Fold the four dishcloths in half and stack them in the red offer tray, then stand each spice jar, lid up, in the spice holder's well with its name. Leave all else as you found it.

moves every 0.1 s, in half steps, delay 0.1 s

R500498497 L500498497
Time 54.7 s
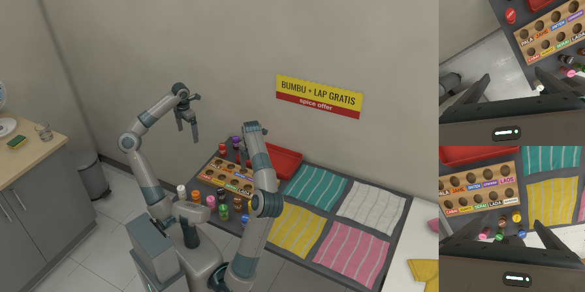C540 R512816569500600500562500422128e519771487 L433809642500600500563500422128e369783605

R500496497 L500494497
R500488497e500490503 L500488497e501490502
R500476497e501478502 L500476497e501478502
R498464497e501464502 L498464497e500464503
R498452497e501456502 L498452497e501454502
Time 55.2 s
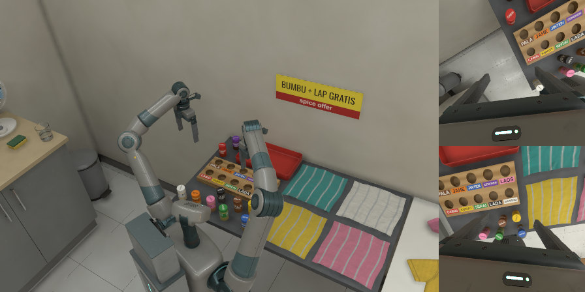C540 R512814569500600500562500422128e519768487 L433806642500600500563500422128e369779605

R500442497e501450504 L499440498e506448501
R500434497e499448506 L500432497e507444500
R500434497e499448506 L500434497e507444500
R498440497e499448506 L499440496e504446499
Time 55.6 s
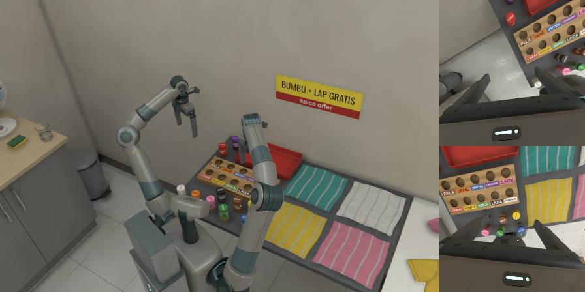C540 R512802569500600500562500422128e519759487 L433795642500600500563500422128e370770605

R498448497e500448503 L499448496e501448502
R500450497e501448502 L500448497e501448502
R500448497e501448502 L500446497e501448502
R500444497e502448503 L500442497e504448502
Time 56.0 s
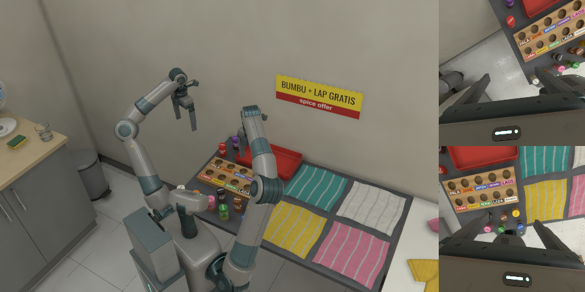C540 R512793569500600500562500422128e519750487 L433786642500600500563500422128e370761605

R499446496e501448502 L499446496e501448502
R499446496e500448503 L498446497e501448502
R499446496e500448503 L498446497e501448502
R500446497e502450503 L499446498e502448503
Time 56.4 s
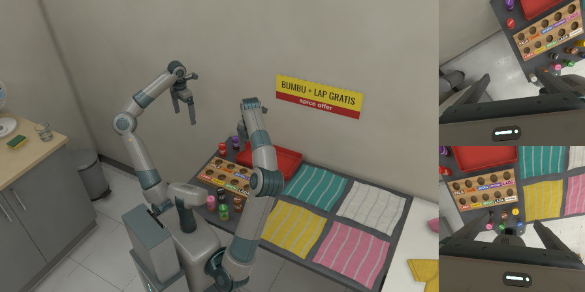C540 R512785569500600500562500422128e519741487 L433778642500600500563500422128e369752605

R500448497e502450503 L500446497e502448503
R500446497e501450504 L500444497e502448503
R499446498e500448503 L500446497e501448502
R498446497e500448503 L499446496e501448502
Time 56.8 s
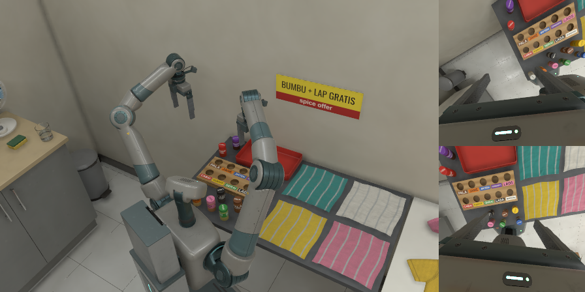C540 R512776569500600500562500422128e519732487 L433769642500600500563500422128e370743605

R499446496e500448503 L499446496e501448502
R499448496e501450502 L499446496e501448502
R500448497e502450503 L500448497e501450502
R500454497e504450502 L500452497e498452504
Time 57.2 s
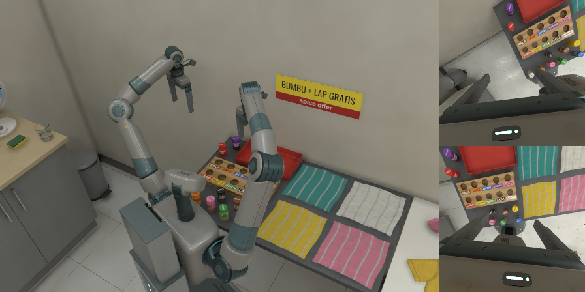C540 R512767569500600500562500422128e519723487 L433760642500600500563500422128e369734605

R500462497e504452499 L500462497e495456506
R499474496e503466500 L499474496e496470505
L499486496
hold
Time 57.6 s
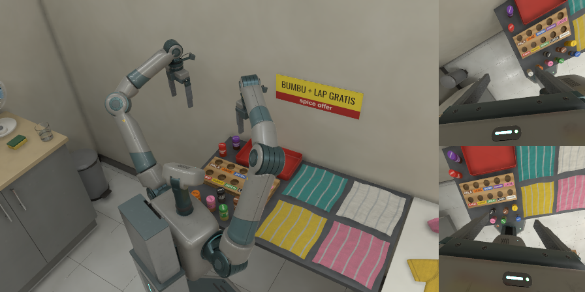C540 R512761569500600500562500422128e520716487 L433754642500600500563500422128e368728605

hold
hold
hold
B500499501
B501493504
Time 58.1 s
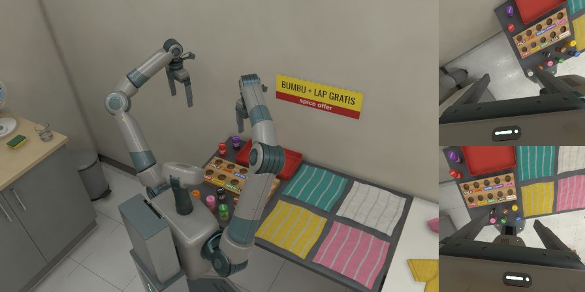C540 R512761569500600500562500422128e520716487 L433754642500600500563500422128e369728605

B504482511
B507470518
B509459524
B511450529
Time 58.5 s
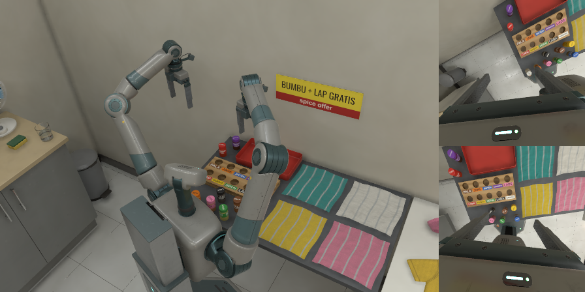C540 R515761566500600500565500424128e529716483 L434754636500600500566500424128e373727594

B513443534
B514439538
B515436540
B515435540
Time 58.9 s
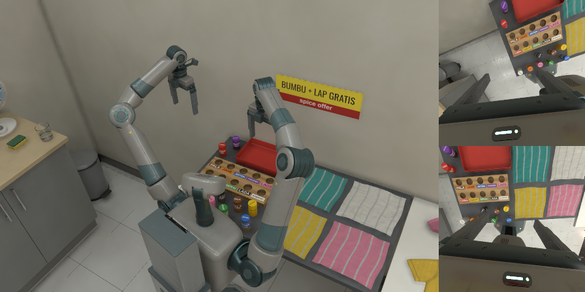C540 R530761558500600500574500433128e550716479 L441754618500600500574500433128e383728572

B515435539
B514438537
B513444534
B511451530
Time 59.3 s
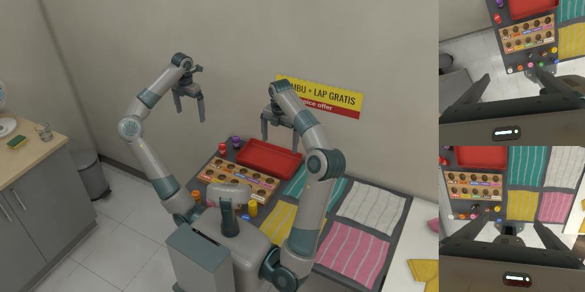C540 R544761552500600500581500441128e572716476 L449754602500600500581500441128e396728550

R496498501 B509460525
B507470519
B504481512
hold
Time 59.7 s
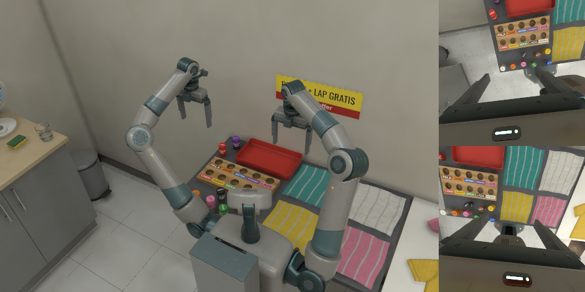C540 R551761550500600500584500446128e584716476 L453754594500600500584500446128e403728539

hold
hold
hold
hold
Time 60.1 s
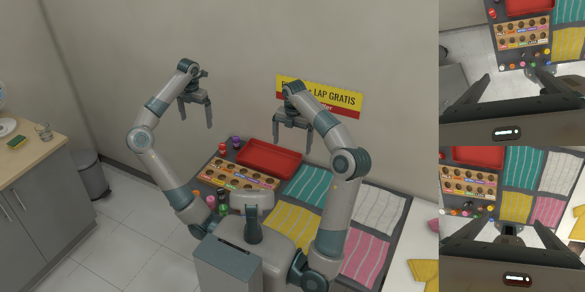C540 R550761551500600500584500446128e584716476 L452754594500600500584500446128e403728539

hold
hold
hold
hold
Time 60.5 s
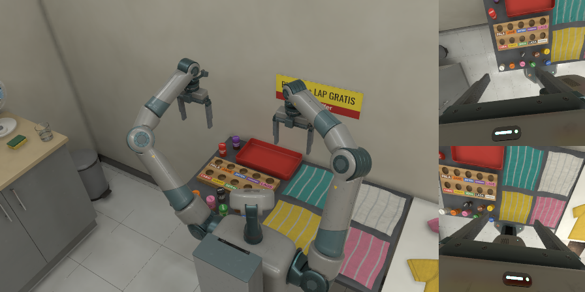C540 R551761550500600500584500446128e584716475 L453754594500600500584500446128e404728539

hold
hold
hold
R511502502500506500460
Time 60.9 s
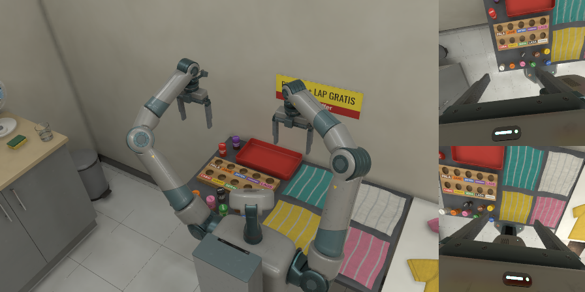C540 R551761550500600500584500446128e584716475 L453754594500600500584500446128e404728539

R523506508500514500460
R539512516500524500460
R553518520500532500468
R564524525500540500500e514508509
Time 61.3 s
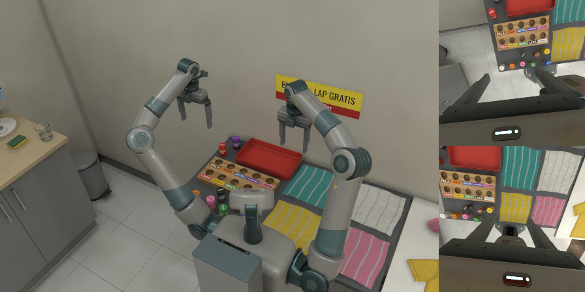C540 R555763552500600500579500439074e586717477 L453754594500600500584500446128e404728539

R569528528500544500500
R569532528502546499500
R569536528502544499500e529520518
R568538527502544499500e538526521
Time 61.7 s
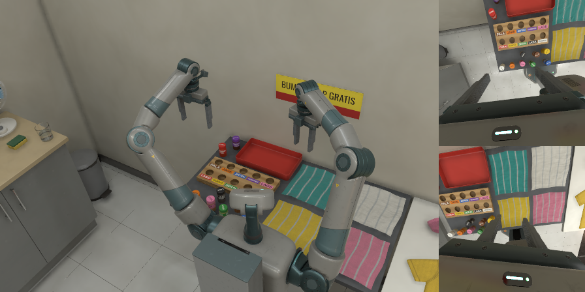C540 R566768558500600499560500420060e590719478 L453754594500600500584500446128e403728539

R568540527502542499500e538526524
R565542526500540500500e530522520
R562544526500540500500e534524522
R558546524500538500500e540530523
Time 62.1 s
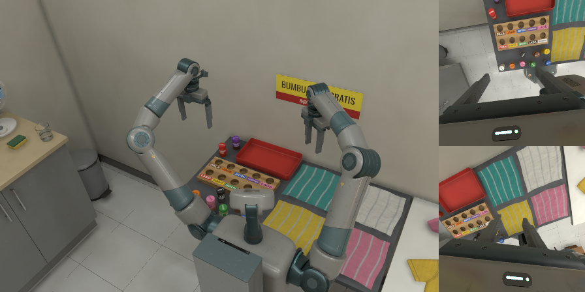C540 R578775563500600499539500408060e596723482 L453754594500600500584500446128e404728539

R557548522502538499500
R556550521502536499500
R553552520502536499500e532528519
R550554520500534500500e540536523
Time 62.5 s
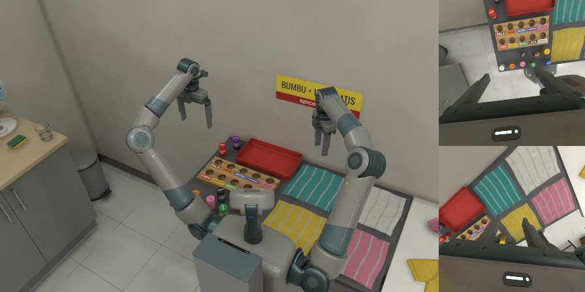C540 R587784568500600500517500401060e602728485 L453754594500600500584500446128e403728539

R547554520500534500500
R546556518500532500500
R543558518502530499500e539536518
R539560516502528499500e539538518
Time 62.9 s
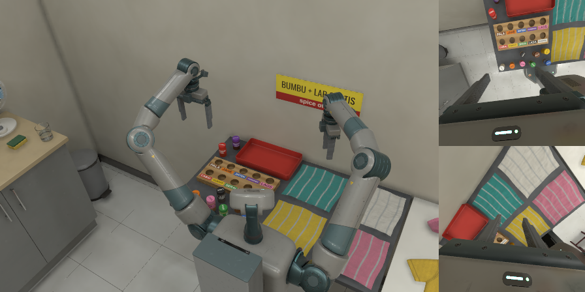C540 R595794572500600499497499400060e608733488 L453754594500600500584500446128e403728539

R538560514502528499500e536538518
R534562512500528500500e536540518
R531562512500526500500e535540516
R528564511500526500500
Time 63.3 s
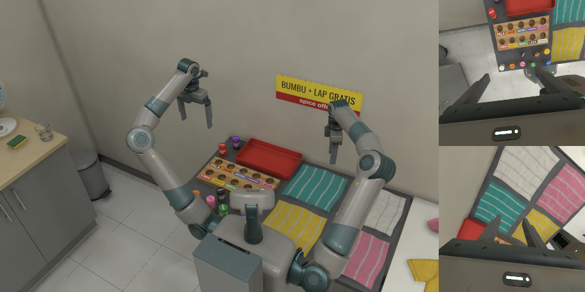C540 R602806575500600499478499402060e614740491 L453754594500600500584500446128e403728539

R527564510502524499500
R525566506502522499500
R522564506503522500500e524532512
R519566506501520502500e531542514
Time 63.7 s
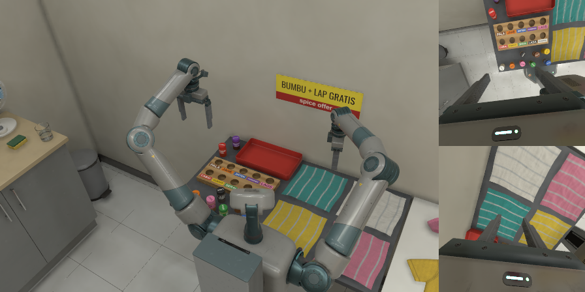C540 R606816577500600500467500406060e618744493 L453754594500600500584500446128e403728539

R516568505501520502500e529542516
R514572505500518500500
R512574503500516500500
R511580502500516500500e528548517
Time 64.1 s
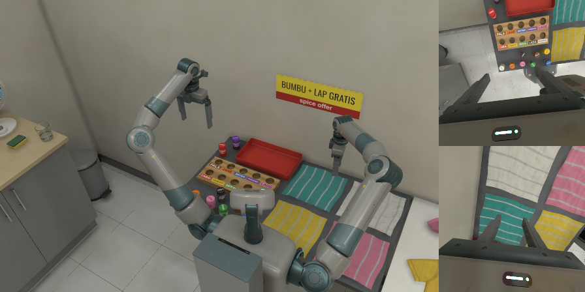C540 R609830579500600500455500411060e623751495 L453754594500600500584500446128e403728539

R511584502500514500500e532554516
R510586503502514499500
R508584501502512499500
R504576499500510500500
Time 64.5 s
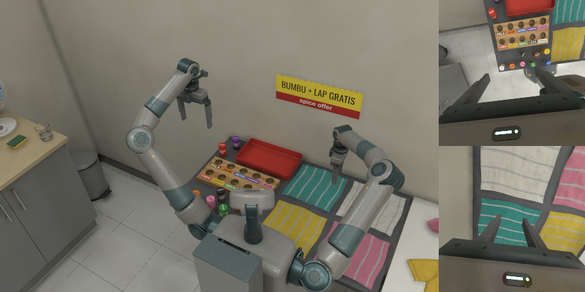C540 R610843579500600500448500415060e627759498 L453754594500600500584500446128e403728539

R503568498500508500500
R500552497
R502538499503504500500
R500520497
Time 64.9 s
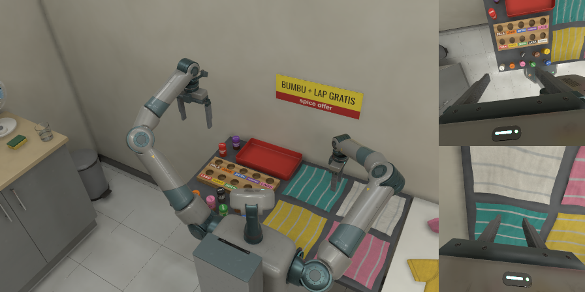C540 R611854580500600500444500417060e629763500 L453754594500600500584500446128e403728539

hold
R500500497500500500500
hold
hold
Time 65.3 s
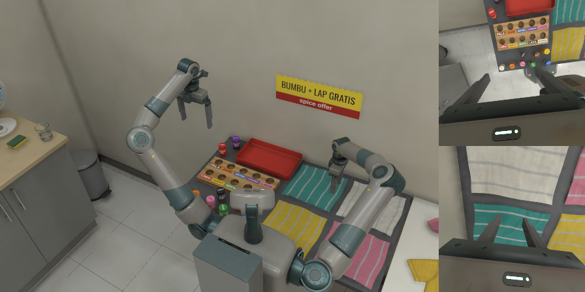C540 R611856580500600500444500417060e629764500 L453754594500600500584500446128e403728539

hold
hold
hold
R501496494
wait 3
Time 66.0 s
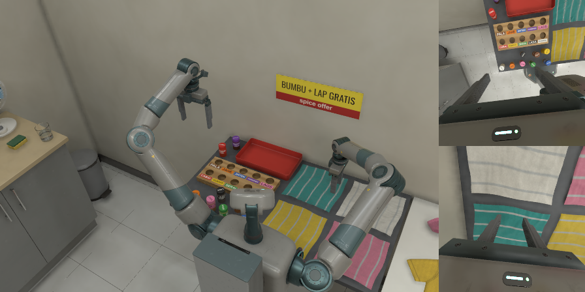C540 R611856579500600500444500417060e629764499 L453754594500600500584500446128e403728539

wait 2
L496500495
L489500496500498497500
L482504496
L472506496501498494500
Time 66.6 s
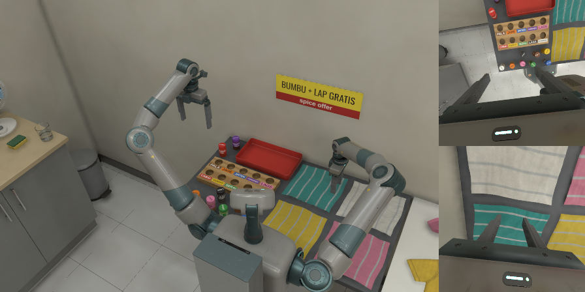C540 R611856579500600500444500417060e629764499 L451754594501600500585499447128e402729538

L465510496501496494500e472516493
L456512495500496493500e464520489
L451518494498496491500e459526488
L445522494499496488500e452534489
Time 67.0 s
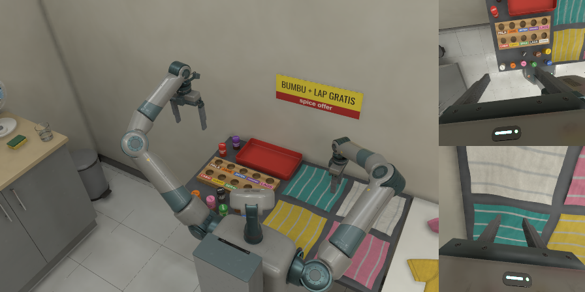C540 R611856579500600500444500417060e629764499 L445757594505600500586495449128e395732536

L441530494498496487500e444542489
L438534494498496487500e440548490
L438542494498496487500e437554490
L439548496498496484500e436562491
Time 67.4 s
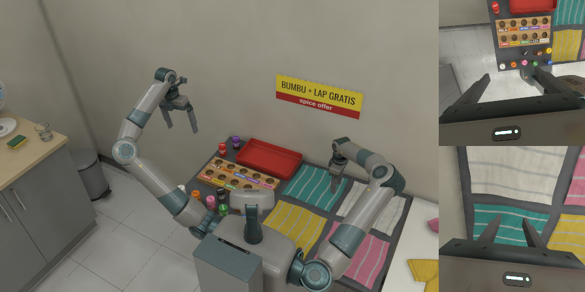C540 R611856579500600500444500417060e629764499 L434763593514599499586488451128e384741534

L444556495497498482500e435570494
L449562496496500481500e436578498
L455570496496502481500e440584503
L463574498496506481500e444588509
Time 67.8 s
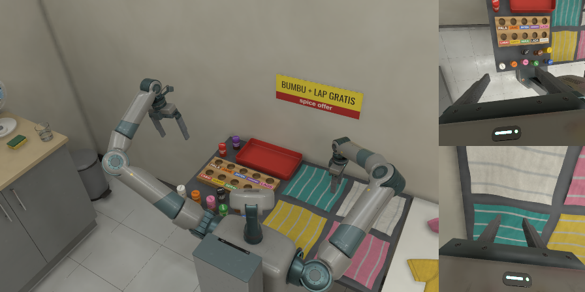C540 R611856579500600500444500417060e629764499 L425774593525597497584477452128e373754532

L474578499494508482500e449594516
L487580500494510482500e456596521
L500582503496512481500e463598528
L512582503496516481500e471600534
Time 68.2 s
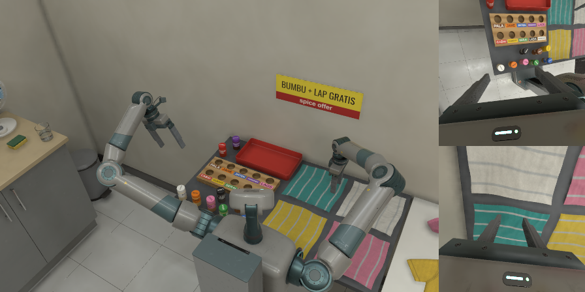C540 R611856579500600500444500417060e629764499 L421790594538592492577464448128e364771535

L525580504497518482500e480602543
L540576503497520482500e489598548
L551570504498522484500e498592554
L560564503499524486500e507586560
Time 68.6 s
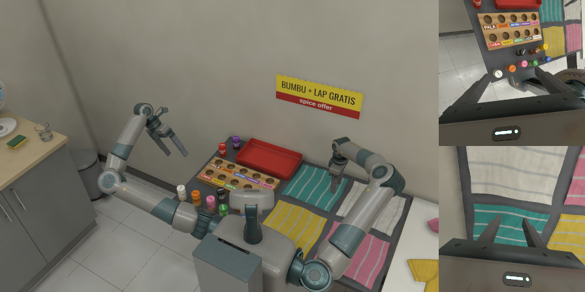C540 R611856579500600500444500417060e629764499 L427802595545588486568456441128e361788542

L568558501500526487500e515580564
L577550500503528488500e524574569
L583542498503528488500e530566570
L586534495506528491500e536560575
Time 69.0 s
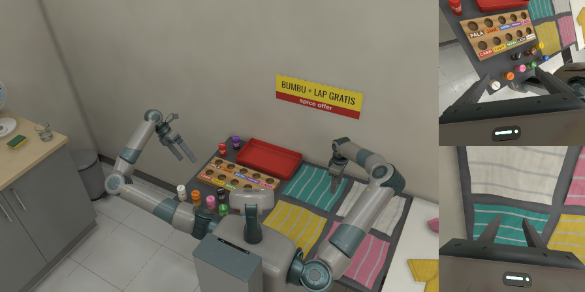C540 R611856579500600500444500417060e629764499 L439811596549585480553452430128e364801553

L586528495505528494500
L587522492506528495500
L586518491508526497500e550530567
Re498500504 L583512490510526497500e550520563
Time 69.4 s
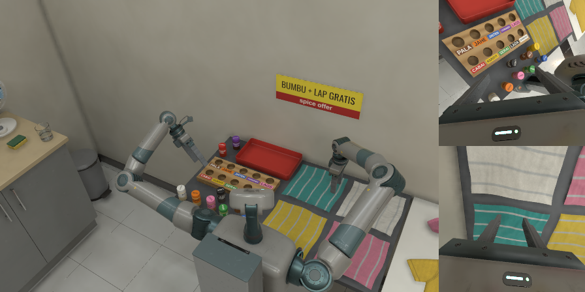C540 R611856579500600500444500417060e629764499 L454816595548584474540453421128e372808565

L579508488510524497500e552512556
L575502486512522499500e552502553
L571500484510520500500e550498550
L564498485511520502500e546496545
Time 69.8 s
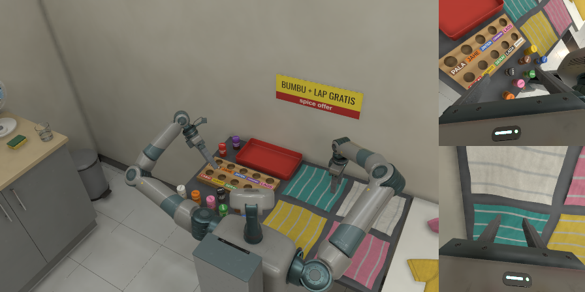C540 R611856579500600500444500417060e629763499 L469817594544586473527459413128e380809575

L557498482510518503500e542494539
L551496484510516503500e538490534
L544494485508514501500e534488529
L538494487508512501500e532490526
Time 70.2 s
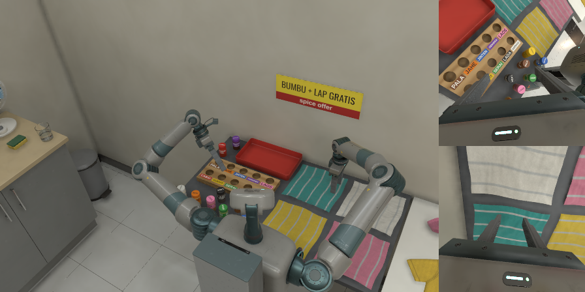C540 R611856579500600500444500417060e629763499 L477817592540588474520464409128e387808581

L530496487507510500500e524494519
L523496490506506501500e522492516
L517496492503504500500e517496512
L511496494503502500500e510494507
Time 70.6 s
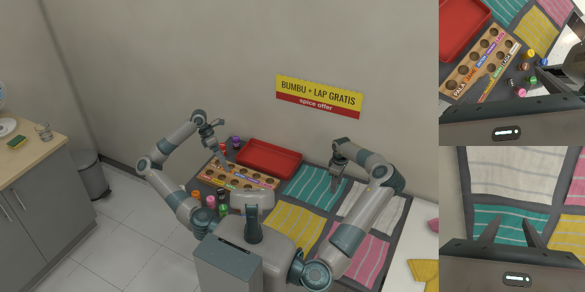C540 R611856579500600500444500417060e629763499 L481817590539589475515467407128e390806584

hold
hold
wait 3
L501496494
hold
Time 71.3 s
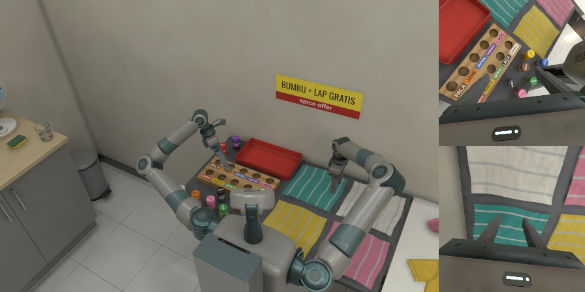C540 R611856579500600500444500417060e629763499 L482817590538589476515468406128e391806584

hold
L499496496
hold
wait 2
L517498500501506502460
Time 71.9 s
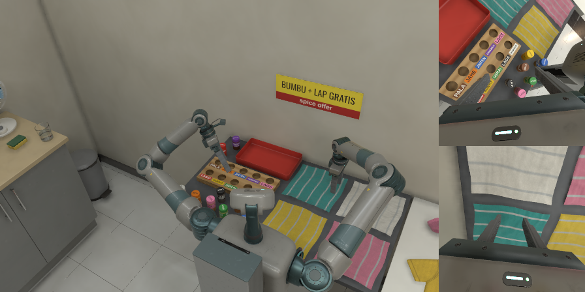C540 R611856579500600500444500417060e629763499 L482816590538589476515468406128e390806584

L535498504505510504460
L562500509509516506460
L580502513512520506468
L595502513515524506500
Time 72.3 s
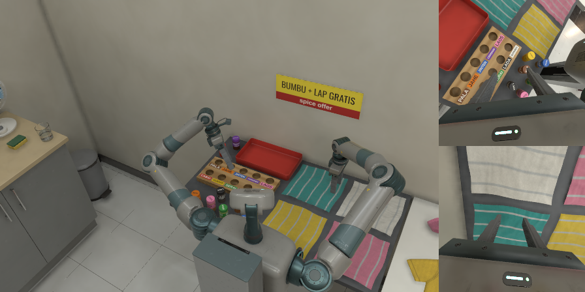C540 R611856579500600500444500417060e629764499 L492817592533591476506473404060e400805591

L602504516518528507500
R500498497 L605506516518528507500e616470548
L605506516518528507500e604454535
L602506516518526507500e596446525
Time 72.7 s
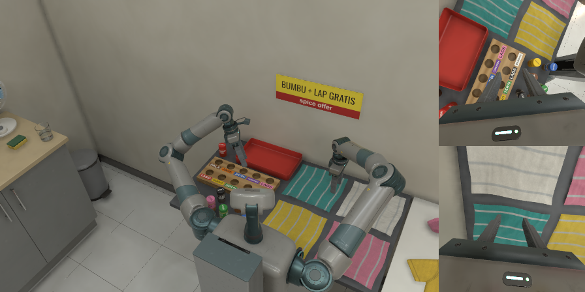C540 R611856579500600500444500417060e629763499 L508818595526594480493481402060e419800600

L598508514518526507500e600458523
L594510515515524506500e595456516
L591510514515524506500e594460512
L588512514514522505500e592468509
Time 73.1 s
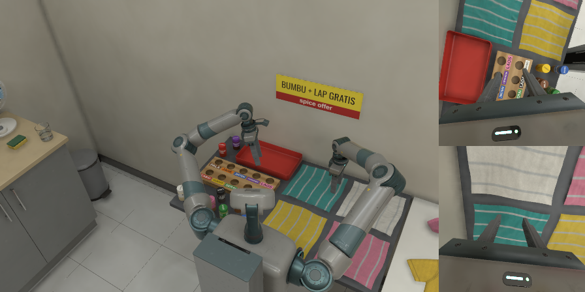C540 R611856579500600500444500417060e629763499 L524820599519597485479489403060e436792603

L585512514514522505500e593480507
L581514512512520506500e587474502
L577516512512520506500e582472499
L573516510512518506500e580478497
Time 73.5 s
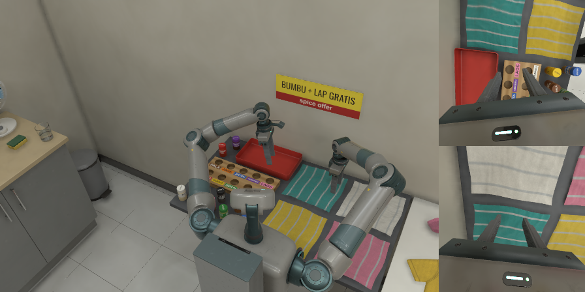C540 R611856579500600500444500417060e629763499 L538823601513599489467494406060e451787604

L570516510511518504500e580490497
L567518510509516506500e580500497
L564520509509516506500e576500495
L560520507509514506500
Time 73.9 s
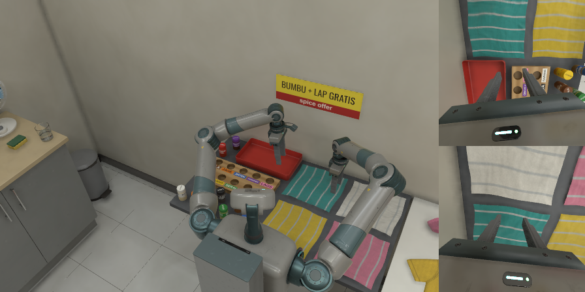C540 R611856579500600500444500417060e629763499 L550826604508599493457497410060e464785604

L555522506508514504500
L552530506506512505500
L549542506506510505500
L546556505504510505500
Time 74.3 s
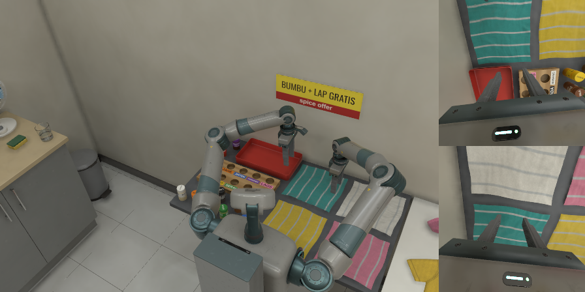C540 R611856579500600500444500417060e629763499 L559831605504600497450499413060e475786603

L544570505504510505500
L538578504504510505500
L532584503505508504500
L528578501504506502500e529538498
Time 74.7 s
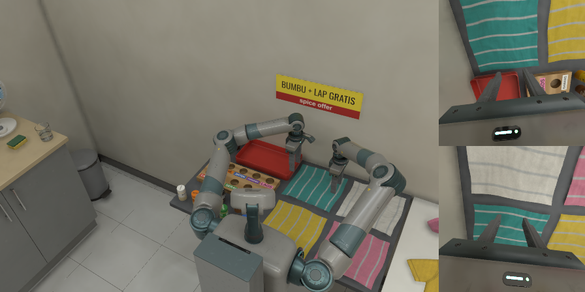C540 R611856579500600500444500417060e629763499 L567844607501600498446499416060e483793602

L521570502503504500500
L516554501503504500500
L510540500
L506522498
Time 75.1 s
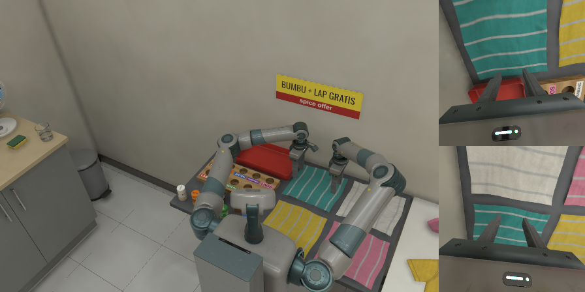C540 R611856579500600500444500417060e629763499 L570856607500600500443500418060e486798602

hold
hold
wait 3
L497498500
hold
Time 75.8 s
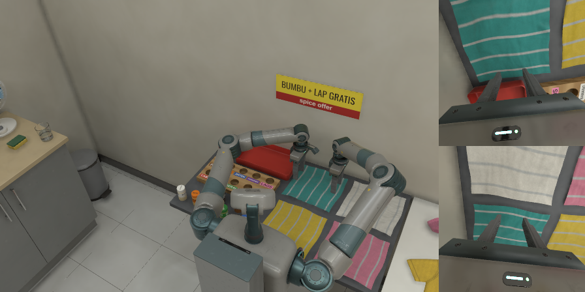C540 R611856579500600500444500417060e629763499 L570856607500600500443500418060e486799603

hold
hold
R499508498 L497508500
R499520498e508526511 L498518501
R497528500e512534513 L497526502
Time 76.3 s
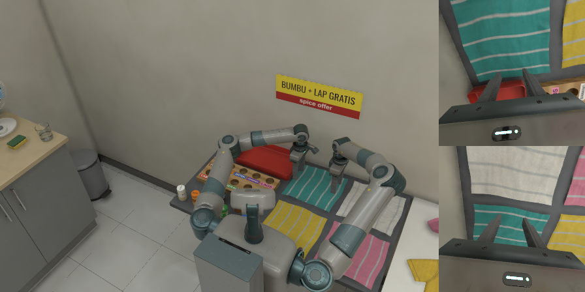C540 R611857579500600500444500417060e629764499 L570858607500600500443500418060e485800603

R498530501e514538512 L498528501
R500530500 L498528501
R500528500 L498526501
R499518498 L498518501
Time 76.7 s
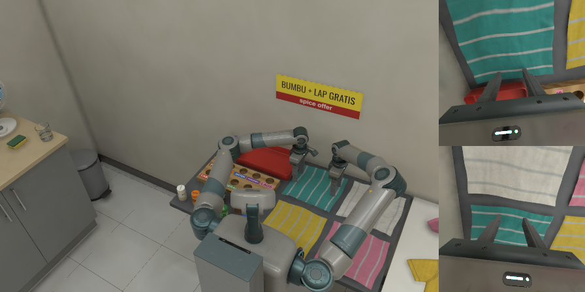C540 R611862580500600500444500417060e632769500 L570862608500600500443500418060e485802603

R499510498
hold
hold
hold
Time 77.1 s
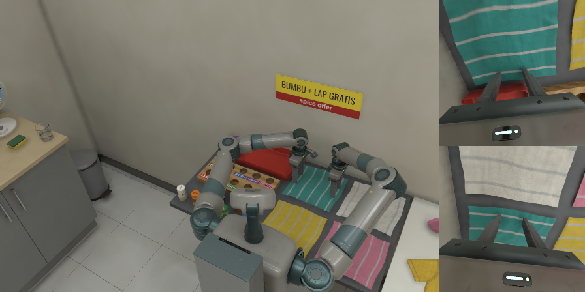C540 R611864580500600500444500417060e632770501 L570864608500600500443500418060e485803603

hold
hold
R497498500
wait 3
R499502498 L499502498
R499504498 L499504498
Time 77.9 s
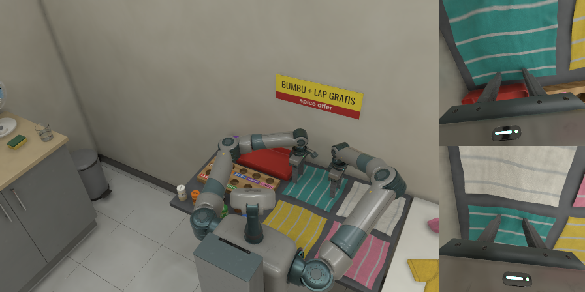C540 R611865580500600500444500417060e632770501 L570864608500600500443500418060e485803603

R499506498 L499506498
R499506498 L499506498
R499506498 L499506498
R499506498 L499506498
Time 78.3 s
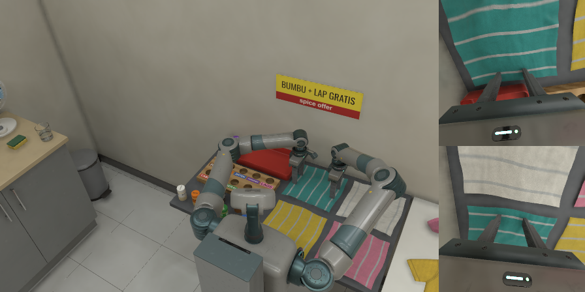C540 R611866580500600500444500417060e632771501 L570866608500600500443500418060e485804603

R499506498 L499506498
R499506498 L499506498
R499506498 L499506498
R499506498 L499506498
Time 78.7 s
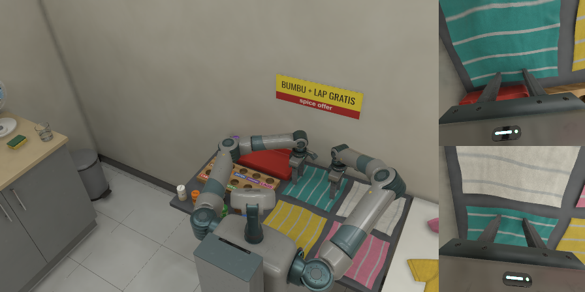C540 R611867580500600500444500417060e632771502 L570867608500600500443500418060e485805603

R499506498 L499506498
L499506498
hold
hold
R499506498500500500490 L499506498500500500490
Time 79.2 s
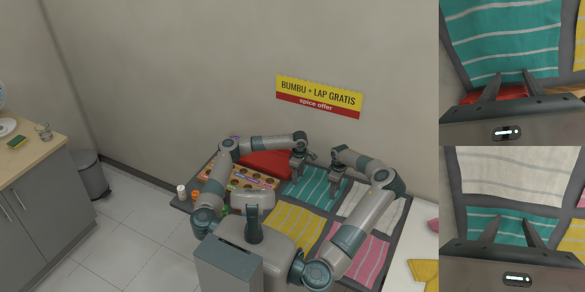C540 R611867580500600500444500417060e632772502 L570867608500600500443500418060e485805603

R499506498500500500490 L499506498500500500490
R499504498500500500490 L499504498500500500492
R500504500500500500496
hold
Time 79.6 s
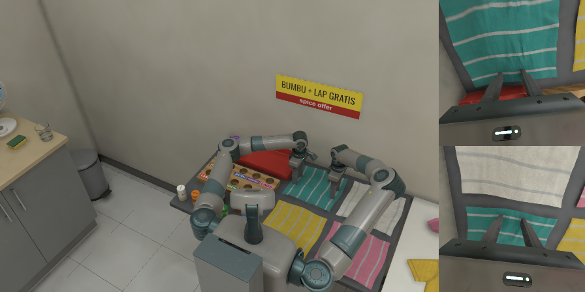C540 R611867580500600500444500417048e632772502 L570867608500600500443500418046e485805603

R499506498
hold
hold
R500506497500500500490 L499506498500500500490
R500504497500500500490
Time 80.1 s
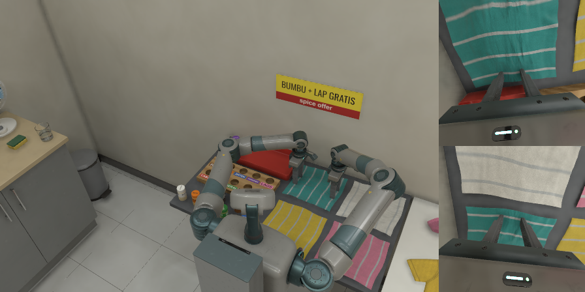C540 R611867580500600500444500417039e632772502 L570867608500600500443500418037e485805603

R502504499500500500496 L499504498
hold
hold
R499506498
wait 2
R499506498500500500490 L500506500498500501490
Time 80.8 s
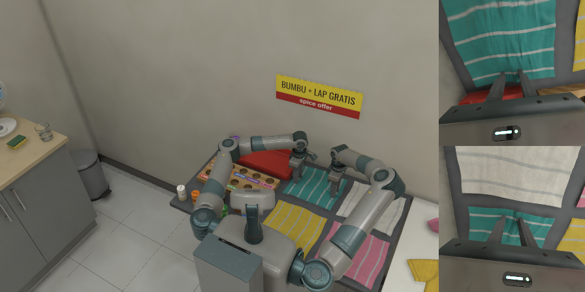C540 R611867580500600500444500417035e632772502 L570867608500600500443500418037e485805603

L500504500498500501490
R502504499500500500497 L499504498500500500494
L499506498500500500500
hold
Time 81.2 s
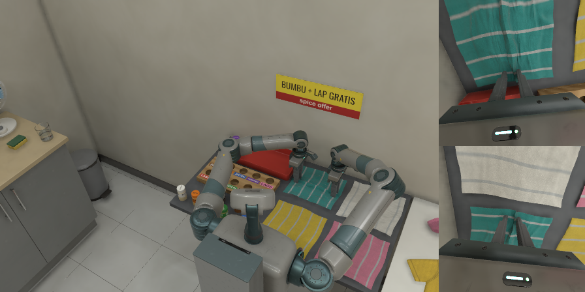C540 R611867580500600500444500417024e632772502 L570867608500600500443500418023e485805603

L499504498
R500506497
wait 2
R500506497500500500490 L498504497500500500490
R500504497500500500490 L498504497500500500490
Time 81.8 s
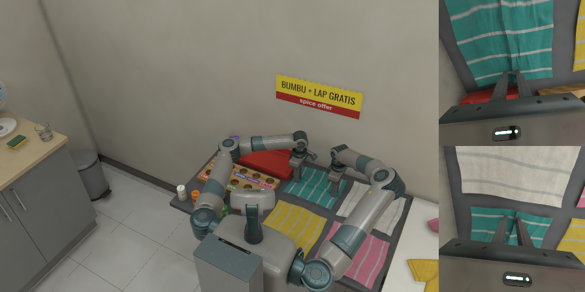C540 R611867580500600500444500417024e632772502 L570867608500600500443500418023e485805603

R500504497500500500490 L499506498500500500491
R500506500500500500493 L499506498498500501493
R502506499500500500493 L498506497498500501495
hold
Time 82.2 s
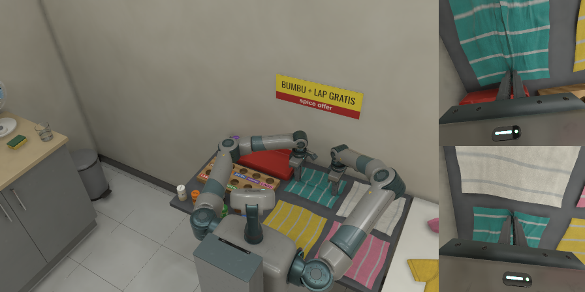C540 R611867580500600500444500417004e632772502 L570867608500600500444500417004e485805603

R500504497
L498506497
hold
R500506497 L498504497
hold
hold
L498506497
R500504497
hold
hold
R500506497 L498504497
hold
hold
L498506497
hold
R500504497
hold
R500506497 L498504497
hold
hold
L498506497
hold
R500504497
hold
R500506497 L498504497
hold
hold
L498506497
hold
R500504497
L498504497
R500506497
hold
L498506497
hold
R500504497
L498504497
R500506497
hold
L498506497
hold
hold
L498504497
hold
hold
R500504497 L498506497
hold
hold
R500506497 L498504497
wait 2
R500500497 L498500497
R500494497 L498494497
R500484497 L498484497
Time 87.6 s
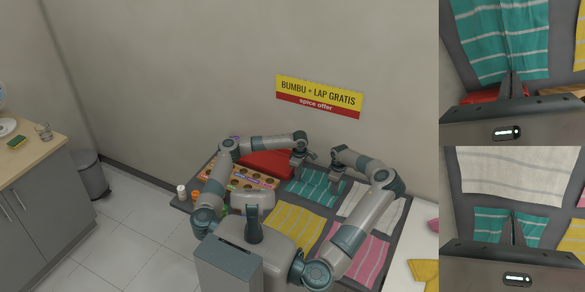C540 R611867580500600500444500417004e632772502 L570867608500600500444500417004e485805603

R500474497500502500500 L496474498
R500464497 L496464498
R500460497500502500495 L498460497
R500458497 L499458498
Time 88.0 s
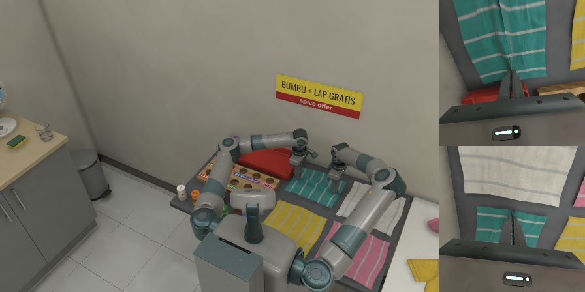C540 R611862580500600500443500418003e632770501 L570862608500600500443500417004e485803603

R500458497 L499458498
R502460499 L497460500
R500462497 L497462500
R500466497 L499466498
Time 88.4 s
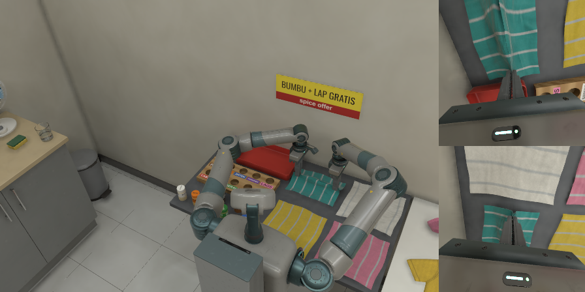C540 R611856580500600500443500418003e631767499 L570856608500600500443500418004e486799603

R500470497 L499470498
R500476497 L498476497
R499482498 L497484500
R499488498 L497490500
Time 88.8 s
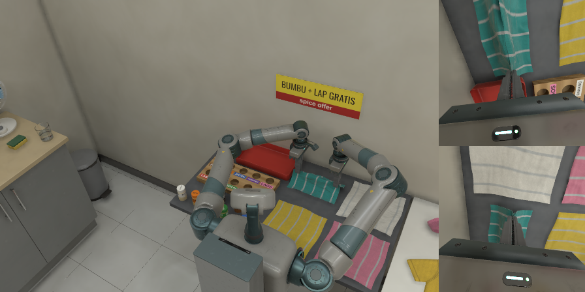C540 R611851580500600500443500418003e631765499 L570851608500600500443500418004e486797602

hold
hold
hold
R500490497 L499488498
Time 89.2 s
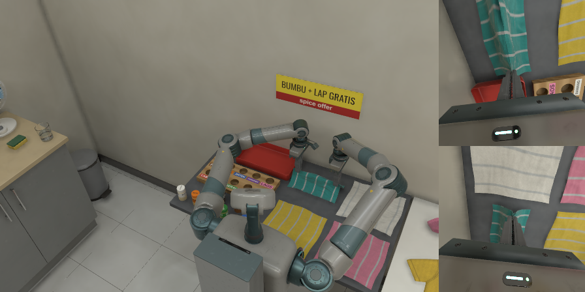C540 R611851580500600500443500418003e631765499 L570851608500600500443500418004e486797602

R500478497 L499478498
R499462498e488484501 L499462498
R499450498 L497452500
R498442501500500497500 L497442500503500500500e513464490
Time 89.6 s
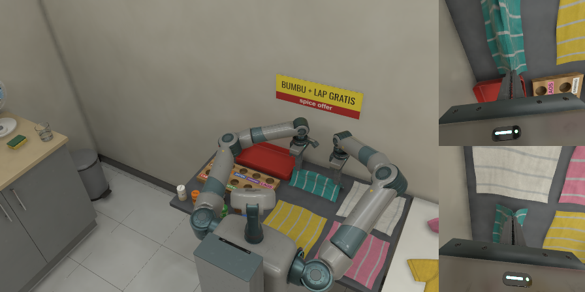C540 R611846580500600500443500418003e630762498 L570846608500600500443500418004e486794602

R498440501 L498438501e509462488
R500438503 L500438503
R500442503503500498500 L500442503503500498500
R500450503 L500448503503500498500
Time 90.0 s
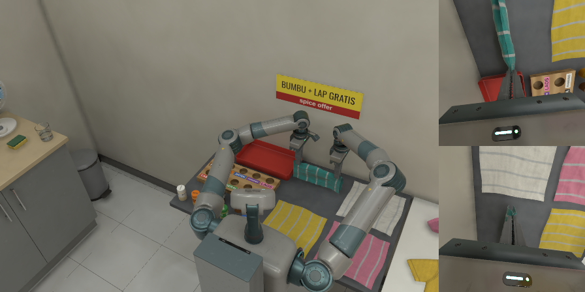C540 R611835581501600501443501418003e627758497 L570835609501600501443501418004e487788600

R498456504503498498500 L498456504503500498500e501466492
R496466505503498498500 L496464505504500499500e500464490
R496472508 L496472508506500498500e494466492
R491480512505500496500 L491480512505500496500e490480497
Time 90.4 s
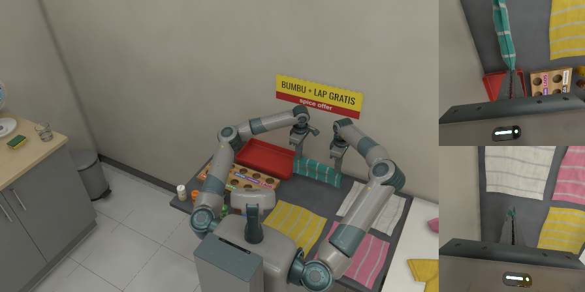C540 R611829582502600503444503417003e626755496 L570829610501600503443503418004e486782599

R486482518506500495500 L486482518505500496500
R479484526508500494500 L478484524506500495500
R472484533508500494500 L471484532508500494500
R466486538508500494500 L465486536510500493500
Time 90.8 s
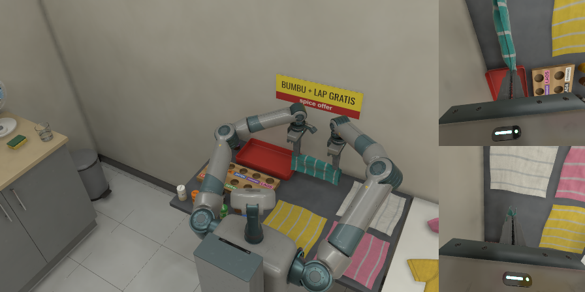C540 R608827586505600506444508418003e622754498 L567826614504600507444508418004e482780599

R461488542510500493500 L461488542510498493500
R458490544510498493500 L459488546510498493500
R458490547511498492500e456494535 L456488548511498494500
R457490550511498492500 L454490549511500494500
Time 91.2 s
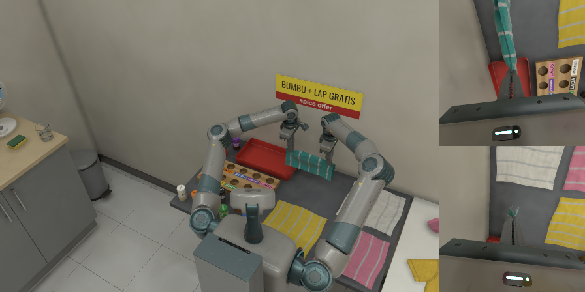C540 R601825594508599512445514418003e616753503 L560825622508599513445515418004e473780601

R457492550511500492500 L453492548511500494500
R459492548511500494500 L458492547510500493500e450504507
R459494546511500494500 L459494546510500493500e452504506
R462496543511498494500 L462494543511498494500
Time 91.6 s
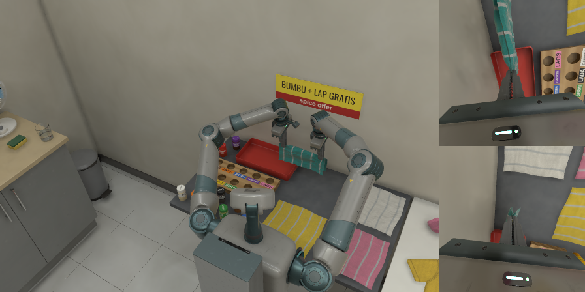C540 R593824602512598517446521419003e609752508 L552824630512598518445522419004e464781602

R467496542510500493500 L464496542511498494500
R467498542510500493500 L466496541509500496500
R467498542510500493500 L466496541508500494500
R467498542511498494500 L467496542508500494500
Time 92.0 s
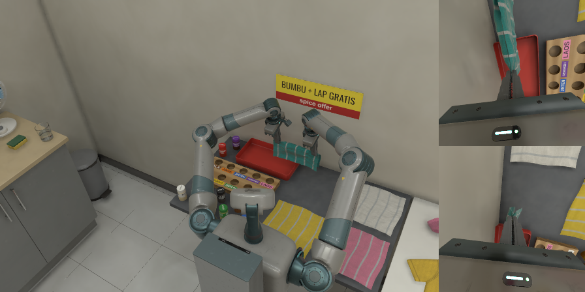C540 R587824610516596523447528420003e602753513 L546823638515596524447528420004e456782603

R468498541511498494500 L467496542510498493500
R468498541509500496500 L467496542511498494500
R468498544508500494500 L468498541511500494500
R468498544510500493500 L467498542509500496500
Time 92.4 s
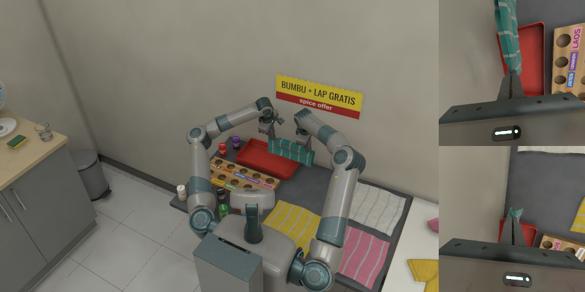C540 R581824619519594528448534421003e595755518 L539823646519594530448535422004e449784603

R468498544510498493500 L467498542508500494500
R468498541511498494500 L467498542508498494500
R470498540509500496500 L468498541508498494500
R470500540509500496500e452520529 L470498540509500496500
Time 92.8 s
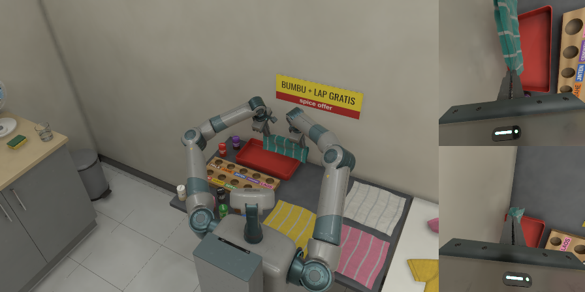C540 R576824626522592533450539423003e588757522 L534824653521592533450539423004e443787603

R470500540508500494500 L470496540509500496500
R469498538508500494500 L468498537509500496500
R470498537508500494500 L468498537508500494500
R471500534509500496500 L469500536506500495500
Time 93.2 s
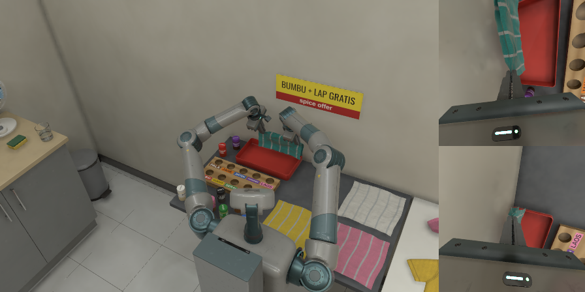C540 R570824633525590536451544425003e580760527 L529824660524589538451545425004e438789603

R472504533508498497500 L471502534506500495500
R474510529506500495500 L473508530
R475518526505500496500e473544528 L475516526506500498500
R477522522505500496500e479544526 L477522522506498498500
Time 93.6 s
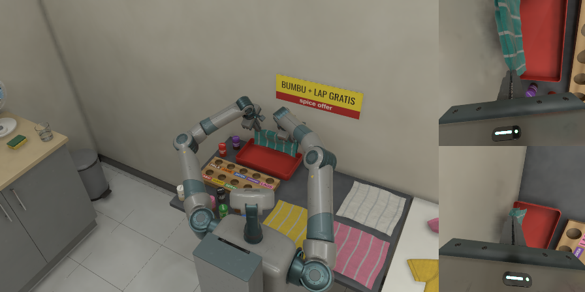C540 R565826639526588540453548426003e574764530 L524825666526588540452548427004e434792603

R480524517 L482524519
R487520512503500498500 L487520512
R490516507 L489514508502500499500
R494508502503500498500
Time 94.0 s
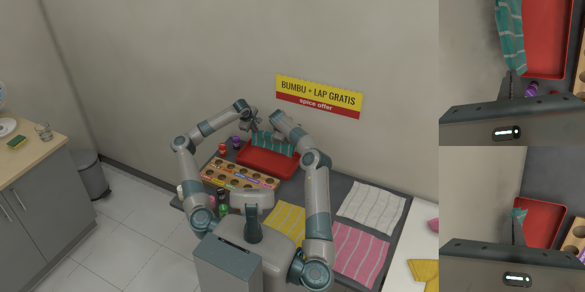C540 R562830642527587541453549427003e571769533 L521829669526587542453550427004e431794603

hold
hold
hold
hold
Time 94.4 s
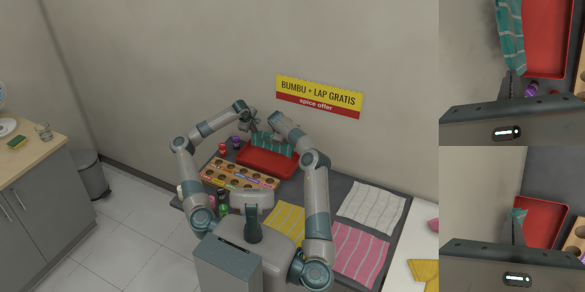C540 R562831642528586542453550427003e571769533 L520830669527587542453550427004e430795602

hold
hold
R502498496
R504496495 L502496496
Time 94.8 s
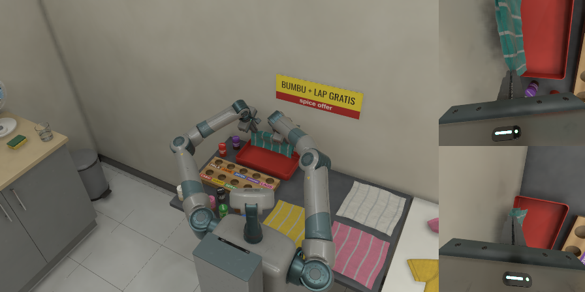C540 R562831642528587542453550427003e571769533 L520830669527587542453550427004e430795602

hold
R502496493
R501498494
hold
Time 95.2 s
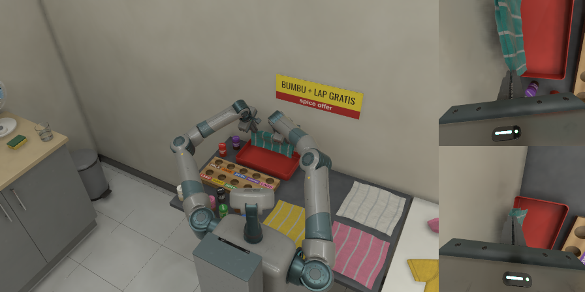C540 R562830642528586542453550427003e572769533 L521830669527587542453550427004e430795602

hold
hold
hold
hold
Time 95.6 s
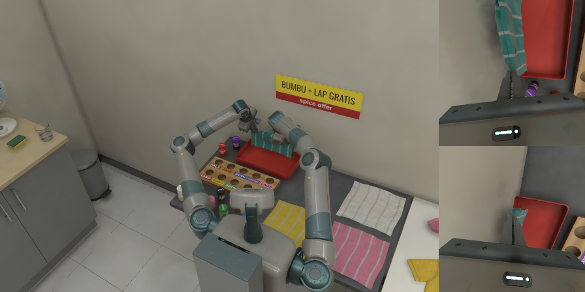C540 R562830642528587542453550427003e572769533 L521830669527587542453550427004e430795602

hold
R502500499 L503500500502500499500
R505502504502500499500 L504504505
R508508507504500499500 L506510508503500498500
R510510510 L508512511505500496500
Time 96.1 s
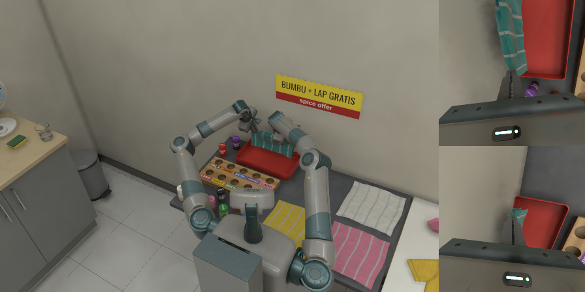C540 R562831643528586542454550427003e572770533 L521830670527586542453550428004e430795603

R513514510506500498500 L510516510505500496500
R513518510505500496500 L510518513506500498500
R510522510506500495500e507528510 L508522511508500497500
R509524508506500495500e510530510 L507524510506500495500
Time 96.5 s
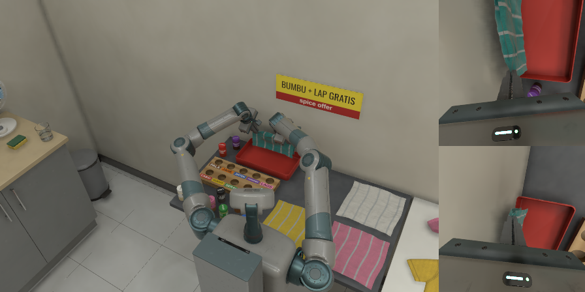C540 R564835645529585545454553429003e572772534 L523834672529584545454554429004e430798603

R508526507508500497500 L505526506506500495500
R504526502508500497500 L505524504506500495500
R501524494 L499524496
R495522486 L493522488
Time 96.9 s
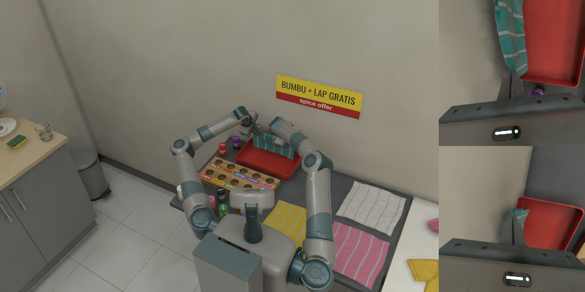C540 R565839647530582548455557431003e575774534 L523839674531582548455557431004e428801603

R490518480 L488518481
R489516476e511508502 L488516477
R488512474e514510502 L485514476
R486512475498502501500e513512500 L485512476498500501500
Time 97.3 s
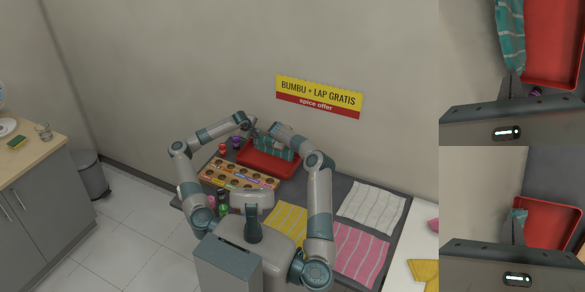C540 R563842644531582549456557431003e577773534 L522842671531582548456558432004e425803602

R488508477e507508502 L486508478
R489504478498500501500 L487504480497500502500
R491502482 L490502483
R494500485498500501500 L494500485
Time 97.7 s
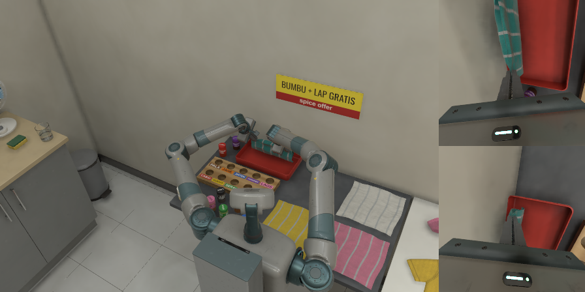C540 R561844640530582548455557431003e579773533 L519844667531583547455556431004e422803601

hold
hold
R499498496
hold
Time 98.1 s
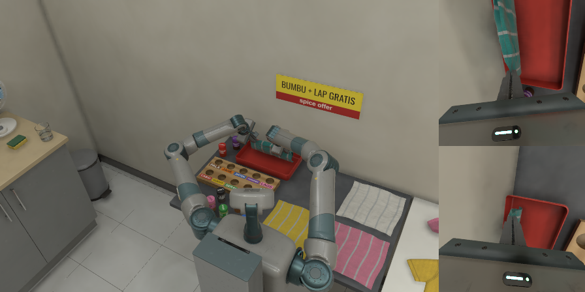C540 R560844639530583547455556431003e579772533 L519845666531583547455556431004e421803601

hold
R500500493 L498498494
R497504490499500498500 L496502491
R494508485497500500500 L492506486498500501500
R491510482 L490510483
R489514478498500501500 L487512480497500502500e493498498
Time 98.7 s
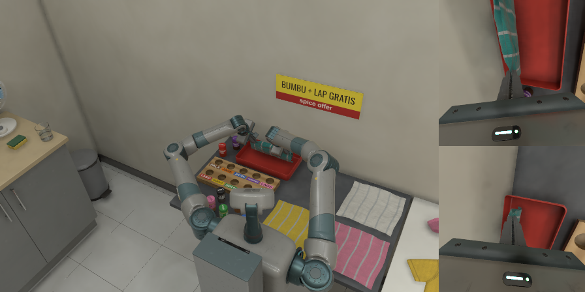C540 R560846638530583546455555430003e579772533 L518845665530583547455556430004e420804601

R488514477498500501500 L486516478
R486518475497500502500 L486516478497500502500
R486518475 L485518476497500502500
R488520477497500502500 L486520478497500502500
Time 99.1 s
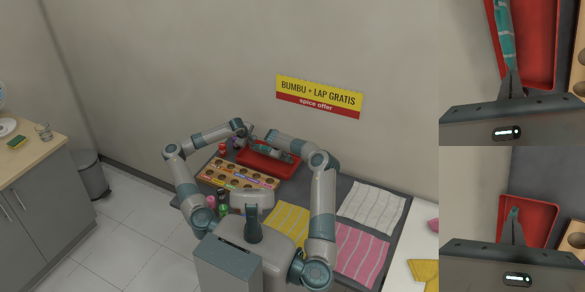C540 R557849635529584545455554429003e580772532 L516848662530584545454554429004e418804600

R489520478497500502500 L487520480497500502500
R489520478 L487520480
R490522480497500502500 L487520480497500502500
R490524480 L489522478
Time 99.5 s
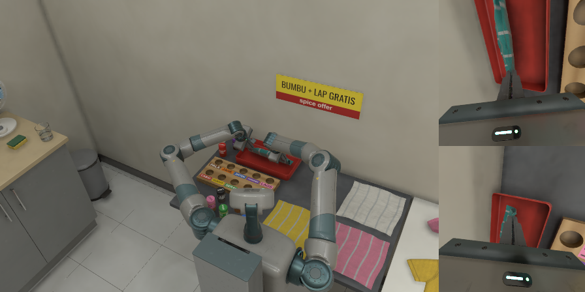C540 R555853631528585544454552428003e581772532 L513853658529585543453552428004e415806599

R490524480496500501500 L488522481497498502500
R490524480 L490524483498498504500
R490522480497500502500 L490524483498500504500
R491522482497502502500 L490522483497500502500
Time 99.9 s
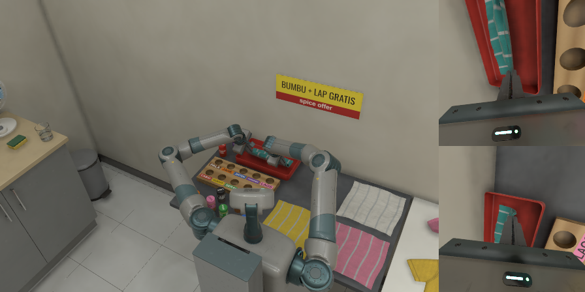C540 R553857628527586542454550427003e581773533 L512857656527586542453550427004e414807598

R492520483497502502500 L490522483497500502500
R494520485497500502500 L491520484497500502500
R495518486 L493518488497500502500
R497514490498500501500 L494512489
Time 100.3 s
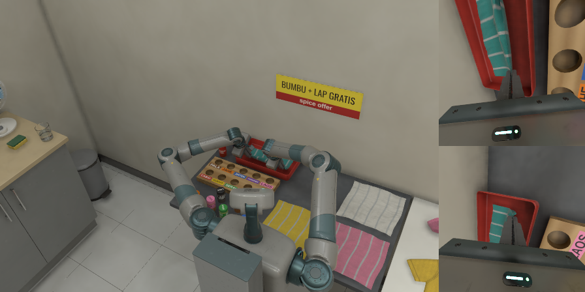C540 R552861626526588540453548426003e582774533 L510861653526588541452548426004e412808598

R498510491 L497508492498500501500
hold
L499500496
hold
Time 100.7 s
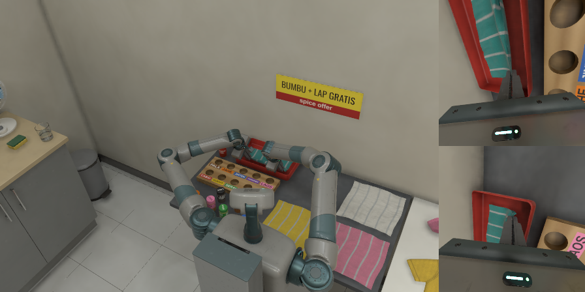C540 R551863625526588540452548426003e582775533 L509863652526588540452547426004e412809598

hold
hold
R500498497498500501515 L499496498500500500515
hold
L502496499
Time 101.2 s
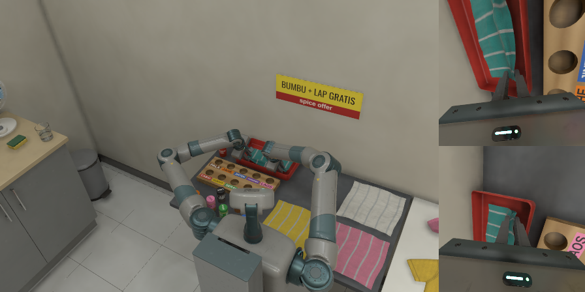C540 R551863625525588539452547426018e582775533 L509863652526588539452547426019e412809597

hold
hold
L500498497
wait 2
R498492494 L498492494
R497486492502500499500 L497486492
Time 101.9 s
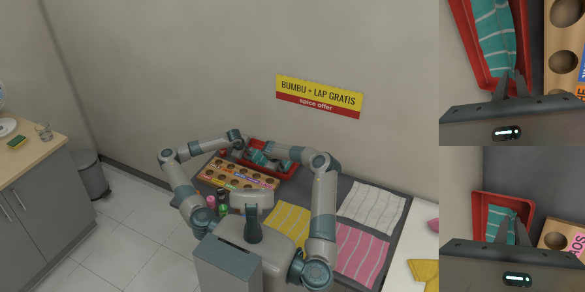C540 R551863625525588539452547426018e582775533 L509863652526588539452547426019e412809597

R493478488 L496478488
R492472486 L494472485
R492466483 L492468483
R492462483 L491464482
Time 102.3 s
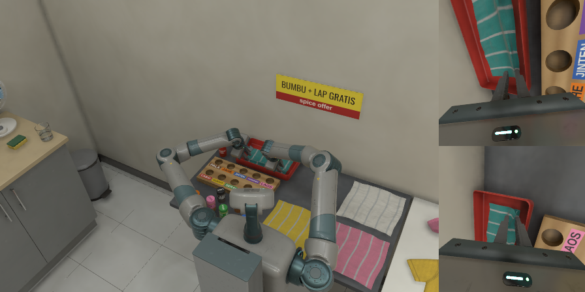C540 R550859623526588540452547426018e582772532 L508859650526588540452547426019e411808597

R491460482 L493462480498500501500
R493460480498500501500 L494460479497500502500
R496460478495500504500 L499462478495500504500e510480503
R500462477494500505500 L500462477494500505500e510476503
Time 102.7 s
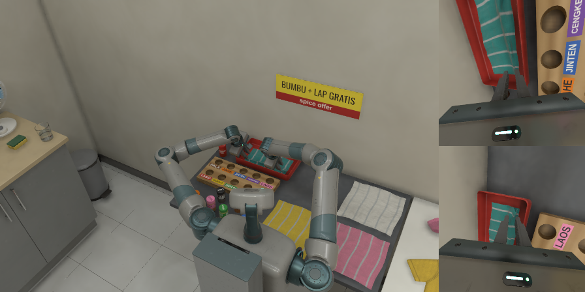C540 R549852620525589539452547425018e583768530 L507853647525589538452546425019e410805596

R503464478492500506500 L503462478494500505500
R504466479494500505500 L503464478492500506500
R504468479492500506500 L504468479492500506500
R504472479494500505500 L506472481494500505500
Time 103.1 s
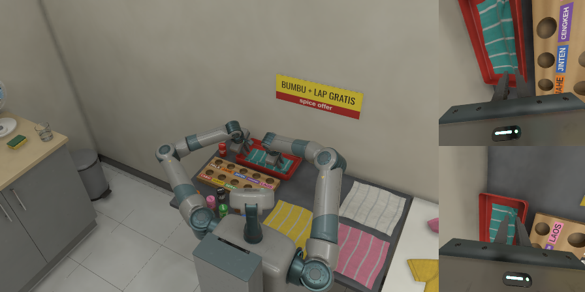C540 R549846617522591534451541423018e585765528 L508846643522592534450540423019e413801597

R505478484494500505500 L505478486495500504500
R505484486 L504482489495500504500
R502490493497500502500
hold
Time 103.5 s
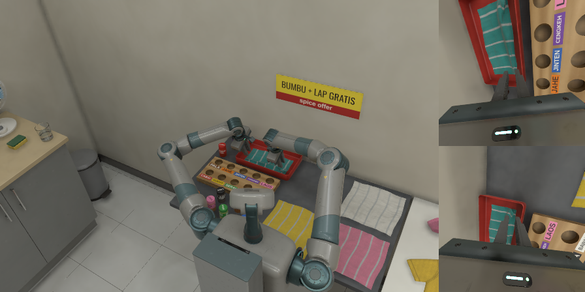C540 R550844615520593532450538422018e587764527 L508844642520593531450537422019e415799598

hold
hold
hold
R506496485498500501540 L508494487500500500540
R512492473498500501540e513490490 L514492475498500501540
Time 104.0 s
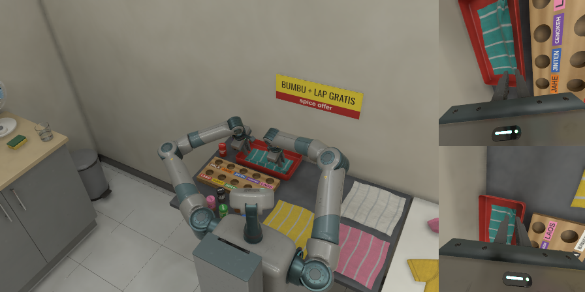C540 R550844615520593532450538422018e588764527 L508844642520593531450537422019e415799598

R525488456495502504537e529482478 L523488458495500504540
R531484444494502505500 L531484444494500505512
R536484431492502506500 L537482432492500506500
R537484422490500507500 L538484424492500506500
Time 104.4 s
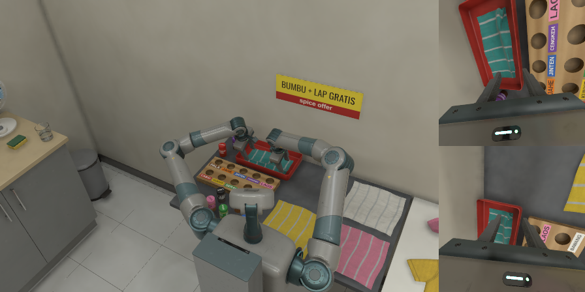C540 R554842608519594529449535421060e594760522 L512842635519594529449534421060e420797600

R537486420489500506500 L537486420492500506500
R536486418489500506500 L536486418490502507500e546480511
R533488418489502506500 L534488419490502507500e547478510
R532492416490502507500 L532490419490502507500e546478508
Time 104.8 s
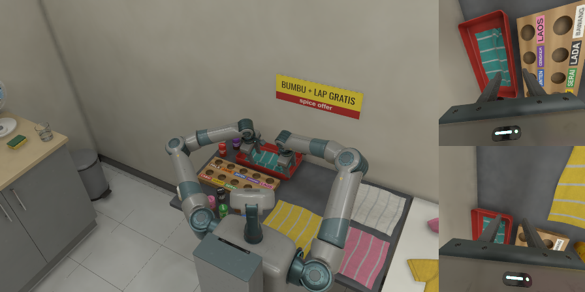C540 R560840595515596524448528420060e605756514 L519840622515596524448528420060e427793602

R529494416490502507500 L530494417491500504500e545480506
R526494415491500504500 L528494417491500504500
R525494416491500504500 L528494417491500504500
R522496416491500504500 L525496416492502506500
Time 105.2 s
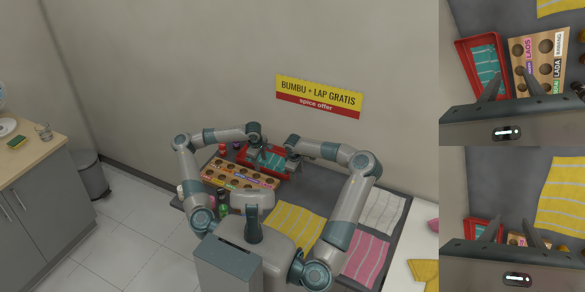C540 R566839581512597519446522419060e614754506 L524839608512597519447522418060e434790603

R522498416492502506500 L523498418492502506500
R519500413492502506500 L519500416492502506500
R517502410492502506500e541494452 L515502411492500506500
R513504405491500504500e538494451 L515504406492500506500
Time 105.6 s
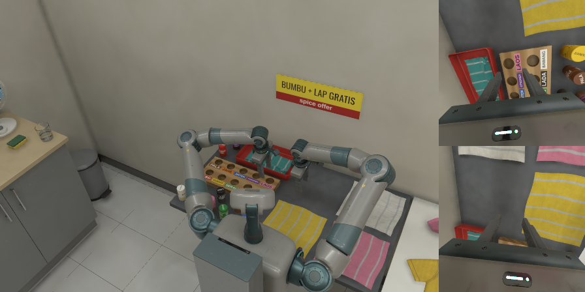C540 R570839567509599514445517418060e622753497 L529839595509599514445517418060e442788603

R511508402491500504500e537494450 L512508403492500506500
R510510400491500504500 L511510402491500504500
R507512400492502506500 L508512401492502503500
R505516401492502506500 L505514404492502503500
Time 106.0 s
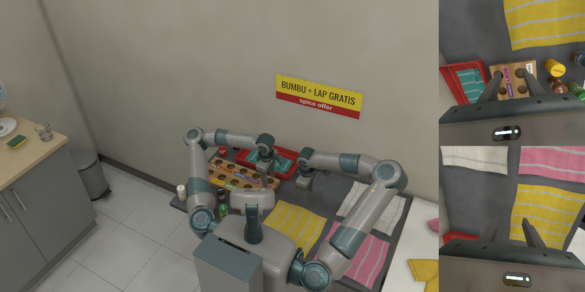C540 R572841550507599510445512418060e629751488 L531841578506599510445512417060e451785604

R502518406494502505500 L505518406494502505500
R501520412492500503500 L503520410494500505500e552494499
R499522418492500503500 L500524420494500505500e548494497
R498526427492500503500 L496526428494500505500
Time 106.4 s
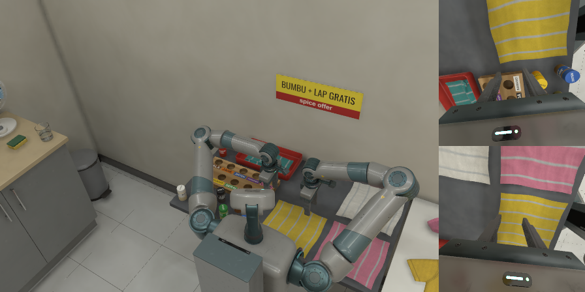C540 R573844534504600506444507418060e635752481 L532844563504600507444508417060e460784603

R496530438494500505500e518510481 L497530440492500503500
R496538448495500504500 L496536448
R496550458495500504500 L496550458494500502500
R495560464 L495562464495502504500
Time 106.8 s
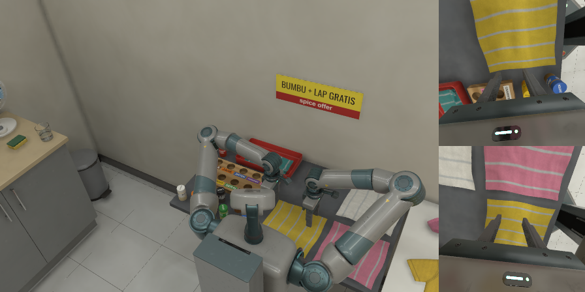C540 R572850524502600503443504418060e638754478 L532850552502600503444504417060e466786604

R496564471497500502500 L496566471
R495562476497500502500 L496562478497500502500
R495550484 L496550485
R494538489 L496538491
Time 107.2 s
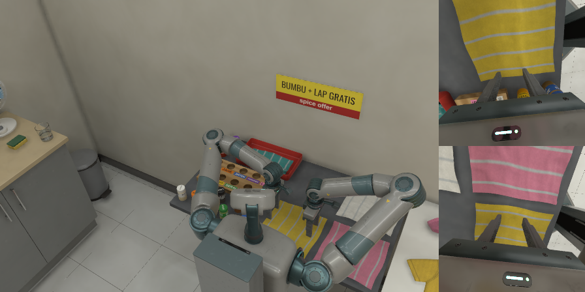C540 R572862519501600500443501418060e640760482 L531862548500600501444501417060e470793605

R496522495 L498522494
Re499504506
hold
hold
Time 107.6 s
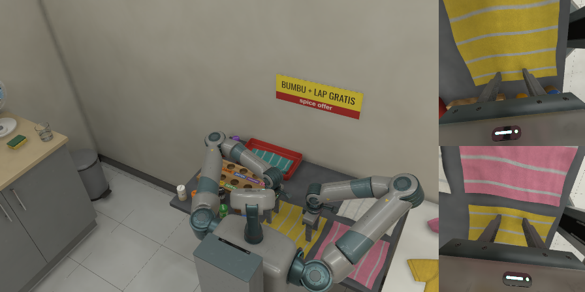C540 R571865519500600500443501418060e639762483 L531865547500600501444501417060e470795605

hold
R499498498
hold
R497498500 L497498500
L498498501
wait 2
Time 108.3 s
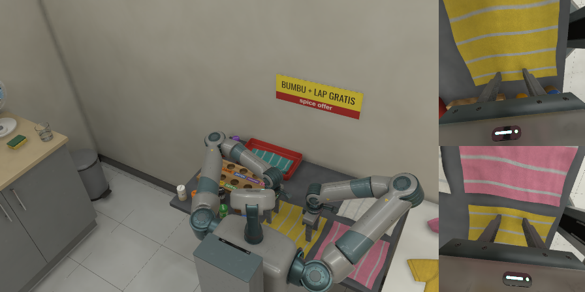C540 R571865519500600500443501418060e639761484 L531865547500600501444501417060e470795605

hold
R500500500 L499500498
R503506498498500501500 L499504496
R505512496 L498510491498502501500
R505512494 L498512491
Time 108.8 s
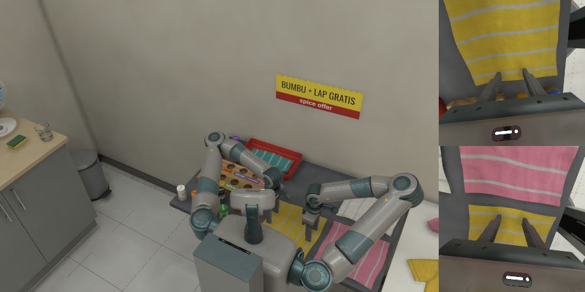C540 R572865519500600500443500418060e640762484 L531865547500600501444501417060e470795605

R502510496
R500506497 L499506498
R499504498 L499504498
R499504498 L499506498
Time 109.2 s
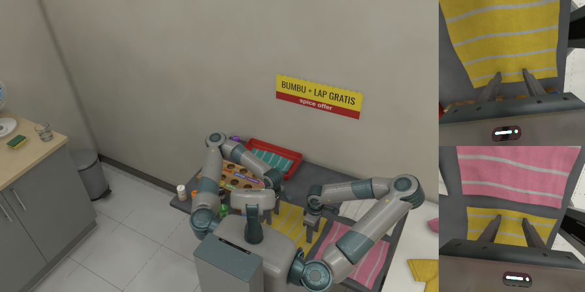C540 R572867518500600500443500418060e640764484 L531867547500600500443500418060e471797605

R499504498 L499506498
hold
L499504498
hold
R499504498
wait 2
R499504498500500500490 L499504498499500498490
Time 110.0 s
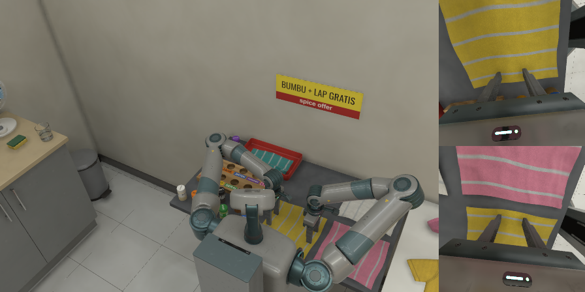C540 R572867518500600500443500418060e640764484 L531867547500600500443500418060e471797605

R499504498500500500490 L499504498499500498490
R499502498500500500490 L499502498500500500490
R499502498500500500490 L499502498500500500490
R499502498500500500490 L499504498500500500490
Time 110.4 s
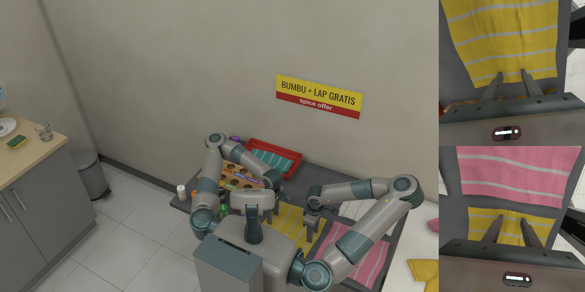C540 R572867518500600500443500418042e640764484 L531867547500600500443500418042e471797605

R499502498500500500490 L499504498500500500490
R499504498501500502490 L499502498500500500490
R500502500501500502490 L499502498500500500490
R500502500500500500490 L499504498500500500490
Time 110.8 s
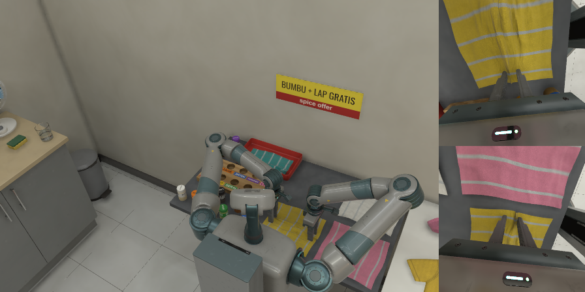C540 R572867518500600500443500418023e641764484 L531867547500600500443500418024e471797605

R500504500500500500490 L499504498500500500490
R499504498500500500490 L499504498500500500492
R499502498500500500493 L498502497500500500492
R499502498500500500494 L498502497498500501495
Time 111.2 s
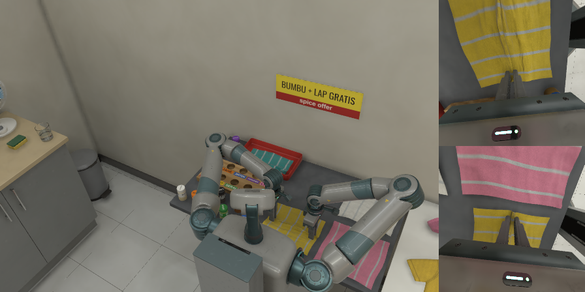C540 R572867519500600500443500418005e640764484 L531867547500600501443501418006e471797605

L495504496
hold
hold
R499504498
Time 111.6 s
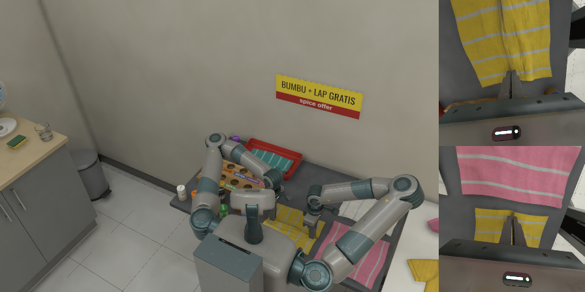C540 R572867518500600500443500418004e640764484 L531867547500600500443500418002e471797605

hold
hold
hold
R500502497
hold
hold
R499504498
hold
hold
R499502498
hold
hold
hold
R499504498
hold
hold
R499502498
hold
hold
R499504498
hold
hold
R499502498
hold
hold
R499504498
hold
hold
R499502498
hold
hold
R499504498
hold
hold
R499502498
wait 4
R499498498 L496500498
R499494498 L496494498
R499484498 L498486497
R500476500 L499476498
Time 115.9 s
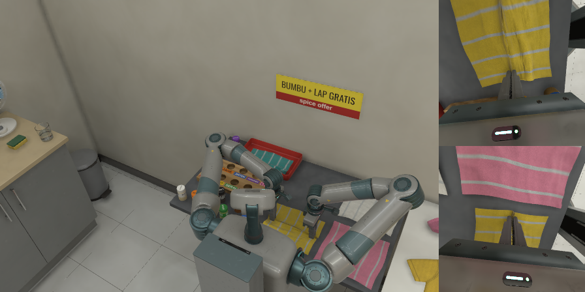C540 R572867518500600499443499418004e640764484 L531867547500600500443500418002e470796605

R502468499 L499470498
R500466497 L499466498
R499466498 L499464498
R499466498 L500464500
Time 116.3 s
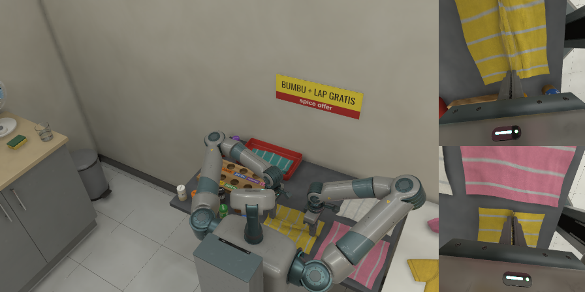C540 R572861518500600500443499418004e641761481 L531861547500600500443500418002e470793605

R500464500 L500464500
R500464500 L500464500
R500466500e497480482 L499466498
R500468500502500499500 L499468498
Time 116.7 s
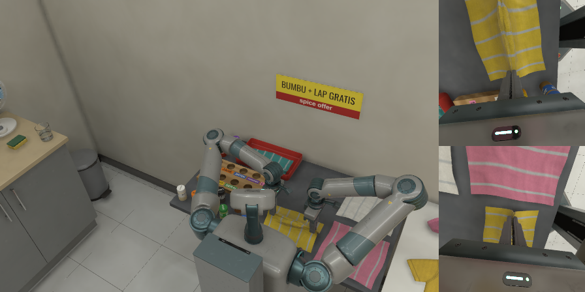C540 R572855519500600500443500418004e640758478 L531855547500600500443500418002e469789604

R499470498 L500470500
R499474498 L500474500
R499480498 L500480500
R499486498 L499486498
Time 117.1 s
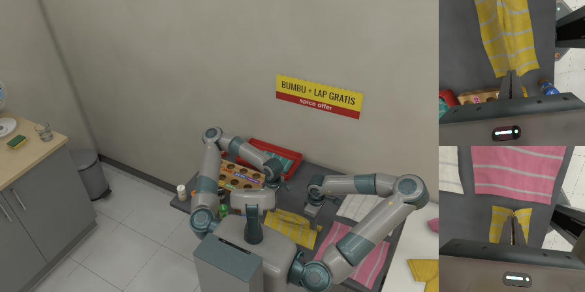C540 R572851519500600500443500418004e639755475 L531851547500600500443499418002e469786603

R500490500
L499494498
hold
hold
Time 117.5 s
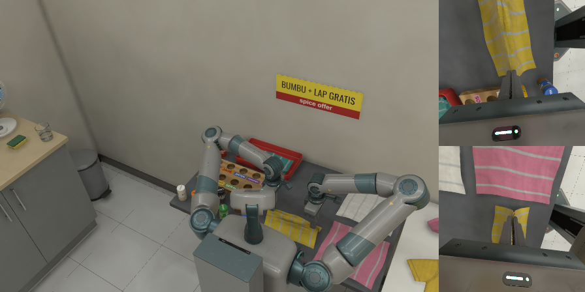C540 R573850519500600500443500418004e639755475 L531850547500600500443500418002e468785603

hold
R499488498 L500486500
R500472500 L501472502500498500500
R504452505 L504452505
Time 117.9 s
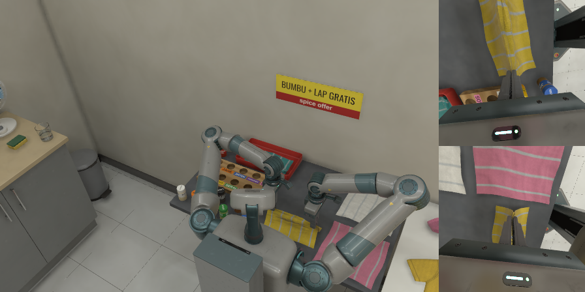C540 R573848519500600500443500418004e639754474 L531848547500600500443499418002e468784603

R506438508 L504438509
R508428514 L508428514
R510424517e495480476 L512424519
R514430522e494482482 L514432522
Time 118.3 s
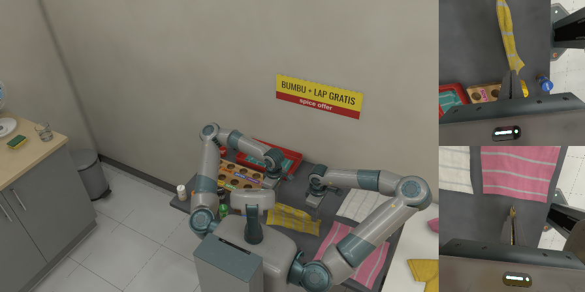C540 R574835522500600500443500418004e639751470 L533835550500600499444499417002e467778601

R515442526e494486489 L516442525502500499500
R518456531e496494501 L520456530
R520468537e498498507 L522466536504500499500
R525474546502500499500 L525474546504500499500
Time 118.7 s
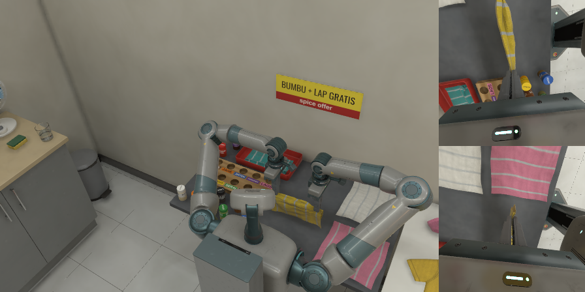C540 R577828527500600500443500418004e638749469 L536828555500600500444500417002e466775600

R528478554505500496500 L528478554505500496500
R531480564506500495500 L531480564506500495500e496502501
R534482572508498494500 L534482572508500494500e496502501
R536482578508498494500 L533482578510498493500
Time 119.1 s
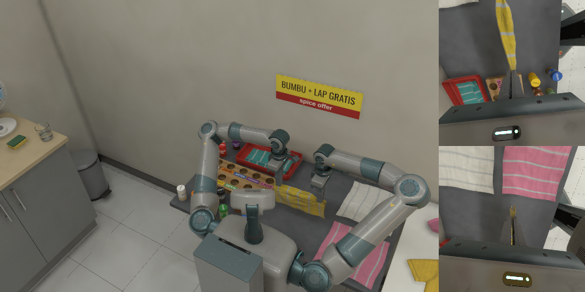C540 R582825538502600503444503417004e637750472 L541825565502600503444504417002e466775600

R536484581510498493500 L534484582510498493500
R535486584510500493500e486504535 L532486583510498493500
R534488585511500492500e483502538 L532488583511500494500
R532490583511500492500e483504538 L531490582512500493500
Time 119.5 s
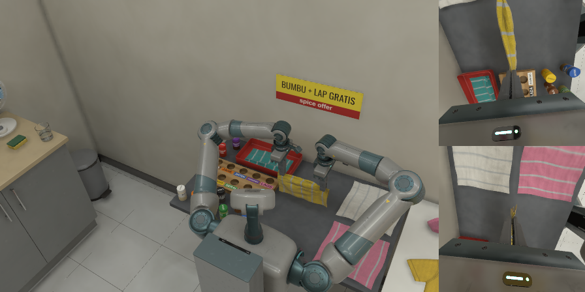C540 R588823552505600508444509417004e634750478 L547823580505600508445510417002e466776601

R530492580511500492500e484508539 L527492580512500493500
R526494575511500494500e484510539 L524494575511500492500
R520496573511500494500 L518496571510500493500
R513496570510500493500 L513496570510500493500
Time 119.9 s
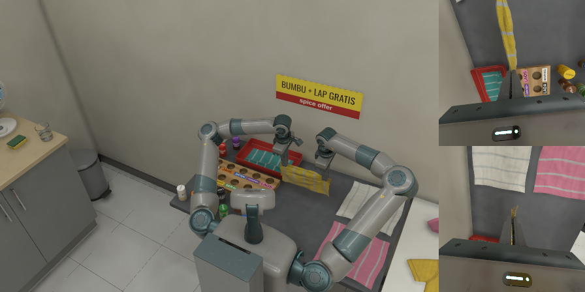C540 R593822566509599513445516418004e631751484 L551822594509599514445517418002e465778601

R507498570510498493500 L507496570511498494500
R501498572510498493500 L501496572511498494500
R496498575511500494500 L495498574510498493500
R490496577511500494500 L490498577510500493500
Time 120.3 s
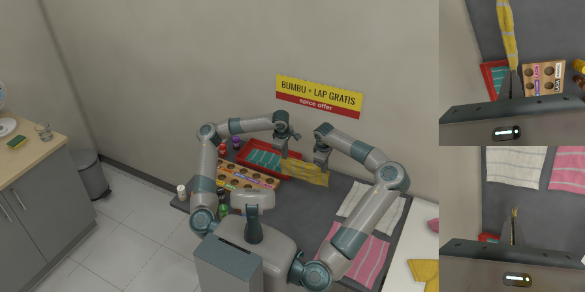C540 R594822579512597519446522419004e627753492 L552821606512597519447523419002e463780602

R484498579510500493500 L484498579510500493500e469512506
R480498580510498493500 L480496580511500494500e468510504
R478498581510500493500 L476496581511500494500e465510504
R476496581511500494500 L473496578511500494500
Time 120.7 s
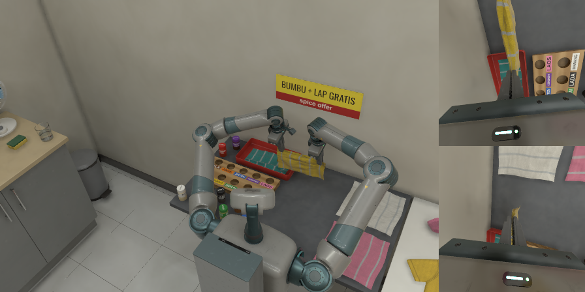C540 R590821593516596523447528420004e619754502 L549821620516596524447529420002e457781603

R473498580512500493500 L472496579510498493500
R470498577511498494500 L470498577510498493500
R468498577510498493500 L468498577510500493500
R465496574511500494500e440514553 L465498574511500494500
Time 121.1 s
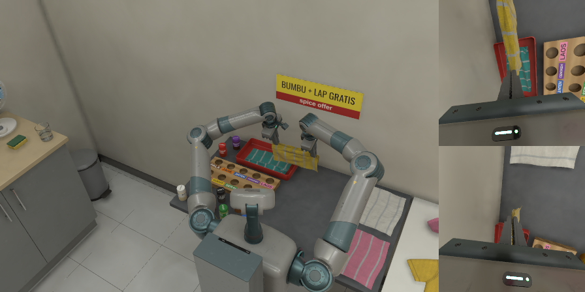C540 R585821607519594529449534421004e610757511 L543821634519594529449535421002e450784603

R466498571511500494500e438514551 L463498570509500496500
R466498568511500494500 L465496566509498496500
R466498565508498494500 L465498564509500496500
R464502562508498494500 L464500562509500496500
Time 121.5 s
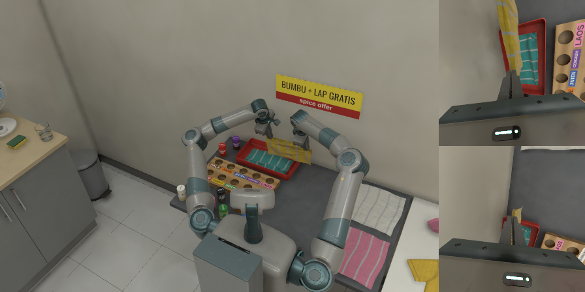C540 R579821619522592533450540423004e600759519 L537821646522592534450540423002e444787603

R461504562509500496500 L461504562508500494500
R460510560509500496500 L458508561508498494500e467516500
R457512560509500496500 L457512560508498494500
R458514557508500494500 L455514556508500497500
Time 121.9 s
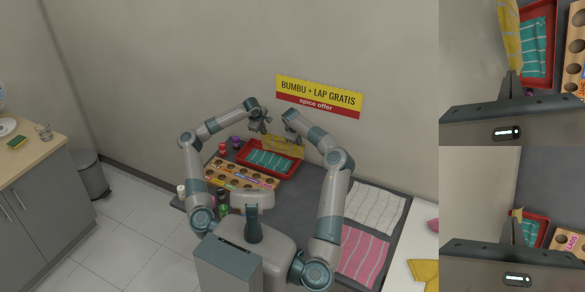C540 R572823630524590537451545425004e589764526 L530823657525589538452545425002e438789603

R457516552508500494500 L457516552508500497500
R460516547 L460514547508500497500
R464512539506498498500 L464512539
R472510529506498498500 L472508529505500496500
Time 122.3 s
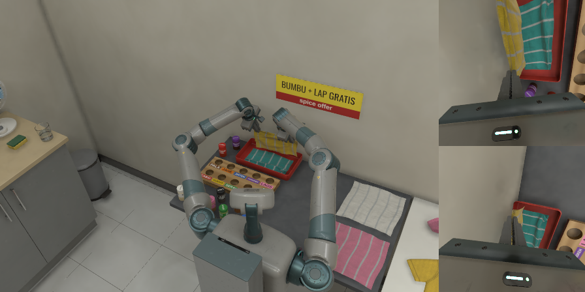C540 R565826639526588540452548426004e578769532 L522826666526587541453549427002e432793603

R480506520 L480506520
R490502510 L487502510
hold
hold
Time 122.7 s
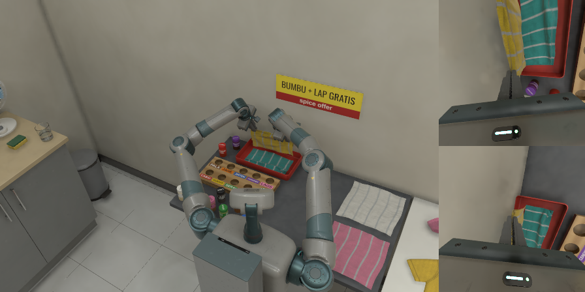C540 R562827642527587542453550427004e574772534 L519827669527586542453550427002e430794602

hold
hold
hold
R501498494 L502496496
R502498493
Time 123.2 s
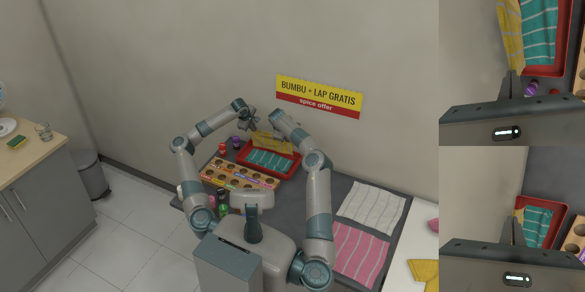C540 R562827642527587542453550427004e574772534 L519827669527586542453550427002e430794602

hold
hold
hold
hold
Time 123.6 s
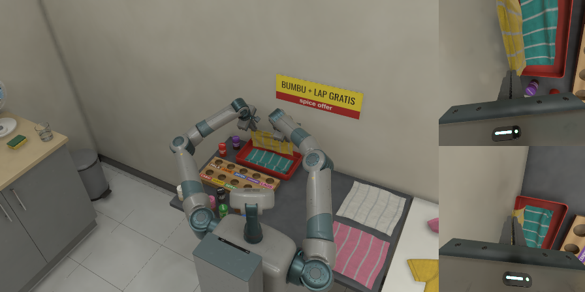C540 R562827642527587542453550427004e575771533 L520827669527586542453550427002e430794602

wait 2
R502502499 L503498498
R503508500502502499500 L506498501502500499500
R505516504503502498500 L508500504503500498500
R509520506505502496500 L509502506506500498500
R509524506506500495500 L510504507506500498500
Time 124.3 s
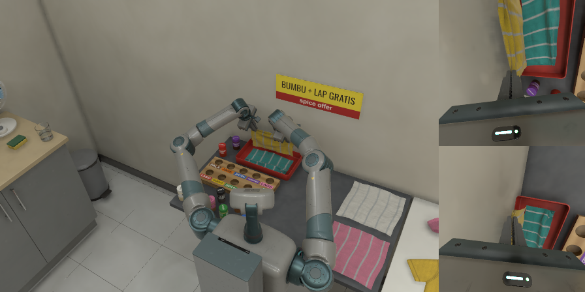C540 R563830643528586543453551428004e574773534 L521827670528586543454552428002e430795603

R508524507506500495500 L510506507506500498500
R505522504505500496500 L509508506505500496500
R504520502505500496500 L506508501505500496500
R503516500 L503510500505500496500
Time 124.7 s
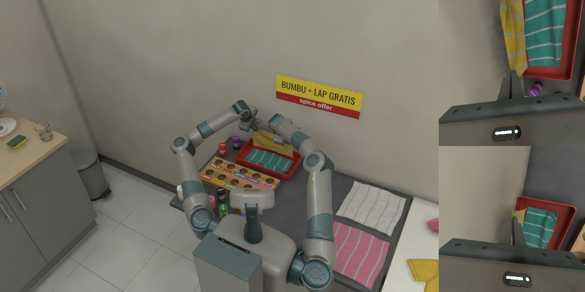C540 R564834645530584546454555430004e576774534 L522829671529584546455554429002e430796603

R503514498505500496500 L502512499505500496500
R502510499 L502514499
R500510497 L502516499503500498500
R500510497502500499500 L502514499e497502500
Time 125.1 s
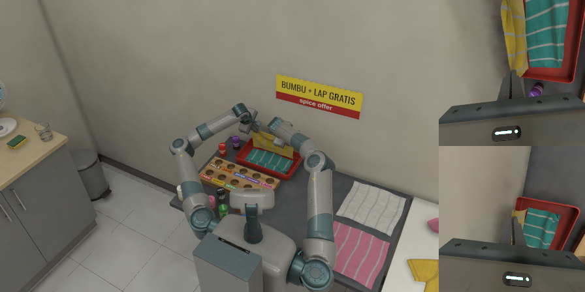C540 R564837645531582547455557431004e576774534 L523832672531582548455557431002e428798603

R500512497 L500514497e497502500
R500510493 L498510494e497502500
R497510490 L497512490e496512501
R496508488 L493510488e496512501
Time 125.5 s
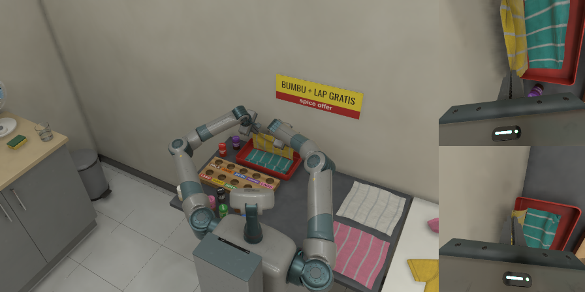C540 R564839645532582548455557431004e577775534 L522835671531582548456557431002e427799602

R493508488 L492510486e492508499
R493508488 L492508486e488506497
R492506486 L492508486e492506499
R495504486 L492506486
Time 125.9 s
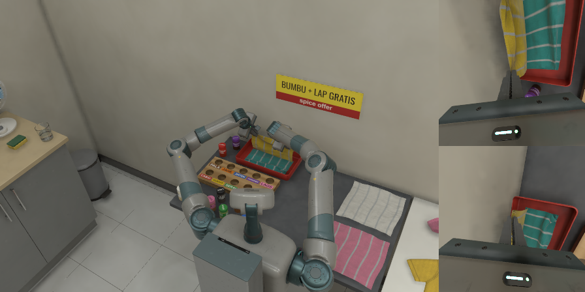C540 R563841643532582548455557431004e578774534 L521837669531582548456557431002e425800602

R495504486 L492506483
R495504486 L492506483498500501500
R494504485 L492504483
R494504485498500501500 L491504484
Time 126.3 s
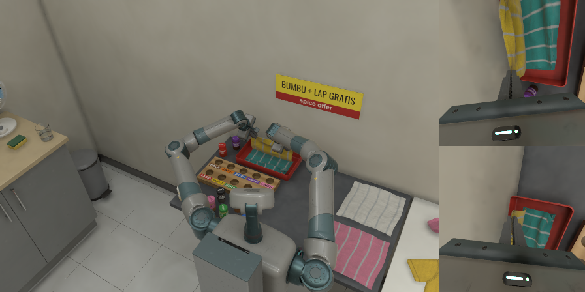C540 R562842641532582548455557431004e579773533 L520838667531582548456557431002e423800601

R494502485 L491504484
R492502486 L492502486498500501500
R493500488 L495500486
R496500491 L496498488
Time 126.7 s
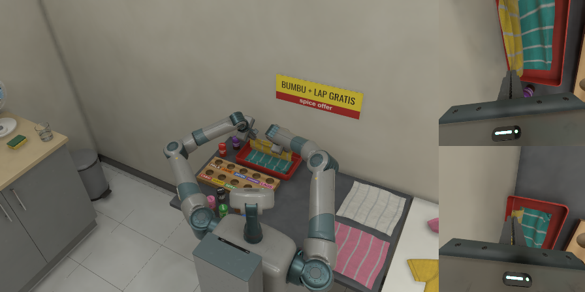C540 R560843639531583547455556431004e579772533 L518839665530583547455556430002e421801601

R498500491498500501500 L497498490
hold
L499498496
hold
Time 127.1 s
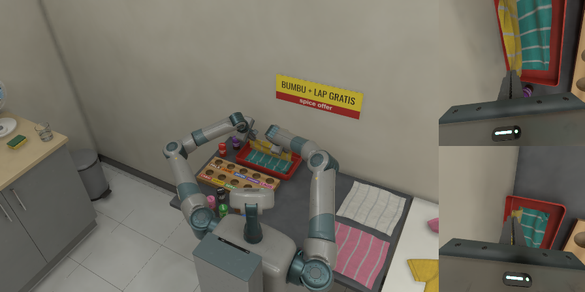C540 R560843639531583546455556430004e580772533 L518839664530583547455556430002e421801600

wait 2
R498498494 L498500494
R496500491 L496502491
R493504488 L493506488498500501500
R492508486500500503500 L491508484
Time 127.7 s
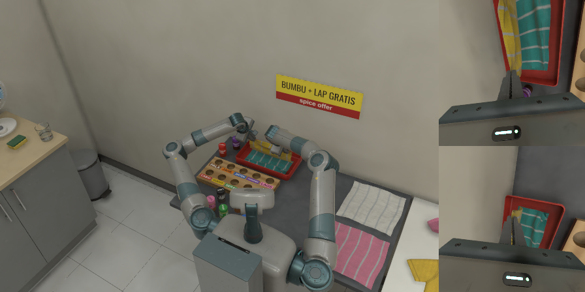C540 R559843638531583546455556430004e580772533 L517840663530583547455556430002e420801600

R491510484 L488512481497500502500
R488512481498500504500 L486514478
R487512480 L486514478497500502500
R490512480497498502500 L488516477
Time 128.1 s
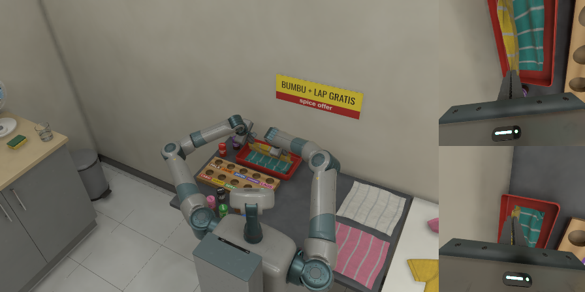C540 R557846635529584546454554430004e581772532 L515843660529584546455554429002e417802599

R490514480 L489516478497500502500
R491516482 L489518478
R490516483498500501500 L490518480497502502500
R490516483497500502500 L488518481
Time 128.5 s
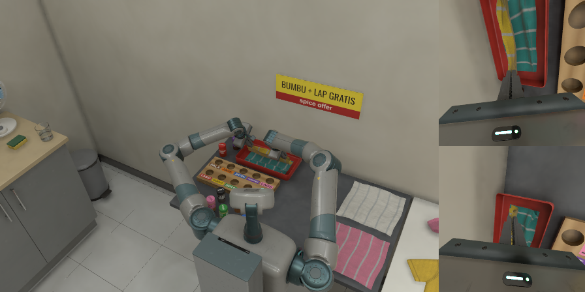C540 R555849632528585545454553429004e582772532 L513847657528585544454552428002e415804599

R491516482e494502502 L488518481
R491518482497500502500e494504502 L490520480498500501500
R492516483e495506504 L490520480497500502500
R491516484497500502500 L488520481
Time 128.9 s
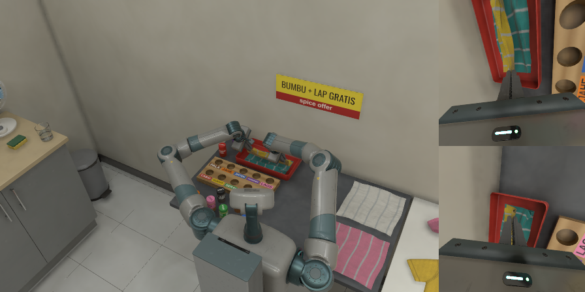C540 R554852630527586543454551428004e582771532 L511850654528586543453551428002e413805598

R492518483 L490520483497500502500
R492518483497500502500 L490520483497500502500
R492518483497500502500 L491520482497500502500
R492516486 L492520483497500502500
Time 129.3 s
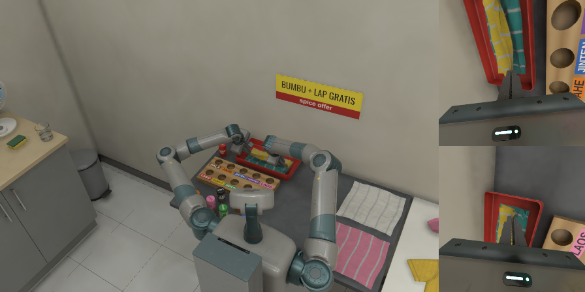C540 R553855628526587542453549427004e582772532 L509854652527587541452549427002e411806597

R493516488497500502500 L494518485
R494514489 L493514488497500502500
R496510491 L494510489
R497506492498500501500 L497508492
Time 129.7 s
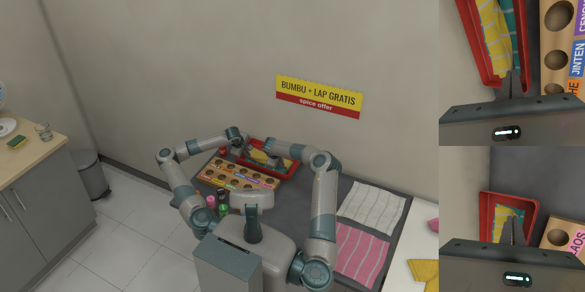C540 R552858626526588540453548426004e582774533 L508857650526588540452547426002e411807597

L498504494
hold
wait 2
R502494499 L502492499
R502492499 L503488500e507492502
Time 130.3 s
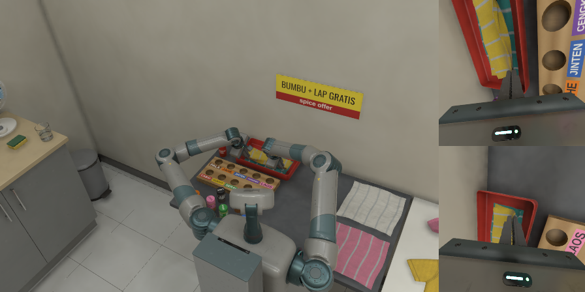C540 R551859626525588540452547426004e582774533 L508858649525588539452547426002e410808597

R506486501502502499500 L505482504e507486502
R507482502 L506478505502498499500e507488502
R506478505 L507472510
R506478505502500499500 L507470510503498498500
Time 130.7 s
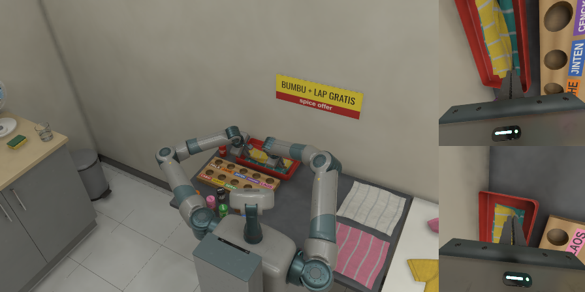C540 R552857626526588540452548426004e582773532 L508855650526588540452547426002e411806597

R508478507 L511468512
R509478508503500498500 L511470512503500498500
R509478508 L511470512
R509478508503500498500 L511472512503500498500
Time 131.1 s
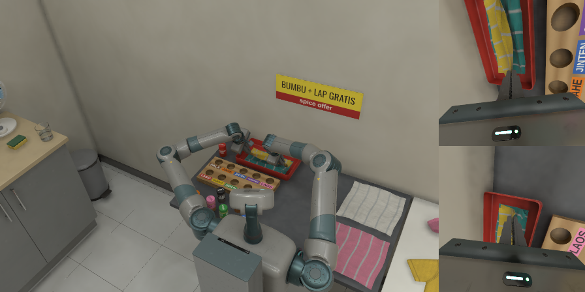C540 R553853628527587541452549427004e582772532 L510851653526587541453549426002e413804598

R509478508503500498500 L511472512
R509478508 L512470513504500499500
R510480510503500498500 L511470514504500499500
R510480510503500498500 L511468514
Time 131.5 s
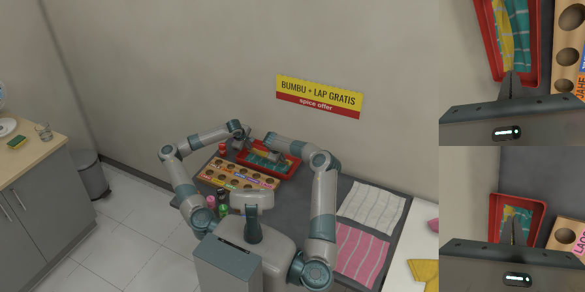C540 R555850630528586542453551428004e581772532 L512846656527586543454551427002e415803598

R511480512504500499500 L512470516503500498500
R511480512504500499500 L514470515505500496500
R511480512506500498500 L515474516
R511482512 L513476518505500496500
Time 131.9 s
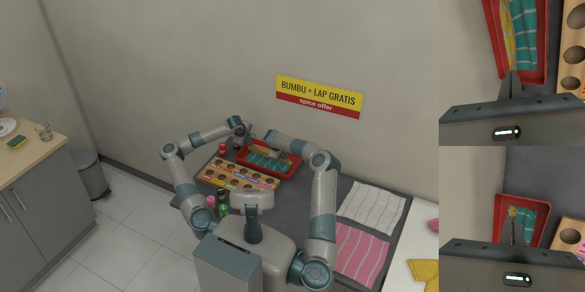C540 R556847633528585544453552429004e581771532 L514842658528585544454552428002e417801599

R511482512505500496500 L514480519
R512482513 L514484519505500496500
R512482513503500498500 L518486521
R512482513503500498500 L517488522506500498500
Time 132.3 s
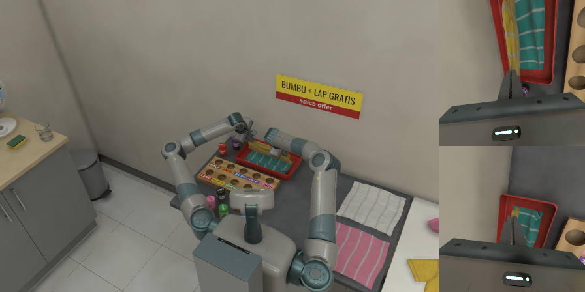C540 R558844636530584546454555430004e581771532 L517838663530584546455555429002e420801600

R512486513505500496500 L520488523
R514486515 L518492524506500498500
R512490513505500496500 L520494523
R511494514 L516498521503500498500
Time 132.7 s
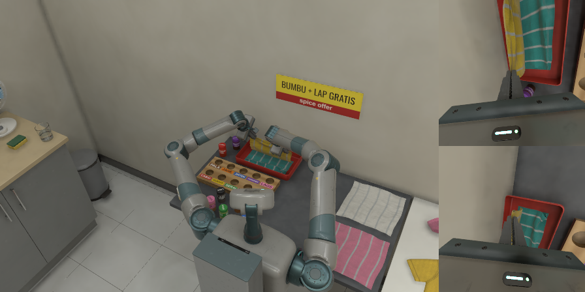C540 R560842638531582548455557431004e580772532 L519837667531582548455557431002e423801601

R510496513503500498500 L513502518503500498500
R510498513 L511506514
R509498508 L510506510503500498500
R506498505502500499500 L508504507
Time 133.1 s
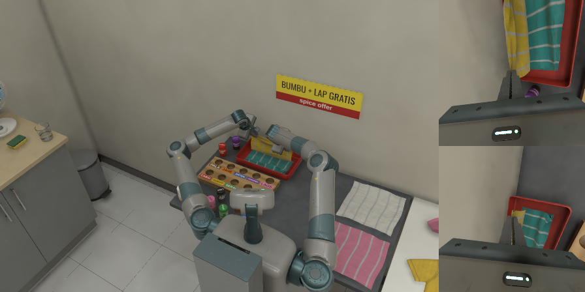C540 R562842641532581549456558432004e579773533 L521838670532581549456558431002e425802602

hold
R502496499
L500498497
hold
hold
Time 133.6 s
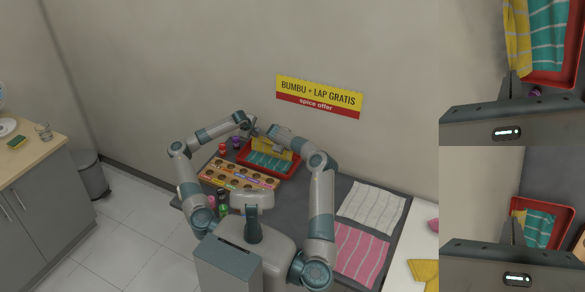C540 R562842642532581549456559432004e579773533 L522839671532581549456559432002e425802602

hold
R499498496501500502500 L499500496
L499502496
R497500492500500503500 L500506493e500496500
R496500491 L498510491e497500500
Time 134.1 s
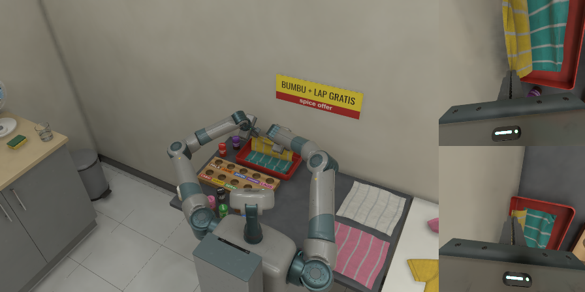C540 R562842642532581549456559432004e579773533 L522840671532581549457559432002e425802602

R495502486 L496512488
R494502485498500501500 L494514485500500503500
R492504483 L492514483
R490506483497500502500 L491514484497500502500
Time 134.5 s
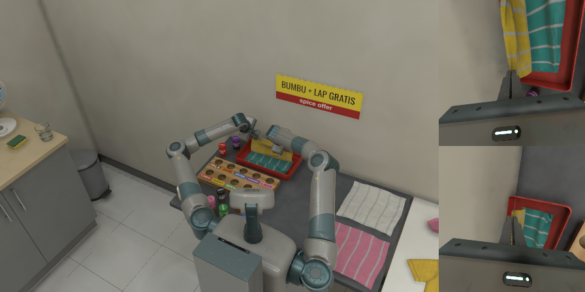C540 R561843640531582548455558432004e580772533 L521843669531581549456558432002e424803602

R490508483 L490512483495500504500
R490510483 L490512483
R491510482498500501500 L491512482495500504500
R491510482497500502500 L490512483
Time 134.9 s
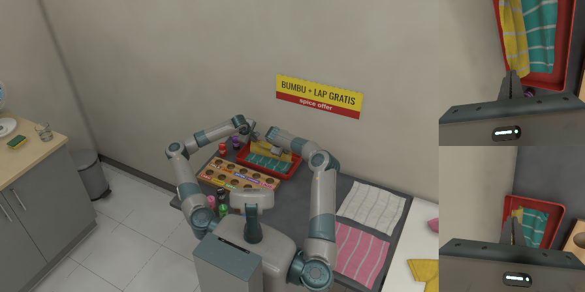C540 R559845637530583547455556431004e581772532 L519846666530583547455556430002e422803601

R491508482 L491510482497500502500
R491510482497500502500 L488510481497500502500
R490510480497500502500 L491510482
R491512482 L490510483497500502500
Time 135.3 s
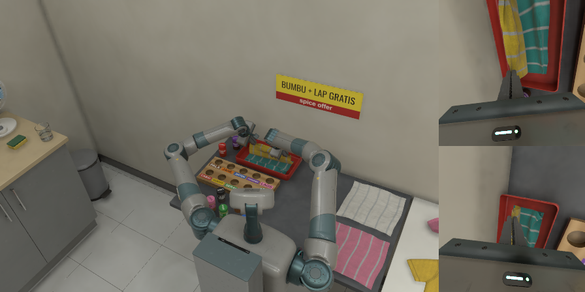C540 R558847635529584546454554430004e581772532 L518848664529584546454554429002e421804601

R490512483497500502500 L490512483
R490514483 L490512483497500502500
R490514483497500502500 L490514483
R491514482497500502500 L492514483497500502500
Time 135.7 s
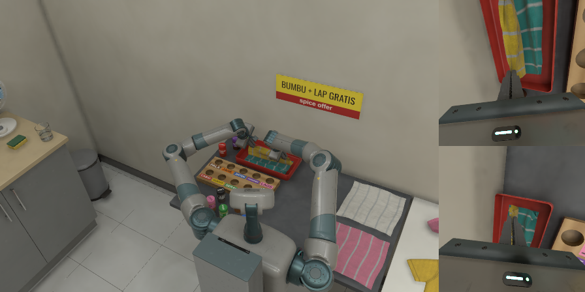C540 R556849632528585544453553429004e582772532 L516850661528585544454552428002e419805600

R491516482 L492514483
R490518480497500502500 L492514483497500502500
R488520481497500502500 L491514484497500502500
R490520483497500502500 L492514486497500502500
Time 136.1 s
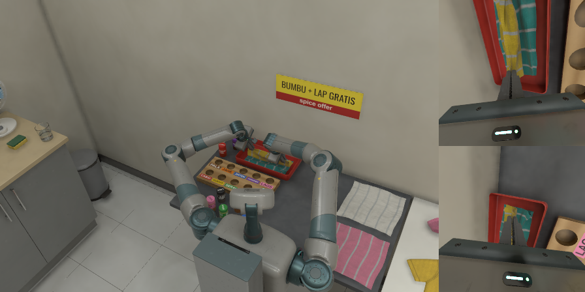C540 R554853629527586543453551428004e583772532 L514853659527586543453550427002e418806600

R490520483497498502500 L493516488497500502500
R492520483497500502500 L493514488497500502500
R494518485497500502500 L493514488497500502500
R493516488497500502500 L496510488497500502500
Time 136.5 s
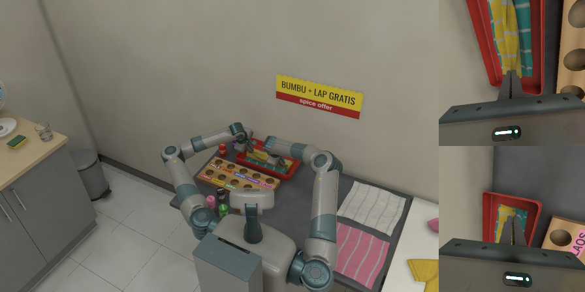C540 R553857627526587541452549427004e583774532 L513856657526588541453548426002e417807600

R494512489 L496508491
R497510492498500501500 L498506494
L499502496498500501500
hold
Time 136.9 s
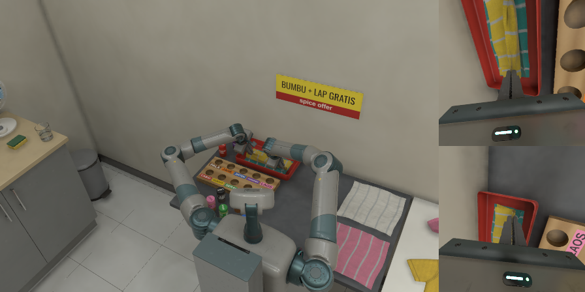C540 R552859626525588540452547426004e583775533 L513858656525588540452547426002e417807599

L500498497
hold
hold
R498496494 L497496492
R497496492 L492496486502502499500
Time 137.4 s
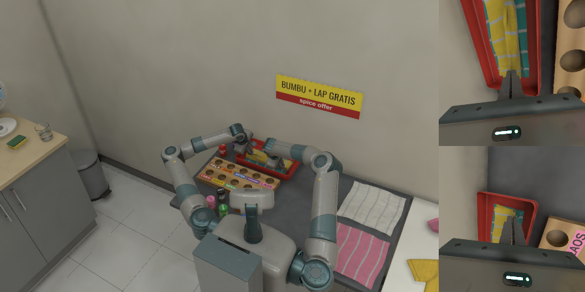C540 R552859626525588540452547426004e583775533 L513858656525589539452546426002e417807599

R496496491 L490494483
R497496492 L488496481
R497496492e491498502 L490498480
R497498492 L490500480
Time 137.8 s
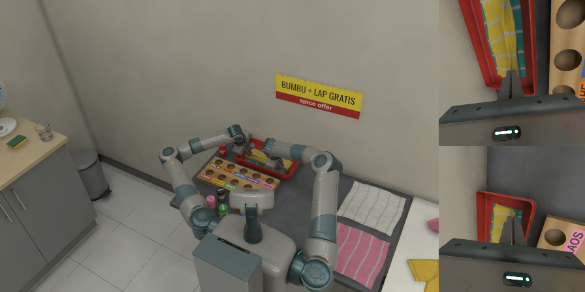C540 R551859625525588540452547426004e583774532 L510858653526588540452547426002e414808598

R496498491 L490502483e485498494
R496498491 L490502483
L493502488
hold
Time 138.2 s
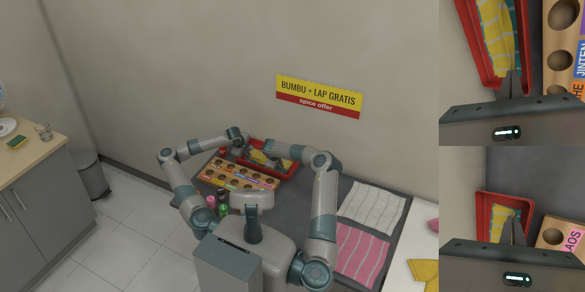C540 R550859624525588540452547426004e583773532 L509858651526588540452547426002e411807597

hold
hold
R501500494499500498500 L498498494
R498500491 L497498490499498498500
R497500490 L495498486
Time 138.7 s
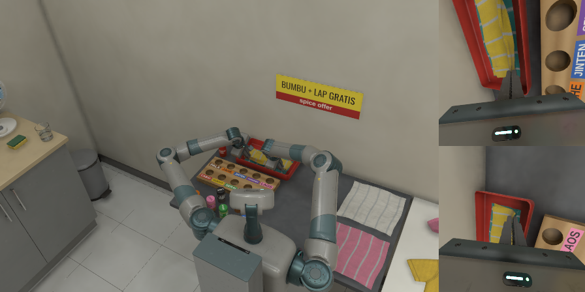C540 R550859623526588539452547426004e582773532 L509859650526588539452547426002e411807597

R496500491 L495498486
L496498491
L498498494
hold
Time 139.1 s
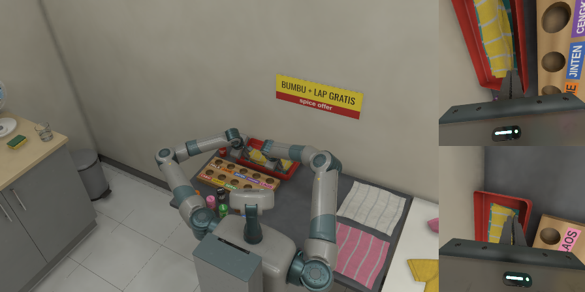C540 R550859623526588539452547426004e582773532 L508859649526588539453547426002e410807596

hold
R500498497498500501514 L500496497500500500516
hold
hold
L500498497
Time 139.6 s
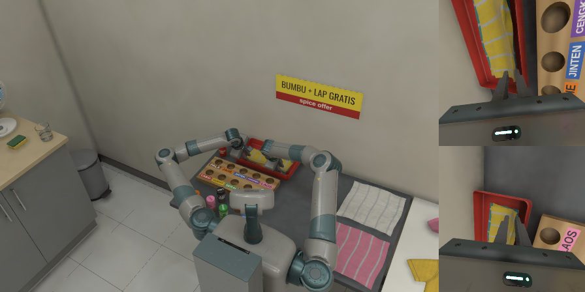C540 R550859623526589539452546425018e582773532 L508859649526588539453547425018e410807596

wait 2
R498492494502500499500 L499492496
R497486490 L498488494501500502500
R495476486 L496478491
R492470483503500500500 L493474488
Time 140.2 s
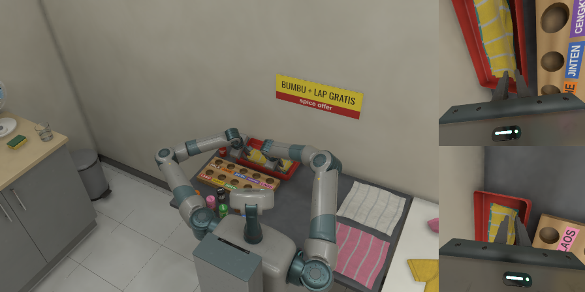C540 R549858622526588539452547426018e582771531 L507857648526588540452547426018e410807596

R491466482 L492468486
R491462482 L493466488
R494462482498500501500 L495464486500502503500
R497462482497500502500 L498464484497502502500
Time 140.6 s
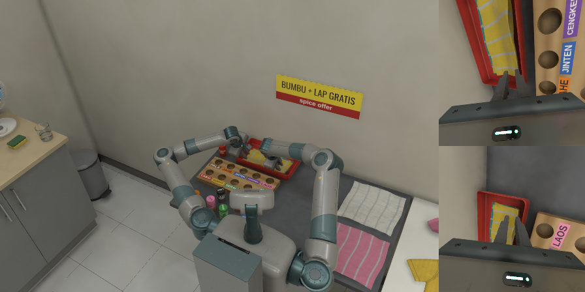C540 R548852619526588540452547426018e583767529 L506852646525588540452547426018e409805596

R502464483495500504500 L501464482494500505500
R506464481494500505500 L504464482492500506500
R507466480490498507500 L508466481490500507500
R509468478489500508500 L510468480490500507500
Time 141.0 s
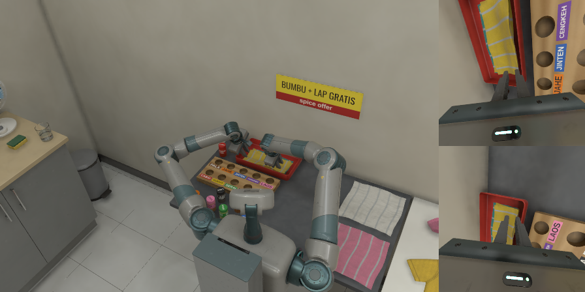C540 R549845616523591536451542424018e585764527 L507846643522591535450541424018e411802597

R508474481489500508500 L510472480490500507500
R510478483489500506500 L511474482490500507500
R508482487491500504500 L509480486492500506500
R507486490 L507486490494500505500
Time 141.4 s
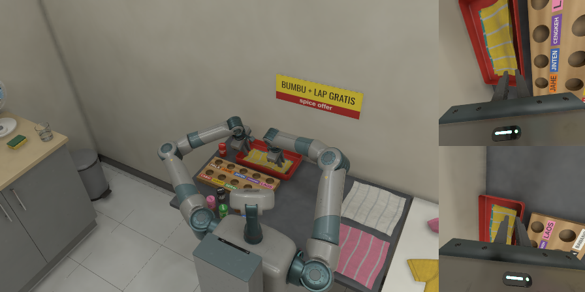C540 R550842614519593530450536421018e588764526 L509842641519594530449535422018e416799598

R504492492497500502500 L504490492
hold
hold
hold
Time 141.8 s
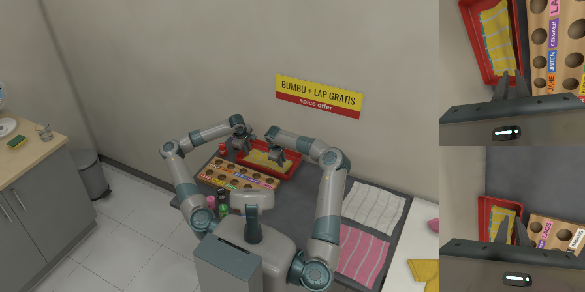C540 R550841613519594529449535421018e589764526 L509841640518594529449534421018e417799599

R510496487498500501540 L509496488500500500540
R521494474498500501540 L519494476498500501540
R536490458497500502525 L536490458497500502524e533486510
R547488442495500504500 L548488444495500504500e544478512
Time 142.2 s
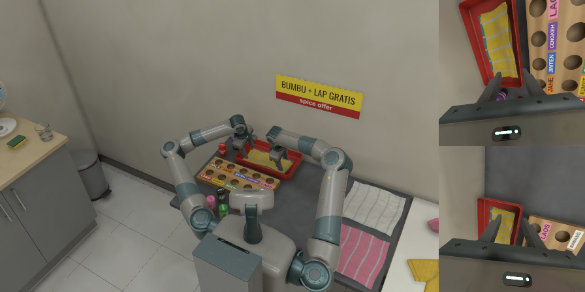C540 R553841610518594528449534421061e592763524 L512841637518594528448533421060e420798600

R556488431494502505500 L557488432494500505500
R561488422492502506500 L561490424492500506500
R564490419492502506500e573484448 L563488420492500506500
R565490416492500506500e572484443 L563488418491500504500
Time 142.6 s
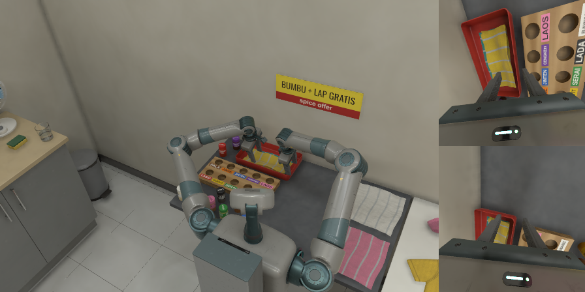C540 R563839598515596525448529420060e605759516 L522839625515596524448528420060e430794602

R562492416491500504500 L562490416492500503500
R561492414491500504500 L562492416492502503500
R561494414491500504500 L562494416494502505500
R561494414492502506500 L562496416494500505500
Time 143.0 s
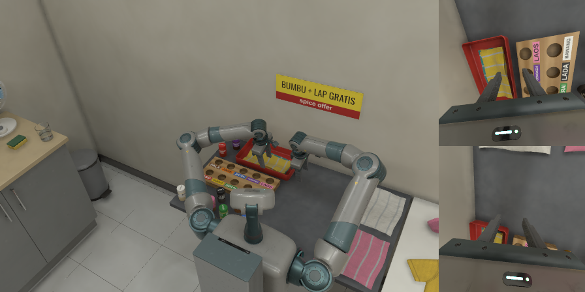C540 R574838584513597520447524419060e618757505 L533838612513597520447523419060e442791604

R561494414494502505500 L561496414494500505500e580482503
R558496414494502505500 L558496414494500505500e577480500
R557496412492500503500 L555496414492502503500e578480497
R555498414492500503500 L555496414492500503500
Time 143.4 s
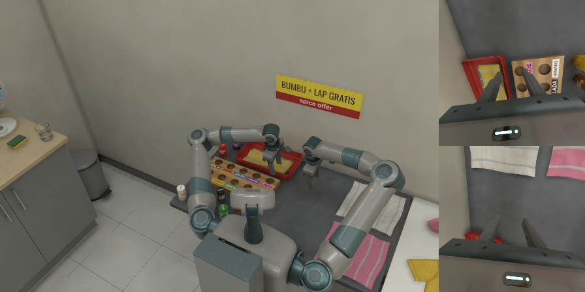C540 R586838568510598516446519418060e629756493 L544838596510598515446518418060e455787604

R555498414492500503500 L556496415492500503500
R554498412492500503500e551508424 L555498414495500504500
R554498412494502505500e548508421 L555498414495502504500
R553498410494502505500 L553498410495502504500
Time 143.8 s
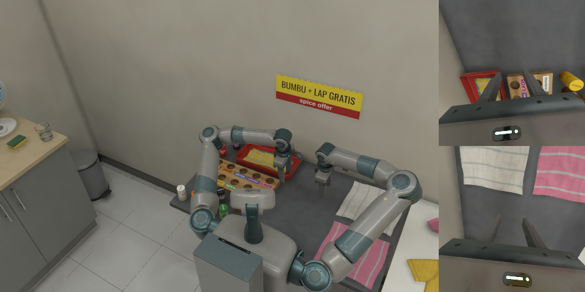C540 R595838555508599513445515418060e639757479 L553838583508599513445515418060e469784603

R553500408 L553500410494500502500
R553502405494500502500 L553502408494500502500
R554504402494500502500 L554504402494500502500
R551504399492500503500e538524404 L553504398495502504500e590488467
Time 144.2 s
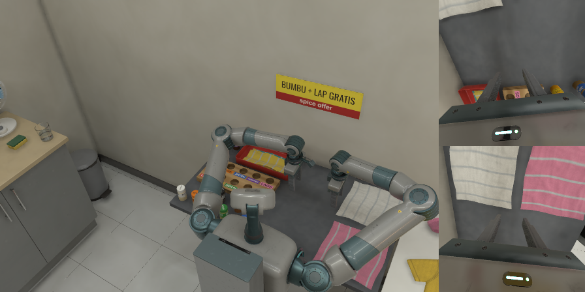C540 R604838540506599510445512417060e648760463 L563838568506599509445511417060e484782599

R550506397e534526399 L553506398495502504500e591488464
R549508396494502502500e532530396 L550508397495500504500
R547510397494502502500e530538397 L549510398494500502500
R546512398494500502500e527544397 L546512398
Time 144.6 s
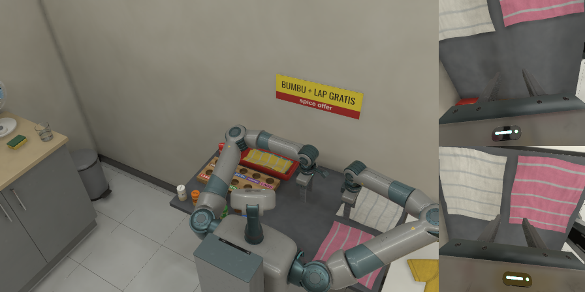C540 R614840522504600507444508418060e654766445 L573840550504600507444508417060e500780593

R543512400495500504500e523548398 L544512399496500501500
R541514402495500504500e517550400 L541514402496500501500
R539516406494502502500 L539516406496502501500
R537516410494502502500 L537518412497502502500
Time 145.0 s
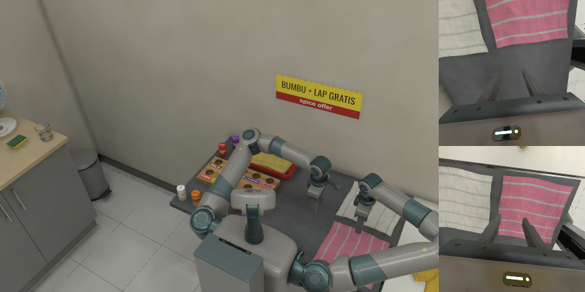C540 R622842505502600505444505417060e658774426 L581842533503600505444505417060e514780585

R532518416 L533520418497500502500
R528522421496500501500 L530522423496500501500
R523526430496500501500 L524524429496500501500
R519530438496500501500 L520530437496502501500
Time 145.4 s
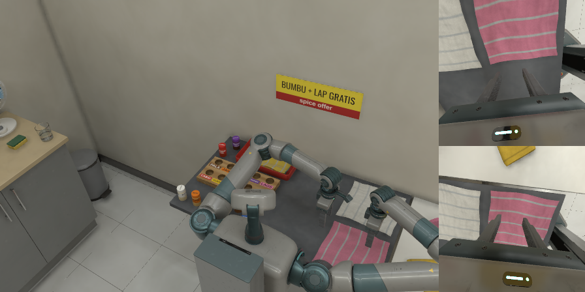C540 R628847490501600503443503418060e659784412 L587847518501600502444502417060e525782577

R515544446 L516544448
R512558453497500502500 L512560456497500502500
R510568463 L508570464
R506568471e497538472 L506570471e525540486
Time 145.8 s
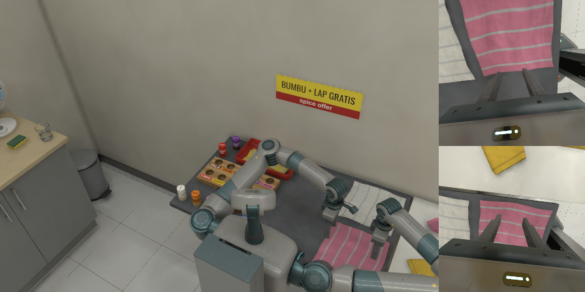C540 R631856483500600501443501418060e658794403 L590856512500600501444500417060e532787573

R502558479 L503558480
R499542486499500498500 L501542484499500498500
R498524491 L498524491
hold
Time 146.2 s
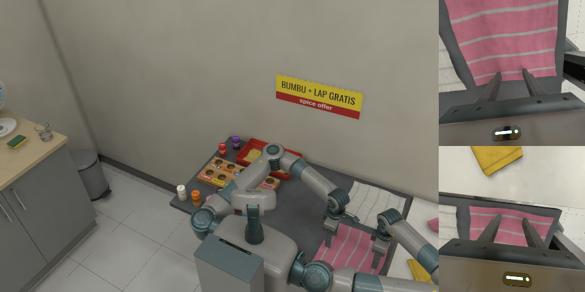C540 R631865480500600500443500418060e658798400 L591865509500600500444500417060e534792572

hold
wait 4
R495496504 L497498502
hold
hold
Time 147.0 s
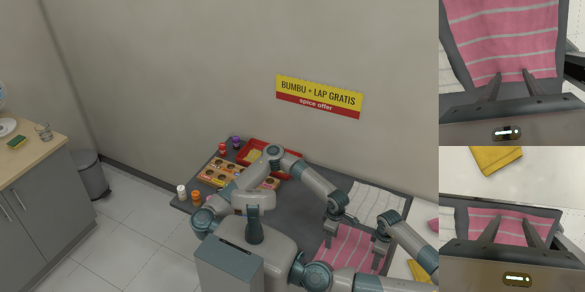C540 R631865480500600500443500418060e658798400 L590865509500600500444500417060e534792572

L496498501
hold
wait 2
R499502498 L497502500
R500508497498500501500 L496508495
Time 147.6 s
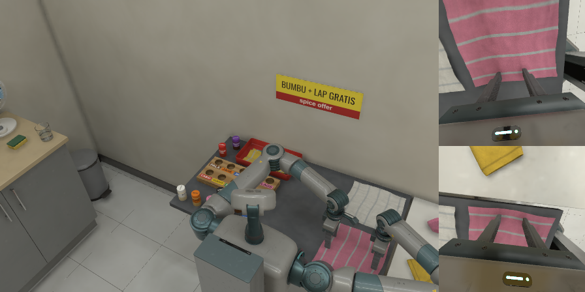C540 R631865481500600500443500418060e658798400 L590865509500600500444500417060e534792572

R502514499 L495514494
R500512500 L496512495
R500508500 L496508498
R497504500 L497504500
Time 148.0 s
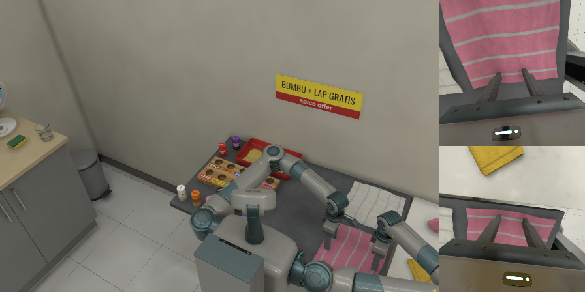C540 R632867480500600499443499418060e658798401 L590867508500600500444500417060e534794572

R497504500 L497504500
R497504500 L497504500
hold
hold
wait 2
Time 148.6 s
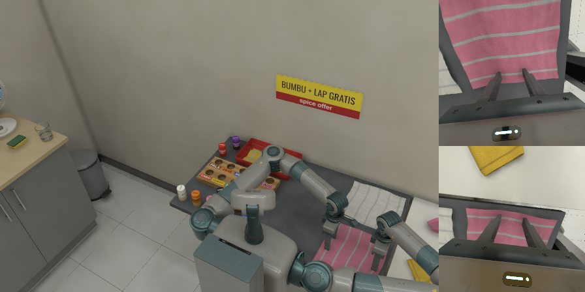C540 R632867480500600500443500418060e658798400 L590867508500600500444500417060e534794572

R497502500500500500490 L497504500500502500490
hold
R496502498500500500497
L497502500
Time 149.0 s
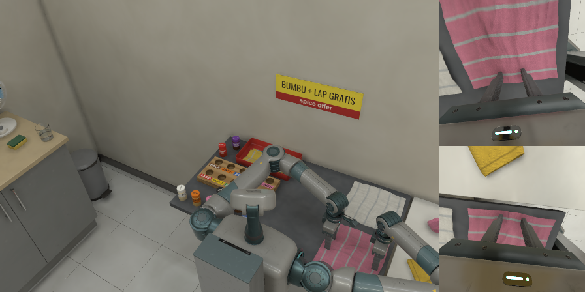C540 R632867480500600500443500417049e658799400 L590867508500600500443500418051e534794572

hold
hold
R497502500501500502490 L497502500500500500490
hold
L497502500500500500497
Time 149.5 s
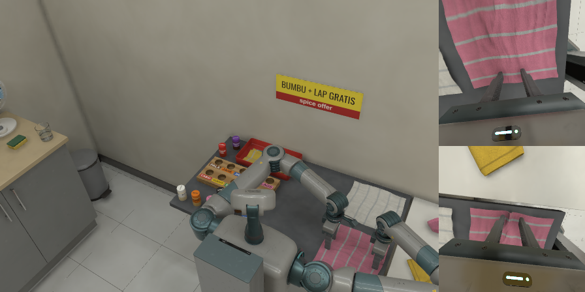C540 R632867480500600500444500417040e658799400 L590867508500600500443500418041e534794572

hold
R497498500 L497498500
hold
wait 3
R497498500500500500490 L497500500500500500490
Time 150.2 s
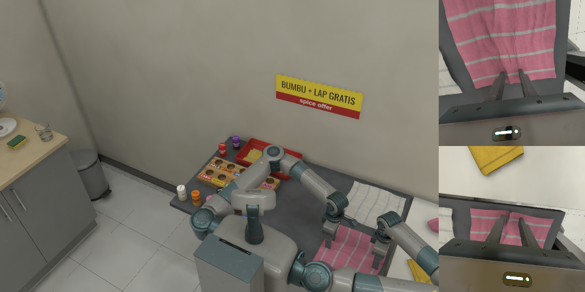C540 R632867480500600500444500417039e658799400 L590867508500600500443500418039e534794572

R497500500
hold
R498502501 L497502500
hold
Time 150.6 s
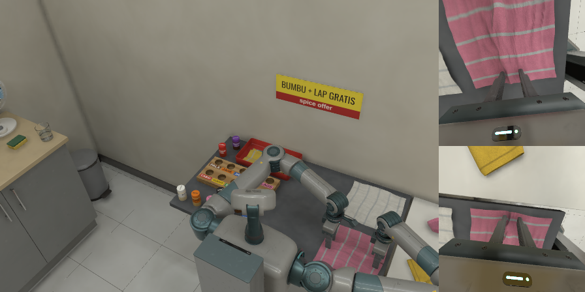C540 R632867480500600500444500417029e658799400 L590867508500600500443500418031e534794572

L497504500
R499504498
hold
hold
R498504501500500500490 L500504500500500500490
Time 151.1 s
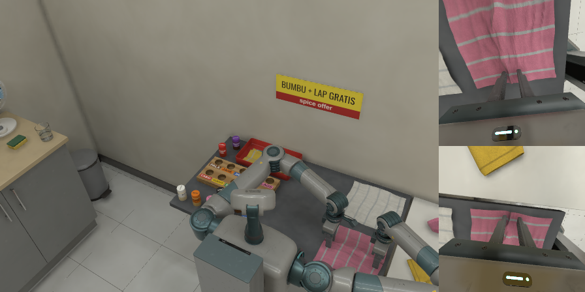C540 R632867480500600500444500417030e658799400 L590867508500600500443500418029e534794572

hold
R498502501
L497502500
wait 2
R499502498502500499490 L497502500500500500490
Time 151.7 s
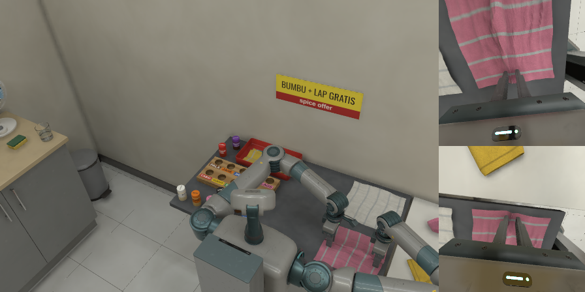C540 R632867480500600500443500418020e658799400 L590867508500600500443500418020e534794572

R499502498502500499490 L497504500500500500490
L497504500
R497498500500500500500 L497498500
hold
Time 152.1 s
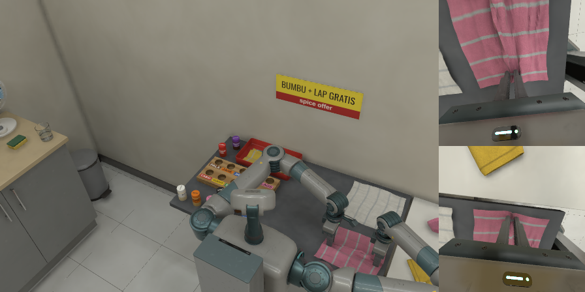C540 R631867480500600501444500417012e658799400 L590867508500600500443500418012e534794572

hold
L497500500500500500503
R500500500499500498503
R500500500499500498495 L497500500500500500494
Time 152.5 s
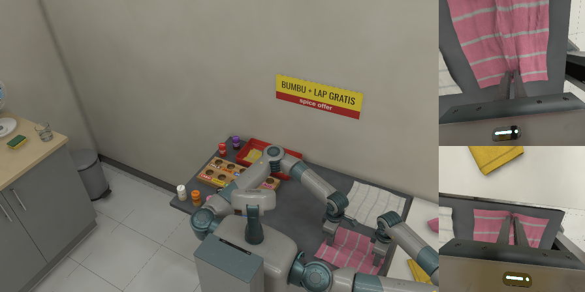C540 R631867480499600500444500417011e658799400 L590867508500600500443500418014e534794572

R500500500500500500494 L498500501500500500493
R497500500 L497502500500500500495
R497502500502500499495
R497504500
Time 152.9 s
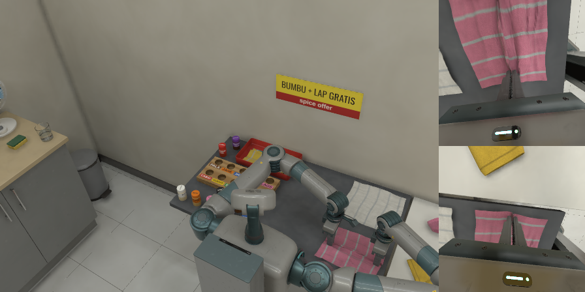C540 R631867480499600500444500417004e658799400 L590867508500600500443500418003e535794572

L497504500
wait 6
R497502500 L497502500
hold
hold
L497504500
hold
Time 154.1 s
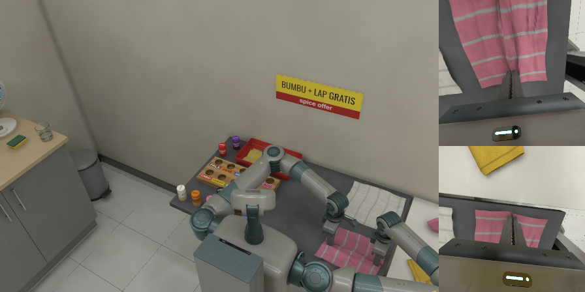C540 R631867480500600501444501417003e658799400 L590867508500600500443500418003e535794572

hold
L497502500
R497504500
L497504500
hold
R497502500
hold
L497502500
hold
R497504500 L497504500
hold
R497502500
hold
L497502500
hold
R497504500
L497504500
R497502500
hold
hold
hold
R497504500 L497502500
hold
L497504500
R497502500
hold
hold
hold
R497504500 L497502500
hold
hold
R497502500 L497504500
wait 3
R497496500 L497498500
R497490500 L497490500
R497480500498500501500 L497480500
R497468500 L497468500
R497460500 L497462500
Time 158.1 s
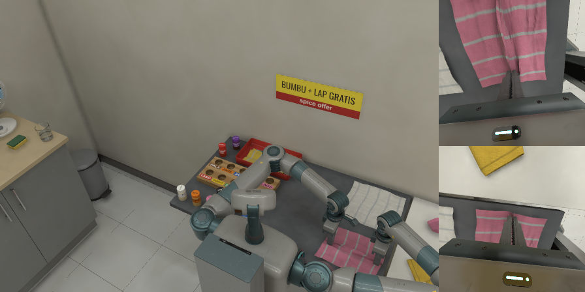C540 R631865480499600500444500417003e658798400 L590865508499600500443500418003e534793572

R499456498 L499458498
R499456498 L499456498499498498500
R497454500 L497454500
R498454501 L498454501
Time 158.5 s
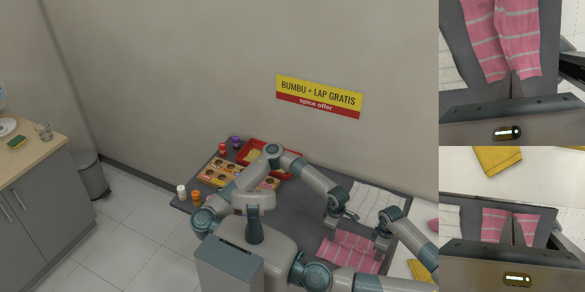C540 R631858480499600500444500417003e658796400 L590858508500600500444500417003e533789572

R498454501 L498454501
R498454501 L498456501
R498454501 L498454501
R500454503 L497454502
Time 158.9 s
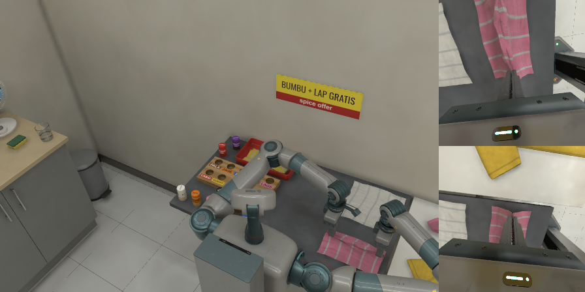C540 R632850481499600500444500417003e658794401 L590850509500600500444500417003e532785571

R501454504e497474510 L498454504
R501454504 L499454506
R500454507 L500456507
R500456507 L502458506
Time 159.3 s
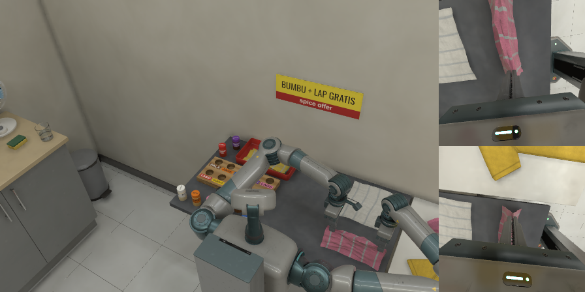C540 R632842482499600500444500417003e657790402 L590842509500600500444500417003e531781571

R502458509 L503458508
R503460510 L501460512
R504460515 L501460514502500499500e492474496
R503460520502500499500 L503462520
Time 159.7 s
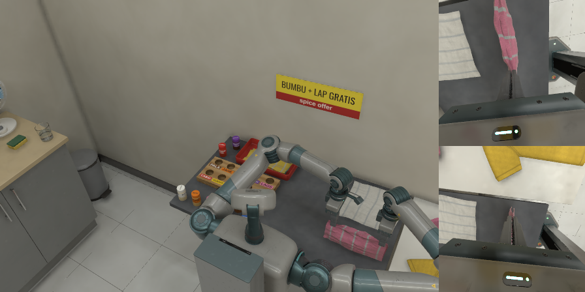C540 R633835484499600500444500417003e657786405 L591835512500600500444500417003e530777570

R504462525 L504462525
R506464528 L504462529502500499500
R506466528500500497500 L504466529503500498500
R503476520 L503476520
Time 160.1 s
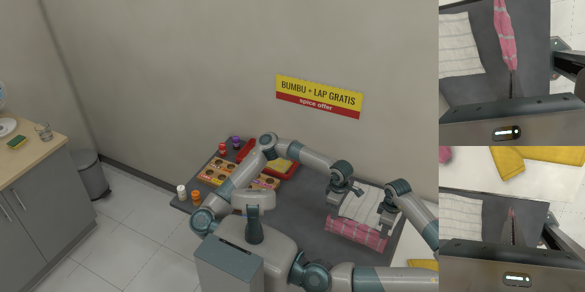C540 R634829489500600500444500417003e657782409 L593829517501600501444501417003e528773571

R500486510
R498494501502500499500
hold
hold
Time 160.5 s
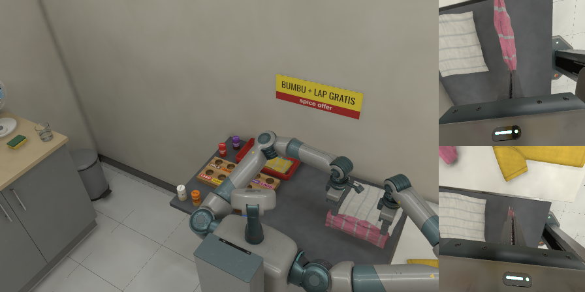C540 R634828489501600501444501417003e657780410 L593828517502600501444502417003e528773571

hold
hold
hold
R497498500
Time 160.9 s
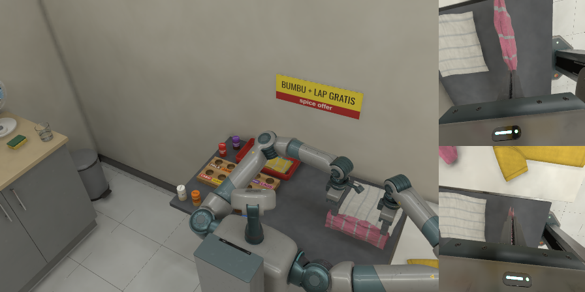C540 R634828490501600501444501417003e657780410 L593828517502600501444502417003e528773571

R498498504 L498496504
R496496515502500499500 L496496515
R494492532e499478526 L494492532503500500500
R493488550503500498500e499468538 L493490550504500499500
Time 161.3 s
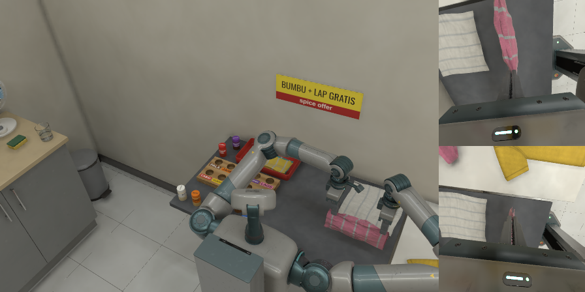C540 R634827493501600502444502417003e657779412 L593827520501600502444503417003e527773572

R490486567505498496500 L490488567505500496500
R490484580506498495500 L490486580505498496500
R488484587506500495500 L488484587506500495500
R486484591508500494500 L487484590508500497500
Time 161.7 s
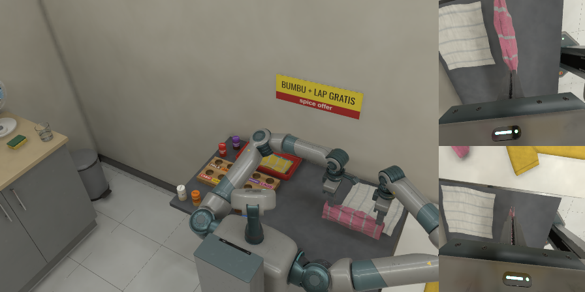C540 R633825504503600504445505417003e657772423 L591825532503600505444506417003e521773577

R486484591508500494500e491462574 L485484589508500497500
R482484589508498494500e488464574 L483486590508500497500
R482486589508500497500e488468574 L482486589506500495500
R479486588508500497500e486472575 L479486588506498495500
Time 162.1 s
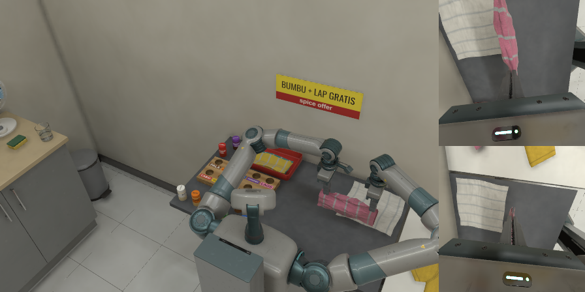C540 R630823522506599508445510417003e655766435 L588823550506599509444510418003e513773583

R478488587509500496500 L478488587506498495500
R475490586508500494500 L475490586508500497500
R474492585508500494500 L474490585508500497500e452502529
R471492584506498495500 L472492583508500497500e450502527
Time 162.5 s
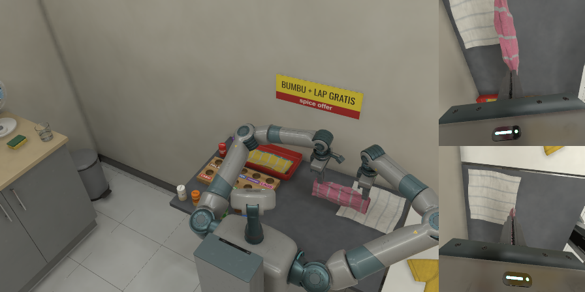C540 R626822535508599512445514418003e651761448 L585822563507599512445514418003e504773588

R470494583506498495500 L471494582506500495500e449504528
R468496581509500496500 L468496581506500495500
R466496581509500496500 L466498581506500495500
R463496580509500496500 L463498580508498497500
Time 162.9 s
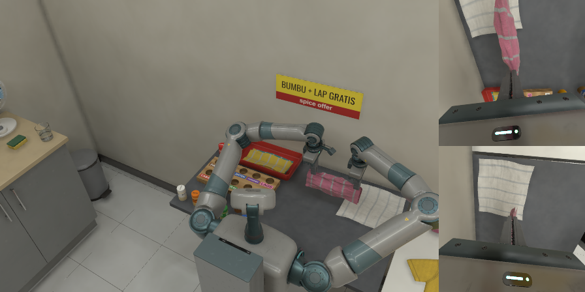C540 R621821549510598516446519418003e647758461 L580821577510598515445518418003e495774593

R461496582506500495500e466488575 L463498580508498497500
R461498582506500495500e464486575 L461498582506500495500
R458498581506500495500 L458496581506500495500
R458498581508500494500 L456496581506500495500
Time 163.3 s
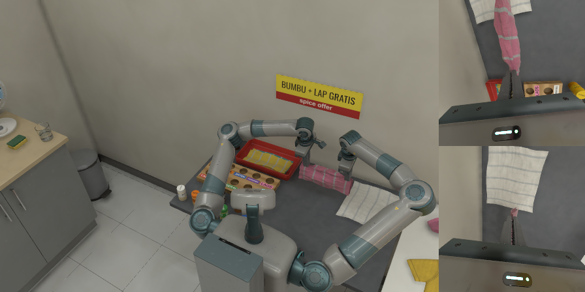C540 R614821565513597519447523419003e641756473 L572821593513597520446523419003e485777597

R457498580508498494500 L456496581508500497500
R457496580509498496500 L457498580508500497500
R454496579508500497500 L456498578506500495500e442512516
R453496578508500497500 L453498578506500495500
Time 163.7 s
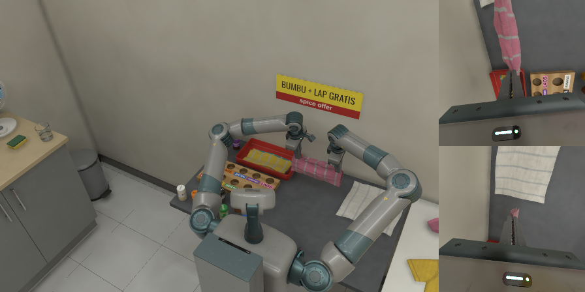C540 R607821577515596523447527419003e634755485 L566821605514596523447527420003e475779600

R452498579506500495500 L452496579508498494500
R452496579508500494500e446500568 L452496579509498496500
R450496577508500494500e443500568 L450498577508500497500
R450498577509500496500e444504565 L452498576508500497500
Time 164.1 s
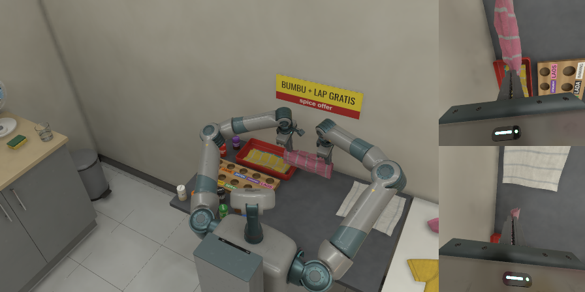C540 R599821591518595526448532421003e625755497 L557821619517595527448532421003e465781602

R451498574508498497500e444510565 L451496574506500495500
R451498574508498497500 L451496574506500495500
R451496574509500496500 L449496576506500495500
R451496574508500494500 L450498573508500497500
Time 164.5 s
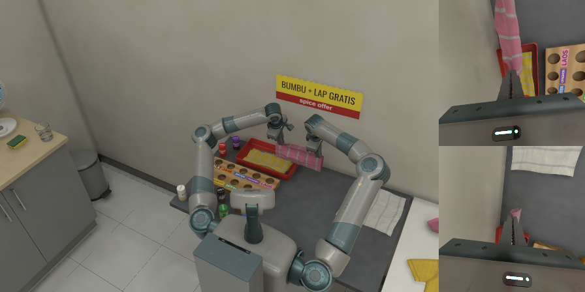C540 R590821604519593530449536422003e614756507 L549821632519593530449536422003e455784603

R450496573508500494500 L450496573509498496500
R450498570508500494500 L450496570509498496500e456510501
R450500570509500496500 L450498570508500494500
R450502570509500496500 L452500569506500495500
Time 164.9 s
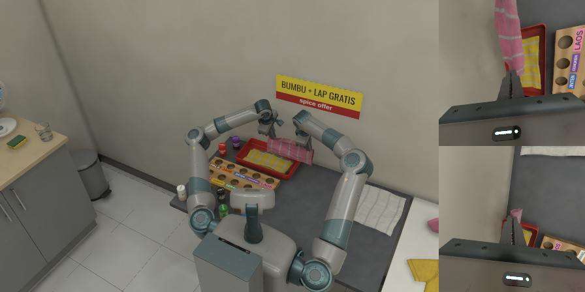C540 R581821617522592533450540423003e602759517 L540821645522591534450540423003e447786604

R449506568509498496500 L449506568506500495500
R449510568509498496500 L449510568509500496500
R449514566509500496500 L448516567509500496500
R450516563509500496500 L448516564509500496500
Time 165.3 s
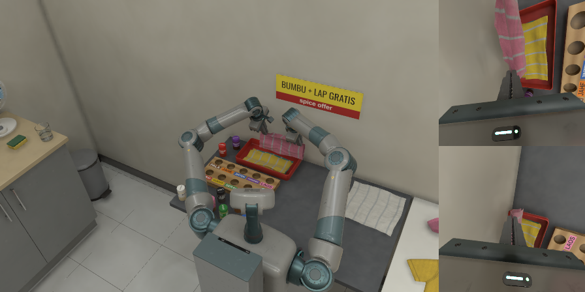C540 R572822629524589538452545425003e590763526 L531823657524589538451545425003e439790603

R452518559508500494500 L452516559508500497500
R457518552 L457516552506498495500e469520498
R464514542506500495500 L464514542505498496500e476514498
R473510530 L471508532
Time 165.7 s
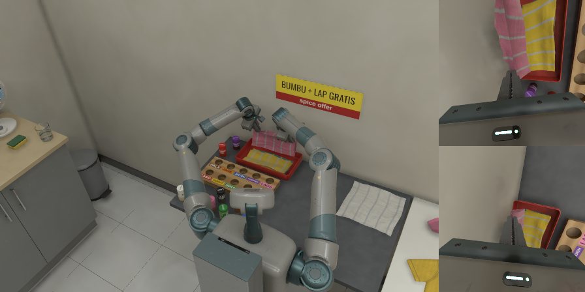C540 R564826639526588540453548426003e578770532 L523826667526587541453549427003e433793603

R482504519 L482504519504500499500
R492502509 L490500510
R497500502503500500500
hold
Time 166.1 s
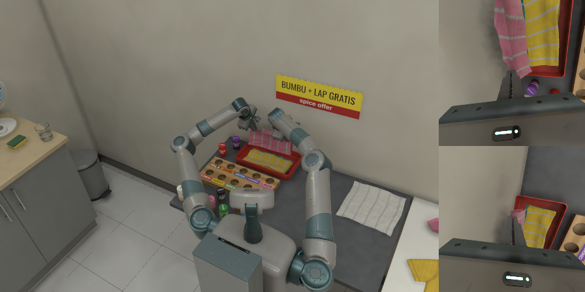C540 R561827642527587542453550427003e573772534 L520827670527587542453550427003e431794603

hold
hold
hold
hold
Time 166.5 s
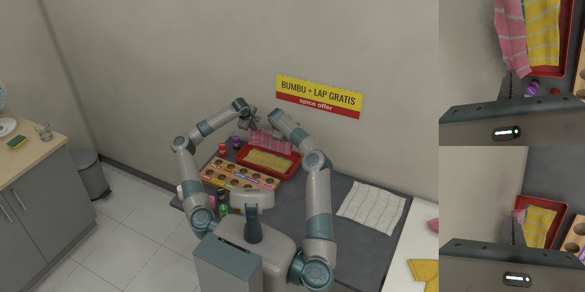C540 R561827642527587542453550427003e574772534 L520827670526587542453550427003e431794603

R502498493 L502496493
hold
L504496495
hold
hold
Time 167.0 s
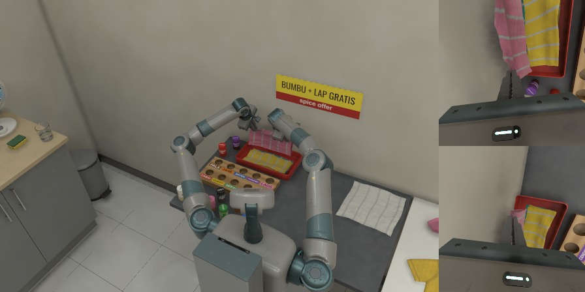C540 R561827642527587542453550427003e574772534 L520827669526587542453550427003e431794603

hold
hold
hold
R502502496502500499500 L502500496
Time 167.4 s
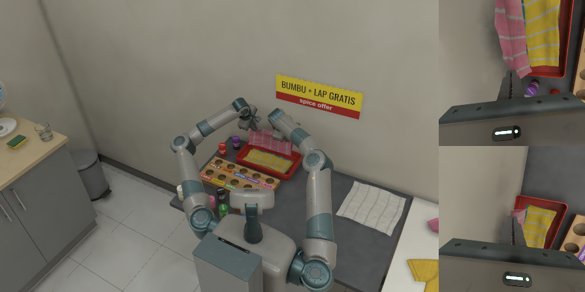C540 R561827642527587542453550427003e574772534 L520827669526587542453550427003e431794603

R503506498503500498500 L503506498500500497500
R506510498505500496500 L504512499504500495500
R504514499505500496500 L504516502506500495500
R504516499505500496500 L505518504508500494500
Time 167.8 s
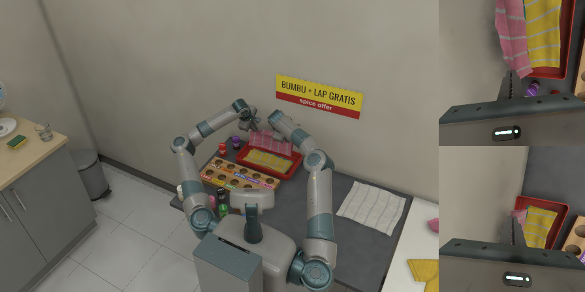C540 R562829642528585544454552428003e576772533 L521829669528585544454552428003e430796603

R506518501506500495500 L506518505508500494500
R507518502506500495500 L506518505508500494500
R507518502506500495500 L508518507508500494500
R507516502508500497500 L508516507508502494500
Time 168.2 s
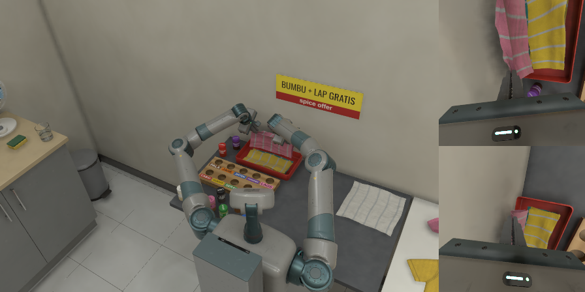C540 R563832643530583547455556430003e577772533 L522833671531582548456557431003e427799602

R507514502506500495500 L509514508510502493500
R505510504506500495500 L507512510510500493500
R505510504506500495500 L507512510510500493500
R504510502508500497500 L507510510511500494500
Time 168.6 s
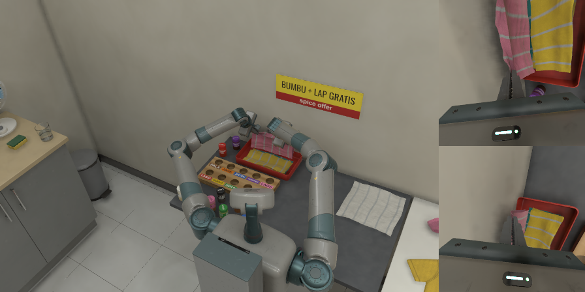C540 R564835644533580550457559432003e578773533 L523835673534578552458562434003e425802602

R504510502508500497500 L508510507509500496500
R503510500508500497500 L505512504508500494500
R503514498505500496500e495504504 L503512498506500495500
R501516494505500496500 L497512492505500496500
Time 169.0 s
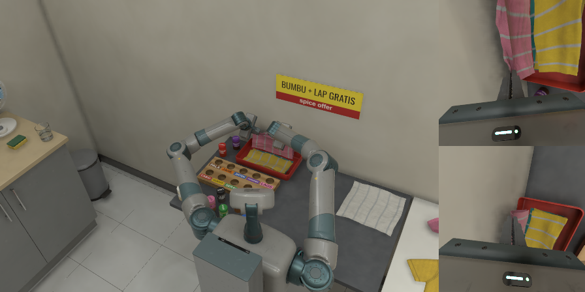C540 R564837645534578553458563435003e579773533 L524838674537575555460566437003e424804602

R496514491 L493512488
R495512486 L488510481
R492508483 L488506477
R491504482498500501500 L486502475
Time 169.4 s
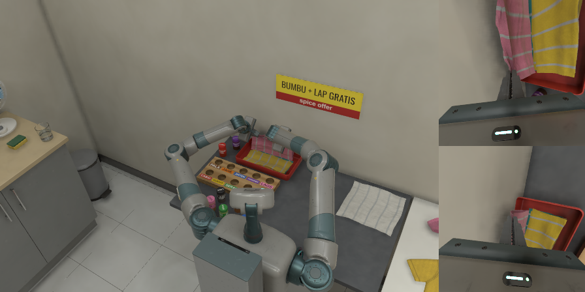C540 R563840643535577554458564435003e579772533 L522840671537574556460567438003e421805601

R487504480 L485500474498500501500
R487504480497500502500 L485500476497500502500
R487506480 L485502476
R491504482 L489502478497500502500
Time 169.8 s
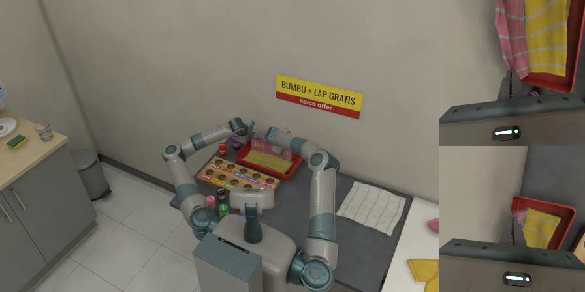C540 R561841641534578553458563434003e580771532 L520841668537575555460566437003e418806600

R492504483498500501500 L490504480495500504500
R494502485 L492502486
R496502488 L494500489
L497498492
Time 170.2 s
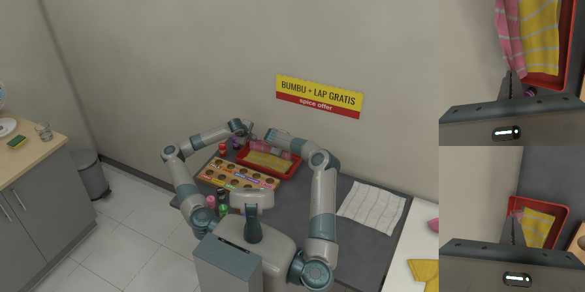C540 R560842638534579552458562434003e580770532 L519842666536577554459564436003e417806599

R499498496 L498498494
hold
hold
R499498496500500500500
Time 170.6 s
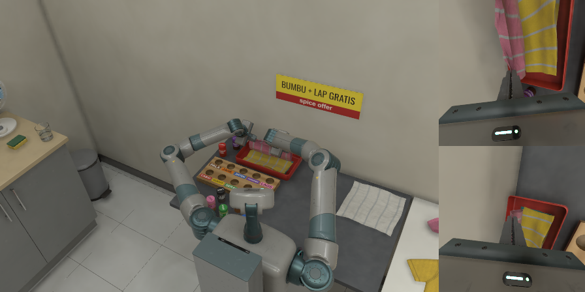C540 R560842638534579552458562434003e580770532 L518842665536577554459564436003e416806599

hold
hold
hold
hold
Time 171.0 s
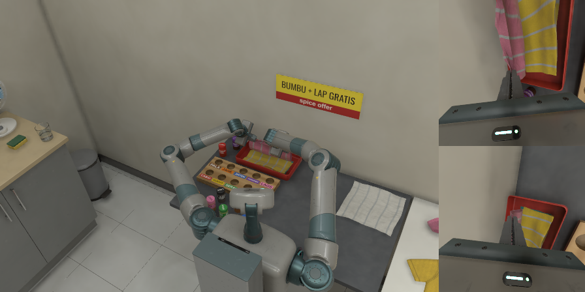C540 R560842638534579552458562434003e580770532 L518842665536577554459564435003e416806599

hold
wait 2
R501498494 L498498494498500501500e503492500
R497500490498500501500 L496500491
R494504485 L492502486498500504500
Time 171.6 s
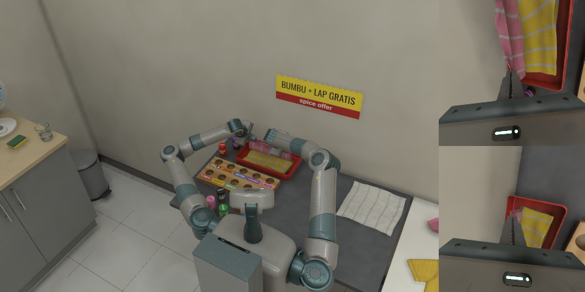C540 R560842638533579552458561434003e581770532 L518842665535577553458564435003e416805599

R488506481497500502500 L488506481498500504500
R487510480497500502500 L487508480496500505500
R486512478495500504500 L486510478494498505500
R488514477 L488512477494500505500
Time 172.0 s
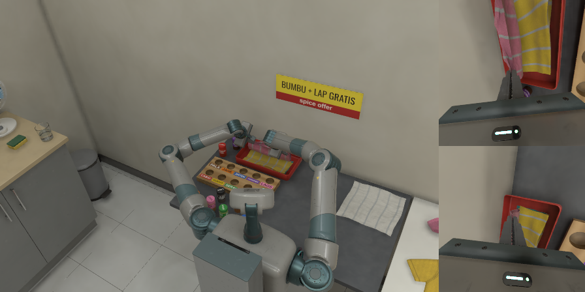C540 R558844635532580550457559432003e581769531 L516844662533579551457561434003e415805599

R488516477495500504500 L488514477494500505500
R488516477495500504500 L488516477494500505500
R488516477495500504500 L486516478494500505500
R486518478495500504500 L486518478494500505500
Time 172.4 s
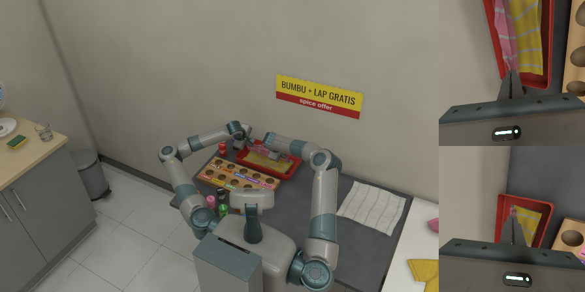C540 R555847631531582548456557430003e582770531 L514847658531582548456557431003e414805598

R487518480495500504500 L487520480494500505500
R487518480495500504500 L489520478494500505500
R490518480495500504500 L490520480494500505500
R490518480495500504500 L490520480494500505500
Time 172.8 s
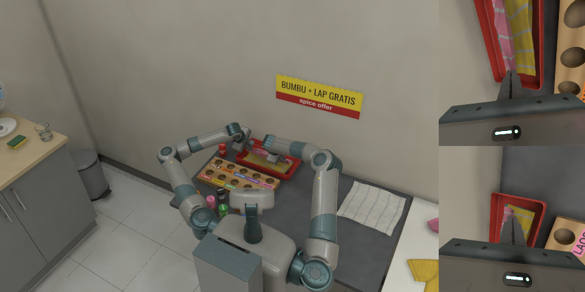C540 R553851628529584545455554429003e583770531 L512850655529585545454553429003e413806598

R491518482494500505500 L491520482495500504500
R490520483494500505500 L490520483495500504500
R491518484494500505500 L491520484495500504500
R491516484495500504500 L492518486494500505500
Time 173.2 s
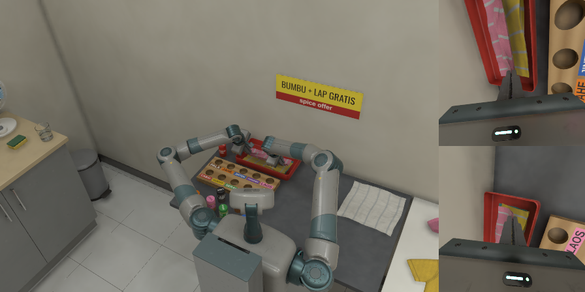C540 R552854626527587542453550427003e583772532 L510854653527586542453550427003e412807597

R494514485495500504500 L493514488
R496510488 L494510489495500504500
R498508491497502502500 L496506491
R498502494 L498504494
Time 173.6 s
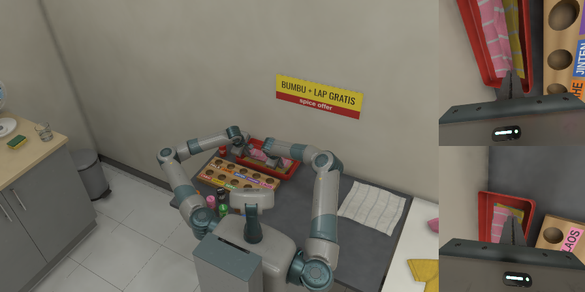C540 R551857624525588540452547426003e584773532 L509857651525588540452547426003e412807597

R499500496
hold
hold
R498498494502498499500 L498498491502500499500
R496500488503498498500 L496498488503500498500
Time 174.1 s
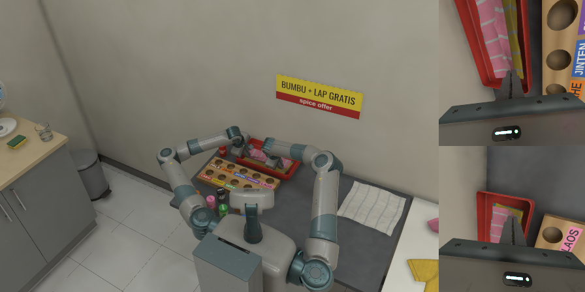C540 R550857624525588539452547426003e584773532 L509857651525588539452547426003e412808597

R495500486505498496500 L494498485505500496500
R495500486505500496500 L492498486505500496500
R496498491
hold
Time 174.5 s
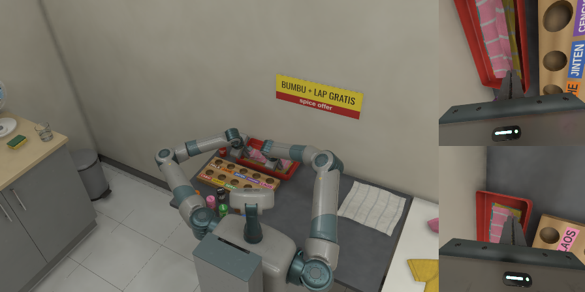C540 R550858622527587542453549427003e583772532 L508858649527587542453550427003e409808596

R499498496
hold
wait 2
R500498497502500499515 L500498497500500500515
hold
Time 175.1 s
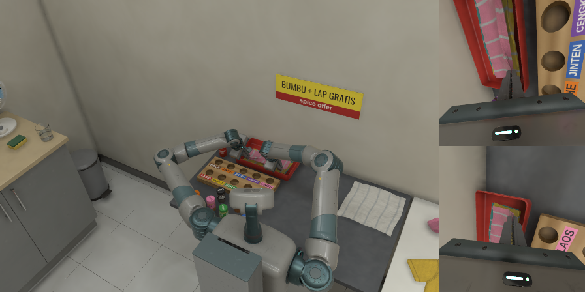C540 R549858622527587542453550427003e583771532 L508858649527587542453550427003e409808596

hold
hold
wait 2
R498492494 L498490494
R496486491 L496484491
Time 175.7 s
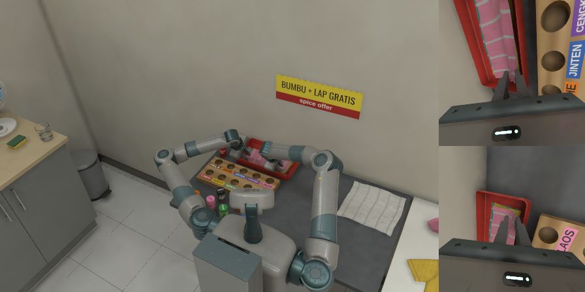C540 R549858622527586542454550427018e583771532 L508858649527587542453550427018e409808596

R492478486498500501500 L492476486
R492470483e495484494 L490470483
R492464483497500502500e497482492 L491464482498498501500
R494460482495500504500e501482492 L492460483497498502500
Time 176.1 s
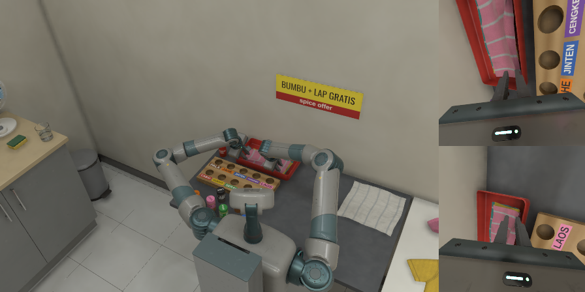C540 R548853620527587541453549427018e583768530 L506853646527587542453550427018e407807595

R498460481492502506500e507488492 L500456483494500505500
R504460479490502507500e513488490 L506458481492500506500
R510460477490500507500 L510460477489500508500
R515462476489500508500 L513462478489500508500
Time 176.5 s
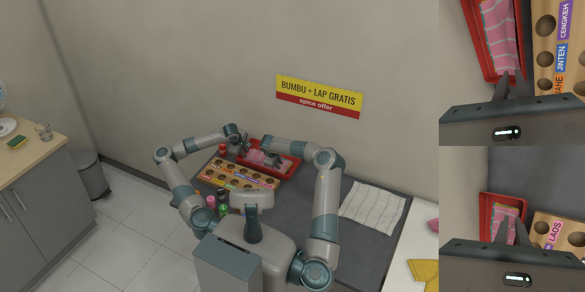C540 R548847616524590537451544425018e585765528 L506847644524589538452545425018e410803596

R515466476489500508500 L515466476487500510500
R516470481489500508500 L516470481489500508500
R512478483490500507500 L514476482490500507500
R510484487492500506500 L512482486492500506500
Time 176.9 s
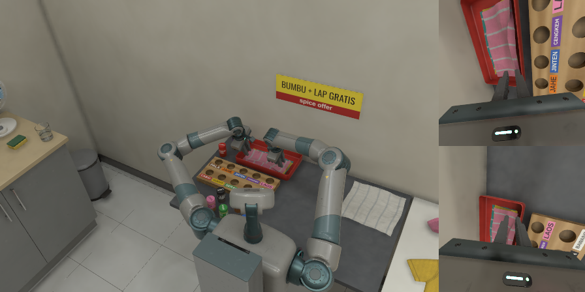C540 R551841613519593530449536422018e589764526 L509841640519593531450536422018e416800599

R507490490 L507488490
hold
hold
hold
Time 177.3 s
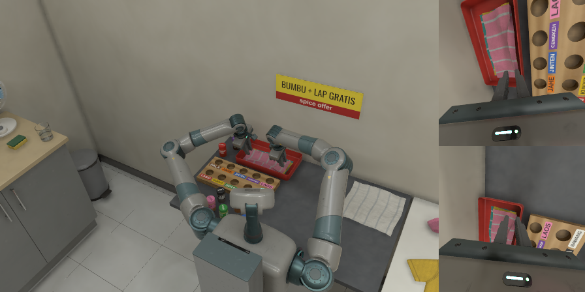C540 R551841612518594529449534421018e590764526 L510841639518594529449534421018e418799599

hold
R511496492498500501540 L512496489498500501540e512492503
R524492482497500500540 L524494482498500501540
R543490470494500502521 L543490470495500504524
R557486460494500505500 L556486461495500504500
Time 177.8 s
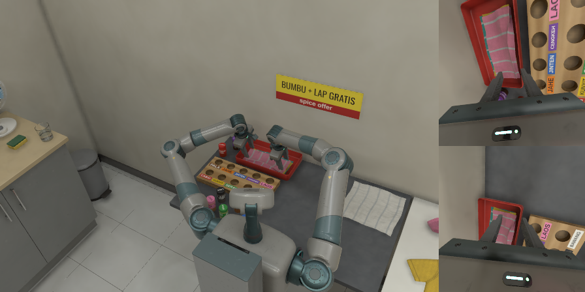C540 R555840610518595527449533421060e593763524 L513840637518594528449533421059e421797600

R568486451492500506500 L567486452494502505500
R575486446492502506500 L575486446492502506500
R578488444492502506500 L579488446492502506500e586478515
R580488443492502506500 L581488444491500504500
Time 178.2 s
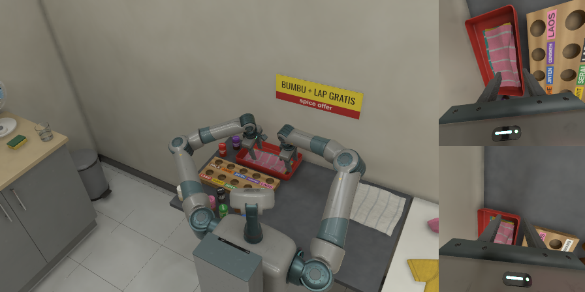C540 R567838602515596523447527419060e606762517 L525838629515596523447528420060e434794603

R581490442491500504500e565498454 L581490444491500504500
R580490443491500504500e562498453 L581490444491500504500
R581492444491500504500 L582492446492502506500
R581494444492502506500 L582494446494502505500
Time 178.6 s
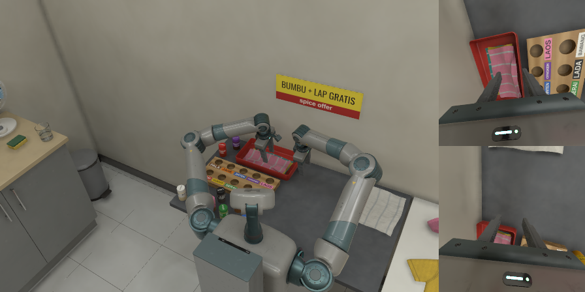C540 R581837593512598518447522418060e617761509 L539837621512598518447522418060e449790605

R581496444494502505500 L582494446494502505500
R581496444492502503500 L582496446494500505500
R581494444492500503500 L581496444494500505500
R582496446492500503500 L581496444494500502500e593488487
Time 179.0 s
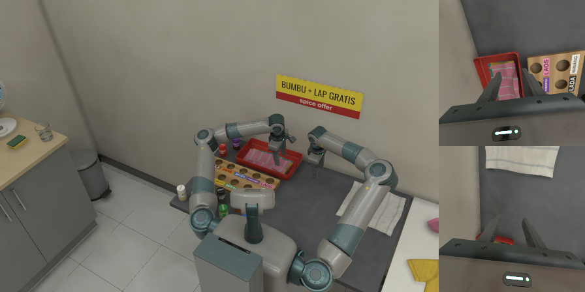C540 R595836584509599514445517418060e628762500 L554836612509599514445516418060e465789604

R582498446494500505500 L582498446494500502500e592486483
R582500446495500504500 L583498448494502502500
R585500444495502504500e545512444 L586500445495502504500
R588502444494502502500 L588502444495500504500
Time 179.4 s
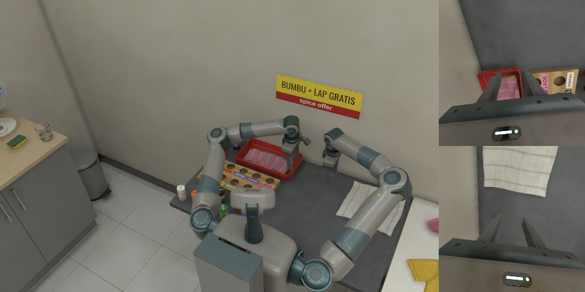C540 R608836577507599511445513417060e638765490 L566836604507599510445513418060e481786602

R590502443494502502500 L590504443497500502500
R591504441494500502500 L591506444497500502500
R594506442495500504500 L592508443496500501500
R594508442e538522444 L592508443496500501500
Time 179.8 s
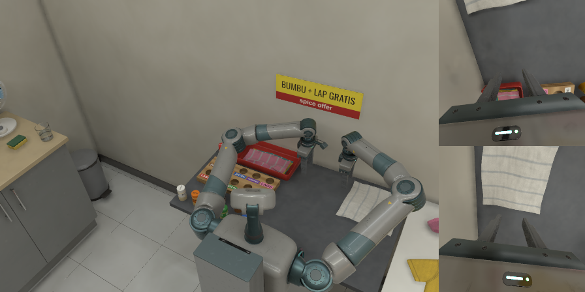C540 R624837567505600508444510417060e645768479 L582837595505600508444509417060e498786596

R592510443497500502500 L592510443496502501500
R589512445496500501500 L591512444497502502500e600506443
R586514448494502502500 L588516447e597506439
R584516449 L584518449497500502500e594508435
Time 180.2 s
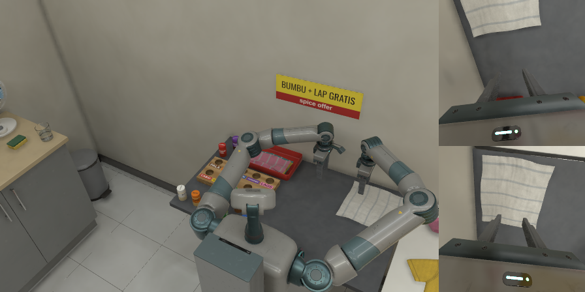C540 R640839558504600506444507417060e651771469 L599839586503600505444506417060e515787587

R580518450496502501500 L580518453
R575520454496500501500 L575520454496500501500
R568522457 L569522458
R564524462497500502500 L564524462497500500500
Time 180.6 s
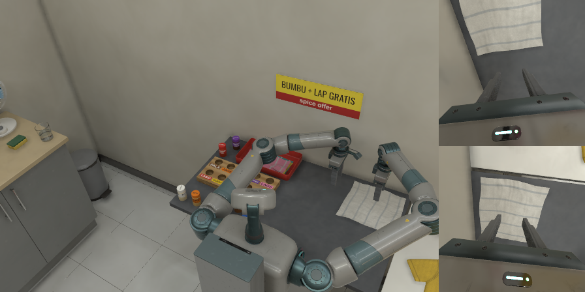C540 R655843550502600503444504417060e655776462 L613843578502600503444503417060e529790576

R556526465 L555526466498500501500
R549530468497500502500 L550532470
R540546473e510524490 L541546474
R533560478497500500500 L534560479499500498500
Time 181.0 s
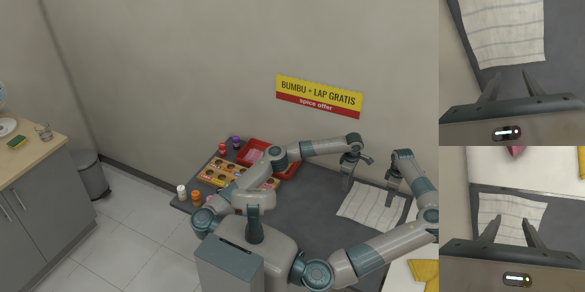C540 R665848544501600501444502417060e658780458 L624848572500600501444501417060e540794566

R527568482 L525568484497502500500
R520566487 L520568487
R514556489498500501500 L514556489
R510540493 L508542491
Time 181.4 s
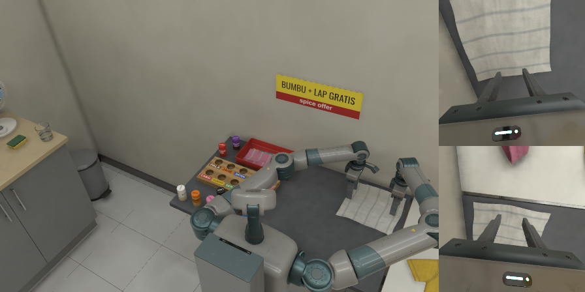C540 R670860542501600500444501417060e660785457 L629860570500600500443500418060e544801562

R504522495 L502522496
hold
hold
hold
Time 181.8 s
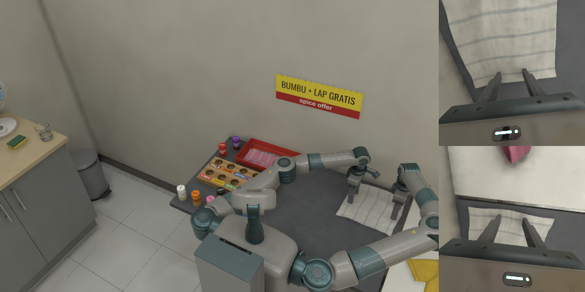C540 R671864541500600500444500417060e660787457 L630864569500600500443500418060e545803561

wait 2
L496498498
R495498504 L493498500
hold
L493498500
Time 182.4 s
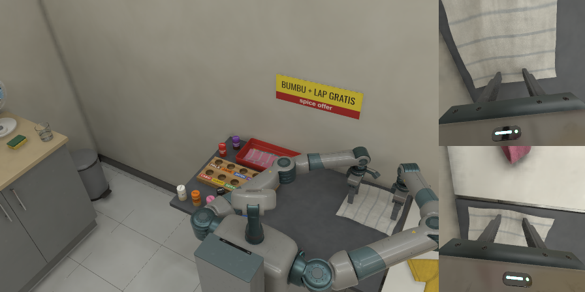C540 R671864541500600500444500417060e660787457 L630865569500600500443500418060e544803562

R497496500 Le507494492
hold
hold
hold
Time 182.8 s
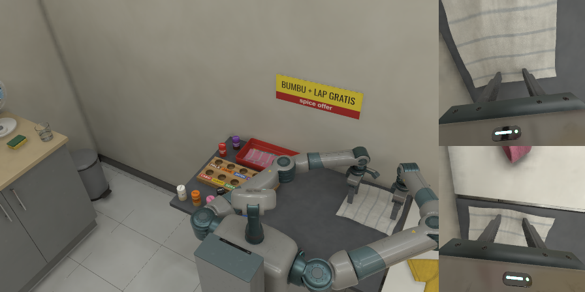C540 R671864541500600500444500417060e660787457 L630864569500600500443500418060e544802562

R497502500 L496502498
R499510498 L496508498500498500500
R498518497 L494514499
R498516497 L494514499
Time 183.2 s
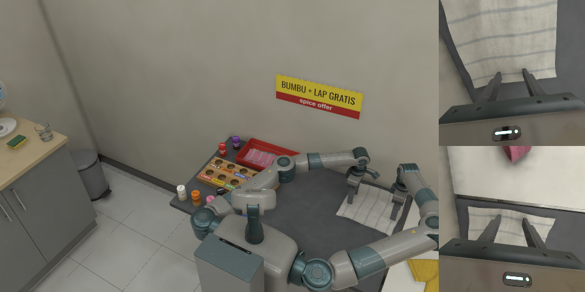C540 R671866541500600500444500417060e660788457 L629866569500600500444500417060e544802562

R499510498 L494510499
R497506500502502499500 L496506498
R497504500 L497504500
R497506500 L497506500
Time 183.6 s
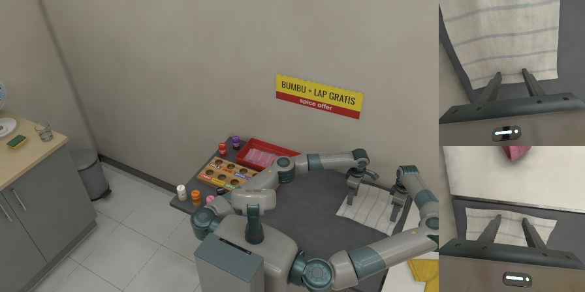C540 R671867541500600500443501418060e660788457 L629867569500600500444500417060e544803563

hold
R497504500 L497504500
hold
R497504500500500500500
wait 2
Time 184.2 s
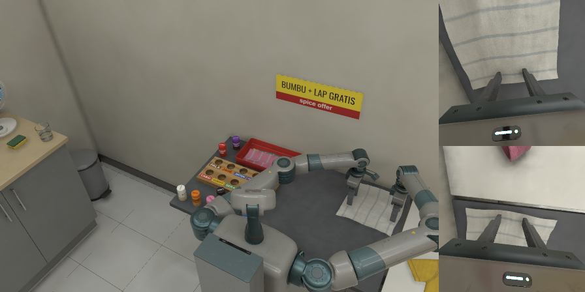C540 R671867541500600500443500418060e660789457 L629867569500600500444500417060e544804562

R497504500500500500490 L497504500500500500490
R497504500500500500490 L497504500500500500490
R497504500500500500490 L497502500500500500490
R497504500500500500496 L496502498500500500496
L496504498
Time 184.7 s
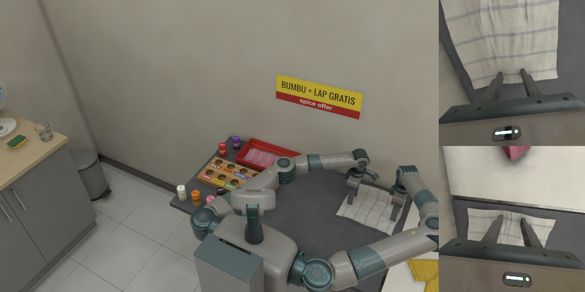C540 R671867541501600500443500418048e660788457 L629867569500600500444500417050e544804562

hold
hold
R498502501
L497502500
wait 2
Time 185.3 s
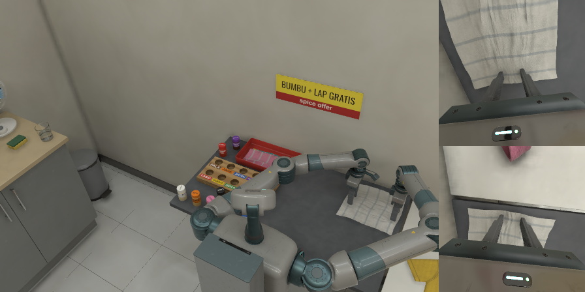C540 R671867541501600500443500418047e660788457 L629867569500600500444500417047e544804562

R497502500500500500490 L497502500500500500490
L497504500
R497504500500500500497 L497504500500500500496
hold
hold
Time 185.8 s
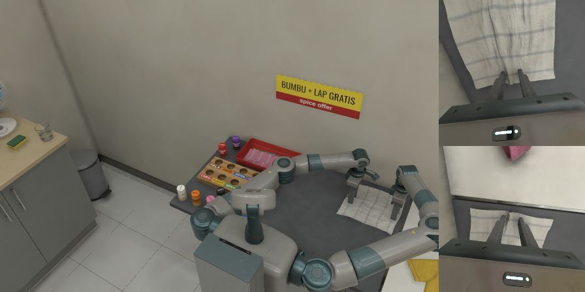C540 R671867541501600500443500418036e660788457 L629867569500600500444500417035e544804562

hold
R499504498500500500490 L497504500500500500490
R499504498500500500490
R499504498500500500496 L496504498500500500497
hold
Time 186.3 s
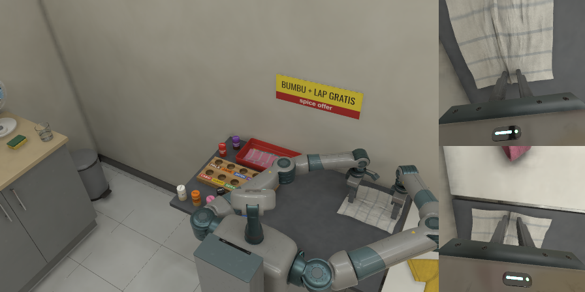C540 R671867541501600500443500418027e660788457 L629867569500600500444500417024e544804562

hold
hold
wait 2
R499504498500500500490 L497502500500500500490
R499504498500500500490 L497504500500500500490
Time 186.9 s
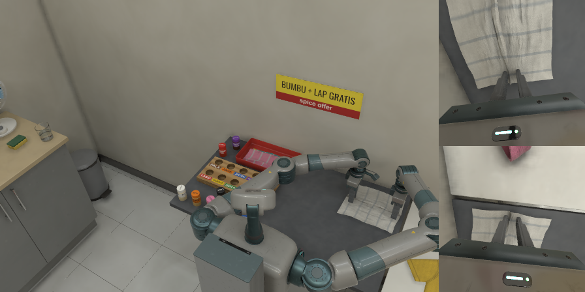C540 R671867541501600500443500418023e660788457 L629867569500600500444500417023e544804562

R497504500500500500493 L497504500500500500493
R497504500500500500493 L497504500500500500493
R499504498500500500495
hold
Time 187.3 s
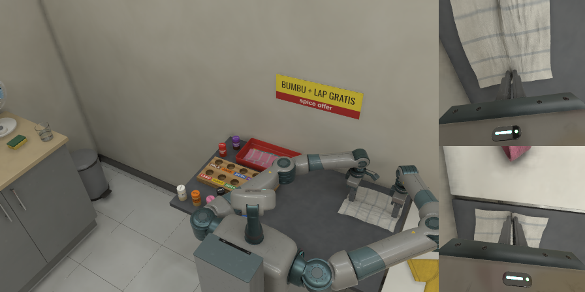C540 R671867541501600500443500418003e660788457 L629867569500600500444500417007e544804562

hold
hold
R499506498
hold
hold
R499504498
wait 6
R499506498
hold
R499504498
hold
hold
hold
R499506498
hold
R499504498
hold
hold
hold
R499506498
hold
hold
R499504498
hold
hold
hold
R499506498
hold
R499504498
hold
hold
R499506498
hold
hold
R499504498
hold
hold
hold
R499506498
hold
hold
R499502498 L498502497
R497498500 L498498497
R497492500501500502500 L498492497499502498500
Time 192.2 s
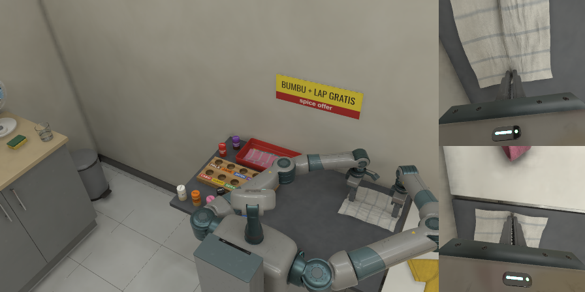C540 R671867541501600500443500418003e660789457 L629867569500600500444500417006e544804562

R497484500 L496486498
R497476500 L496478498499500498495
R497470500 L495474496
R497470500 L495472496
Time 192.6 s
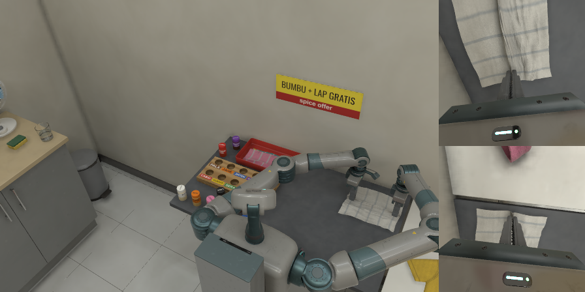C540 R671865541500600501443500418003e660788456 L629865569500600500444500417002e544802562

R497472500 L496474498
R497474500 L496474498
R496474498 L494474499
R496472498 L494474499
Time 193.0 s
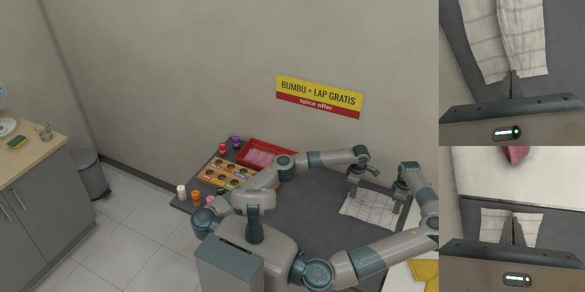C540 R671860541500600501443500418003e660786456 L629860569500600500444500417002e544800562

R496472498 L494474499
R497474500 L494474499
R496476501 L496476498
R496480498 L497478500
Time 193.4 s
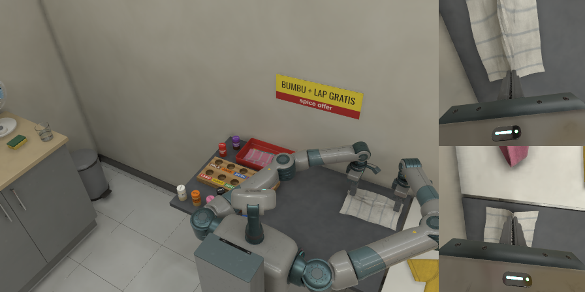C540 R670856541500600501443500418003e660784456 L629856569500600500444500417002e544798562

R496482498 L497480500
R496486498 L494484499
R497488500 L494488499
hold
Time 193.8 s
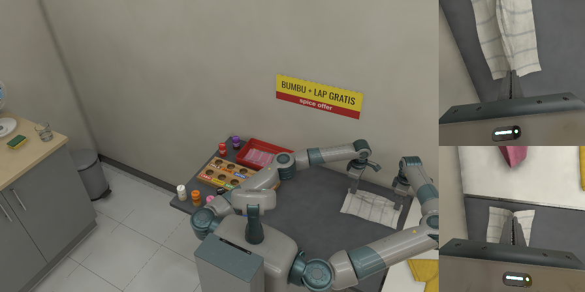C540 R670854541500600500443500418003e659783456 L629854569500600500444500417002e544796561

hold
hold
R496484498 L495484496
R493468498 L493468498
R490444497 L490446497
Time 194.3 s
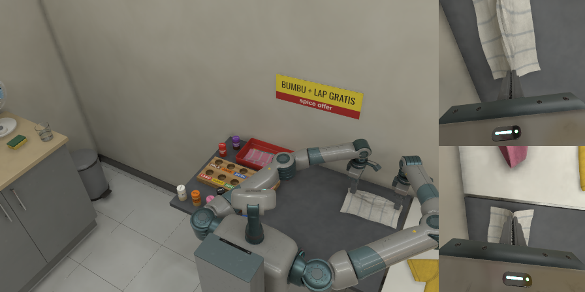C540 R670852541500600501443500418003e659783456 L629851569500600500444500417002e544795561

R486430498500500497500e489468506 L484432499502500499500
R480422503e485460506 L478424501504500499500
R475420506502500496500 L475422506504500499500
R471428514503498498500 L471428512503500498500e482456509
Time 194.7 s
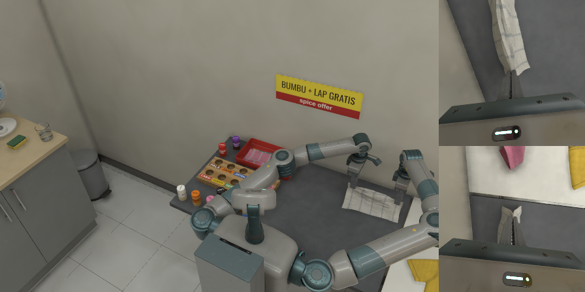C540 R667839541501600501443502418003e657776456 L626840569501600502444502417002e542788561

R469436518505498496500 L468438517505500496500
R462446529505498496500 L459446528505500496500
R450450537506500495500 L450452537505500496500
R440456547506500495500 L440456547505500496500
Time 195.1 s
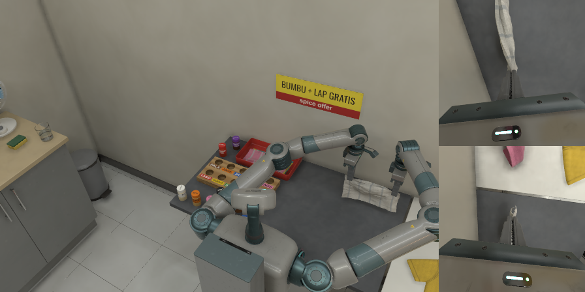C540 R662830545503600504444505417003e655771458 L620830574503600505444505418002e535781567

R432458556506500495500 L432460553506500495500
R427466560506498495500 L426464558508500494500e424478565
R427472562509500496500 L424470559508500494500
R427478560509500496500e473478548 L427478560506500495500
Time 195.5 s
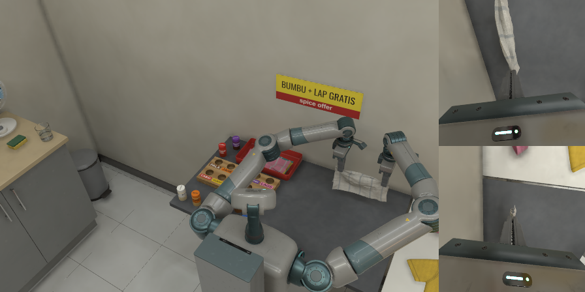C540 R651824554506600507445509417003e650767465 L610824582506599509444510418002e522777578

R432484559509500496500e473480548 L430486557506500495500
R433490558509498496500 L433490558506498495500
R435492556508498494500 L433492558506498495500
R436494558508498494500 L433492558508498497500
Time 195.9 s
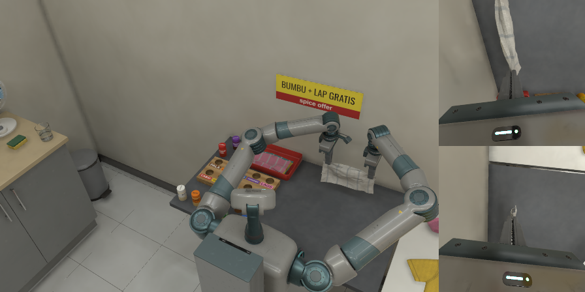C540 R638822565509599513445516418003e646763473 L597822593509599513445516418002e509777587

R436494558506500495500 L435494556508500497500
R436494558508500497500 L436494558508500497500
R436494561508500497500 L436496558506500495500e432504533
R436494561509500496500 L436494561506500495500e430502530
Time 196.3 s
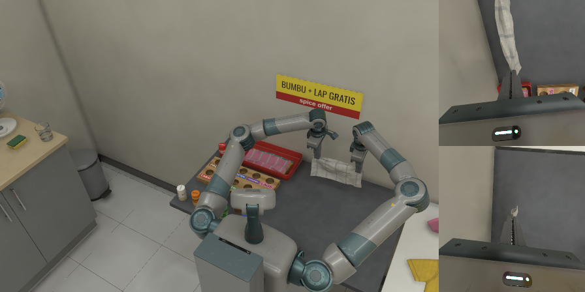C540 R629821574511598516446520418003e641761482 L588821602511598517445520419002e496778594

R436494561508500494500 L436494561506500495500
R436494561508498494500e456488558 L436494561506500495500
R436496561508498494500 L436496561506500495500
R437496562509500496500 L436496561508500497500
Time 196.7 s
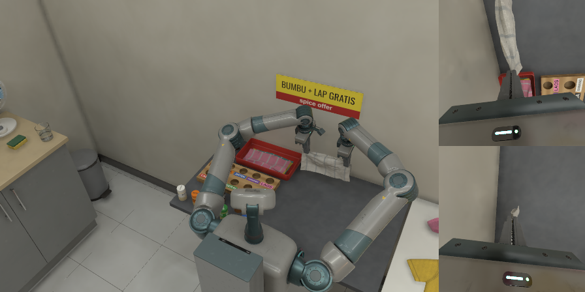C540 R618821585514597520447525419003e633759491 L577821612514597521446525420002e484778598

R437496562509500496500 L437496562508498497500
R437496562508500497500 L438494561506498495500
R437496562506498495500 L438494561508498494500
R437496562508498494500 L437496562508500494500e432508513
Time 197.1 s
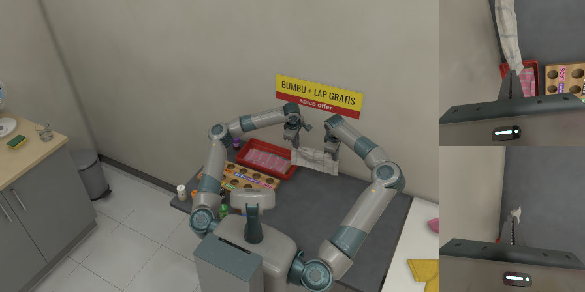C540 R607820596516596525447529420003e625759500 L566820623516596525447530420002e472780601

R438496561508500494500 L437496562509500496500e436510511
R438496561509500496500 L437496562508500497500e439510508
R440496560509500496500 L438496561508500497500
R440498563509500496500 L440496560508500494500
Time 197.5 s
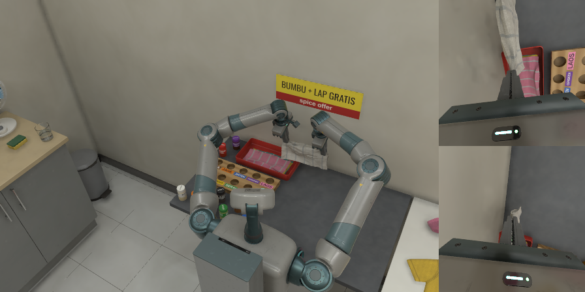C540 R595820608519594529449535421003e615759509 L553820636519594530448535422002e460782603

R440498560510500493500 L441496562508500494500
R440498560510498493500 L440496560508498494500
R440498560510498493500 L440498560509498496500
R442502559509500496500e429514548 L442500559511500494500
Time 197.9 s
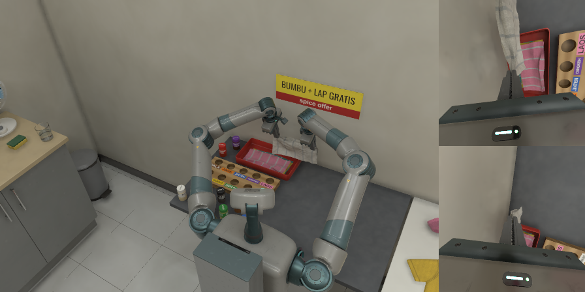C540 R586820617522592533450540423003e604760518 L544820645522592533450540423002e450785604

R443504560511500494500 L443504560511500494500
R443508560511500494500 L442508559508500494500
R443512560511500494500 L443512560508500494500e449520498
R443516558511500494500 L445516556508500494500
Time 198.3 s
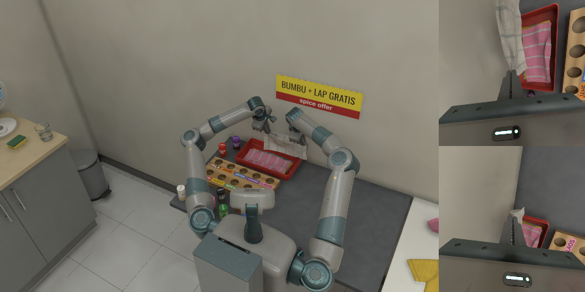C540 R575821628525589538451545425003e591763525 L534821656525589538451545425002e440788603

R446518555511498494500 L446516555511500494500
R453516548508498494500 L453514548509500496500
R461512542508500494500 L460512543509500496500
R468510531 L470508533
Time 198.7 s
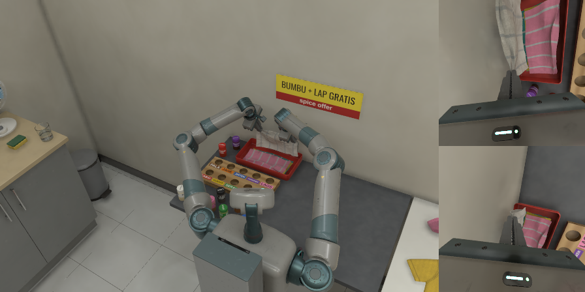C540 R565825639528586542453550427003e580768531 L524824666528586543453551428002e432792603

R477506522506500498500 L478506524505498496500
L488502511
R497498502
hold
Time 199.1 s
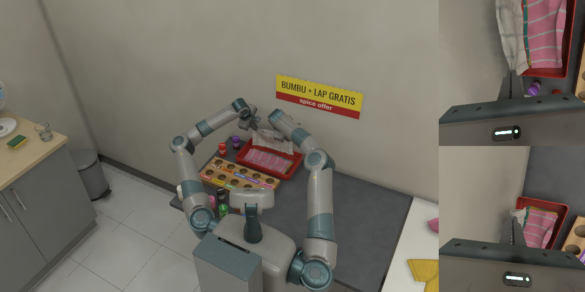C540 R562826642528585544454552429003e576770533 L521826669529585544454553429002e429794602

L500496497
hold
hold
R499498496
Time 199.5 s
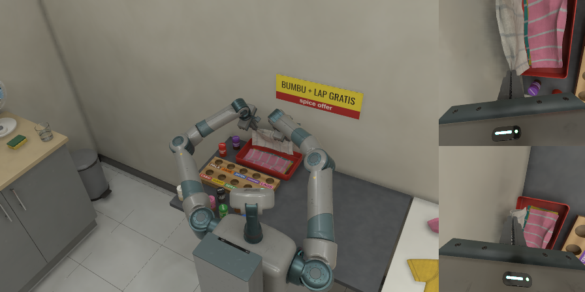C540 R562826642528585544454553429003e576770533 L521826670529585545454553429002e429794602

hold
R502498493 L504496495
hold
L504496495
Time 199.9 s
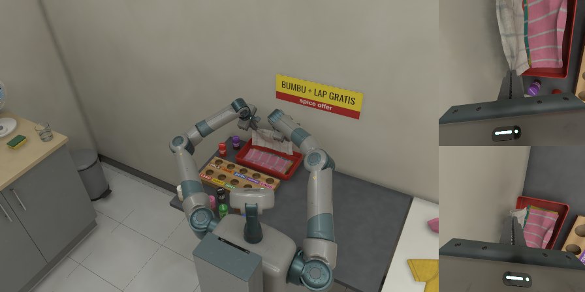C540 R562826642528585544454553429003e576770533 L521826669529585545454553429002e430794602

hold
hold
R502502496502500499500 L502500499
R503506498503500498500 L503502500502502499500
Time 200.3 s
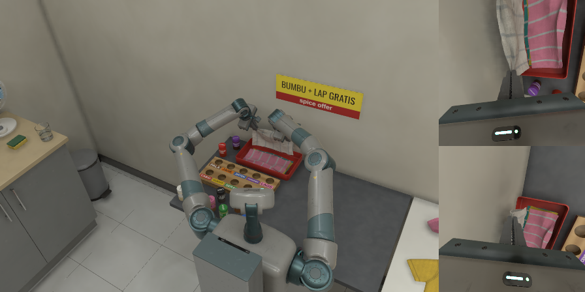C540 R562826642529585544454553429003e576770533 L521826669529585545454553429002e430794602

R504512499505500496500 L505508504503502498500
R504514502505500496500 L506510505505500496500
R504518502505500496500 L506514505506500495500
R505520504506500495500 L506516505508500494500
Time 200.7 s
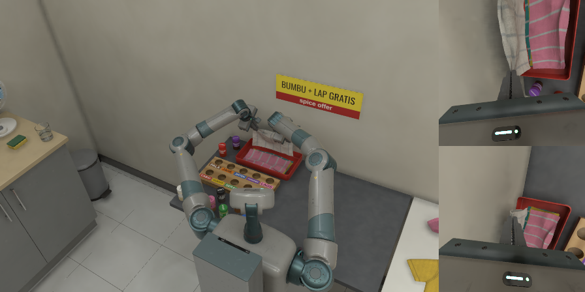C540 R563829642530583546455555430003e577770533 L522827671530583546455555430002e429795602

R505522504506500495500 L505516504508500494500
R505520504506500495500 L504514505509500496500
R504520502506500495500 L505512504509500496500
R504518502508500497500 L504512502508500494500
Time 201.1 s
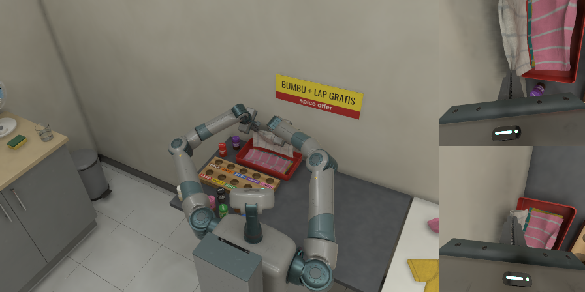C540 R564833644532581549457559432003e578771533 L523831672533580550456560433002e427798602

R504518502508500497500 L504512502508500494500
R504516502508500497500 L503510500508500494500
R503516500505500496500 L502510499506500495500
R502516496505500496500 L500510497506500495500
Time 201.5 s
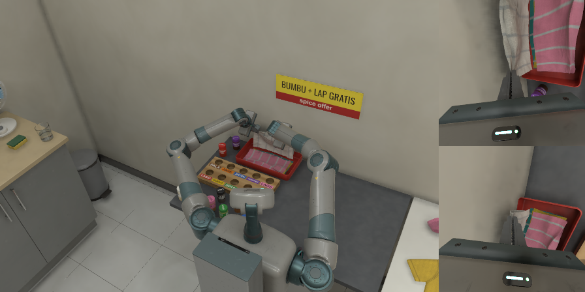C540 R564837644534578552458563435003e579772533 L523833672535576554459565436002e424801602

R500514493 L496510491
R496512488503500498500 L491508484503500498500
R492508486 L487508480
R491508484 L489508478
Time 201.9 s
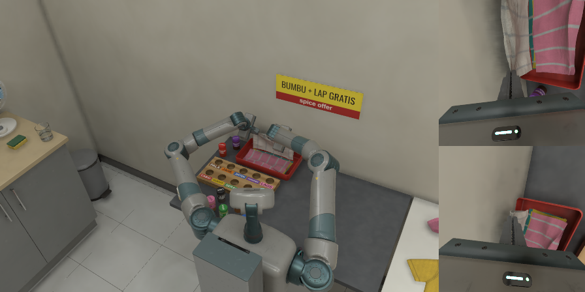C540 R564839643535577554459564435003e580772533 L522835671536575556459566437002e421802601

R491508482 L489508478e486500495
R490508480 L489508478497500502500
R488506477498500501500 L489508478
R488506477 L488508477495500504500
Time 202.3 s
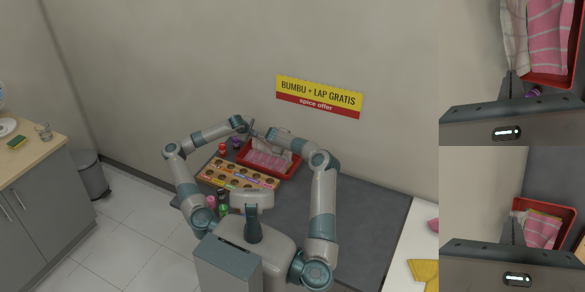C540 R562841640535577554459564435003e581771532 L520837667536576555459565436002e418802600

R488506477497500502500 L487510480495500504500
R489508478497500502500 L487510480
R490508480497500502500 L488510481497500502500
R491508482497500502500 L488508481497500502500
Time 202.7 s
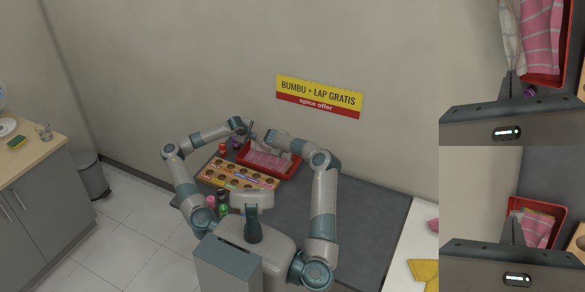C540 R560842637534578552458562434003e581770531 L518839664535577553458563435002e417803599

R491506484 L490508483
R491506484497500502500 L494506485
R493504488 L496506488498500501500
R496502491 L497504490
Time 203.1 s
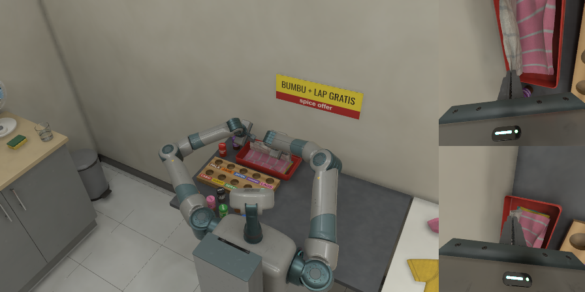C540 R558844635533580551457561433003e582770531 L517841662534578552457562434002e415803599

hold
hold
R499498496
hold
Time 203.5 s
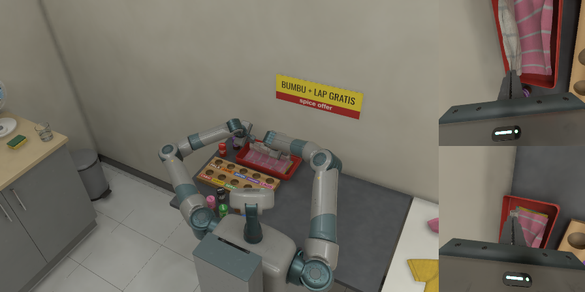C540 R558844635533580550457560433003e582770531 L516841661534579551457561434002e415803598

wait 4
R503496498
hold
hold
hold
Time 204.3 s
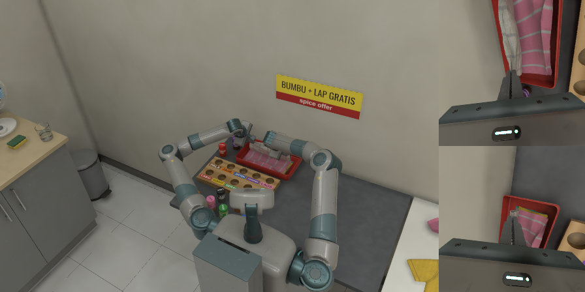C540 R558844634533580550457560433003e582770531 L516841661534579551457561434002e415803598

hold
R499498498 L500498500
L502498503503500500500
R499500498503500500500 L505500506
R500502500 L508502507504500499500
R502502499 L508504507505500496500
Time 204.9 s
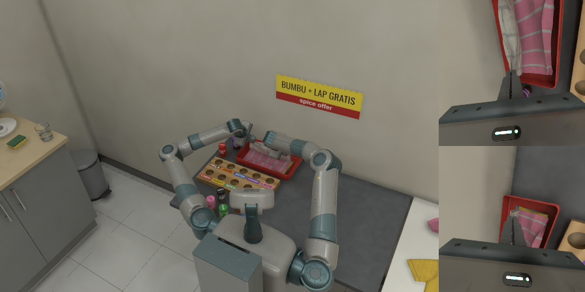C540 R558844635533579551457561433003e582770531 L517842663534578552457562435002e416804599

R500504497502500499500 L506506505506500495500
R498504497503500498500 L504508505506500495500
R498506497 L502508503506500495500
R499506496503500498500 L503510500
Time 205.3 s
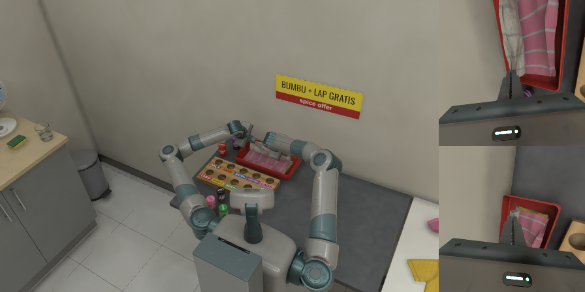C540 R558845635534579552457562434003e582770531 L518843664536576555459565437002e415805598

R501506494e494502502 L502512499503500498500
R500508493 L500512497
R498506494 L498510494
R497506492 L497508492
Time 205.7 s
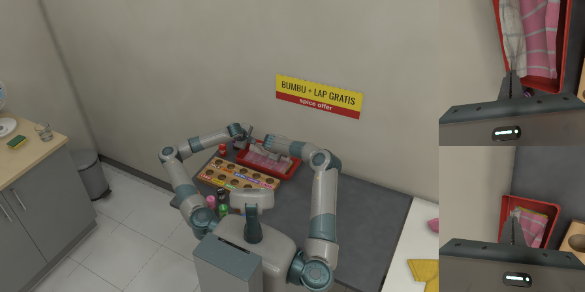C540 R558847634534578553458563435003e581770531 L518846664537575556459567438002e414807598

R497504492 L496506491500500503500
R498504491 L497504492
L497502492
L498500494498500501500
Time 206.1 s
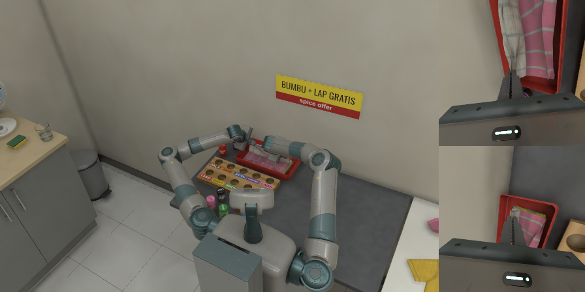C540 R557848634534578553458563435003e581770531 L517847663536575555459566437002e413807598

hold
hold
hold
R498500494 L500498493
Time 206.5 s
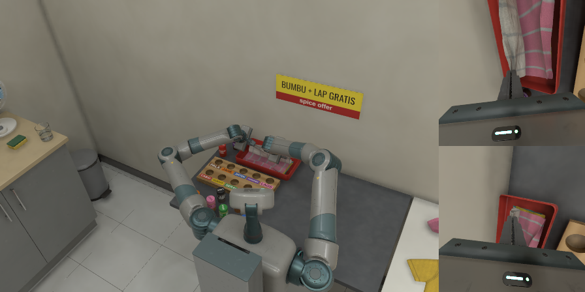C540 R557848633534578552458563435003e581770531 L517848663535576555458565437002e413807598

R496500491 L497500490498498501500
R493502488498500501500 L494502485497498502500
R491504484495500504500 L491504482494498502500
R491508482 L489506478492500503500
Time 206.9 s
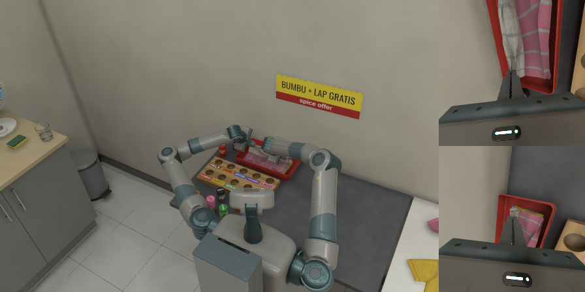C540 R556849632534579552457562434003e581770531 L516848661534577554458564435002e413807598

R490510480494500505500 L486508475492500506500
R490510480495500504500 L486510475492500506500
R488510481494500505500 L486512475492500506500
R488510481495500504500 L486512475492500506500
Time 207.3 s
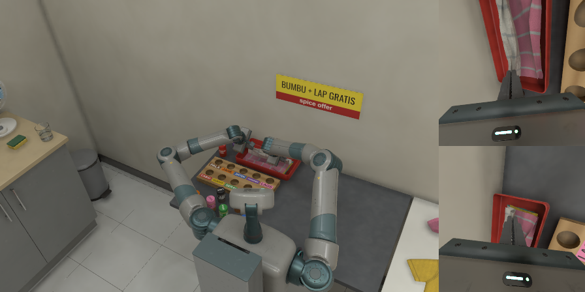C540 R554851629532581549456558432003e582770531 L514850657532581550457559432002e412807597

R488510481495500504500 L485512476492500506500
R491512482495500504500 L485514476492500506500e496496498
R491512482494500505500 L486514478494500505500
R491512482494500505500 L488512477494500505500
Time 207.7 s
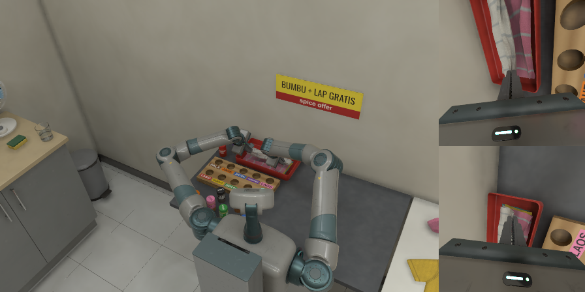C540 R552854626530584546454554430003e583771531 L511853653529584546455554429002e411806597

R491512484494500505500 L488512477494500505500
R492510486 L490510480
R493508488497498502500 L490510483495500504500
R494506489497498502500 L492508486
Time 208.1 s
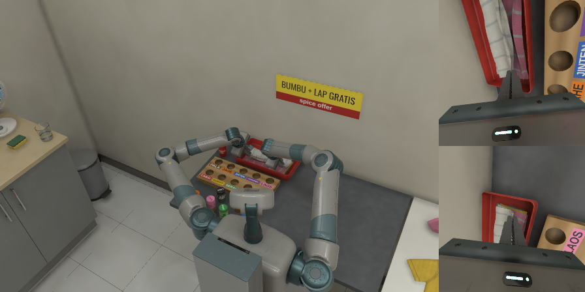C540 R551855624528586544453552428003e584772532 L509855650528586544454552428002e410807596

R496504491497500502500 L494504489
hold
hold
L500498497
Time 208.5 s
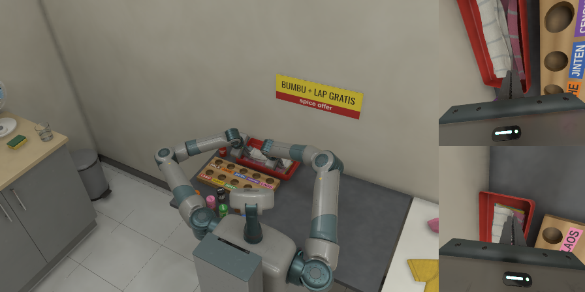C540 R550856624527586542453550427003e584772532 L508856649527586543453551427002e409807596

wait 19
R500498493 L498498494
R498498491502500499500 L496498491
R497498490 L493500488500500497500
R497498490503500498500 L493498488
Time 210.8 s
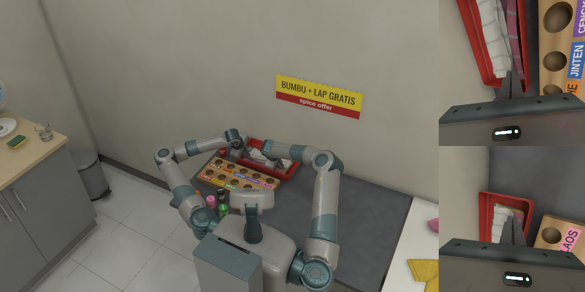C540 R550856623528586543453551428003e584771531 L508857649527586543453551427002e409807596

L496498491
R498498494 L498498494
hold
hold
R500498497
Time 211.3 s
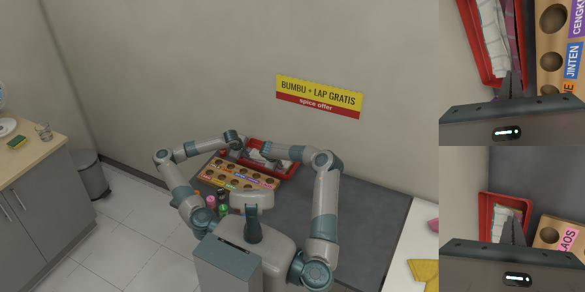C540 R550856622528586543454552428003e584771531 L507857648528586543454551428002e407807595

hold
R500498497500500500515 L500496497501500502516
hold
hold
hold
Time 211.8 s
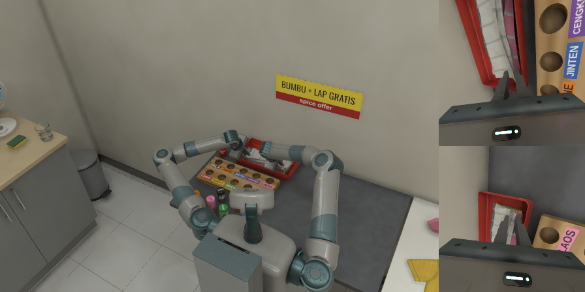C540 R550856622528586543454552428018e584771531 L507857648528586543454551428018e408807595

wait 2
R498494494 L499492496
R497488490 L498486494
R494480485 L494478492
R491474482498500501500 L492474489
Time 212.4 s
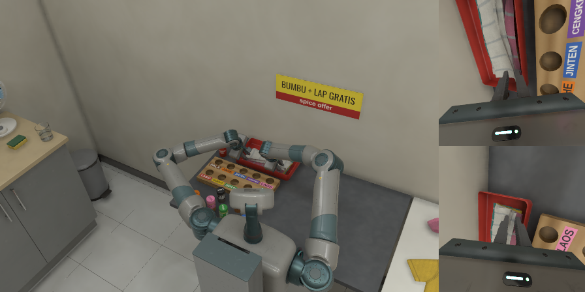C540 R549855621528586543454552428018e584770531 L507855647528586543454551428018e407807595

R490468480 L491468484498502501500
R489466478497500502500 L490466483
R488464477495500504500 L490462483497500502500
R488464477494500505500 L491462482494500502500
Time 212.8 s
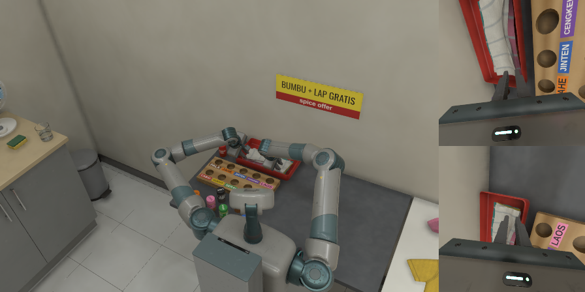C540 R547849617527587542453549427018e584766529 L505849645527587542453550427018e406805594

R488464477492500506500 L490462480491500504500
R489466478490500507500 L490464480490500507500
R487466480489500508500 L487466480489500508500
R490468480489500508500 L487468480487500510500
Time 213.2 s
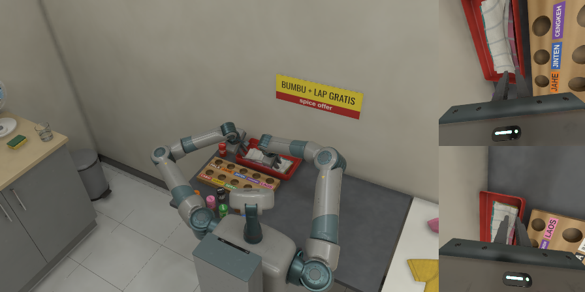C540 R545844614524590537451544425018e585764527 L503844642525590537451545425018e407802595

R490470483489500508500 L488470481487500510500
R492474483489500508500 L490474483489500508500e516478505
R493480488490500507500 L494480485490500507500
R496486488492500506500 L496484488494500505500
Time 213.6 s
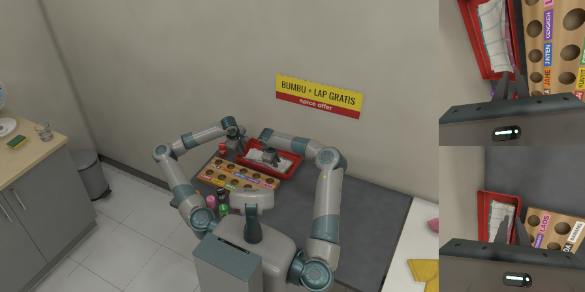C540 R544840612519593531449536422018e586763527 L501840639520593531449537422018e409799595

hold
R499494496 L498494494498500501500
hold
hold
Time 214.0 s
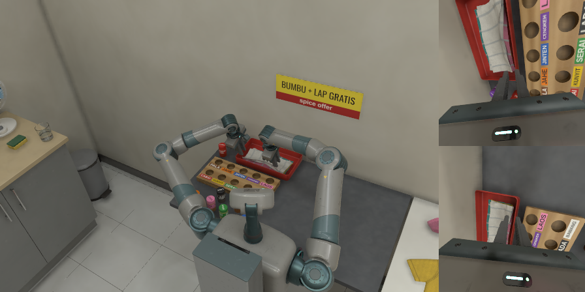C540 R543839611518594529449534421018e586764527 L501839638519594529449535421018e410798595

hold
hold
B500505500
B500513500
B499524500
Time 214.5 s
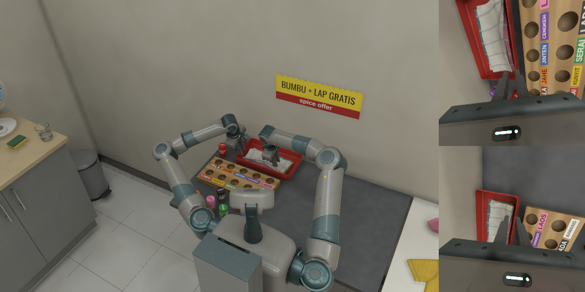C540 R541839613518594529449534421018e584763528 L499839640519594529449535421018e408798597

B499533500
B499542500
B499549499
L502498499 B499555499
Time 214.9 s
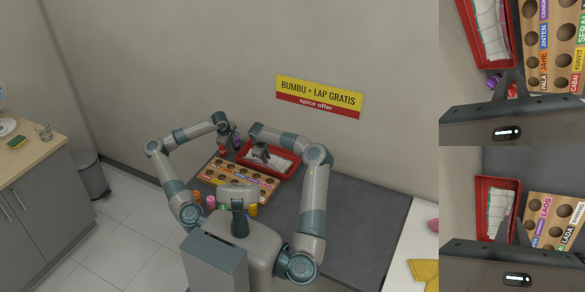C540 R525839623518594529449534421018e569764537 L482839650519594529449535421018e393798605

B498560500
B498563500
B498565500
B499566500
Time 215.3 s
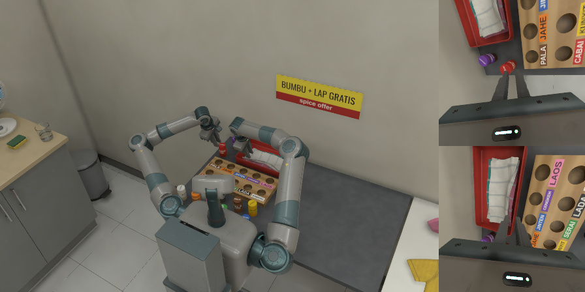C540 R501839637518594529449534421018e547764551 L459839664519594529449535421018e371798619

B499565500
B498562499
B498558499
B499553500
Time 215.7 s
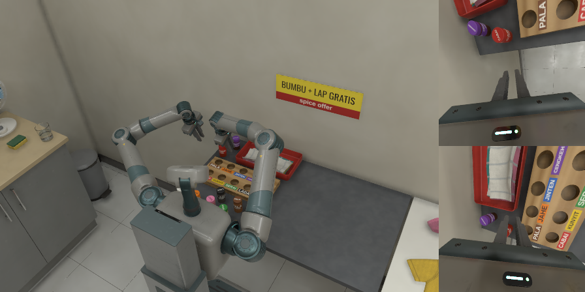C540 R482839649518594529449534421018e524763564 L440839676519594529449535422018e349798633

B499546500
B499538500
B499529500
B499520500
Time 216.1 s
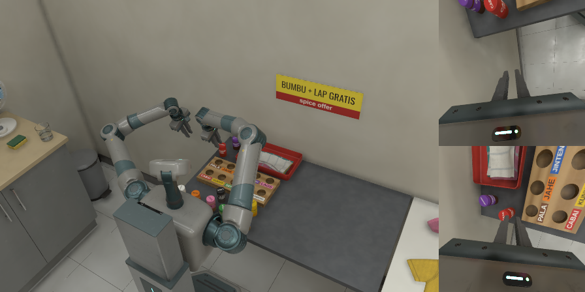C540 R467839658518594529449534421018e510763573 L425839685519594529449535421018e334798642

B500510500
hold
hold
hold
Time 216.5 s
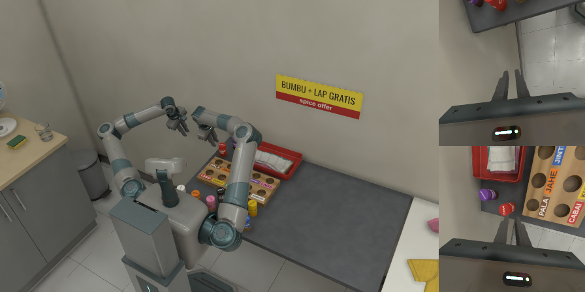C540 R466839659518594529449534421018e508763574 L424839686519594529448535422018e332798643

hold
R498498497500500500540
R494496489497496500540 L500498497
R492496479494490499537
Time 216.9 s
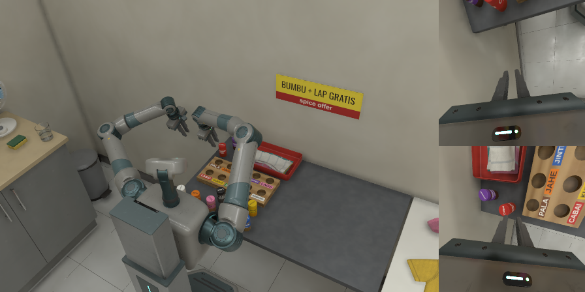C540 R465839658518594528450533420060e508763574 L423839686519594529449535421018e332798643

R481494464492480499500
R474494452490474497500
R467494442488468497500
R462494436485464496500
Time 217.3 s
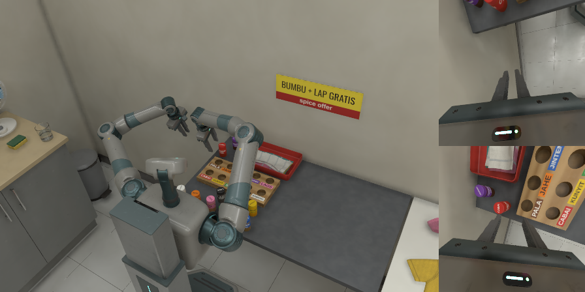C540 R460838650515596525464529412060e509762573 L424839686519594529449535422018e332798643

R461494434483462498500
R461494434483462498500
R460494433483462498500
R460496433486460498500
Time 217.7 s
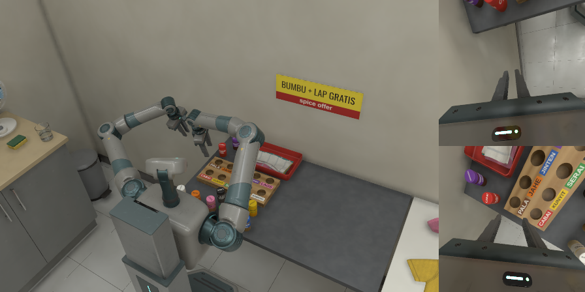C540 R454837639512597519485521403060e510761572 L424839686519594529449535422018e332798643

R460496433486460498500
R460498433486460498500
R460498433486460498500
R461498434487460500500e497498500
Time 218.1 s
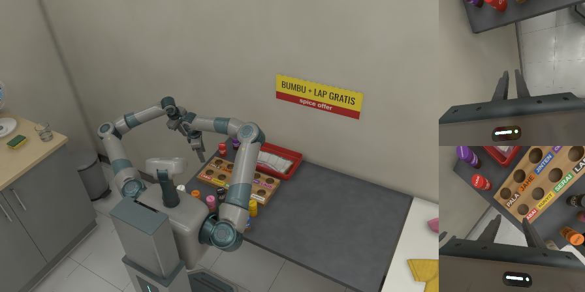C540 R447837628510599514510513401060e511761572 L424839686519594529449535422018e332798643

R461498434488460501500e500500500
R461498434488460501500
R459498436490460500500
R459500436490460500500
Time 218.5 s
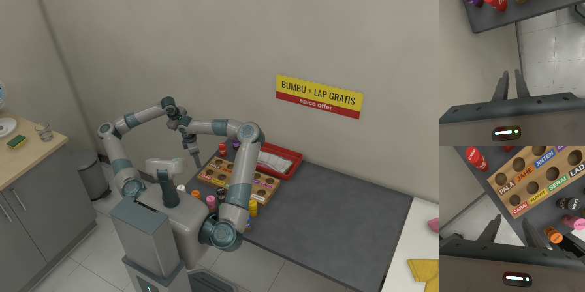C540 R441837619507599510530508405060e511760572 L424839686519594529449535422018e332798643

R458500434491460502500
R457500432490460503500
R456500431491458504500
R456502431490458503500
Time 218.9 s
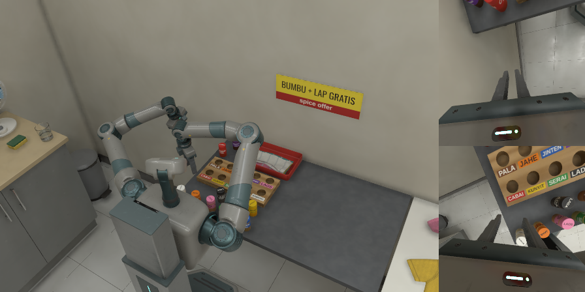C540 R434838607504600506552503415060e510762573 L424839686519594529449535422018e332798643

R457504432491458504500
R458506434492458503500e484512512
R462508439492460503500
R465508446494464502500
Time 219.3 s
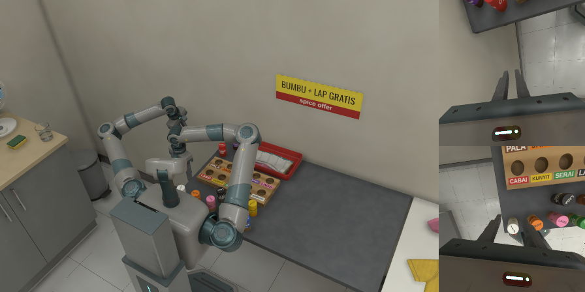C540 R426839596501600502572501431060e508763574 L424839686519594529449535422018e332798643

R472514456494470502500
R479520466496476501500
R485528474498482501500
R491528482500486500500
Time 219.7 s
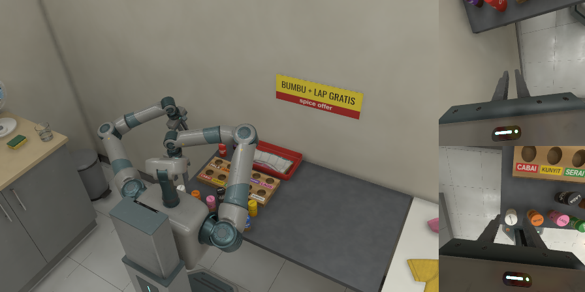C540 R422843590500600500583500444060e505766577 L424839686519594529449535422018e332798643

R496522488
hold
hold
hold
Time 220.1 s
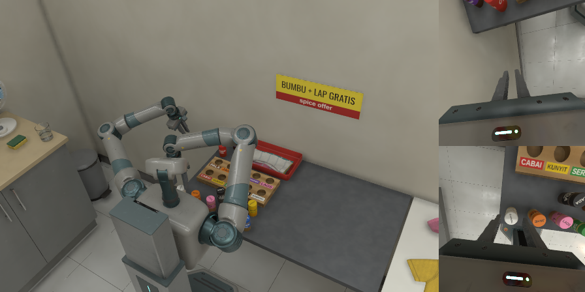C540 R422845589501600500584500446060e505768577 L424839686519594529449535422018e332798643

hold
R500514497
R500532497
R499546496
R499548496501500502500
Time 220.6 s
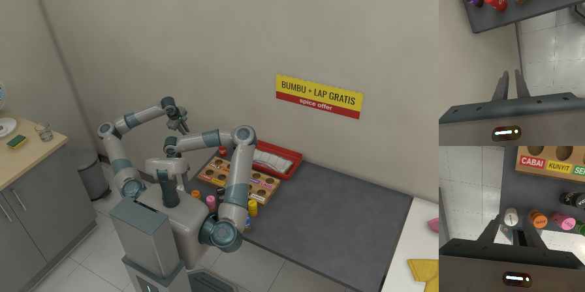C540 R422851589500600500584500446060e504770579 L424839686519594529449535422018e332798643

R499548496
R500544497
R500530497
R500516497
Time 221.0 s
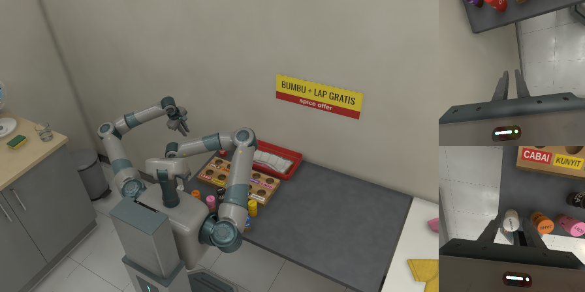C540 R422857589500600500584500446060e505775580 L424839686519594529449535422018e332798643

hold
hold
hold
R500498497500500500495
hold
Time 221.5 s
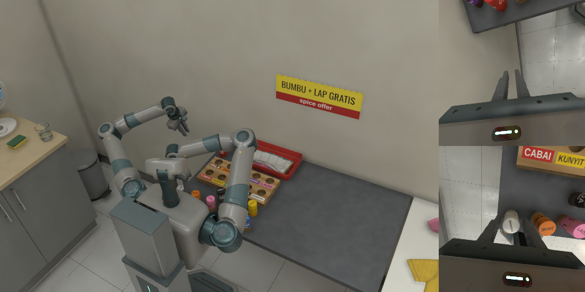C540 R421858589500600500584500446055e504775581 L424839686519594529449535422018e332798643

R500498497500500500495
hold
R500498497500500500495
hold
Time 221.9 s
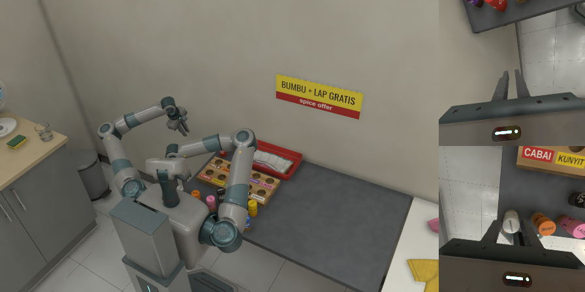C540 R421858589500600500584500446045e504775581 L423839686519594529449535422018e332798643

R500498497500500500495
hold
R500498497500500500495
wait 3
R502484499
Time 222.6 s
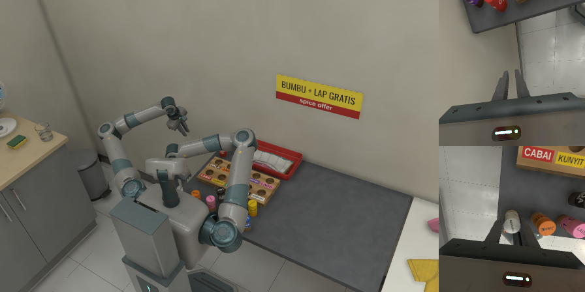C540 R421858588500600500584500446042e504775581 L424839686519594529449535422018e332798643

R503466498e506480491
R508444497e511468484
R514430495e517462480
R526422495
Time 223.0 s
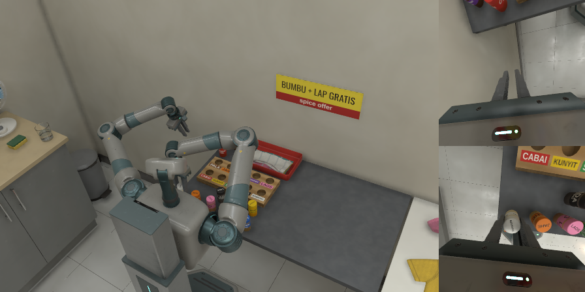C540 R422850588500600500584500446042e506770578 L424839686519594529449535422018e332798643

R539418496
R560426493
R574438492
R586458491
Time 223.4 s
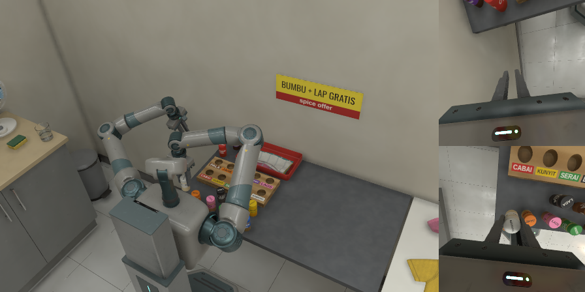C540 R431838588500600500584500446042e515765573 L423839686519594529449535422018e332798643

R590474490
R594486489e585504456
R597492489
R602494489
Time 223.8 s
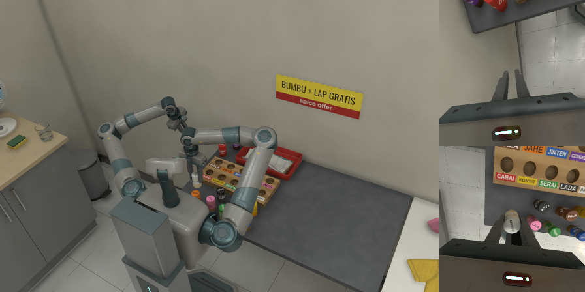C540 R449834587500600500584500446042e529765565 L424839686519594529449535422018e332798643

R603494487
R604494489
R604496489
R603498490e579522438
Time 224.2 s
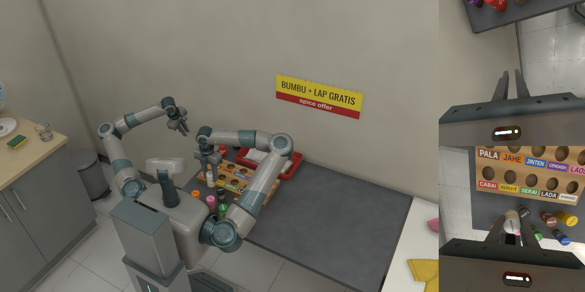C540 R465834586499600500584500446042e545769556 L424839686519594529449535422018e332798643

R602498489
R602500489
R602500489
R603502490
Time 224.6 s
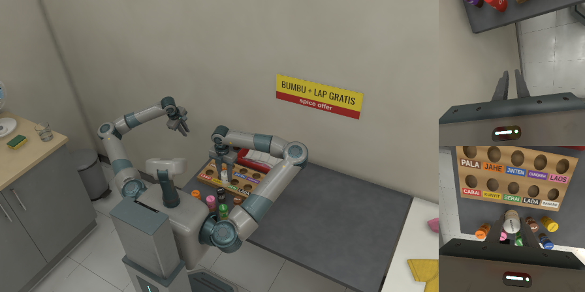C540 R483834585500600500584500446042e558773545 L424839686519594529449535422018e332798643

R602504489e561528432
R600506490e557530432
R597506489e553526430
R596510491
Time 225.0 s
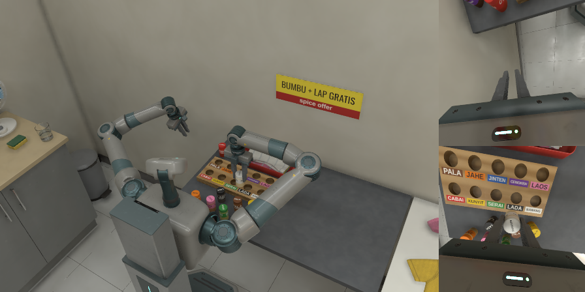C540 R502835584499600500584501446042e568778534 L424839686519594529449535422018e332798643

R594516489
R590530490
R581542492
R561550492
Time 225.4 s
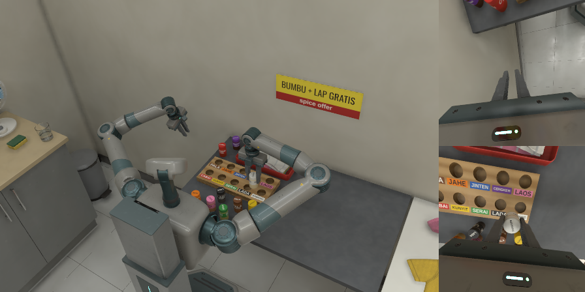C540 R515840583499600500584500446042e575785524 L424839686519594529449535422018e332798643

R541552494
R522546496
R513536498
R506520498
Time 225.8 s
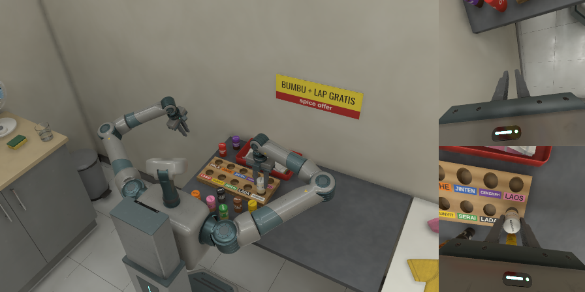C540 R521848582500600500584500446042e578791520 L424839686519594529449535422018e332798643

R502508499
hold
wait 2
R500498497501500502500
R500500500e500496497
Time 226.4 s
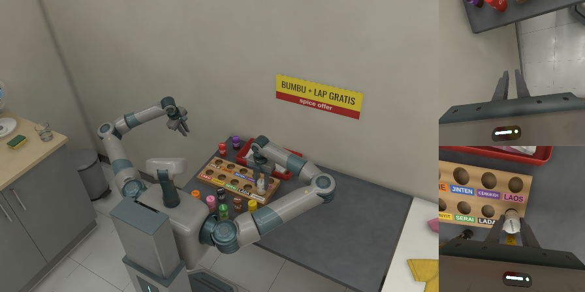C540 R521850583500600500584500446042e578792520 L424839686519594529449535422018e332798643

R498502501e498496501
R497502502e496498508
R498504501
R500506500
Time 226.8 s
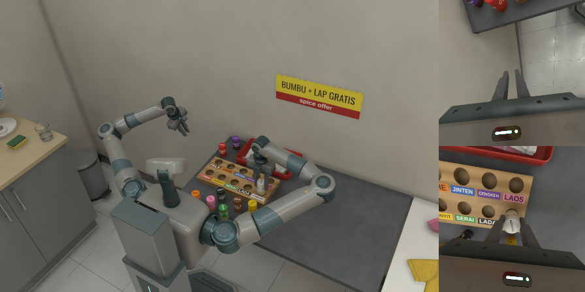C540 R521850583499600500584501446042e578791520 L424839686519594529449535422018e332798643

R500508497
R500510497
R499510498
R499510498
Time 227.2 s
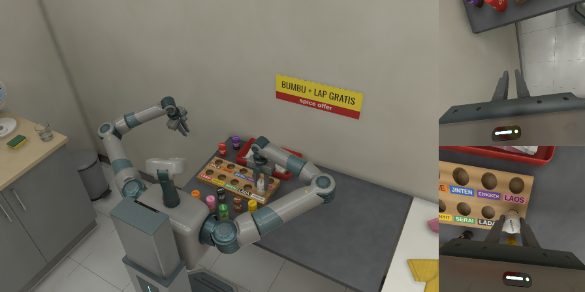C540 R521852583499600500584501446042e578792520 L424839686519594529449535422018e332798643

R499510498
R500510497
R500510497
R500510497
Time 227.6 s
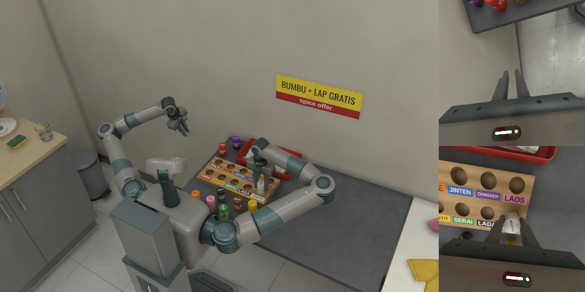C540 R521854583499600500584501446042e578794521 L424839686519594529449535422018e332798643

R500512497
R500512497
R500510497
R499510498
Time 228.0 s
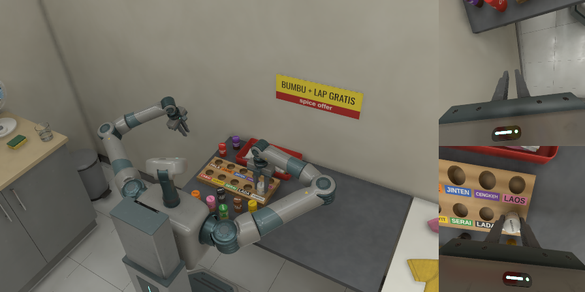C540 R521856583499600500584501446042e579795521 L424839686519594529449535422018e332798643

R500498497
hold
hold
hold
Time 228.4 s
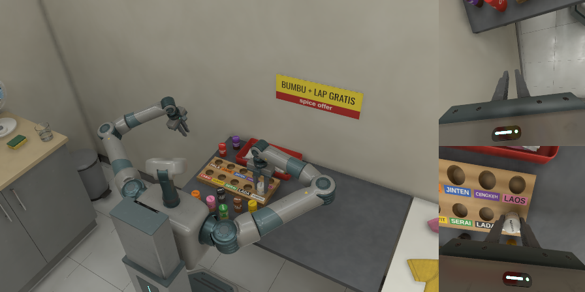C540 R521856583499600500584501446041e579795521 L424839686519594529449535422018e332798643

hold
hold
R500498497500500500519
hold
hold
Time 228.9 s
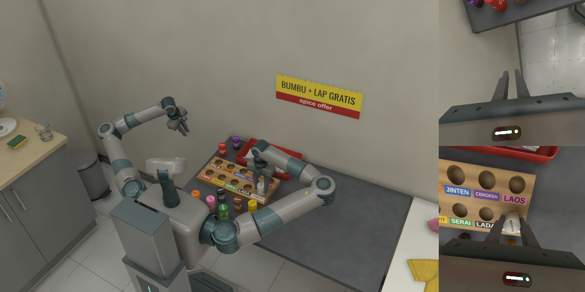C540 R521856583499600500584501446060e579795520 L424839686519594529449535422018e332798643

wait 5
R499500498
hold
hold
hold
R499484498
R499468498
R494448499
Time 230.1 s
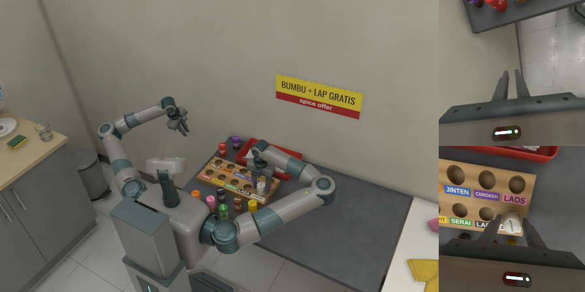C540 R521855583499600500584501446060e578794521 L424839686519594529449535422018e332798643

R488438497
R465440496
R439450496
R419466496e468462551
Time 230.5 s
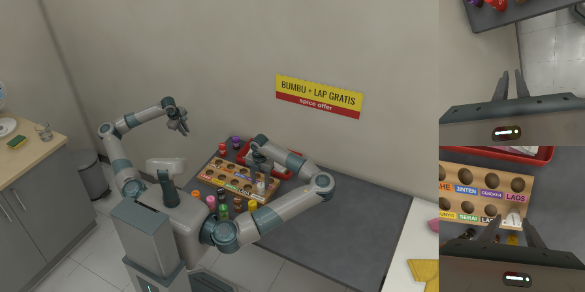C540 R518845583499600500584501446060e576788523 L424839686519594529449535422018e332798643

R411478495
R405486494
R401490492500500500500
R398492491
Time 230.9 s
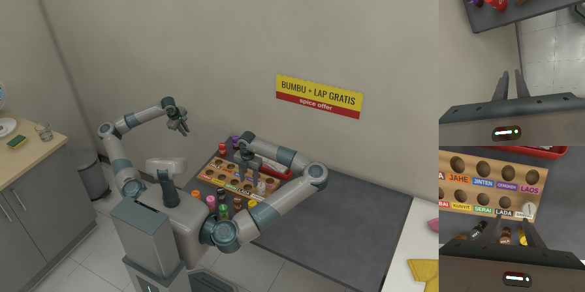C540 R502842582500600500584500446060e569782534 L423839686519594529449535422018e332798643

R397494493e447472570
R398496494e442470569
R400498493
R400500493500500500500
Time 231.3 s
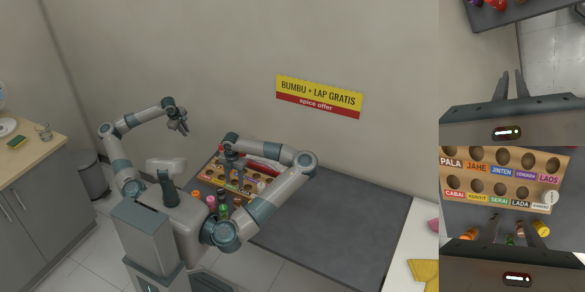C540 R482841581500600500584500446060e559776546 L423839686519594529449535422018e332798643

R400502493
R397504493
R397504493
R400506493e418480561
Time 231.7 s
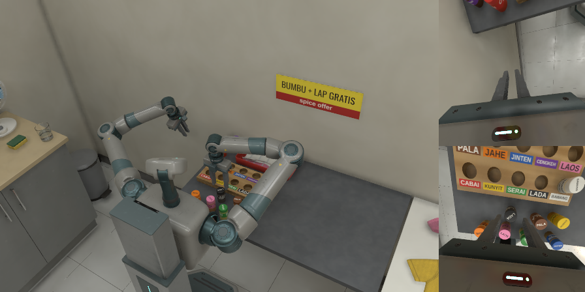C540 R467841580501600500584499446060e546773558 L423839686519594529449535422018e332798643

R402508493
R407512493
R412516493
R425532494
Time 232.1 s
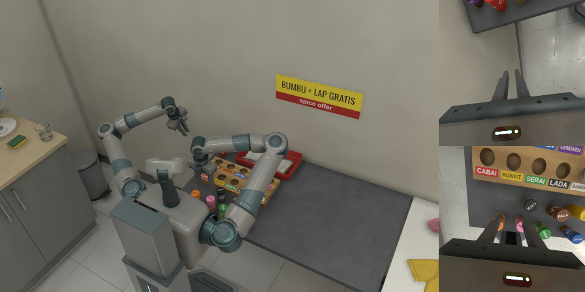C540 R448844579501600500584499446060e531770567 L423839686519594529449535422018e332798643

R439548496
R462560496
R480560497
R495552496
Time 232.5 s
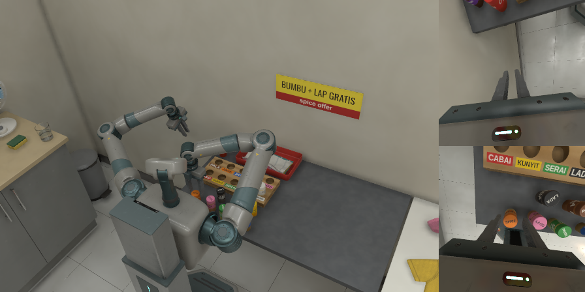C540 R440852579501600500584499446060e523774573 L423839686519594529449535422018e332798643

R498540497
Re498510504
R500510497
hold
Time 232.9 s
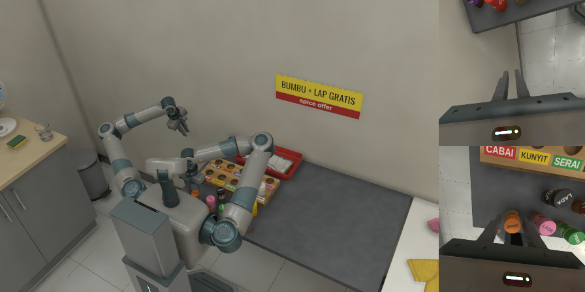C540 R440858578500600500584500446060e523777575 L424839686519594529449535422018e332798643

hold
hold
R500498497500500500495
hold
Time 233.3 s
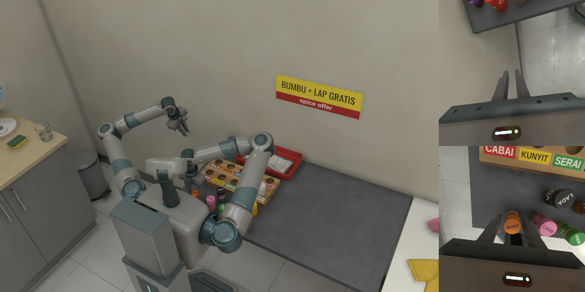C540 R440858578500600500584500446055e523777574 L424839686519594529449535422018e332798643

hold
R500498497500500500495
hold
R500498497502500499495
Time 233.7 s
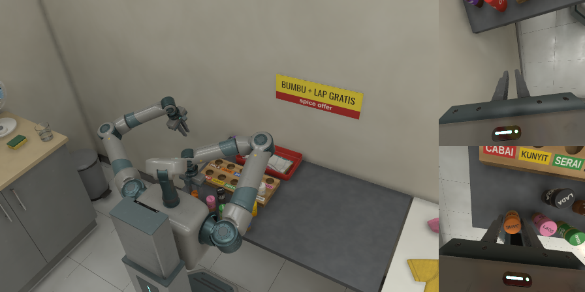C540 R440858578500600500584500446050e523777575 L424839686519594529449535422018e332798643

hold
R500498497500500500495
hold
R502498499501500502495
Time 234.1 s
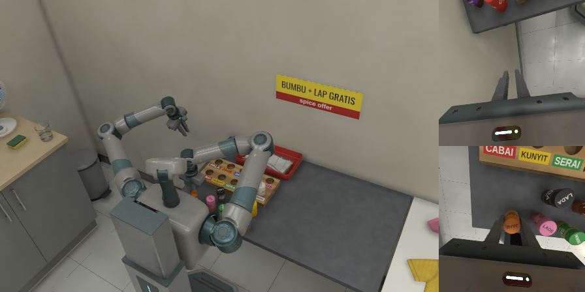C540 R440858578501600500584499446042e523777575 L423839686519594529449535422018e332798643

hold
R500498497
R499498498500500500500
hold
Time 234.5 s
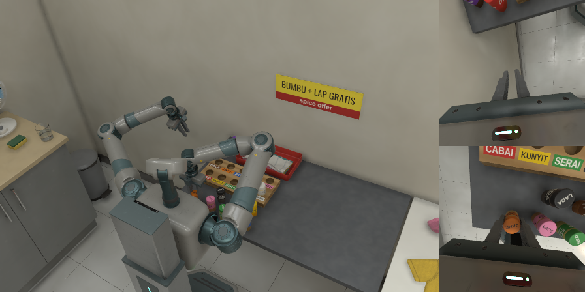C540 R440858578500600501584500446041e523777574 L424839686519594529449535422018e332798643

hold
hold
R502484496
R502468499
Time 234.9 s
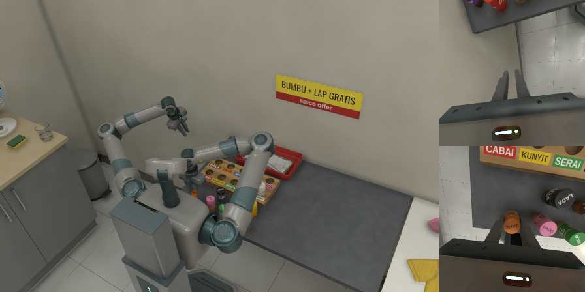C540 R440858578500600500584500446041e523776574 L424839686519594529449535422018e332798643

R504448502
R508434507
R516424515
R524420525
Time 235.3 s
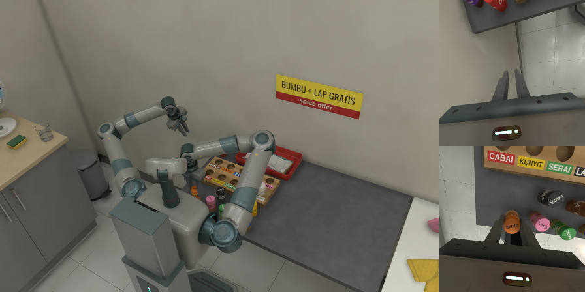C540 R441848580500600500584500446041e525772571 L423839686519594529449535422018e332798643

R536426538
R546436551
R554454559e536498478
R559470566e532506483
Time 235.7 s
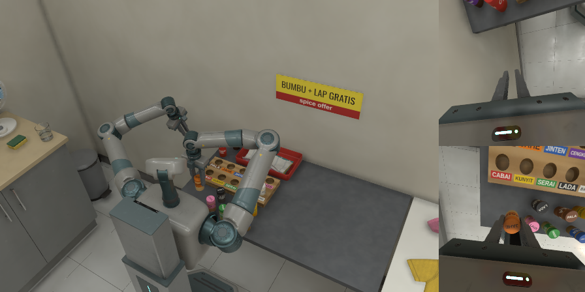C540 R448837588500600500584500446041e530769567 L424839686519594529449535422018e332798643

R562482569e530512487
R563488570e528520491
R564492572e525522494
R565494574e522522496
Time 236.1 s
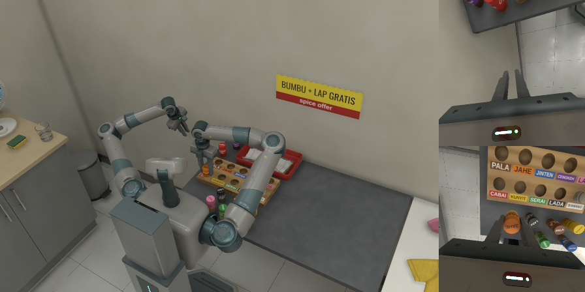C540 R458834601500600500584500446041e535771565 L423839686519594529449535422018e332798643

R565498574e516520498
R565500574
R564504572
R563508570
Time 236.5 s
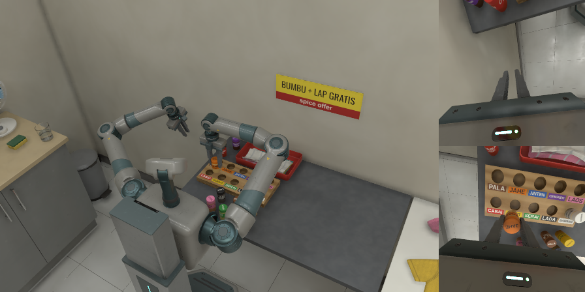C540 R471835616500600500584500446041e538775565 L423839686519594529449535422018e332798643

R562514569
R560520567
R557530562
R549542556
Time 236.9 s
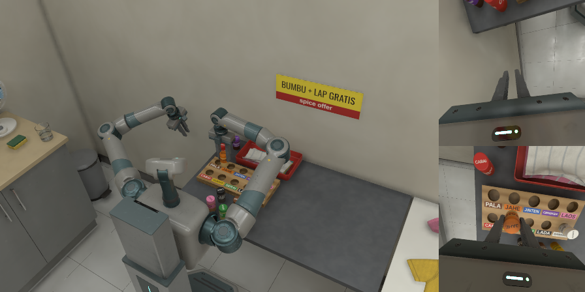C540 R479838626500600500584500446041e539780566 L424839686519594529449535422018e332798643

R540548543
R526550528
R516544515
R508534507
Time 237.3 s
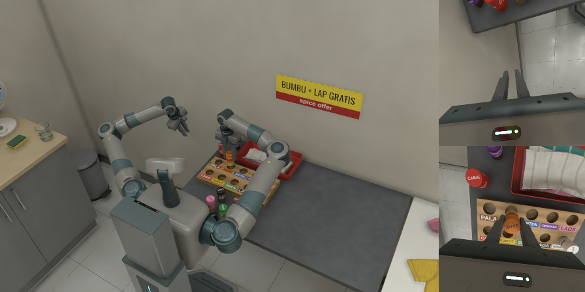C540 R485847633500600500584500446041e539786568 L424839686519594529449535422018e332798643

R504520502
hold
hold
hold
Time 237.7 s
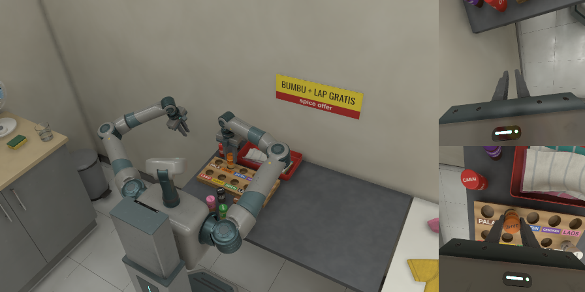C540 R485849634500600500584500446041e540788568 L423839686519594529449535422018e332798643

hold
R498502497
R494504499
R494506499
R497504500
R500506497
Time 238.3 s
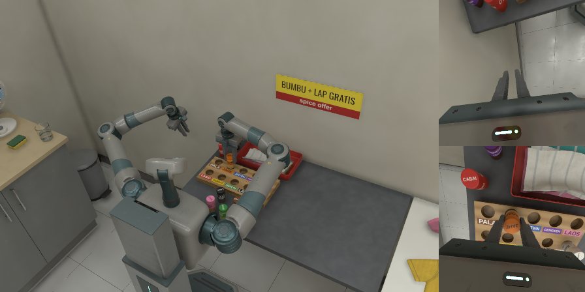C540 R484850634500600500584500446041e539788569 L423839686519594529449535422018e332798643

R500508497
R500510497
R500510497
R500510497
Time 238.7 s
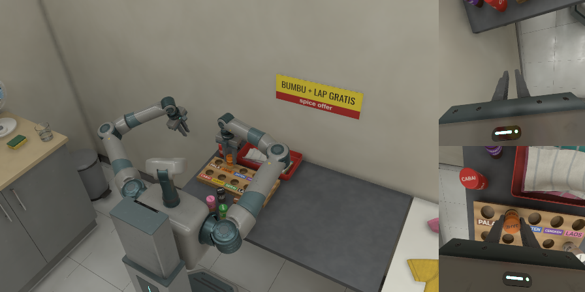C540 R484852634500600500584500446041e540789569 L424839686519594529449535422018e332798643

R500510497
R500510497
R500510497
R500510497
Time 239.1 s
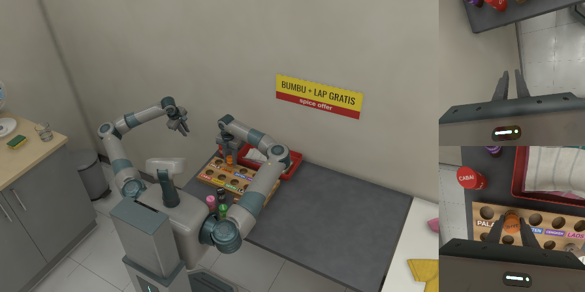C540 R484854634500600500584500446041e540791569 L424839686519594529449535422018e332798643

R500510497
R500510497
R500510497
R500510497e500502500
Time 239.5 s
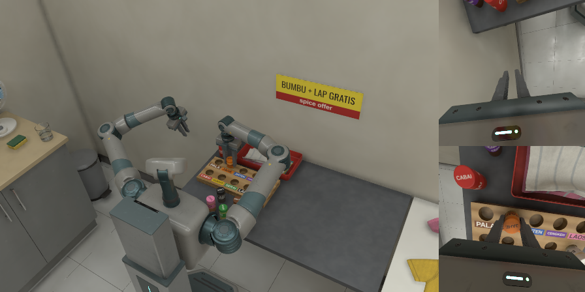C540 R484856634500600500584500446041e540792569 L424839686519594529449535422018e332798643

R500498497e498502501
hold
hold
hold
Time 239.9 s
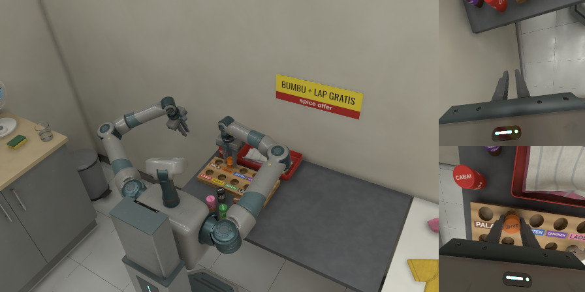C540 R484856634500600500584500446041e540792569 L423839686519594529449535422018e332798643

hold
hold
R500498497500500500519
hold
hold
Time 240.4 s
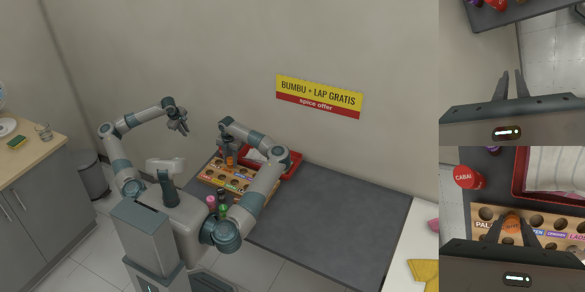C540 R484856634500600500584500446060e540792569 L424839686519594529449535422018e332798643

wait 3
R500484497
R500468497
R500448497
R500436493
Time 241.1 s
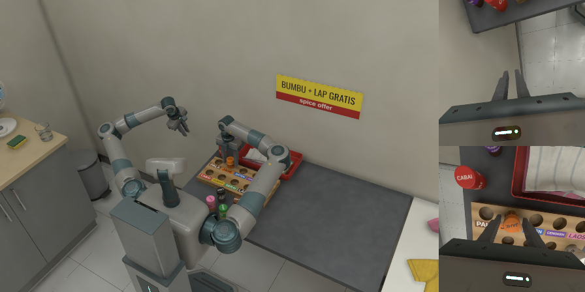C540 R484854634500600500584500446060e540789569 L424839686519594529449535422018e332798643

R493430478
R486432458
R477448440
R472466429
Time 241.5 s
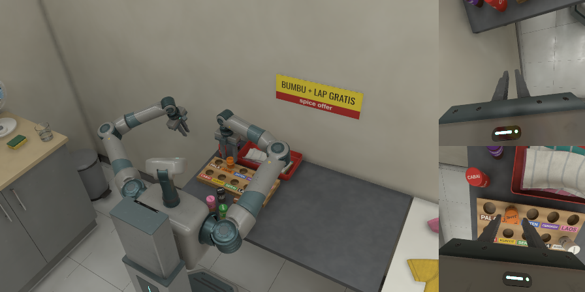C540 R482841628500600501584500446060e540783566 L423839686519594529449535422018e332798643

R469482418
R468490414
R464492409
R463494408
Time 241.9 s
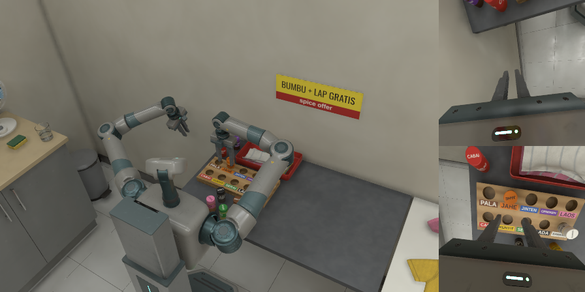C540 R478839616501600501584500446060e544780563 L424839686519594529449535422018e332798643

R463496408e512484483
R463498408e508480484
R463498408
R463500408
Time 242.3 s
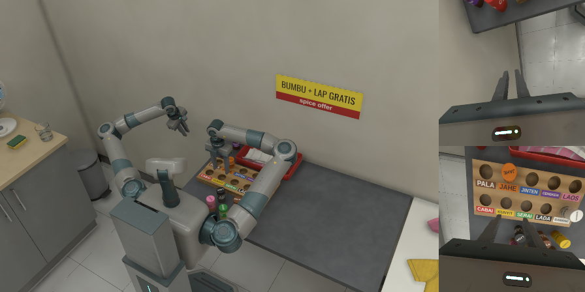C540 R471839599501600501584500446060e546776559 L424839686519594529449535422018e332798643

R463500408
R465504406
R464506409
R467508412e492484499
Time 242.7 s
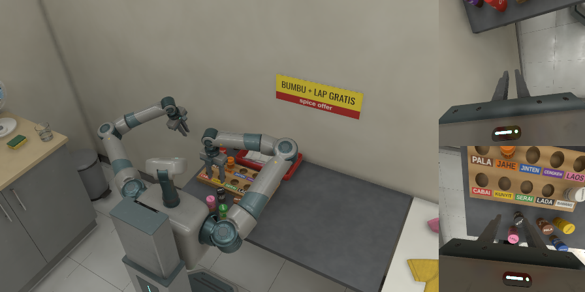C540 R465839583501600501584500446060e545774558 L424839686519594529449535422018e332798643

R468516417498500501500e491488502
R470528423e490496507
R477546440e492514516
R484560459e494530522
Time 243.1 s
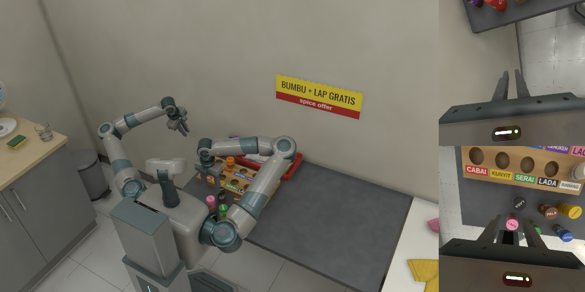C540 R460843571500600501584500446060e543772559 L423839686519594529449535422018e332798643

R492566476e497540522
R496562488e500542520
R499550496e502538516
R500538497e504532512
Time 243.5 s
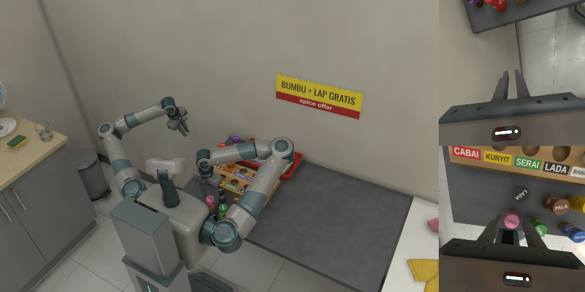C540 R459855568500600500584500446060e542778563 L424839686519594529449535422018e332798643

R500522497e503522508
Re502510503
R500502497
hold
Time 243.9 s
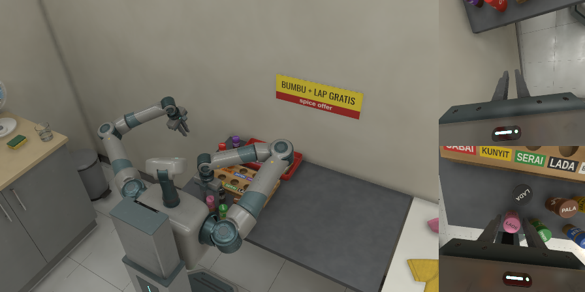C540 R459858568500600500584500446060e542780564 L424839686519594529449535422018e332798643

hold
hold
R500498497500500500495
hold
R499498498500500500495
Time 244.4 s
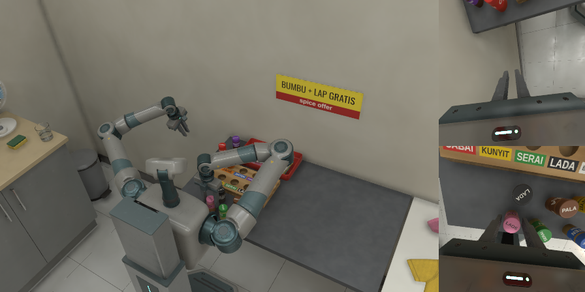C540 R459858567500600500584500446055e542780564 L423839686519594529449535422018e332798643

hold
R500498497500500500495
hold
R500498497500500500495
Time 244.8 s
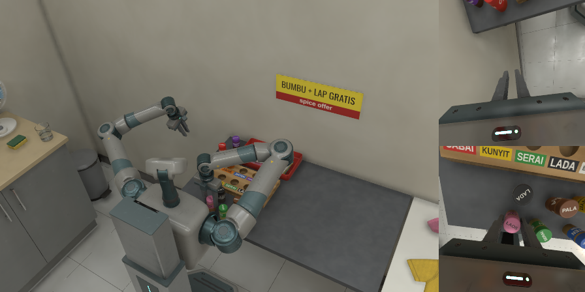C540 R459858568500600500584500446047e542780564 L423839686519594529449535422018e332798643

hold
R500500497500500500495
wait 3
R500500497500500500505
hold
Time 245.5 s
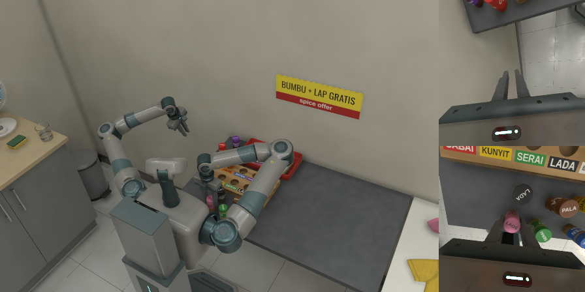C540 R459858568500600500584500446041e542780564 L424839686519594529449535422018e332798643

hold
R502488499
R502472499
R502452499
R504436499
R508420501e507452470
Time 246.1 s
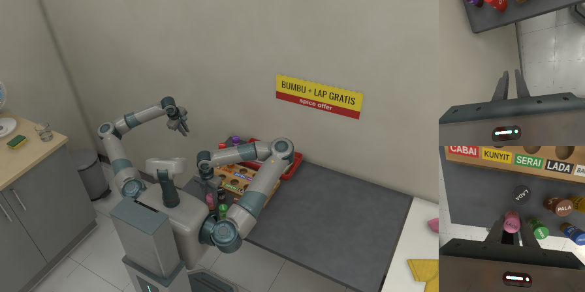C540 R459851568500600500584500446041e543776562 L424839686519594529449535422018e332798643

R515412504
R523418508
R533432510
R548456517
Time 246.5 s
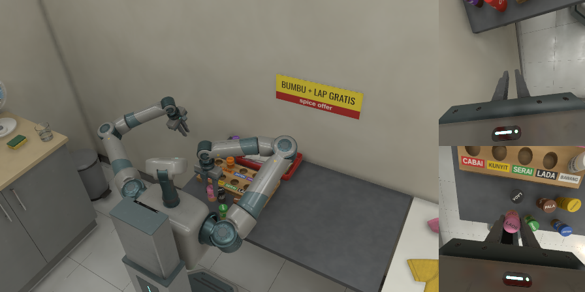C540 R462838569500600500584500446041e546769555 L423839686519594529449535422018e332798643

R560474523
R572488529
R581492534e554526455
R589494535
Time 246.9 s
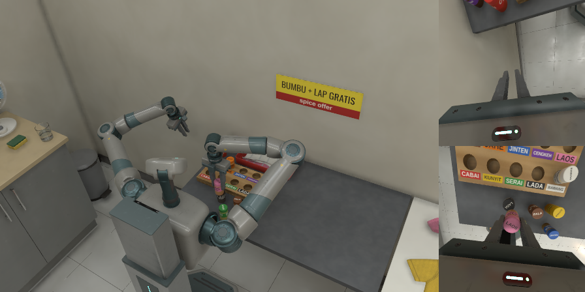C540 R474834575500600500584500446041e554772549 L424839686519594529449535422018e332798643

R595494536
R596496538
R596496538
R593498537
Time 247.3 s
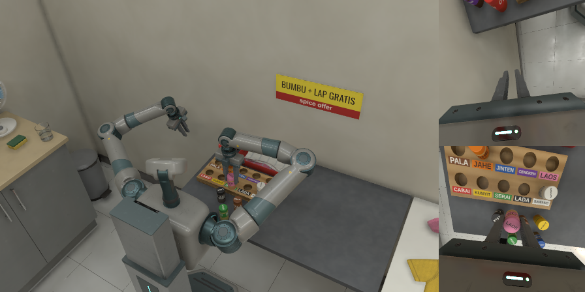C540 R492834583499600499584500446041e563778541 L424839686519594529449535422018e332798643

R589498535e534524462
R590500537e529522466
R592500536e526522468
R593502537e524524472
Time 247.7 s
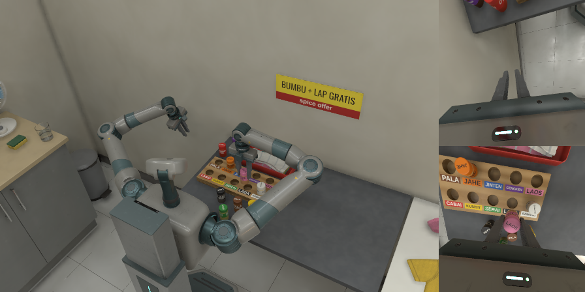C540 R507834590499600499584500446041e569782535 L423839686519594529449535422018e332798643

R595502536
R590504537
R585504534
R578506531
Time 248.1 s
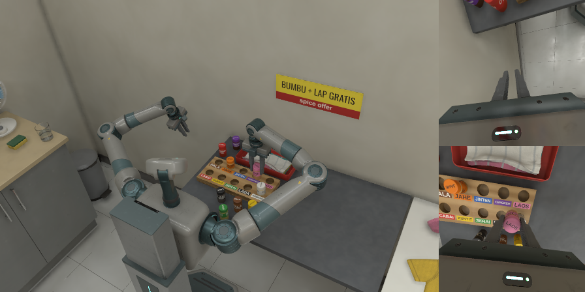C540 R521835596499600499584500446041e572786531 L424839686519594529449535422018e332798643

R568510527e506498485
R557528522e506496485
R546546518e507508490
R531556512e508524497
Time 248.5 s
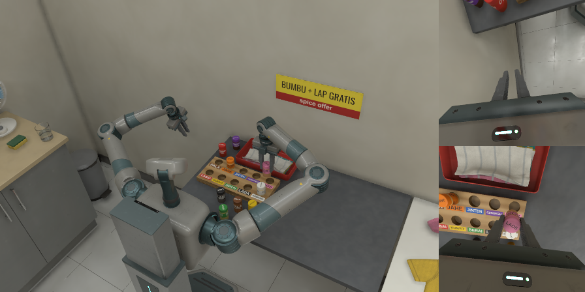C540 R531839601500600500584500446041e573786528 L424839686519594529449535422018e332798643

R520558507e509532498
R508548501
R503536498
R500520497
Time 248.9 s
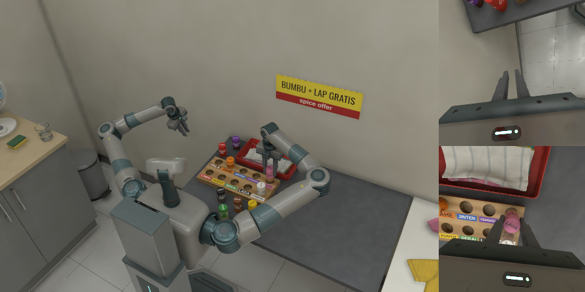C540 R534848602500600500584500446041e575791528 L424839686519594529449535422018e332798643

hold
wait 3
R499498498
R497500500
R496502501
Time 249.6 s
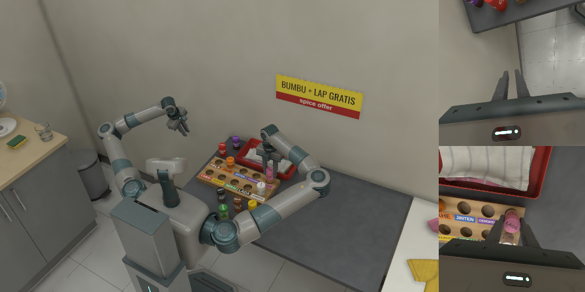C540 R534849602500600500584500446041e575792528 L424839686519594529449535422018e332798643

R497504500
R499504498
R500506497
R500508497
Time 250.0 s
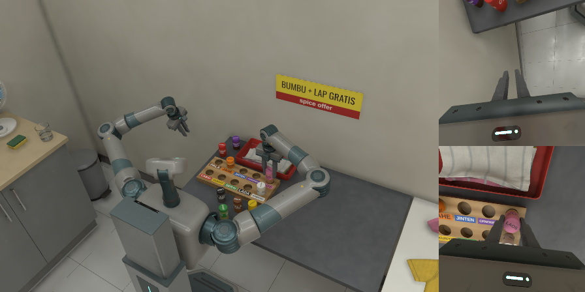C540 R533850602500600500584500446041e575792529 L424839686519594529449535422018e332798643

R500510497
R500510497
R500510497
R500510497
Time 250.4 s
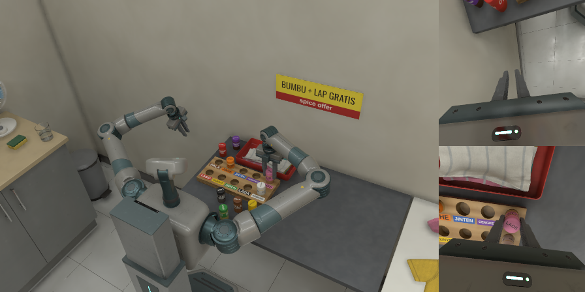C540 R533853602500600500584500446041e575793528 L424839686519594529449535422018e332798643

R500510497
R499510498
R499510498
R499512498
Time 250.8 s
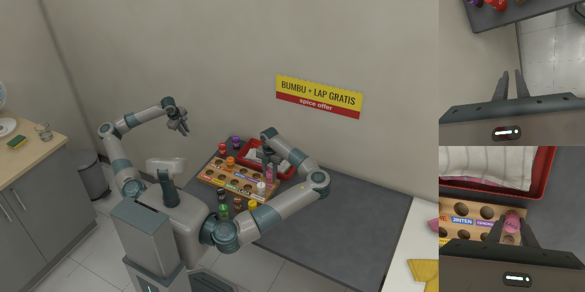C540 R533855602500600500584500446041e575795529 L424839686519594529449535422018e332798643

R502512499
R502510499
R500498497
hold
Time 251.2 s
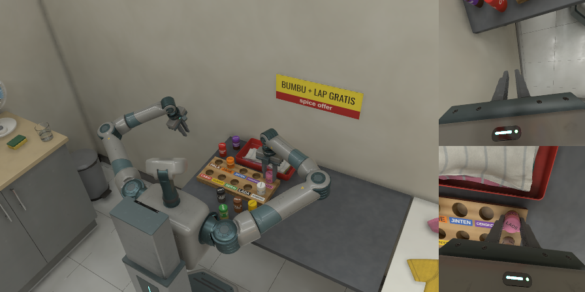C540 R533856602500600500584500446041e575795529 L423839686519594529449535422018e332798643

hold
hold
hold
hold
R502498499500500500519
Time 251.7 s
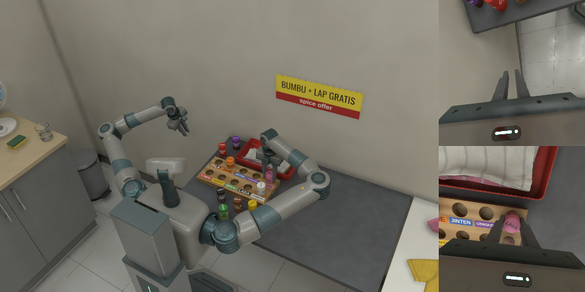C540 R533856602500600500584500446041e575795529 L424839686519594529449535422018e332798643

hold
hold
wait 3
R500492497 L500498497500500500540
R500482497 L500498497500500500540
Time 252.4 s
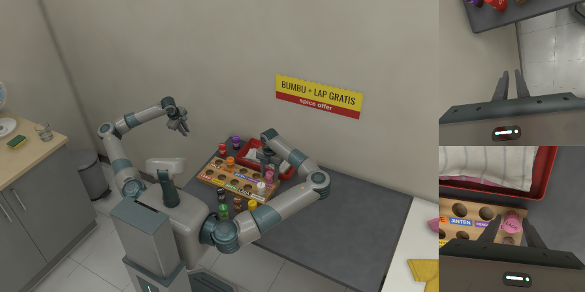C540 R533856602500600500584500446060e575795529 L424839686519594529449535422023e332798643

R500470497 L500496497500498500537
R500462497
R500456497 L503494498500496500500
R500454497 L506492498499494498500
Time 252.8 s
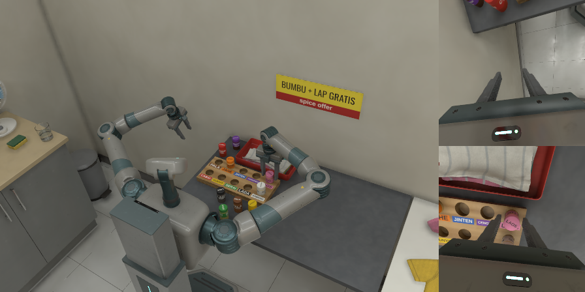C540 R533850602500600500584500446060e575793529 L424839686519594529450534421060e332798643

R504452495 L512490496496488498500
R509454488 L520488493495482496500
R518456481 L537484490492472496500
R526460475 L550482487490464493500
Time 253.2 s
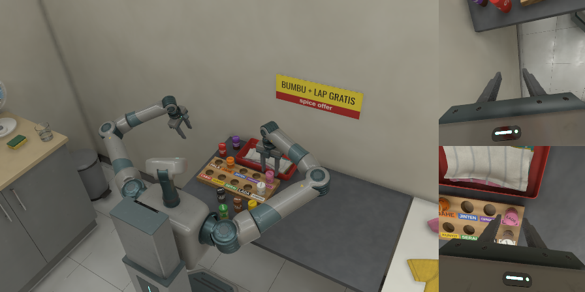C540 R534843601500600500584500446060e575789527 L426838686518594528456533417060e336796645

R533468470 L559484486488460491500
R533474470 L559488486488460491500
R532480469 L558494487490462493500
R532484469 L556496488491462494500
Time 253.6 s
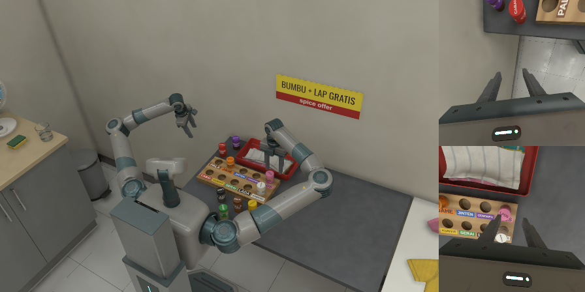C540 R540837597500600500584500446060e577788522 L437835684516595525481528406060e346794648

R533488468e512496463 L557498490491462494500
R535490466 L557498490491462494500
R535490464 L560498490491462494500
R535492464 L560498490491462494500e564488509
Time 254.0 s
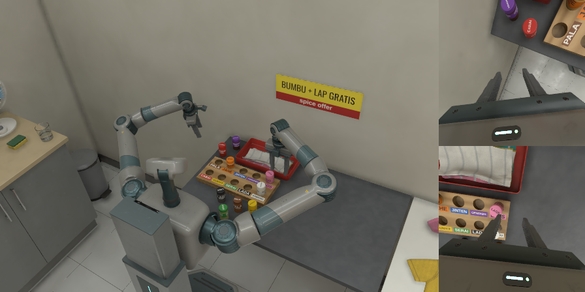C540 R546836591500600500584500446060e579787515 L447835682514596523504523403060e357792651

R536492461 L560498490491464494500e566490508
R536492461 L558498491491464494500e565492506
R536492461 L558498491491464494500e564494505
R536492461 L557500492491464494500e565494504
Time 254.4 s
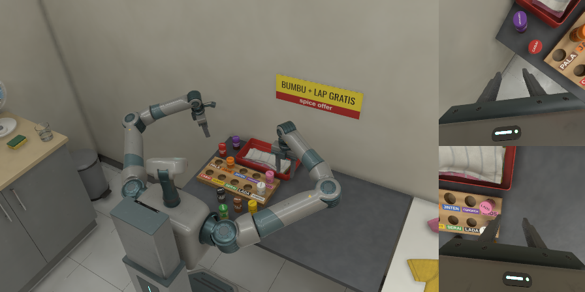C540 R553835585500600500584500446060e581788507 L457835681512597520526517405060e368790652

R536492461 L556498491491466494500
R536492461 L554498492492468496500
R536492461 L550498493494470495500
R536492461 L548498494495472496500
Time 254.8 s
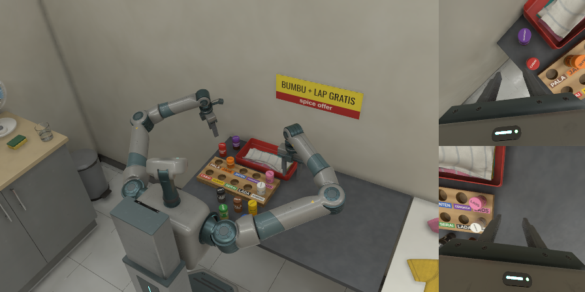C540 R558834579500600500584500446060e583789500 L466835680511598518543511410060e378789653

R536492461 L542498493495474496500
R534492462e503494460 L541498494495476496500
R535492464e500484457 L536500495496478498500
R535490464e500488457 L532500496496478498500
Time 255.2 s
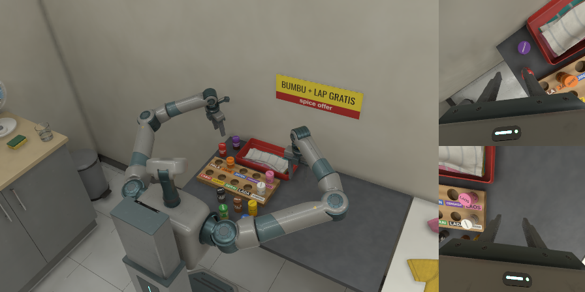C540 R565833573500600500584500446060e584788492 L474835680510598516557507418060e386789652

R532490463e501496464 L531502494496480498500
R532492463e502504466 L529502496496480498500
R532490463 L532504496496482498500
R534490465500500500500 L530506497496482498500
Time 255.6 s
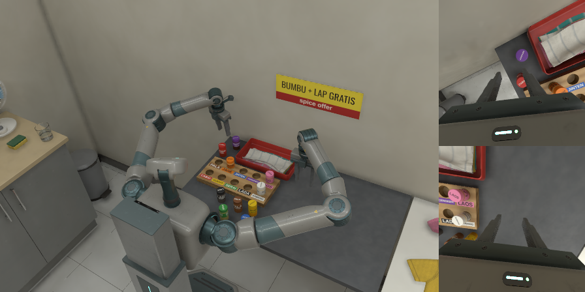C540 R571832567500600500584500446060e584788486 L479836679509599515566505425060e393789652

R532490463 L529508496498482497500
R532490463 L528510497498482497500
R532490463 L525510496499484498500
R534490465 L525512496497486500500
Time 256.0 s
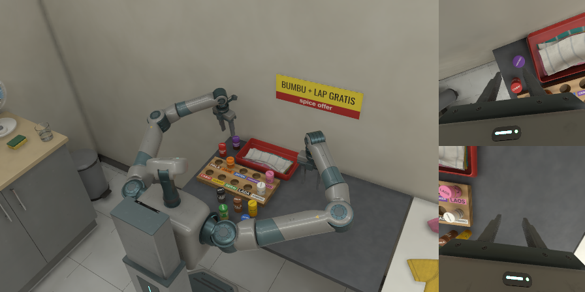C540 R577830561500600500584501446060e584790480 L485838679509599514574503433060e398789651

R534490465 L523512498497486500500
R532490463 L523514498497486500500
R531488464 L519512498499488498500
R531488464 L519514498499490498500
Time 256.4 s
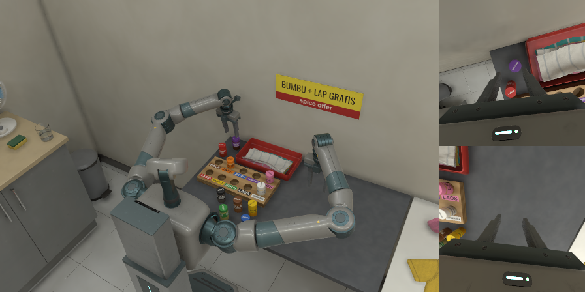C540 R585829554500600500584501446060e584791474 L490841679508599512580501440060e403791650

R531488464 L514514499499490498500
R530490467 L514514499499492498500
R527492470e497498480 L510512500499494498500e516502495
R522492473 L509510498499494498500
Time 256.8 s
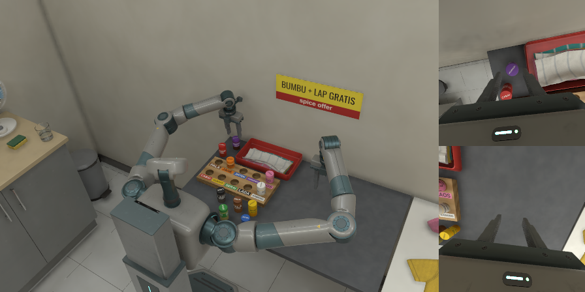C540 R590828549499600500584501446060e584792470 L493843679508599512583501444060e406792650

R517492480 L504508499
R511492484
L500504500
L499500498500500500500
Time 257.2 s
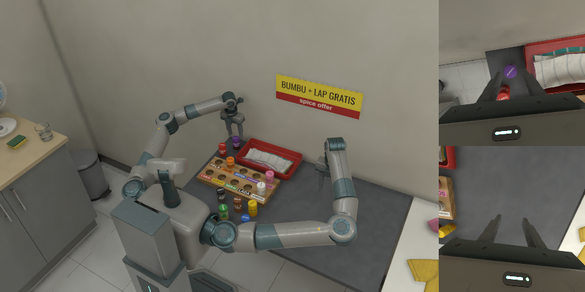C540 R593827546500600500584500446060e584792468 L494844679508599512584500446060e407792649

hold
R497498500
L497498500
hold
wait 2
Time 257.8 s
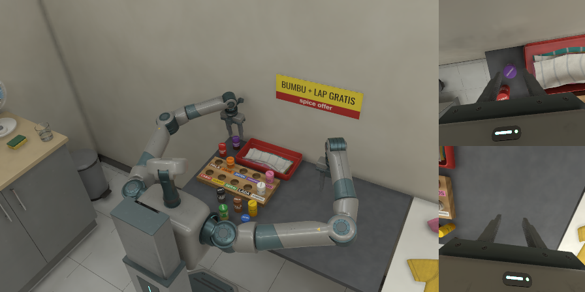C540 R593827546500600500584500446060e584792468 L494845679508599512584500446060e407792649

R496496501 L494500502
hold
hold
hold
hold
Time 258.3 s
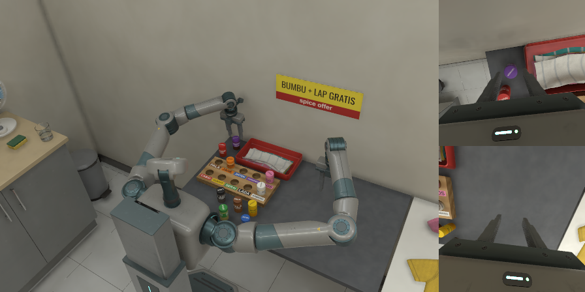C540 R593827546500600500584500446060e584792468 L493845679508599512584500446060e407792649

R497498500 L496516501
L496532505
L498546507
L498546507
L498548507
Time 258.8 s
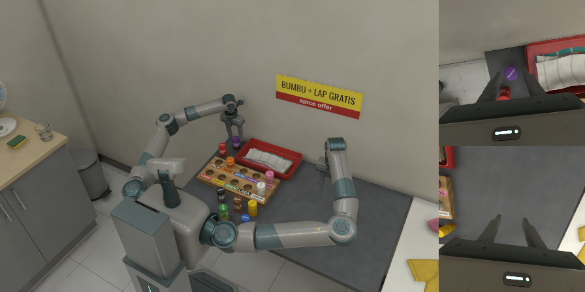C540 R593827546500600500584500446060e584792468 L493850680508599512584500446060e406796650

L496544505
L496530505
L497514502
hold
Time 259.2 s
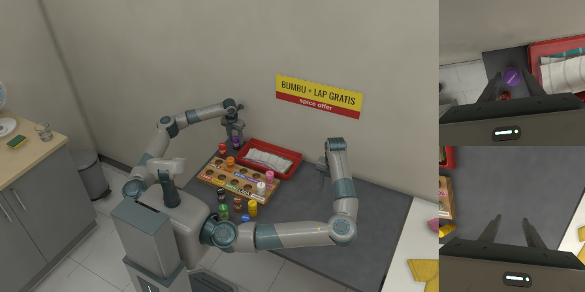C540 R593827546500600500584500446060e584792468 L493857681507599512584500446060e406799651

hold
hold
L497498500500500500495
hold
L497498500500500500495
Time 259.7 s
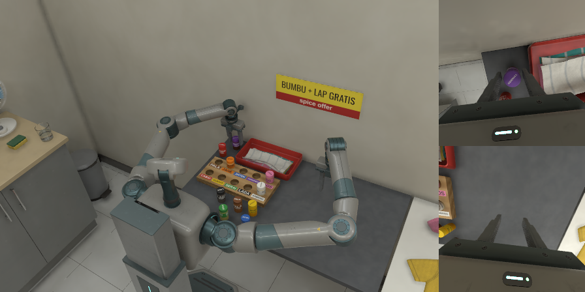C540 R593827546500600500584500446060e584792468 L493858681507599512584500446055e406800651

hold
L499498498500500500495
hold
L497498500500500500495
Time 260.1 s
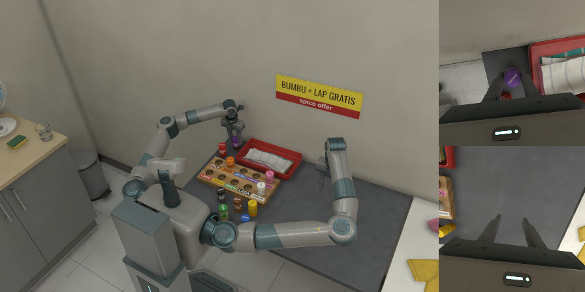C540 R593827546500600500584500446060e584792468 L493858681507599512584500446045e406800651

hold
L497498500500500500495
hold
hold
hold
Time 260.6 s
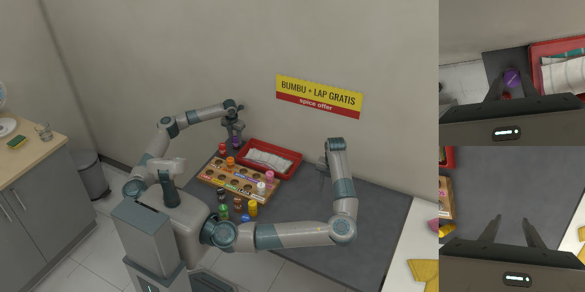C540 R593827546500600500584500446060e584792468 L493858681507599512584501446041e407799651

L498484497
L498468497
L500446493
L500432487e513460490
L506422475
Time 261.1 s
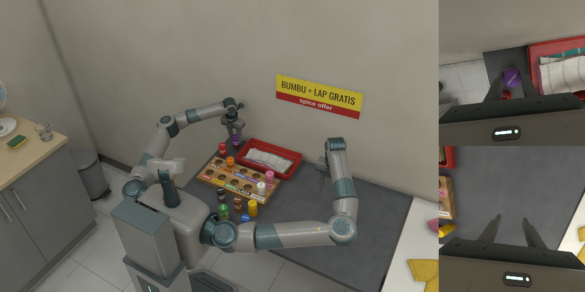C540 R593827546500600500584500446060e584792468 L494851680507599512584500446041e407796650

L510418463
L515426446
L520436433
L524454419499500498500
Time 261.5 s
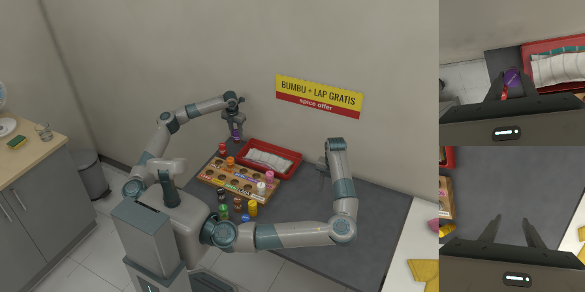C540 R593827546500600500584500446060e584792468 L496839674507599512584500446041e410788648

L525470414
L527482410
L530486407e528484484
L531490404
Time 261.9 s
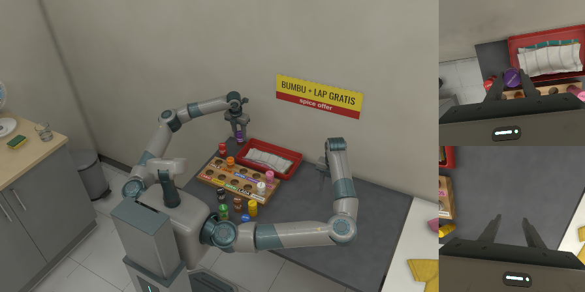C540 R593827546500600500584500446060e584792468 L502834657508599512584500446041e413785646

L529494403
L529498403
L529502406
L529504406
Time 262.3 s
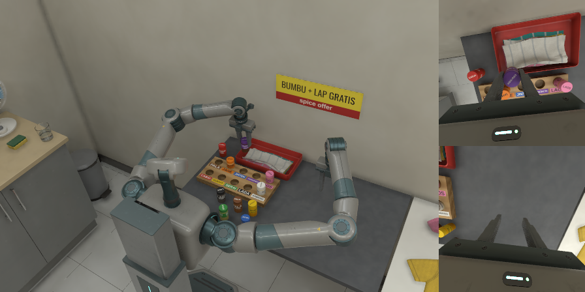C540 R593827546500600500584500446060e584791468 L508834641508599512584500446041e420783643

L529508406
L527512407
L527518410e546500475
L525530416
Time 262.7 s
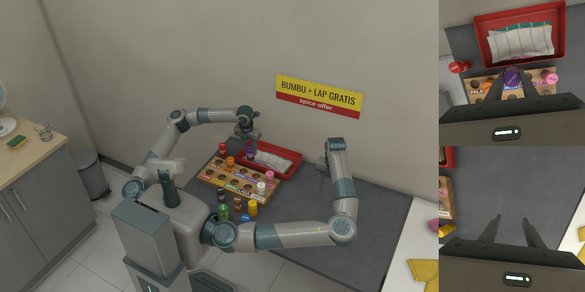C540 R593827546500600500584500446060e584791468 L513835627508599512584500446041e427783639

L522542426
L515550444
L511550462
L506544478
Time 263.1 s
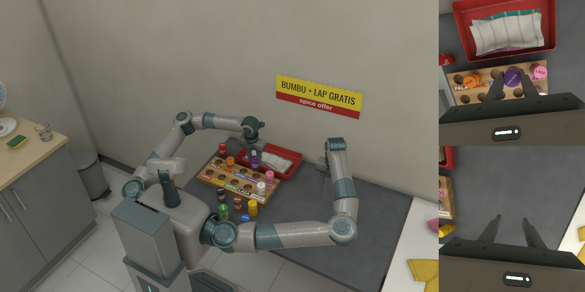C540 R593827546500600500584500446060e584791468 L517843615508599512584500446041e433786637

L502534486
L500522493
hold
hold
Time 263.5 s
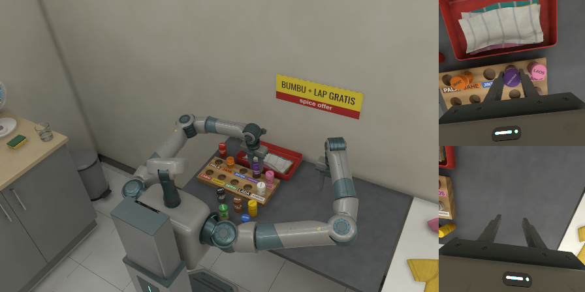C540 R593827546500600500584500446060e584791468 L518849613508599511584500446041e434789637

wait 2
L495500504
L492502506
L490504507
hold
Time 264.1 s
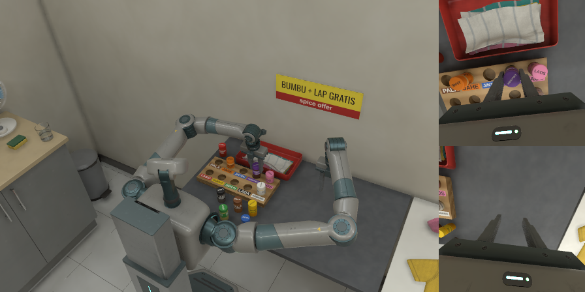C540 R593827546500600500584500446060e584791468 L518849614508599511584500446041e433790637

L496504501
L497506500
L497510500
L497510500
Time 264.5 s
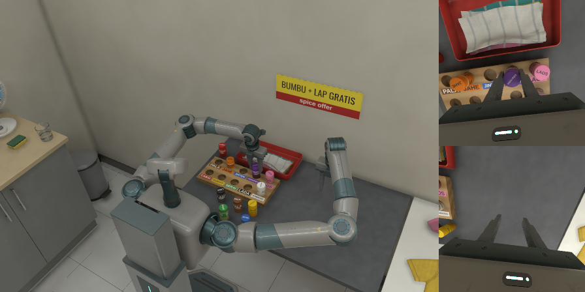C540 R593827546500600500584500446060e584791468 L517851614508599511584500446041e433790638

L497510500
L497510500
L497510500
L497510500
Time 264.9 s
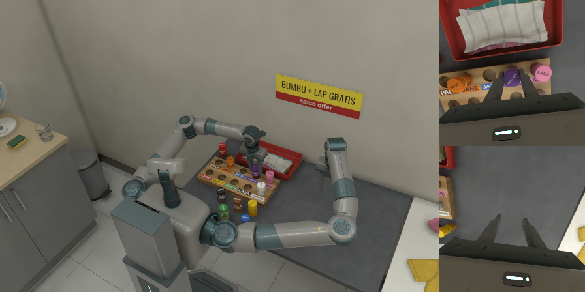C540 R593827546500600500584500446060e584791468 L517853614508599511584500446041e433792638

L499508498
L499508498
L499510498
L497510500
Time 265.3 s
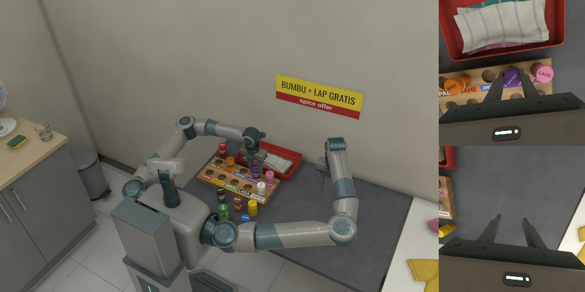C540 R593827546500600500584500446060e584791468 L517855614508599511584500446041e433793638

L497510500
L497510500
L497498500
hold
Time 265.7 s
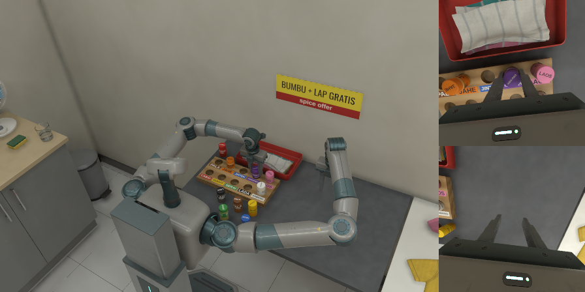C540 R593827546500600500584500446060e584791468 L517856614508599512584500446041e433793638

hold
hold
hold
hold
L497498500500500500519
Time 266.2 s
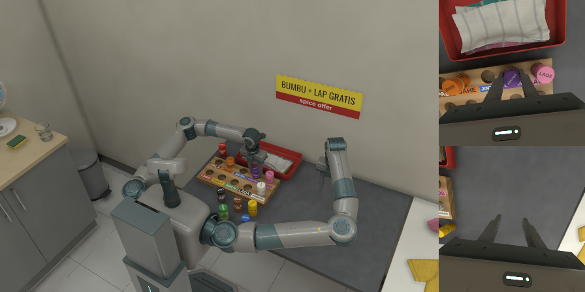C540 R593827546500600500584500446060e584791468 L517856614508599511584500446041e433794638

hold
hold
hold
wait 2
L497484500
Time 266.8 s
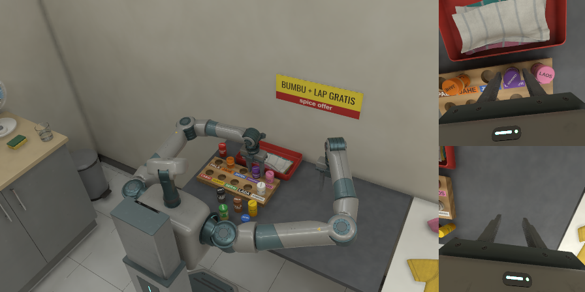C540 R593827546500600500584500446060e584791468 L517856614508599511584500446060e433794638

L497468500
L497448500
L495438494
L486432478
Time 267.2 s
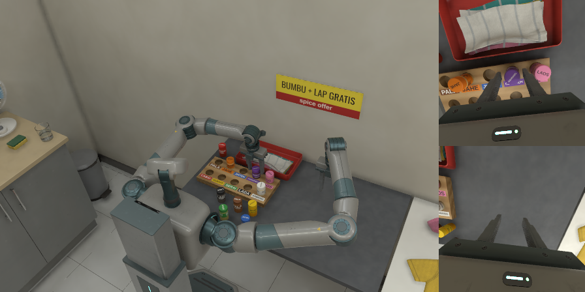C540 R593827546500600500584500446060e584791468 L517847614508599511584500446060e433790638

L476436458
L466450441498500501500
L459468428497500502500
L454482422494500505500e502482493
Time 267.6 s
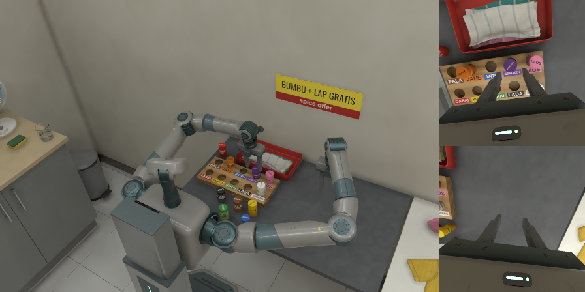C540 R593827546500600500584500446060e584791468 L513840605507599511584500446060e433784636

L450490417492500506500
L451494414492500506500
L449498413492500506500
L449500413492500506500
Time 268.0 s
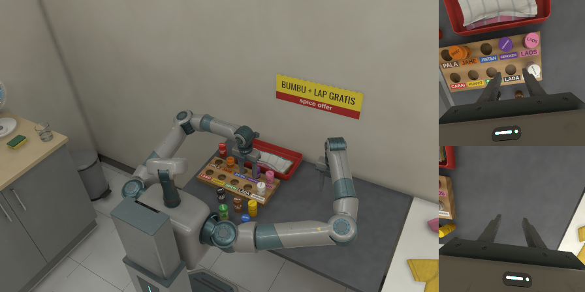C540 R593827546500600500584500446060e584791468 L505839591504600507584500446060e434782635

L449502413492500506500
L451504414492500506500
L452508416492500506500
L454518419
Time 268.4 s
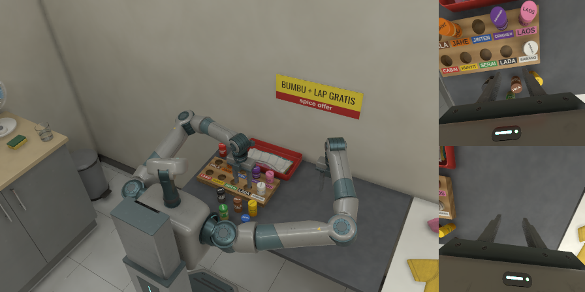C540 R593827546500600500584500446060e584791468 L496840574501600502584500446060e436781633

L456530425494500502500
L465548444
L477560462
L488566481
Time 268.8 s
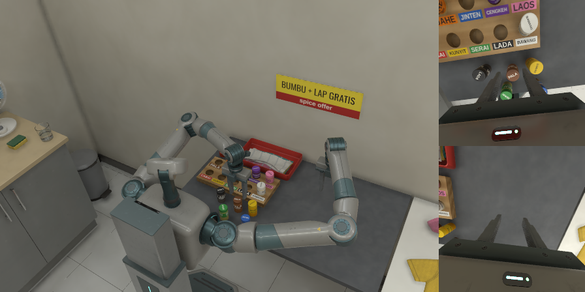C540 R593827546500600500584500446060e584791468 L491848565501600501584500446060e440784632

L494562492
L496550498
L496538498
L496522498
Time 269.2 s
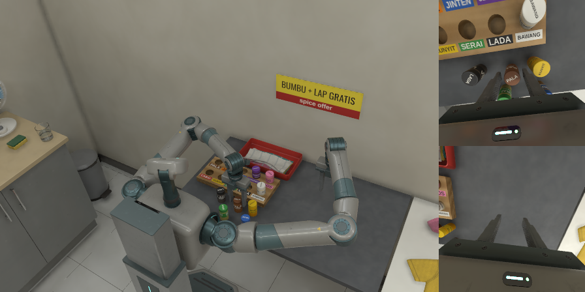C540 R593827546500600500584500446060e584791468 L491857564500600500584500446060e441790632

hold
hold
L498498501
hold
hold
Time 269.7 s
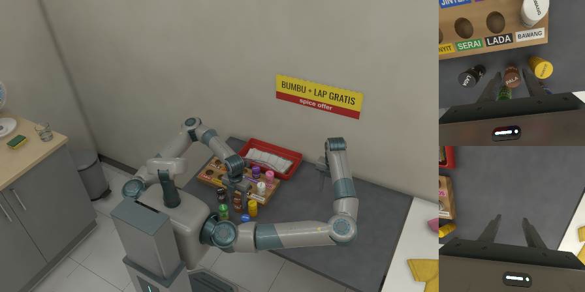C540 R593827546500600500584500446060e584791468 L491858564500600500584500446060e441791633

hold
L497498500500500500495
hold
L497498500500500500495
hold
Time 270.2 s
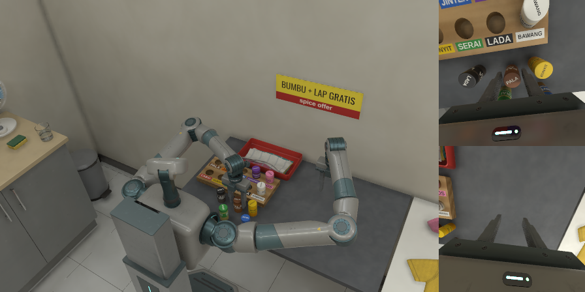C540 R593827546500600500584500446060e584791468 L491858564500600500584500446051e441791633

L497498500500500500495
hold
L499498498500500500495
hold
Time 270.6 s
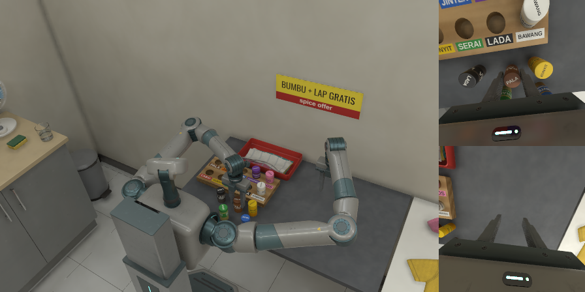C540 R593827546500600500584500446060e584791468 L491858564500600500584500446042e441791633

L499500498500500500495
hold
hold
hold
L497486500
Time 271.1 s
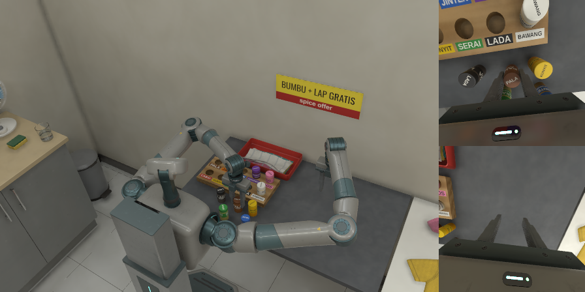C540 R593827546500600500584500446060e584791468 L491858564500600500584500446041e442791632

L496470501
L495446504
L495430506
L494414515
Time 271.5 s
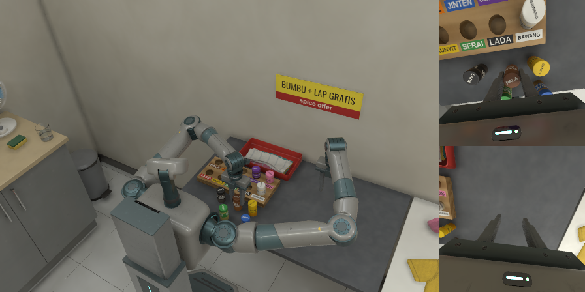C540 R593827546500600500584500446060e584791468 L491851565500600500584500446041e440787632

L491408524
L487416540
L482432553
L479456566
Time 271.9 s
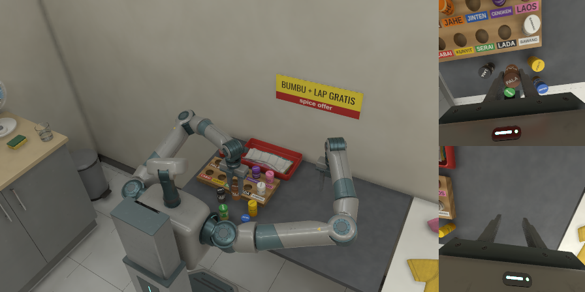C540 R593827546500600500584500446060e584791468 L489836572500600500584500446041e434779634

L476474575
L474486585
L473490593
L472492599
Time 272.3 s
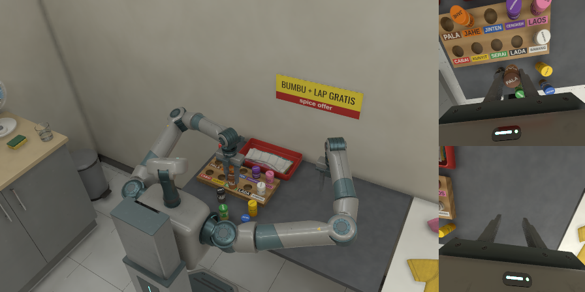C540 R593827546500600500584500446060e584791468 L485833584500600500584500446041e423780640

L470494603
L469496601e424508532
L470498600e421490524
L470498600e423488520
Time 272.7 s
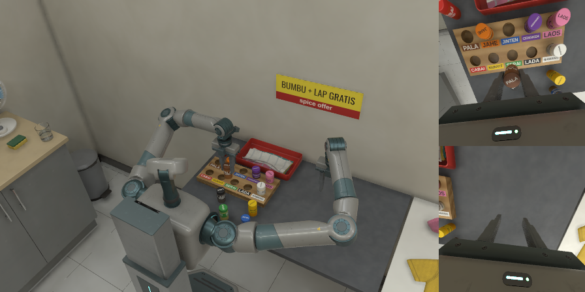C540 R593827546500600500584500446060e584791468 L480833602500600499584500446041e409782646

L470498600e430500520
L470500600
L470502600
L471504597
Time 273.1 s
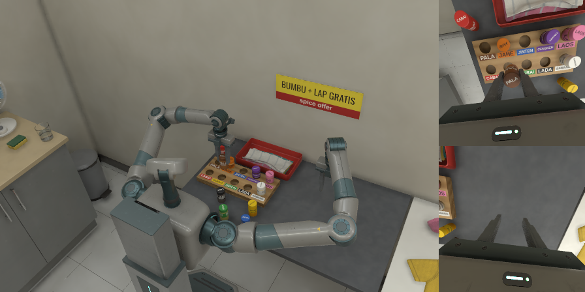C540 R593827546500600500584500446060e584791468 L475833619500600499584500446041e397783649

L472506596
L473508588
L474512582
L477530572
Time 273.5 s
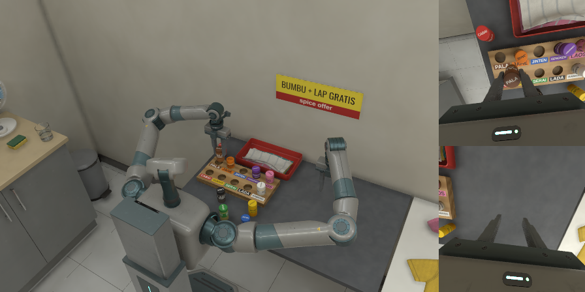C540 R593827546500600500584500446060e584791468 L471835635500600499584500446041e390787652

L480550563
L486562545
L490562530
L494550515
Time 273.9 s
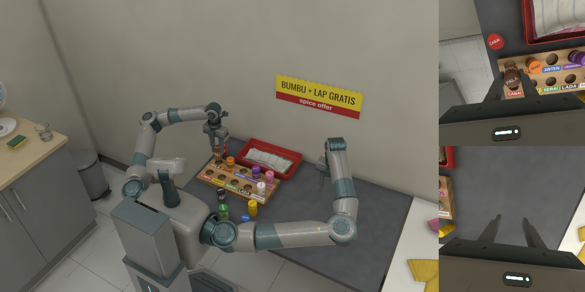C540 R593827546500600500584500446060e584791468 L468844644500600500584500446041e385793653

L495536506
L496520501
hold
hold
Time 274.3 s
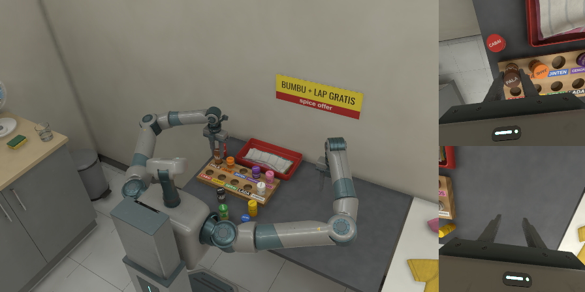C540 R593827546500600500584500446060e584791468 L468849645500600500584500446041e384796654

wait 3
L499502498
L499504498e500500500
L499504498e500500500
L497504500
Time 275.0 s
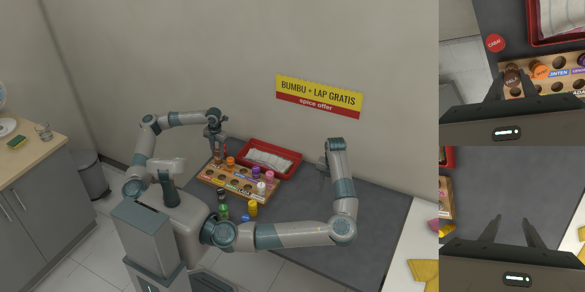C540 R593827546500600500584500446060e584791468 L468850645500600500584500446041e384796654

L497506500
L497510500
L497510500
L497510500
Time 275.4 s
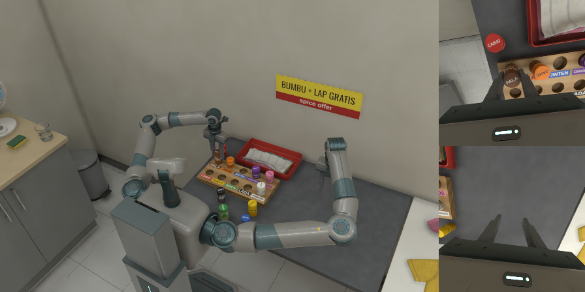C540 R593827546500600500584500446060e584791468 L468852645500600500584500446041e384797654

L497510500
L497512500
L497512500
L499510498
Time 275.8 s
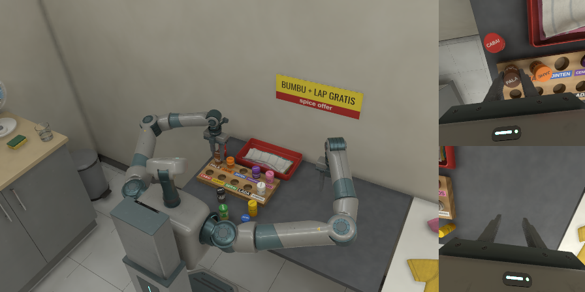C540 R593827546500600500584500446060e584791468 L468854645500600500584500446041e384798654

L499510498
L499510498
L497512500
L497510500
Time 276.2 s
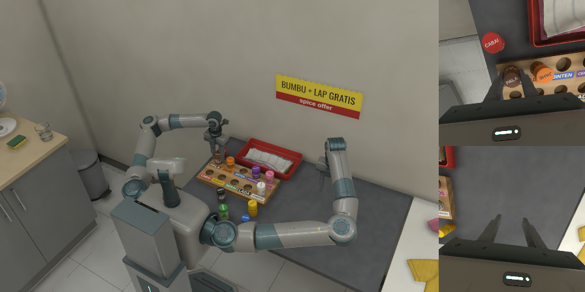C540 R593827546500600500584500446060e584791468 L468856645500600500584500446041e384799654

L497498500
hold
hold
hold
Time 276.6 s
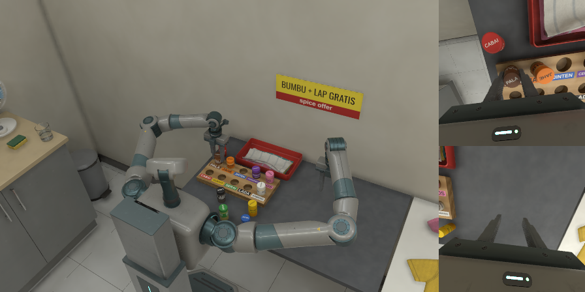C540 R593827546500600500584500446060e584791468 L468856645500600500584500446041e384800654

hold
hold
L497498500500500500519
hold
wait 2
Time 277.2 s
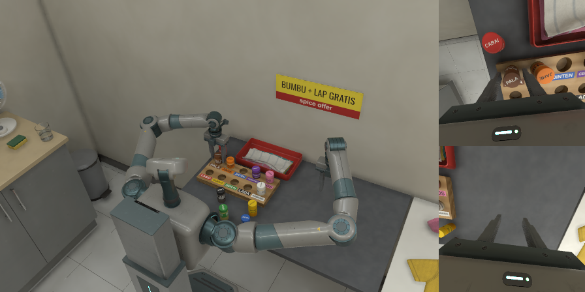C540 R593827546500600500584500446060e584791468 L468856645500600500584500446060e384800654

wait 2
L497484500
L497470500
L497448500
L500436503
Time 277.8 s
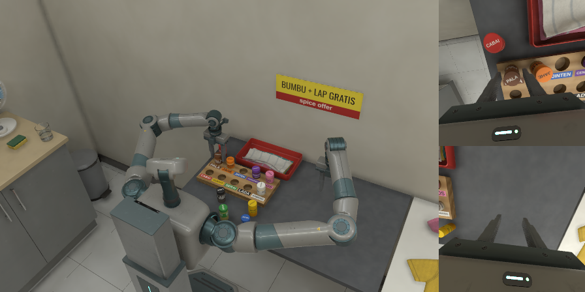C540 R593827546500600500584500446060e584791468 L468852645500600500584500446060e384797654

L502428519
L509430538
L515448564
L520470580
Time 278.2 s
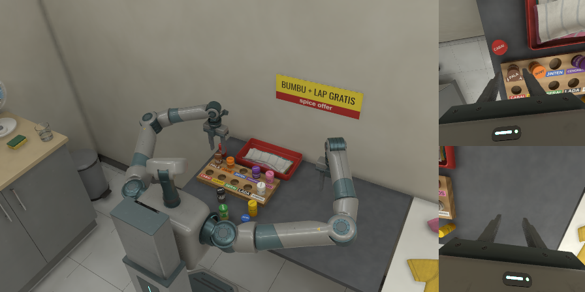C540 R593827546500600500584500446060e584791468 L469840650500600500584500446060e387792653

L522502586
L520526583502500499500
L514552562e517526502
L508568541e508532504
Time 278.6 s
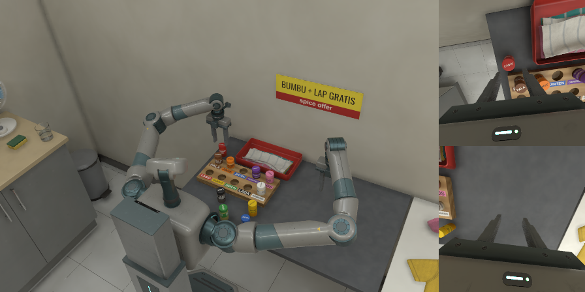C540 R593827546500600500584500446060e584791468 L473843664500600499584500446060e391794653

L503572520
L499566508
L498552501
L500538500
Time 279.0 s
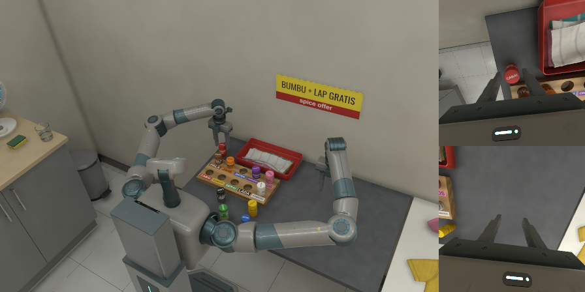C540 R593827546500600500584500446060e584791468 L474855667500600500584500446060e390800654

L499522498
L497510500
L497502500
hold
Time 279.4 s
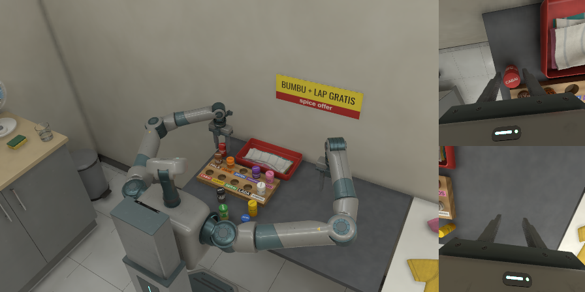C540 R593827546500600500584500446060e584791468 L474858667500600500584500446060e390801654

hold
L499498498499500498495
hold
L497498500500500500495
hold
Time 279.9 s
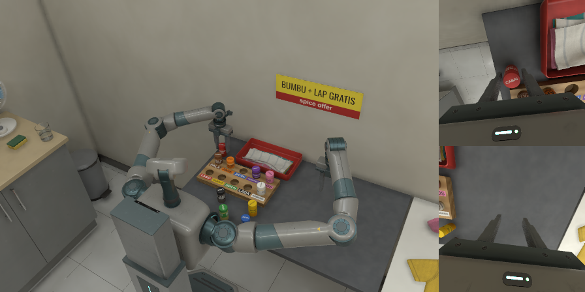C540 R593827546500600500584500446060e584791468 L474858667500600500584499446051e390802654

L497498500500500500495
hold
L497498500500500500495
hold
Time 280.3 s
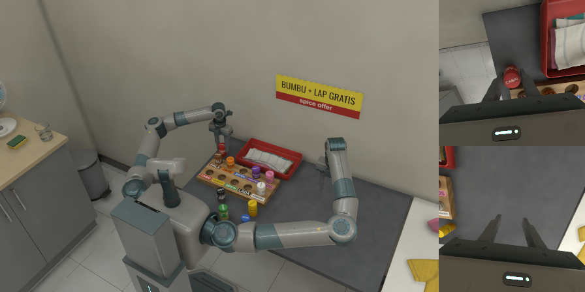C540 R593827546500600500584500446060e584791468 L474858667500600500584500446042e390802654

L497498500500500500495
hold
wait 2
L499484498
L498468497
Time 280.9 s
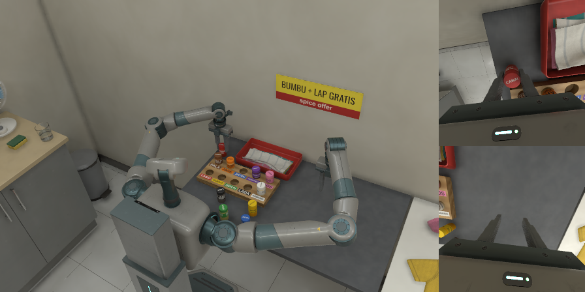C540 R593827546500600500584500446060e584791468 L474858667500600500584500446041e390801654

L495446494502500499500
L492430489
L487416480
L483412468e497450492
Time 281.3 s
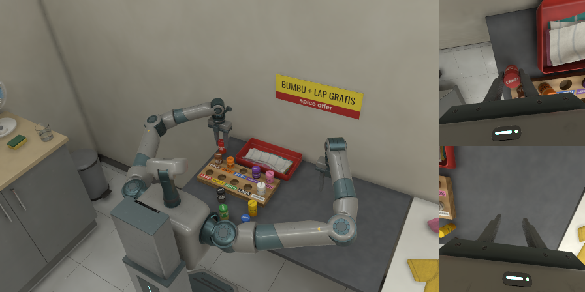C540 R593827546500600500584500446060e584791468 L473847666501600500584500446041e390796653

L475418454e488442491
L470430440e474436489
L462450426e467452492
L456468415e464466495
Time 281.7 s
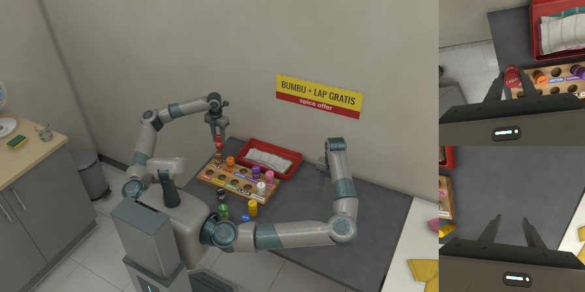C540 R593827546500600500584500446060e584791468 L469835656501600501584500446041e385786652

L453486408
L455498406
L456510408
L458520411
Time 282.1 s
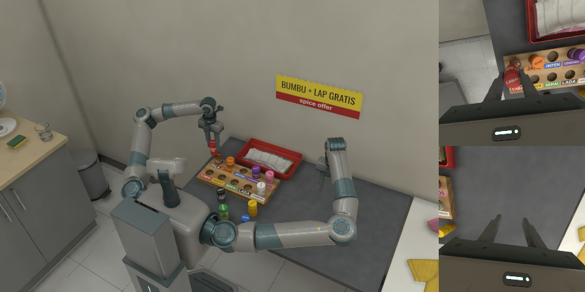C540 R593827546500600500584500446060e584791468 L461834639501600501584500446041e379784651

L461536422
L466552431
L474560449
L481560464
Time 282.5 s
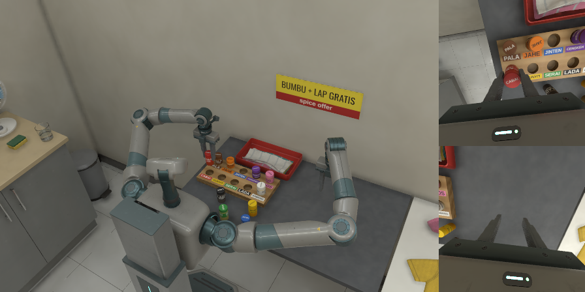C540 R593827546500600500584500446060e584791468 L456843628501600501584500446041e376787652

L490550480e498520504
L493538488e500516503
L496522495
hold
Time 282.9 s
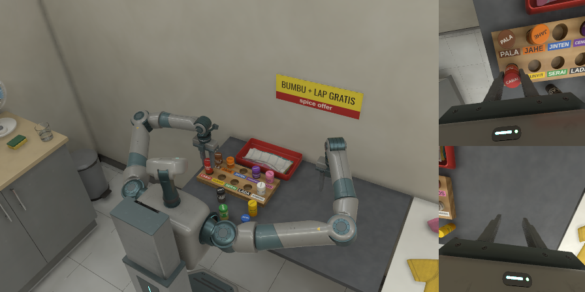C540 R593827546500600500584500446060e584792468 L455849626500600500584500446041e375790653

hold
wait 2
L497500500
L497502500
L497504500
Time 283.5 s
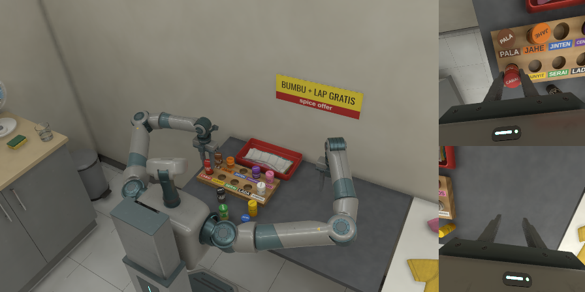C540 R593827546500600500584500446060e584792468 L455850626500600500584500446041e375790653

L497504500
L499506498
L499508498
L499510498
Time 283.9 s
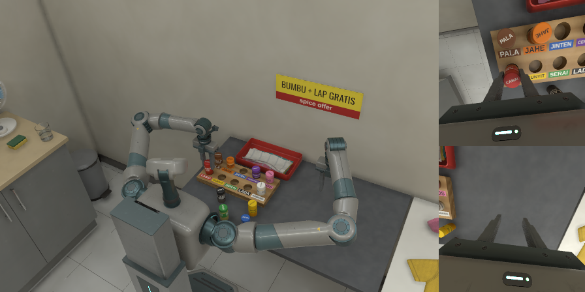C540 R593827546500600500584500446060e584792468 L455851626500600500584500446041e375791653

L497510500
L497510500
L497510500
L497510500
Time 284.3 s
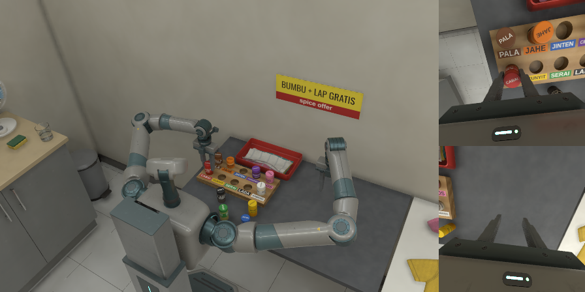C540 R593827546500600500584500446060e584792468 L455853626500600500584500446041e375792653

L497510500
L497510500
L497512500
L497512500
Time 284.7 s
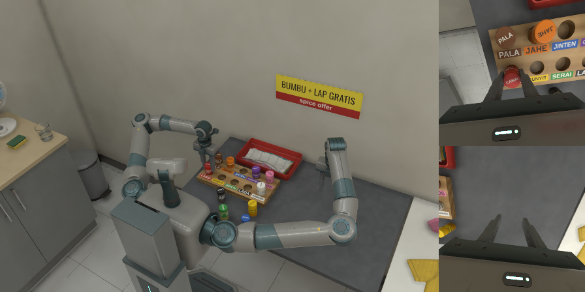C540 R593827546500600500584500446060e584792468 L455855626501600500584500446041e375794653

L497512500
L497510500
L497498500
hold
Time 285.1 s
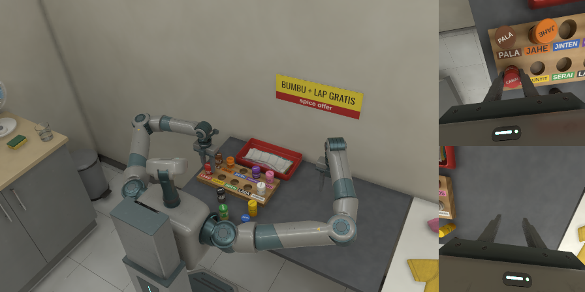C540 R593827546500600500584500446060e584792468 L455856626501600500584500446041e375794654

hold
hold
hold
hold
L499498498500500500519
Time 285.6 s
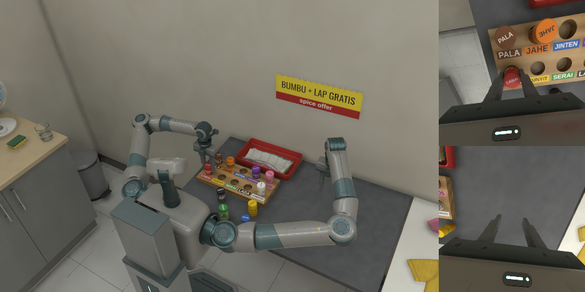C540 R593827546500600500584500446060e584792468 L455856626500600500584500446044e375794654

hold
hold
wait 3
L497486500
L497470500
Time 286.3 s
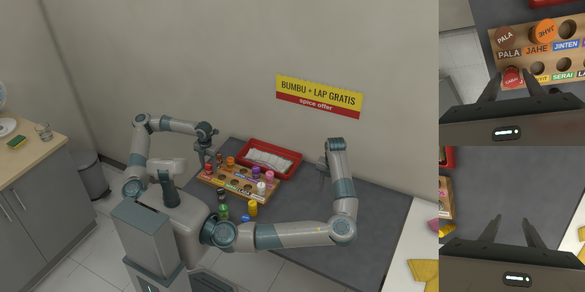C540 R593827546500600500584500446060e584792468 L455855625500600500584500446060e375794654

L496450498
L498438494
L505432476
L510434457
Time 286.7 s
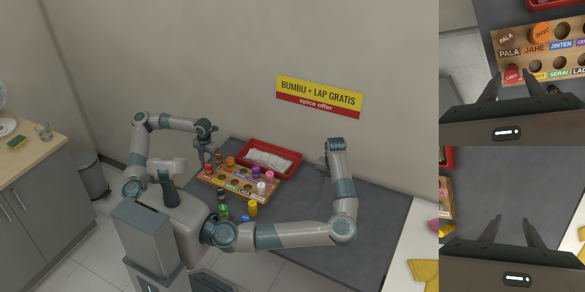C540 R593827546500600500584500446060e584792468 L455848625501600500584500446060e376789653

L518450437
L522468426
L525484416
L527490412
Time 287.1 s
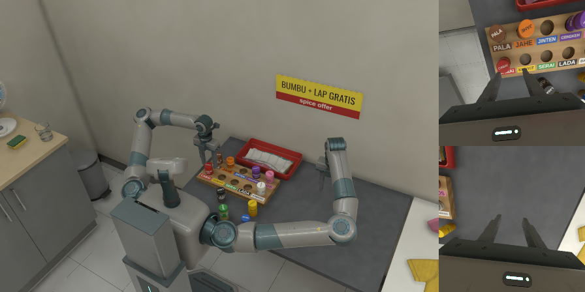C540 R593827546500600500584500446060e584792468 L459840615500600501584500446060e385782651

L527494410
L527498410e574472479
L526504408
L525510411
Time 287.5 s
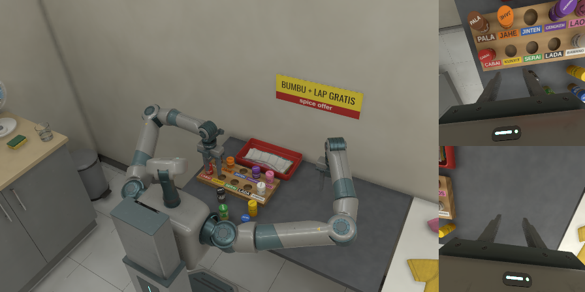C540 R593827546500600500584500446060e584792468 L465839599500600501584500446060e397777648

L525520414
L522534423
L517550440
L510560460
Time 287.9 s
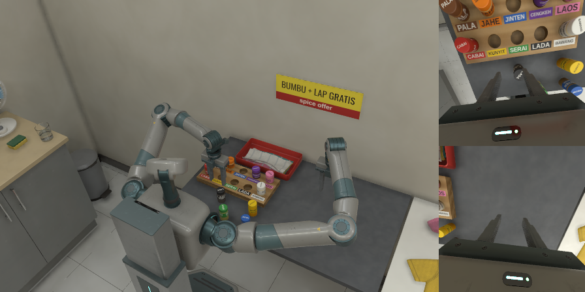C540 R593827546500600500584500446060e584791468 L469843585500600501584500446060e410777644

L504564479
L498560491
L498550497
L497538500500502500500
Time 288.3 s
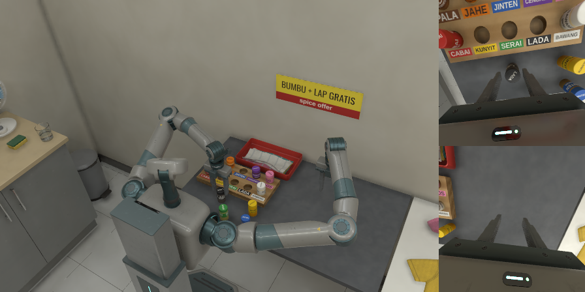C540 R593827546500600500584500446060e584791468 L471854582500600500584500446060e414783645

L497522500
hold
hold
hold
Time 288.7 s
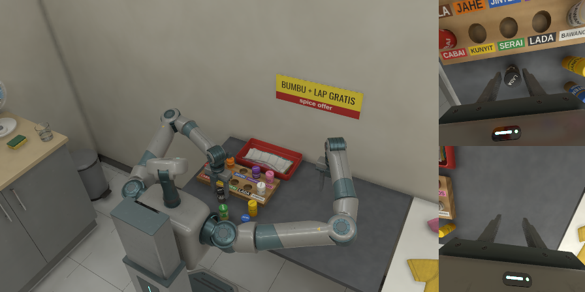C540 R593827546500600500584500446060e584791468 L471858581500600500584500445060e415785645

L497498500500500500495
hold
hold
L499498498500500500495
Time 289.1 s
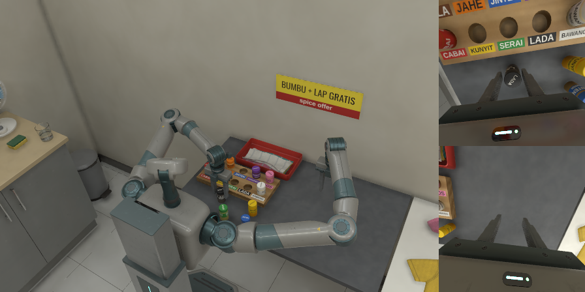C540 R593827546500600500584500446060e584791468 L471858582500600500584500445055e415785645

hold
L497500500500500500495
hold
L497500500499500498495
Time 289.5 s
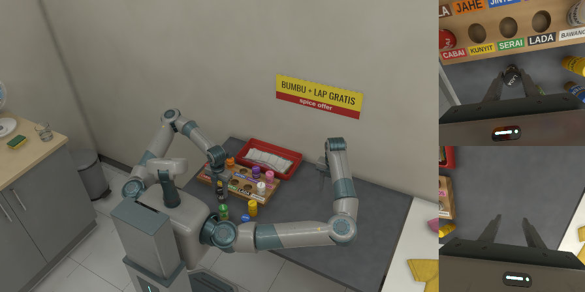C540 R593827546500600500584500446060e584791468 L471858581500600500584501445045e415785645

hold
L497498500500500500495
hold
hold
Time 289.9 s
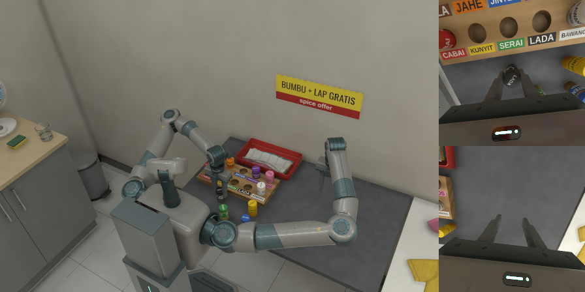C540 R593827546500600500584500446060e584791468 L471858581500600500584500445041e415785645

hold
hold
L499484498
L500470500499498498500
L503452500
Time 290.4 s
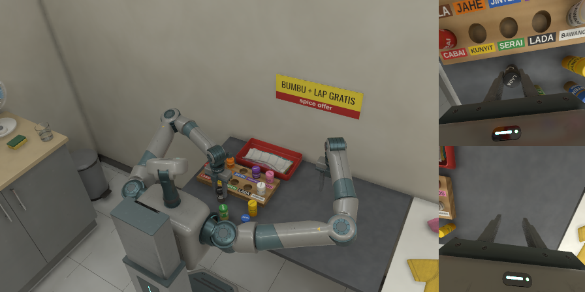C540 R593827546500600500584500446060e584791468 L471855581500600500584500446041e415784645

L508442504
L527440510
L548446517
L567460522
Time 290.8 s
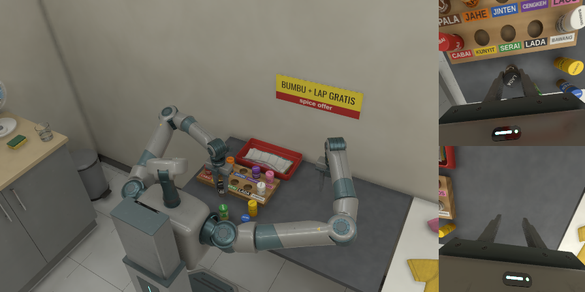C540 R593827546500600500584500446060e584791468 L475847583500600500584500446041e415779643

L578474527
L583486530
L583496530
L582502529
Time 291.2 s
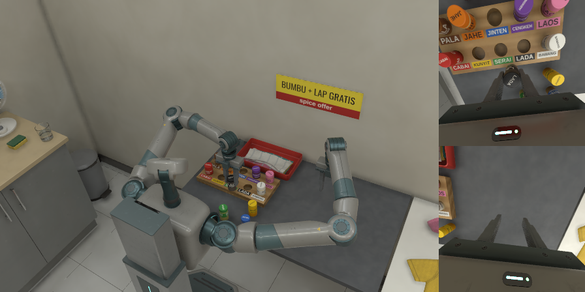C540 R593827546500600500584500446060e584791468 L491844589499600499584500446041e422779640

L576510528
L565516524
L552520519
L537522512
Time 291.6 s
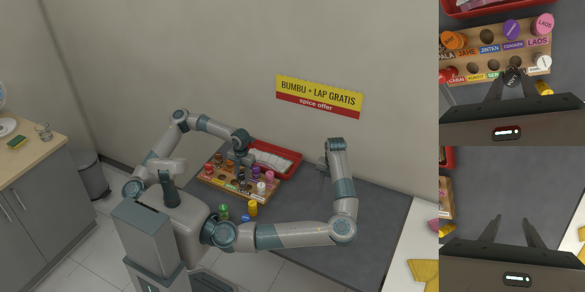C540 R593827546500600500584500446060e584791468 L501846593500600499584500446041e429782638

L523520508
L511514504
hold
hold
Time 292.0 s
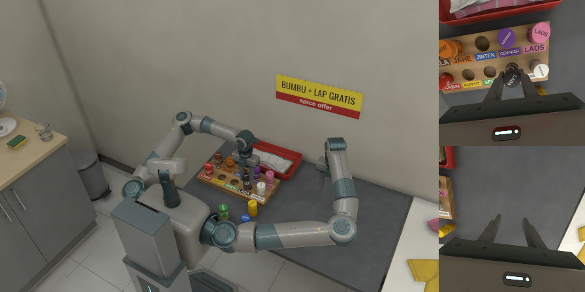C540 R593827546500600500584500446060e584791468 L504849594500600500584500446041e431784637

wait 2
L499502498
L499506498
L499506498
L497504500
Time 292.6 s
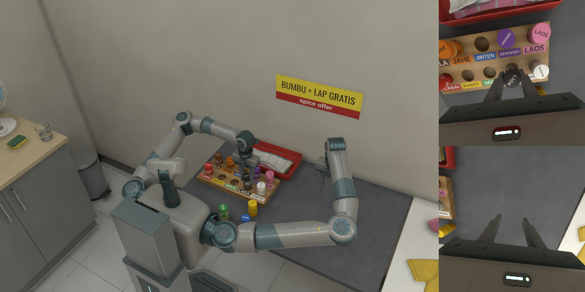C540 R593827546500600500584500446060e584791468 L505850594500600500584500446041e431785637

L497504500
L497508500
L497510500
L497510500
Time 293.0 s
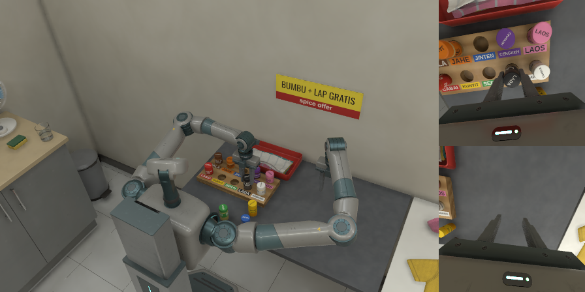C540 R593827546500600500584500446060e584791468 L505851594500600500584500446041e431786638

L497510500e500500500
L497510500e500500500
L497510500e503506500
L499510498e501508502
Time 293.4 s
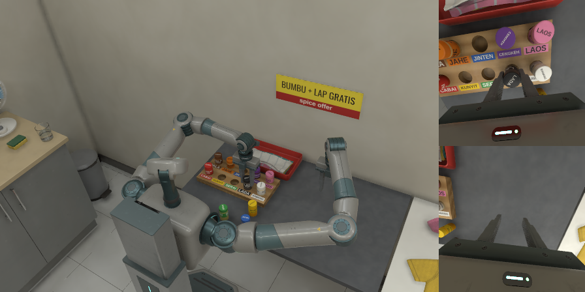C540 R593827546500600500584500446060e584791468 L505854594500600500584500446041e431786638

L499510498e503508500
L499510498e503508500
L497510500e503508500
L497510500e504514502
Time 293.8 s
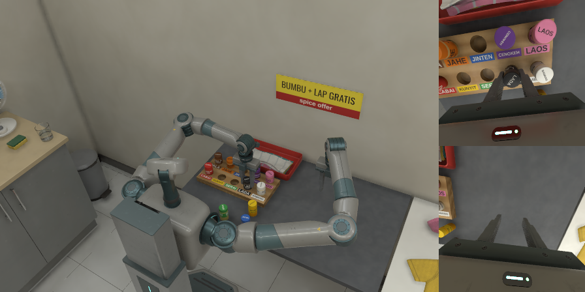C540 R593827546500600500584500446060e584791468 L505856594500600500584500446041e432787638

L497510500e501510502
L497498500
hold
hold
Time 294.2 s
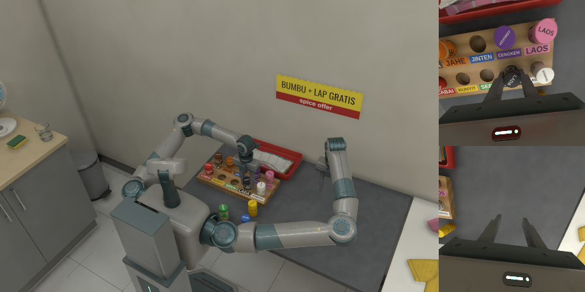C540 R593827546500600500584500446060e584792468 L505856594500600500584500446041e432787638

hold
hold
hold
L497498500500500500519
hold
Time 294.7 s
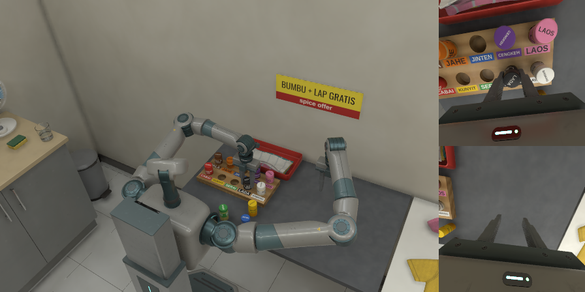C540 R593827546500600500584500446060e584792468 L505856594500600500584500446056e432787638

hold
hold
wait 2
L497484500
L497468500
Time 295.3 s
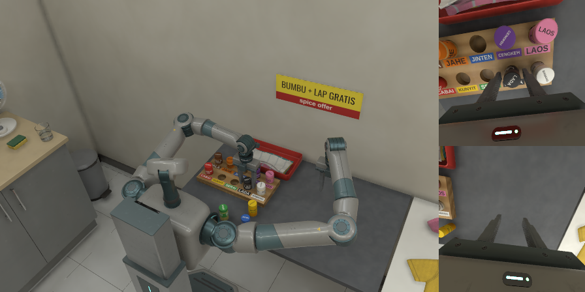C540 R593827546500600500584500446060e584792468 L505856594500600500584500446060e432787638

L499446498
L498434494
L494430475
L491432452
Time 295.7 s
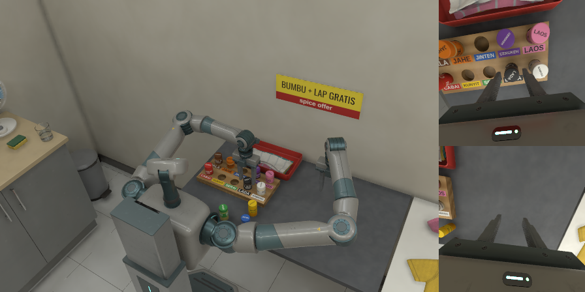C540 R593827546500600500584500446060e584792468 L505846593500600500584500446060e431782636

L488450431
L488468417
L489484408
L487492402
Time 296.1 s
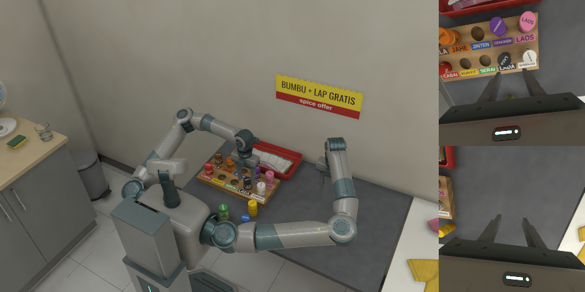C540 R593827546500600500584500446060e584792468 L503839580500600500584500446060e436776631

L487494400e542478459
L484498399500500500500e542476456
L487498400
L485502401
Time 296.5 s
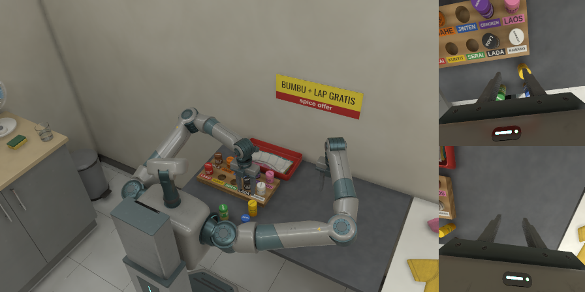C540 R593827546500600500584500446060e584791468 L502839563500600501584500446060e443771624

L487504400
L487510402
L487516407
L488528414
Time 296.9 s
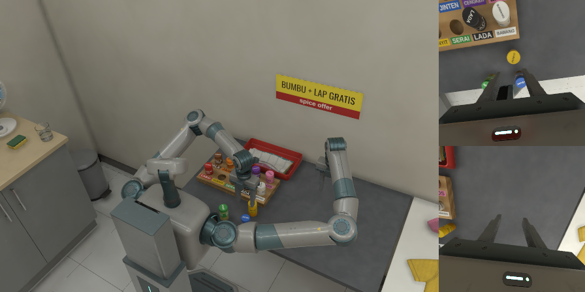C540 R593827546500600500584500446060e584791468 L500841546500600500584500446060e451769615

L490544433
L492560453
L495566474
L496564488
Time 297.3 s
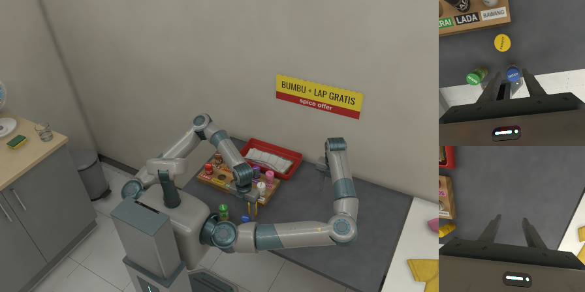C540 R593827546500600500584500446060e584791468 L500850536500600500584500446060e458773609

L498552497
L497540500
L497522500
L497510500
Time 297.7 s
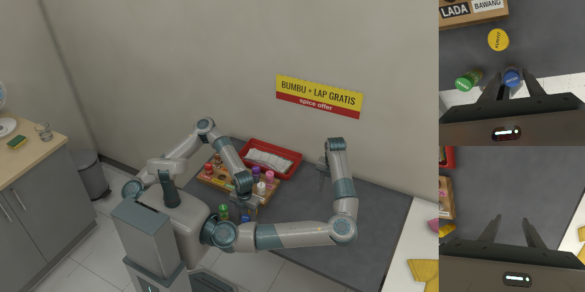C540 R593827546500600500584500446060e584791468 L500858536500600500584500446060e459777609

hold
hold
hold
L497498500500500500495
hold
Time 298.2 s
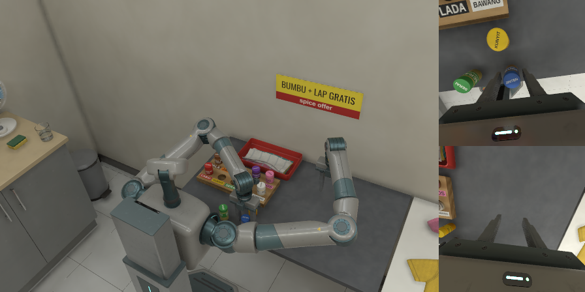C540 R593827546500600500584500446060e584791468 L499858536500600500584500446055e459777609

L497498500500500500495
hold
L497498500502500499495
hold
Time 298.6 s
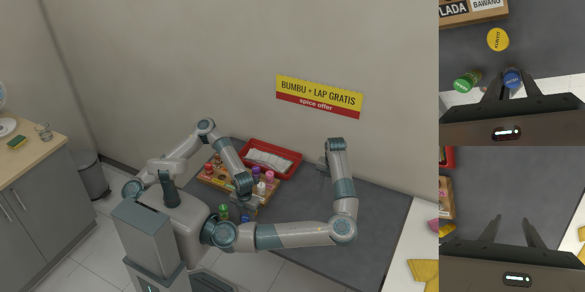C540 R593827546500600500584500446060e584791468 L499858536500600500584500446045e459777609

L497498500500500500495
hold
L497498500500500500495
hold
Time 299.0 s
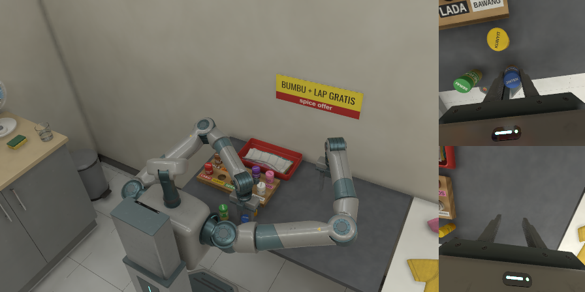C540 R593827546500600500584500446060e584791468 L499858536500600500584500446041e459777609

hold
hold
L497484500
L498468501
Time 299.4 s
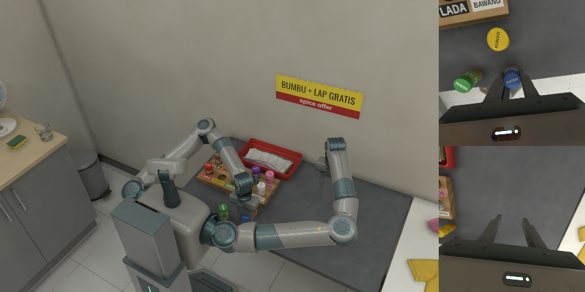C540 R593827546500600500584500446060e584791468 L499858536500600501584500446041e459777609

L499446506499500498500
L500432513
L498420524
L498418537
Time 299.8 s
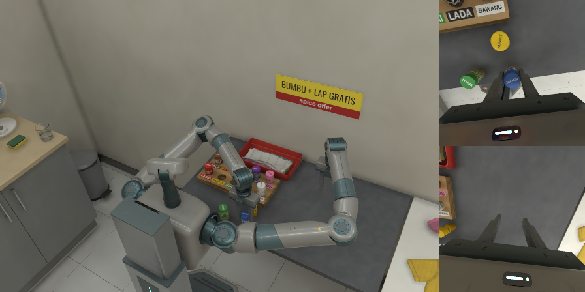C540 R593827546500600500584500446060e584791468 L500847538501600500584499446041e456772611

L497422552
L499432568
L502452579
L501470584
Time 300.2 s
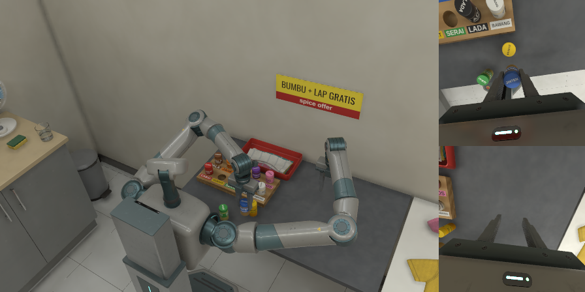C540 R593827546500600500584500446060e584791468 L500836547501600500584499446041e448768617

L500484590
L501488594
L500492600
L501492602
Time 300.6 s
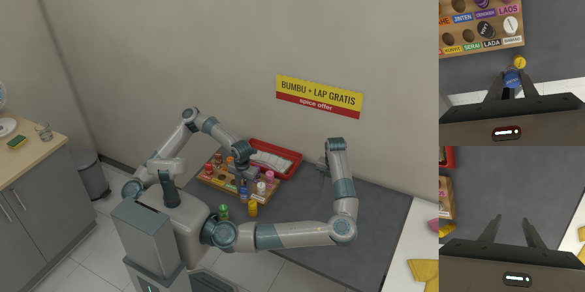C540 R593827546500600500584500446060e584791468 L500833562501600500584499446041e440770625

L501494602
L500496600
L500498600e456514535
L500500600
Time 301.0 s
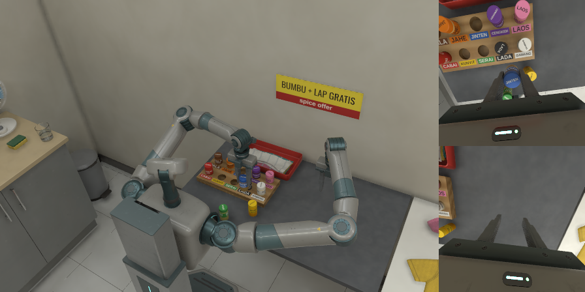C540 R593827546500600500584500446060e584791468 L500833580501600500584499446041e432773633

L500502600
L500504600500500500500
L502506599
L501508597
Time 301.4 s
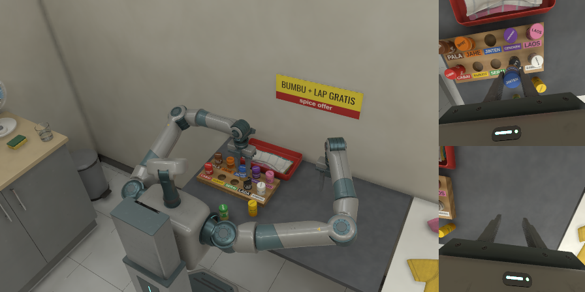C540 R593827546500600500584500446060e584791468 L500834597500600499584499446041e425777638

L501512594
L500520590
L500534583
L500546573
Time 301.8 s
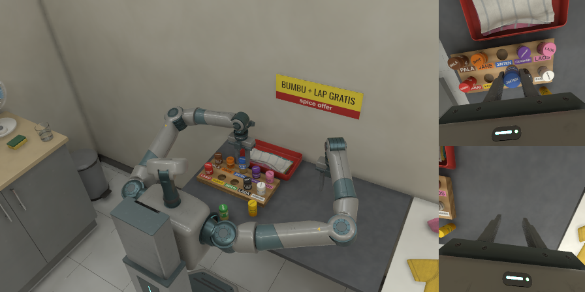C540 R593827546500600500584500446060e584791468 L501837615500600499584499446041e420782642

L499554556
L499554538e494532512
L500546523
L498534511
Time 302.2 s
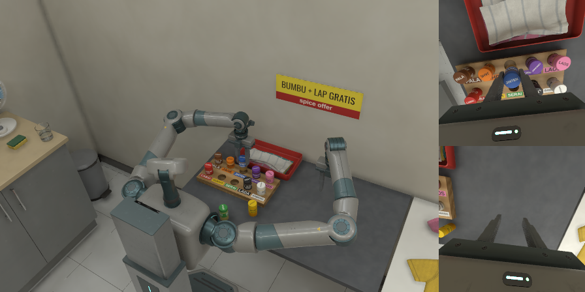C540 R593827546500600500584500446060e584791468 L501847623500600499584499446041e418787644

L498520504
hold
hold
L497498500
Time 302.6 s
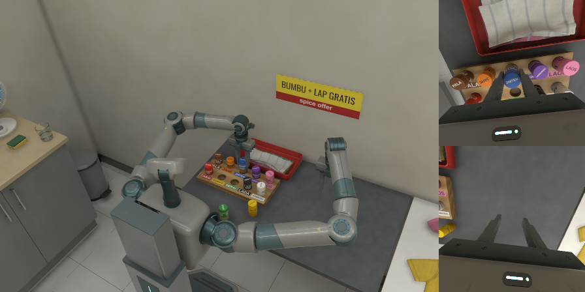C540 R593827546500600500584500446060e584791468 L501850624500600500584499446041e418789645

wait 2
L497498500
L497500500
L496502501
L496504501
L497504500
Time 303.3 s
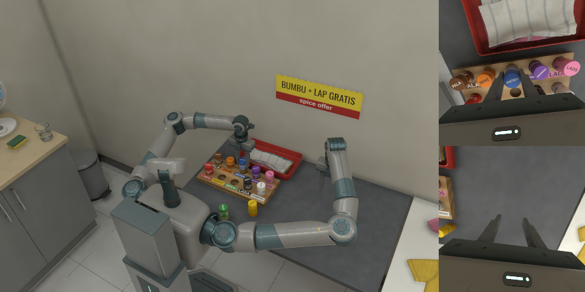C540 R593827546500600500584500446060e584791468 L501850624500600500584499446041e418789645

L497506500
L499508498
L497510500
L497510500
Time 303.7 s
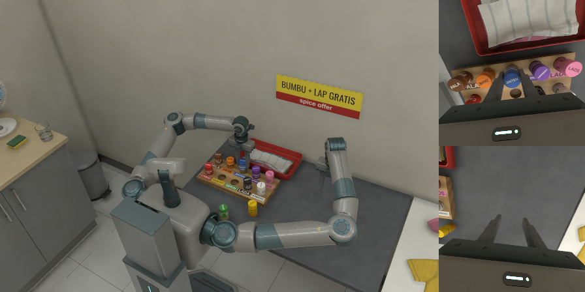C540 R593827546500600500584500446060e584791468 L501852624500600500584499446041e418790645

L497510500
L496510498
L496510498
L497510500
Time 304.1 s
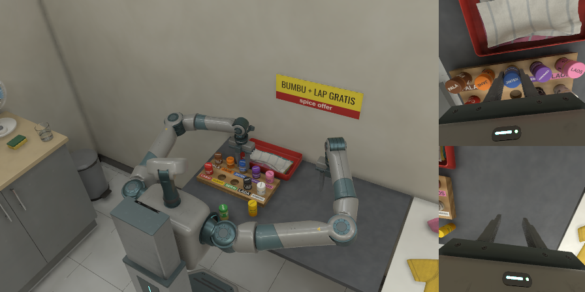C540 R593827546500600500584500446060e584791468 L501854624500600500584499446041e418792646

L497510500
L497510500
L497510500
L497510500
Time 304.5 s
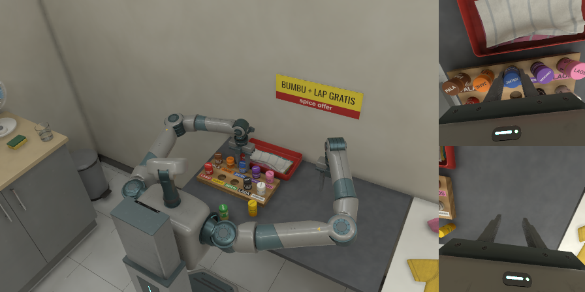C540 R593827546500600500584500446060e584791468 L501856624500600500584499446041e418793646

L497512500
L497498500
hold
hold
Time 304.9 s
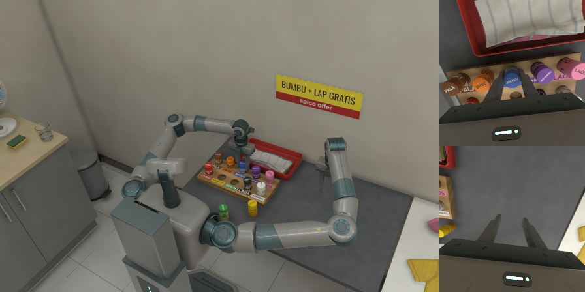C540 R593827546500600500584500446060e584791468 L501856624500600500584500446041e418793646

hold
hold
hold
L499498498500500500519
hold
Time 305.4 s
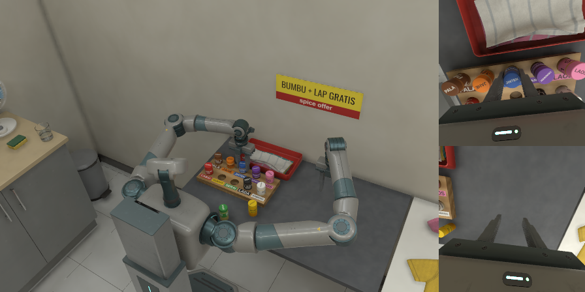C540 R593827546500600500584500446060e584791468 L501856624500600500584499446042e418793646

hold
L497498500
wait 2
L497484500
L497468500
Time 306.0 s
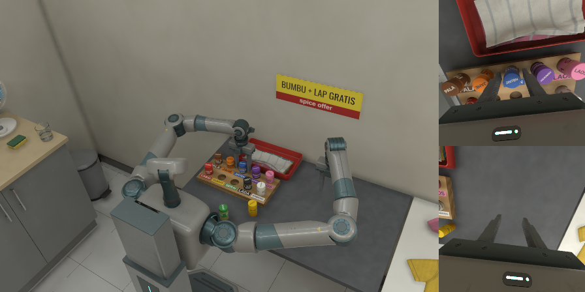C540 R593827546500600500584500446060e584791468 L501856624500600500584500446060e418793646

L499446498
L498434494
L500430473
L503434450
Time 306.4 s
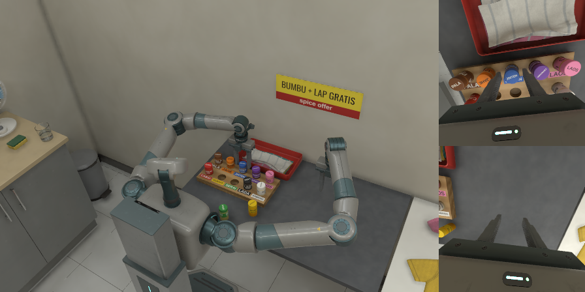C540 R593827546500600500584500446060e584791468 L501846623501600500584499446060e419788644

L504452429
L506470418
L506484408e538478474
L507490402
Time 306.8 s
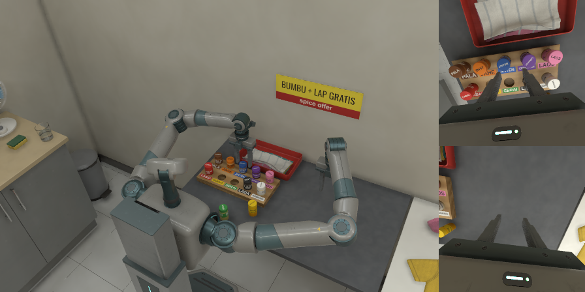C540 R593827546500600500584500446060e584791468 L502840612500600500584500446060e424783641

L507492400
L506496398500500500500
L506498398
L507500400
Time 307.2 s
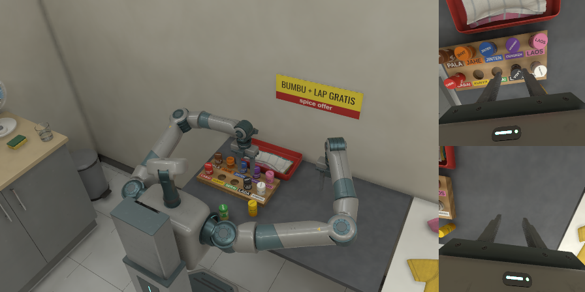C540 R593827546500600500584500446060e584791468 L504839593500600500584500446060e431779635

L506500398
L506502398
L506504398
L507508402
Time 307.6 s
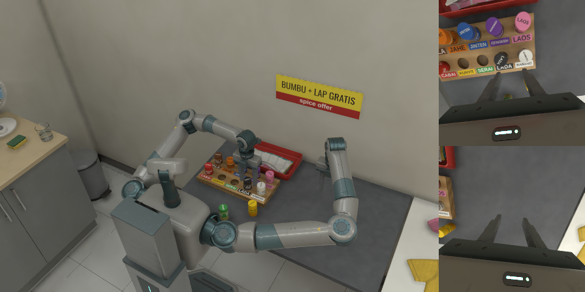C540 R593827546500600500584500446060e584791468 L506839577500600501584500446060e440777628

L507516407e552494453
L505526414
L504544432
L502560453
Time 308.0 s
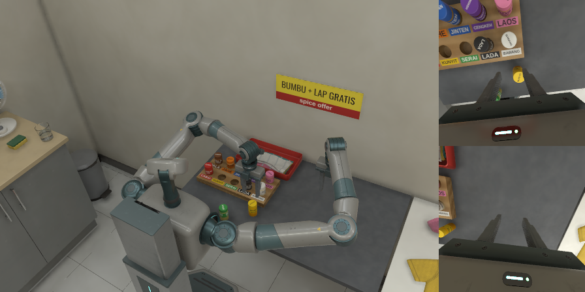C540 R593827546500600500584500446060e584791468 L508843562500600500584500446060e449777621

L499568476
L499564488
L496552495
L498540497
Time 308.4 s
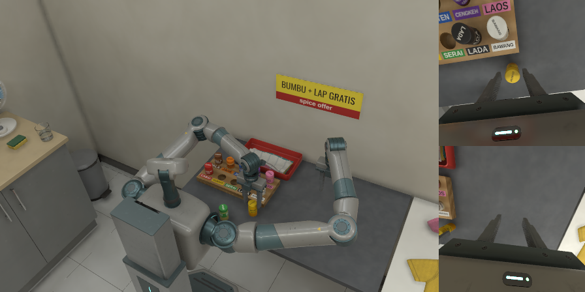C540 R593827546500600500584500446060e584791468 L508854557500600500584500446060e452783621

L497522500
hold
hold
hold
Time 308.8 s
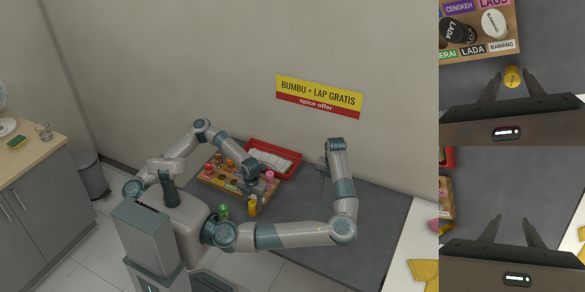C540 R593827546500600500584500446060e584791468 L509858557500600500584500446060e453785621

L497498500500500500495
hold
L497500500500500500495
hold
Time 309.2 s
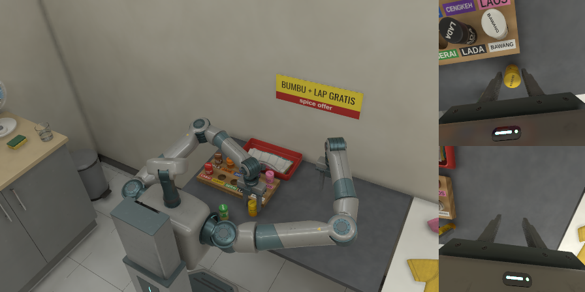C540 R593827546500600500584500446060e584791468 L508858557500600500584500446051e453785621

L497498500500500500495
hold
L497498500500500500495
hold
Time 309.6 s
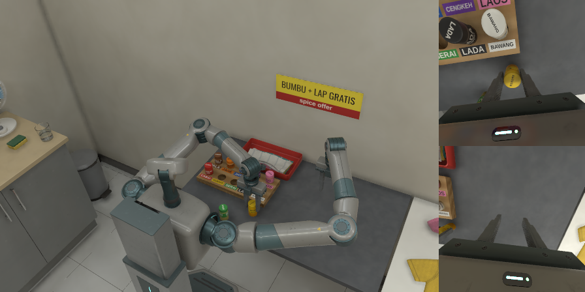C540 R593827546500600500584500446060e584791468 L508858557500600500584500446042e453785621

L497498500500502500495
hold
hold
hold
L497484500502498499500
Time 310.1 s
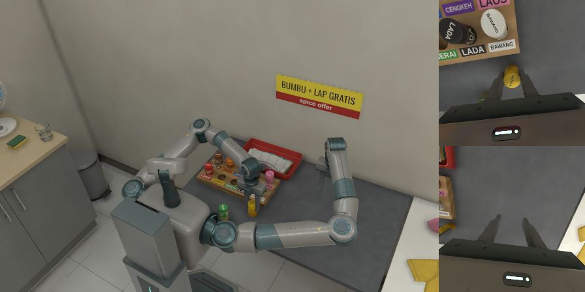C540 R593827546500600500584500446060e584791468 L508858557500600500584500445041e453785621

L496468501
L494446505
L488436514
L476438535
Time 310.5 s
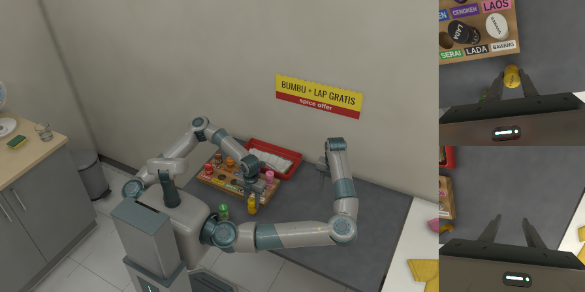C540 R593827546500600500584500446060e584791468 L508851558500600501584500446041e451781621

L464450555
L452466573
L447480580
L444490585
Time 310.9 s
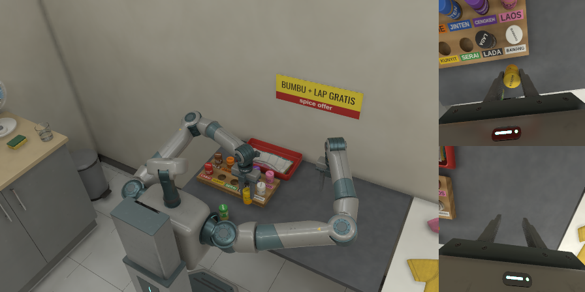C540 R593827546500600500584500446060e584791468 L501844569501600500584500446041e441778629

L443494588
L442494589e416506555
L443496590
L442498589
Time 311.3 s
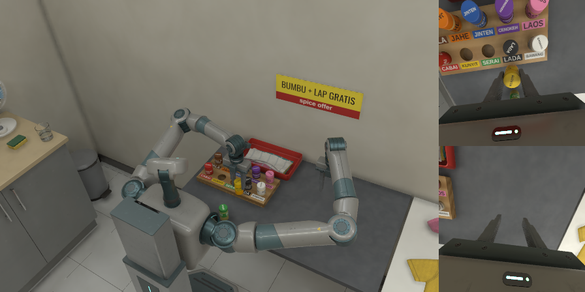C540 R593827546500600500584500446060e584791468 L491844584501600500584500446041e426779638

L442500589
L442500589
L443502590
L446506585
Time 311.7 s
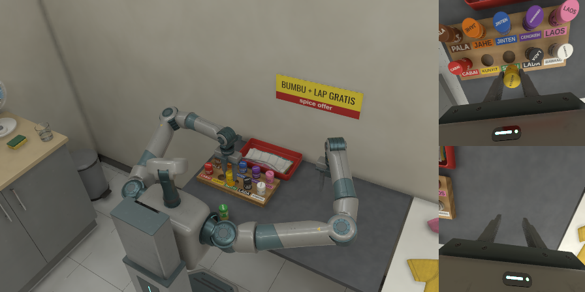C540 R593827546500600500584500446060e584791468 L480844601500600500584500446041e410782646

L449508578
L456512565
L465516554
L473520538
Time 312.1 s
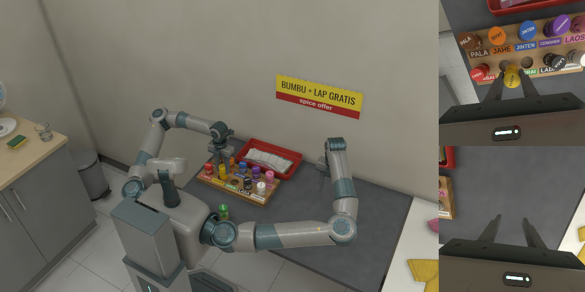C540 R593827546500600500584500446060e584791468 L473847612500600500584500446041e398786650

L482522526
hold
L494506505
hold
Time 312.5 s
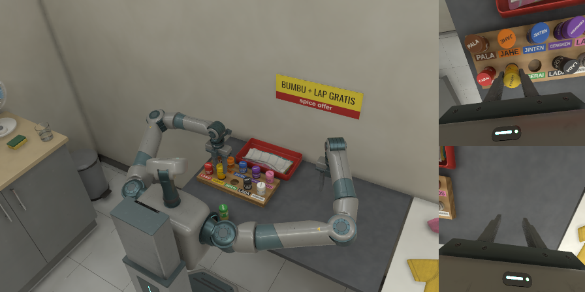C540 R593827546500600500584500446060e584791468 L472849615500600501584500446041e395789651

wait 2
L499500498
L500504500
L500506500
L500506500
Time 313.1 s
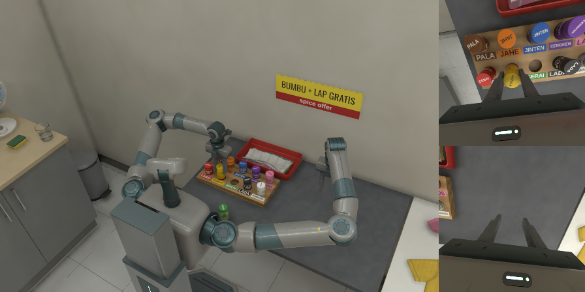C540 R593827546500600500584500446060e584791468 L472850615500600501584500446041e395789651

L497506500
L497508500
L497510500
L497510500
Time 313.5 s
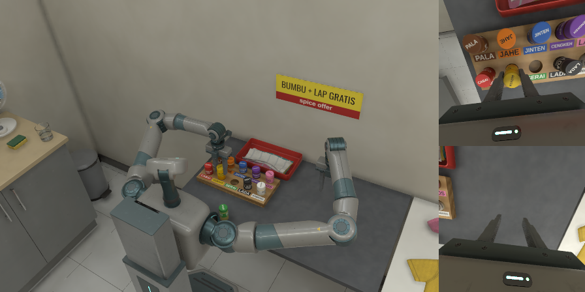C540 R593827546500600500584500446060e584791468 L472851615500600501584500446041e395790652

L497510500
L497510500
L497510500
L497510500
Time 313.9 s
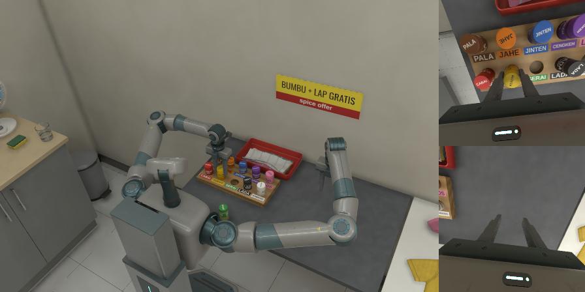C540 R593827546500600500584500446060e584791468 L472854615500600501584500446041e396791652

L497510500
L497510500
L499510498
L499510498
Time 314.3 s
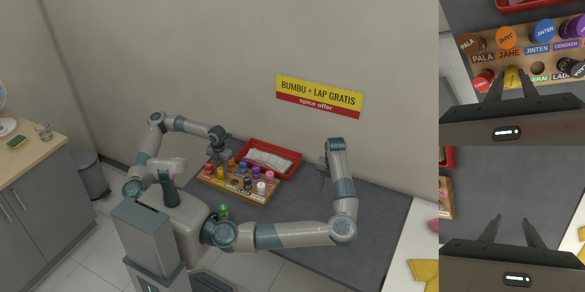C540 R593827546500600500584500446060e584791468 L472856615500600501584500446041e396793652

L499510498e498502501
L497498500e498502501
hold
hold
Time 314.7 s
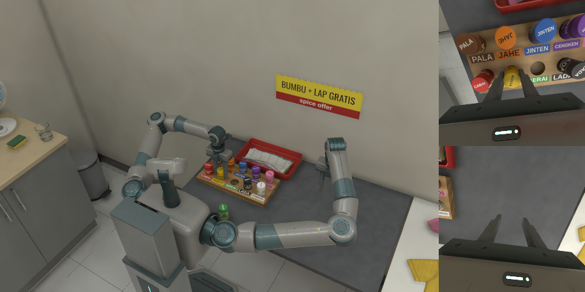C540 R593827546500600500584500446060e584791468 L472856615500600501584500446041e396793652

hold
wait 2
L499498498500500500519
hold
hold
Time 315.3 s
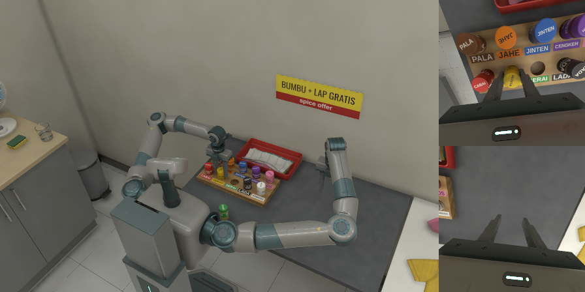C540 R593827546500600500584500446060e584791468 L472856615500600501584500446060e396793652

L497498500
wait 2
L497486500
L497470500
L497450500
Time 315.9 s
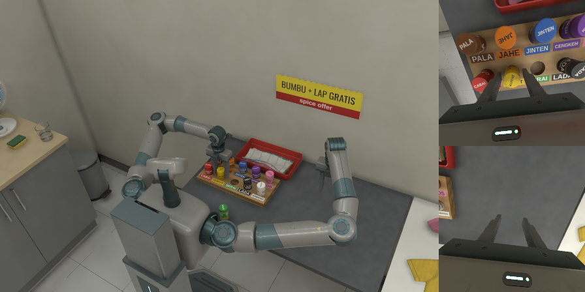C540 R593827546500600500584500446060e584791468 L472855615500600500584500446060e396792652

L498438494
L498432477
L498434457
L498448437
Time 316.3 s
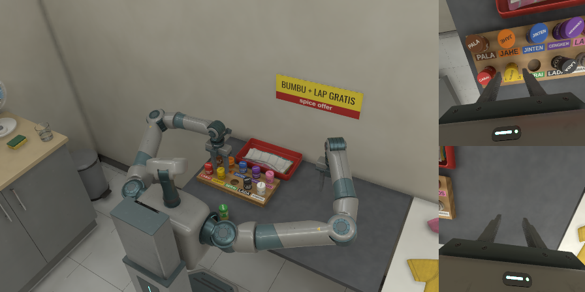C540 R593827546500600500584500446060e584791468 L472845613500600501584500446060e397785650

L498468424
L499482416
L500490410
L499494406497500500500
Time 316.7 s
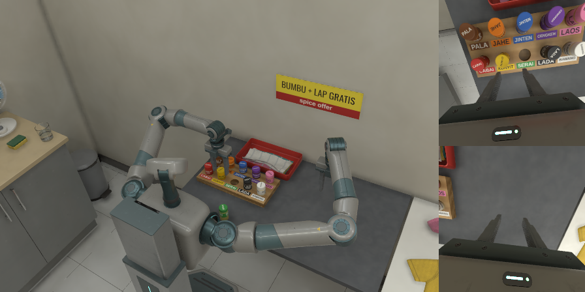C540 R593827546500600500584500446060e584791468 L472839598500600501584500446060e404780647

L498494404
L498496404
L498498404
L501502404
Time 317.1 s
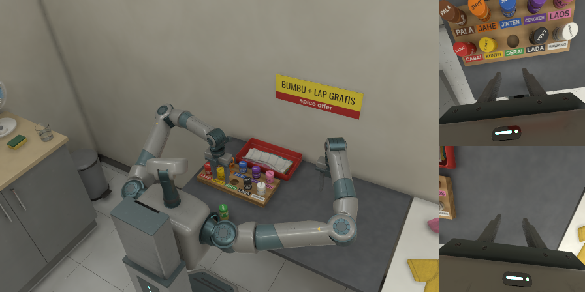C540 R593827546500600500584500446060e584791468 L473839584500600500584500446060e414775642

L501504404
L499506406
L499508408
L497518412
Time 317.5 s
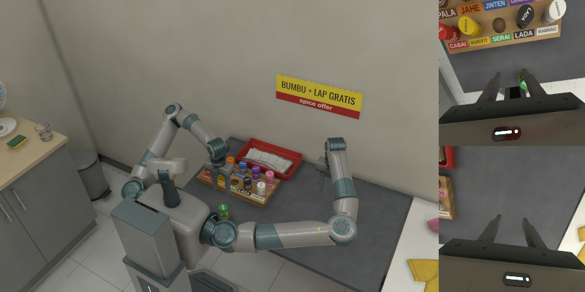C540 R593827546500600500584500446060e584791468 L474840568500600500584500446060e426771635

L497530420
L499548438
L499560458
L499564478
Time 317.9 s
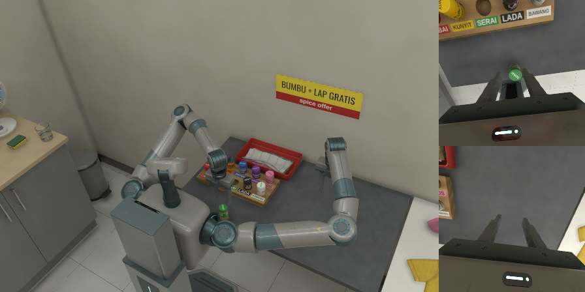C540 R593827546500600500584500446060e584791468 L474845555500600500584500446060e436772629

L496560491
L498550497
L497538500
hold
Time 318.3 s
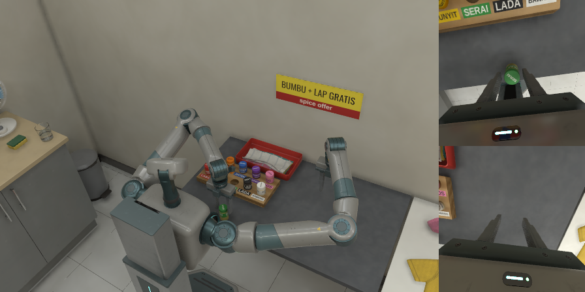C540 R593827546500600500584500446060e584791468 L474856553500600500584500446060e439777630

L497508500
hold
L497500500
hold
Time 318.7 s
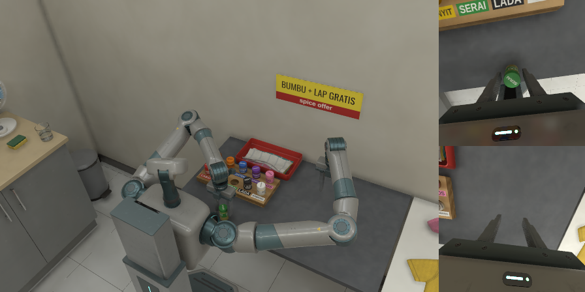C540 R593827546500600500584500446060e584791468 L474858553500600500584500446060e440778630

hold
L497498500500500500495
hold
L497498500500500500495
hold
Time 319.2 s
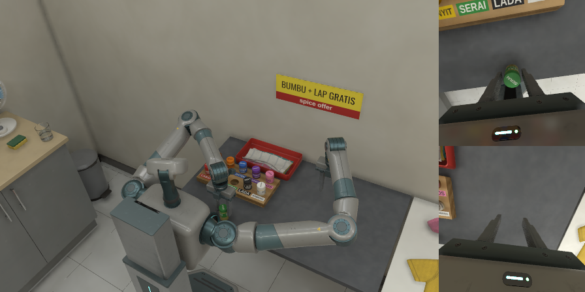C540 R593827546500600500584500446060e584791468 L474858553500600500584500446050e439778630

L499498498500500500495
hold
L497498500500500500495
hold
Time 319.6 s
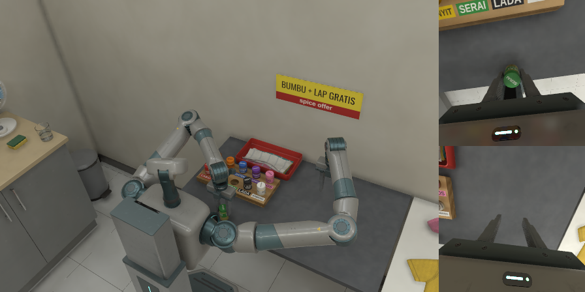C540 R593827546500600500584500446060e584791468 L474858553500600500584500446042e440778630

L497500500500500500495
hold
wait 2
L498486501
L498470501
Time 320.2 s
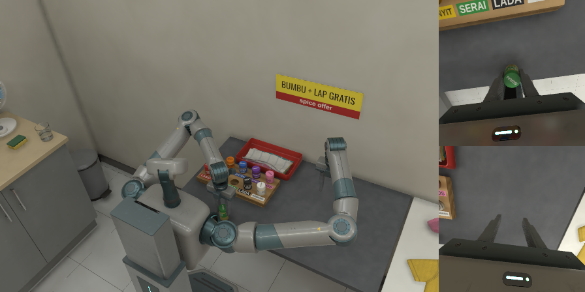C540 R593827546500600500584500446060e584791468 L474857553500600500584500446041e440778630

L499450506
L501442512502500499500
L507440532
L512448553
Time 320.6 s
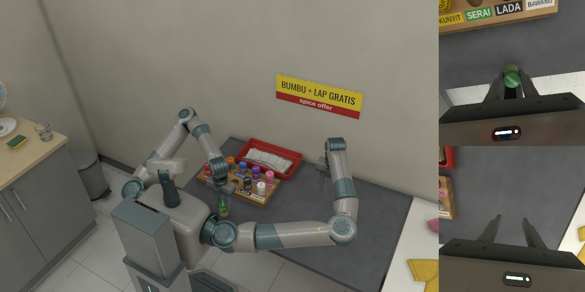C540 R593827546500600500584500446060e584791468 L475849555500600500584500446041e436773630

L518462571
L521476582
L522488586
L525492589
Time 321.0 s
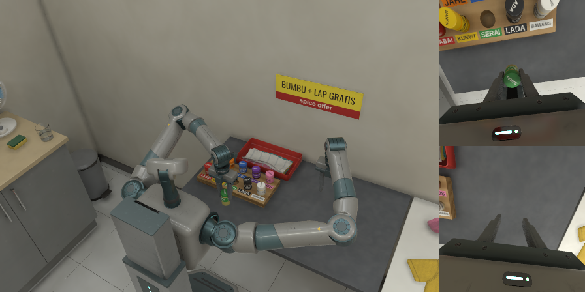C540 R593827546500600500584500446060e584791468 L479844570500600500584500446041e427774636

L526496591
L526498591
L524500592
L524502592
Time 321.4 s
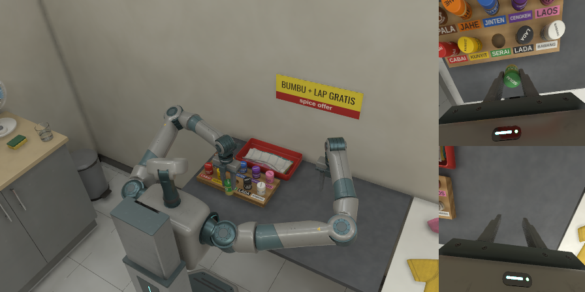C540 R593827546500600500584500446060e584791468 L483843584500600500584500446041e420779641

L523506588
L521510582
L518514567
L514518555
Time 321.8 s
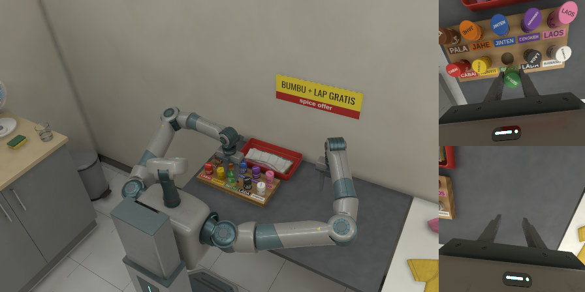C540 R593827546500600500584500446060e584791468 L487846600500600500584500446041e415783645

L510520540
L505520526
L502514513
hold
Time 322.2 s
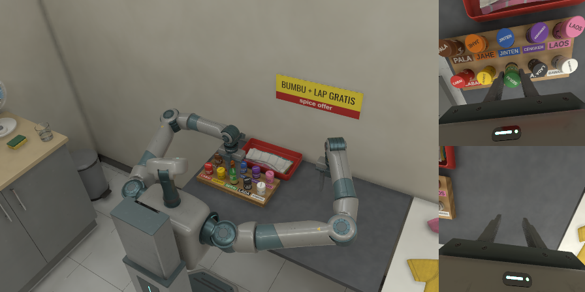C540 R593827546500600500584500446060e584791468 L488849605500600500584500446041e414786646

hold
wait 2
L497500500
L497502500
L497504500
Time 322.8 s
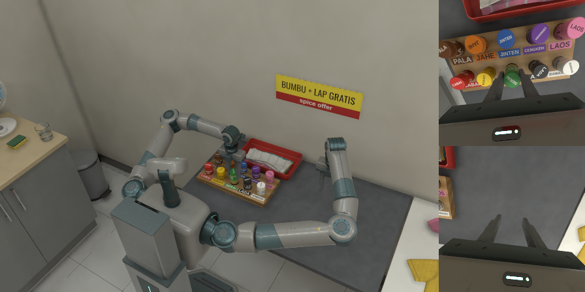C540 R593827546500600500584500446060e584791468 L488849605500600500584500446041e414786646

L497504500
L497506500
L499508498
L500510500
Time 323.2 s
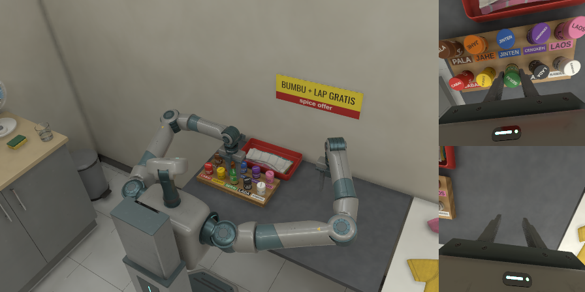C540 R593827546500600500584500446060e584791468 L488850605500600500584500446041e414787646

L500510500
L497510500
L497510500e498502501
L497512500
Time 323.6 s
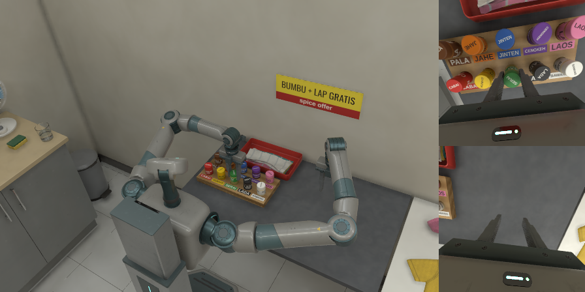C540 R593827546500600500584500446060e584791468 L489852605500600500584500446041e414788646

L497510500
L497510500
L497510500
L497510500
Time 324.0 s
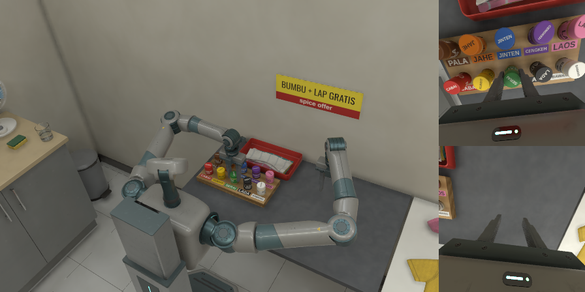C540 R593827546500600500584500446060e584791468 L489855605500600500584500446041e414789646

L497510500
L497510500
L497498500
hold
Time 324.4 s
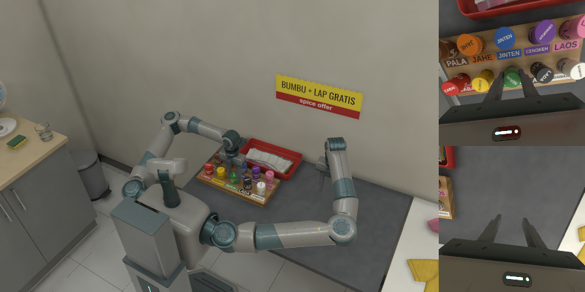C540 R593827546500600500584500446060e584791468 L489856605500600500584500446041e414789647

hold
hold
hold
hold
L497498500500500500519
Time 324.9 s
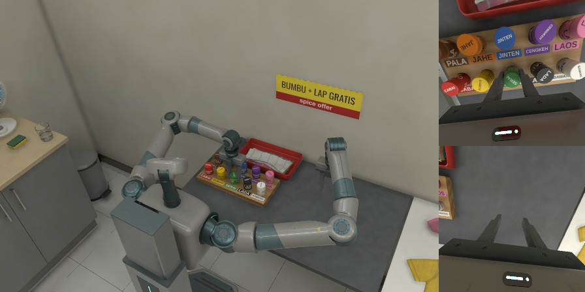C540 R593827546500600500584500446060e584791468 L488856605500600500584500446041e414789646

hold
hold
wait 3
L499476498
L499454498
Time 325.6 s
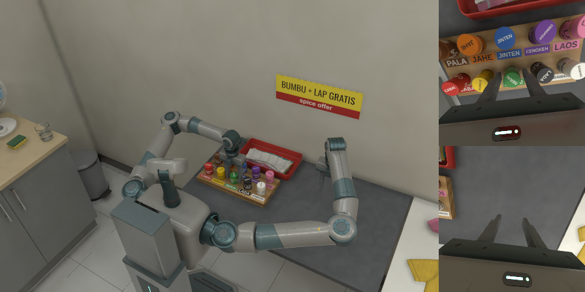C540 R593827546500600500584500446060e584791468 L488855605500600500584500446060e414789646

L497436500
L494434499
L486436498
L480440497
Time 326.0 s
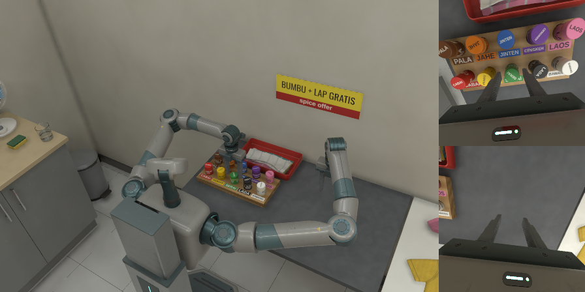C540 R593827546500600500584500446060e584791468 L488844605500600500584500446060e413783645

L482458499
L487478500
hold
hold
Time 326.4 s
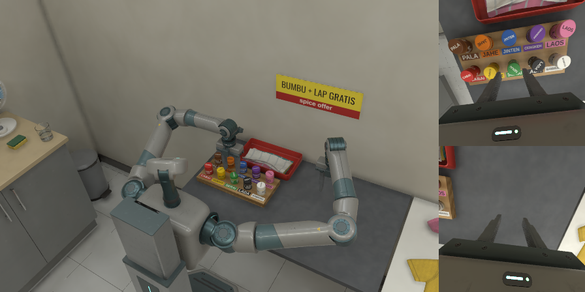C540 R593827546500600500584500446060e584791468 L486839604500600500584500446060e412780645

hold
hold
R497496500500500500540 L475474496500500500540
R497498500500500500540 L452452496500500500540
R497496500500500500540 L432436496500500500540
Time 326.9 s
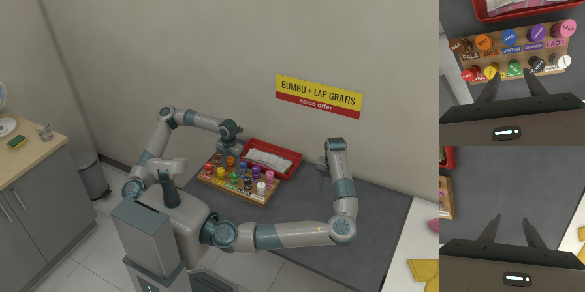C540 R593827546500600500584500446090e584791468 L484837604500600500584500446096e409778645

R496496498500500500528 L425438496500500500528
L422448499
R497498500 L418458501
L415466504
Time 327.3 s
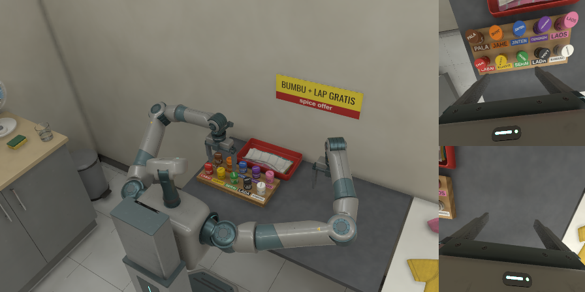C540 R593827546499600500584501446128e584791468 L472827604500600500584500446128e398773646

L414472505e423486508
L413476508
L414480509
L423486510
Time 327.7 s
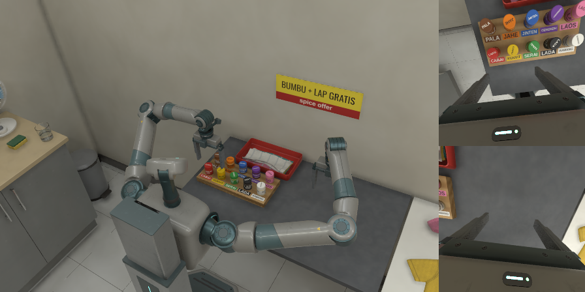C540 R593827546499600500584501446128e584791468 L456822605501600500584500446128e384771647

L430490510
L444494509
L456496505
L475498504
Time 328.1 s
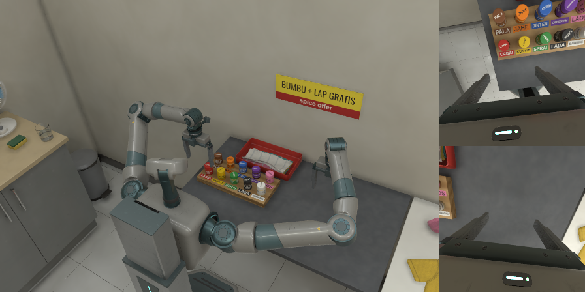C540 R593827546499600500584501446128e584791468 L446821606501600500584500446128e374772647

hold
hold
hold
hold
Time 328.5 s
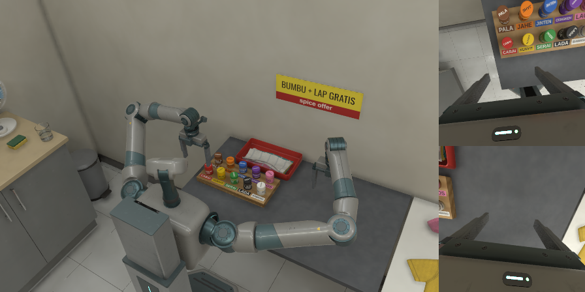C540 R593827546499600500584501446128e584791468 L444821606500600500584500446128e373772647

hold
hold
hold
hold
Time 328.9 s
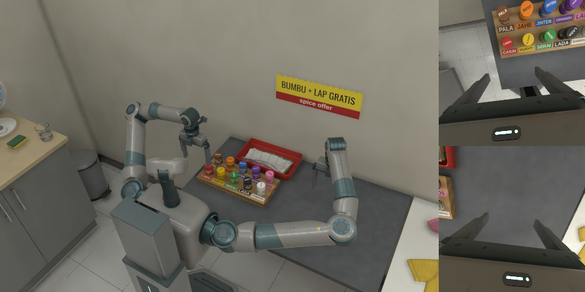C540 R593827546499600500584500446128e584791468 L444821606500600500584500446128e373772647

hold
hold
hold
hold
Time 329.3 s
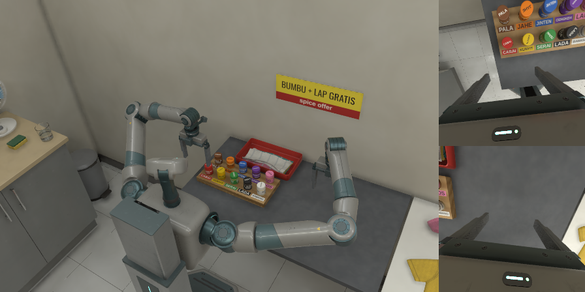C540 R593827546499600500584500446128e584791468 L444821606500600500584500446128e373772647

done
